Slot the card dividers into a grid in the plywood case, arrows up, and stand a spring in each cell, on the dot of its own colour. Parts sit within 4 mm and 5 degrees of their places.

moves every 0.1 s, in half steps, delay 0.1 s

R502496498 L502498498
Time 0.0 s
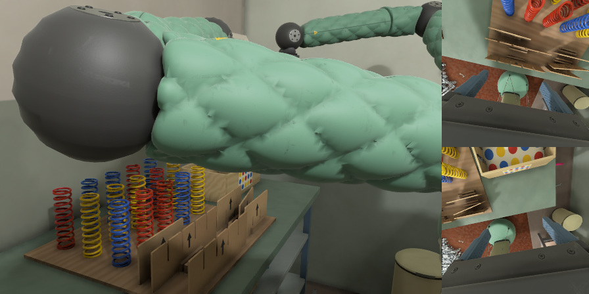C511 R555527564500600500542500591110e679453584 L496538447500600500542500591110e480499323

B501497500
B504489500
B508479500
B511469500
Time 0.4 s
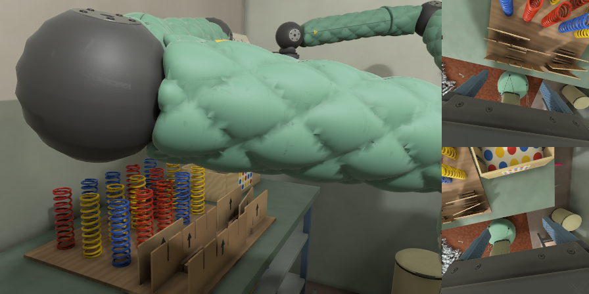C511 R555526566500600500542500591110e679453586 L496538450500600500542500591110e480499326

B514460499
B517452499
B519446499
B520444499
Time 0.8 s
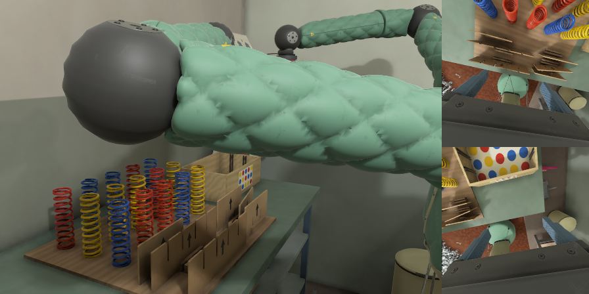C511 R557526585500600500542500591110e681454603 L498538469500600500542500591110e482499343

B520444499
B520446499
B518449499
R501496494 B515456499
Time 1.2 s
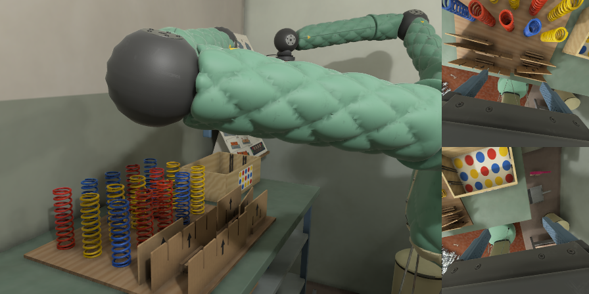C511 R560527610500600500542500591110e684453627 L500538494500600500542500591110e484499367

B513464500
B510474500
B505485499
hold
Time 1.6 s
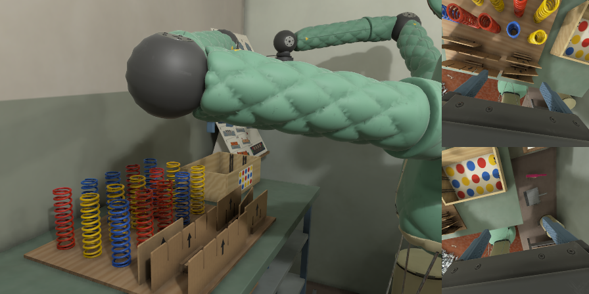C511 R561527624500600500542500591110e685453642 L502538508500600500542500591110e485499382

hold
L501496496
hold
hold
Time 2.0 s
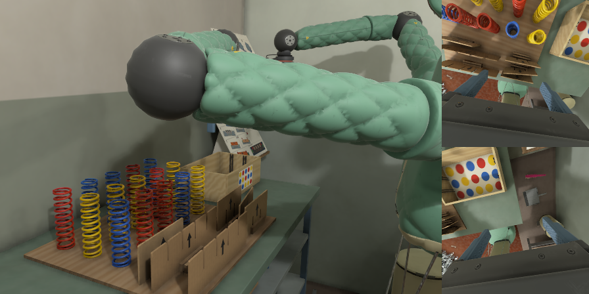C511 R561526624500600500542500591110e686453644 L502538508500600500542500591110e486499384

hold
hold
hold
hold
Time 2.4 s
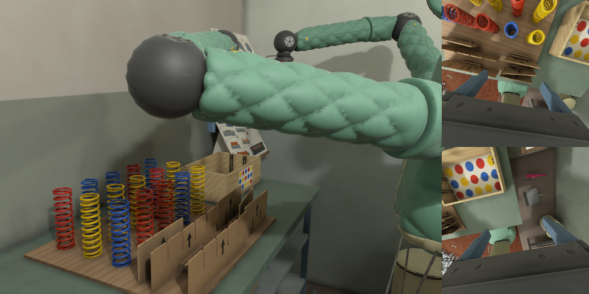C511 R561527625500600500542500591110e686453644 L502538509500600500542500591110e485499385

hold
R519498503500502500500 L498502490500494500460
R540498509500506500500 L497508482500486500460
R567496515500510500500 L495514468500476500460
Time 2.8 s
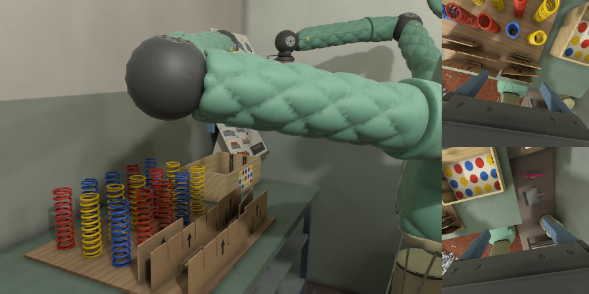C511 R563527625500600500543500590110e687454644 L501539507500600500540500592098e486499384

R587494520500512500500 L491518461500470500460
R595496522500514500500 L488522455500466500461
R595496522500514500500 L488522455500466500500
R587498520502512498500 L487522458500468500500
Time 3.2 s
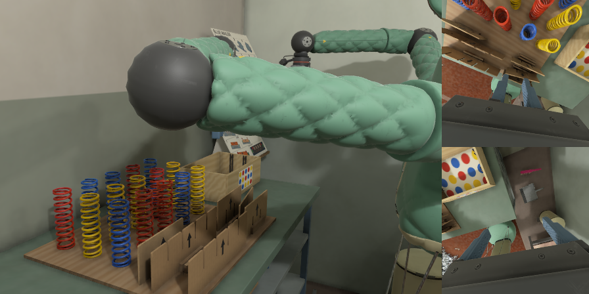C511 R581526630499600500551501586110e704468647 L500543500500600500519500598030e487502376

R572498518502510498500 L488520464500470500500
R566498515502510498500 L488520464500470500500e511508468
R555498513500508498500 L487520460500468500500
R544498509500506498500 L488522453500464500500
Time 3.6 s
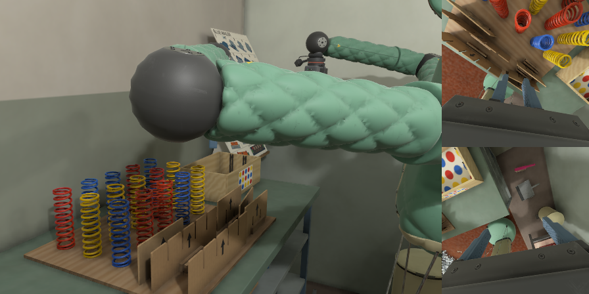C511 R595527633499600500557500582110e717492650 L497548492500600500497500600030e490504368

R527496503 L488526451500462500500
L486526452500462502500
L485526450500462502500
L487526449500462500500
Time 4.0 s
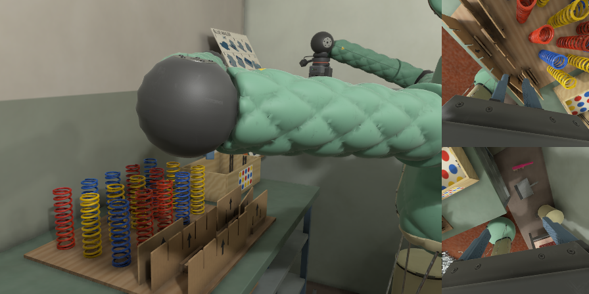C511 R599526635500600500559500581110e718509653 L494553483500600500470500596030e494507358

L488524453500462500500e518512464
L486524454500462500500e520508464
L486524454500462500500
L486524452500462500500
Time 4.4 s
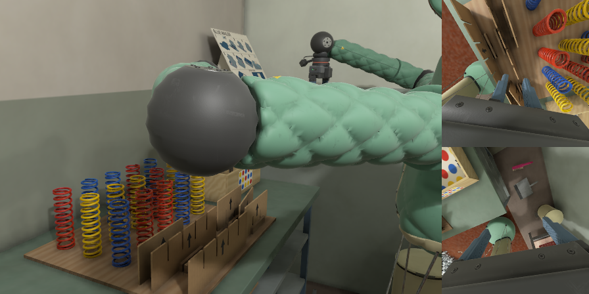C511 R599526635500600500559500581110e718509653 L491559474500600500446500584030e499509349

L488524451500462500500
R504498497 L487526449500460500500
L487528449500460500500
L486530452500462500500
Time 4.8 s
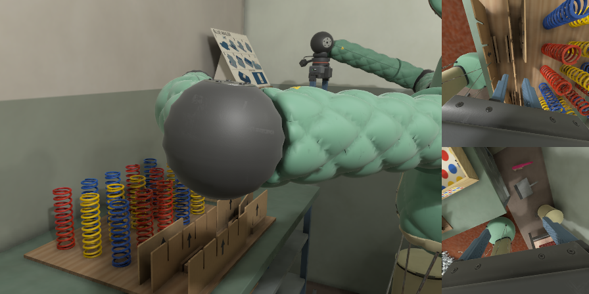C511 R599527635500600500559500581110e718509653 L488565464500600500425500566030e504513340

L486532456500466500500
L489536459500468500500
L493536471500476502500
L497532480500486502500e507504493
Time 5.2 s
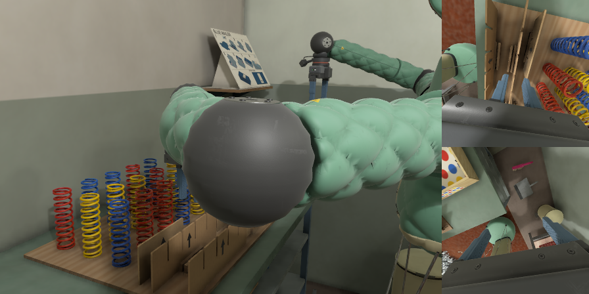C511 R599527635500600500559500581110e718509653 L485572456500600500411500545030e510516333

L499518492
L499506496
L502498498500500500500
hold
L502500498500500500486
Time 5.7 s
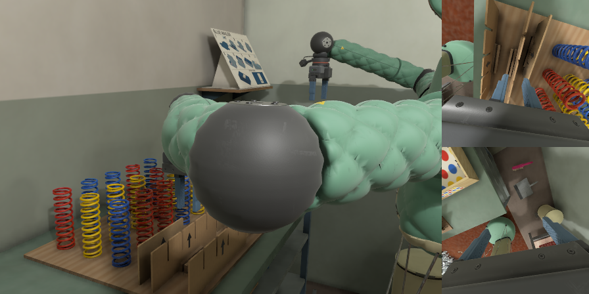C511 R599527635500600500559500581110e718508653 L485576454500600500409500542030e511517331

L502512498
L502530498
L500548498
L500560498
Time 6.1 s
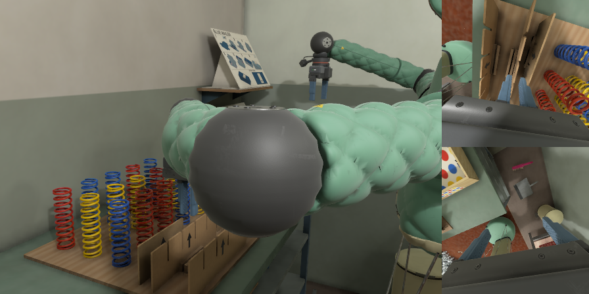C511 R599527635500600500559500581110e718508653 L485580454500600500409500542016e511518331

L502560498
L502550498
L502538500
L502526498
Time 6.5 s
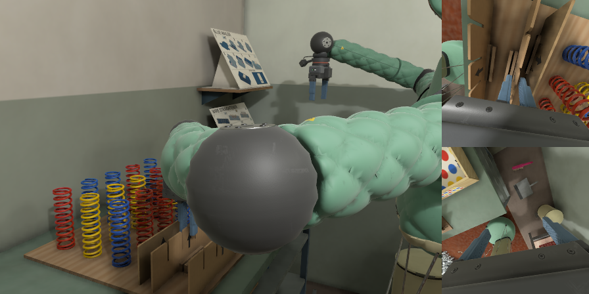C511 R599527635500600500559500581110e718508653 L485591454500600500409500542016e511522332

L502512498
hold
hold
L502498498500500500484
hold
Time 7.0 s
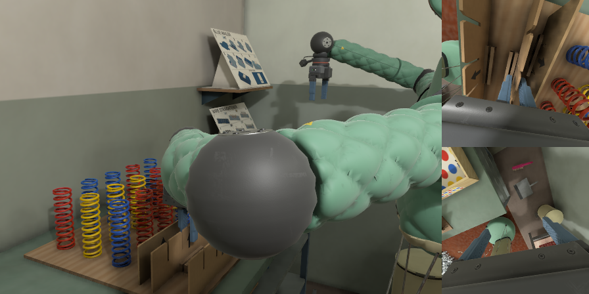C511 R599527635500600500559500581110e718508653 L485594454500600500409500542016e511523332

hold
hold
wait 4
L502496498
hold
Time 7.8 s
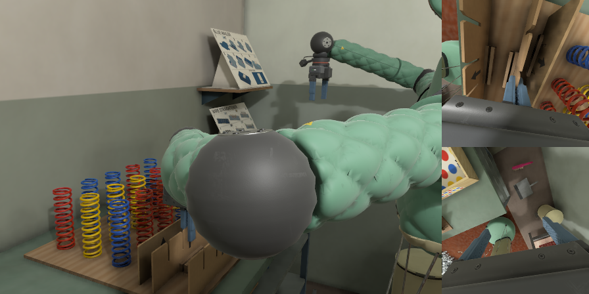C511 R599527635500600500559500581110e718508653 L485594454500600500409500542003e511523332

hold
hold
L500482498
L500462498
L502436498e498480500
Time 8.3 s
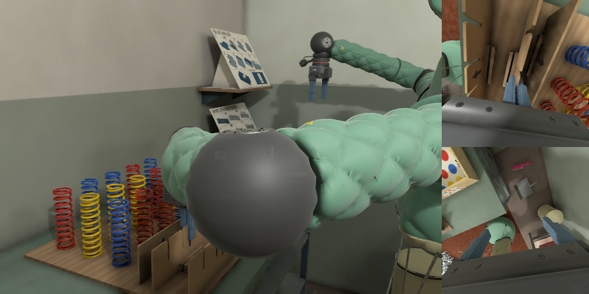C511 R599527635500600500559500581110e718508653 L485592454500600500409500542003e511523332

L502420498e498474502
L502412498e498470502
L502416498
L502436498
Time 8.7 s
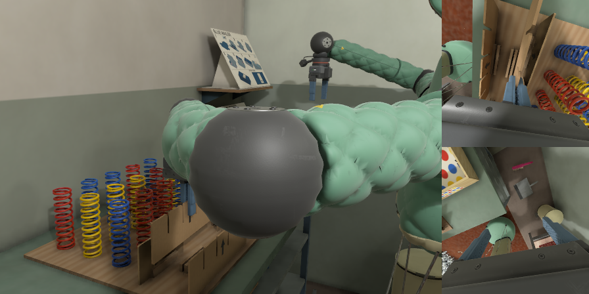C511 R599527635500600500559500581110e718509653 L485576454500600500409500542003e511518331

L500456498
L500478498
hold
L502498498
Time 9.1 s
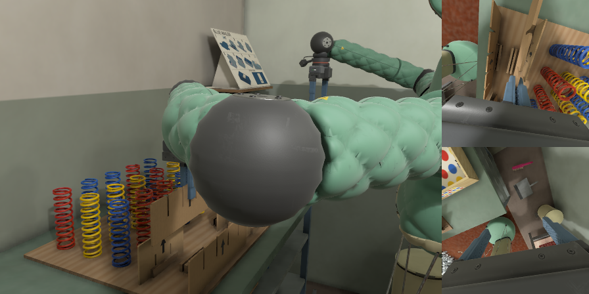C511 R599527635500600500559500581110e718508653 L485569454500600500409500542003e511515331

hold
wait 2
L502478500
L501454508
L503430530
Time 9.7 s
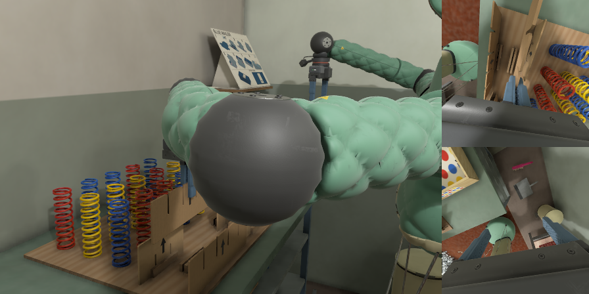C511 R599527635500600500559500581110e718508653 L485566454500600500409500542003e511515331

L505424554e458464560
L508432582
L510446602
L512468614
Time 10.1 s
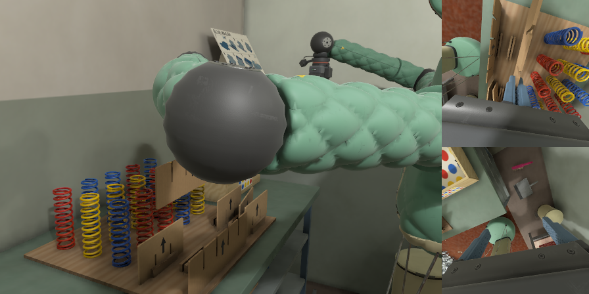C511 R599526635500600500559500581110e718508653 L486553468500600499409500542003e505508341

L512482614500500500500e439476616
L514492615498502500500
L512494616
L512500614500500502500
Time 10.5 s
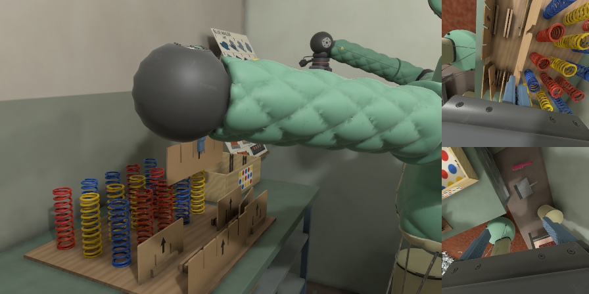C511 R599527635500600500559500581110e718508653 L488549492500600498410501543003e492503364

L512498614e462490622
L512498614e469488623
L512496616500502502500
L512498614
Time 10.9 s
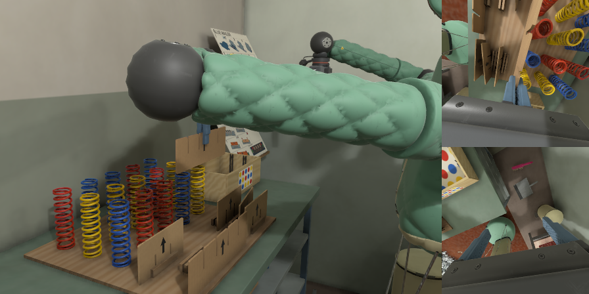C511 R599527635500600500559500581110e718508653 L490550516500600498409501542003e484501388

L512498616
L510498616
L510498614e498494628
L512498616500500500500
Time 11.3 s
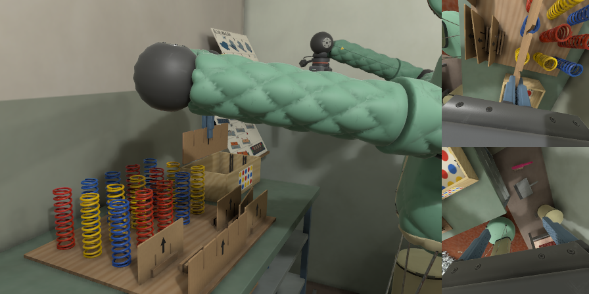C511 R599527635500600500559500581110e718508653 L492550541499600497410500543003e481500413

L512496616
L512496618500502502500
L510496616
L512498616500500502500
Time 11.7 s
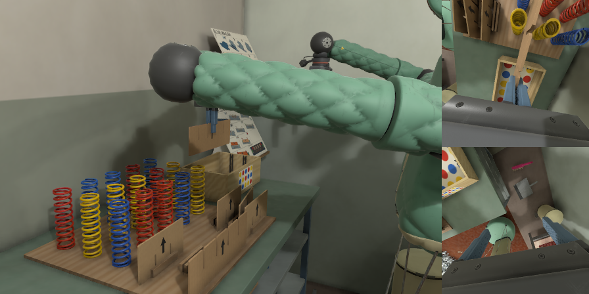C511 R599527635500600500559500581110e718508653 L494550565499600496410501544003e483498437

L511500612500500502500
L511508612
L509520608
L507542590500500502500
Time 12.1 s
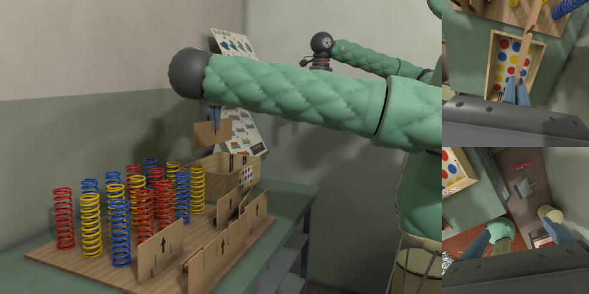C511 R599527635500600500559500581110e718507652 L497551589499600496410501544003e488499462

L506560570
L503558538
L500548514
L500522498
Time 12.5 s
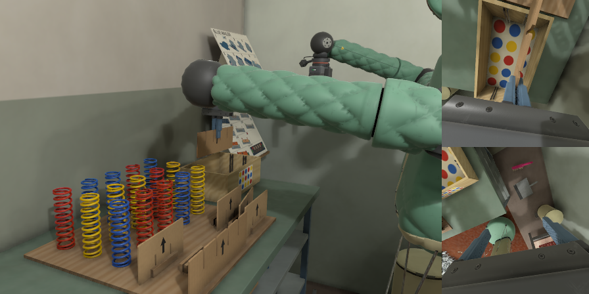C511 R599527635500600500559500581110e718506652 L498563602498600495410500544003e494505477

L499504496
hold
hold
L502508498
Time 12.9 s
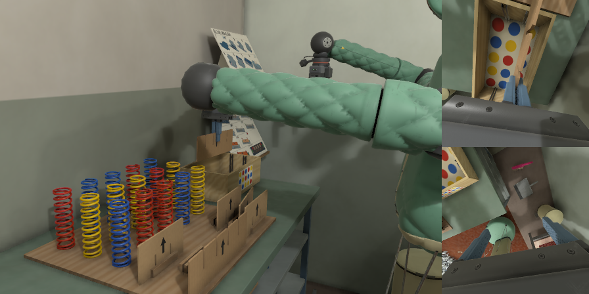C511 R599527635500600500559500581110e718507652 L498565603498600496410500544003e494507478

L502518498
L502522498
L502518500
L502514500
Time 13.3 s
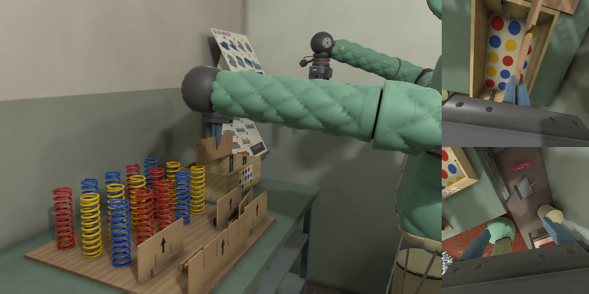C511 R599527635500600500559500581110e718507652 L498569603498600496410500544003e494508478

L502512500
L502512498
L502514498
L501518496504500497500
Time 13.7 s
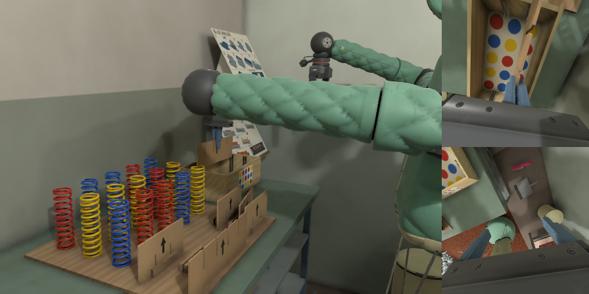C511 R599527635500600500559500581110e718507652 L498572603498600496410500544003e494510478

L499522494508500497500
L499530494508500497500e498526500
L501532494
L504536497
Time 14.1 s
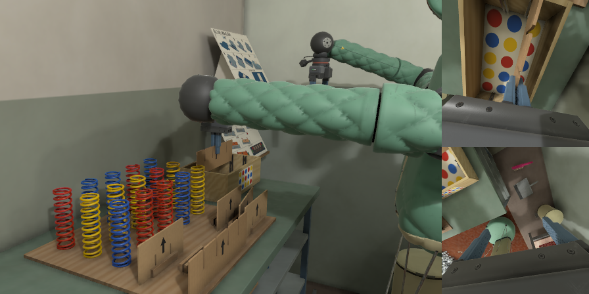C511 R599527635500600500559500581110e718507652 L497578603500600499410500544003e493514476

L502538498
L502540498
L501540496
L501536496
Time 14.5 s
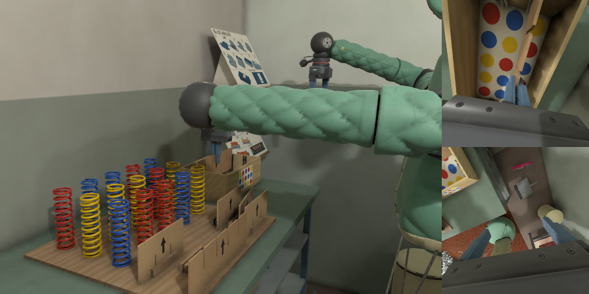C511 R599527635500600500559500581110e718507652 L498587603500600499410500544003e492518476

L502530498
L502524498
L502516498
L500506498
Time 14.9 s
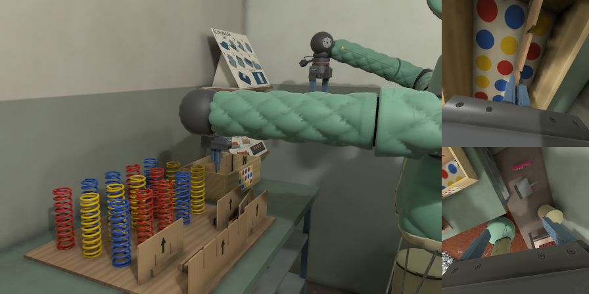C511 R599527635500600500559500581110e718507652 L498593602500600499410500544003e493522476

hold
hold
L502498498500500500500
L502498498500500500517
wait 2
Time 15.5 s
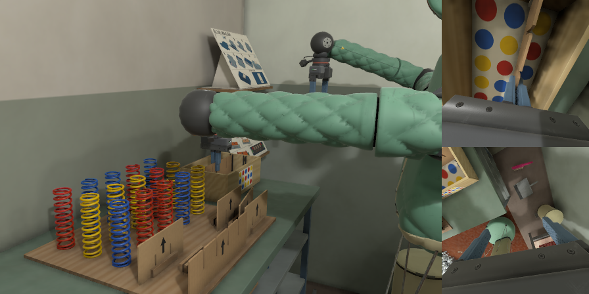C511 R599527635500600500559500581110e718507652 L498594603500600500410500544003e493522476

hold
hold
hold
hold
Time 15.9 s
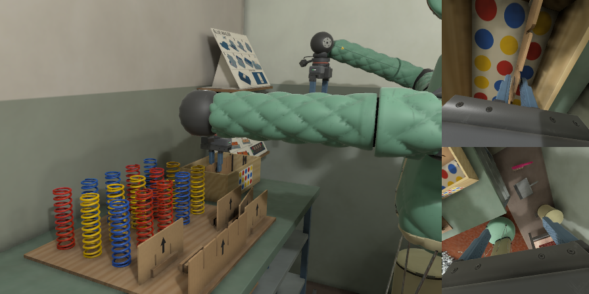C511 R599527635500600500559500581110e718507652 L498594603500600499410500544020e493522476

hold
L501494496
hold
hold
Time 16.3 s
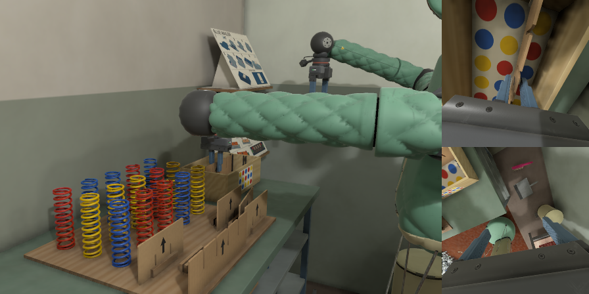C511 R599527635500600500559500581110e718507652 L498594602500600499410500544020e493522476

hold
L502476498
L501452496
L500422488
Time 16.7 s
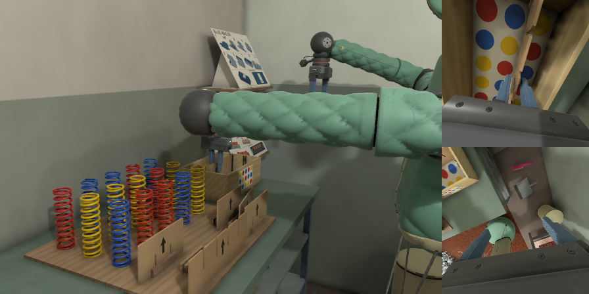C511 R599527635500600500559500581110e718507652 L498592602500600499410500544020e492522476

L502404475500500500510
L501400449
L503412422
L505438402
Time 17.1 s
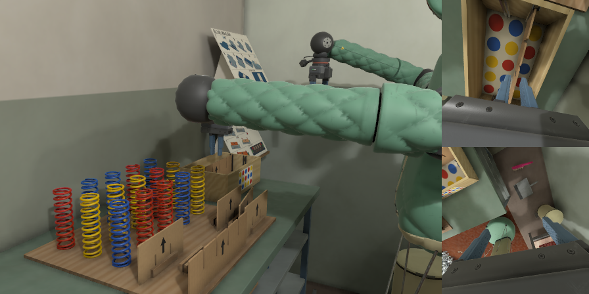C511 R599527635500600500559500581110e718507652 L498575598499600500410500544021e490512470

L505458389
L506476383
L505486377
L507496377500500498500e480500396
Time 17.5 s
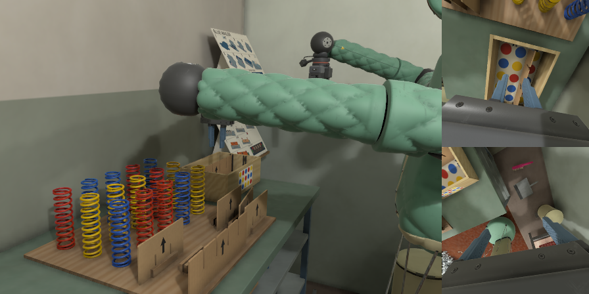C511 R599527635500600500559500581110e718507652 L499565577499600500410499544030e484507450

L507498377
L507498377
L505498379
L505500379
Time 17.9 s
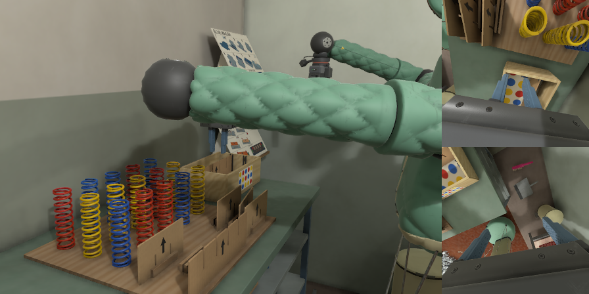C511 R599527635500600500559500581110e718508653 L500565552500600500410500544030e480506426

L505500377
L505500379e508506395
L507498377e513502390
L507498377e519504387
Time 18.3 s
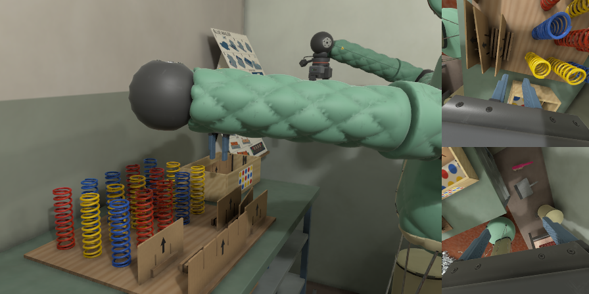C511 R599527635500600500559500581110e718508653 L501565528500600500410500544030e481507402

L507498377e525506384
L505500377
L506500381
L505500379500498500500
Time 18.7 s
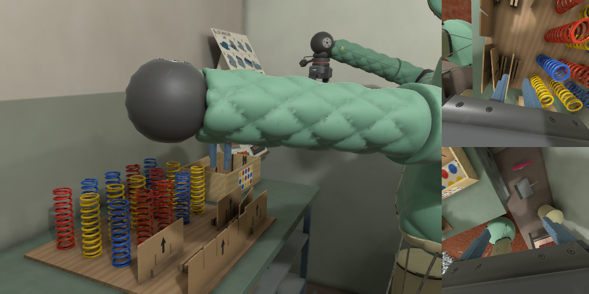C511 R599527635500600500559500581110e718508653 L502565503500600500410500544030e486507377

L507498377e551510382
L507498377e557506387
L506498381
L506504381
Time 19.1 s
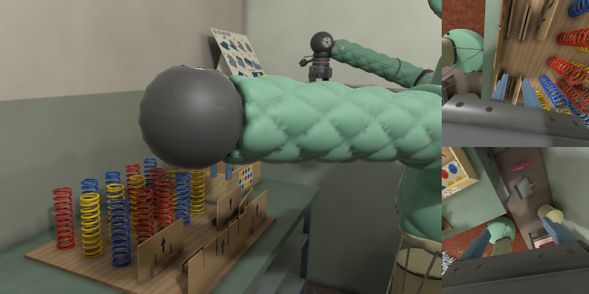C511 R599526634500600500559500581110e718508653 L503565478500600501410499543030e497509352

L506508383
L506522391
L504536406
L503544437
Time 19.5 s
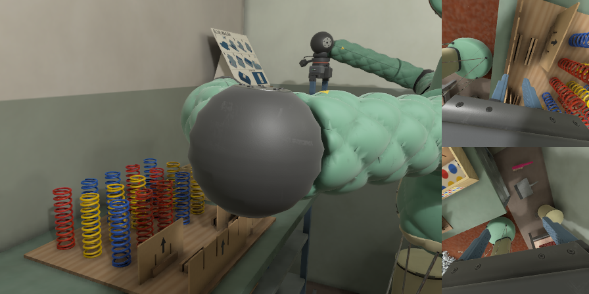C511 R599526634500600500559500581110e718508653 L504567455500600501410499543030e513514329

L500538467
L501522492
hold
L502498500
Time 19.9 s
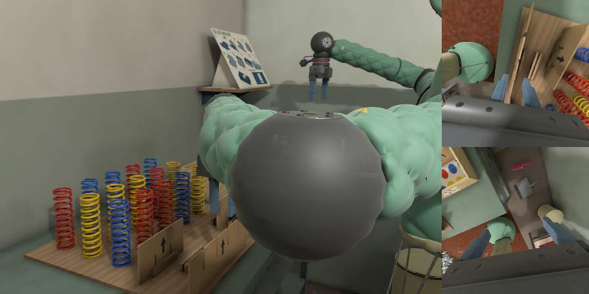C511 R599527634500600500559500581110e718508653 L504575447500600500410500543030e520518321

hold
hold
hold
hold
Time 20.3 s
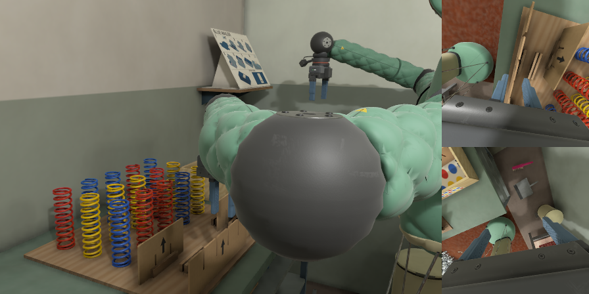C511 R599526634500600500559500581110e718508653 L504575447500600500410500543030e520518321

L500500500
hold
hold
hold
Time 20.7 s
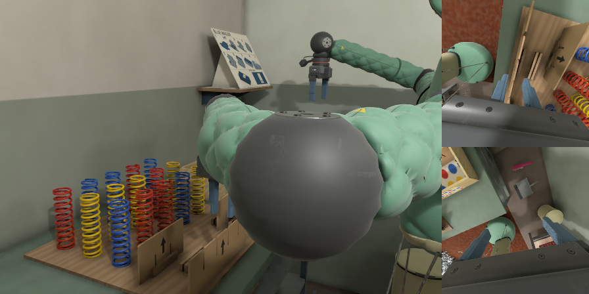C511 R599527635500600500559500581110e718508653 L504576447500600500410500543030e520518322

L502512498500500500486e495498505
L502530498e493504507
L502548498e493508507
L500560498
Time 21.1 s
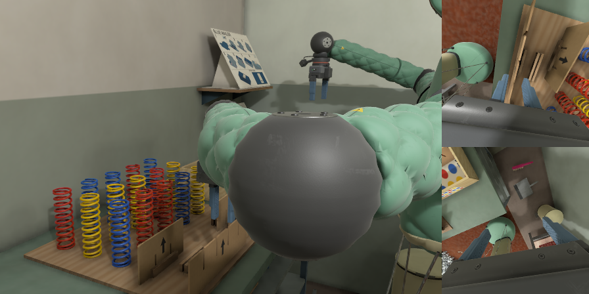C511 R599526635500600500559500581110e718508653 L504580447500600500410500543019e520518322

L500560498
L502550498
L502538498
L502528498
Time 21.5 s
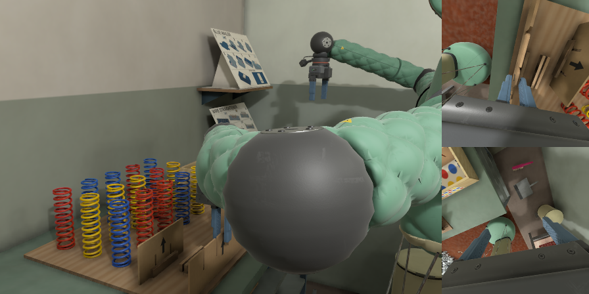C511 R599527635500600500559500581110e718508653 L504592447500600500410500543016e519521323

hold
L502502498
hold
L502498498500500500484
hold
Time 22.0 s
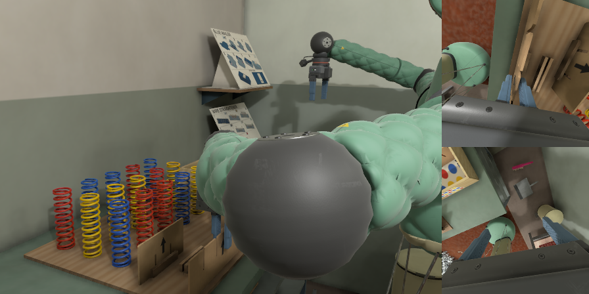C511 R599527635500600500559500581110e718508653 L504594447500600500410500543016e519522323

hold
hold
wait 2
L500482498
L500462498
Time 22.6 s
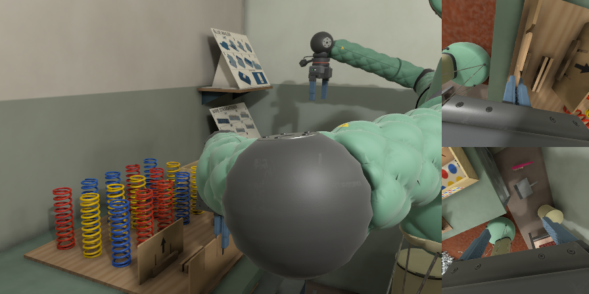C511 R599527635500600500559500581110e718508653 L504594447500600500410500543003e519522323

L502436498
L502420500
L502414500
L502418498e497474505
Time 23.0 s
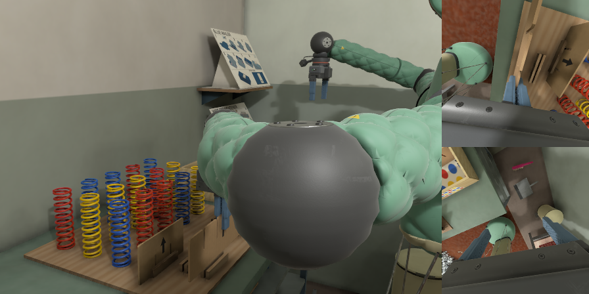C511 R599526634500600500559500581110e718508653 L504581447500600500410500543003e520520322

L502436498e497474505
L500456498e495482507
L502478498e495498505
hold
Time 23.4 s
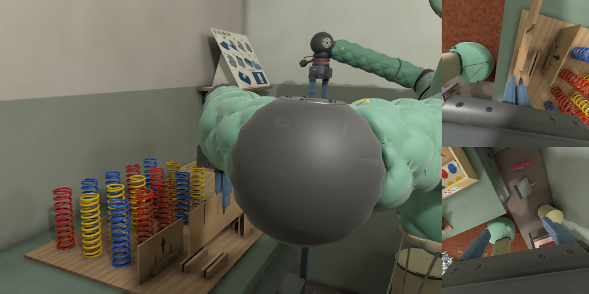C511 R599527635500600500559500581110e718508653 L504569447500600500410500543003e520515322

hold
hold
L501478504
L501458516
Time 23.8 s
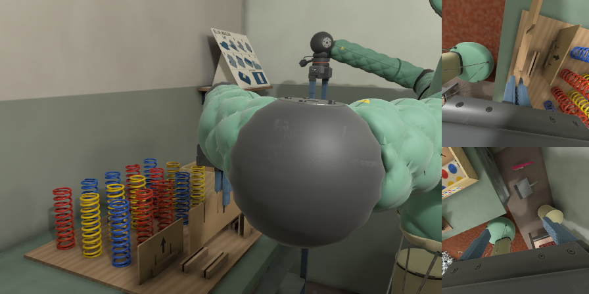C511 R599527635500600500559500581110e718508653 L504569447500600500410500543003e520515322

L504448544
L505450574e433470581
L505460599498500500500e416468604
L507474610e415472618
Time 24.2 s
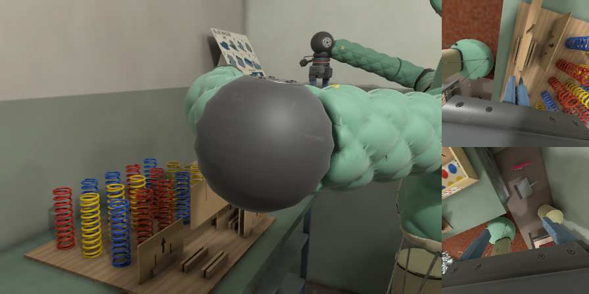C511 R599526634500600500559500581110e718508653 L504559458500600500410500543003e512511330

L508486614e422474621
L508490614
L507490610
L507490610500500500500
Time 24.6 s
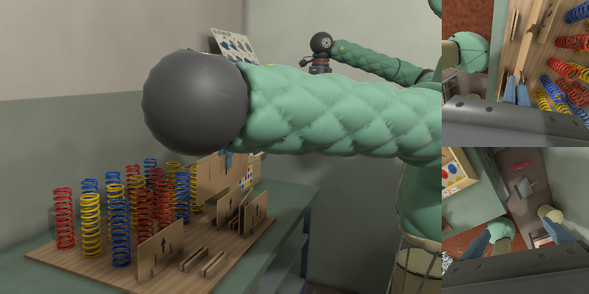C511 R599527635500600500559500581110e718508653 L506557482500600499410500543003e497505354

L507492610e451482628
L505492613
L505490613500500502500
L507492612
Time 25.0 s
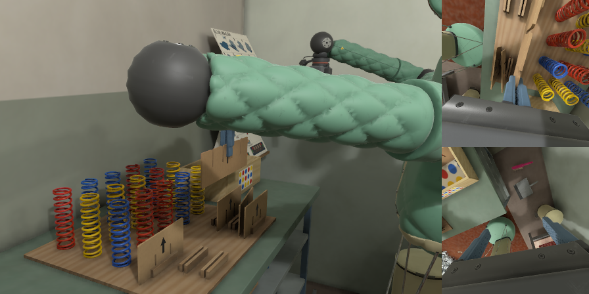C511 R599527635500600500559500581110e718508653 L507555506500600498410501543003e487501379

L507492612
L505490613e483492627
L505490611500502502500e489490626
L507490612e496490627
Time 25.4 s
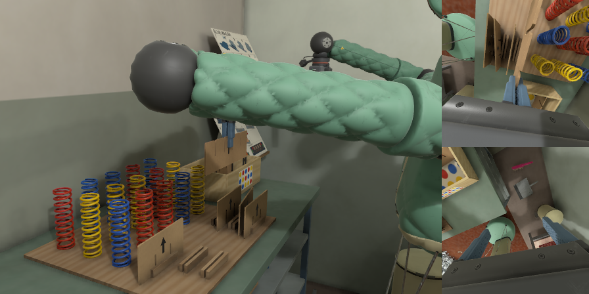C511 R599527635500600500559500581110e718508653 L508554530500600497410501543003e482500404

L507492612e501496626
L505490613500500500500
L505490613
L505490611500500502500
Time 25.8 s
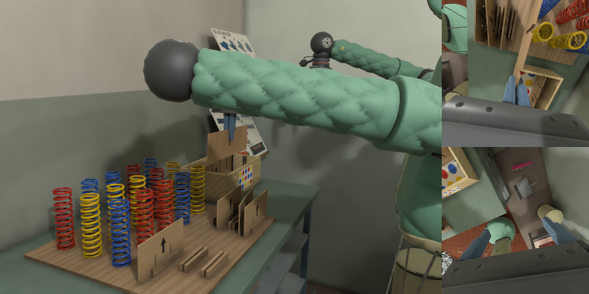C511 R599527635500600500559500581110e718507652 L509553554500600496410501544003e482497429

L505490613
L507492612500500502500
L507502612
L506514606
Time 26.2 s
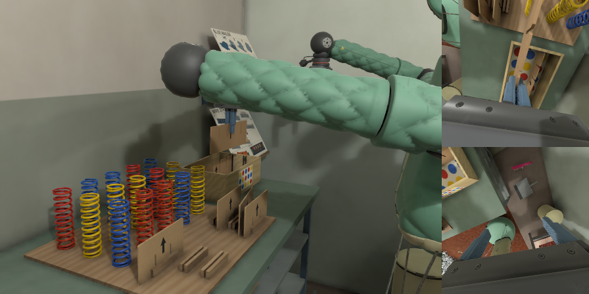C511 R599527635500600500559500581110e718507652 L510552578499600495410501544003e486497452

L503536589e531524598
L501556567500500502500
L500556536
L500544514
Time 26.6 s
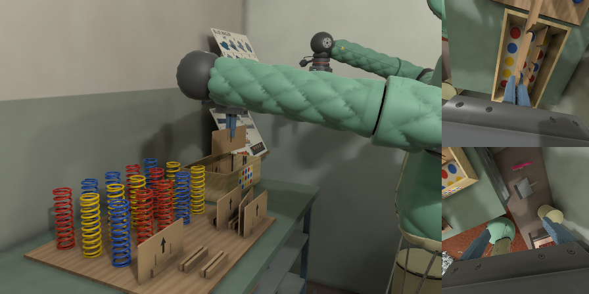C511 R599527635500600500559500581110e718506652 L511561595498600495410501544003e492500471

L500520500
hold
L501498496
hold
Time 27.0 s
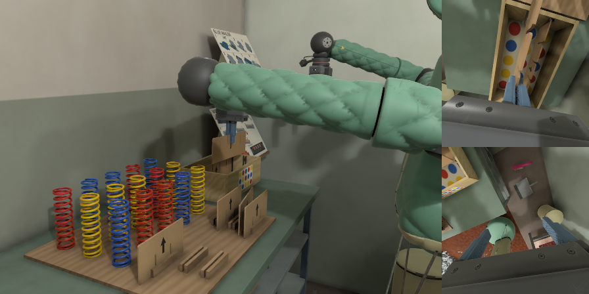C511 R599527634500600500559500581110e718506652 L511565596498600496410500544003e492504473

hold
hold
L499496496
hold
hold
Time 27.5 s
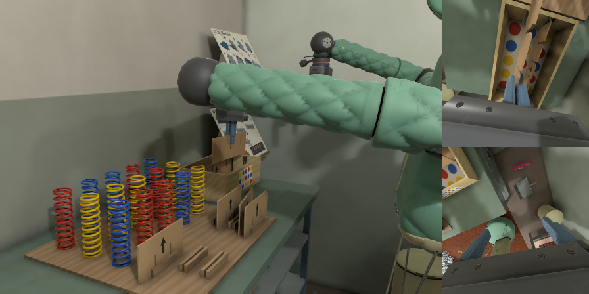C511 R599527635500600500559500581110e718506652 L511565596498600495410500544003e492504473

L501496496
hold
hold
L502508498
L504518499
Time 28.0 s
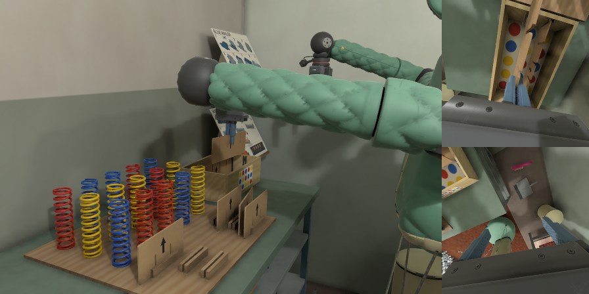C511 R599527635500600500559500581110e718507652 L511565596498600495410500544003e492504473

L504522499
L502516500
L502514500
L502512500
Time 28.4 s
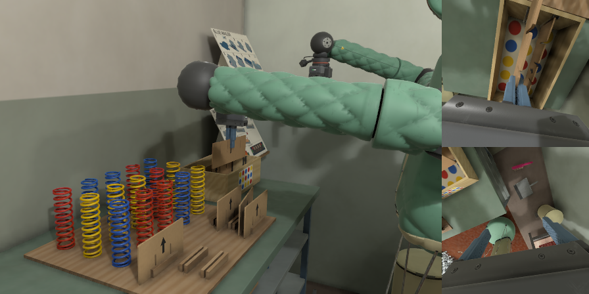C511 R599527635500600500559500581110e718506652 L511570596498600495410500544003e492506473

L502512498
L502512498502502500500
L501518496506502497500
L499524492508500497500
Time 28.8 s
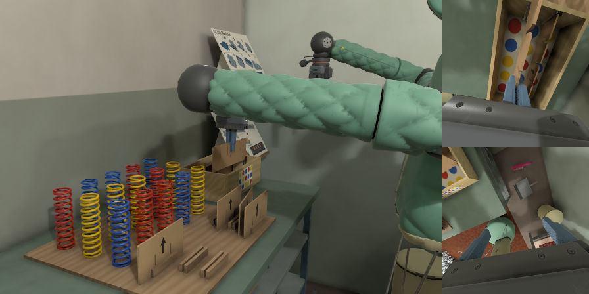C511 R599527635500600500559500581110e718507652 L511573597498600496410500544003e492508474

L499532492506500497500
L499532496504500499500
L502538498
L502540498
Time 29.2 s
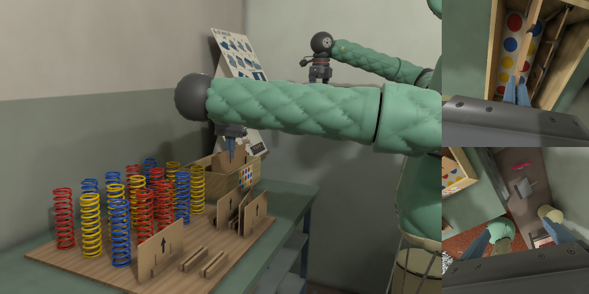C511 R599527635500600500559500581110e718507652 L511580596500600500410500544003e490513471

L501542496
L501540496
L502534498
L502530498
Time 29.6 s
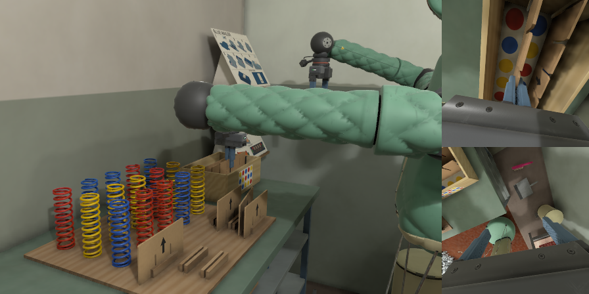C511 R599527635500600500559500581110e718507652 L511589596500600500410500544003e490517471

L502522498
L502516498
L500506498
hold
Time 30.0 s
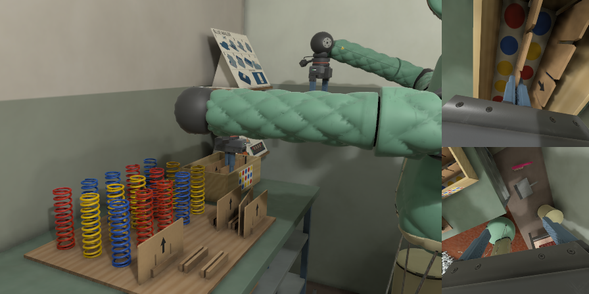C511 R599527635500600500559500581110e718507652 L511594596500600500410500544003e490520472

hold
hold
L502500498500500500517
L502498498
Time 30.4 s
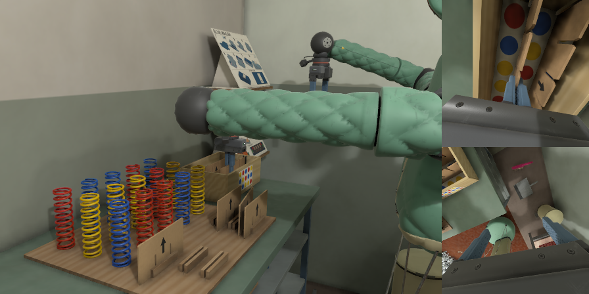C511 R599527635500600500559500581110e718506652 L511594596500600500410500544003e490521472

hold
hold
hold
hold
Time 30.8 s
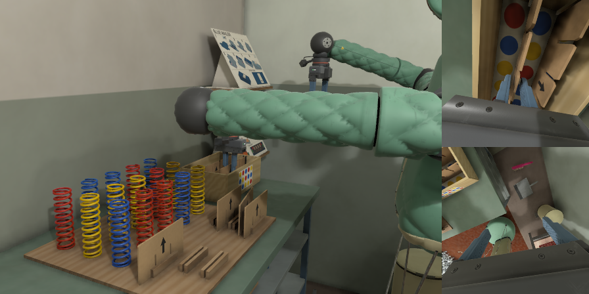C511 R599527635500600500559500581110e718507652 L511594596500600500410500544020e490521472

hold
hold
hold
L502478498
L501456496
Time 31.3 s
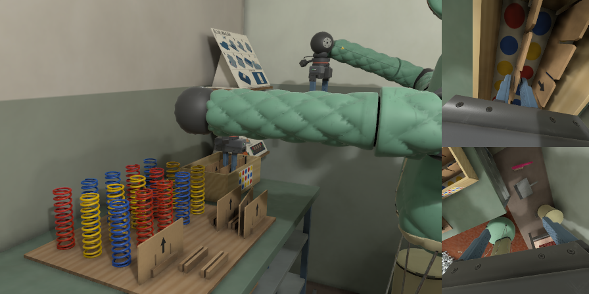C511 R599527635500600500559500581110e718507652 L511594596500600500410500544020e490521472

L501428492
L501412480500500500510
L500416451
L498440419
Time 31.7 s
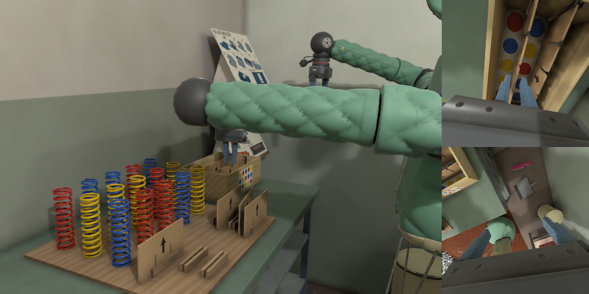C511 R599527635500600500559500581110e718507652 L511582595500600500410500544020e490514470

L498466397500498498500e474484419
L499482391e474490411
L499490389500498500500
L501494386
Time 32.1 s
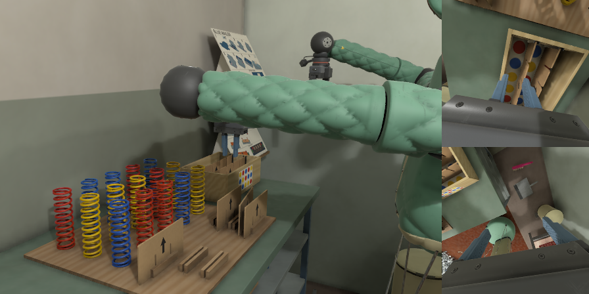C511 R599526634500600500559500581110e718507652 L510573576500600500410500544030e484508452

L501494386
L500492384
L501492386500498498500
L501494386e497498403
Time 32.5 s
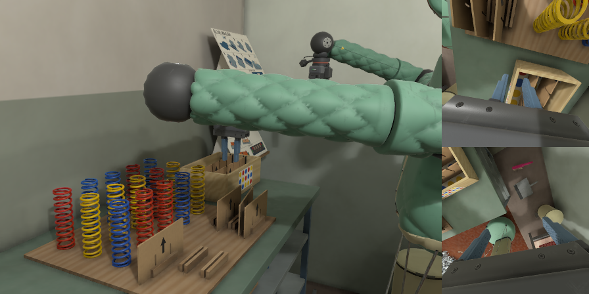C511 R599527635500600500559500581110e718508653 L510572553500600501410499543030e480508430

L499496387
L499496389
L500502392498498500500
L500510407
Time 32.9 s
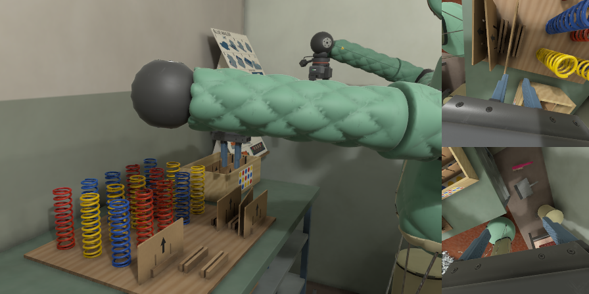C511 R599527635500600500559500581110e718507652 L510571530500600501409500542030e481507407

L501518433
L499520460
L499512484
hold
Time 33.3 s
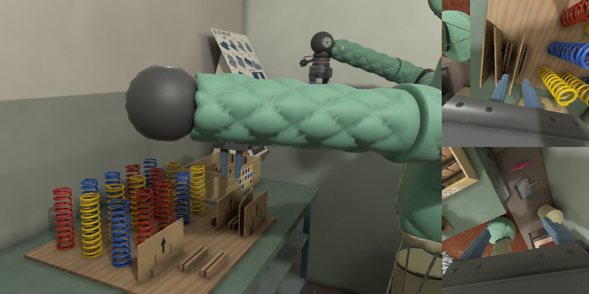C511 R599526635500600500559500581110e718508652 L510575516500600500409500542030e482510393

hold
hold
L501512496500500500486
L501530496e497512507
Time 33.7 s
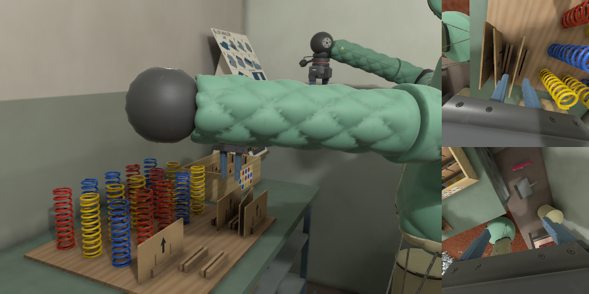C511 R599527635500600500559500581110e718508653 L510576516500600500409500542030e482510393

L502550498
L502558498
L502558498
L502550498
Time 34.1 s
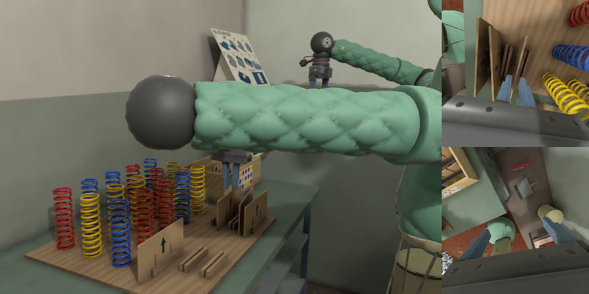C511 R599527635500600500559500581110e718507652 L510585515500600500409500542016e482514393

L502538498
L502526498
L502514498
hold
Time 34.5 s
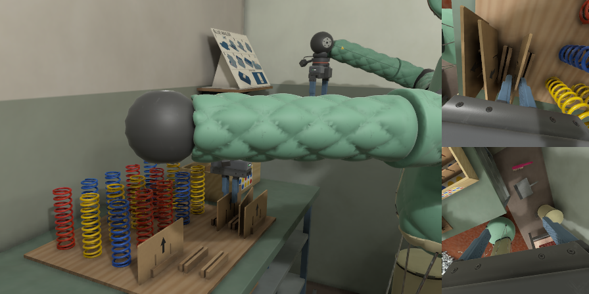C511 R599527635500600500559500581110e718508652 L510594516500600500409500542016e482519394

hold
L500496498502500500484
hold
hold
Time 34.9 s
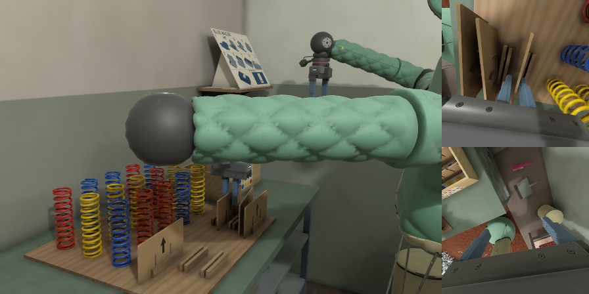C511 R599527635500600500559500581110e718507652 L510594516500600500409500542007e482519394

hold
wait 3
L502480498
L502462498
L502436498e500466502
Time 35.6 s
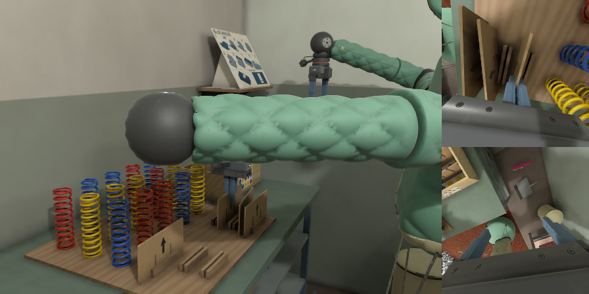C511 R599527635500600500559500581110e718507652 L510592516500600500409500542003e482519394

Re498490500 L502422498e501458504
L502412498e503454504
L502418498
L502434498
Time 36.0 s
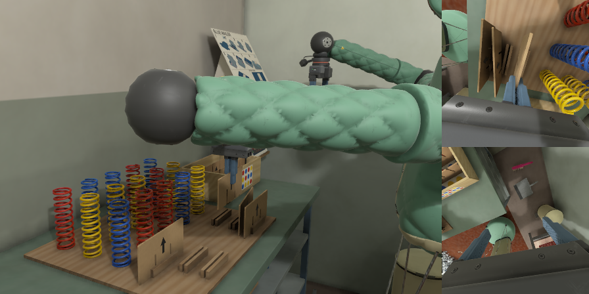C511 R599527635500600500559500581110e718509653 L510577516500600501409500542003e482511393

L499452496
L499476496
L500492498
hold
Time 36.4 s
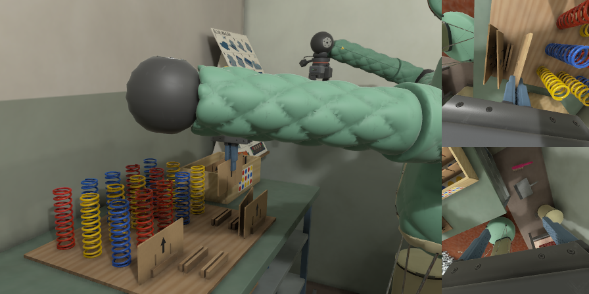C511 R599527635500600500559500581110e718508653 L510569515500600500409500542003e483506392

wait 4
L502498498
hold
hold
L503480504500504500500
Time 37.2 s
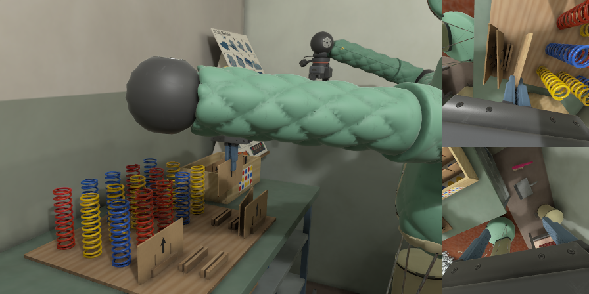C511 R599527635500600500559500581110e718508653 L510569516500600500409500542003e483506392

L503462516500508500500
L503458540500518502500
L503466566498530502500
L506480582498536502500e488490597
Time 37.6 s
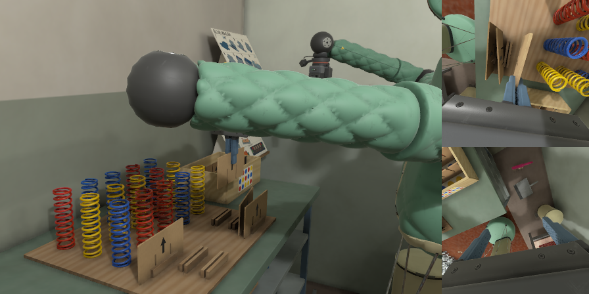C511 R599526635500600500559500581110e718508653 L510564520500600500412500547003e482504396

L505492586500538502500e491498599
L505496586500540502500e494500596
L504498584500540502500
L504494584501540504500
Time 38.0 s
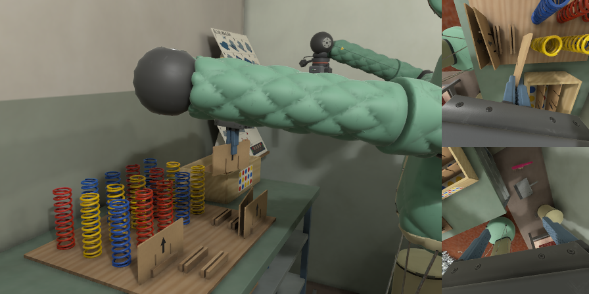C511 R599527635500600500559500581110e718509653 L511562538499600499428500569003e481502415

L507496586501540504500
L507496586500540502500
L505496586500540502500
L505494586500540502500
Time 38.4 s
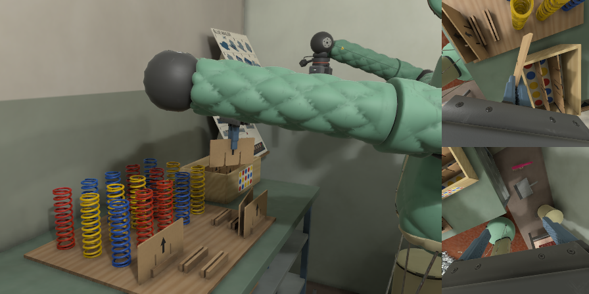C511 R599527635500600500559500581110e718508653 L512561556497600499450499587003e482502434

L505496586500540502500e518502594
L504496584500538502500
L505496586503538504500
L507494588503540504500
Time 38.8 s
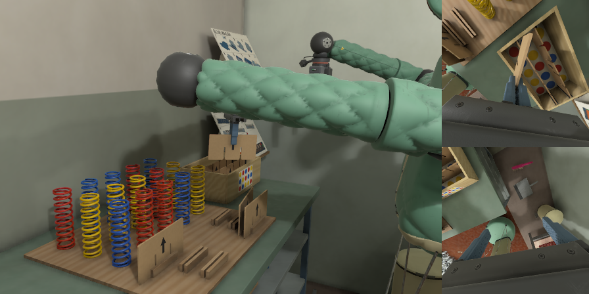C511 R599527635500600500559500581110e718508653 L513561574496600499477500597003e485502451

L505496586500540502500
L505496586500540502500
L505496586500540502500
L504496584501540504500
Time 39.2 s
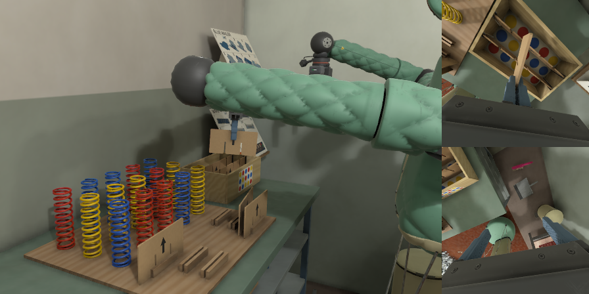C511 R599527635500600500559500581110e718507653 L514561593495600501505499600003e490503468

L505498586501540504500
L506504582501538504500
L505510574500534502500
L503518552502524502500
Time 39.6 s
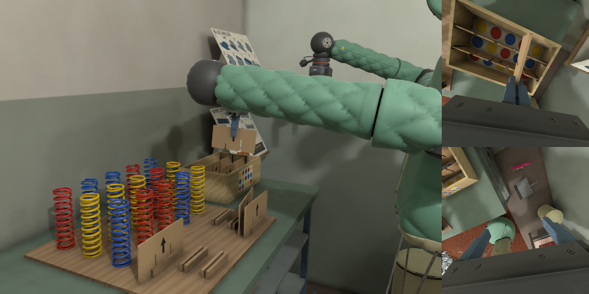C511 R599527635500600500559500581110e718507652 L514561611494600502533500595003e498505484

L501520530502514502500
L500512510
L502502502500502500500
hold
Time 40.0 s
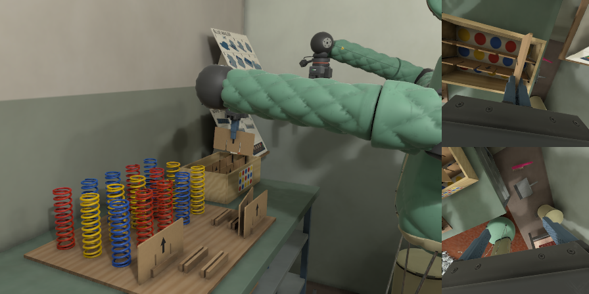C511 R599527635500600500559500581110e718506652 L515565619493600503544500590003e501507491

hold
L501510496
L501520494
L501524494
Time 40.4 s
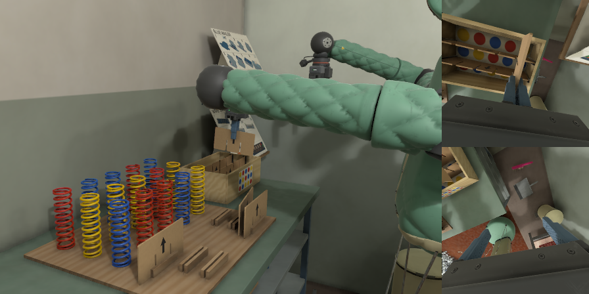C511 R599527635500600500559500581110e718507652 L515566619493600503544500590003e501508491

L503518495
L504514497
L504512497
L502512498500500498500
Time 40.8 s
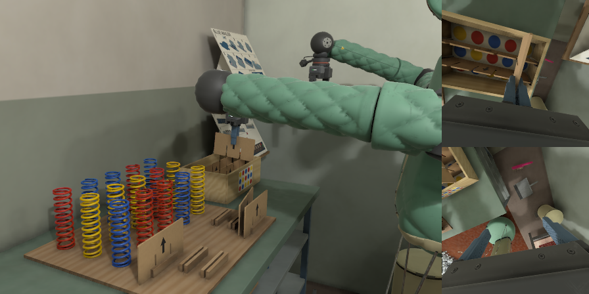C511 R599527635500600500559500581110e718507652 L515571619493600503544500590003e501510491

L501514496499500496500
L500516498497500494500
L498518498496500490500
L498522498496500490500
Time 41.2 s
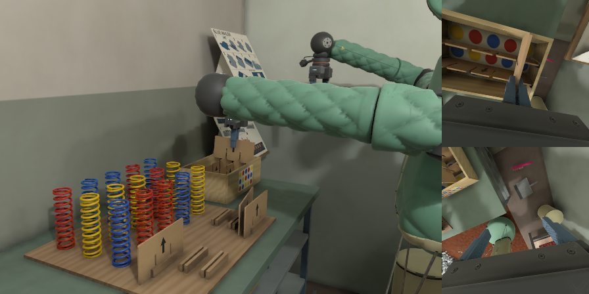C511 R599527635500600500559500581110e718507652 L515574619495600502544500590003e501513491

L498528498497500492500
L500534498
L500542498
L500544498
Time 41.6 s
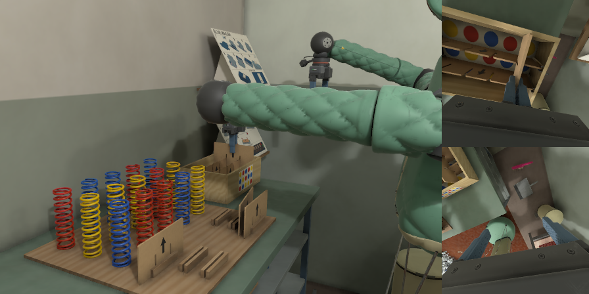C511 R599527635500600500559500581110e718507652 L514580619501600500544500590003e502518493

L499544496
L501542496
L502536498
L502526498
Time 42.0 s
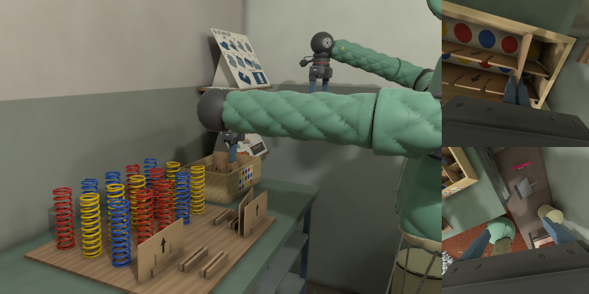C511 R599527635500600500559500581110e718507652 L514590619501600500544500590003e502523493

L502516498
L501508496
hold
hold
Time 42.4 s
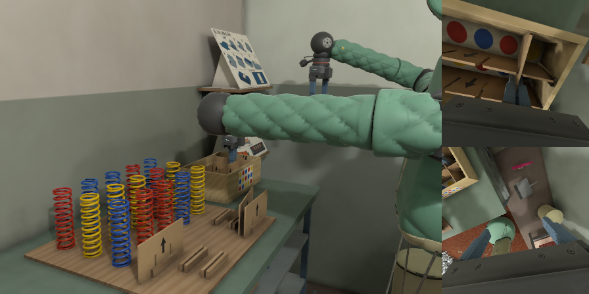C511 R599527635500600500559500581110e718507652 L514594619500600500544500590003e502525493

hold
L502500498500500500517
hold
hold
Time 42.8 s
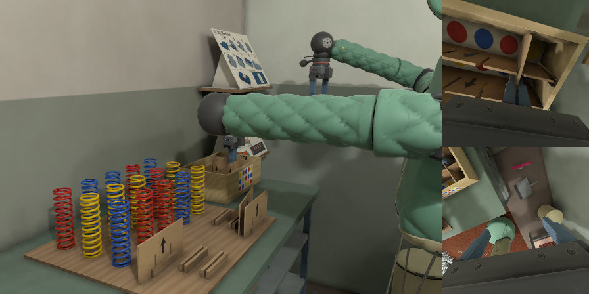C511 R599527635500600500559500581110e718507652 L514594619500600500544500590006e502525493

hold
hold
hold
hold
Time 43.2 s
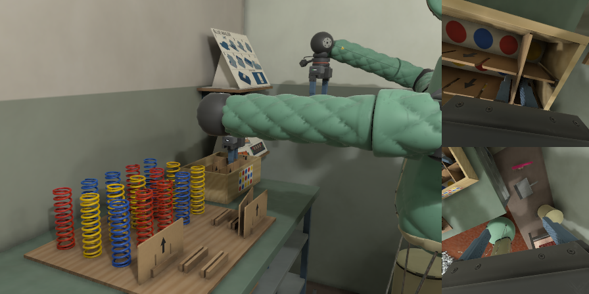C511 R599527635500600500559500581110e718507652 L514594619500600500544500590020e502525493

L500496498
hold
hold
L502476498
L501454496500500500510
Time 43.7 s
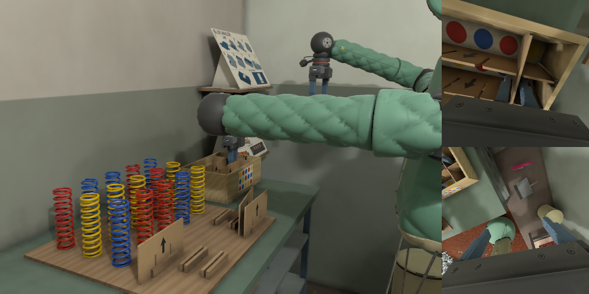C511 R599527635500600500559500581110e718507652 L514594619500600500544500590020e502525493

L501428484500494500500
L502418467500486500500
L505430444500476500500
L507456424500468500500
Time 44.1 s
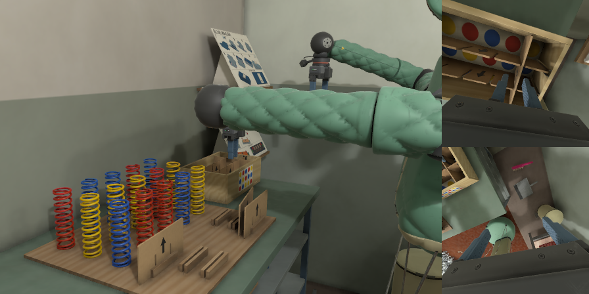C511 R599527635500600500559500581110e718507652 L514582616500600500540500592030e500518490

L505478414500462500500
L505488414500460500500
L507492413500460500500
L507492412500460500500e473494436
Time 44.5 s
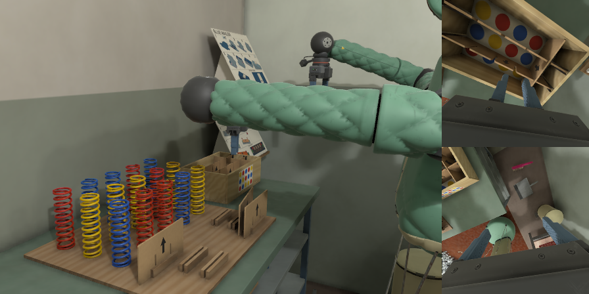C511 R599526634500600500559500581110e718507652 L515576601500600500516500599030e492514476

L507492413498462498500e478490441
L507492412498460498500e479492439
L507494413500462498500e479504435
L507490412500460500500e481500434
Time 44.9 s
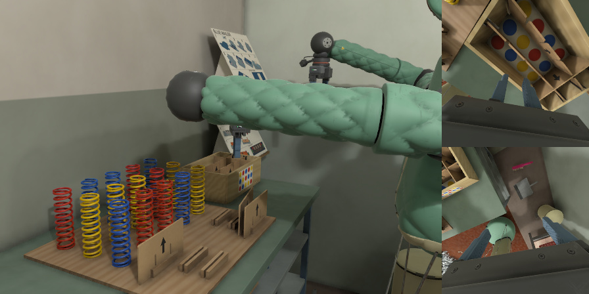C511 R599527635500600500559500581110e718507652 L517575583500600500488500599030e486511460

L507492413500460500500
L508496415498462500500
L505490414500462500500
L507490412500462500500
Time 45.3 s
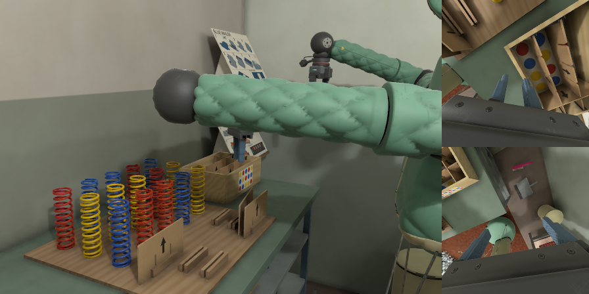C511 R599527635500600500559500581110e718508653 L518574566500600500461500592030e482510444

L507492412500460498500
L507492413498460498500
L508492415498462500500
L507492413500462500500e498494427
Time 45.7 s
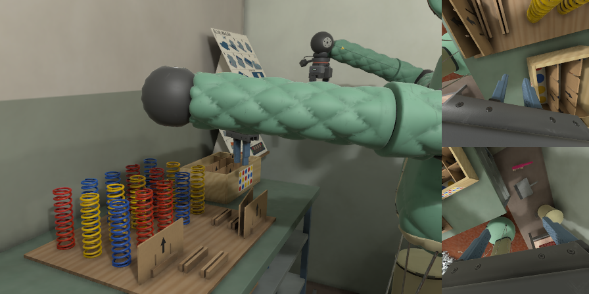C511 R599526634500600500559500581110e718508653 L519573548500600500437500578030e480509428

L507492412500462500500e499496425
L507492412500460500500e503494426
L507494413500462500500
L506496416500462498500
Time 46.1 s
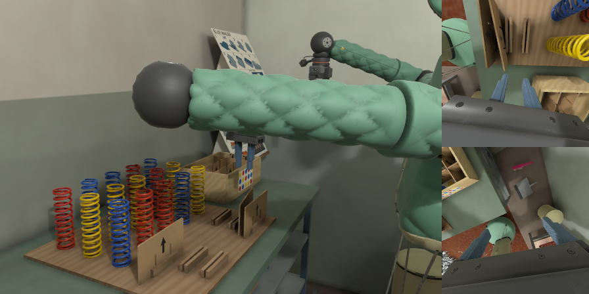C511 R599526635500600500559500581110e718508653 L520572531499600500418499557030e480507411

L506500418500464498500
L505508426498468500500
L505516444498476500500
L502520467500486500500
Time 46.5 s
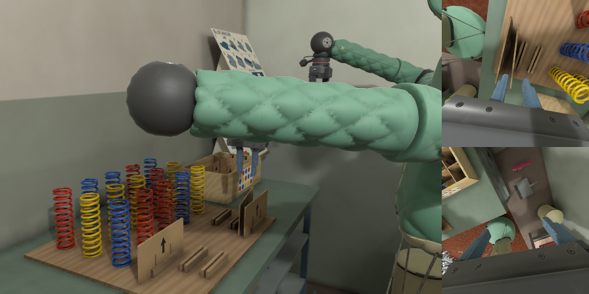C511 R599526635500600500559500581110e718508653 L521573514500600500406500535030e482508395

L502516486500494500500
L501504494
hold
L502496498
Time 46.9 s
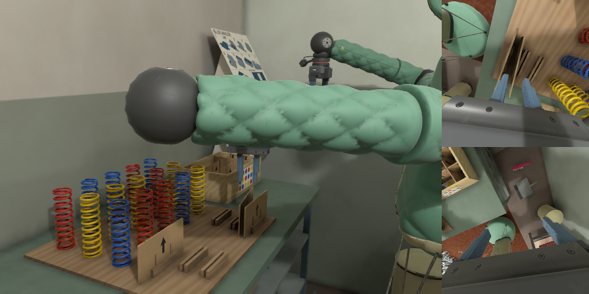C511 R599527635500600500559500581110e718508653 L522576510500600500404500528030e483510391

L502500498500500500486
L500512498e497504509
L500528498
L500546498
L501560496
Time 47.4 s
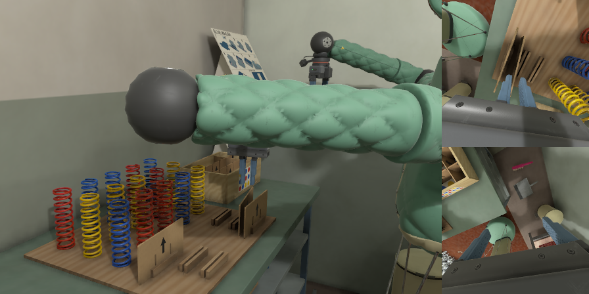C511 R599526635500600500559500581110e718508653 L522578510500600500404500528016e483510391

L501558496
L502550498
L502538498
L502526498e497516507
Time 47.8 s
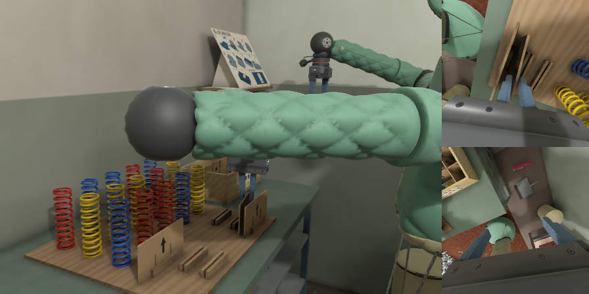C511 R599527635500600500559500581110e718508653 L522590510500600500404500528016e482518392

L502512498e499506508
Le497502507
Re501476496
L500496498500498500484
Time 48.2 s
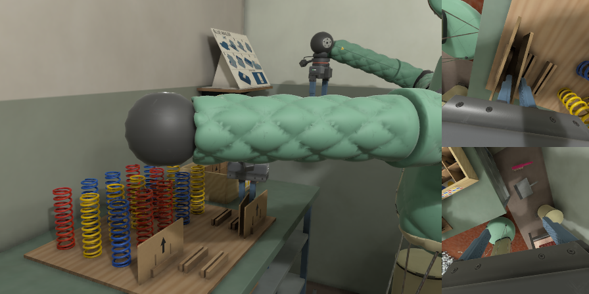C511 R599527635500600500559500581110e718509653 L522595510500600500404500528016e482519392

hold
hold
hold
hold
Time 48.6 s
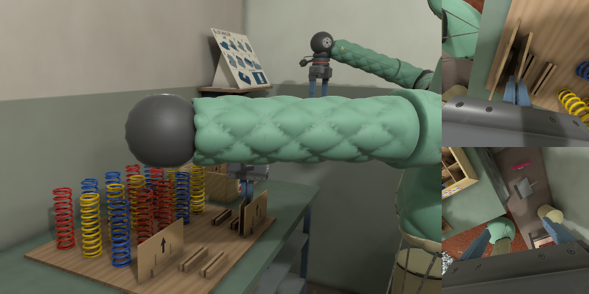C511 R599527635500600500559500581110e718509653 L522594510500600499404500527003e482520392

hold
L502480498e499488504
L502462498e498478500
Re504476497 L502436498e502466500
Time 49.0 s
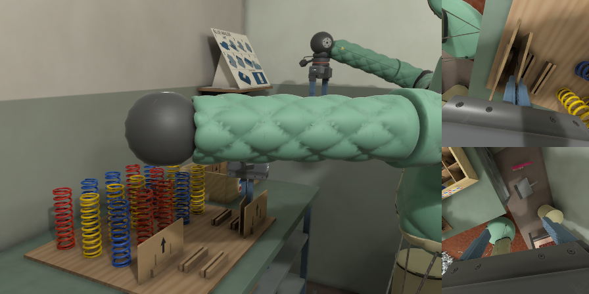C511 R599526635500600500559500581110e718509653 L522592510500600500404500528003e482519392

L502422498e502460500
L499412496
L500414498
L500434498
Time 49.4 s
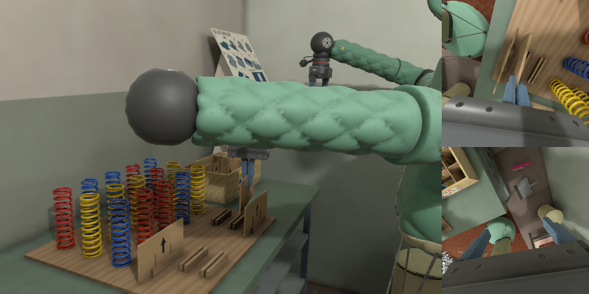C511 R599526635500600500559500581110e718508652 L522577510500600500404500528003e483511391

L502456498
L502478498
hold
hold
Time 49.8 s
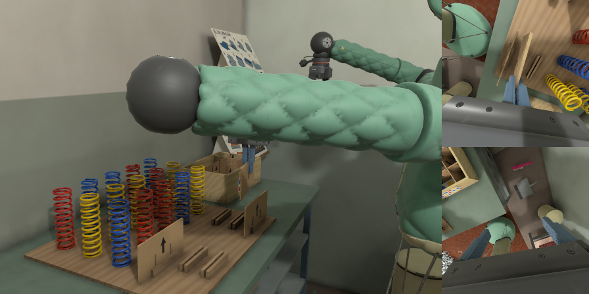C511 R599527635500600500559500581110e718508652 L522569510500600499404500528003e483506390

hold
L498496511500508500500
L496496525500516500500
L494494546500524502500
L494492558500532502500e489494567
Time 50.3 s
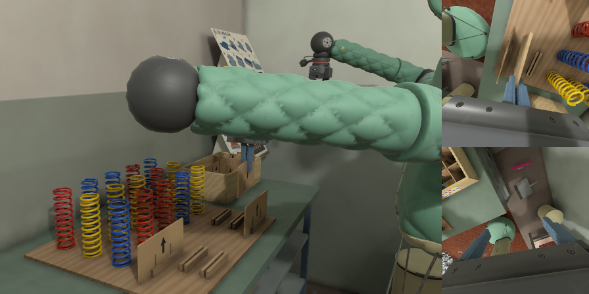C511 R599526635500600500559500581110e718508652 L521569514500600499406500534003e483506393

L492490568500536502500
L492490570500538502500
L492492568500538502500
L490490569500540502500
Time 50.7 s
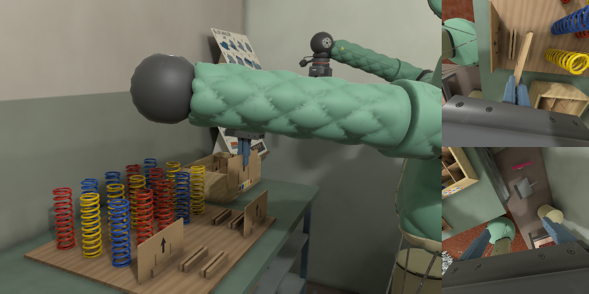C511 R599527635500600500559500581110e718508653 L519567528498600499418499557003e481505407

L490490571500540502500
L490492573500538502500
L492492570501538504500e503496579
L490490571501540504500
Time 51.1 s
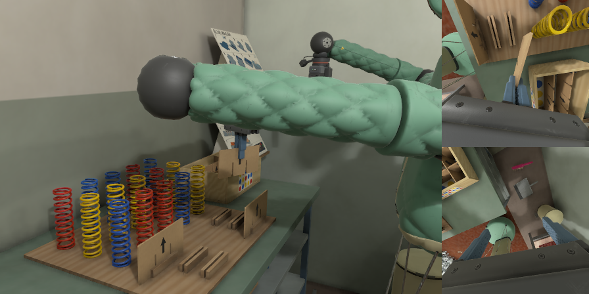C511 R599527635500600500559500581110e718508653 L517566543497600499437499577003e480505421

L490488571500540502500
L490490571500538502500
L492492570500538502500
L492490570500540502500
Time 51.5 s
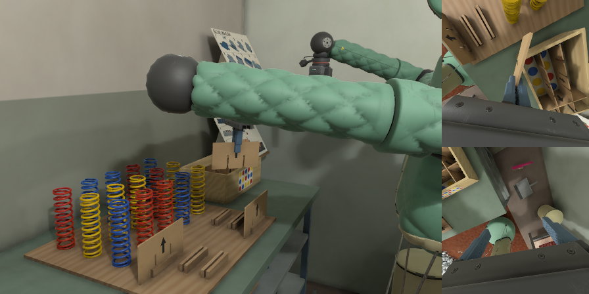C511 R599527635500600500559500581110e718508653 L515565559495600500461498592003e482504435

L492490570500538502500
L490490573501538504500
L490490571501538504500
L490490573500540502500
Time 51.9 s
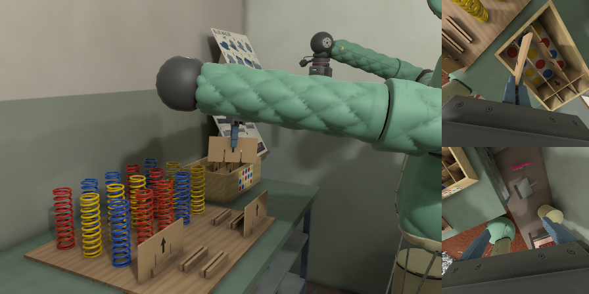C511 R599527635500600500559500581110e718508653 L513563574494600501488499599003e484504449

L490490571500540502500
L492490570500538502500
L492490568501538504500
L492492570501538504500
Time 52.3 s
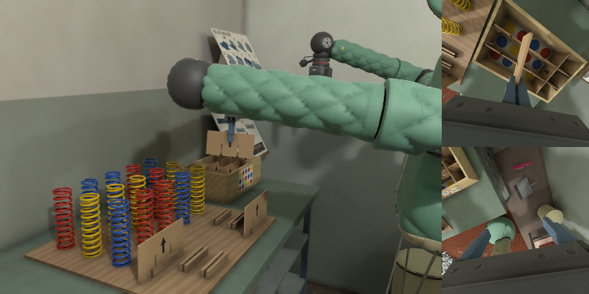C511 R599527635500600500559500581110e718507653 L511562589494600502516499599003e488504462

L492498568500538502500
L492506562500534502500
L493514544500524502500
L496518525500514502500
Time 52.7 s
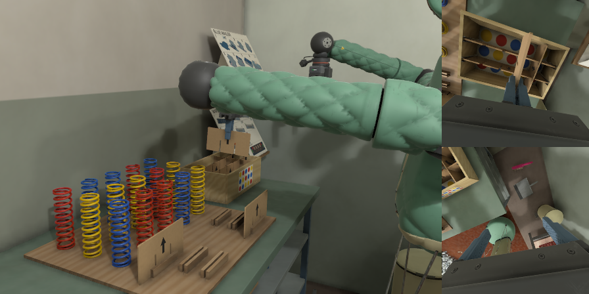C511 R599527635500600500559500581110e718507653 L509563603493600503540500591003e493506474

L499512508
hold
hold
hold
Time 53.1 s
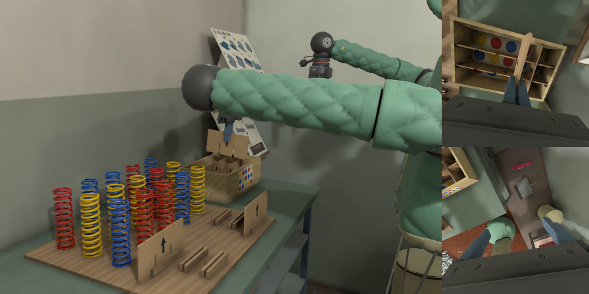C511 R599527635500600500559500581110e718507652 L508565605492600503544500590003e494507478

L502508498500502500500
L502520498
L502524498
L504518497
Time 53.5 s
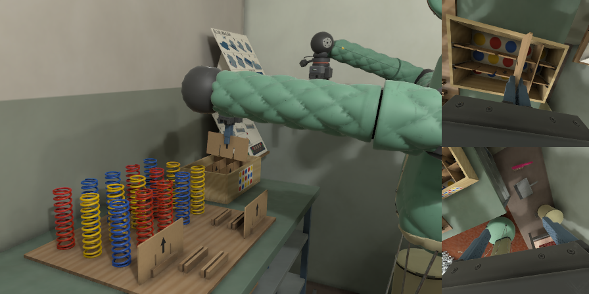C511 R599527635500600500559500581110e718507653 L508568605492600503545501589003e494509478

L506514497
L503512495
L501512496
L499514496499500496500
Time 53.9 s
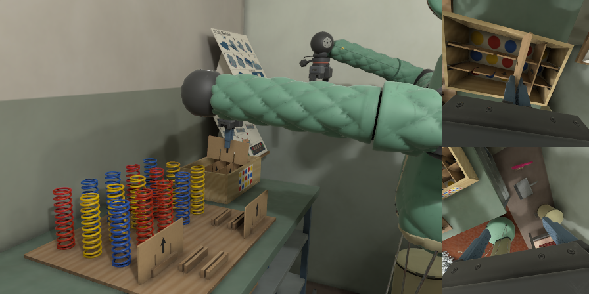C511 R599527635500600500559500581110e718507653 L509572605492600504545500589003e494511478

L498518498497500492500
L498520498496500490500
L498522500497500492500
L498526500497500492500
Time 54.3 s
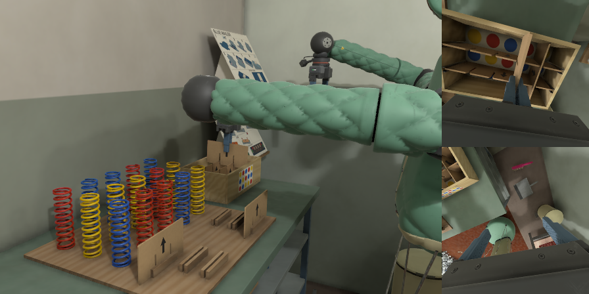C511 R599527635500600500559500581110e718507653 L508576606497600502545500589003e494514478

L500534498
L500542498
L502544498
L502544498
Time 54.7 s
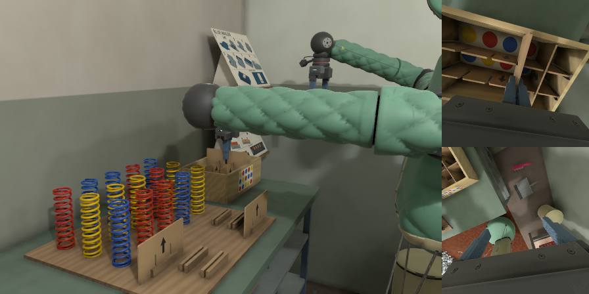C511 R599527635500600500559500581110e718507653 L508584606500600500545500589003e494519479

L502542498
L502536498
L502526498
L501518496
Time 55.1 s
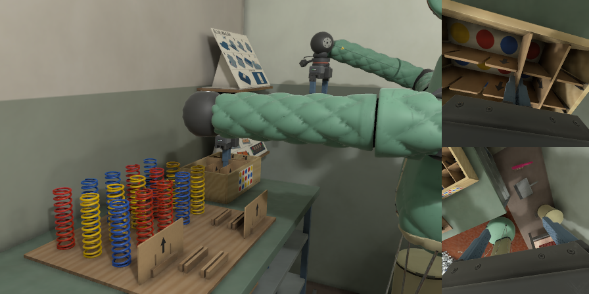C511 R599527635500600500559500581110e718507653 L508592606500600500545500589003e494523480

L501508496
hold
L502502498
hold
L502502498500500500517
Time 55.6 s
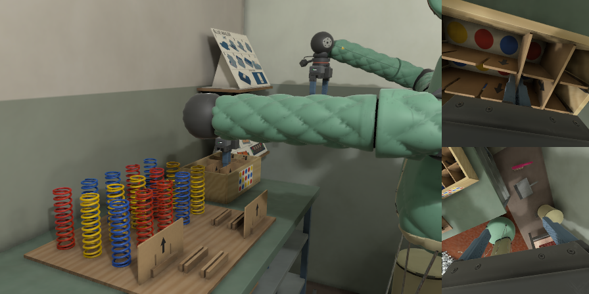C511 R599527635500600500559500581110e718507653 L508594606500600500545500589003e494525480

L502500498
L502498498
hold
hold
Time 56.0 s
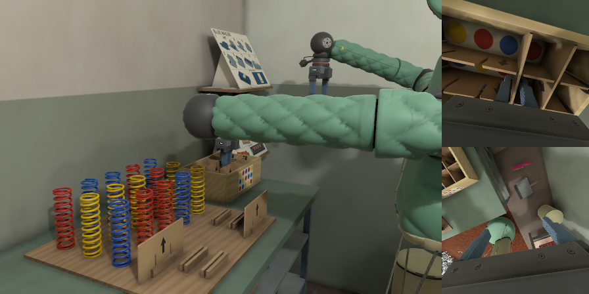C511 R599527635500600500559500581110e718507652 L508594606500600500545500589020e494525480

hold
hold
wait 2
L500478498
L501454496
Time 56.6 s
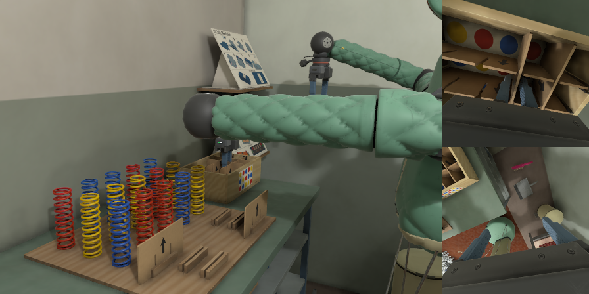C511 R599527635500600500559500581110e718507653 L508594606500600500545500589020e494525480

L503424491500498500500e503462506
L505408481500492500510
L509418456500480500500
L514446429500470500500
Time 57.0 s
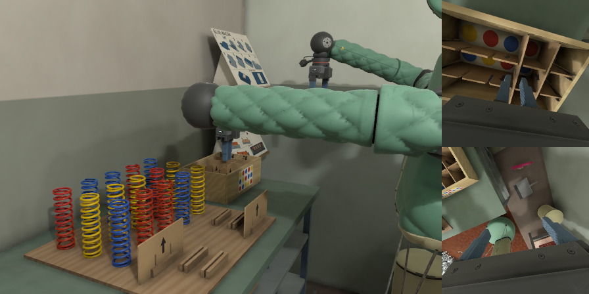C511 R599526635500600500559500581110e718508653 L508581605500600500543500590020e493517478

L515470412500462500500
L517484408500460500500
L519494409500462498500
L521494409500460498500
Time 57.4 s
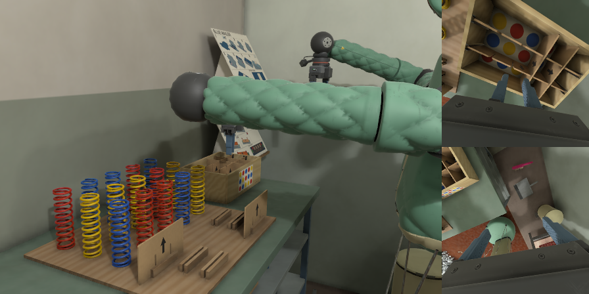C511 R599526634500600500559500581110e718507653 L511574589499600501520500598030e488512464

L521494411500460498500
L519494411500460500500
L519496409500460500500
L519494409498460500500e489492437
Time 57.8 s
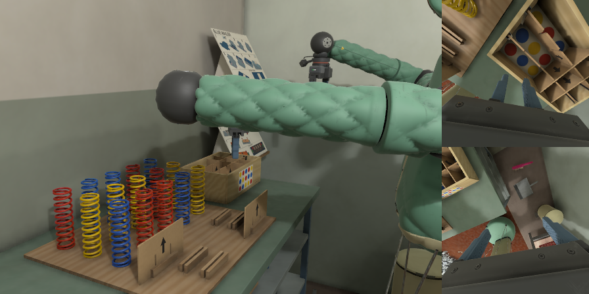C511 R599527635500600500559500581110e718508653 L515573571499600501492499600030e483511448

L519494411498462498500e491490439
L517494412500462498500
L517494410500460498500
L519496409500460500500
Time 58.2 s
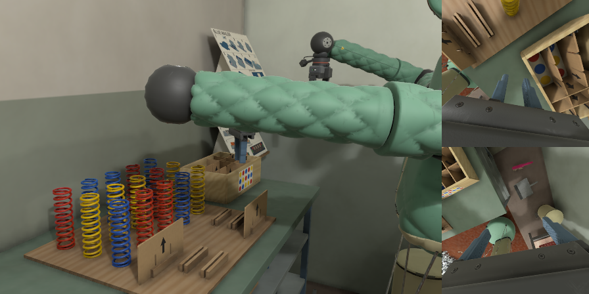C511 R599526635500600500559500581110e718508653 L519572553499600500465499593030e481509432

L519494409500460500500
L519494409500462498500
L519494411500462498500
L519494409498462500500
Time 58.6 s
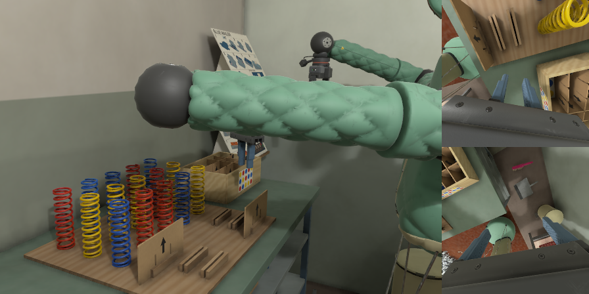C511 R599527635500600500559500581110e718508653 L522572535500600501440499580030e480508416

L519494411498462500500e506494428
L520498413500462500500e510494429
L518502418500462498500
L517510422500466498500
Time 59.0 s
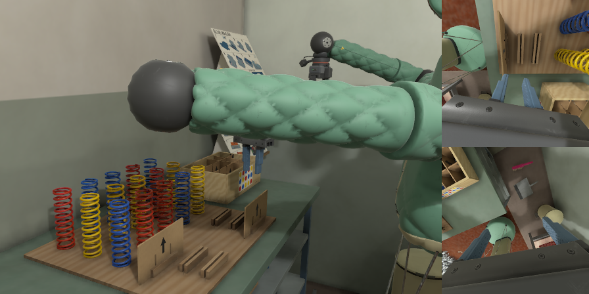C511 R599527635500600500559500581110e718508653 L526571517499600500420499560030e481507399

L510516443500476500500
L506522466500486500500
L504516485
hold
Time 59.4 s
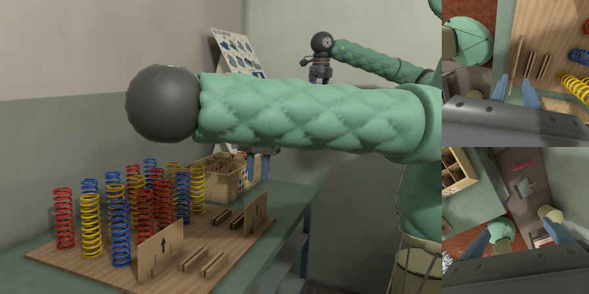C511 R599526634500600500559500581110e718508653 L528575505500600501410499545030e483509388

hold
hold
L501512496500500500486
L502530498
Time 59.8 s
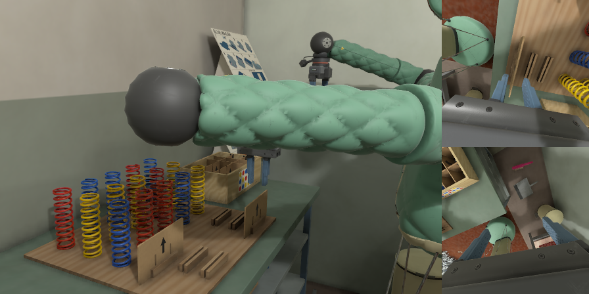C511 R599527635500600500559500581110e718508653 L528576505500600500410500544030e484510387

L502550498
L502558498e496534513
L502560498e496530511
L502550498
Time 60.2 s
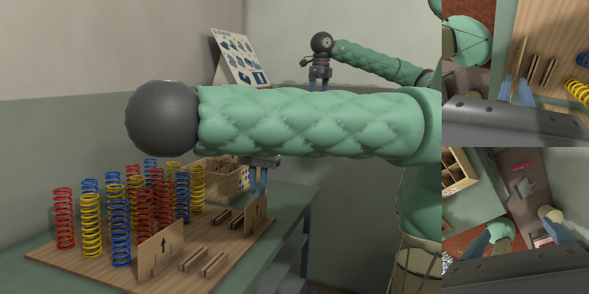C511 R599527635500600500559500581110e718508653 L528585505500600500410500544016e483515388

L502540498
L500526498
L502512498
hold
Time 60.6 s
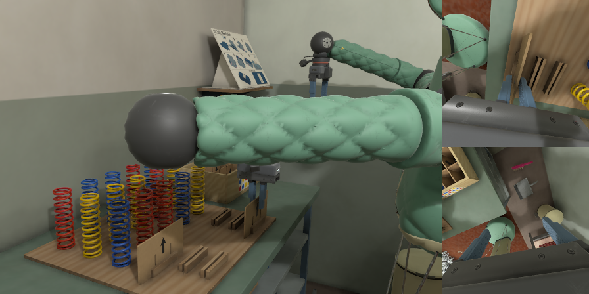C511 R599527635500600500559500581110e718508653 L528594505500600500410500544016e483520389

L502498498
L500498498500498500484
hold
L500498498500500500500
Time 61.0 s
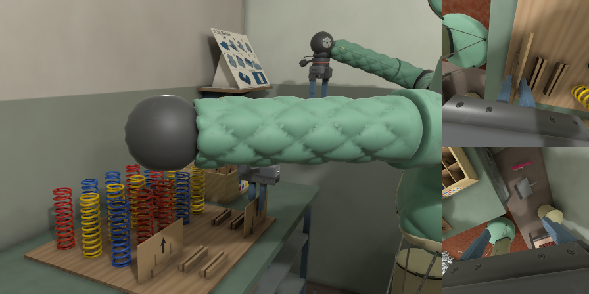C511 R599527635500600500559500581110e718508653 L528594505500600500410500543016e483520389

L502498498
hold
hold
L502482498
L502462498
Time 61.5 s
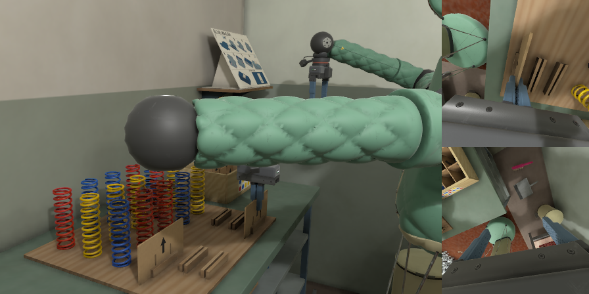C511 R599527635500600500559500581110e718508653 L528594505500600500410500544003e483520389

L502436498
L502420498
L502414498e502454500
L500418498e502454500
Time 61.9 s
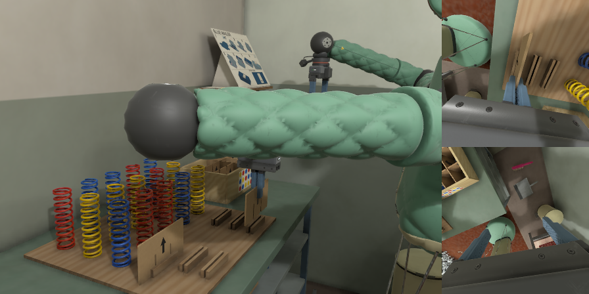C511 R599527635500600500559500581110e718508653 L528583505500600500410500544003e483514388

L500434498e502462502
L502456498
L501478496
hold
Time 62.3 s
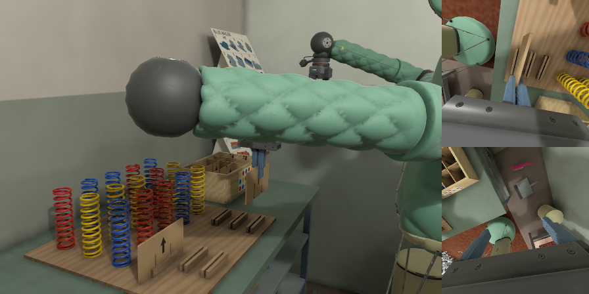C511 R599527635500600500559500581110e718508653 L529570505500600500410500544003e484506387

hold
hold
L498496511500506500500
L492494526500514502500
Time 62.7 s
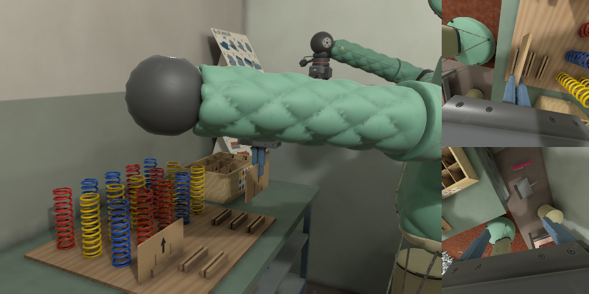C511 R599527635500600500559500581110e718508653 L528569504500600500410500544003e484506387

L485492545500524502500
L482492558500532502500
L481492566498536502500
L480490570500538502500
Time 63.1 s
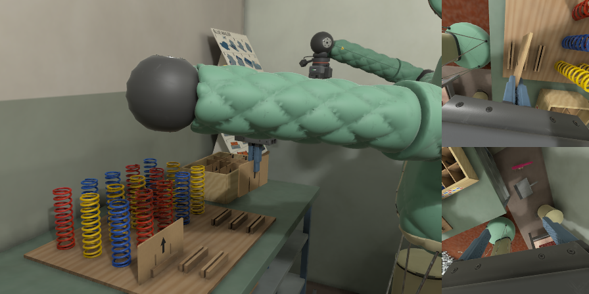C511 R599527635500600500559500581110e718508653 L526568513499600500418500557003e482506395

L480490572500538502500
L478490571501538504500e494496572
L480490570501538504500e497494574
L478490571500538502500
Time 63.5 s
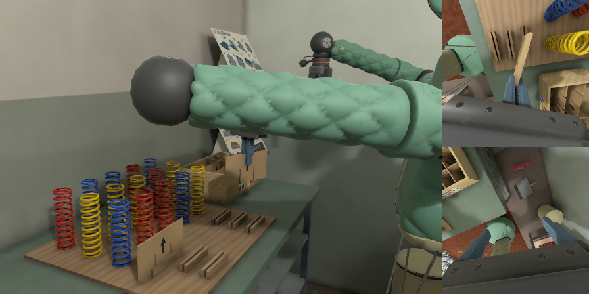C511 R599527635500600500559500581110e718508653 L521567528498600499436499577003e481505410

L478490571500538502500
L478490571500538502500
L478490573501538504500
L478490573501538504500
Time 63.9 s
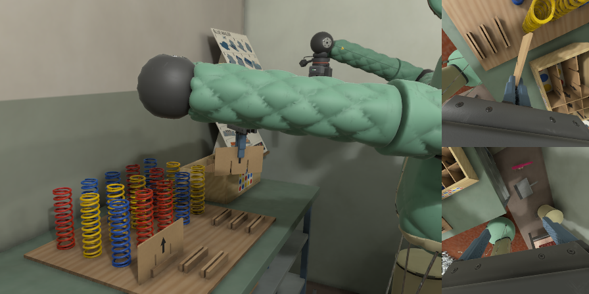C511 R599527635500600500559500581110e718508653 L516565543496600500459499591003e480504423

L480488570500538502500
L480488570500538502500
L478490573500540502500
L478490573501538504500
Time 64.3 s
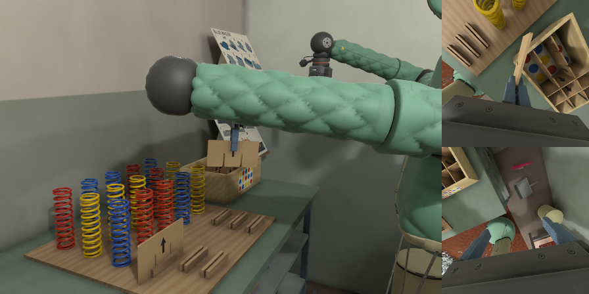C511 R599527635500600500559500581110e718508653 L512564559495600500486499599003e482505436

L480490570501538504500e514496571
L480488570501538504500e517496572
L478490571500538502500
L478492571500538502500
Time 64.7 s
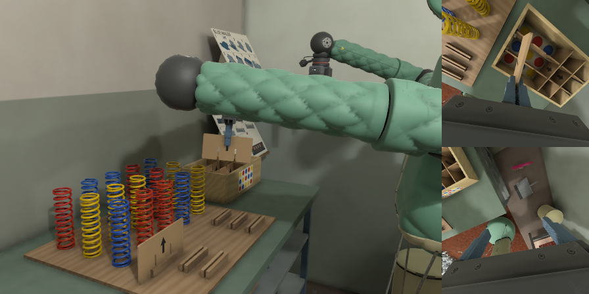C511 R599527635500600500559500581110e718508653 L507562574493600502514499599003e484503449

L479498567500536502500
L482504560500534502500
L489514541500524502500
L494518523502514502500
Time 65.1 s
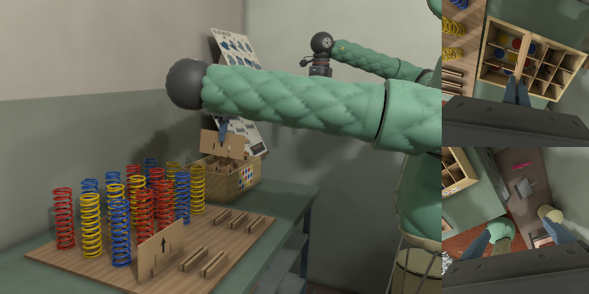C511 R599527635500600500559500581110e718507653 L503562589493600503539500592003e488505462

L497512509
hold
hold
hold
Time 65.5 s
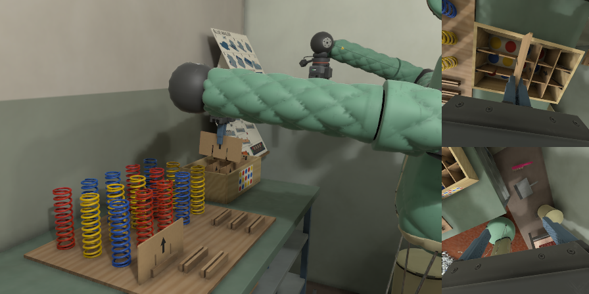C511 R599527635500600500559500581110e718507652 L502565592493600504544500590003e488507464

L502510498
L502520498
L502524498
L502518498
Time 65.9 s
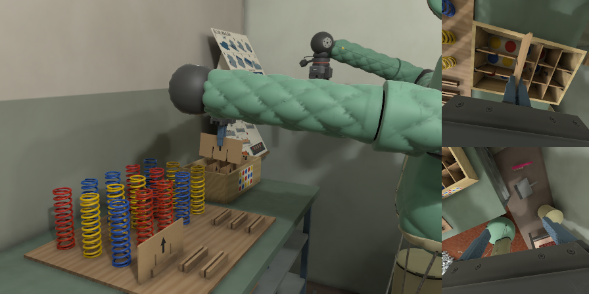C511 R599527635500600500559500581110e718507653 L502568592493600504544500590003e488508464

L503516495
L505512495
L503512495498502500500
L500514498498502498500
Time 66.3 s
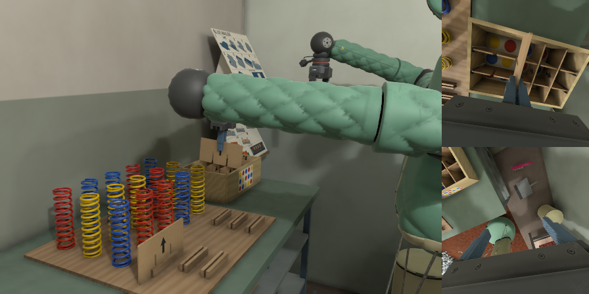C511 R599527635500600500559500581110e718507653 L502572592493600504544500590003e488510464

L498518498497500492500
L498520498496500490500
L498524498496500490500
L498526498497500494500
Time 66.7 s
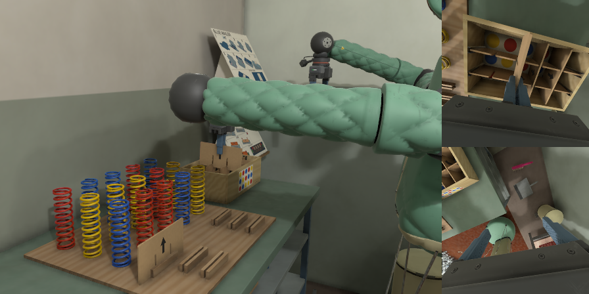C511 R599527635500600500559500581110e718507653 L502575593497600502545500589003e488513465

L498534498497500496500
L500540498
L502546498
L502544498
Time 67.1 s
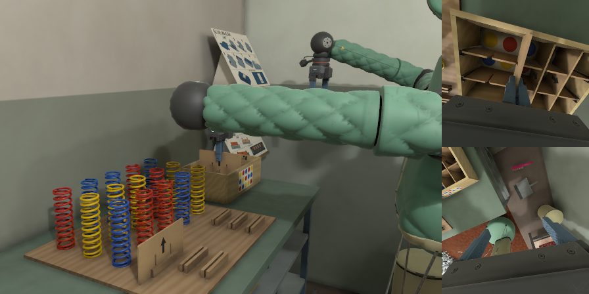C511 R599527635500600500559500581110e718507653 L501583593500600500545500589003e488518467

L500540498
L502536498
L502528498
L502518498
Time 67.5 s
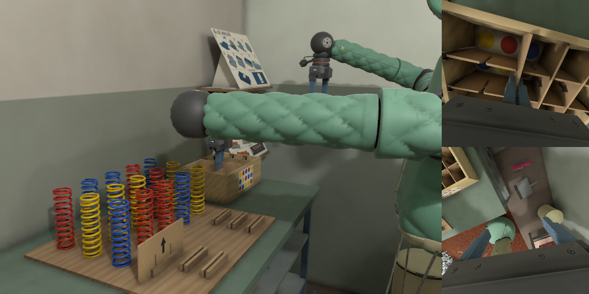C511 R599527635500600500559500581110e718507653 L501592593500600500545500589003e489523467

L502508498
hold
hold
hold
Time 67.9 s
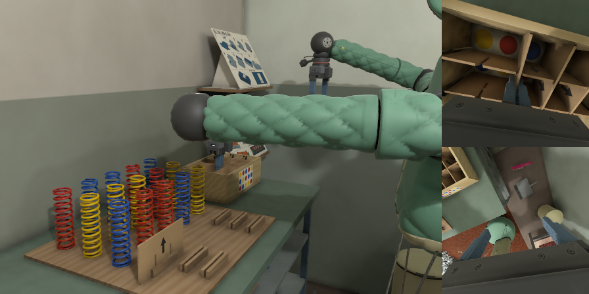C511 R599527635500600500559500581110e718507653 L501594593500600500545500589003e489524467

L500500498500500500517
L500498498
hold
hold
hold
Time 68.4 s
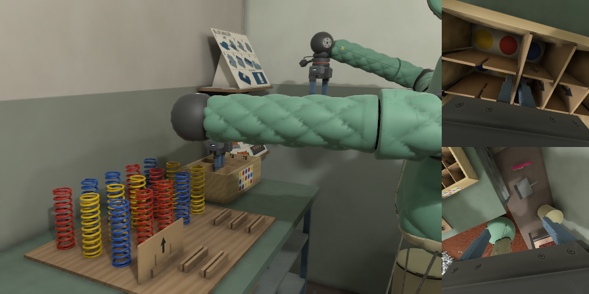C511 R599527635500600500559500581110e718507652 L501594593500600500545500589021e489524467

hold
hold
hold
hold
L501478496
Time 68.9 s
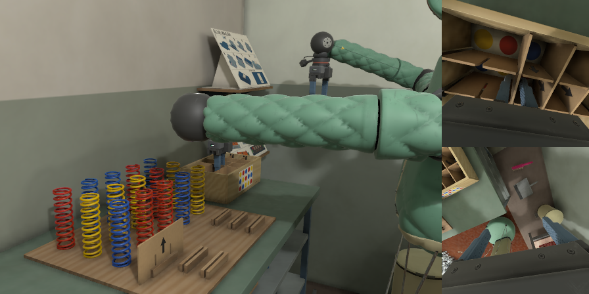C511 R599527635500600500559500581110e718507653 L501594593500600500545500589020e489524467

L501454496
L500424490500498500500
L499408480500494500510
L492406457500486500500
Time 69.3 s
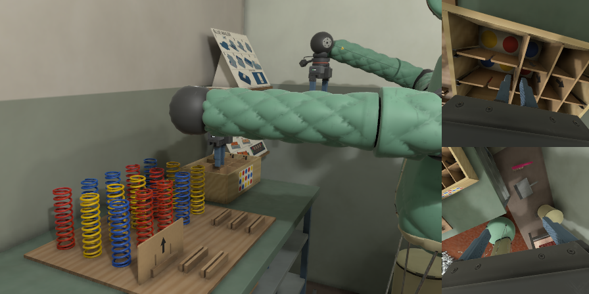C511 R599527635500600500559500581110e718507653 L501584592500600500544500590020e488520466

L486414431500480500500
L480434410500472500500
L478452396500468500500e479474414
L479472388500466500500e480486408
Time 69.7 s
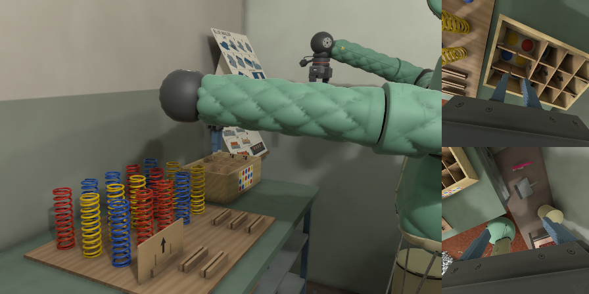C511 R599527635500600500559500581110e718507652 L498568577499600500529500596030e485511454

L479482390500466500500e484492405
L478492386500464498500e487498399
L478498384500464498500
L478498384500466500500
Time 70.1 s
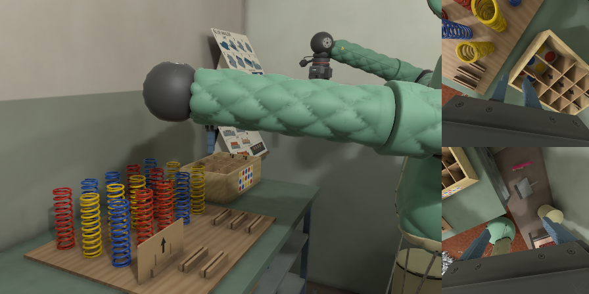C511 R599527635500600500559500581110e718508653 L493565555500600500505500600030e481507432

L478496386498466500500
L476496386498466500500
L477498388500466498500
L479498388500464498500e513502396
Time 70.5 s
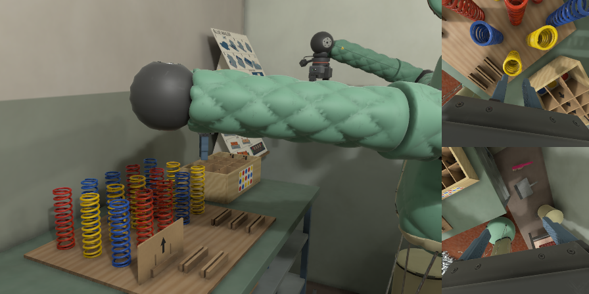C511 R599526635500600500559500581110e718508653 L488565532499600500481500598030e480508408

L478498384500464500500
L478496384500464500500
L478498386500466500500
L477500388498466500500
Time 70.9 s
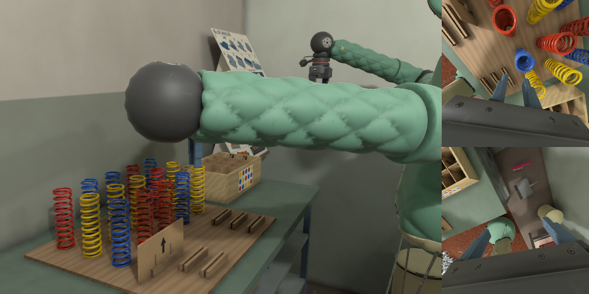C511 R599526635500600500559500581110e718509653 L483565508500600501456499590030e484508384

L477500388498466500500e533504407
L478498386500466498500e539504406
L478496386500466500500e543504407
L478498384500464500500
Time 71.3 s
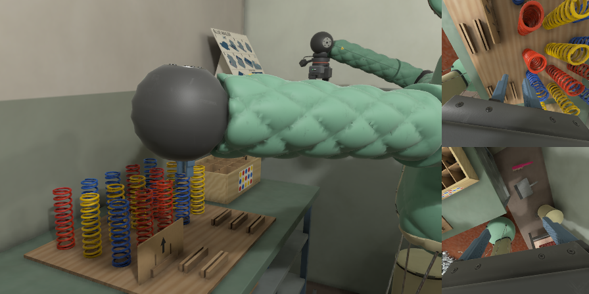C511 R599527635500600500559500581110e718509653 L479566486500600500436500576030e492509363

L476498386500464500500
L476502386500464500500
L479510392498466500500
L480524398498468500500e549514433
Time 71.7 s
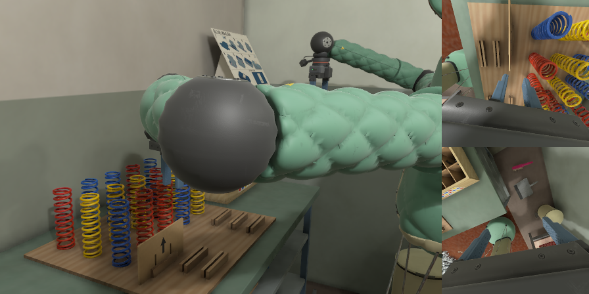C511 R599526634500600500559500581110e718509653 L474566463500600500418500558030e503512342

L483538414500474500500e545514442
L490540445500484500500
L495536472
L499520492
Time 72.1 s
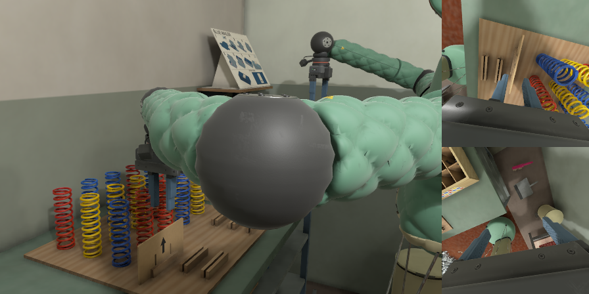C511 R599526634500600500559500581110e718509653 L471574448500600500410500544030e513515329

L500506498500500500500
hold
hold
hold
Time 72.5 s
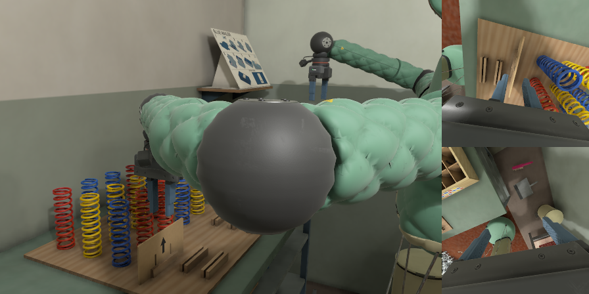C511 R599527635500600500559500581110e718509653 L470576448500600500410500544030e513516329

hold
hold
L500498500
hold
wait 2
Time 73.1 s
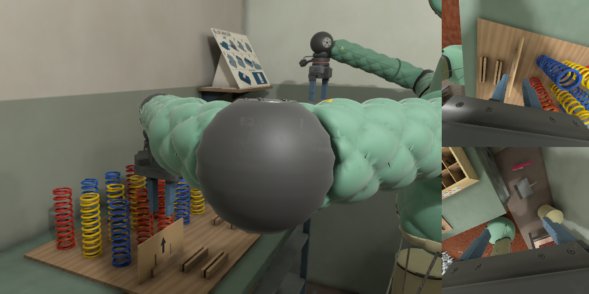C511 R599527635500600500559500581110e718509653 L470576448500600500410500544030e513516329

L504512497500500500486
L504530497
L502550498
L502560498
L502560498
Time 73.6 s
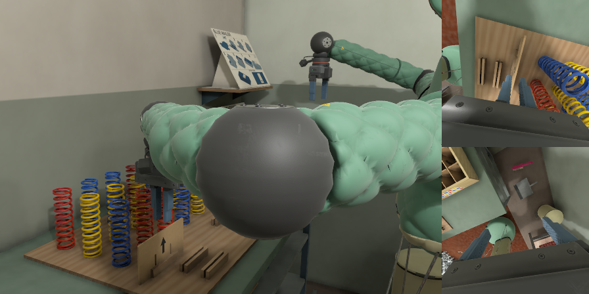C511 R599527635500600500559500581110e718509653 L471581448500600500410500544016e513517329

L502550498
L502538498
L502526500e491502508
L502512500
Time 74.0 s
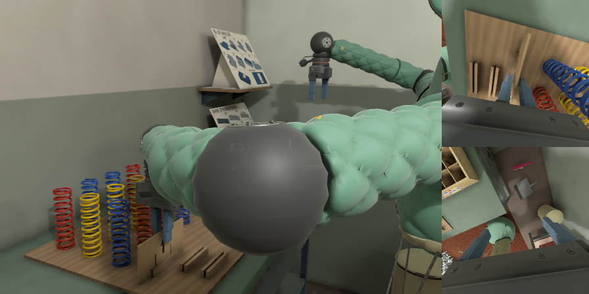C511 R599526635500600500559500581110e718509653 L471592448500600500410500544016e512521330

hold
hold
L502498498500500500484
hold
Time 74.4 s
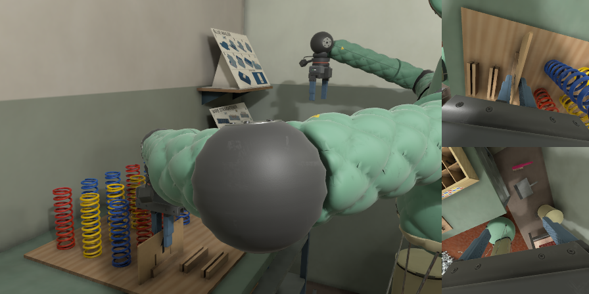C511 R599527635500600500559500581110e718509653 L471594448500600500410500544016e512521330

hold
hold
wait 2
L500480498
L500462498
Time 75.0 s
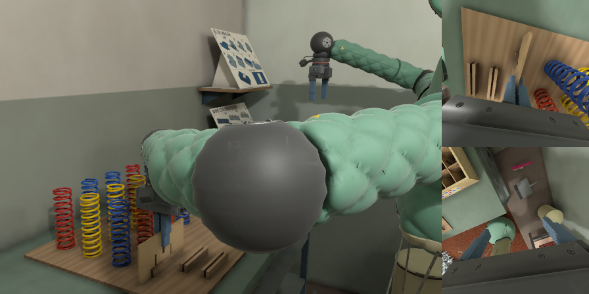C511 R599527635500600500559500581110e718509653 L471594448500600500410500544003e512521330

L502436498
L502420498
L502410500
L502418500
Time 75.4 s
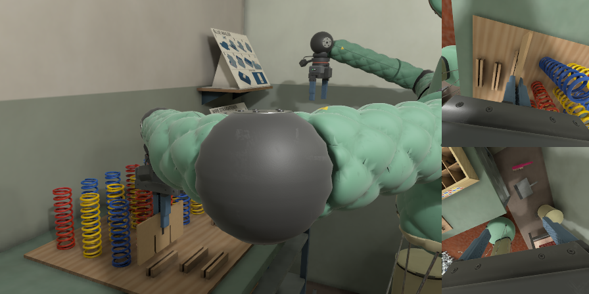C511 R599526634500600500559500581110e718509653 L471581448500600500410500544003e513518329

L502438500e495478507
L500456498
L500478498
L500490498
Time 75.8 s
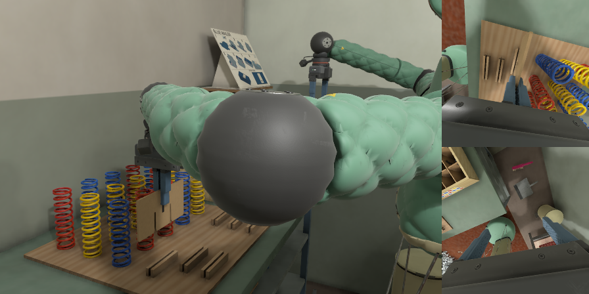C511 R599527635500600500559500581110e718508653 L471569448500600500410500544003e513514329

L502498498
hold
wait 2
L502478500
L503456508500502500500
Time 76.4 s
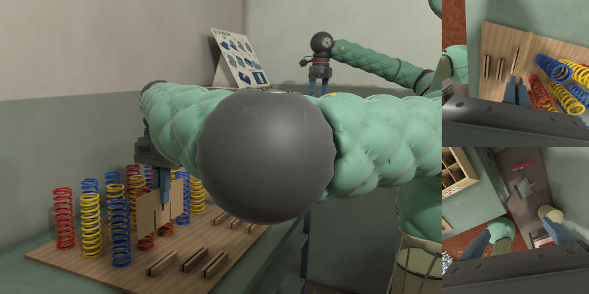C511 R599527635500600500559500581110e718508653 L471569448500600500410500544003e513514329

L507432527500510502500
L511424551500518502500
L516430578500526502500
L519448598500534500500e438468590
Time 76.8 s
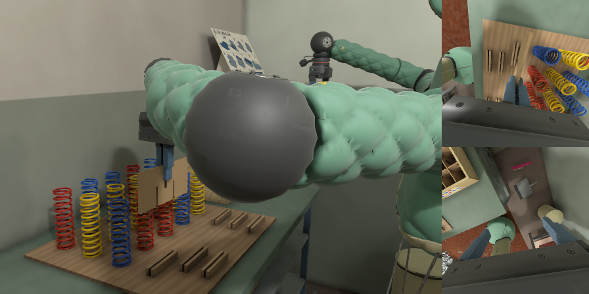C511 R599526634500600500559500581110e718508653 L472555455499600500414499552003e510510333

L523470608498538502500e437472596
L523480612500540502500e440478600
L523490612500540502500e443484605
L523494612500540502500e446488611
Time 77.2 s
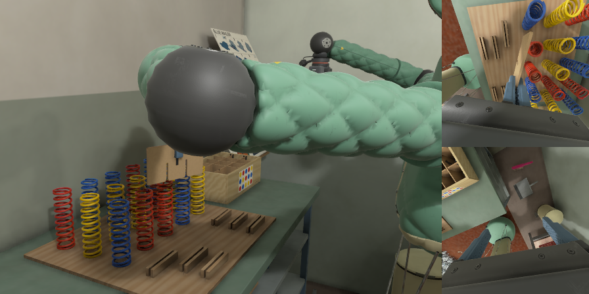C511 R599527635500600500559500581110e718509653 L476550478498600499431499573003e498504351

L523498610501538504500e452492610
L521498610500538502500e456494611
L523498612500540502500e461494612
L523500612500540502500e465498616
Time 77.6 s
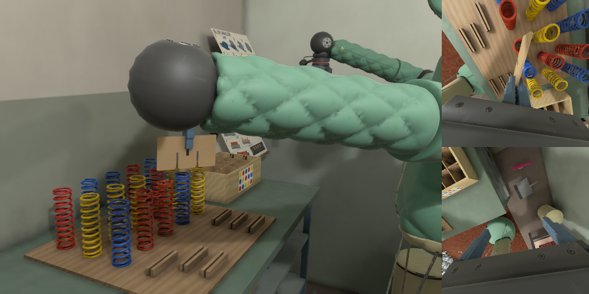C511 R599527635500600500559500581110e718509653 L481550502497600499454499589003e489502373

L523500610500540502500e471498615
L521498612500540502500e476498618
L523496612501540504500e480502621
L524498614501540504500e485504624
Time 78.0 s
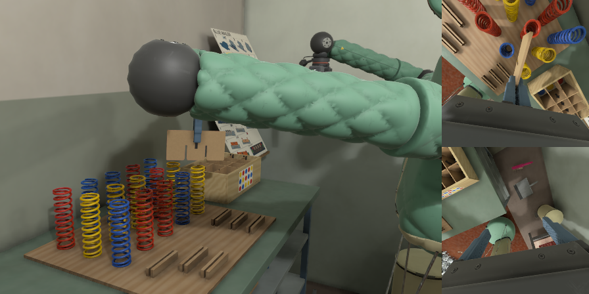C511 R599527635500600500559500581110e718508653 L485550525495600500482499598003e483500396

L521498612500538502500e492500617
L521498612500538502500
L523498610500540502500
L523498610503540504500
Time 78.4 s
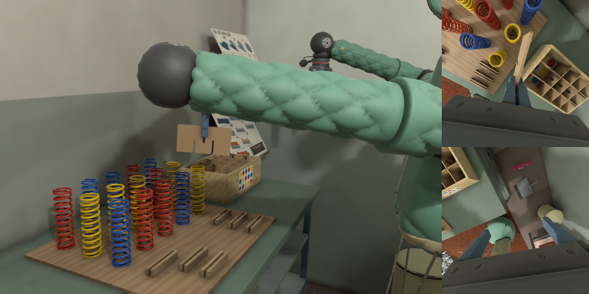C511 R599527635500600500559500581110e718508653 L490550549494600501509500600003e481499419

L523508610503540504500
L522522604500536502500
L519546586500530502500
L514562567500524502500
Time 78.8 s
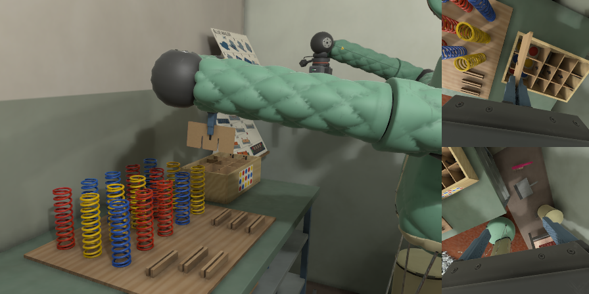C511 R599527635500600500559500581110e718508653 L494554572493600503536500593003e483501442

L506560535502514502500
L504544513502506500500e505522528
L502522500e502510512
Le502508514
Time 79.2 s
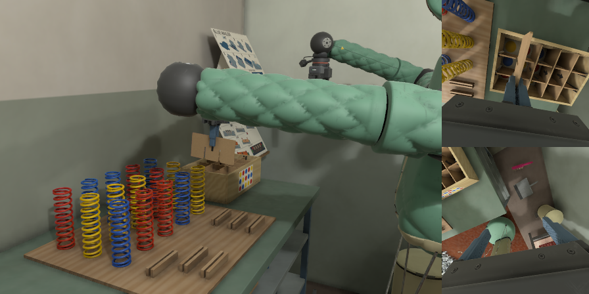C511 R599527635500600500559500581110e718507652 L495565579493600504544500590003e484507451

hold
hold
L500508498500500502500
L501518496
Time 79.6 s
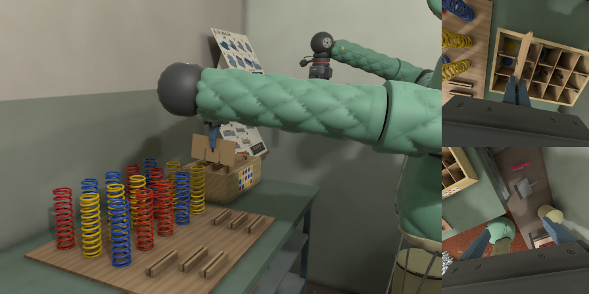C511 R599527635500600500559500581110e718508653 L495566579493600504544500590003e484507451

L503524495
L503520495
L503516495
L503512495
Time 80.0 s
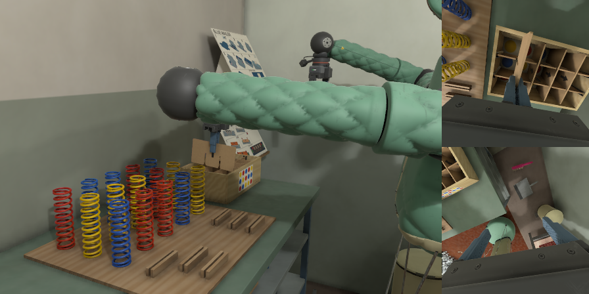C511 R599527635500600500559500581110e718507653 L496571579492600504544500590003e484509451

L501512496500500498500
L500514498497500496500
L498518498497500492500
L498520500497500492500
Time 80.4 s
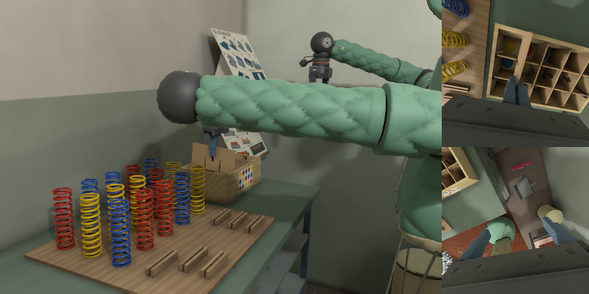C511 R599527635500600500559500581110e718507653 L496574579494600503544500590003e484511451

L498524498497500492500
L498526498497500492500
L498534498
L500542498
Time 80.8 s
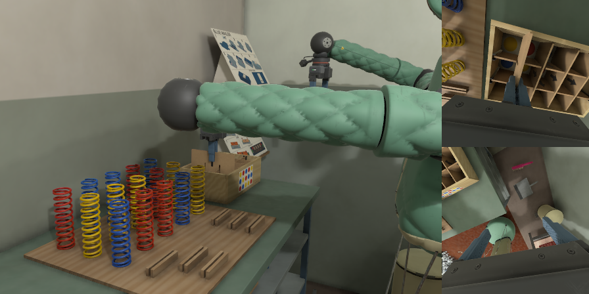C511 R599527635500600500559500581110e718507653 L495579579500600501544500590003e484515452

L502546498
L502544498
L502540498
L502536498
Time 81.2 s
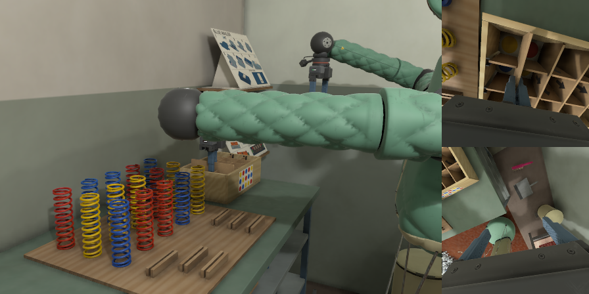C511 R599527635500600500559500581110e718507653 L495589579500600500544500590003e484520453

L502528498
L502518498
L502508498
hold
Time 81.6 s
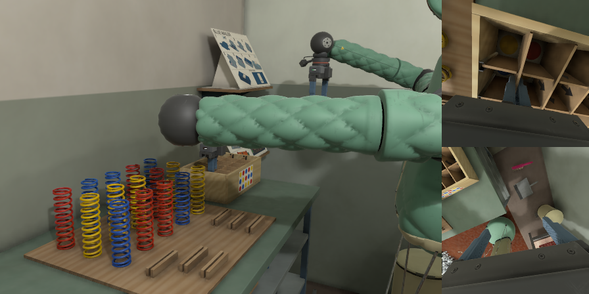C511 R599527635500600500559500581110e718507653 L495594579500600500544500590003e484524453

hold
hold
L499502496500500500517
L499500496
hold
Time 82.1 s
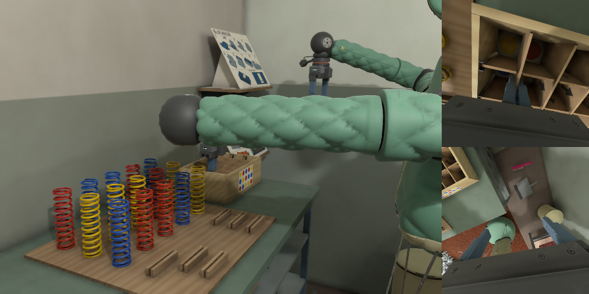C511 R599527635500600500559500581110e718507653 L495594579500600500544500590005e484524454

L502496498
hold
hold
hold
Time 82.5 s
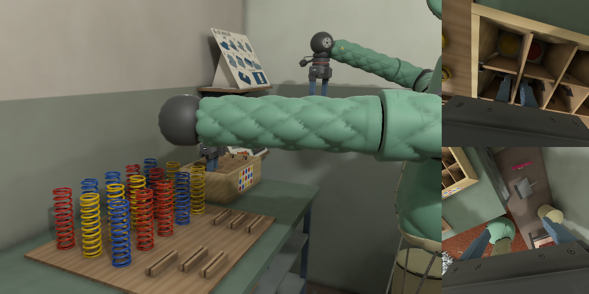C511 R599527635500600500559500581110e718507653 L495594579500600500544500590020e484524453

hold
L500478498
L499454496
L496424490500498500500
L491408481500494500539
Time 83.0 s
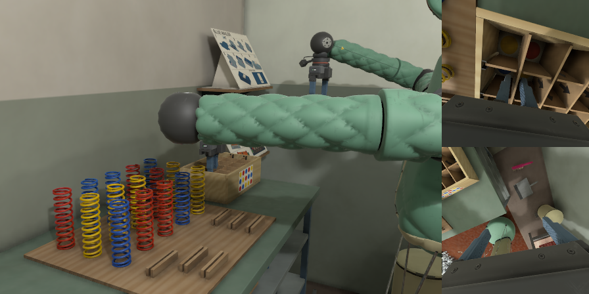C511 R599527635500600500559500581110e718507653 L495590579500600500544500590020e484522453

L477408459500484500500
L458420436500476500500
L447444418500470500500
L440458409500468500500
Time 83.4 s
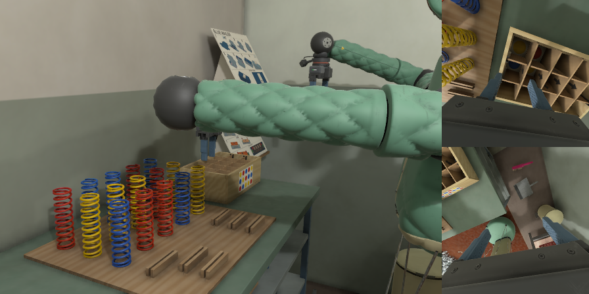C511 R599527635500600500559500581110e718507653 L490573572500600500535500594060e482513445

L439472403500464500500e490490420
L439478405500464500500e493492426
L437478403500464500500e496492419
L439480405500464498500e499494425
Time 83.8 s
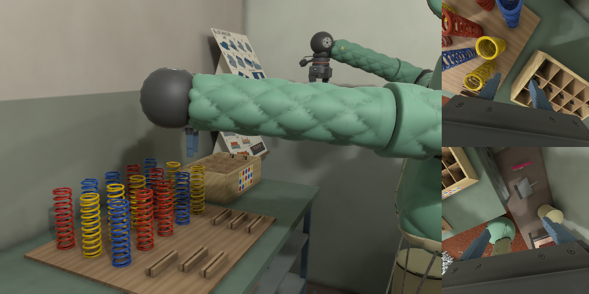C511 R599526635500600500559500581110e718508653 L477567553499600500511500599059e480510426

L439480403500464498500
L439482405500464500500
L441488407500466500500
L447496418498470500500
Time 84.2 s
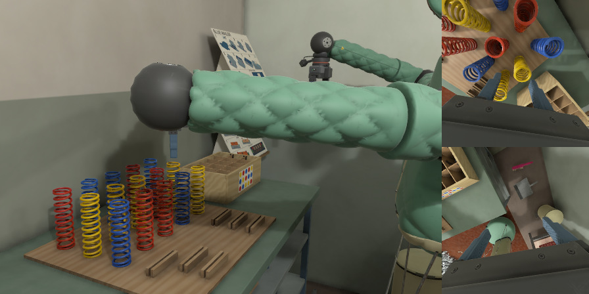C511 R599527635500600500559500581110e718508653 L464563534500600500485500599059e480508407

L461508442498478500500
L477514463500486500500
L493512483500494500500
L499504492
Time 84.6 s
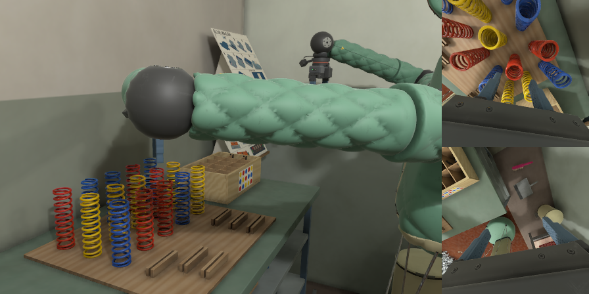C511 R599526635500600500559500581110e718509653 L456565521500600500469500595059e482509397

hold
hold
hold
L502516498500500500496
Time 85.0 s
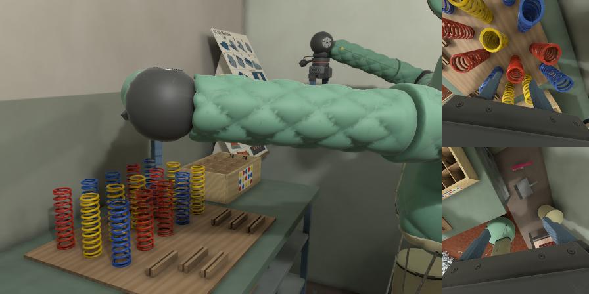C511 R599527635500600500559500581110e718509653 L455565521500600500468500595059e482510396

L502538498
L502556498
L502558498e496528513
L502552498e496524515
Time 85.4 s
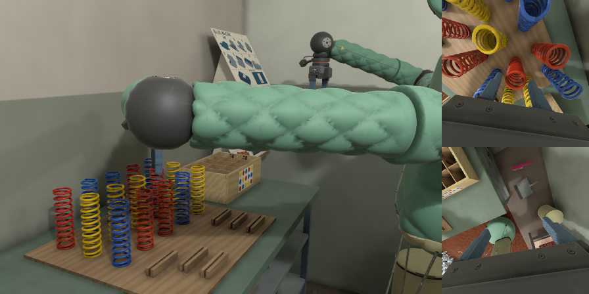C511 R599527635500600500559500581110e718509653 L455574521500600500468500595055e481513397

L502536498e498518511
L502516498
hold
hold
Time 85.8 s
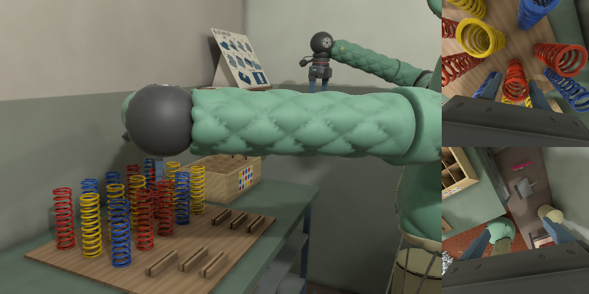C511 R599526635500600500559500581110e718509653 L455581521500600500468500595055e481516397

L500498498500500500479
hold
hold
L502496498
hold
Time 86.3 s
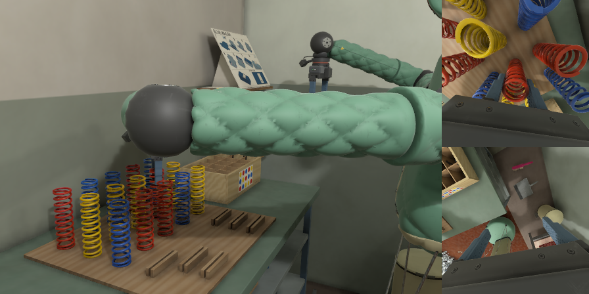C511 R599527635500600500559500581110e718509653 L455581521500600500468500595044e481516397

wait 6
L501494496
hold
hold
L502496498
L502492498
L502476498
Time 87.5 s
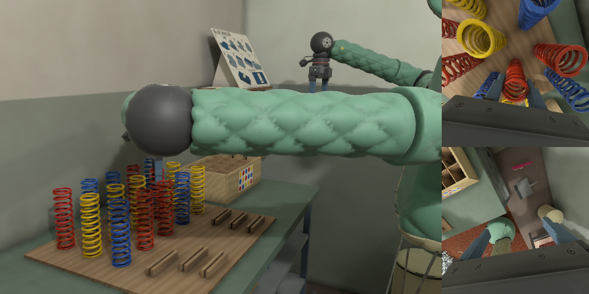C511 R599527635500600500559500581110e718509653 L455581521500600500468500595044e481516397

L502452498
L502420498
L502392498
L502380498e502448514
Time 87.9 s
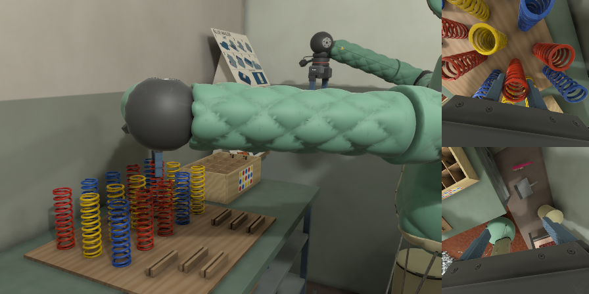C511 R599527635500600500559500581110e718509653 L455572521500600500468500595044e481512396

L502376500
L507376507
L518386519
L534406543
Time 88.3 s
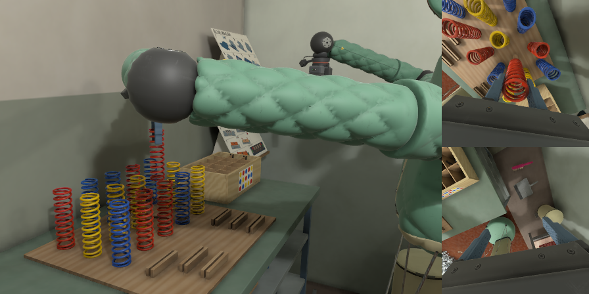C511 R599527635500600500559500581110e718509653 L456548521500600500468500595044e482501397

L552424564e498462573
L565456580e498472584
L572474589e499480589
L573494591
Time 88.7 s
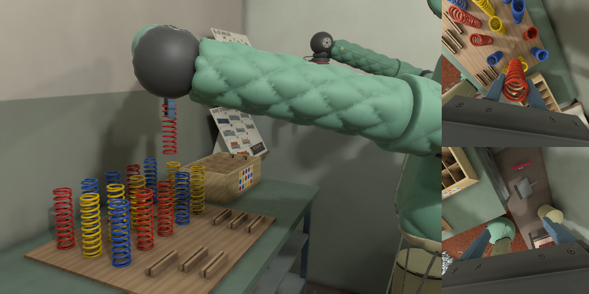C511 R599527635500600500559500581110e718509653 L465533534500600500468501595044e483493409

L573504591
L573510591
L572512589
L575512591e511502602
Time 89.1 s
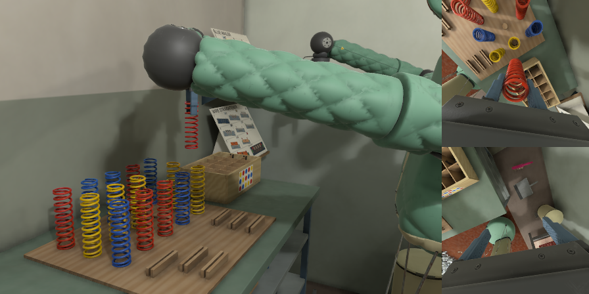C511 R599527635500600500559500581110e718508653 L480534553500600499468501595044e483492427

L575512591e516500603
L572510589
L573512591
L575514593
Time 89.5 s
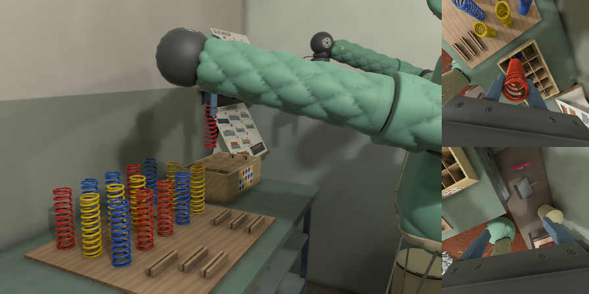C511 R599527635500600500559500581110e718508653 L495537572500600499468501595044e486491446

L572512589
L572510589502500502500
L575510591
L573512591
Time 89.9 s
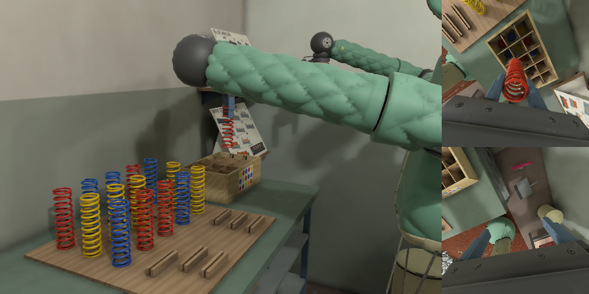C511 R599527635500600500559500581110e718507653 L510540592500600499468501595044e492492466

L572514589
L569520583e552516601
L562524575e551520593
L546528553e541520570
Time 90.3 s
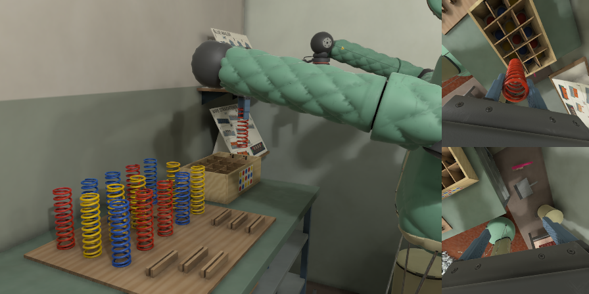C511 R599527635500600500559500581110e718507652 L524544611500600500468500595044e501494486

L525526528
L510514508
hold
hold
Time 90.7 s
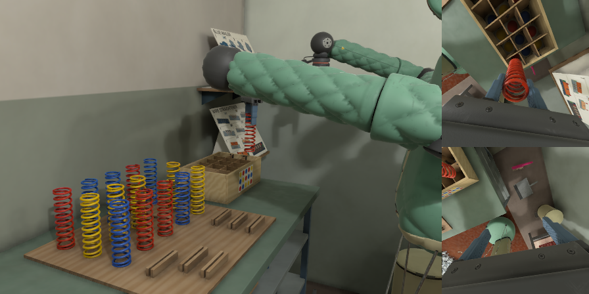C511 R599527635500600500559500581110e718506652 L531550619500600500468500595044e505496494

hold
L502516500
L500538500
L500566498
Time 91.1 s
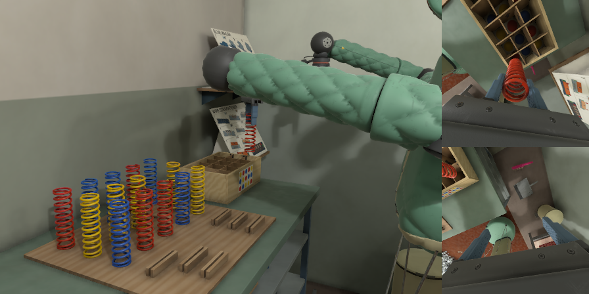C511 R599527635500600500559500581110e718506652 L531551619500600500468500595044e505496494

L499582496
L501594496
L501582496
L503564495
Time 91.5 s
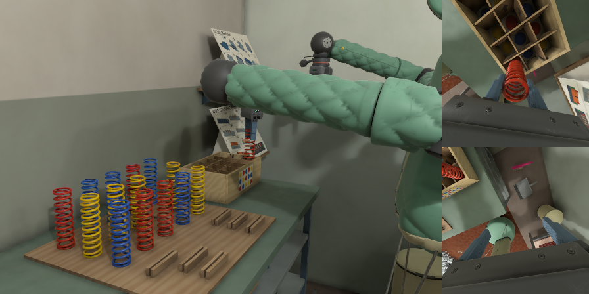C511 R599527635500600500559500581110e718506652 L531568619500600500468500595044e504505495

L502540498
L502524498
L501516496500500500516
L499506496
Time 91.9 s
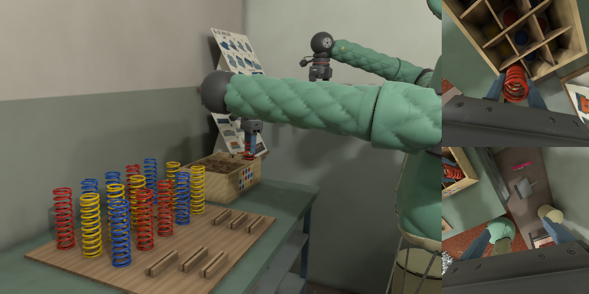C511 R599527635500600500559500581110e718506652 L531579619500600500468500595044e504511495

hold
hold
hold
hold
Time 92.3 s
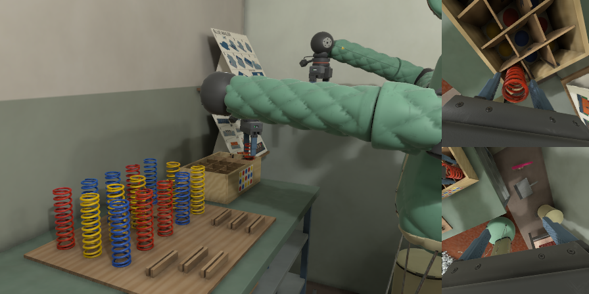C511 R599527635500600500559500581110e718506652 L531580619500600500468500595060e504512495

L502496498
hold
L502492498
L502476498
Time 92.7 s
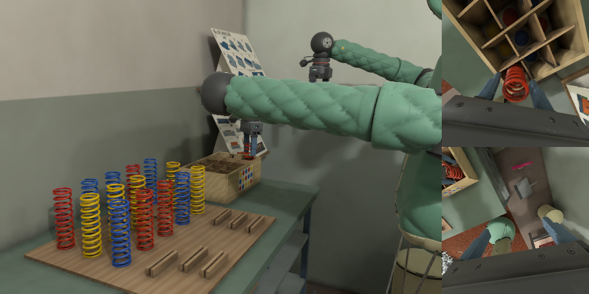C511 R599527635500600500559500581110e718506652 L531580619500600500468500595060e504512495

L499454496
L494424491
L483404483
L462402466
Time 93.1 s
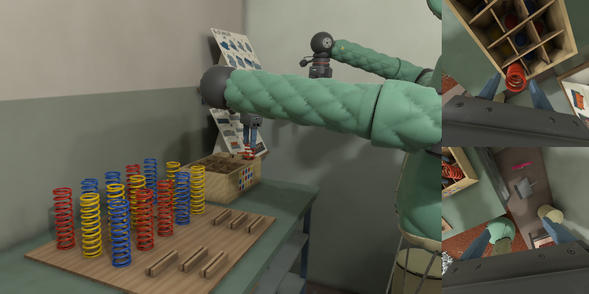C511 R599527635500600500559500581110e718506652 L530570618500600500468500595060e504508494

L440418449
L424444434
L414466428
L410486424
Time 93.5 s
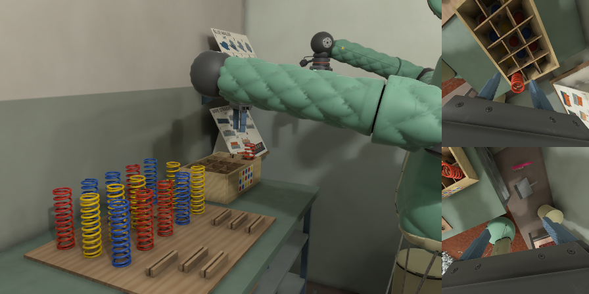C511 R599527635500600500559500581110e718506652 L517555608500600500468500595060e498499484

L408496425
L410504424
L410506424
L412506424e477508437
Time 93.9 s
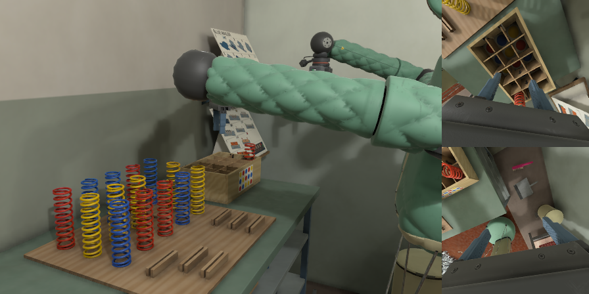C511 R599527635500600500559500581110e718507652 L498555593500600500468500595060e490500468

L409506422
L407504421
L407506423
L407506423
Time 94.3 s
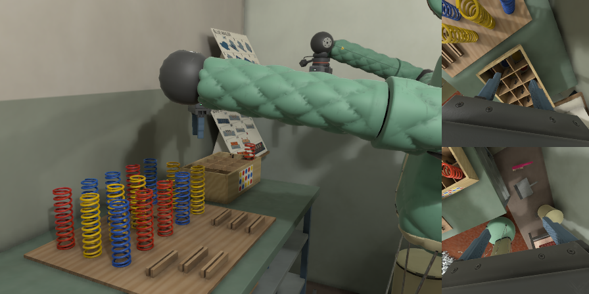C511 R599527635500600500559500581110e718508653 L479557578500600500468500595060e485501452

L410506424
L412506424
L410510424
L414516426
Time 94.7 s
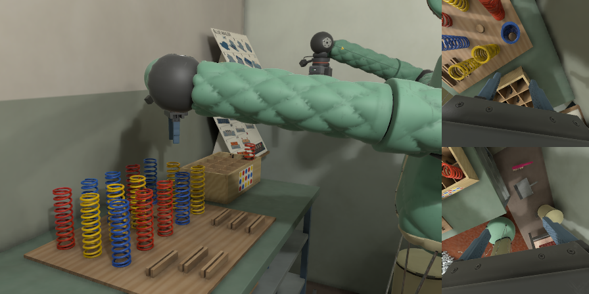C511 R599527635500600500559500581110e718508653 L460559562500600500468500595060e482503438

L424520436
L445524453
L471524473
L487514486
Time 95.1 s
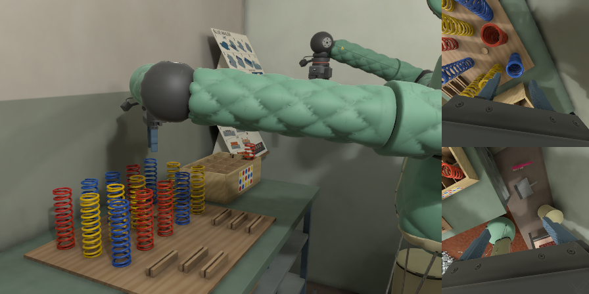C511 R599526635500600500559500581110e718509653 L446564551500600500468500595060e481507429

hold
L502498498
hold
hold
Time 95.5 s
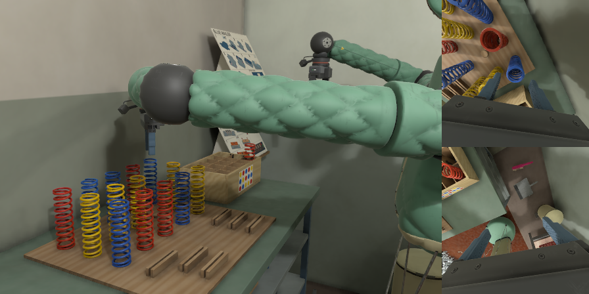C511 R599527635500600500559500581110e718509653 L445565550500600500468500595060e480508428

hold
L502516498500500500496e501508516
L502536498
L502554498
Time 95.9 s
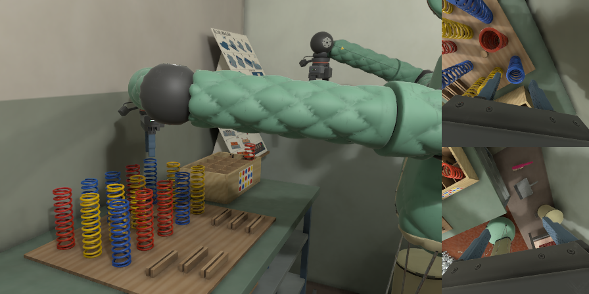C511 R599526635500600500559500581110e718509653 L445568550500600500468500595060e480508428

L500560498
L500550498
L501532496
L504516497
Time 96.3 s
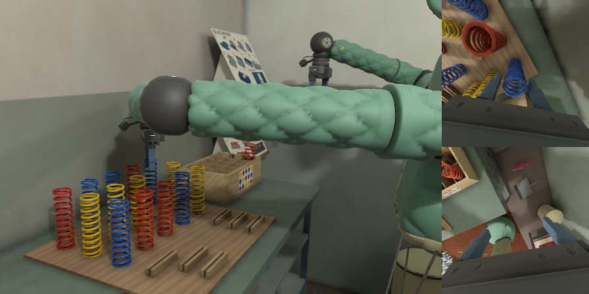C511 R599527635500600500559500581110e718508653 L445579551500600500468500595056e480513428

L502502498
hold
L500496498500500500479
hold
hold
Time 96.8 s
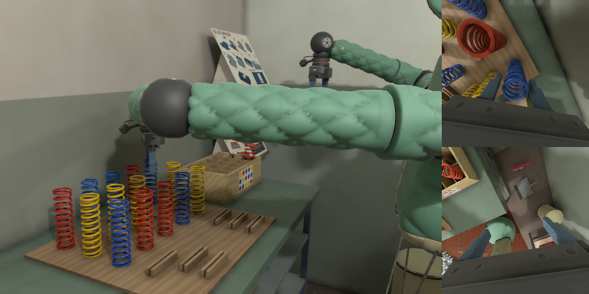C511 R599527635500600500559500581110e718509653 L445581551500600500468500595056e480515428

L501496496
hold
hold
hold
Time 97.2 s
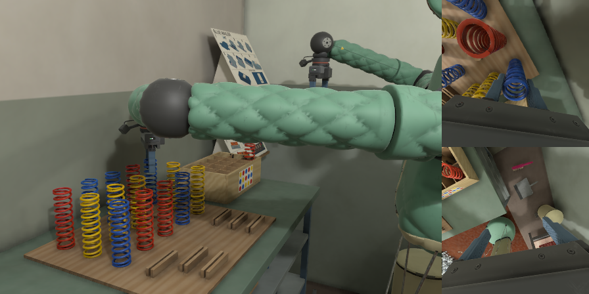C511 R599527635500600500559500581110e718509653 L445581550500600500468500595044e480515428

L502476498
L502452498
L504418501
L511398506
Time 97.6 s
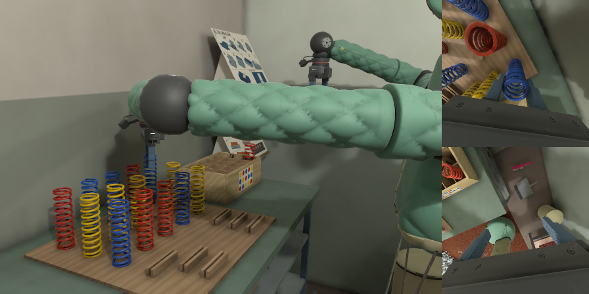C511 R599527635500600500559500581110e718509653 L445575551500600500468500595044e480513428

L524394522
L541400540
L559418557e513460563
L568442567
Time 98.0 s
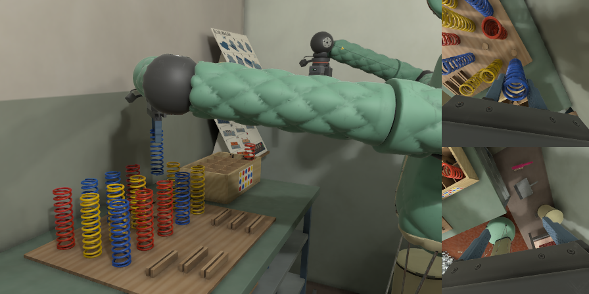C511 R599526635500600500559500581110e718509653 L451555557500600500468500595044e481504432

L576460576
L581472581
L581482581
L581488579
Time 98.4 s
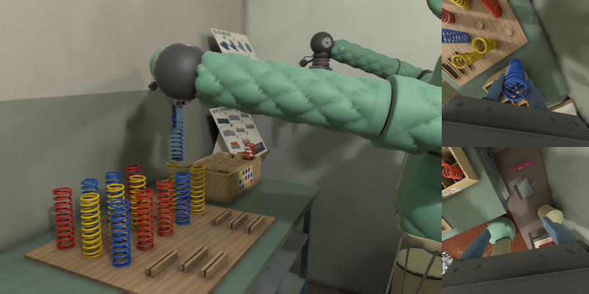C511 R599527635500600500559500581110e718508653 L467548573500600499468500595044e484498445

L583490579
L583490581
L583490581
L585492583e539498599
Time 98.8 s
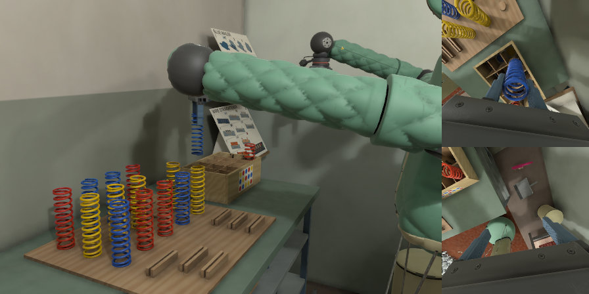C511 R599527635500600500559500581110e718508653 L483547590500600500468500595044e488497461

L583490581e543496596
L583490581
L583492581
L583496581
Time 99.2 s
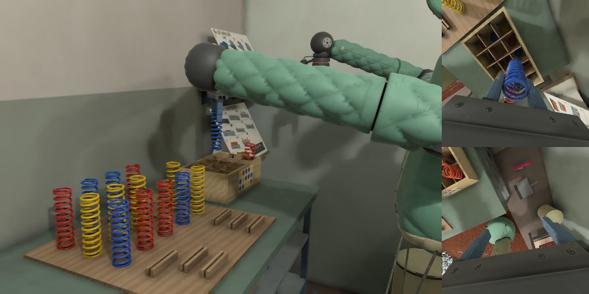C511 R599527635500600500559500581110e718507653 L500546608500600500468500595044e496495478

L576500576
L571506571
L551512548
L531516527
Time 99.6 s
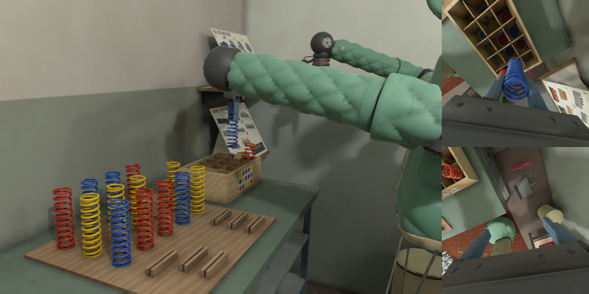C511 R599527635500600500559500581110e718507652 L515548624500600499468501595044e506496495

L511510506
hold
hold
hold
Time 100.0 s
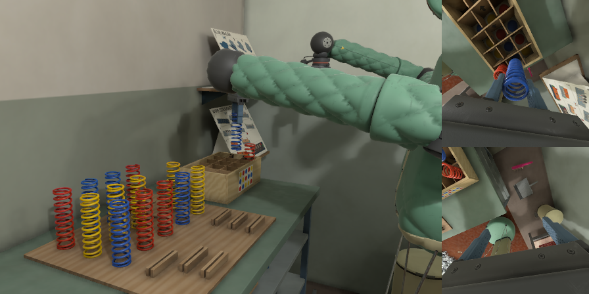C511 R599527635500600500559500581110e718506652 L518550626500600500468500595044e508497498

L502514498
L502538498
L499568496
L499584496
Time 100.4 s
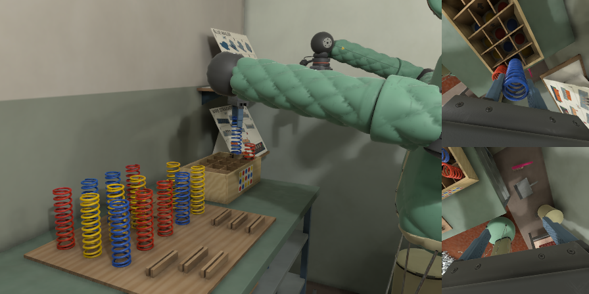C511 R599527635500600500559500581110e718506652 L518556626500600500468500595044e508499499

L501590496
L504582497
L504562497
L502538498
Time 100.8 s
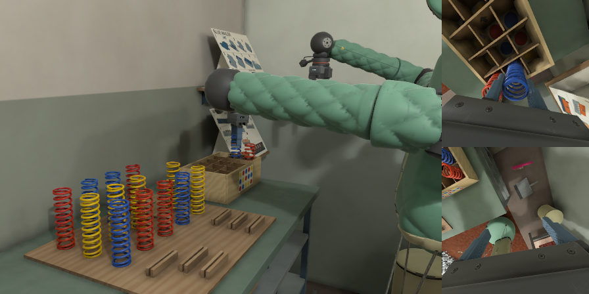C511 R599527635500600500559500581110e718506652 L518575626500600500468500595044e507509499

L501520496
L501516496502500500515
hold
hold
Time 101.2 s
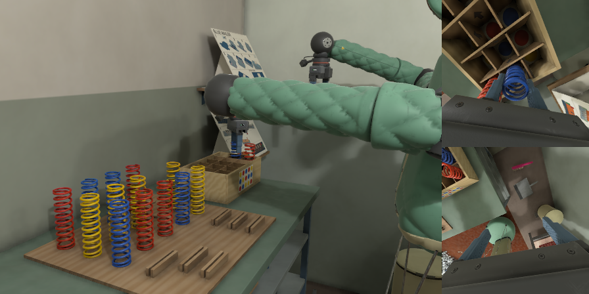C511 R599527635500600500559500581110e718506652 L518580626500600500468500595049e506513499

hold
L502498498
hold
hold
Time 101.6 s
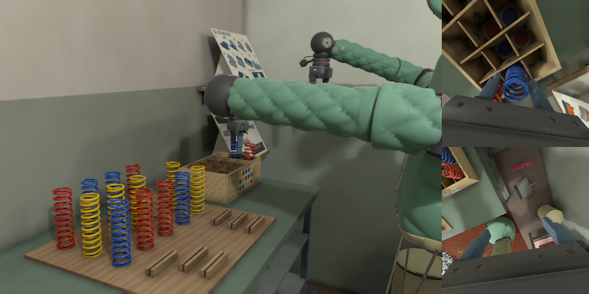C511 R599527635500600500559500581110e718506652 L518580626500600500468500595059e506513499

hold
L501476496
L501454496
L501428496
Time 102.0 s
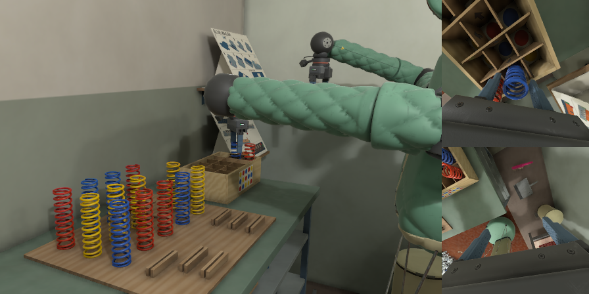C511 R599527635500600500559500581110e718506652 L518578626500600500468500595059e506513499

L499414492
L490412465
L481426436
L470456410
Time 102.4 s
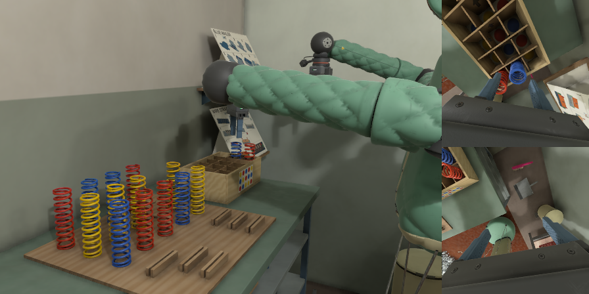C511 R599527635500600500559500581110e718506652 L516562622500600500468499595059e505505496

L466480396
L463496391e455494416
L463498393e459498416
L467500394
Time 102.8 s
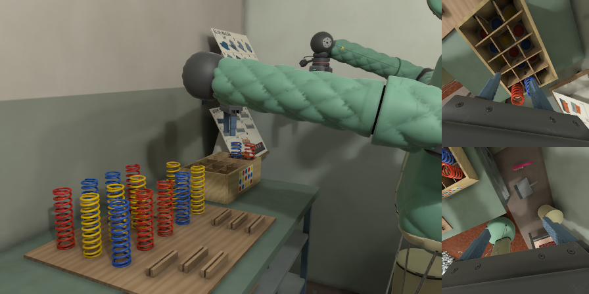C511 R599527634500600500559500581110e718506652 L509558601500600501468499595059e495500477

L467502392
L465502392
L463500393
L463500391
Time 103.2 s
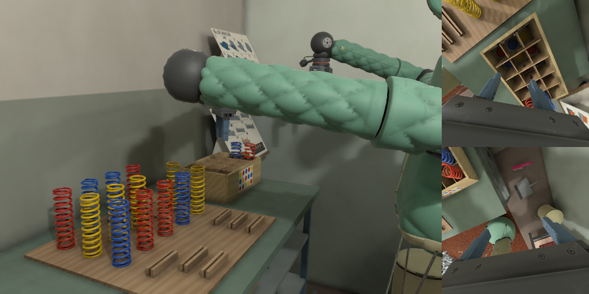C511 R599527635500600500559500581110e718507653 L502559580500600501468499595059e486500456

L465500392
L465500390e484506409
L465500392e489504411
L468502396e493504412
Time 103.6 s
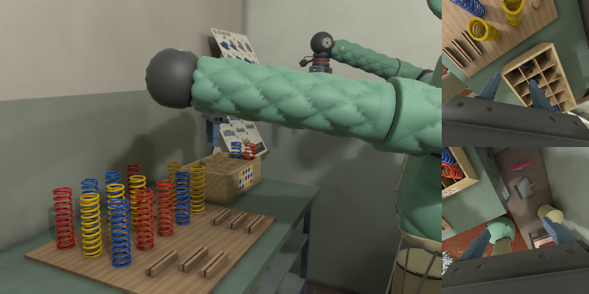C511 R599527635500600500559500581110e718508653 L494559558500600501468499595059e482501434

L468506396
L468510400
L470514410
L479520439
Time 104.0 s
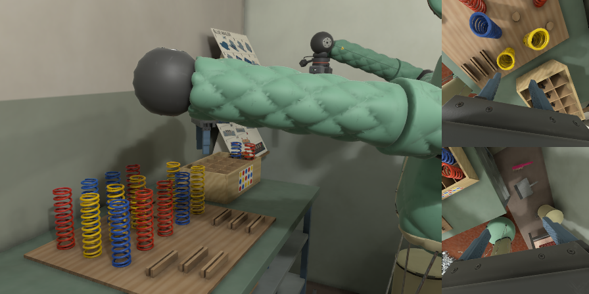C511 R599526635500600500559500581110e718508653 L487562537500600501468499595059e481502413

L488520466
L498512486
hold
L502498498
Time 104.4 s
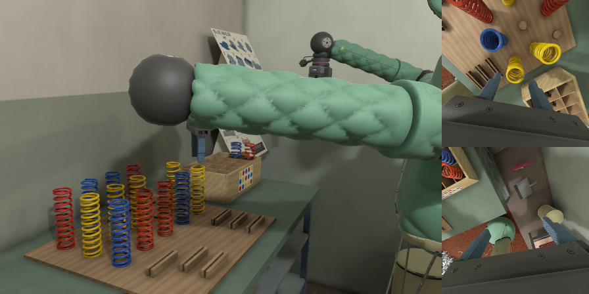C511 R599527635500600500559500581110e718509653 L485565531500600500468500595059e481505404

hold
hold
hold
L502516498500500500496
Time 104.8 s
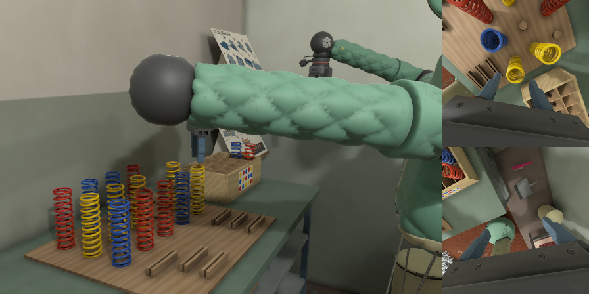C511 R599526635500600500559500581110e718508653 L485565531500600500468500595059e481505404

L502538498
L502556498e496526513
L502560498
L502548498
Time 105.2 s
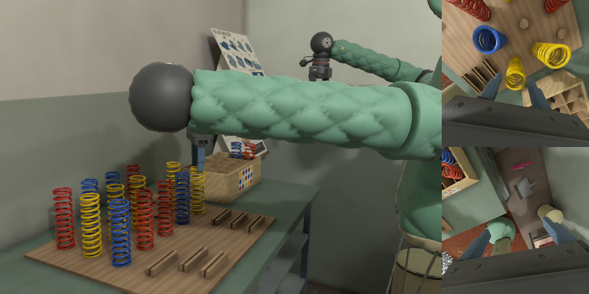C511 R599527635500600500559500581110e718508653 L485574531500600500468500595055e481508404

L501534496
L501516496
L502504498
hold
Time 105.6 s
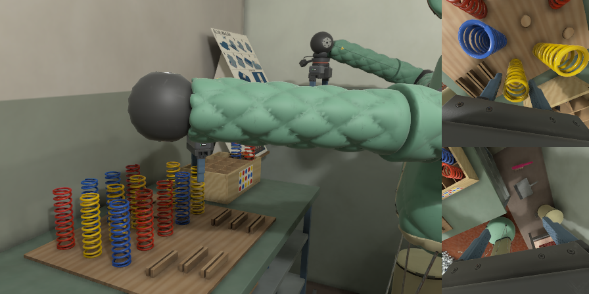C511 R599527635500600500559500581110e718508653 L485581531500600500468500595055e480512405

L502496498500500500479
hold
hold
L500498498
hold
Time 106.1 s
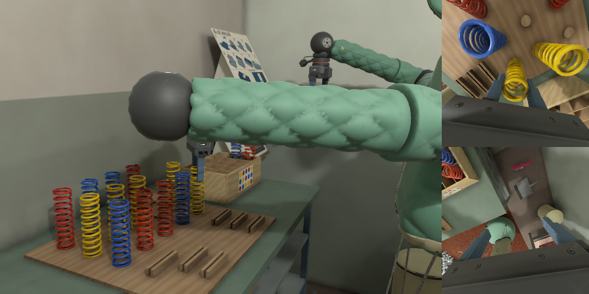C511 R599527635500600500559500581110e718508653 L485580531500600500468500595044e480512405

hold
L502498498
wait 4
L502500498
hold
hold
L500480498
L500456500
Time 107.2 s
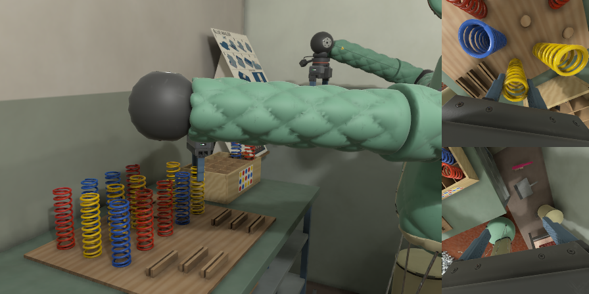C511 R599527635500600500559500581110e718508653 L485580531500600500468500595044e480512405

L503424506
L506404513
L510396535e502452546
L512402557e502452569
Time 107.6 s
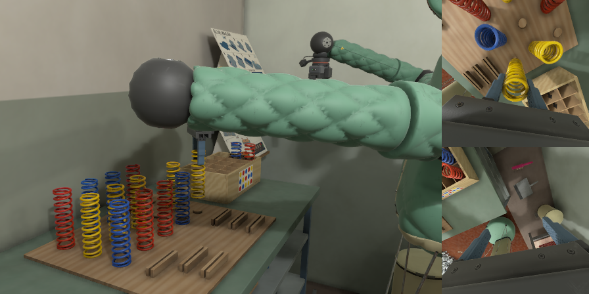C511 R599526635500600500559500581110e718509653 L485565533500600500468500595044e481506406

L513418577e503460587
L517434588
L521446598
L522456602
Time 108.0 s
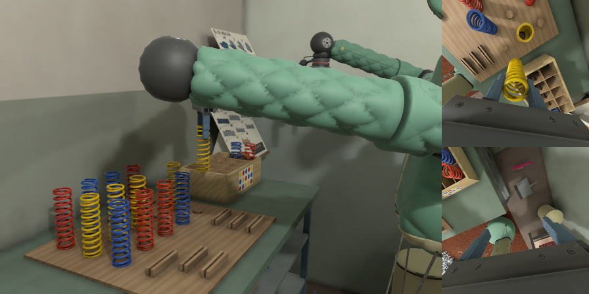C511 R599527635500600500559500581110e718508653 L489550550500600500468500595044e482497421

L522464602
L522468606
L522472606e527488619
L523472610
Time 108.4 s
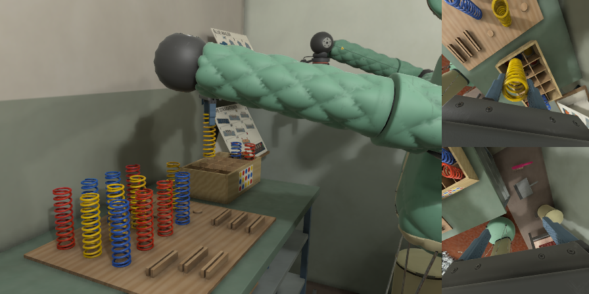C511 R599527635500600500559500581110e718508653 L493543572500600500468500595044e484493443

L521470610
L523472608
L522474604
L523472608
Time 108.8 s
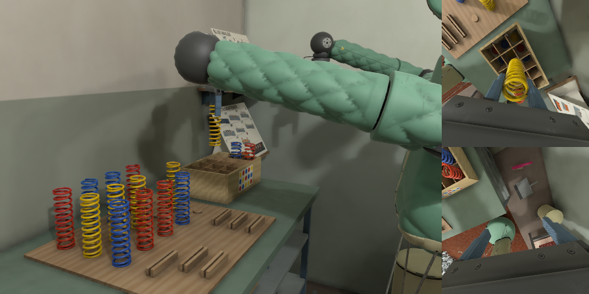C511 R599527635500600500559500581110e718507653 L497538595500600500468501595044e492490465

L521474608
L522480606
L522496604
L521516598
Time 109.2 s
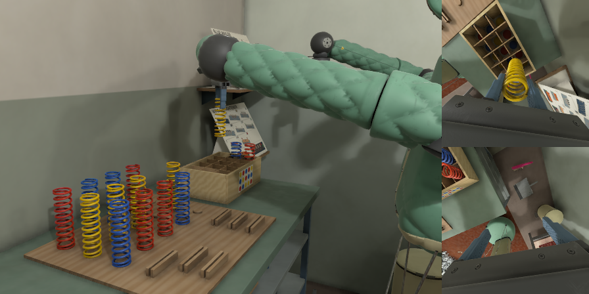C511 R599527635500600500559500581110e718507652 L502535618501600500468501595044e503490488

L514548571
L508572543
L498568514
L500546500
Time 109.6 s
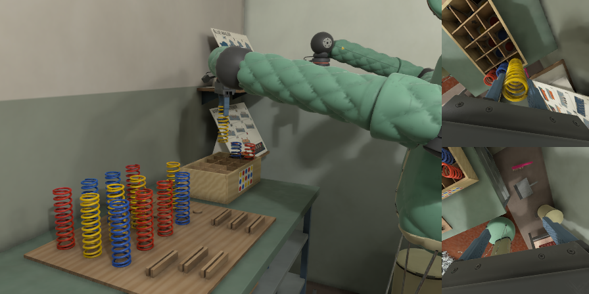C511 R599527635500600500559500581110e718506652 L504546632500600500468500595044e513495504

L501520494
L503504495
hold
hold
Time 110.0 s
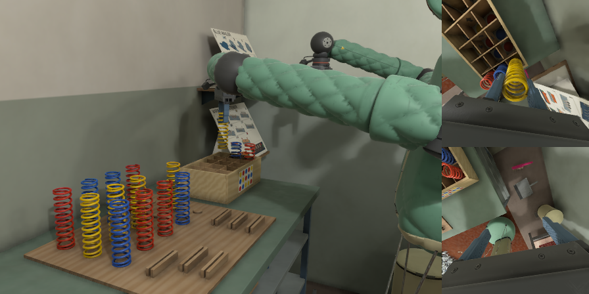C511 R599527635500600500559500581110e718506652 L504550632500600500468500595044e513499504

L502516498
L501540496
L501568496
L502580498
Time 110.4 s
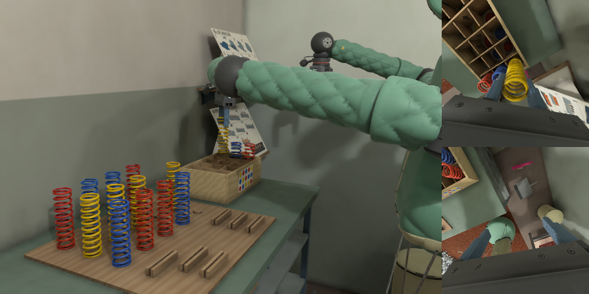C511 R599527635500600500559500581110e718506652 L504556632500600500468500595044e512501505

L502588498
L502584498
L503562495
L503540495
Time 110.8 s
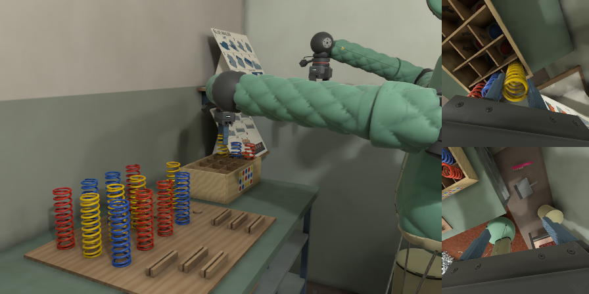C511 R599527635500600500559500581110e718506652 L504575633500600500468500595044e511511505

L501522496
L502516498500500500516
L502506498
hold
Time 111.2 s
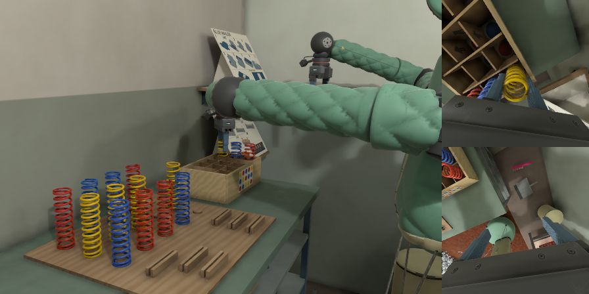C511 R599527635500600500559500581110e718506652 L504580632500600500468500595044e511515505

hold
hold
hold
hold
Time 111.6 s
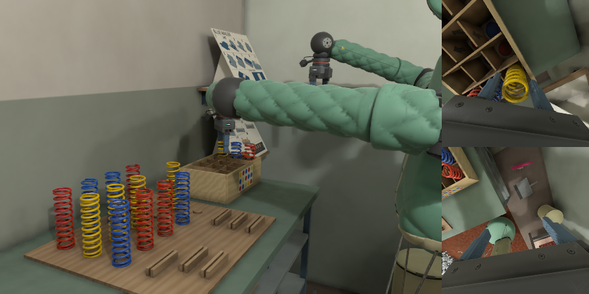C511 R599527635500600500559500581110e718506652 L504581632500600500468500595060e511515505

hold
hold
hold
L501494496
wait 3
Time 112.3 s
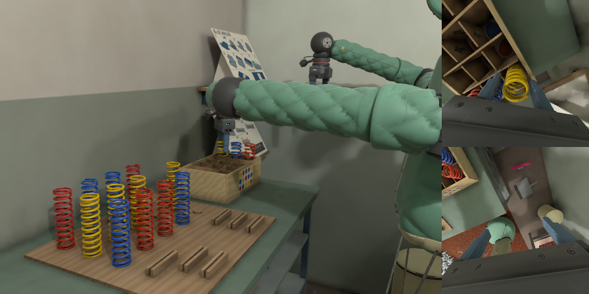C511 R599527635500600500559500581110e718506652 L504580632500600500468500595060e511515505

L502478498
L502456498
L501426496
L498410488
L488412466e496454487
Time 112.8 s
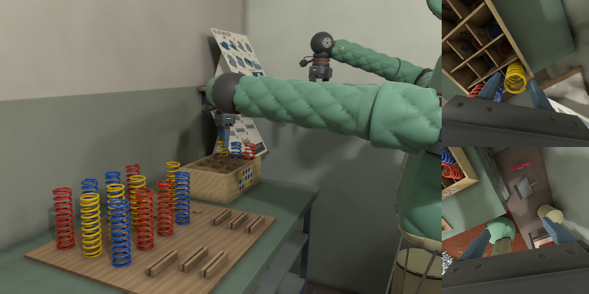C511 R599527635500600500559500581110e718506652 L504573632500600500468500595060e511511505

L475426437e473464460
L463456413e457480436
L458482400
L456498396
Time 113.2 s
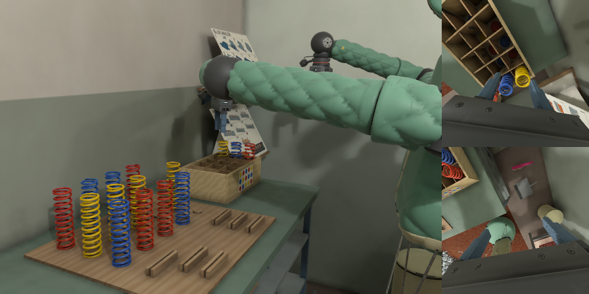C511 R599527635500600500559500581110e718506652 L500558622500600500468500595060e504501493

L458498398
L458500396
L460500395
L458500396
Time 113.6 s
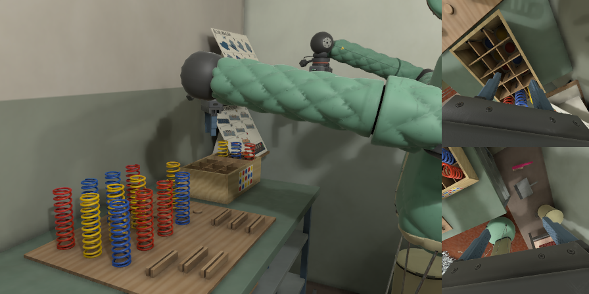C511 R599527635500600500559500581110e718507653 L491559601500600500468500595060e493500473

L458500398
L455500394
L458500398
L458500398
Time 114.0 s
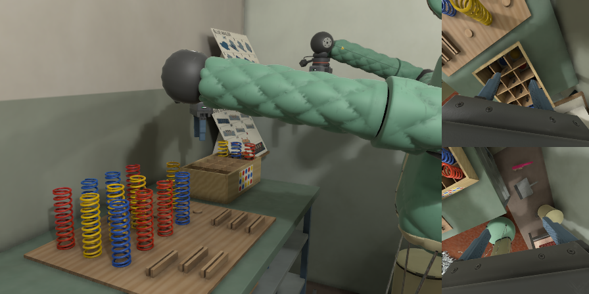C511 R599527635500600500559500581110e718508653 L482559580500600500468500595060e485501452

L458500396e484504420
L458500398e488502421
L458502398
L463512405
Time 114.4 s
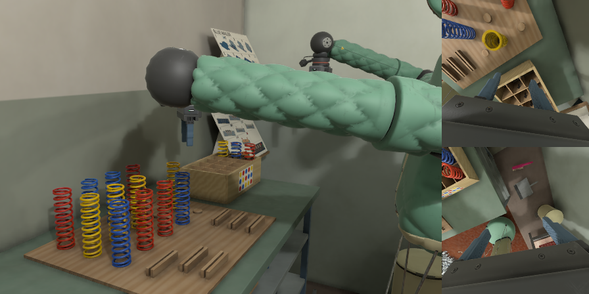C511 R599526635500600500559500581110e718508653 L473560559500600500468500595060e482500432

L467516414
L475520439
L486520466
L496512487
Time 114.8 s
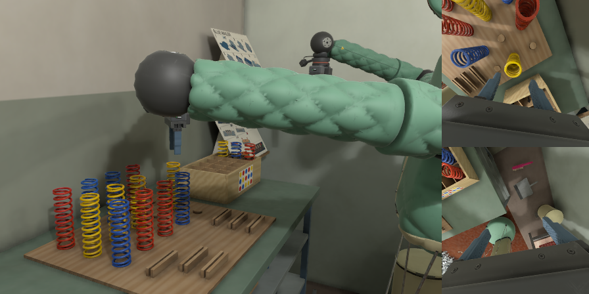C511 R599526634500600500559500581110e718509653 L466563542500600500468500595060e481503416

hold
L502498498
hold
hold
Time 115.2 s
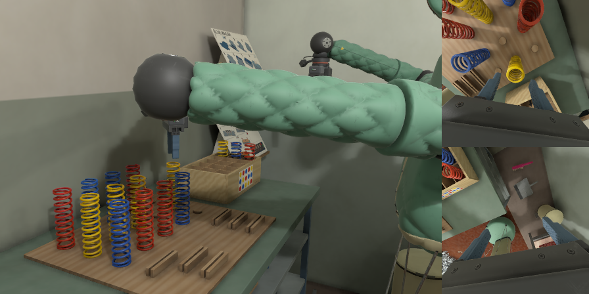C511 R599527635500600500559500581110e718509653 L465565541500600500468500595060e480504414

hold
hold
hold
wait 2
L502516498500500500496
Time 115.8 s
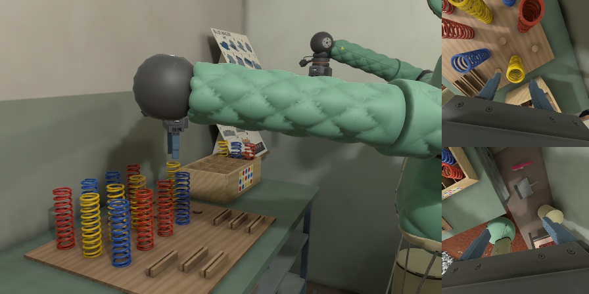C511 R599527635500600500559500581110e718509653 L465565541500600500468500595060e480504415

L502538498
L502558498
L500558498e497532517
L502548498e498524513
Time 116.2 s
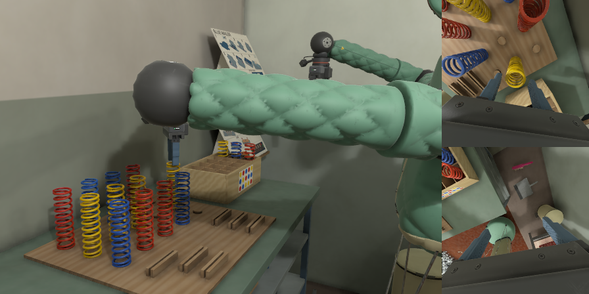C511 R599527635500600500559500581110e718508653 L465572541500600500468500595056e480508415

L502536498
L502516498
hold
hold
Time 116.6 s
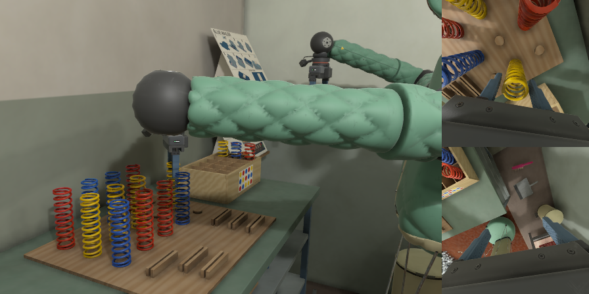C511 R599527635500600500559500581110e718509653 L465581541500600500468500595056e480511415

L501496496500500500479
hold
hold
hold
hold
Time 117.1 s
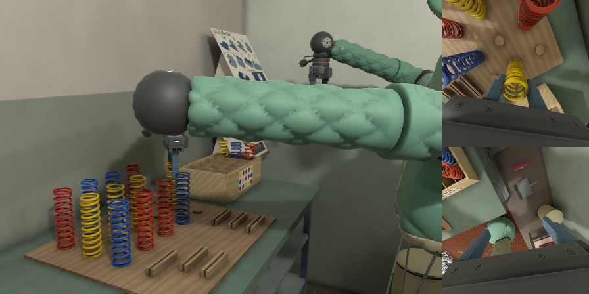C511 R599527635500600500559500581110e718508653 L465581541500600500468500595044e480511415

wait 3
L502478498
L502454498
L504420501
L509398507
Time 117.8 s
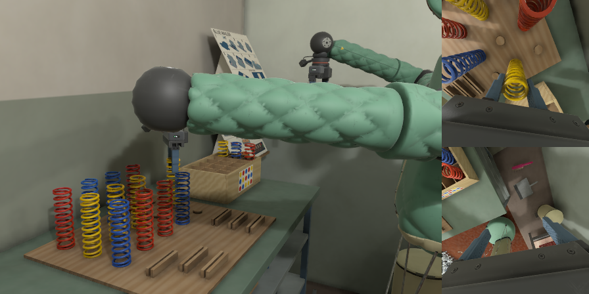C511 R599527635500600500559500581110e718508653 L465575541500600500468501595044e480509415

L522392521
L537396538e506454548
L552418556e507458566
L565432570e509466576
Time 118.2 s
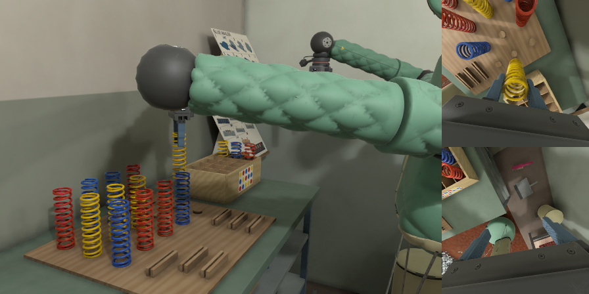C511 R599526635500600500559500581110e718509653 L470555547500600500468501595044e481500419

L572452577e511476585
L574466578
L579474582
L579480580
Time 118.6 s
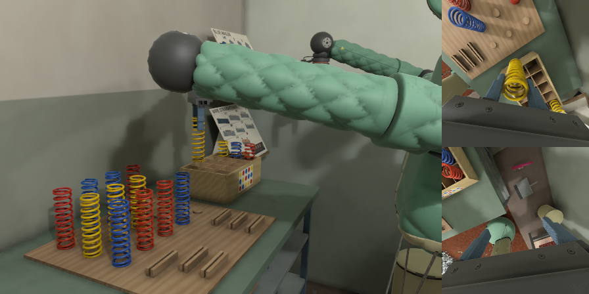C511 R599527635500600500559500581110e718508653 L485546563500600499468501595044e483493434

L579484584
L579484584
L577484582e530492600
L579484582
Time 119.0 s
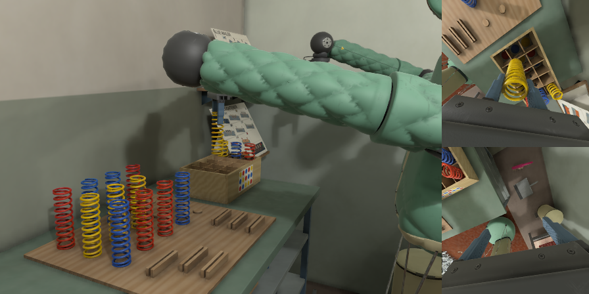C511 R599527635500600500559500581110e718508653 L501544581500600499468501595044e487491452

L581486583
L577494580
L572510575
L562526564
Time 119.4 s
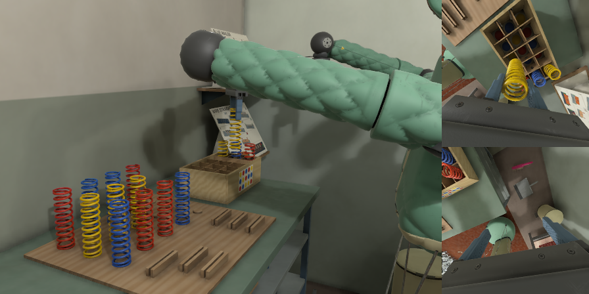C511 R599527635500600500559500581110e718507653 L517543598500600499468501595044e494489471

L539534540
L521532517
L504516501
L501502496
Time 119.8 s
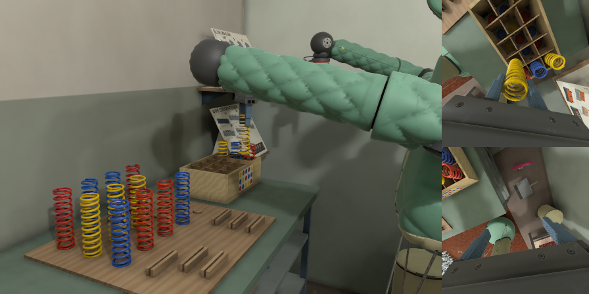C511 R599527635500600500559500581110e718506652 L524550606500600499468501595044e498493481

hold
hold
L502516500
L502538498
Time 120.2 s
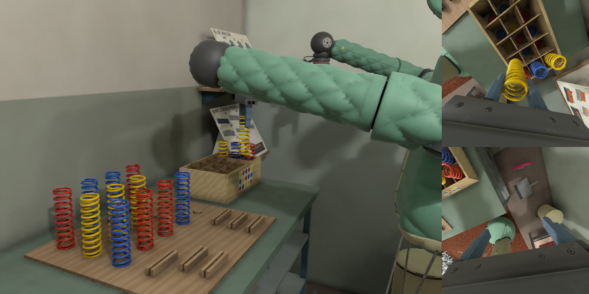C511 R599527635500600500559500581110e718507652 L524550606500600500468500595044e498493481

L501568496
L499582496e498550513
L499590496e501550516
L502582498
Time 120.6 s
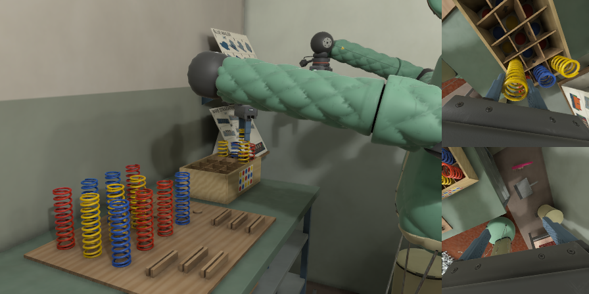C511 R599527635500600500559500581110e718507652 L524566606500600500468500595044e497500482

L504564497
L504542497502500502500
L501524496
L499514496500500500515
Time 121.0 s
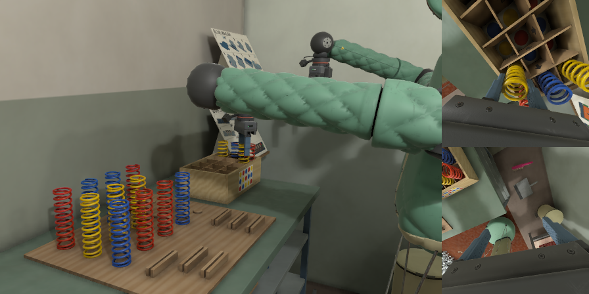C511 R599527635500600500559500581110e718507652 L524579606500600500468500595044e497507483

L500506498
hold
hold
hold
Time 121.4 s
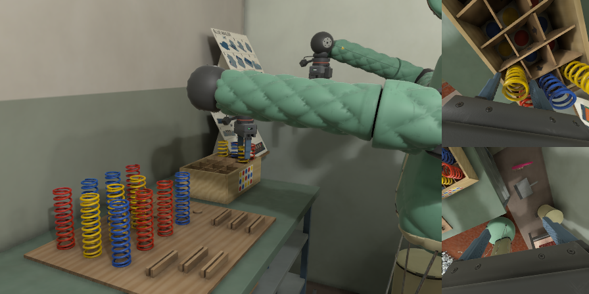C511 R599527635500600500559500581110e718507652 L524580606500600500468500595059e497508483

hold
hold
hold
hold
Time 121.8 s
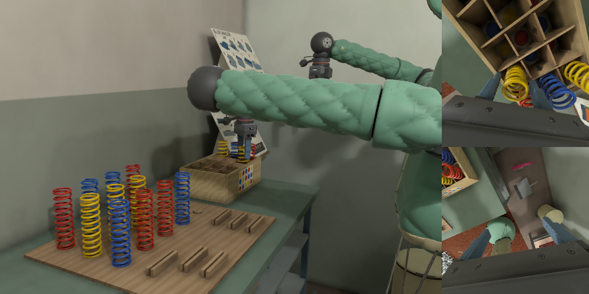C511 R599527635500600500559500581110e718507652 L524580606500600500468500595059e497508483

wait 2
L501476496
L501454496
L498424490
L492408479
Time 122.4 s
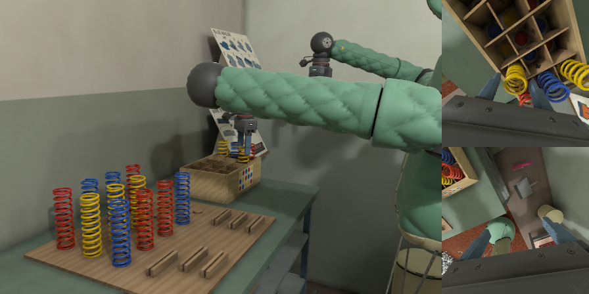C511 R599527635500600500559500581110e718507652 L524575606500600500468500595059e497506483

L478404455
L466416431
L456442410
L450462401
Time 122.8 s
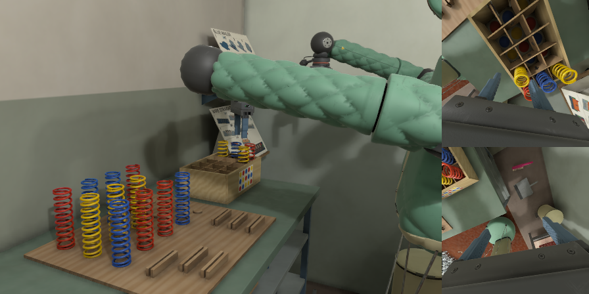C511 R599527635500600500559500581110e718506652 L519557596500600500468500595059e494497474

L450484397e471492414
L450494397
L449502395
L449504395
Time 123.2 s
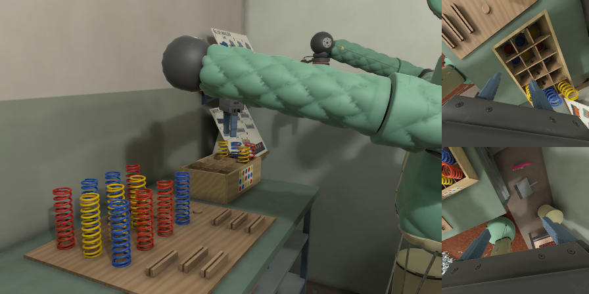C511 R599527635500600500559500581110e718507652 L508555575500600500468500595059e487494453

L447506393
L447506393
L449508395e490510404
L450508397
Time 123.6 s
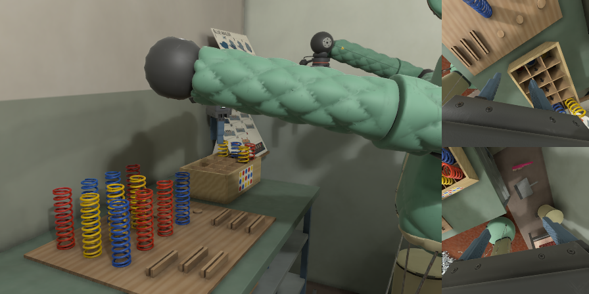C511 R599527635500600500559500581110e718508653 L497556554500600500468500595059e482496430

L450506397
L449508395
L449508393
L450510397e508514407
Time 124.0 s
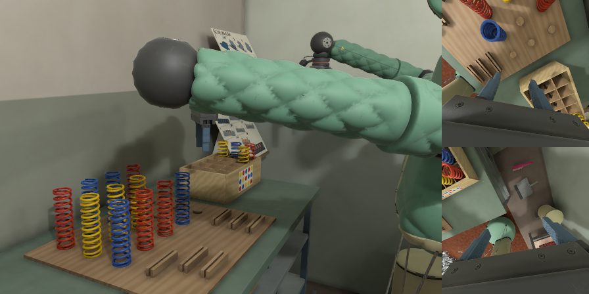C511 R599527635500600500559500581110e718508653 L487558533500600500468500595059e482498408

L450514401e511512413
L456518412
L471524438
L481526461
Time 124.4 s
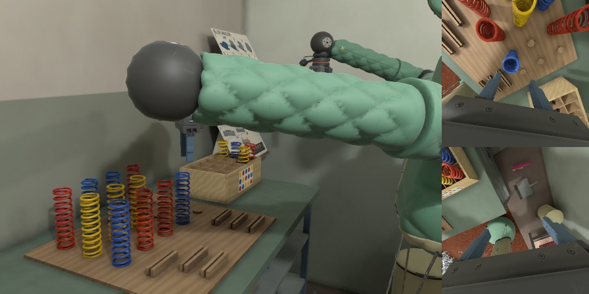C511 R599526634500600500559500581110e718509653 L477562514500600500468500595059e484501389

L493516483
hold
hold
hold
L500516498500500502497
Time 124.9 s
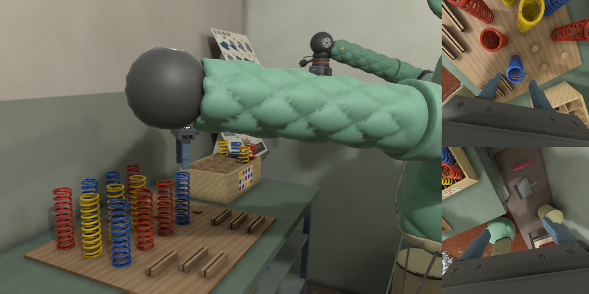C511 R599527635500600500559500581110e718509653 L475565511500600500468500595059e485503385

L500538498
L502558498
L502560498
L502550498
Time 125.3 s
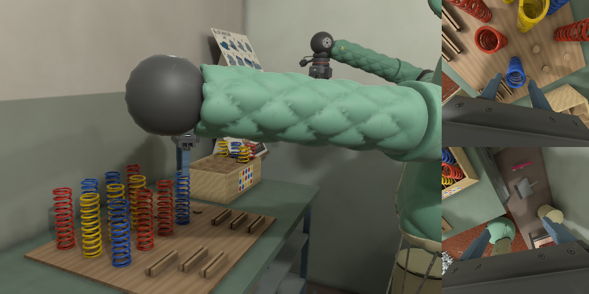C511 R599527635500600500559500581110e718508653 L475572511499600500468500595056e484507385

L502534498e496516511
L502516498e497504509
hold
hold
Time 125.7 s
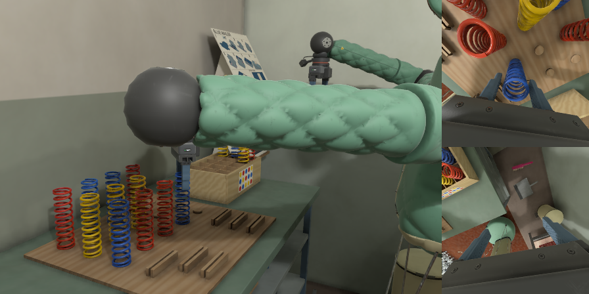C511 R599527635500600500559500581110e718509653 L475581511499600500468500595056e484510386

L500496498500500500479
L500498498
hold
hold
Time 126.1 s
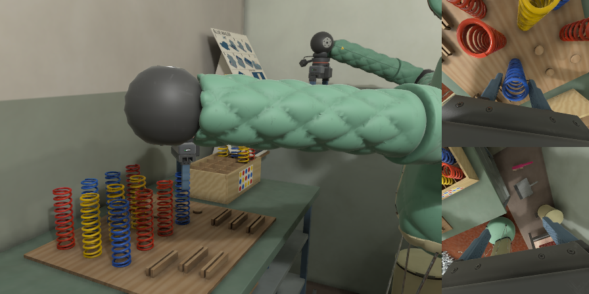C511 R599527635500600500559500581110e718508653 L475580511499600500468500595043e484510386

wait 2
L502478498
L502454498
L503420506
L509400517
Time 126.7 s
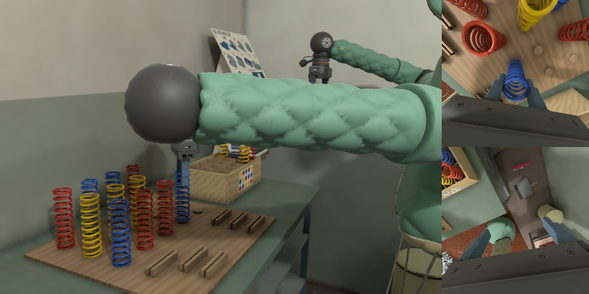C511 R599527635500600500559500581110e718508653 L475577511499600500468500595043e484508386

L517396540e494456548
L525408563e490458573
L531428586e488464595
L535448597e489474603
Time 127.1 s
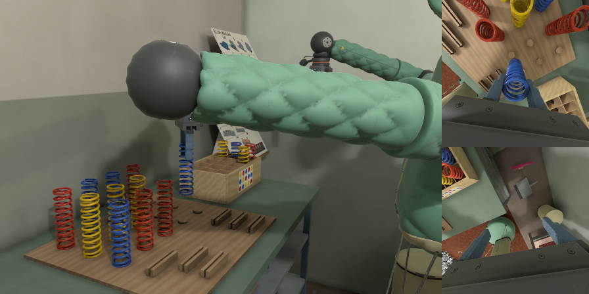C511 R599526635500600500559500581110e718509653 L478558519499600500468500595043e484499393

L538464603e492482615
L538474603e495486614
L540482605e498494620
L541486607e503496621
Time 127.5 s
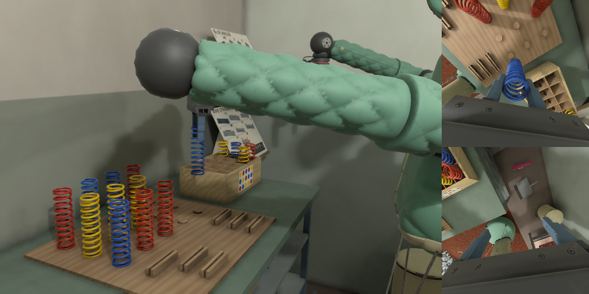C511 R599527635500600500559500581110e718508653 L485550540499600499468500595043e482494413

L541488609e509494622
L541488609
L541488607
L540488605
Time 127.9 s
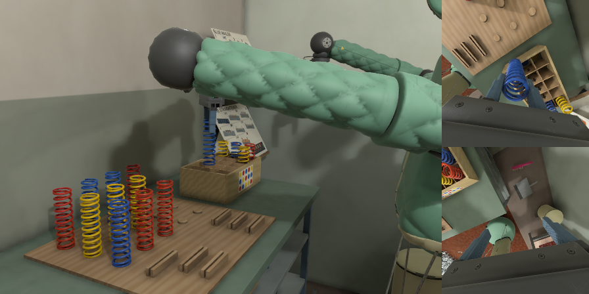C511 R599527635500600500559500581110e718508653 L494549563500600499468500595043e484492437

L538488605
L538488605
L541488609e542502623
L541490607e547502620
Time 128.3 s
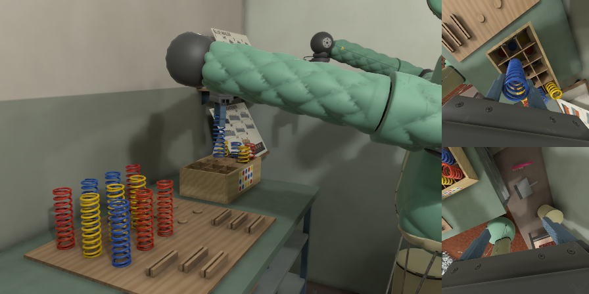C511 R599527635500600500559500581110e718507653 L502547586500600500468500595043e489492459

L538496601
L534504590
L525512565
L514516536
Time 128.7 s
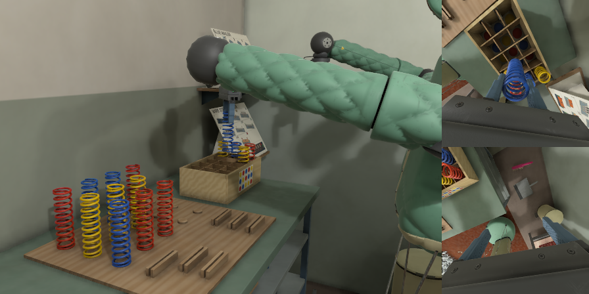C511 R599527635500600500559500581110e718507652 L509547607500600499468500595043e498492480

L504510511
hold
hold
hold
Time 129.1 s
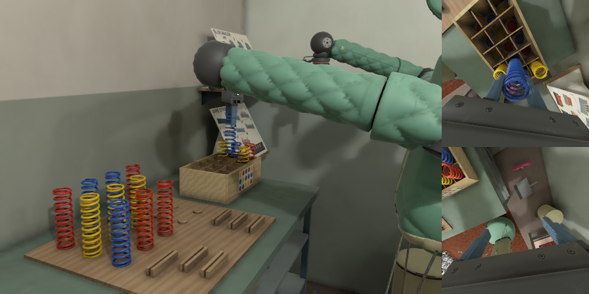C511 R599527635500600500559500581110e718506652 L511550613499600500468500595043e500494485

L502516498
L502540498
L501568496
L501582496
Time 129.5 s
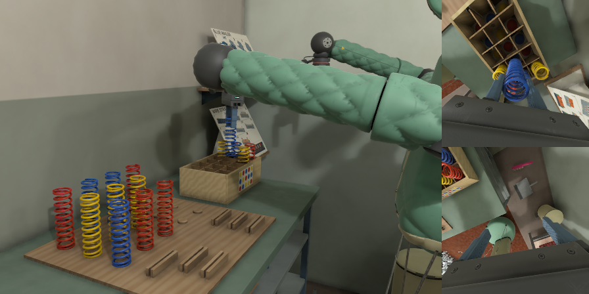C511 R599527635500600500559500581110e718507652 L511554613499600500468500595043e500496486

L499590496
L502586498
L502562498
L502540498
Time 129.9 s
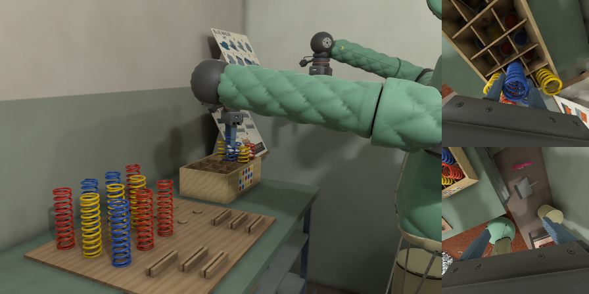C511 R599527635500600500559500581110e718507652 L511573613499600500468500595043e499506486

L501520496
L501516496500500500516
hold
L502500498
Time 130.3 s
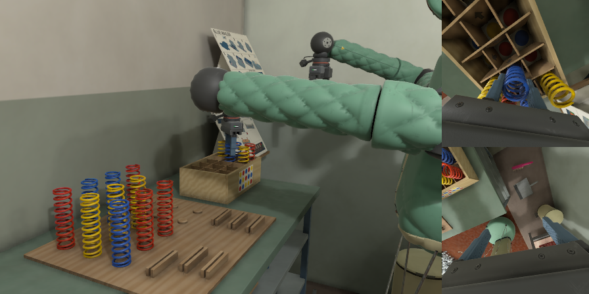C511 R599527635500600500559500581110e718507652 L511580612499600500468500595046e498509486

hold
hold
L500496498
hold
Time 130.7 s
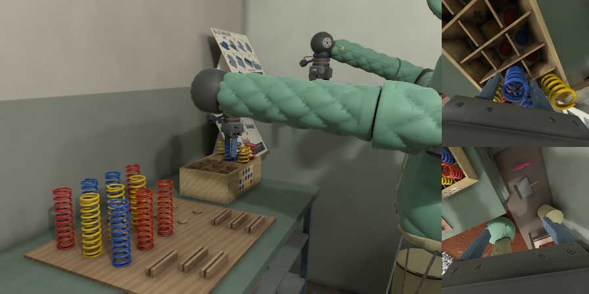C511 R599527635500600500559500581110e718507652 L511580613499600500468500595059e498510487

hold
hold
L502476498
L501452496
L494420489
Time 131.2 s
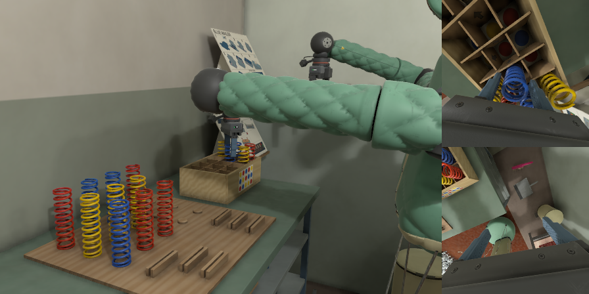C511 R599527635500600500559500581110e718507652 L511579613499600500468500595059e499509487

L484408478e501460492
L462414456e489462469
L442436433e477476447
L426466415e470488432
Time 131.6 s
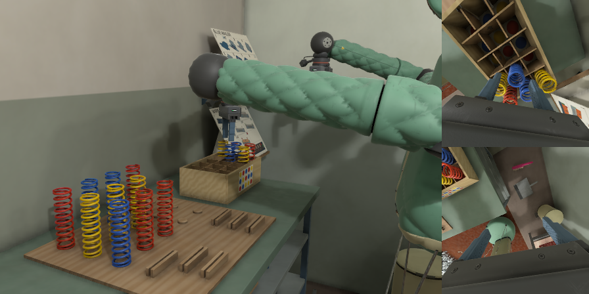C511 R599527635500600500559500581110e718507653 L507563609499600500468500595059e497500481

L422484412e469500428
L422494412
L422498410
L424500412
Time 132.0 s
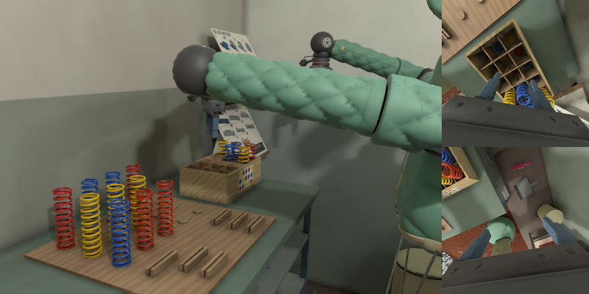C511 R599527635500600500559500581110e718507652 L492558591499600500468500595059e489498464

L419500408
L420498410
L420500410
L424500412e487510437
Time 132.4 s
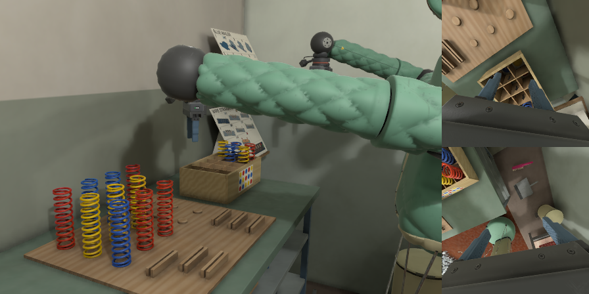C511 R599527635500600500559500581110e718508653 L475559573499600500468500595059e484499446

L422500410e489510437
L422498412e492510441
L420500410500498500500e494512440
L420502410e495512446
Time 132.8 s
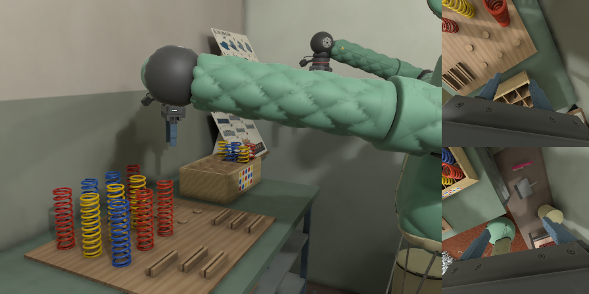C511 R599527635500600500559500581110e718508653 L459560556499600500468500595059e482500430

L424504412500500500500e496514452
L426508415
L432514423
L454520445500500500500
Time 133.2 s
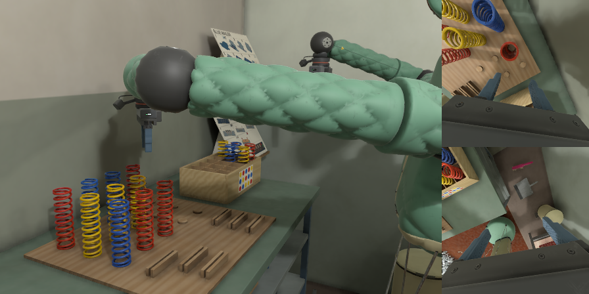C511 R599527635500600500559500581110e718509653 L442561538500600500468500595059e481502416

L471524464
L491514485
L497504494
hold
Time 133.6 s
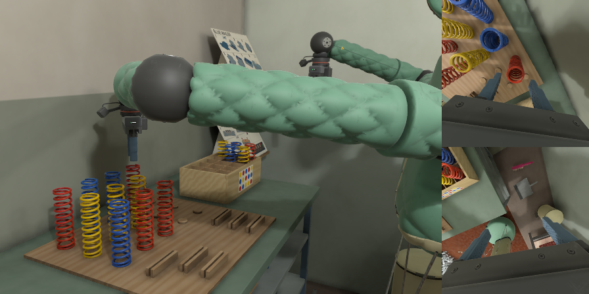C511 R599527635500600500559500581110e718509653 L435566530500600500468500595059e481505411

L502496498
hold
hold
L502516498500500500496
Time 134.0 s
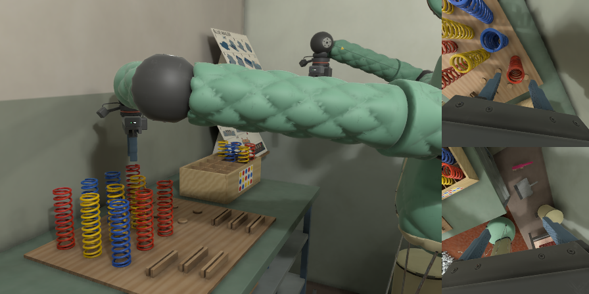C511 R599527635500600500559500581110e718509653 L435565530500600500468500595059e481505411

L502538500
L502556498
L502560498
L501550496
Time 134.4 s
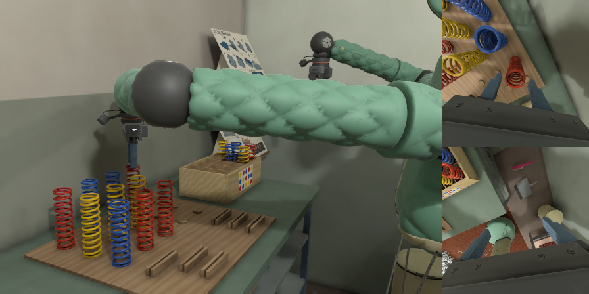C511 R599527635500600500559500581110e718509653 L435572530500600500468500595055e480508412

L502534498
L502514498
L502502498
hold
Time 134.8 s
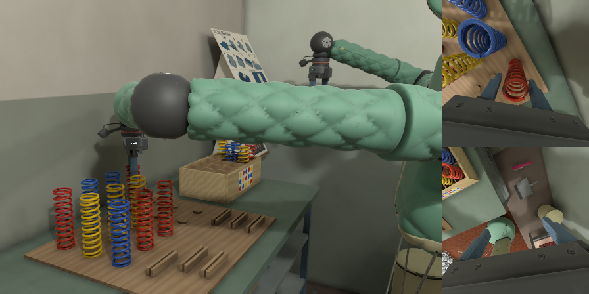C511 R599527635500600500559500581110e718509653 L435581530500600500468500595055e480512412

L501498496502500500479
hold
hold
hold
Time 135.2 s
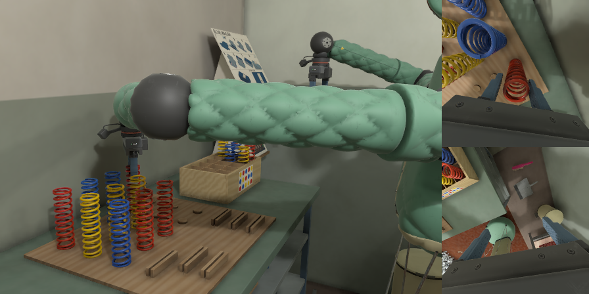C511 R599527635500600500559500581110e718509653 L435581530500600501468499595043e480512411

hold
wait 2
L500496498
L500496498500500500500e499498518
hold
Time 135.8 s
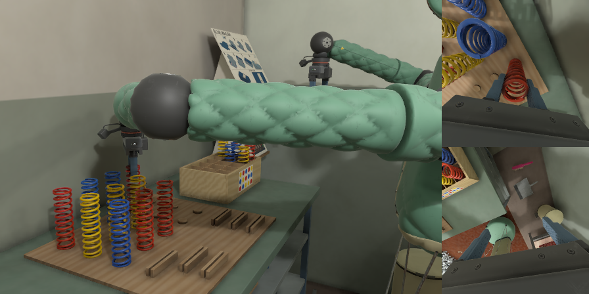C511 R599527635500600500559500581110e718509653 L435581530500600500468500595043e480512411

L502496498
L502492498
L502476498
L502452498
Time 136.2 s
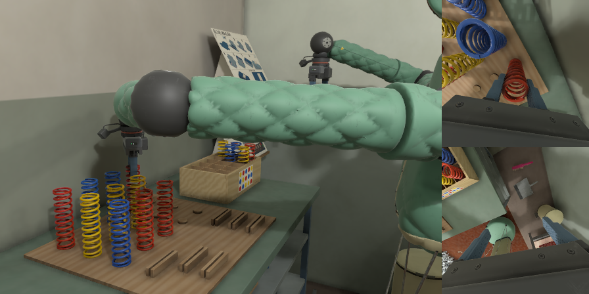C511 R599527635500600500559500581110e718509653 L435581530500600500468500595043e480511412

L507420505
L515400514
L529398536
L542408556
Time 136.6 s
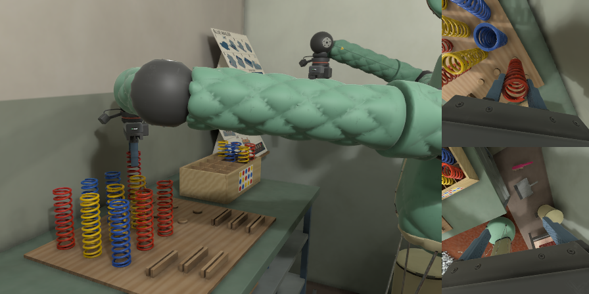C511 R599526635500600500559500581110e718509653 L436567532500600500468500595043e480505412

L556430576
L561446585e507472586
L564466588
L566474590
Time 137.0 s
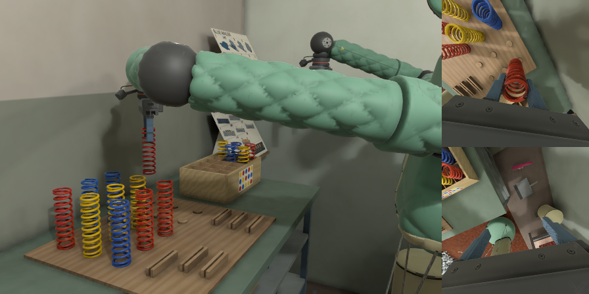C511 R599527635500600500559500581110e718509653 L447553547500600500468500595043e481498424

L569484592
L569486592
L569488594
L569488592
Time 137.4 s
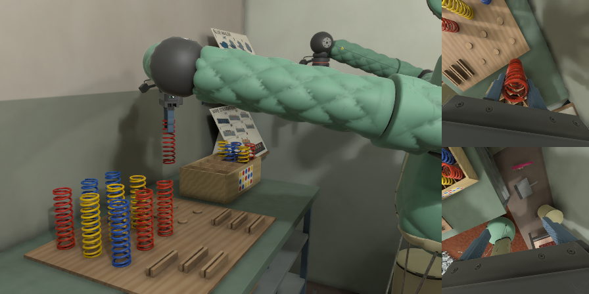C511 R599527635500600500559500581110e718508653 L460549566500600500468500595043e484495440

L569488594e527500607
L571488593e531500608
L571488593e537498607
L569488592
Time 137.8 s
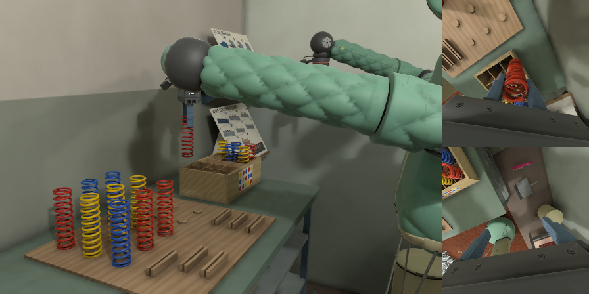C511 R599527635500600500559500581110e718508653 L474548586500600500468500595043e488494459

L567486592
L569488592
L566496590
L561504581
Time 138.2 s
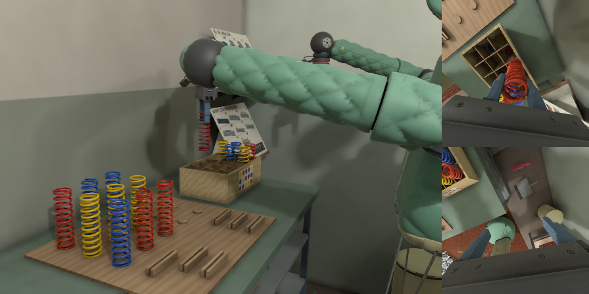C511 R599527635500600500559500581110e718507652 L488546605500600500468500595043e496493478

L542512556
L526516530
L510512508
hold
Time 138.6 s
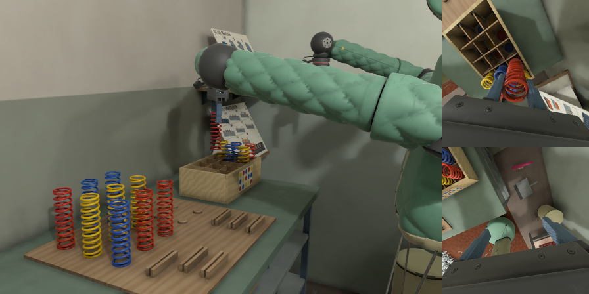C511 R599527635500600500559500581110e718506652 L497549619500600500468500595043e503495490

hold
hold
L502514500
L502538498
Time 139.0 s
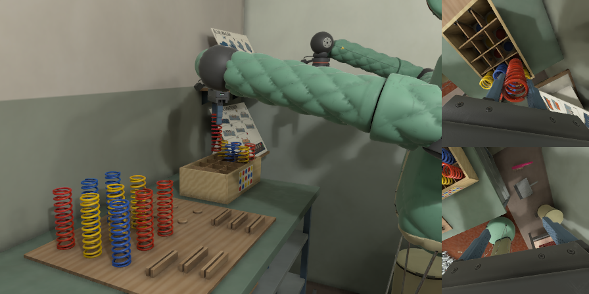C511 R599527635500600500559500581110e718507652 L498550619500600500468500595043e503496491

L502566498
L501580496
L501592496
L499582496500500500500
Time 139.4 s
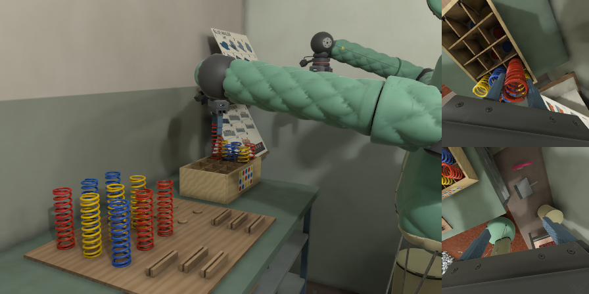C511 R599527635500600500559500581110e718506652 L498563619500600500468500595043e502503491

L502564498
L502538498
L503524495
L501514496500500500517
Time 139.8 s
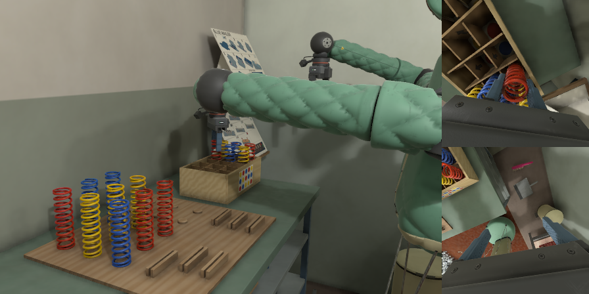C511 R599527635500600500559500581110e718507652 L498578619500600500468500595043e502510492

L502506498
hold
hold
hold
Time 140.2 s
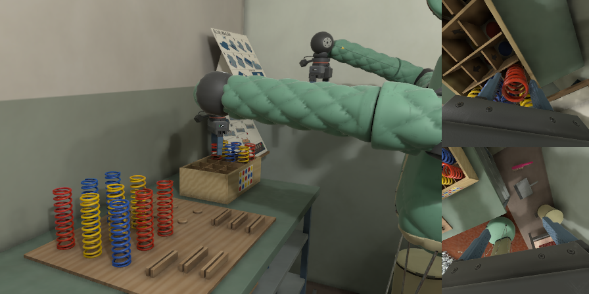C511 R599527635500600500559500581110e718507652 L498580619500600500468500595060e502512492

hold
L499476496
L499452496
L501422494e512464512
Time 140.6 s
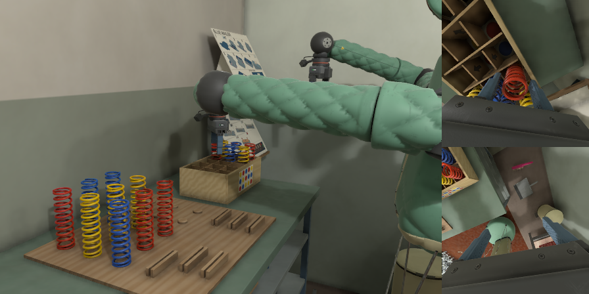C511 R599527635500600500559500581110e718506652 L498578619500600500468500595060e502511492

L498408488
L485408462
L472432430
L459460404
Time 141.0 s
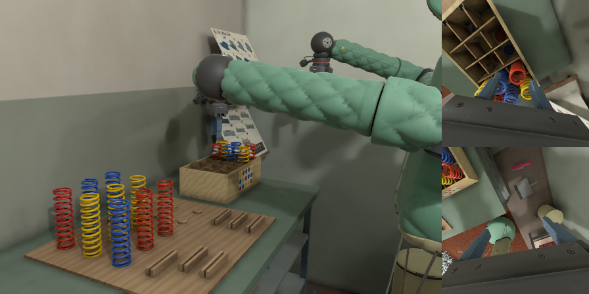C511 R599527635500600500559500581110e718506652 L496561615500600500468500595060e501501489

L455484394
L455496392
L457498394
L458498396
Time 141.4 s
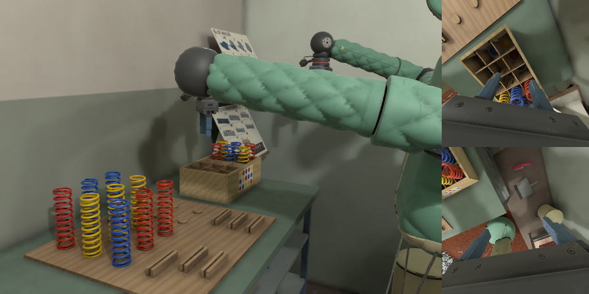C511 R599527634500600500559500581110e718506652 L486558593500600500468500595060e491498469

L456498396
L455498392e477500413
L455500390
L455498392
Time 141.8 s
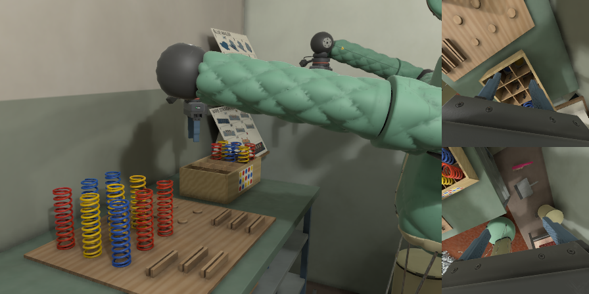C511 R599527635500600500559500581110e718507652 L477559572500600500468500595060e485498447

L455502394
L455500392
L455500392
L455498390e497506413
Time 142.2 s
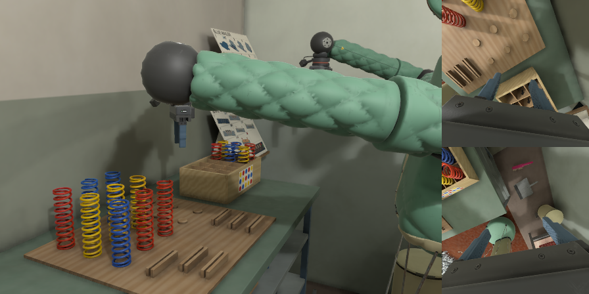C511 R599527635500600500559500581110e718508653 L468559550500600500468500595060e482499426

L455498392e500506419
L455498390e504506416
L455502392
L455502394
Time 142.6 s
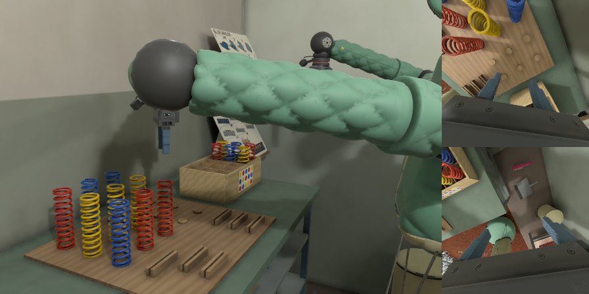C511 R599527635500600500559500581110e718509653 L458560528500600500468500595060e482499406

L456502396
L458508398
L464514411e512512441
L472520434
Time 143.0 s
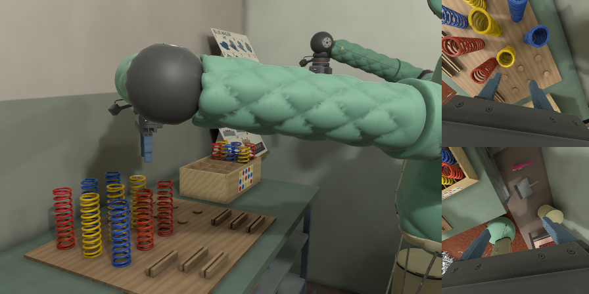C511 R599526635500600500559500581110e718509653 L449561508500600500468500595060e484502388

L485520462
L495516483
hold
hold
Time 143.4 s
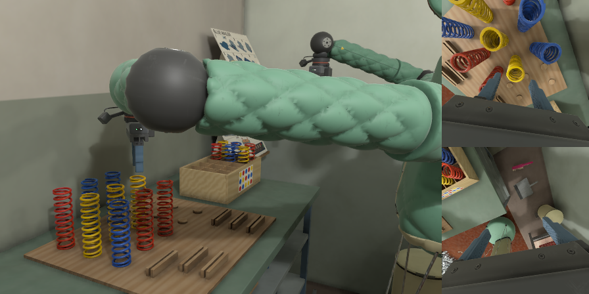C511 R599527635500600500559500581110e718509653 L446565501500600500468500595060e486504380

hold
L501516496500500502496
L501538496
L500558498500500500500
L500560500
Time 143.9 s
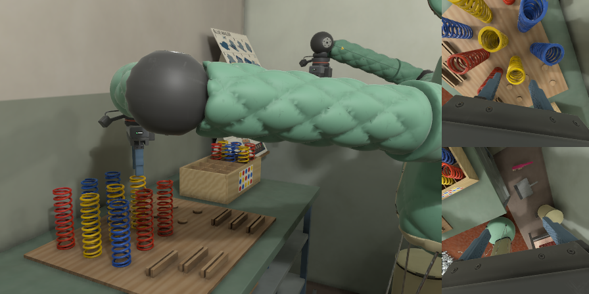C511 R599527635500600500559500581110e718509653 L446569501499600500468500595056e486505380

L502552498
L501534496
L502514498
hold
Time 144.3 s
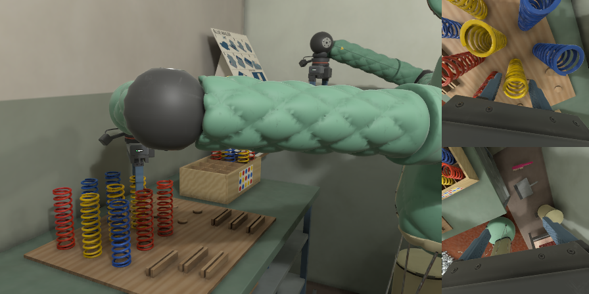C511 R599527635500600500559500581110e718509653 L446580501500600500468500595056e485510381

L502498498
L502498498500500500479
hold
hold
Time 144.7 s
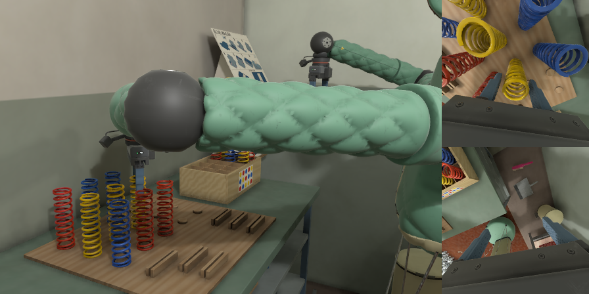C511 R599527635500600500559500581110e718509653 L446581501500600500468500595056e485511381

hold
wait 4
L502478498e498490511
L505456503e498480513
L515430518e496474523
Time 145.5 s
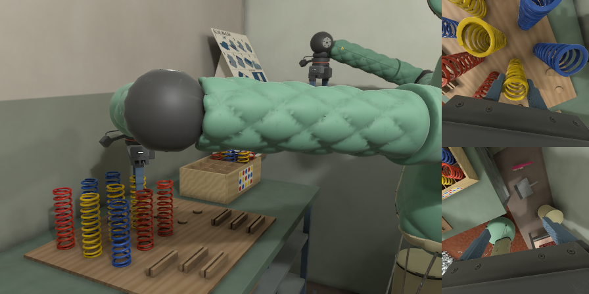C511 R599527635500600500559500581110e718509653 L446580501500600500468500595044e485510381

L530418531e494468536
L543416551
L554426566
L562444577
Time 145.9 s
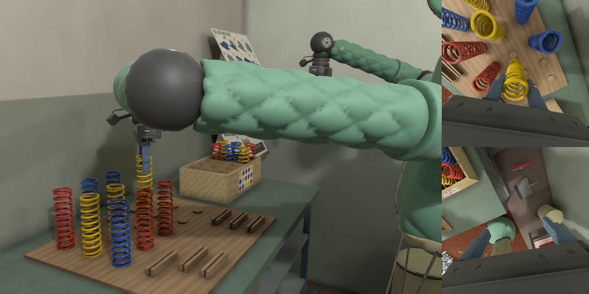C511 R599527635500600500559500581110e718509653 L451565507500600500468500595044e485503385

L567454580
L567466582e490480581
L567470582e492480583
L569474583e493484588
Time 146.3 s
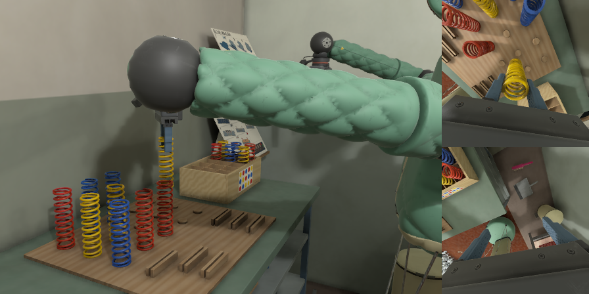C511 R599527635500600500559500581110e718509653 L464556524500600500468500595044e483498398

L569476583e495488590
L570476585e498488594
L570476585e501490597
L570476585e505488597
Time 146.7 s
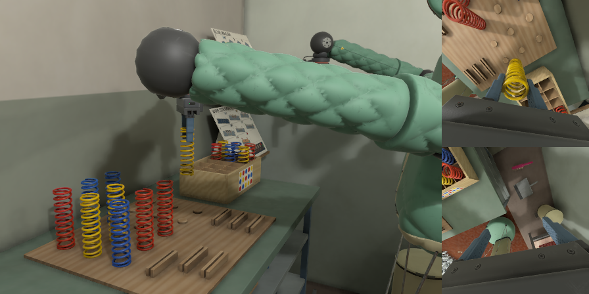C511 R599527635500600500559500581110e718508653 L478552542500600500468500595044e482494415

L569476583
L569474583
L570474585
L570474585
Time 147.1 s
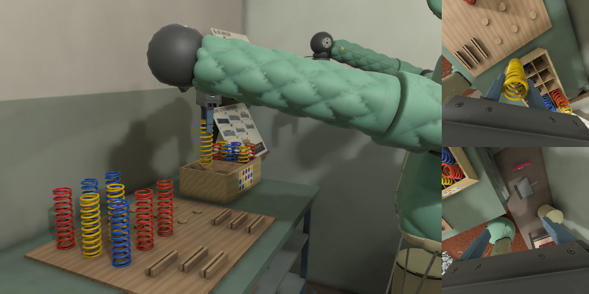C511 R599527635500600500559500581110e718508653 L492548560500600499468500595044e484490433

L571476583e524488601
L569480583e528490601
L572486585e530496604
L564502578e529508598
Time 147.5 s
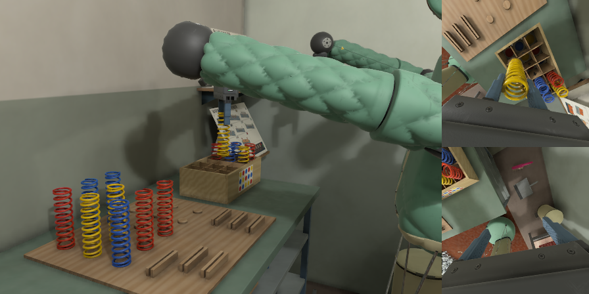C511 R599527635500600500559500581110e718507653 L506544578500600500468500595044e488487452

L554518566e527514585
L536532543
L517530517
L504516501
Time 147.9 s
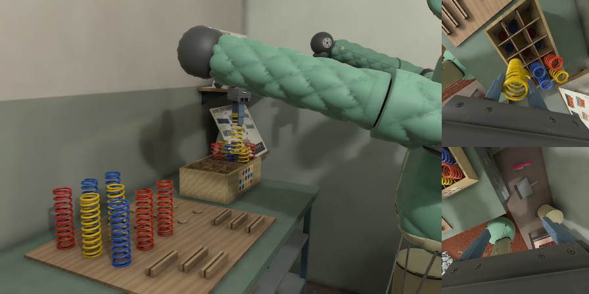C511 R599527635500600500559500581110e718506652 L517547592500600499468501595044e493488467

L501502496
hold
hold
L502516500
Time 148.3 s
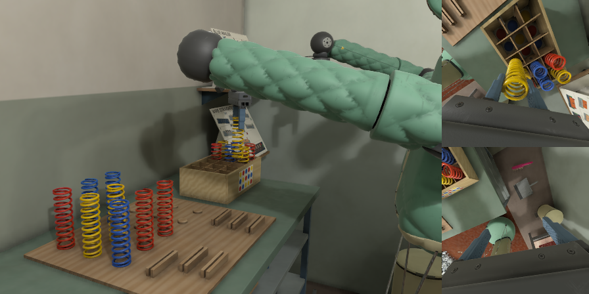C511 R599527634500600500559500581110e718507652 L518550593500600500468500595044e493489468

L502538498
L501568496
L501584496
L502590498
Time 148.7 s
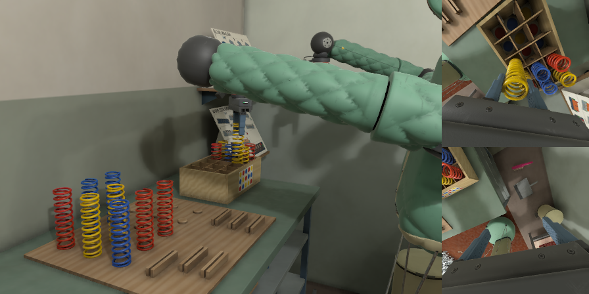C511 R599527635500600500559500581110e718507652 L518558593500600500468500595044e492494469

L502582498
L502562498
L501540496
L501524496
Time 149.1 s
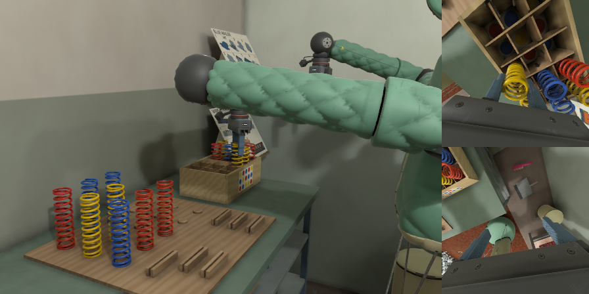C511 R599527635500600500559500581110e718507652 L518576593500600500468500595044e491503470

L501518496500500500515
hold
hold
L502498498
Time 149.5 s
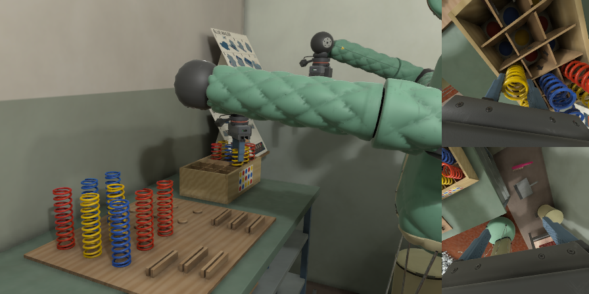C511 R599527635500600500559500581110e718507652 L518580593500600500468500595054e491506470

hold
hold
hold
L500478498
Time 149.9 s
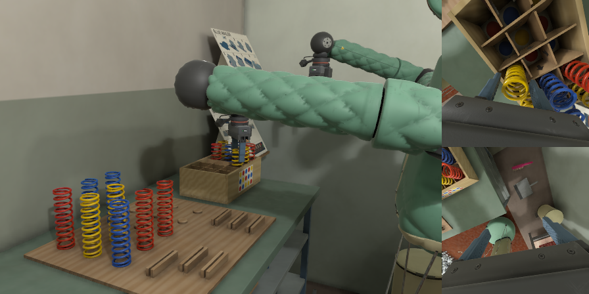C511 R599527635500600500559500581110e718507652 L518580593500600500468500595059e491506470

L500454498
L499426496e507464505
L498410488
L484410464
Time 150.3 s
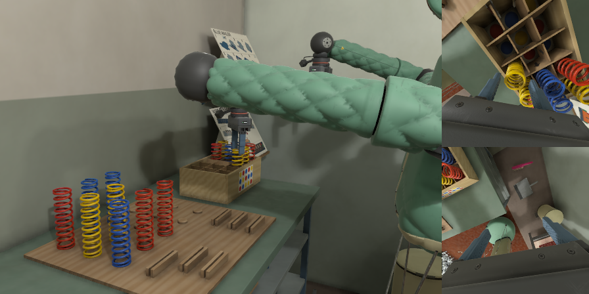C511 R599527635500600500559500581110e718507652 L518570593500600500468500595059e491501470

L471428436
L456456412
L452482401
L450496397
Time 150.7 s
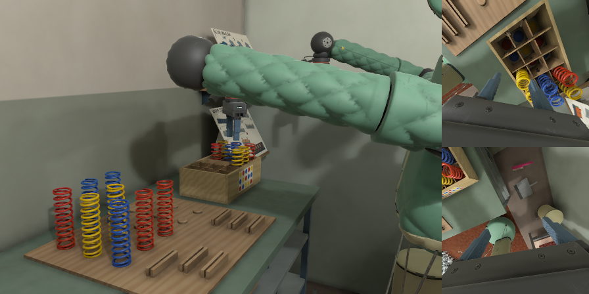C511 R599526634500600500559500581110e718507652 L511558580500600500468500595059e488494457

L450500397e480504408
L450500399500500500500
L450498399
L450500397
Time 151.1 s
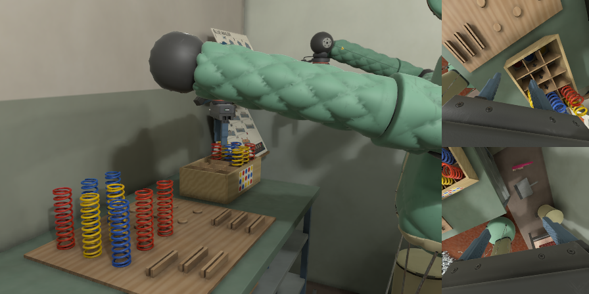C511 R599527635500600500559500581110e718508653 L501558559500600500468500595059e483494436

L450502397
L449502395e498508405
L450500399e501508413
L450498399e505510410
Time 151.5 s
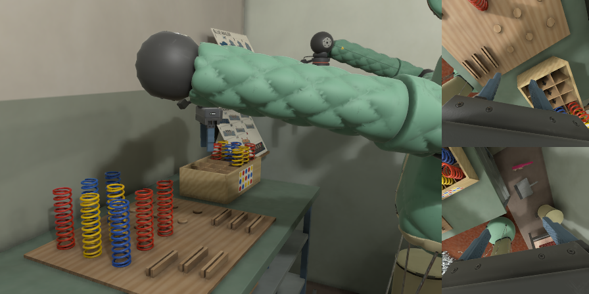C511 R599527635500600500559500581110e718508653 L490559538500600500468500595059e482495414

L450500399e507514413
L452500397e511514413
L450500397e514514416
L450502397e518514414
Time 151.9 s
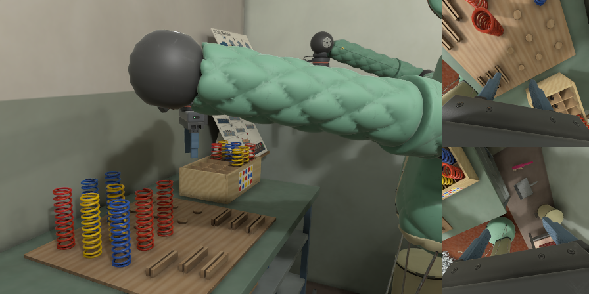C511 R599527635500600500559500581110e718508653 L479560517500600500468500595059e484497393

L450504401
L453508407
L459516416
L471522438
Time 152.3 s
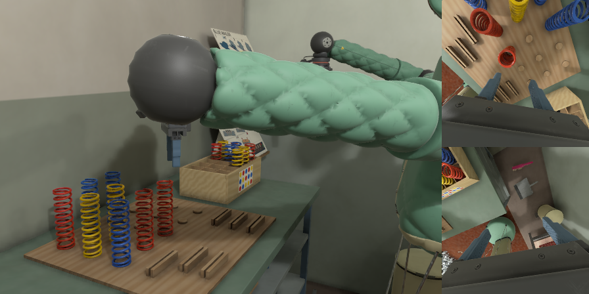C511 R599526635500600500559500581110e718509653 L469561498500600500468500595059e488500374

L483522462
L495512485
hold
hold
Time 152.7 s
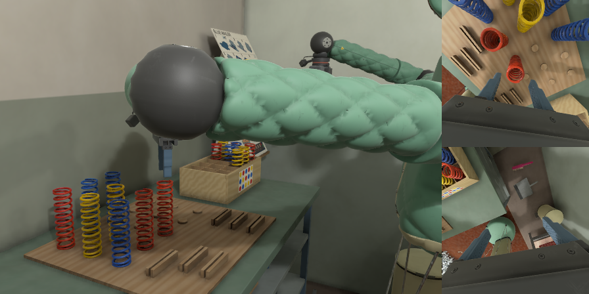C511 R599527635500600500559500581110e718509653 L466565491500600500468500595059e491503367

hold
L499518496500500500496e495504509
L499538496
L500556498
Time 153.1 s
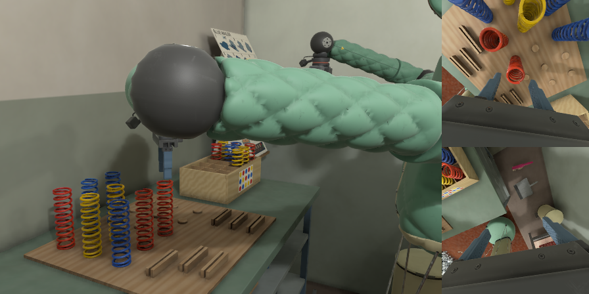C511 R599526635500600500559500581110e718509653 L466568491500600500468500595059e491503367

L502562498
L502552498
L502534498
L502514498
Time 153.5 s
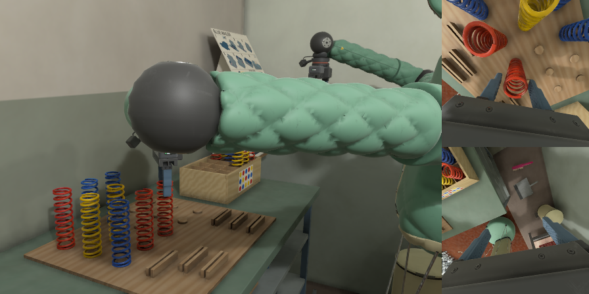C511 R599527635500600500559500581110e718509653 L466579491500600500468500595055e490508368

L502504498
hold
L502498498500500500479
hold
hold
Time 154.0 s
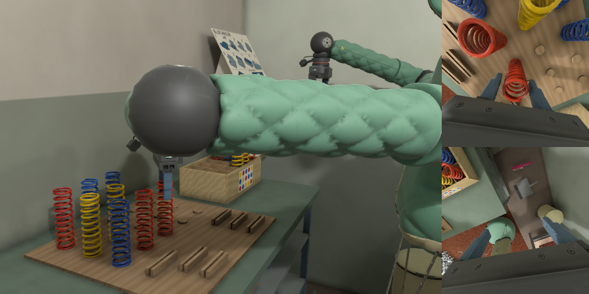C511 R599527635500600500559500581110e718509653 L466581491500600500468500595055e490509368

hold
hold
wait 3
L502478500
L503456504e497484509
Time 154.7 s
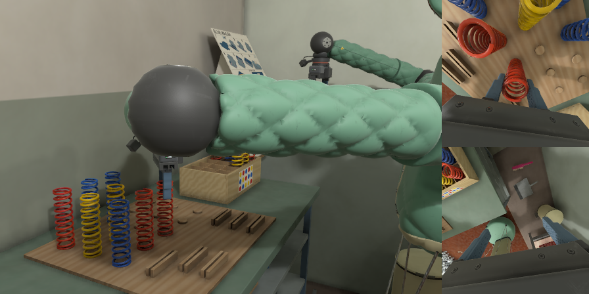C511 R599527635500600500559500581110e718509653 L466581491500600500468500595044e490509368

L507430519e494468523
L515418538e489464541
L525416563e482464562
L529430576e479470577
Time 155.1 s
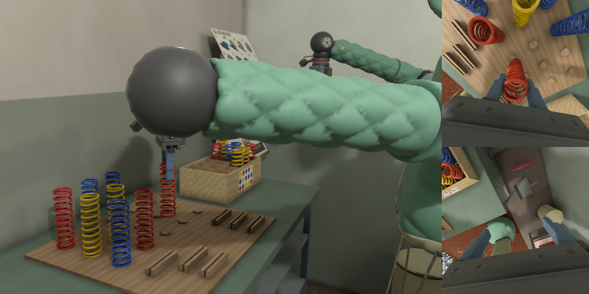C511 R599526635500600500559500581110e718509653 L468567497500600500468500595044e489504371

L534444590e477472589
L534454593e478474597
L537466599e479480603
L537472597e483486602
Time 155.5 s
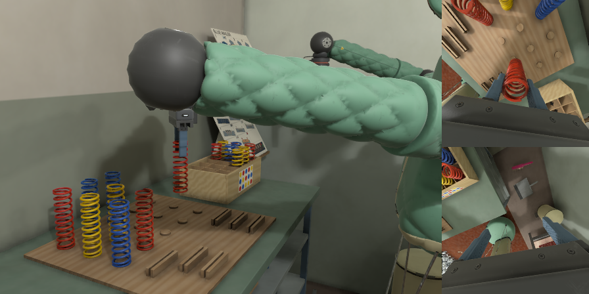C511 R599527635500600500559500581110e718508653 L474557516500600499468501595044e485497387

L539474599e486488608
L538474601e490488609
L538474601e495488611
L540476601e499490610
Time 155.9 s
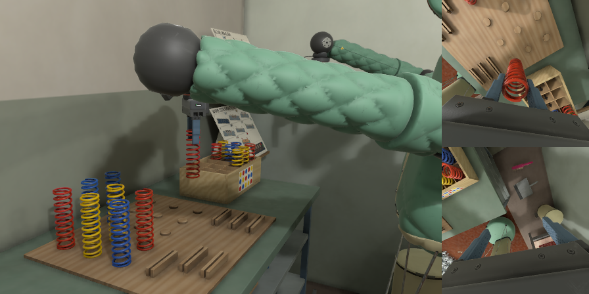C511 R599527635500600500559500581110e718508653 L482552537500600500468501595044e483493407

L537476599e503492611
L538476601502500502500e507492612
L537476599e511494612
L539474599e516496615
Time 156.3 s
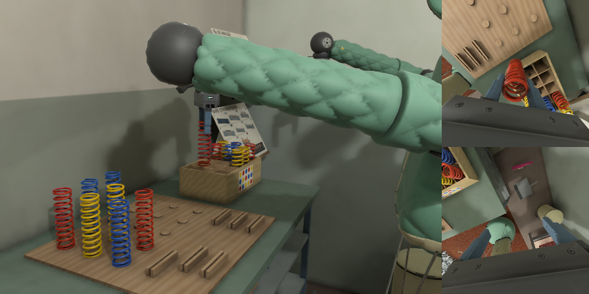C511 R599527635500600500559500581110e718508653 L490548558500600500468500595044e483490429

L539476599e522494614
L539478599
L540480601
L537486599
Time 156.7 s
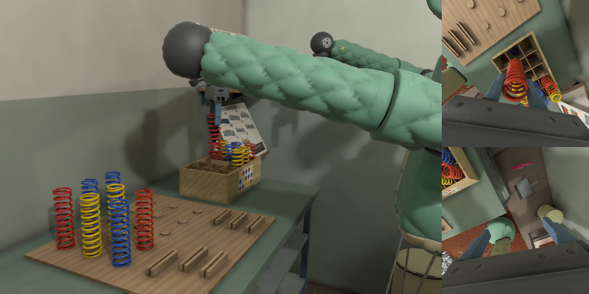C511 R599527635500600500559500581110e718507653 L498544579500600500468500595044e487487450

L534502593
L530518578
L520530545
L509528519
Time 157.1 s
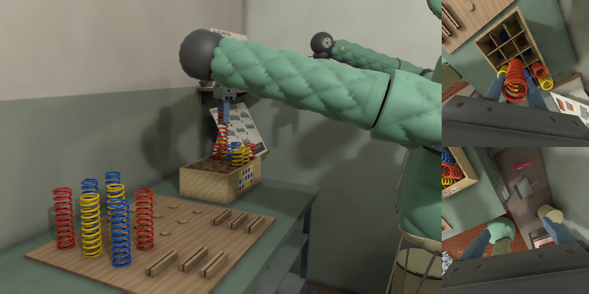C511 R599527635500600500559500581110e718507652 L504547598500600500468500595044e494489469

L502516502
hold
hold
hold
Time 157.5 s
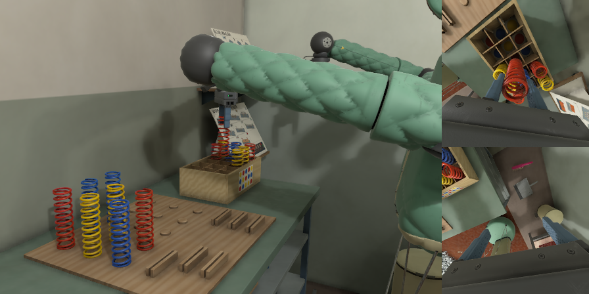C511 R599526634500600500559500581110e718506652 L505550599500600500468499595044e494491472

L500516498
L499540496
L499568496e499540516
L499582496e499546518
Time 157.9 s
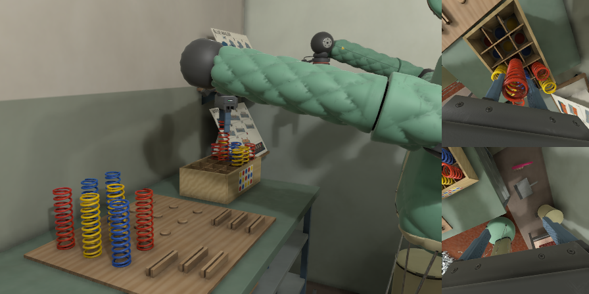C511 R599527635500600500559500581110e718507652 L505556600500600500468500595044e494494472

L502588498e499554520
L504584497e499558520
L504560497e501546518
L503542495e503534516
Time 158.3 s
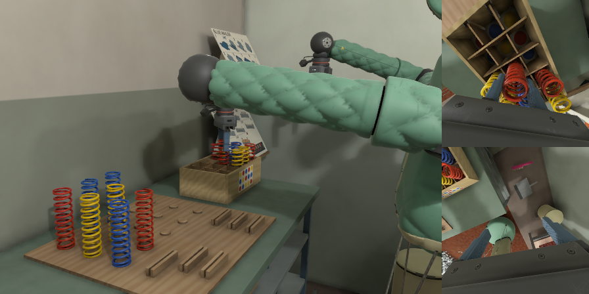C511 R599527635500600500559500581110e718507652 L505575600500600500468500595044e493502473

L501522496e505520515
L501516496500500500515
L500506498
L500500498
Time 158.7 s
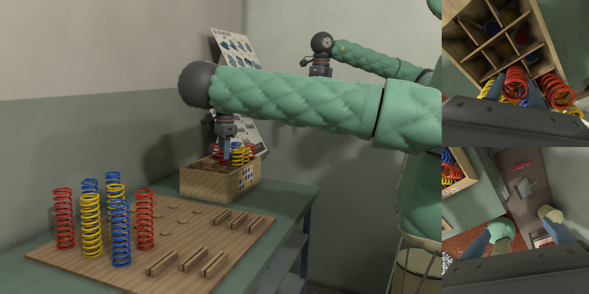C511 R599527635500600500559500581110e718507652 L505580599500600500468500595047e492506474

hold
hold
hold
hold
hold
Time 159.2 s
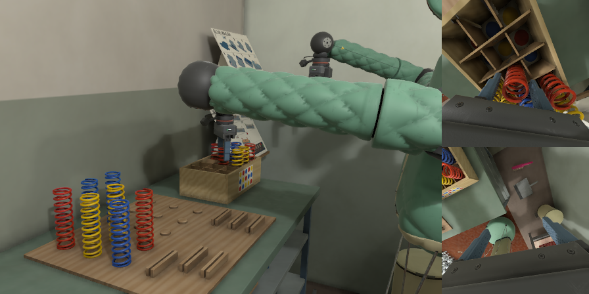C511 R599527635500600500559500581110e718507652 L505581599500600500468500595059e492506474

hold
L502476498
L501452496
L496422490
L487408482
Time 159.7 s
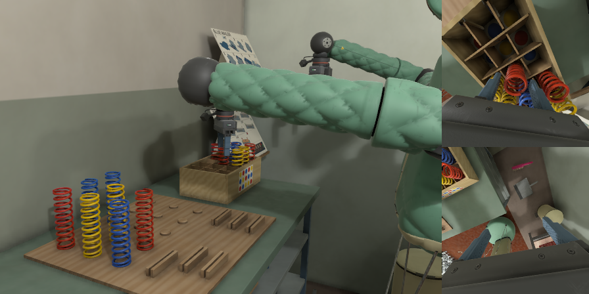C511 R599527635500600500559500581110e718507652 L505575599500600500468500595059e492504474

L469404463
L454420443
L434440424
L429464417e479494435
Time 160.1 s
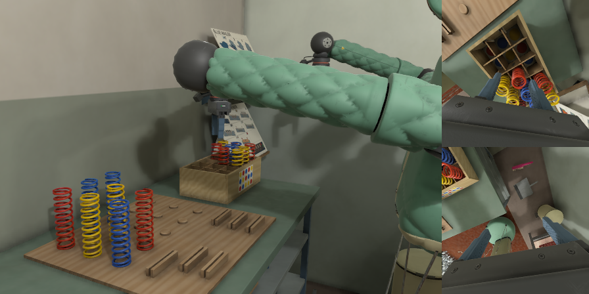C511 R599527635500600500559500581110e718507652 L497557591499600500468499595059e490495465

L426482411e478502433
L426492411e480506430
L423502410e482512430
L424504412e484514432
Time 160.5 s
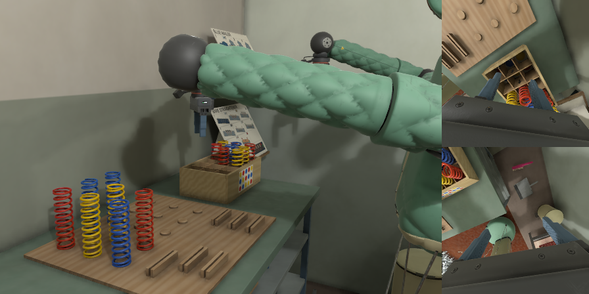C511 R599527635500600500559500581110e718507653 L482554573500600500468500595059e486494448

L426506411e486516433
L423506410e489514435
L423506410
L424504412
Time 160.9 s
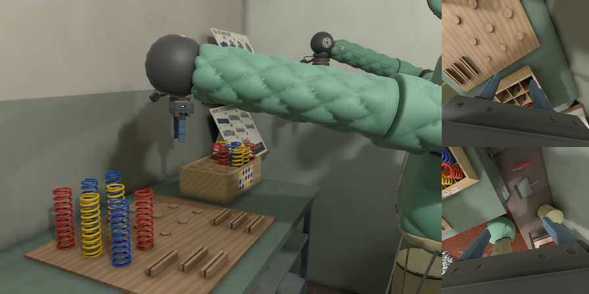C511 R599527635500600500559500581110e718508653 L466556555500600500468500595059e482495431

L426504411
L426506411
L426506411e498514452
L424506412e500512453
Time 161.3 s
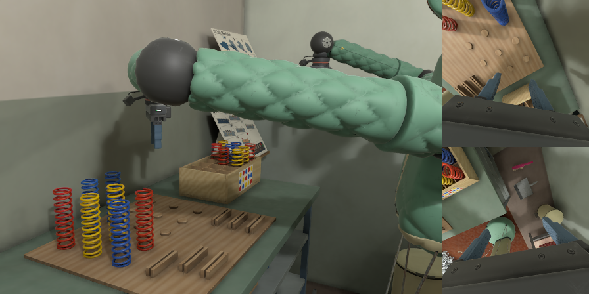C511 R599527635500600500559500581110e718508653 L450558538500600500468500595059e481498416

L426506413e501512457
L426510411500500500500
L428514415
L436518426
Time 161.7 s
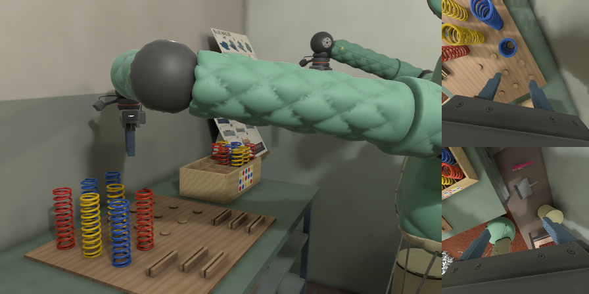C511 R599526635500600500559500581110e718509653 L434560520500600500468500595059e482500403

L454524445
L476522470
L491514485
hold
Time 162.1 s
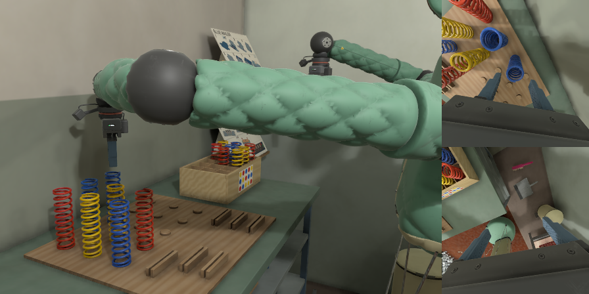C511 R599526635500600500559500581110e718509653 L426565511500600500468500595059e482503397

L502498498
hold
L502502498500500500496
L502518498
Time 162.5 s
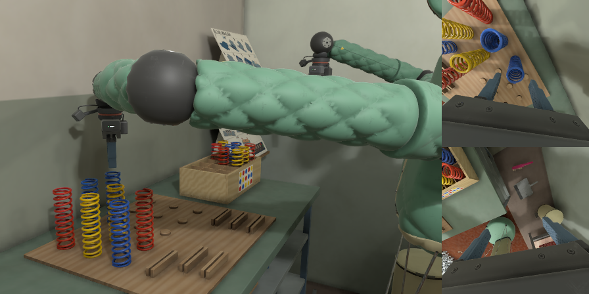C511 R599527635500600500559500581110e718509653 L425565510500600500468500595059e482504396

L502536498
L502552498
L502558498e493528519
L502552498e495526517
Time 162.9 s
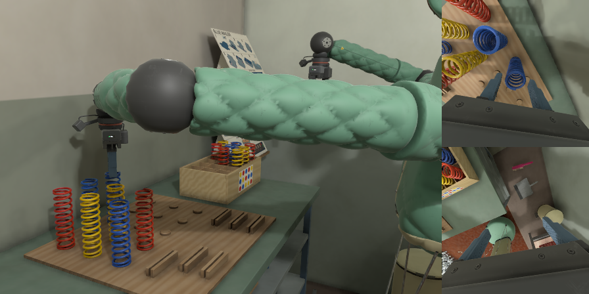C511 R599527635500600500559500581110e718509653 L426574510500600500468500595055e482507396

L502534498e496518515
L502518498
L502502498
hold
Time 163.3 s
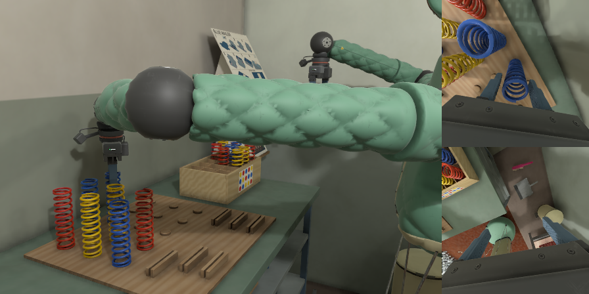C511 R599526635500600500559500581110e718509653 L426581510500600500468500595055e482510397

L502496498500500500479
hold
hold
hold
hold
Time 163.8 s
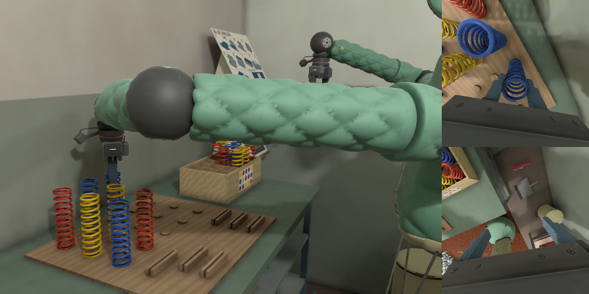C511 R599527635500600500559500581110e718509653 L426581511500600500468500595044e482510397

hold
L502478498
L505456503
L515430518
L526418534
L539416552
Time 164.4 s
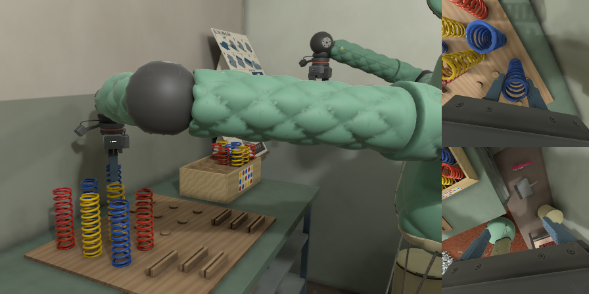C511 R599526635500600500559500581110e718509653 L427574512500600500468500595044e482507398

L548426567
L556444578e496476572
L559456583e497478578
L562466587e498484584
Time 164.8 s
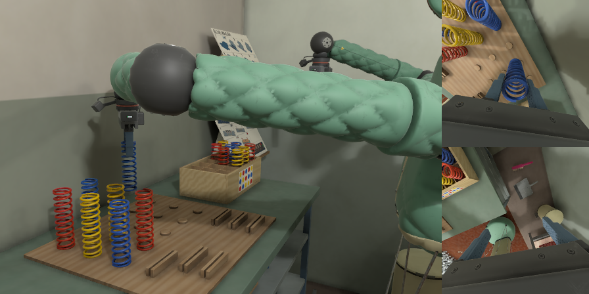C511 R599527635500600500559500581110e718509653 L436559525500600500468500595044e481500407

L566472588e500490583
L564476586e503492585
L562474587e504494591
L564474588e506494594
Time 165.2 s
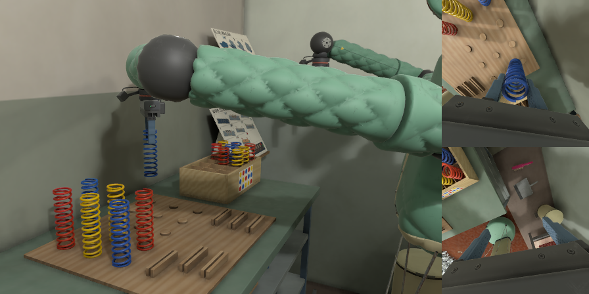C511 R599527635500600500559500581110e718508653 L449554544500600500468500595044e482496421

L564476588e510494592
L564476588e514494591
L564476586e516494595
L564476588e521492598
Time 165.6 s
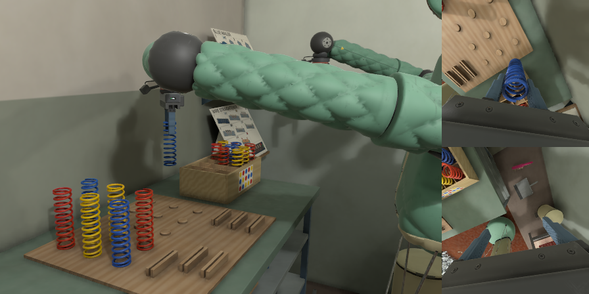C511 R599527635500600500559500581110e718508653 L461550562500600500468500595044e484493437

L562476587
L564476588
L564476586
L566478588
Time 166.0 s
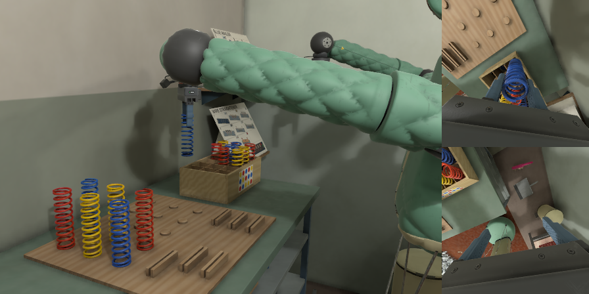C511 R599527635500600500559500581110e718508653 L474546581500600500468500595044e488490454

L561486585
L556502580
L550518568
L534530543
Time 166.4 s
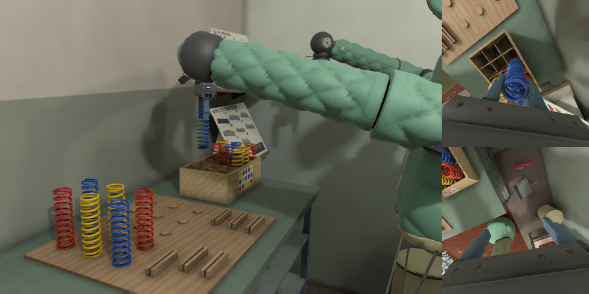C511 R599527635500600500559500581110e718507652 L487544600500600500468500595044e495490472

L515530516
L504518499
hold
hold
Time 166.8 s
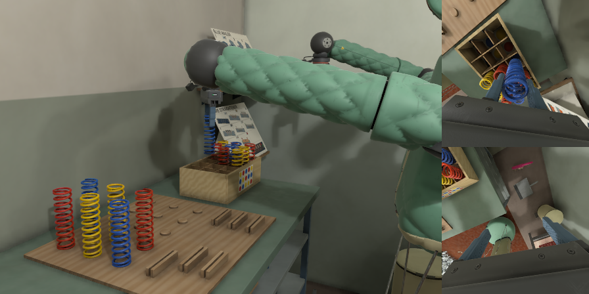C511 R599527635500600500559500581110e718506652 L491551606500600500468500595044e496493478

hold
hold
hold
L500516498
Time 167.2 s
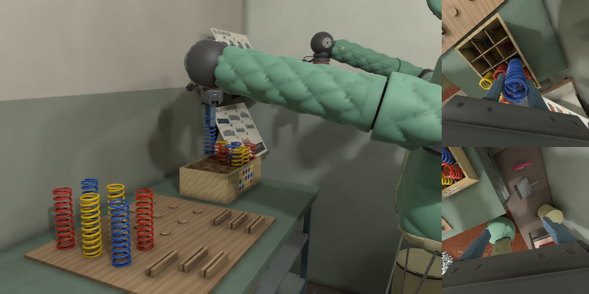C511 R599527635500600500559500581110e718507652 L492550606500600500468500595044e497493478

L500538498
L502568498e501542520
L502582498e501548518
L502588498e501554518
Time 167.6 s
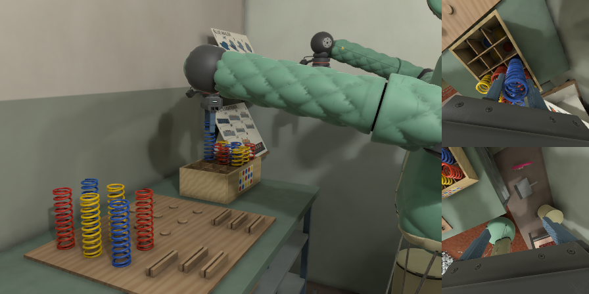C511 R599527635500600500559500581110e718507652 L491558606500600500468500595044e496497479

L501586496e501558520
L501562496e503546520
L501542496e505534517
L502522498
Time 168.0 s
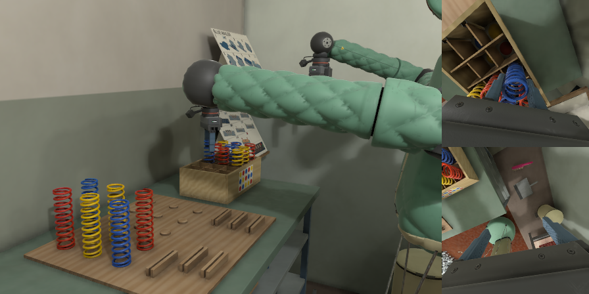C511 R599527635500600500559500581110e718507652 L491576606500600500468500595044e495506479

L502514498500500500515
hold
L502500498
hold
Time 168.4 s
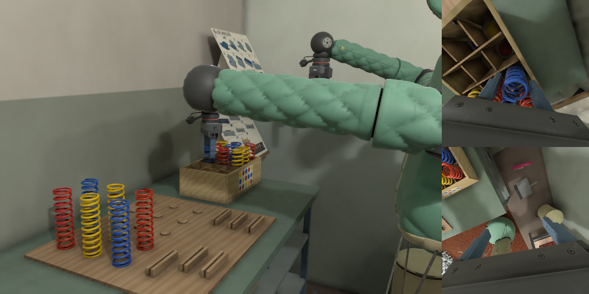C511 R599527635500600500559500581110e718507653 L491580606500600500468500595059e495508480

hold
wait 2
L501478496
L501454496
L499424496
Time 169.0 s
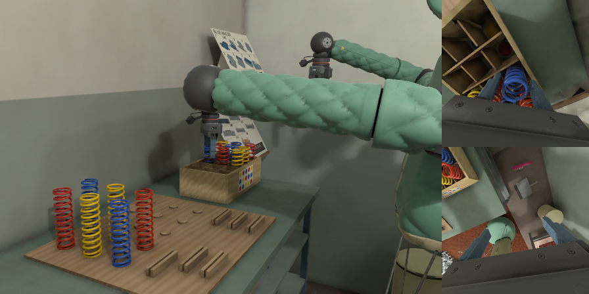C511 R599527635500600500559500581110e718507652 L491580606500600500468500595059e495508480

L496408490
L480410467
L463430437
L447456416
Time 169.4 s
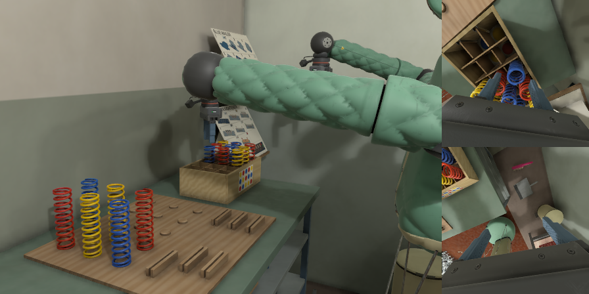C511 R599527635500600500559500581110e718507653 L490564604500600500468500595059e494499476

L443482406
L441496403e473504428
L441500405e477504427
L441498405e479506426
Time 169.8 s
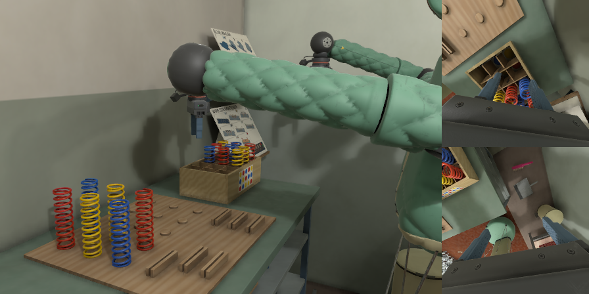C511 R599526634500600500559500581110e718507652 L478558586500600500468500595059e488497459

L441498405e481510428
L441498403e483510428
L438500401e486512429
L438500401e489512427
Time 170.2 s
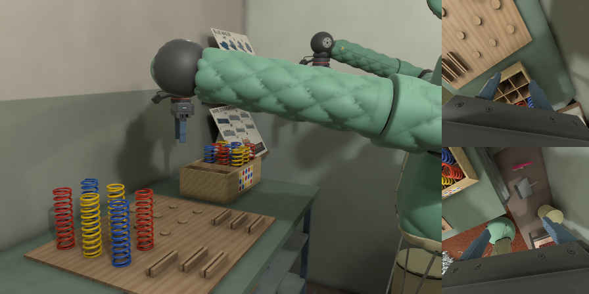C511 R599527635500600500559500581110e718508653 L466559567500600500468500595059e483496440

L439500403e492512430
L441498405e495512434
L439498403500500500500e495512438
L438500401e497514436
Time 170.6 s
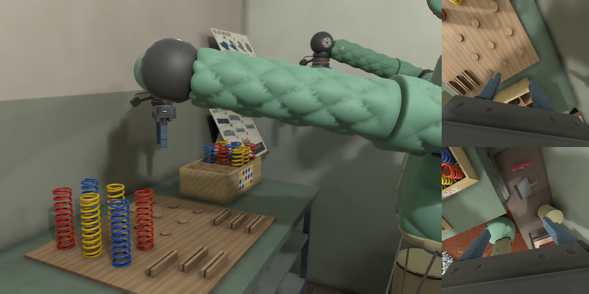C511 R599526635500600500559500581110e718508653 L453559547500600500468500595059e482497423

L441500403e500512439
L440500401e502512439
L441498403e503512445
L439498403e503512449
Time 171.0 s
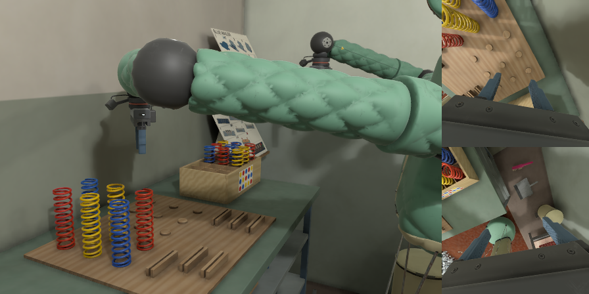C511 R599527635500600500559500581110e718509653 L440560527500600500468500595059e482499407

L439500405e506514450
L441500403e506514452
L441502405e507514456
L444508410e506518462
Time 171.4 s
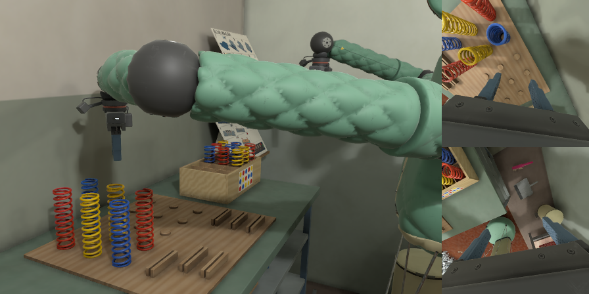C511 R599527635500600500559500581110e718509653 L427560508500600500468500595059e483500393

L450516419e503518473
L463520441
L480520465
L493514485
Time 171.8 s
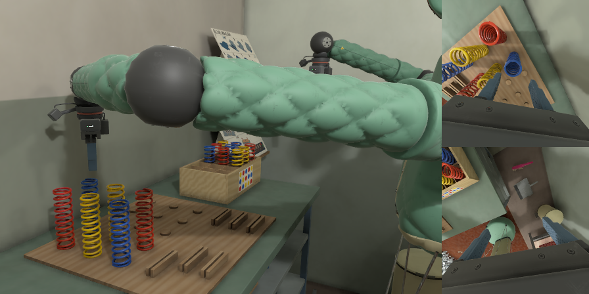C511 R599526634500600500559500581110e718509653 L417563492500600500468500595059e485503385

hold
hold
hold
L501516496500500500496
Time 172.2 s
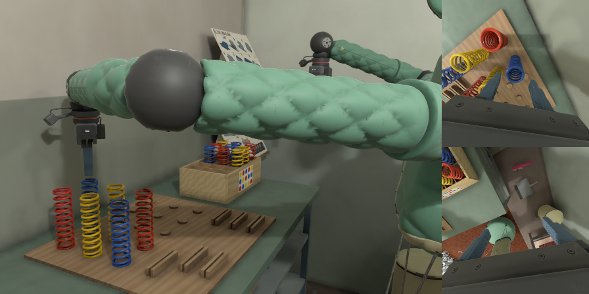C511 R599527635500600500559500581110e718509653 L416565491500600500468500595059e485504384

L501538496
L501556496
L502560498
L502550498
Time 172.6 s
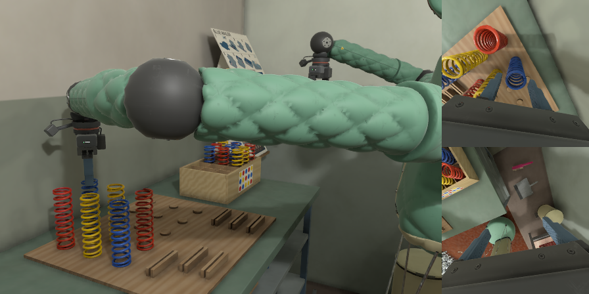C511 R599527635500600500559500581110e718509653 L416574490500600500468500595055e485507384

L502536498
L502516498
hold
hold
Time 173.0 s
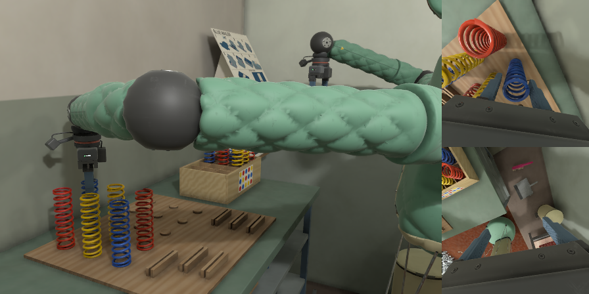C511 R599526635500600500559500581110e718509653 L416581490500600500468500595055e484511384

L502496498500500500479
hold
hold
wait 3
L502478500
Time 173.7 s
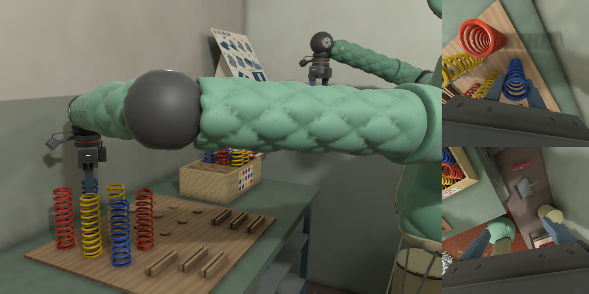C511 R599527635500600500559500581110e718509653 L416580490500600500468500595043e484511384

L507454505e498482514
L523424518e499470516
L542410533e499464520
L560418553e496468533
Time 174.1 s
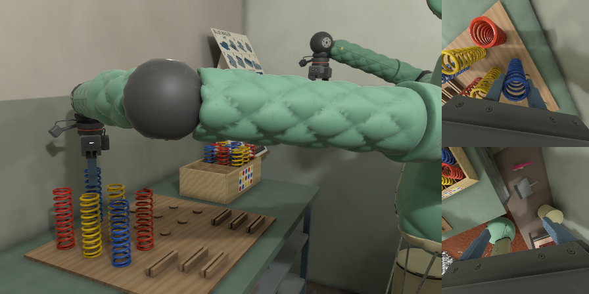C511 R598526635500600500559500581110e718509653 L419571493500600500468500595043e485507384

L572436565e493470544
L580452573
L582466575
L589474580
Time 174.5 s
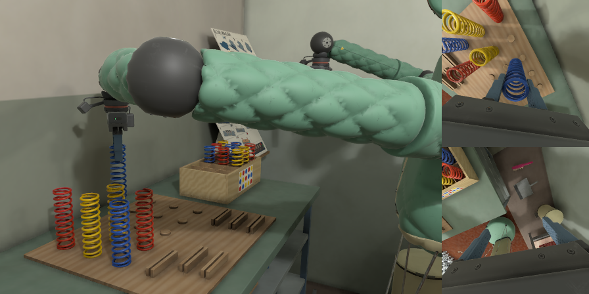C511 R599527635500600500559500581110e718509653 L434559507500600500468500595043e484500389

L589478580
L591480580e493486564
L588482576e494486568
L587480578e494488572
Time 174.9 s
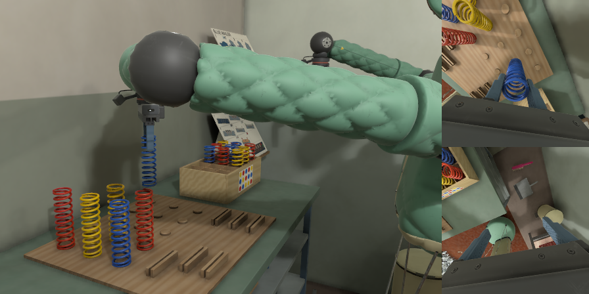C511 R599527635500600500559500581110e718509653 L452555524500600500468500595043e483497399

L587482580e495492576
L587482578e498490580
L588482576e500490581
L589478580502500500500e503486585
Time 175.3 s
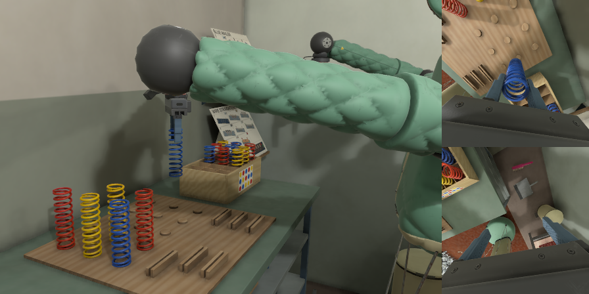C511 R599527635500600500559500581110e718508653 L470552541500600500468500595043e482493412

L587480578
L589480580
L591482580
L589482580
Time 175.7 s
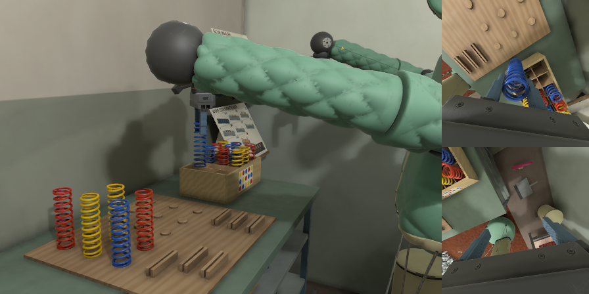C511 R599527635500600500559500581110e718508653 L488549557500600500468500595043e483490428

L589484578e517492599
L582490573e520492594
L574498566e521496588
L557508549
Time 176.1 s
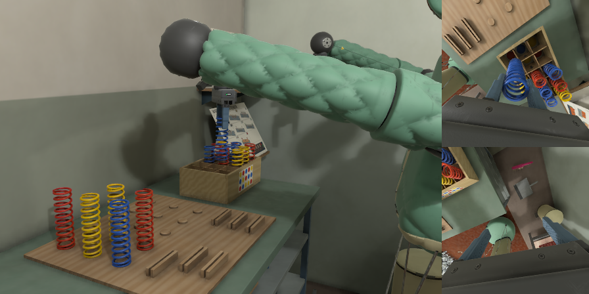C511 R599527635500600500559500581110e718507653 L505547574500600500468500595043e487487446

L535514528
L514510510
hold
hold
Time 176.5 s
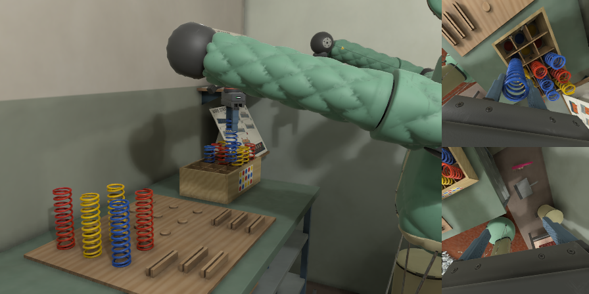C511 R599527635500600500559500581110e718506652 L511550580500600500468500595043e489487454

hold
L504516497
L504540497
L501568496
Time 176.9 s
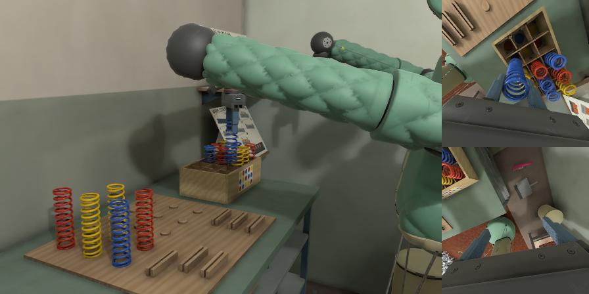C511 R599527635500600500559500581110e718507652 L512553580500600500468500595043e489488455

L499582496
L501590496
L502584498
L502564498e499538518
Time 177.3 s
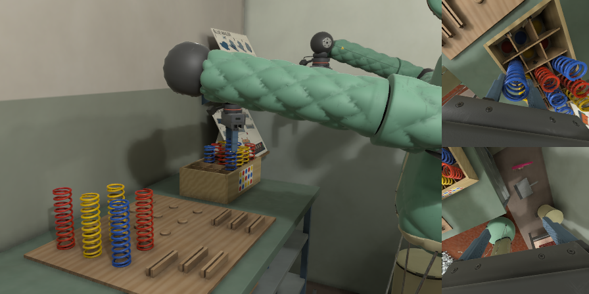C511 R599527635500600500559500581110e718507652 L512570580500600500468500595043e487497456

L502538498
L501522496
L501516496500500500516
L499508496
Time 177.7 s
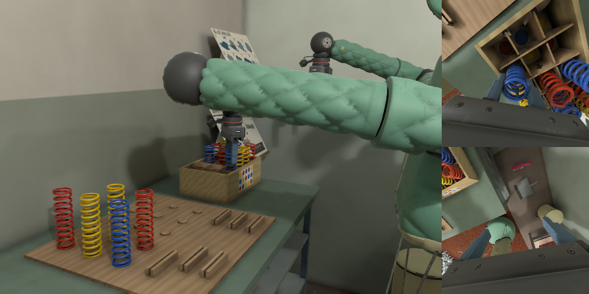C511 R599527635500600500559500581110e718507652 L512579580500600500468500595043e486502457

hold
hold
hold
L502496498
hold
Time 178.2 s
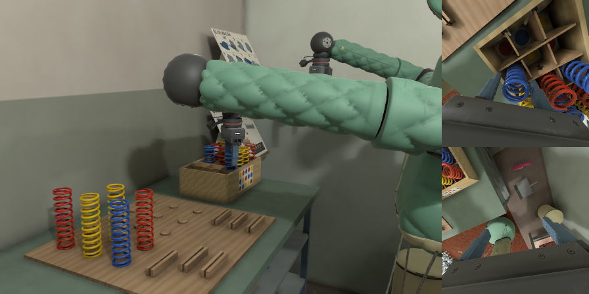C511 R599527635500600500559500581110e718507652 L512580580500600500468500595059e486503457

hold
L502476498
L499452496
L494422491
L488410478
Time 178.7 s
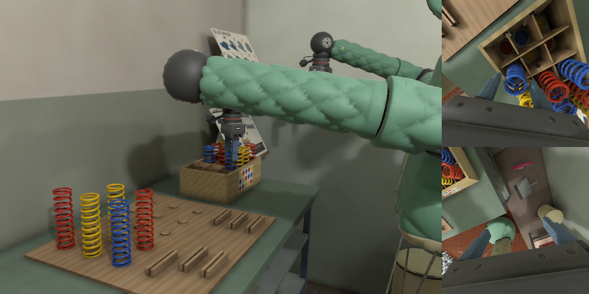C511 R599527635500600500559500581110e718507652 L511574579500600500468500595059e486501456

L467420451
L446450424e486484431
L431476408e483494416
L429490405e485502413
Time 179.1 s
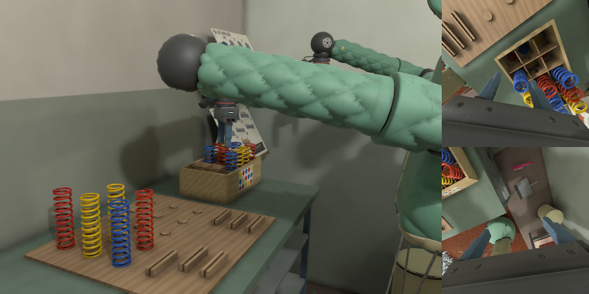C511 R599527635500600500559500581110e718507652 L503561568500600500468500595059e485494446

L433498404e488510417
L430498402e491510412
L431496406
L431498406
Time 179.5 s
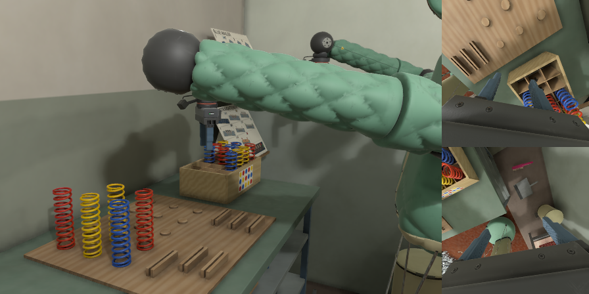C511 R599527635500600500559500581110e718508653 L489561549500600501468500595059e482493425

L428496403
L430498402
L428496403e505508426
L431498404e508506430
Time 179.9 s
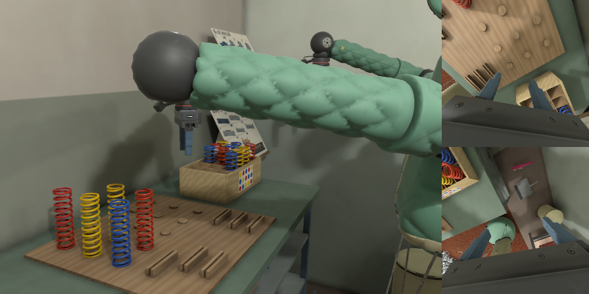C511 R599526635500600500559500581110e718508653 L474561530500600500468500595059e482496405

L431496406e510508429
L431498404
L431496404
L428498403
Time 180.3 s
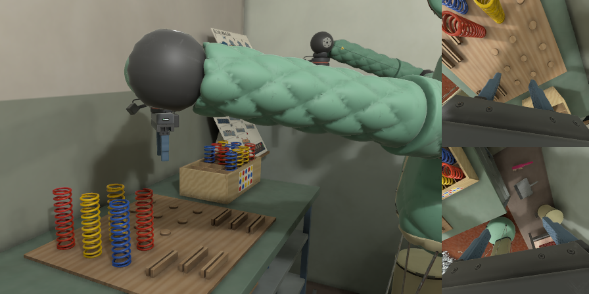C511 R599526635500600500559500581110e718509653 L459560511500600500468500595059e485497388

L428498401e514514443
L430500402e515508449
L434506410
L439512419
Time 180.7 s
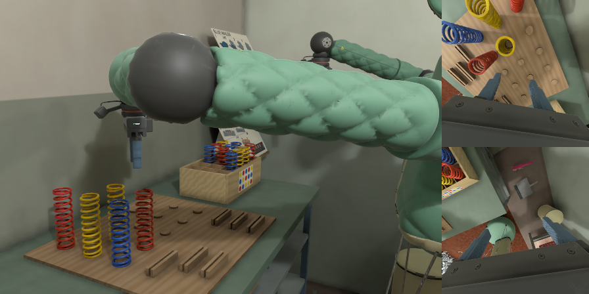C511 R599527635500600500559500581110e718509653 L444561491501600500468500595059e489499374

L458518442
L475522462
L491514483
hold
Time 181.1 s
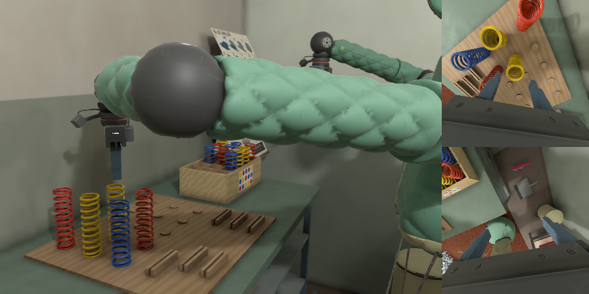C511 R599526635500600500559500581110e718509653 L436565481501600500468500595059e491503367

hold
L502498498
hold
hold
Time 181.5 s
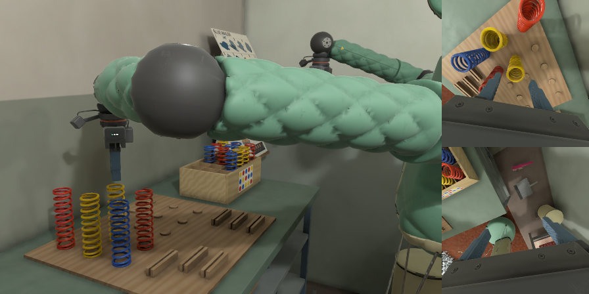C511 R599527635500600500559500581110e718509653 L436565481500600500468500595059e491503366

hold
L502498498
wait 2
L502518498500500500496
L500538498
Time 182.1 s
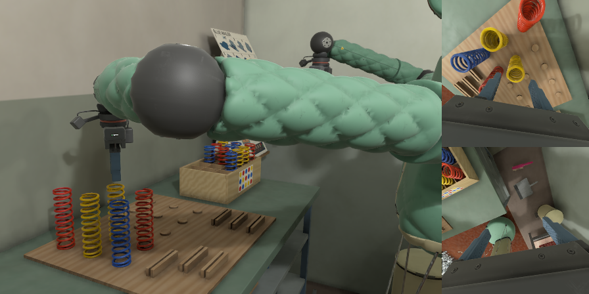C511 R599527635500600500559500581110e718509653 L436566481500600500468500595059e491503366

L499556496e492518514
L499560496e491522516
L502550498
L502536500
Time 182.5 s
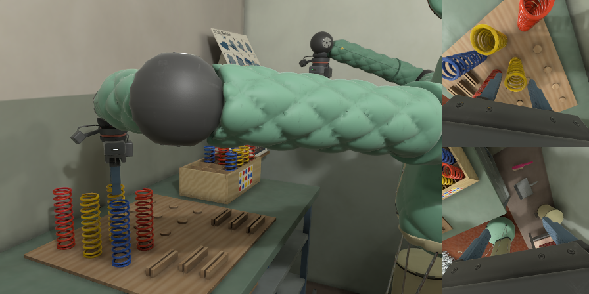C511 R599527635500600500559500581110e718509653 L436576481500600500468500595055e490506367

L502516498
hold
hold
L502496498500500502479
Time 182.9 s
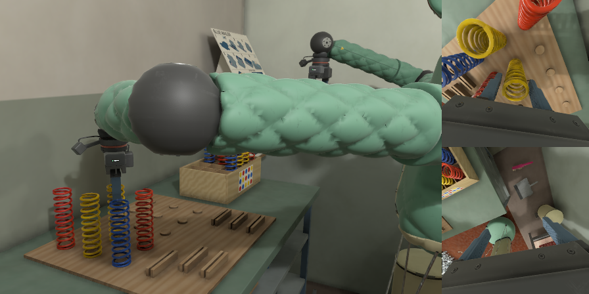C511 R599527635500600500559500581110e718509653 L436581481500600500468500595055e490509367

hold
hold
hold
hold
hold
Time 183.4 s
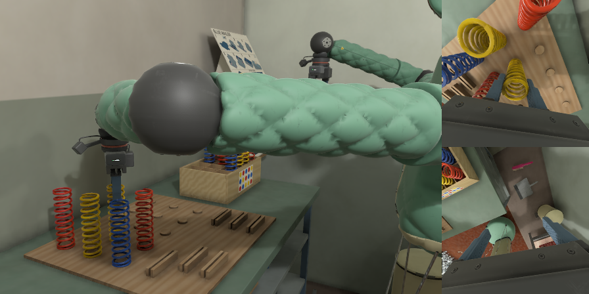C511 R599527635500600500559500581110e718509653 L436581481500600500468500595043e490509367

L502478500
L505456505
L514430520
L525416536e490466536
L539418560e486464549
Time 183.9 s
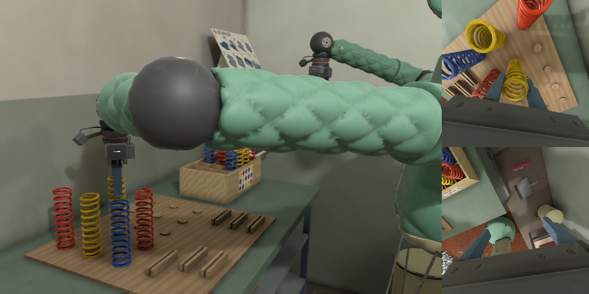C511 R598526635500600500559500581110e718509653 L437574483500600500468500595043e490506368

L547432575e482470562
L553452584e480478570
L555460592e479480579
L557472594e479484587
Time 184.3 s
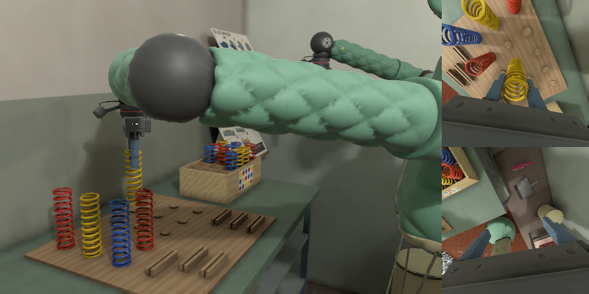C511 R599527635500600500559500581110e718509653 L446560497500600500468500595043e488499377

L559476595e481486589
L559480595e483490588
L559480595e484492596
L559480595e488490595
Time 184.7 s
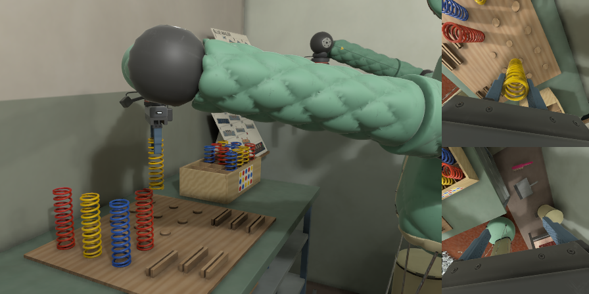C511 R599527635500600500559500581110e718509653 L458556517500600500468500595043e484495393

L559480595e491488601
L557480594e495490598
L559482593e497492602
L559482593e500494606
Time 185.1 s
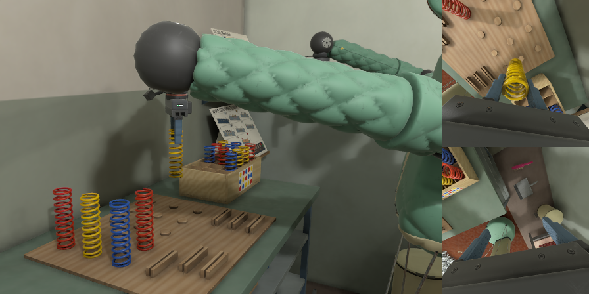C511 R599527635500600500559500581110e718508653 L469553537500600500468500595043e483492411

L559480593e504494607
L559480595e509494608
L559480595e513496609
L559482593e517496609
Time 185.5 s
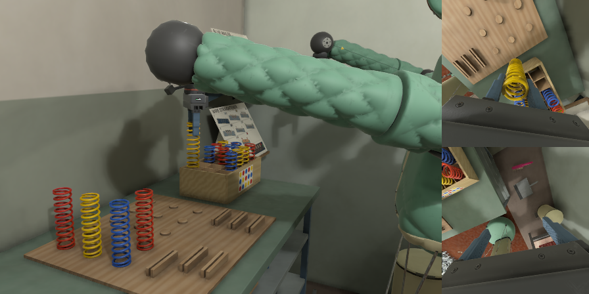C511 R599527635500600500559500581110e718508653 L481550558500600500468500595043e484489431

L559484593e521498610
L554490588e522504606
L550496581e523508598
L536508557e517516574
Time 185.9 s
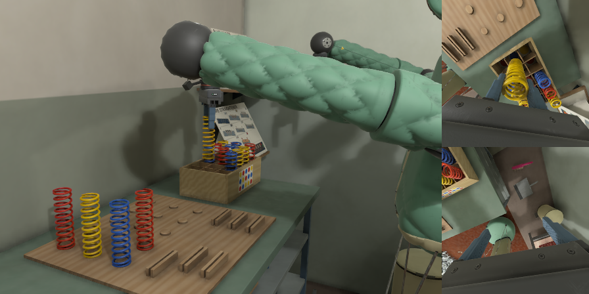C511 R599527635500600500559500581110e718507652 L493548577500600500468500595043e488487450

L522514531e510518549
L508510511e505516530
Le503512520
hold
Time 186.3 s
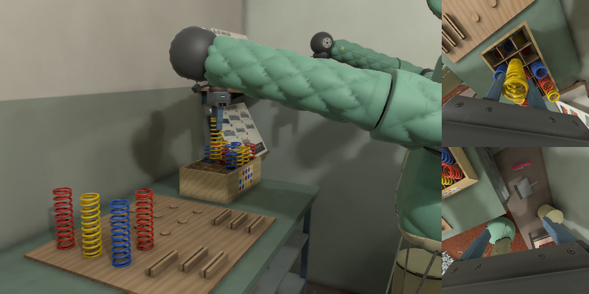C511 R599527635500600500559500581110e718507652 L498551586500600500468500595043e490489459

hold
hold
hold
hold
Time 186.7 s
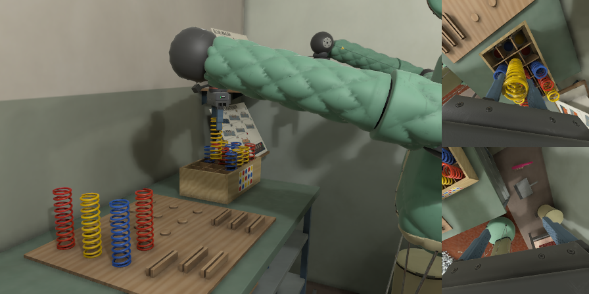C511 R599527635500600500559500581110e718507652 L498550586500600500468500595043e490489459

L501494496
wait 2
L502494498
hold
L502504498
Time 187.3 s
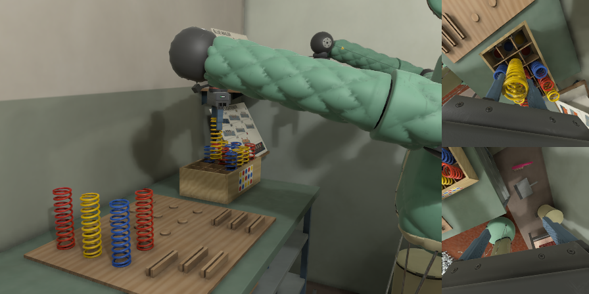C511 R599527635500600500559500581110e718507653 L498550586500600500468500595043e490489459

L501524496
L501552496
L499576496
L502588498e497548521
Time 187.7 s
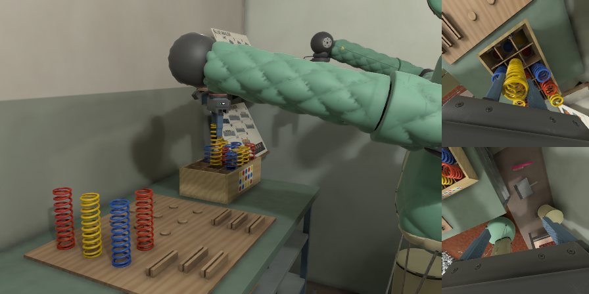C511 R599527635500600500559500581110e718507652 L498558586500600500468500595043e489492459

L502590498
L504574497
L501552496
L501528496
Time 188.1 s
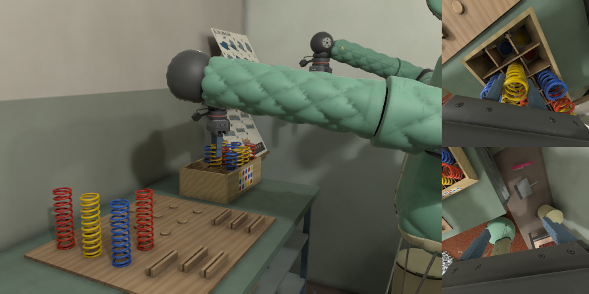C511 R599527635500600500559500581110e718507652 L498576586500600500468500595043e488501461

L501518496500498500500
L502510498500498500516
hold
hold
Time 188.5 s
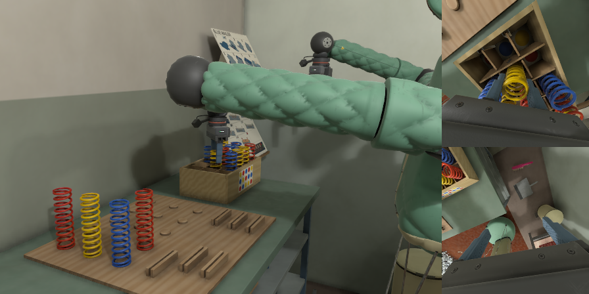C511 R599527635500600500559500581110e718507652 L498580586500600500467500595046e487504461

L500498498
hold
hold
hold
L502476498
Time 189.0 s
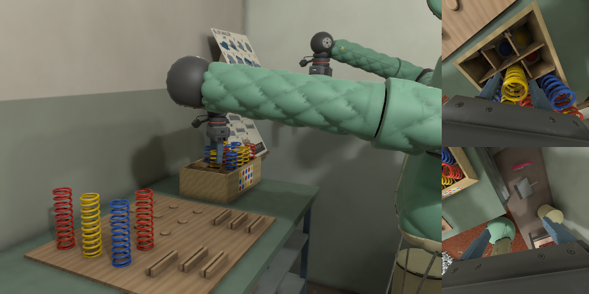C511 R599527635500600500559500581110e718507652 L498580586500600500467500595059e488504461

L501450496
L498420488
L494404475
L485404450
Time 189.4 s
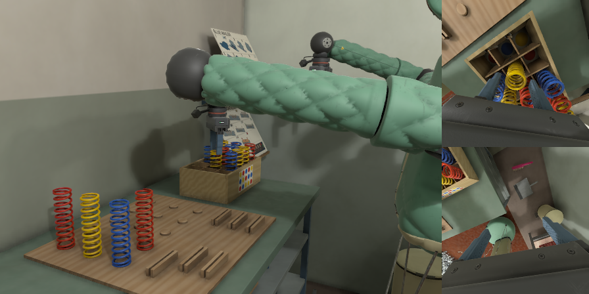C511 R599527635500600500559500581110e718507652 L498570585500600500467500595059e488500460

L475418425e490464441
L465444403e486474417
L461462391e484486407
L460486387e485500401
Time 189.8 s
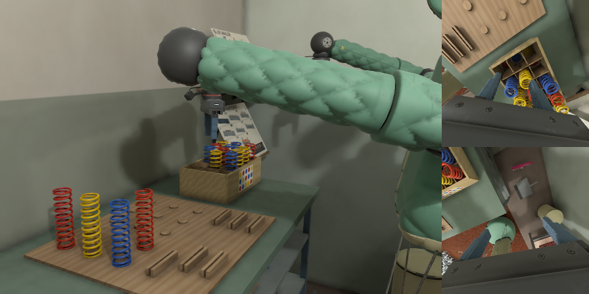C511 R599527635500600500559500581110e718507652 L492555569499600500467500595059e486491445

L461494389
L460502387
L460504385
L460506385e499512401
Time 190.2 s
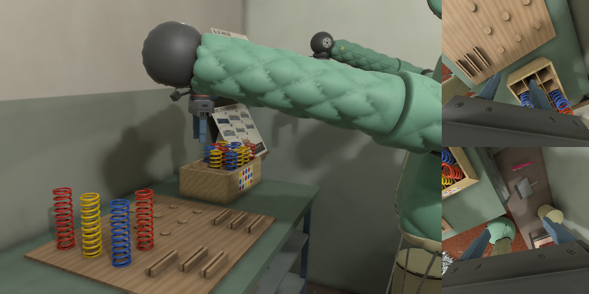C511 R599527635500600500559500581110e718508653 L484555547500600500468500595059e483491422

L462506387
L462506389
L462506389
L460506387e514516406
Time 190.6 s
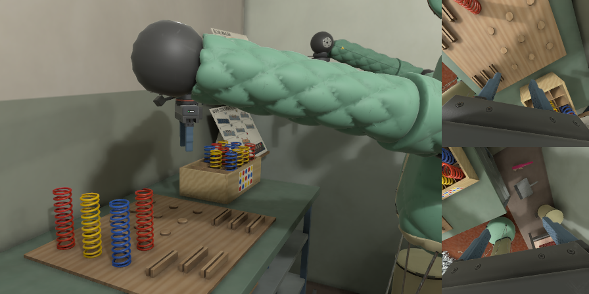C511 R599526635500600500559500581110e718508653 L475556524500600500467500595059e484493400

L460506385e518514407
L460504387e521516411
L460506385e525522408
L460506385e528520414
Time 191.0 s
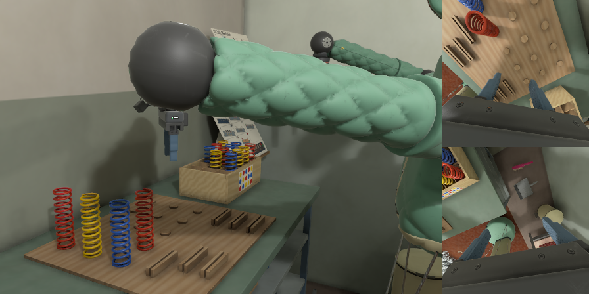C511 R599526635500600500559500581110e718508653 L467558501500600500468500595059e488496378

L462510387e530518418
L464514395
L465518405
L476524431
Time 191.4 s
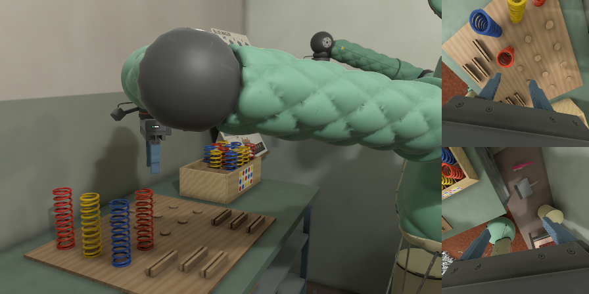C511 R599526634500600500559500581110e718509653 L459561479500600500468500595059e495499359

L487524458
L495516483
hold
L502498498
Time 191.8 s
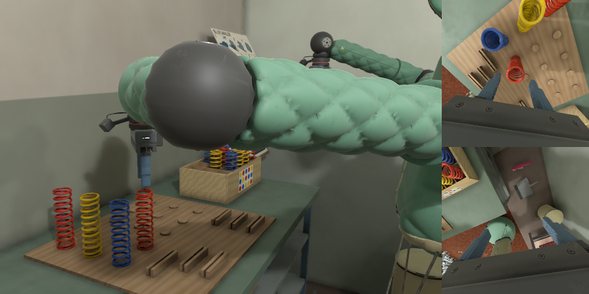C511 R599527635500600500559500581110e718509653 L456565471500600500468500595059e498503352

hold
hold
hold
L500518498502500500496
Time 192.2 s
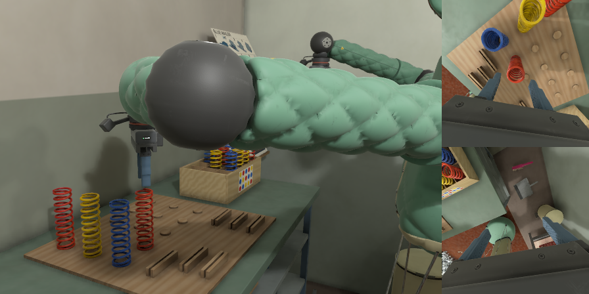C511 R599527635500600500559500581110e718509653 L456565471500600500467500595059e498503352

L500538498
L502556498500502500500e490518514
L502560498e490516514
L502552498500500500500
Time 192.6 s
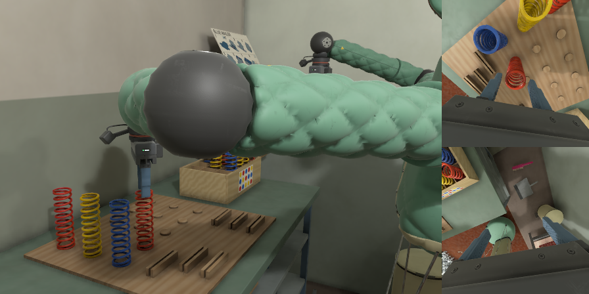C511 R599527635500600500559500581110e718509653 L456574471500600500468500595055e498506352

L502536498
L502516498
hold
hold
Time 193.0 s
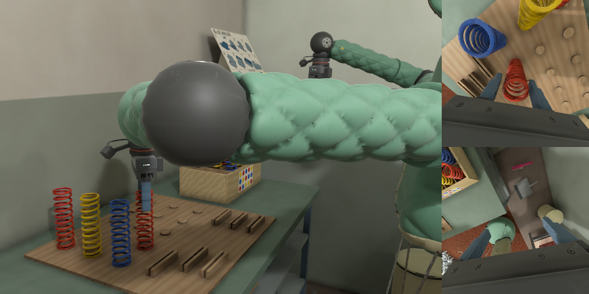C511 R599526635500600500559500581110e718509653 L456581471500600500468500595055e497508352

L502498498500500500479
hold
hold
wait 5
L500478500
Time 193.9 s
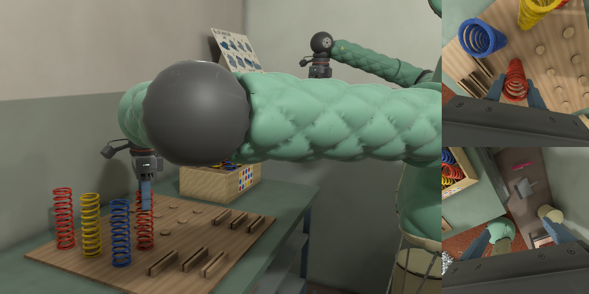C511 R599527635500600500559500581110e718509653 L456581471500600500468500595043e497508352

L503454506
L506428523
L514414544e483464542
L518420570e473460566
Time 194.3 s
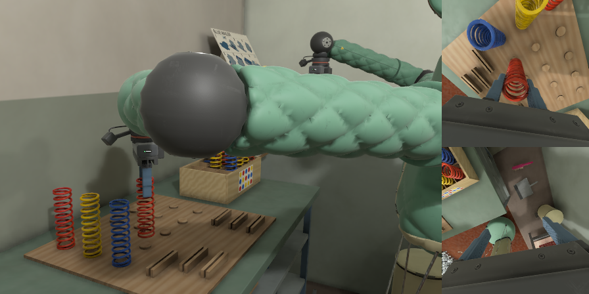C511 R599526634500600500559500581110e718509653 L457571475500600500468500595043e497506354

L524434589
L526450601
L526464605
L527472607e467480603
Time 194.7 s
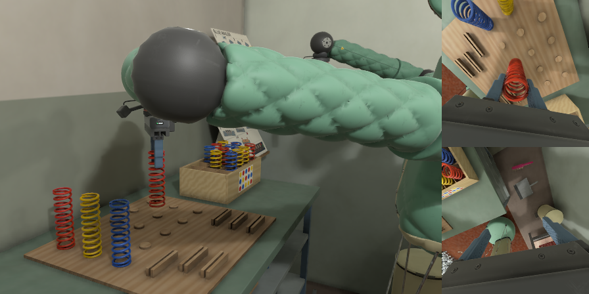C511 R599527635500600500559500581110e718508653 L461559493500600499468501595043e491498368

L529478609e470480609
L527480609e474482610
L527482607e477492614
L527480611e481492615
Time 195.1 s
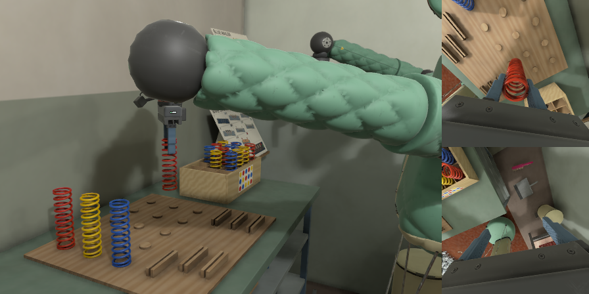C511 R599527635500600500559500581110e718509653 L467555516500600500468500595043e486494388

L529480609e486492616
L529480609e492490615
L527482609e496494618
L527482611e501496622
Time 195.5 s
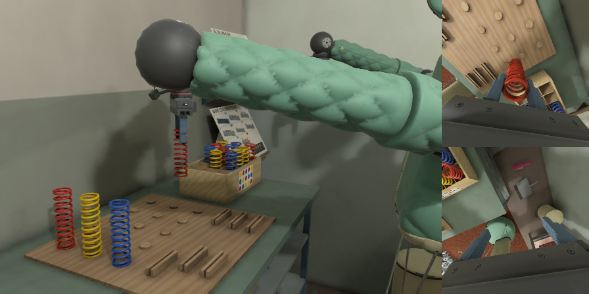C511 R599527635500600500559500581110e718508653 L472552539500600500468500595043e483491410

L527480609e505498621
L529480609e511496620
L529482609
L529482609
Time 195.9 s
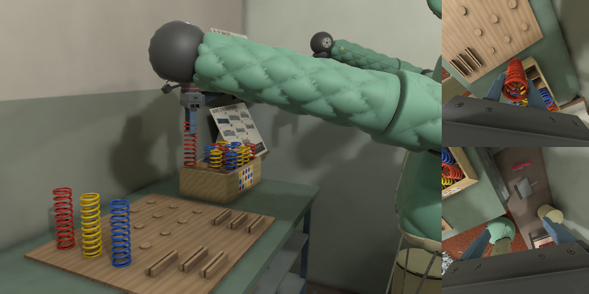C511 R599527635500600500559500581110e718508653 L478549563500600500468501595043e484489433

L527484607
L526488603
L524496591
L518508566
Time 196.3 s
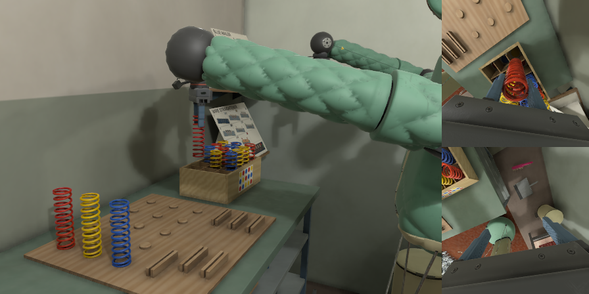C511 R599527635500600500559500581110e718507653 L483547585500600500468501595043e488489455

L511514539
L502510514
hold
hold
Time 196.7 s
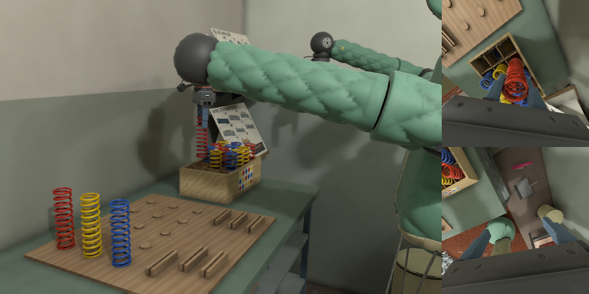C511 R599527635500600500559500581110e718506652 L485550593500600500468500595043e491491465

hold
L502516498e503516518
L502540498e501526516
L501566496e498538514
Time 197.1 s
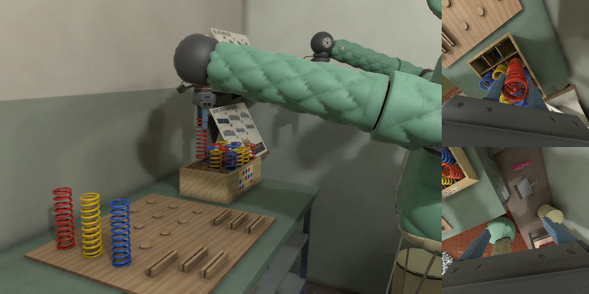C511 R599527635500600500559500581110e718507652 L485553593500600500468500595043e491492466

L501582496
L501590496
L501584496
L502562498
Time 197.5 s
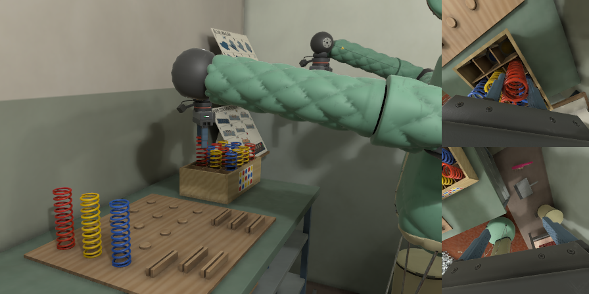C511 R599527635500600500559500581110e718507652 L485570593500600500468500595043e490499466

L504540497
L502522498
L501516496502500500517
L501508496
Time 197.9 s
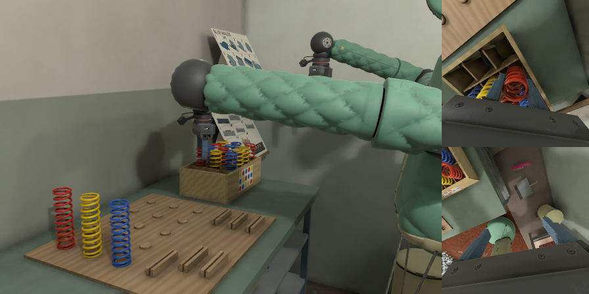C511 R599527635500600500559500581110e718507653 L485580593500600500468500595043e489505467

hold
hold
L500496498
hold
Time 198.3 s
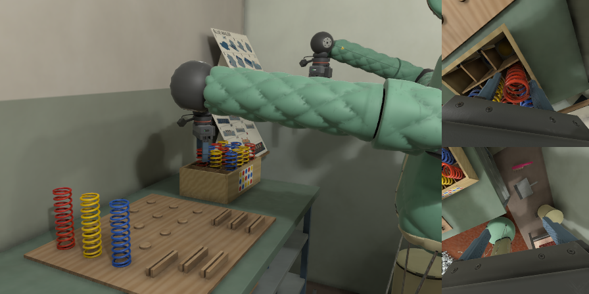C511 R599527635500600500559500581110e718507652 L485581593500600501468500595060e489506466

hold
hold
hold
L502476498
L501452496
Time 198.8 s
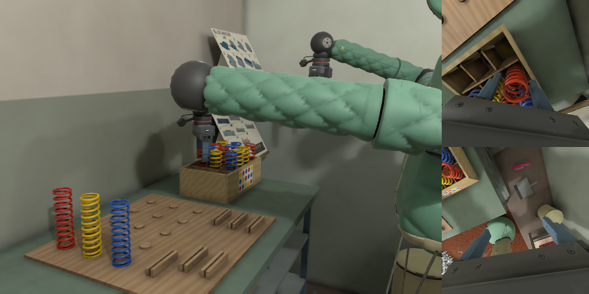C511 R599527635500600500559500581110e718507652 L485580593500600501468500595060e489506466

L496422490
L490406477
L474402456e498456474
L460416434
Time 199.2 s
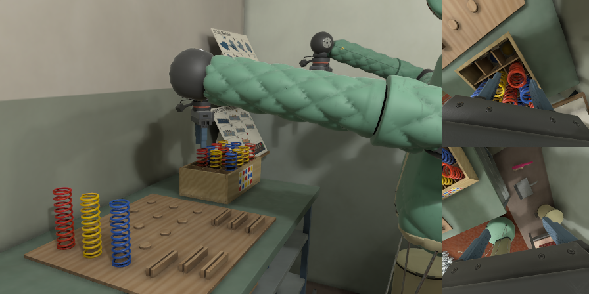C511 R599527635500600500559500581110e718507652 L483564590500600501468499595060e489500464

L449442415
L441462403
L440482401
L436492399
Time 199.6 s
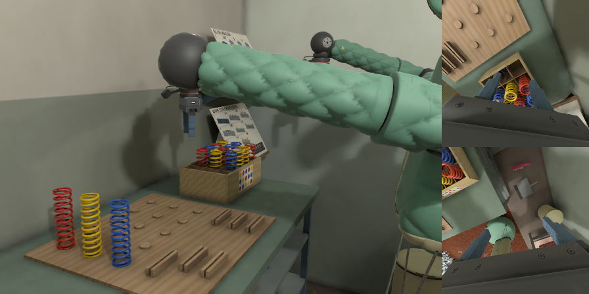C511 R599527634500600500559500581110e718507652 L472554573500600501468499595060e486493448

L438500399e487506427
L438504397
L437504395
L438506397
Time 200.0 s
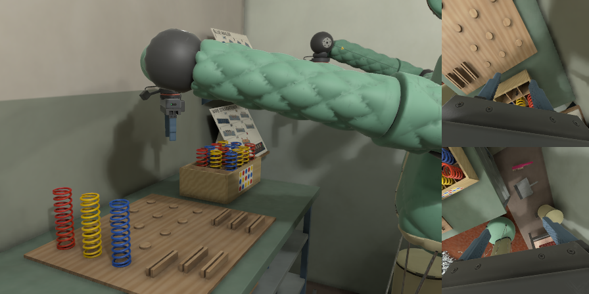C511 R599527635500600500559500581110e718508653 L459555553500600501468499595060e483493429

L438504401
L436504397e499510435
L438504401
L438502399
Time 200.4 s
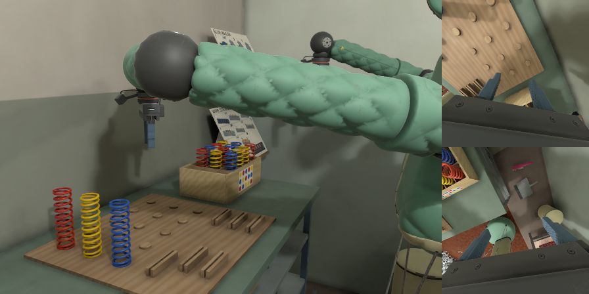C511 R599526635500600500559500581110e718508653 L446556532500600501468499595060e482495412

L438504397
L438504397
L438506399e507510448
L436504397
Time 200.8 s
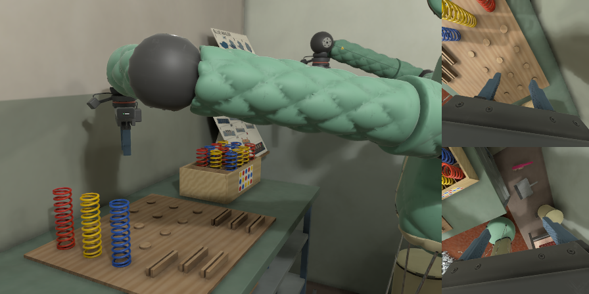C511 R599526635500600500559500581110e718508653 L433558512501600501468499595060e483498396

L438502399498500502500
L440504399
L438506399
L438508399
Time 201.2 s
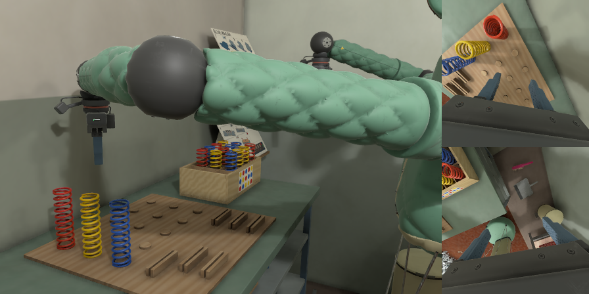C511 R599527635500600500559500581110e718509653 L420559491500600500468500595060e486500384

L443514406e505516473
L448518414e504514479
L463522437e502514489
L479524463e498516500
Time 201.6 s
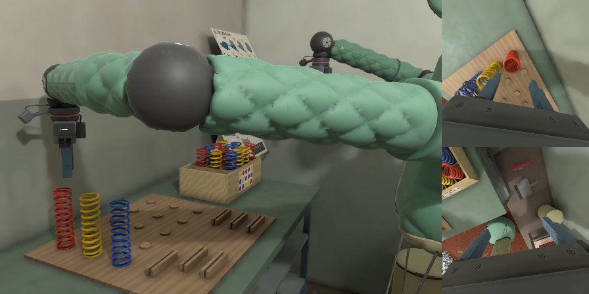C511 R599526635500600500559500581110e718509653 L408562473500600500468500595060e488502375

L491514483
L497506492500500500500
hold
hold
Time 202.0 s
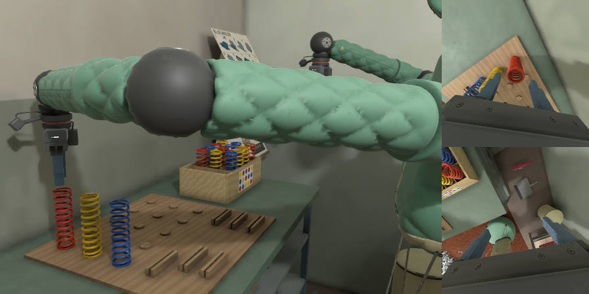C511 R599527635500600500559500581110e718509653 L406566470500600500468500595060e488504373

L504516497500500500496
L504536499
L504554499
L502558500
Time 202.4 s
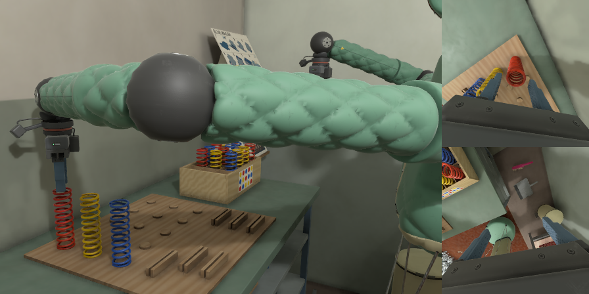C511 R599527635500600500559500581110e718509653 L406571470500600500468500595056e488506373

L502552498
L501534496
L502514498
L502504498
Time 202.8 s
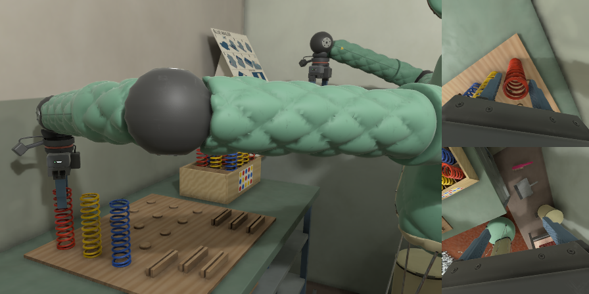C511 R598527635500600500559500581110e718509653 L406580470500600500468500595056e488510373

hold
L502498498500500500479
hold
hold
hold
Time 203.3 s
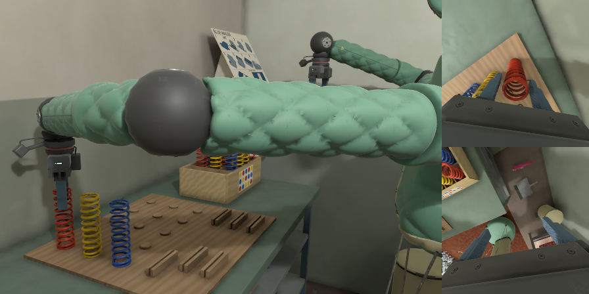C511 R599527635500600500559500581110e718509653 L407581471500600500468500595049e487510373

hold
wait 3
L504478501
L514460508
L534446531e497478517
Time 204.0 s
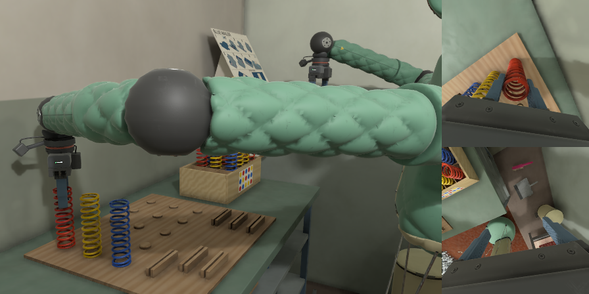C511 R598527635500600500559500581110e718509653 L407579471500600500468500595044e487510373

L555448549e496478521
L568454565e493478530
L578464574e490484536
L578474574e490490536
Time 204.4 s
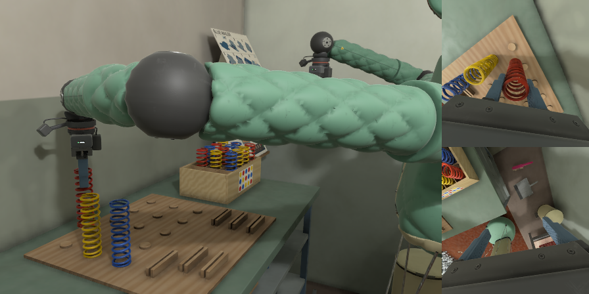C511 R599526635500600500559500581110e718509653 L418570482500600500468500595044e487505375

L580474575e490488538
L580474573e489490542
L582474575e488488549
L580474575e488488551
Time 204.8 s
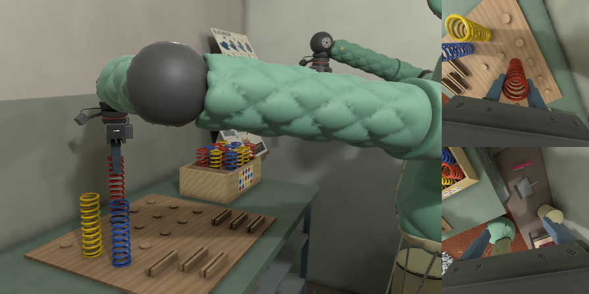C511 R599527635500600500559500581110e718509653 L435565498500600500468500595044e486502381

L580472575e488484559
L580472575e488486561
L580472575e490486561
L580474573e491486565
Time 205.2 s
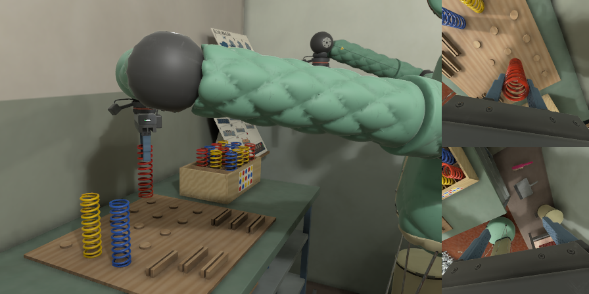C511 R599527635500600500559500581110e718509653 L451560514500600500468500595044e484498390

L582474573e492486568
L580472573e492486572
L580474573e495486574
L580472575e496486582
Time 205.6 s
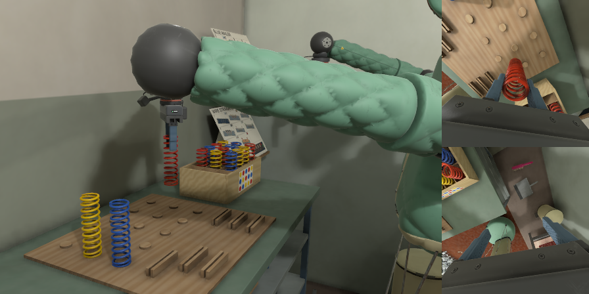C511 R599527635500600500559500581110e718508653 L467556530500600500468500595044e483494402

L582472575e498486584
L580472575e501486585
L582474575e503486589
L582474575e505488590
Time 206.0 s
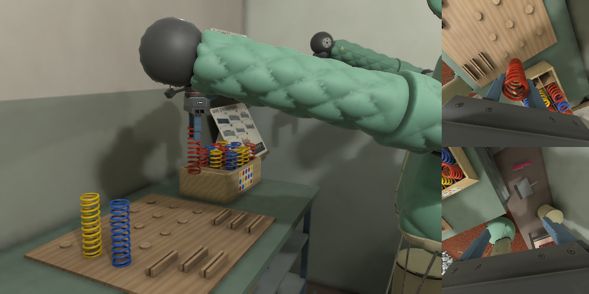C511 R599527635500600500559500581110e718508653 L484551546500600500468500595044e483490417

L579476572e509486588
L575482570e511488589
L568490563
L551504546
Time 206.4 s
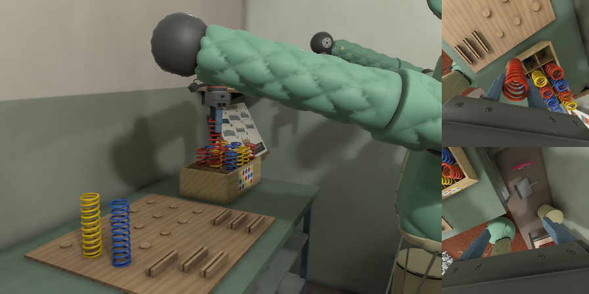C511 R599527635500600500559500581110e718507653 L499548561500600500468500595044e485485433

L529512525
L512510508
hold
hold
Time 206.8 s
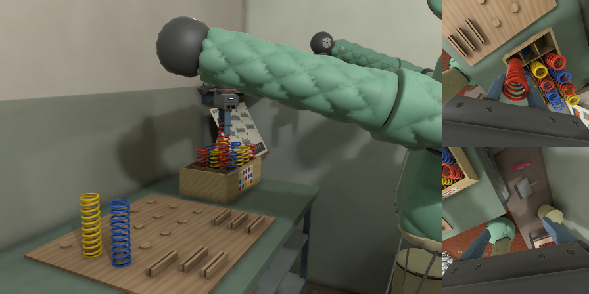C511 R599527635500600500559500581110e718507652 L505551566500600500468500595044e486486441

hold
L502514498
L502538498
L502568498
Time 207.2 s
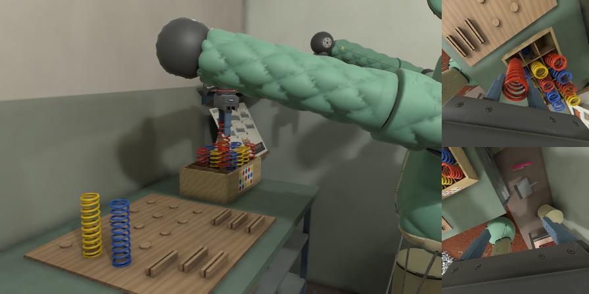C511 R599527635500600500559500581110e718507653 L505553566500600500468500595044e486487441

L502582498
L502590498e493550519
L501582496e495546519
L504562497e497538517
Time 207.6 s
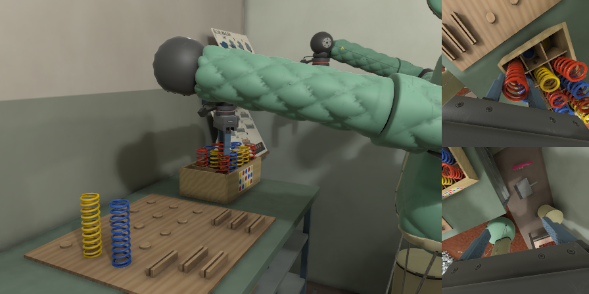C511 R599527635500600500559500581110e718507652 L505570567500600500468500595044e484495442

L504542497e499530516
Re498492500 L502520498
L501516496500500500516
L501508496
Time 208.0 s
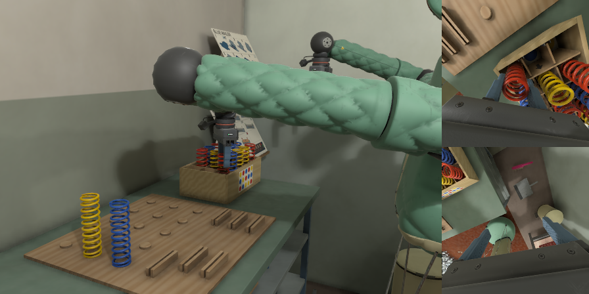C511 R599526635500600500559500581110e718508653 L505579566500600500468500595044e483500444

hold
hold
hold
hold
L500478498
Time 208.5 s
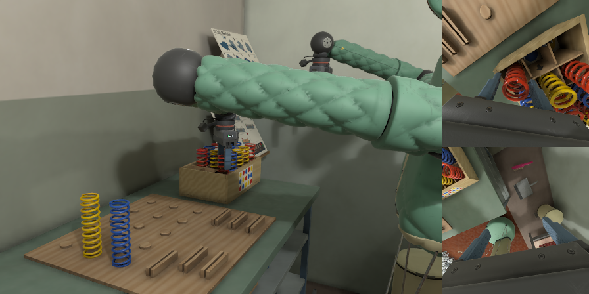C511 R599527635500600500559500581110e718508653 L505580566500600500468500595060e483501444

L500454498
L499422496
L498406488
L485410462
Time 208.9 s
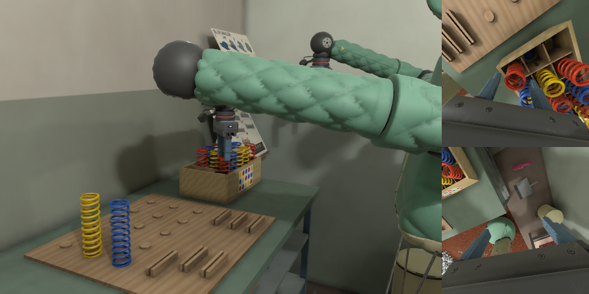C511 R599527635500600500559500581110e718508653 L505570566500600500468500595060e484497443

L468432432
L453460407e493486414
L450484397
L447496393
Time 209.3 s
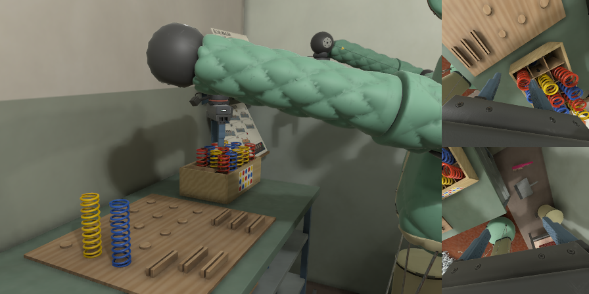C511 R599527635500600500559500581110e718508653 L498558552500600500468500595060e483491429

L449500395500500500500
L450500397e502510404
L449500395
L449498395
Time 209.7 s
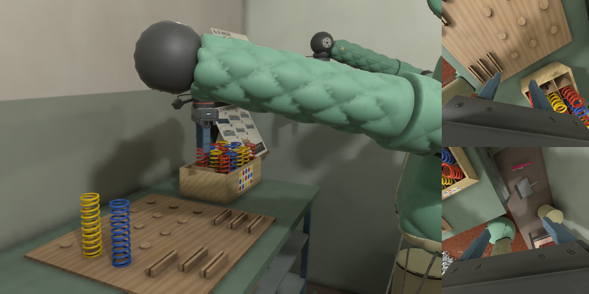C511 R599527635500600500559500581110e718509653 L487559531500600501468499595060e483492407

L449500393
L449500395e516514414
L447500393e520512413
L450500397e522512417
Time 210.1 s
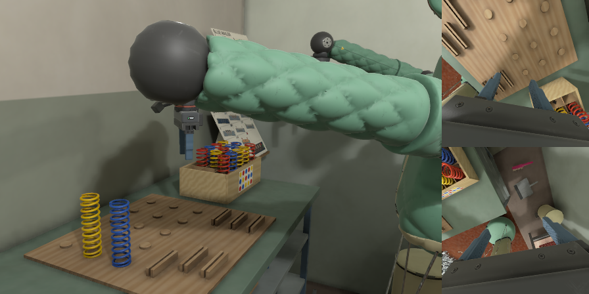C511 R599526634500600500559500581110e718509653 L476559510500600501468500595060e486495386

L450500397e523516423
L450498397e526516425
L449498395e528518426
L449500395e530516428
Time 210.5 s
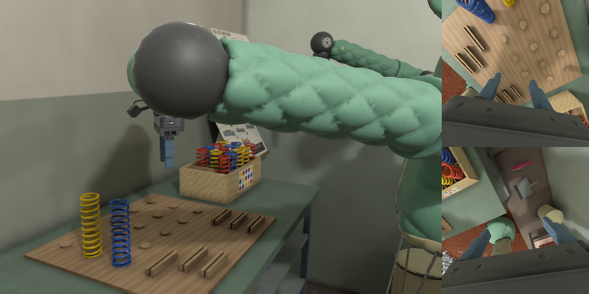C511 R599527635500600500559500581110e718510653 L465559489500600500468500595060e492497367

L449502395
L447500395
L450504397
L450508401e530514448
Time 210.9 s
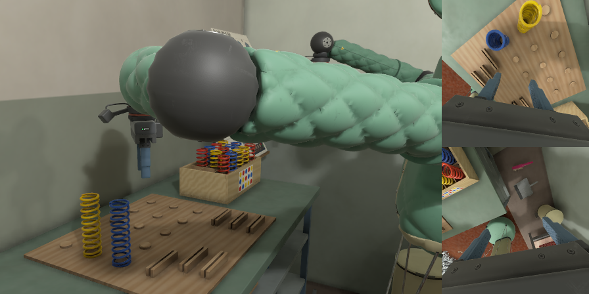C511 R599526635500600500559500581110e718510653 L455560468500600500468500595060e499501351

L458516410
L468520434
L483524460
L493514485
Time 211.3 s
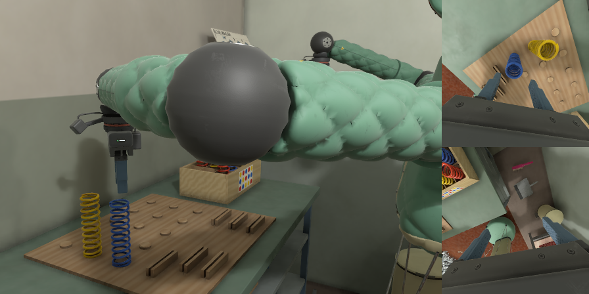C511 R599526634500600500559500581110e718510653 L447564452500600500468500595060e505504340

hold
hold
hold
hold
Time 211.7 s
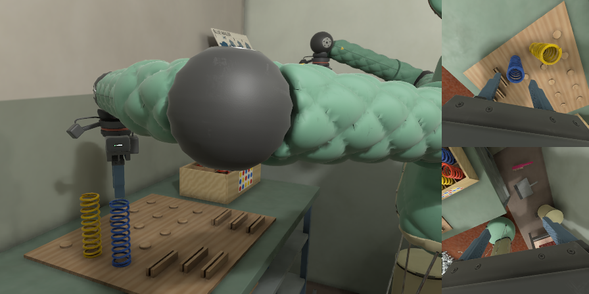C511 R599527635500600500559500581110e718510653 L446565451500600500468500595060e506505339

hold
L502498500
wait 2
L502498498
hold
L502502498500500500496
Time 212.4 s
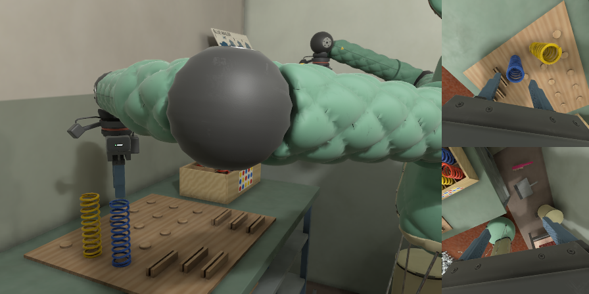C511 R599527635500600500559500581110e718510653 L446565451500600500468500595060e506505339

L502518498
L502536498
L502554498
L502560498
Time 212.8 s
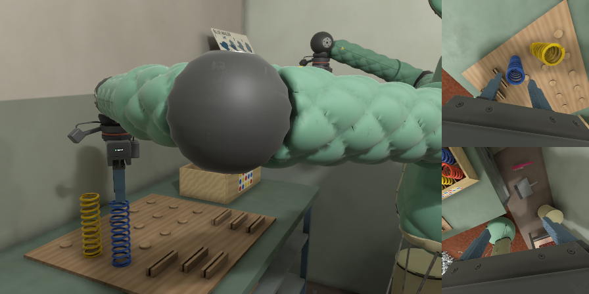C511 R599527635500600500559500581110e718510653 L446569451500600500468500595056e506506339

L502552498
L502534498e492506512
L502516498
hold
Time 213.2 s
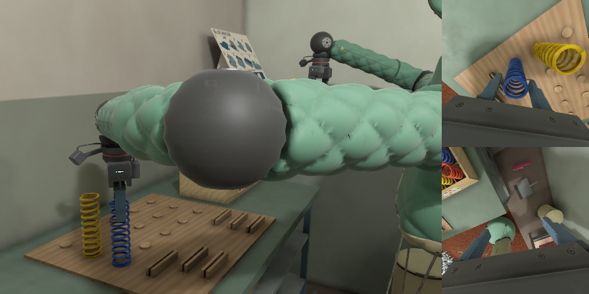C511 R599527634500600500559500581110e718510653 L446580451500600500468500595056e505510340

hold
L500496498500500502479
hold
hold
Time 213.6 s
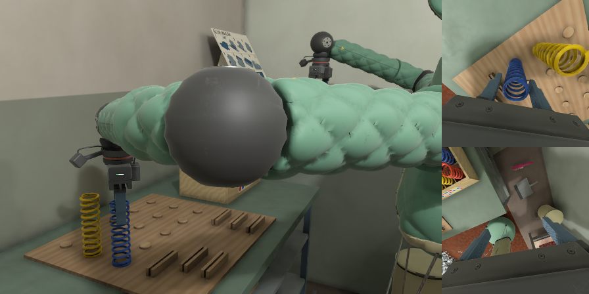C511 R599526635500600500559500581110e718509653 L446581451500600500468500595056e505510340

hold
hold
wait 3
L505480505
L509460517
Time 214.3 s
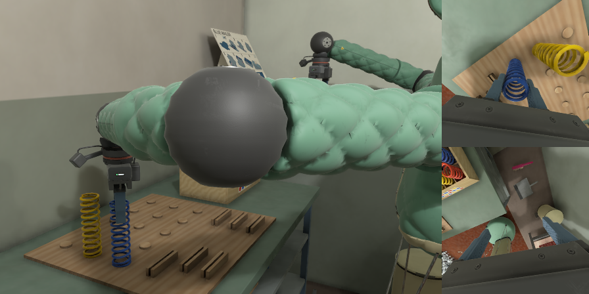C511 R599527635500600500559500581110e718509653 L446581451499600500468500595044e505510340

L518448544
L528446570
L536456593e459474568
L538466601e455474581
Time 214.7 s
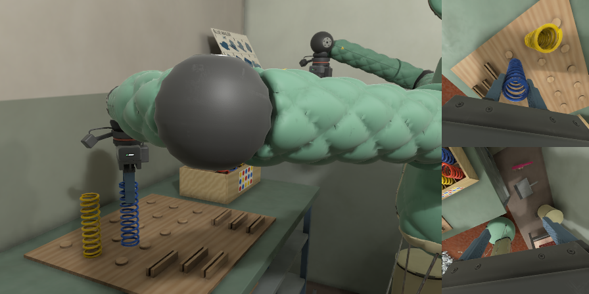C511 R599526634500600500559500581110e718509653 L450571462499600500468500595044e502507345

L540472605e456478585
L541472607e457482591
L540470603e459482594
L540470605e462478598
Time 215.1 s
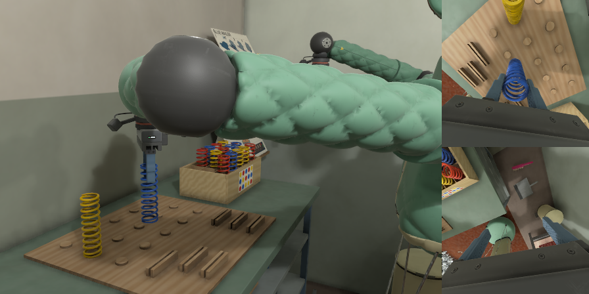C511 R599527635500600500559500581110e718510653 L458566484499600500468500595044e494501360

L540472601e466482597
L540472601e469486601
L540472603e471486604
L540472603e476482608
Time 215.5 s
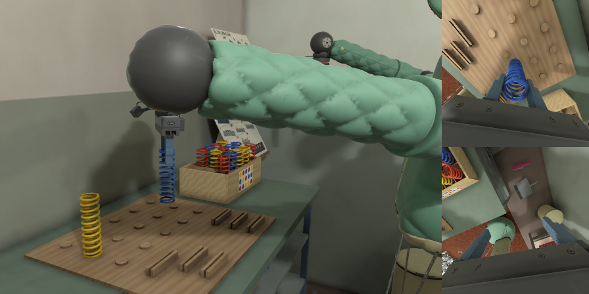C511 R599527635500600500559500581110e718510653 L466561506499600500468500595044e488497379

L540472603e480482607
L540472603e484486608
L542472604e487488614
L540472605e492490615
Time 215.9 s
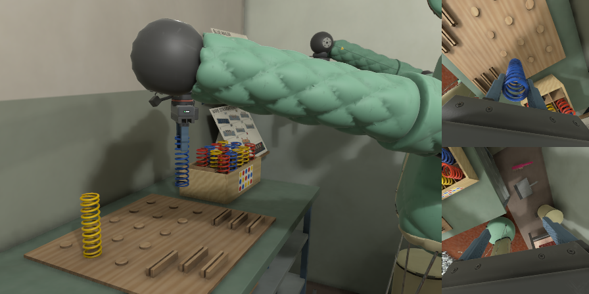C511 R599527635500600500559500581110e718509653 L474556528499600500468500595044e484492399

L540470605e496488616
L540470603e501488613
L540472601e506490615
L540474601e510492614
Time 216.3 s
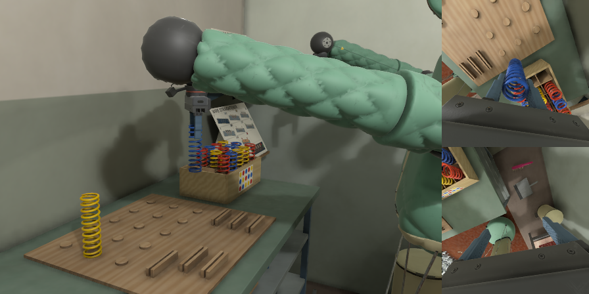C511 R599527635500600500559500581110e718509653 L483551550499600500468500595044e483489420

L539480597e513496611
L535488587e515500599
L525502565
L515510538
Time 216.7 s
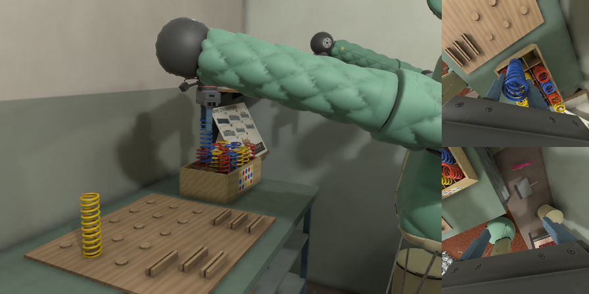C511 R599527635500600500559500581110e718509653 L490548570499600500468500595044e486487441

L506510513
hold
hold
hold
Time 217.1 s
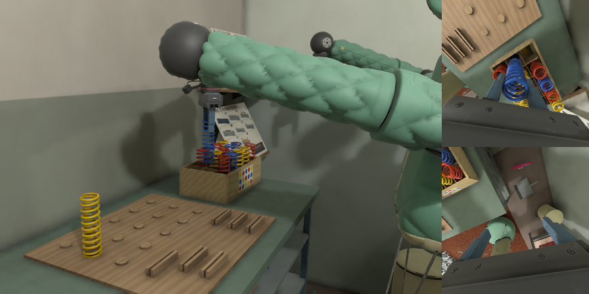C511 R599527635500600500559500581110e718508653 L491550573499600500468500595044e486488446

L502516498
L501538496
L501568496
L501584496
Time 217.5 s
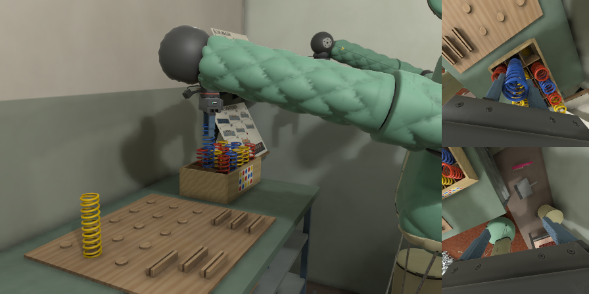C511 R599527635500600500559500581110e718508653 L491556573499600500468500595044e486490446

L501592496
L501584496e496550521
L501562496e499534516
L502538498
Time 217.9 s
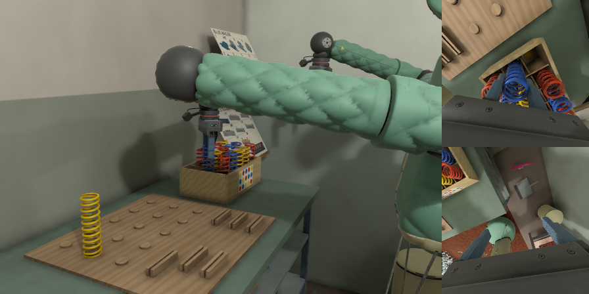C511 R599527635500600500559500581110e718508653 L491575573499600500468500595044e484499447

L502522498
L502516498500500500516
L499508496
hold
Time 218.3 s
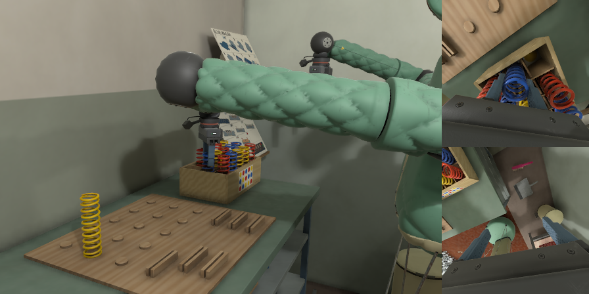C511 R599527635500600500559500581110e718508653 L492580573499600500468500595048e484502448

hold
L502498498
hold
hold
hold
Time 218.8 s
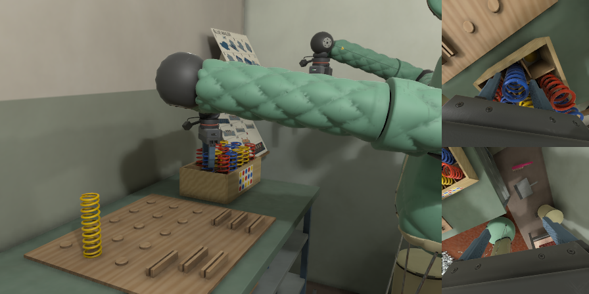C511 R599527635500600500559500581110e718508653 L491581573499600500468500595060e484503448

hold
hold
L501496496
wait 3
L500476498
L499452496
L496422490
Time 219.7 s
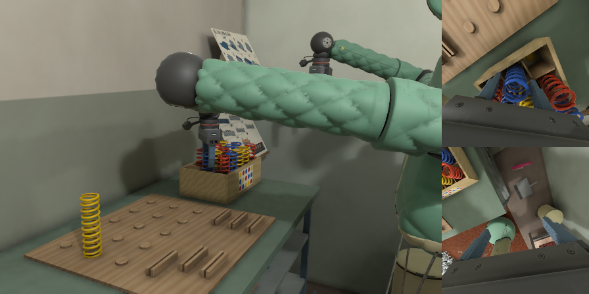C511 R599527635500600500559500581110e718508653 L491579573500600500468500595060e484502448

L492410479
L479404459
L464418435e497466448
L453440417e494478430
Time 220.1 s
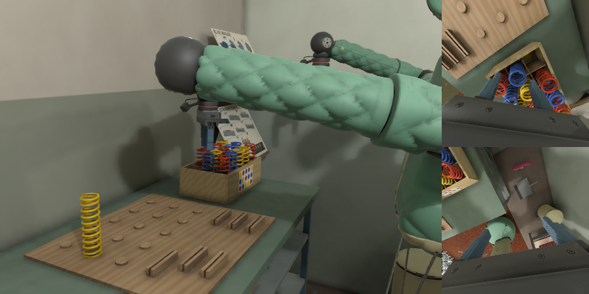C511 R599527635500600500559500581110e718508653 L489563569499600500468500595060e484494442

L447460404e492490420
L444482398e492506418
L444492398e496506416
L444502398
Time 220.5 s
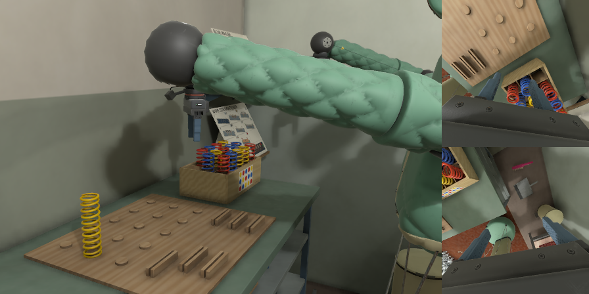C511 R599526634500600500559500581110e718508653 L479554551499600500468500595060e483490424

L446502400
L444504398
L443506396
L443506396e507518424
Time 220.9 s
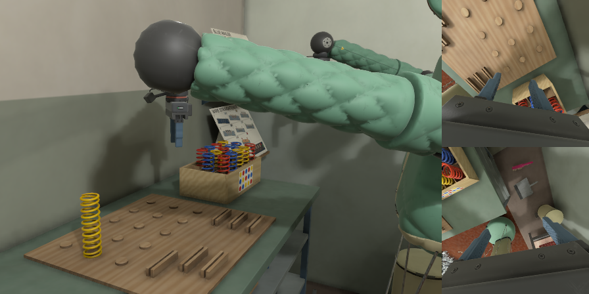C511 R599527635500600500559500581110e718509653 L467555531499600500468500595060e483492404

L444504398e510512429
L444504400e512512431
L442506398e514516431
L444506398e514518439
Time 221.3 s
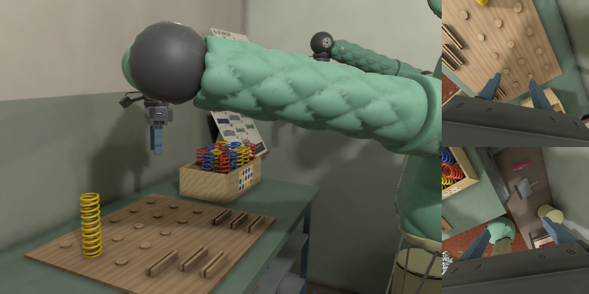C511 R599527635500600500559500581110e718510653 L455556510499600500468500595060e486495386

L441504396e516518438
L444504398e516518442
L444506400e517518446
L444508398e518514450
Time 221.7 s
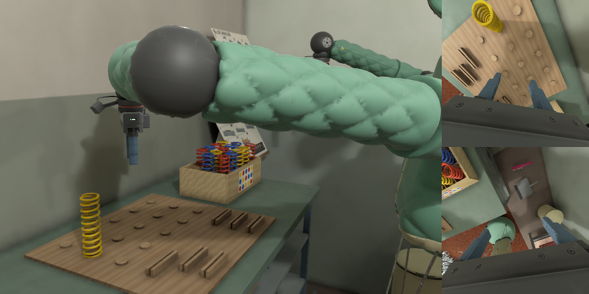C511 R599526634500600500559500581110e718510653 L443558489500600500468500595060e490498371

L444508398
L447512406
L453520417500500500500
L467524441
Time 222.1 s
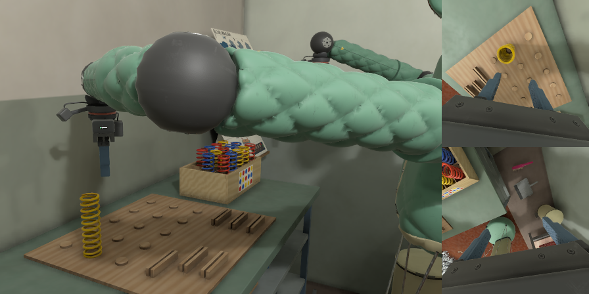C511 R599526635500600500559500581110e718510653 L431560469500600500468500595060e495501359

L482524465
L493514485
L499504494
hold
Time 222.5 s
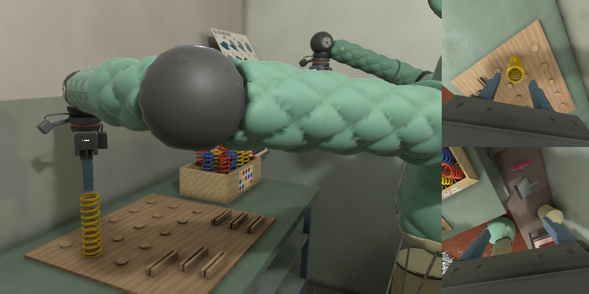C511 R599526635500600500559500581110e718510653 L426565461500600500468500595060e496504355

hold
L502516498500500500496
L504538497e492514512
L504558497e492518512
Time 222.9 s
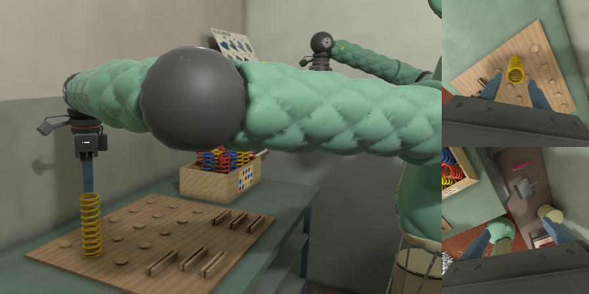C511 R599526635500600500559500581110e717510653 L426568461500600500468500595055e496505355

L502558498e492520512
L502552498e492520512
L502536498
L502516498
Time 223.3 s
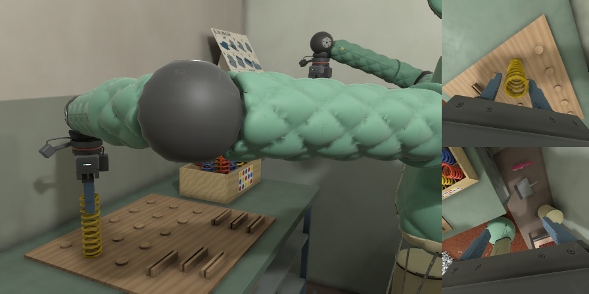C511 R599526635500600500559500581110e718510653 L426579461500600500468500595056e496508355

hold
hold
L500496498502500500479
hold
L502498498
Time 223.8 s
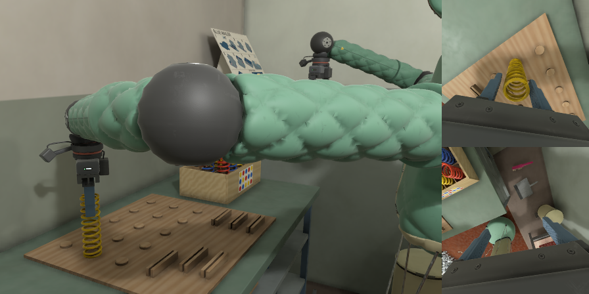C511 R599527635500600500559500581110e718510653 L426581461500600500468500595055e496509355

hold
hold
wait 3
L502500500
hold
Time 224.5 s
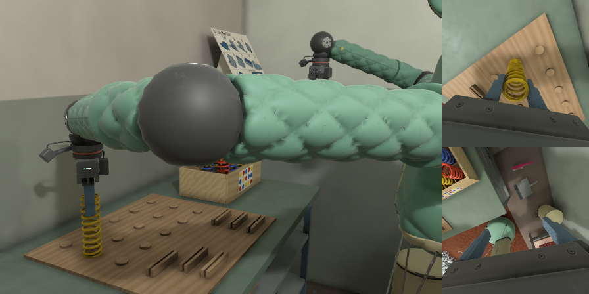C511 R599527635500600500559500581110e718510653 L426580461500600500468500595044e496509355

hold
hold
L505482503
L509464515
L519448541
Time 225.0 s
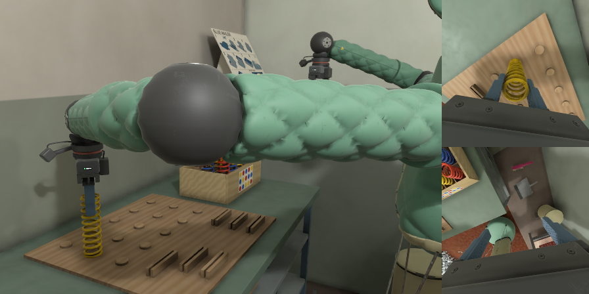C511 R599527635500600500559500581110e718510653 L427580461500600500468500595044e495509355

L532446570
L542452592e471476568
L546462600e469480576
L546470600e469482580
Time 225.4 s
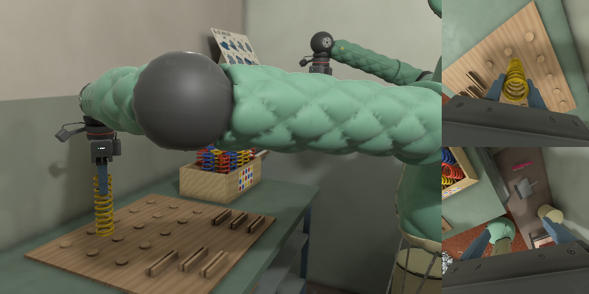C511 R599526634500600500559500581110e718510653 L432570474500600501468499595043e492504363

L546472602500498500500e470484584
L546472600e472486586
L548472601e475484590
L548472603
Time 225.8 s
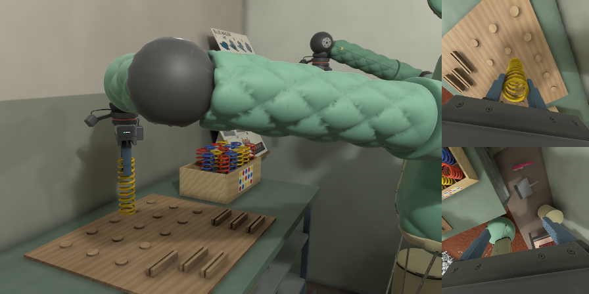C511 R599527635500600500559500581110e717510653 L441565495500600500467500594043e487500377

L546470604
L546472600
L546472600e485488600
L546472602e489484601
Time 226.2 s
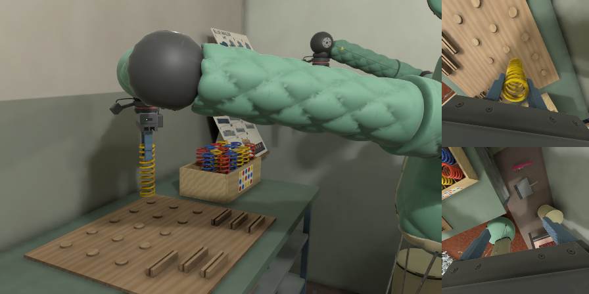C511 R599527635500600500559500581110e718510653 L451560517500600500467500595043e484497394

L546470600e492486605
L548470599e496488604
L548470601e499490610
L545472598e502492607
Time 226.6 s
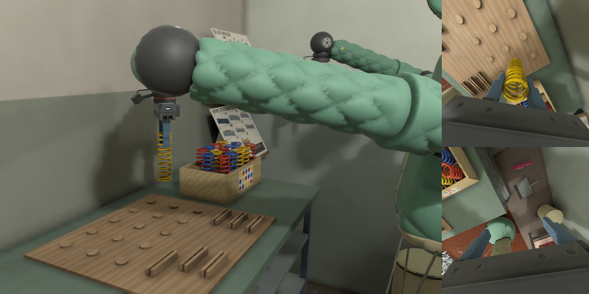C511 R599527635500600500559500581110e718509653 L460555538500600500467500595043e482493413

L546470600e507494608
L546472602e511494612
L546474600e516496613
L545480596e519496608
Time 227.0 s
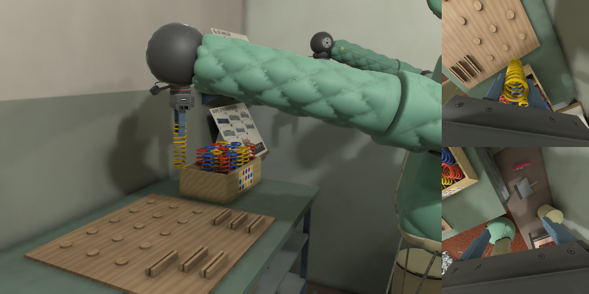C511 R599527635500600500559500581110e718509653 L469550559500600500467500595043e484490433

L541488586
L529502562
L518512535
L508510513
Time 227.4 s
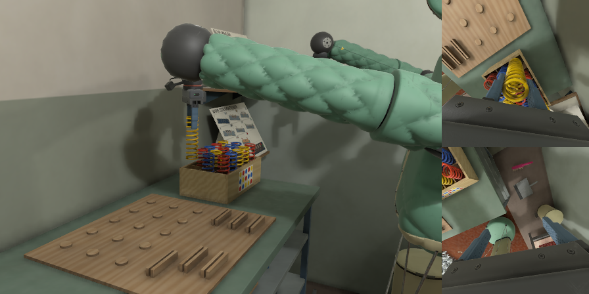C511 R599527635500600500559500581110e718508653 L477549578500600500467500595043e487489450

hold
L499494496
hold
hold
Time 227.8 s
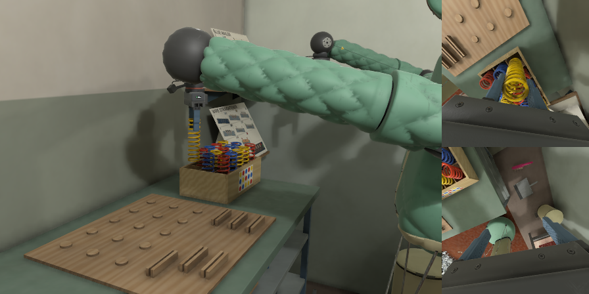C511 R599526634500600500559500581110e718508653 L478551580500600500467500595043e487490452

hold
hold
L501494496
hold
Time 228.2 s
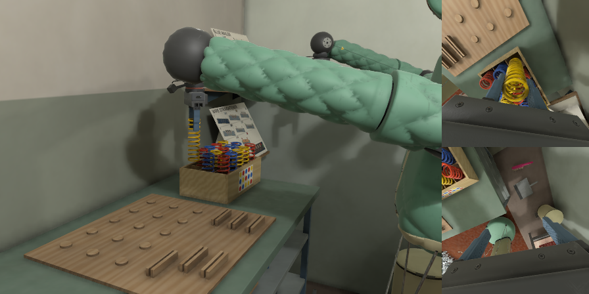C511 R599527635500600500559500581110e718508653 L478550580500600500467500595043e487490452

hold
hold
L499514496
L499538496
L501566496500502500500
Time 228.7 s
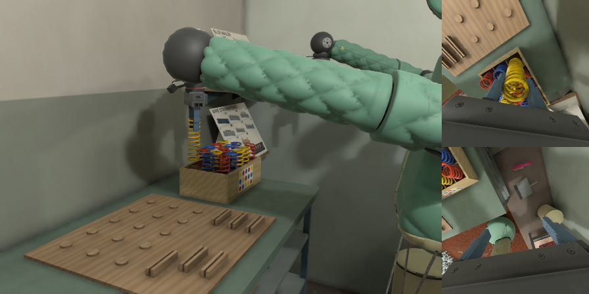C511 R599527635500600500559500581110e718508653 L478551580500600500467500595043e487490452

L502584498
L502590498
L502584498
L504560497e499538520
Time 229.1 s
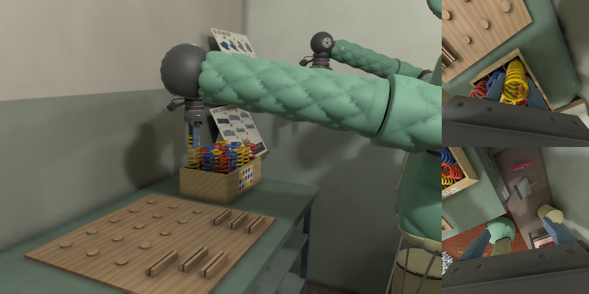C511 R599527635500600500559500581110e718508653 L478568579500600500468500595043e486499453

L503540495e501526518
L501522496e502516514
L501516496500500500516e503516516
L500508498e503516518
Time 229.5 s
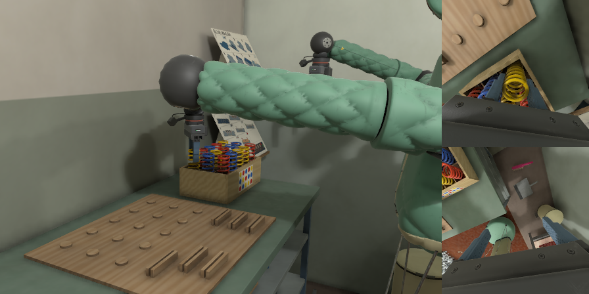C511 R599527635500600500559500581110e718509653 L478579579500600500468500595043e485504453

hold
hold
hold
hold
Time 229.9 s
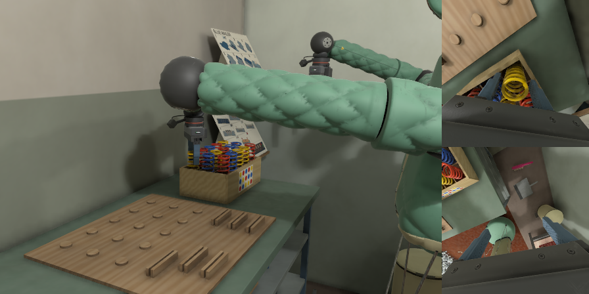C511 R599527635500600500559500581110e718508653 L478580579500600500468500595059e485504454

hold
hold
hold
hold
L501476496
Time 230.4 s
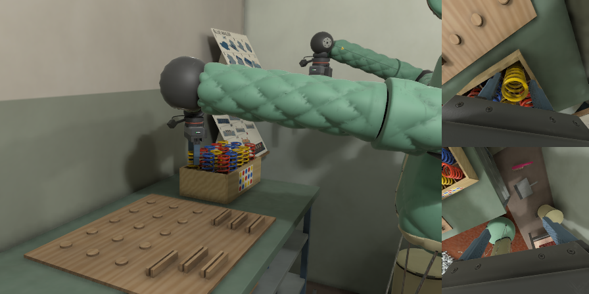C511 R599527635500600500559500581110e718508653 L478580579500600500468500595059e485504454

L501452496
L502420498
L506400501
L523392514
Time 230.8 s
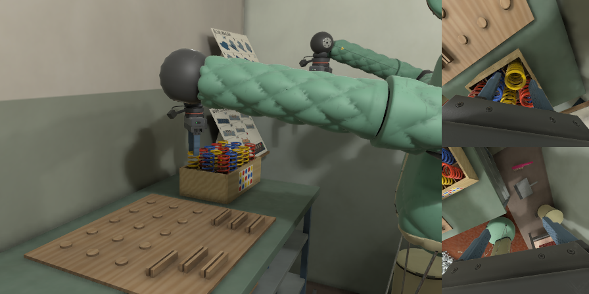C511 R599527635500600500559500581110e718509653 L478569579500600500468500595059e486500453

L544400529
L567424547
L581448559e531474574
L588462564
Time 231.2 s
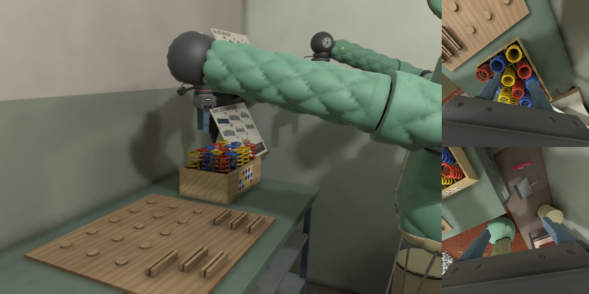C511 R599527635500600500559500581110e718509653 L488552587500600500468500595059e489491458

L579466557
L562474542
L541482525
L520488511
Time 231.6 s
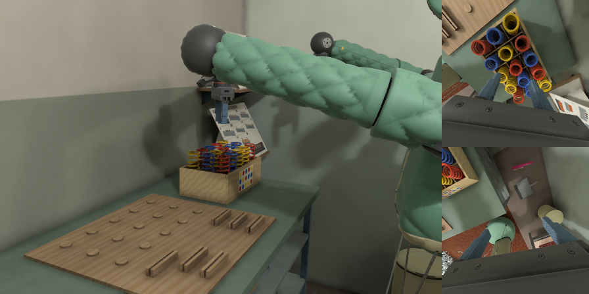C511 R599527635500600500559500581110e718508653 L503546598500600500468500595059e494486470

L509494503
hold
hold
hold
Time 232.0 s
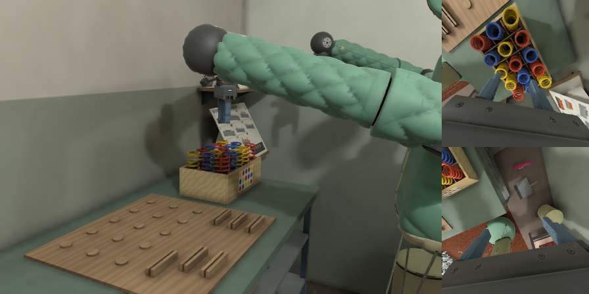C511 R599527635500600500559500581110e718507653 L504545599500600500468500595059e496486472

hold
hold
hold
hold
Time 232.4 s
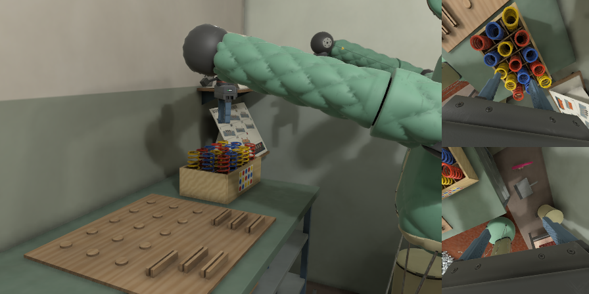C511 R599527635500600500559500581110e718508653 L505545599500600500468500595059e496486472

hold
hold
hold
hold
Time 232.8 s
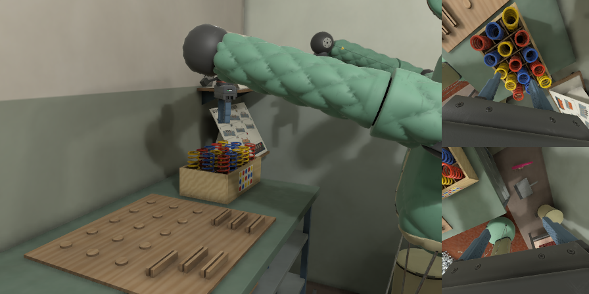C511 R599527635500600500559500581110e718508653 L504545599500600500468500595059e496486472

done
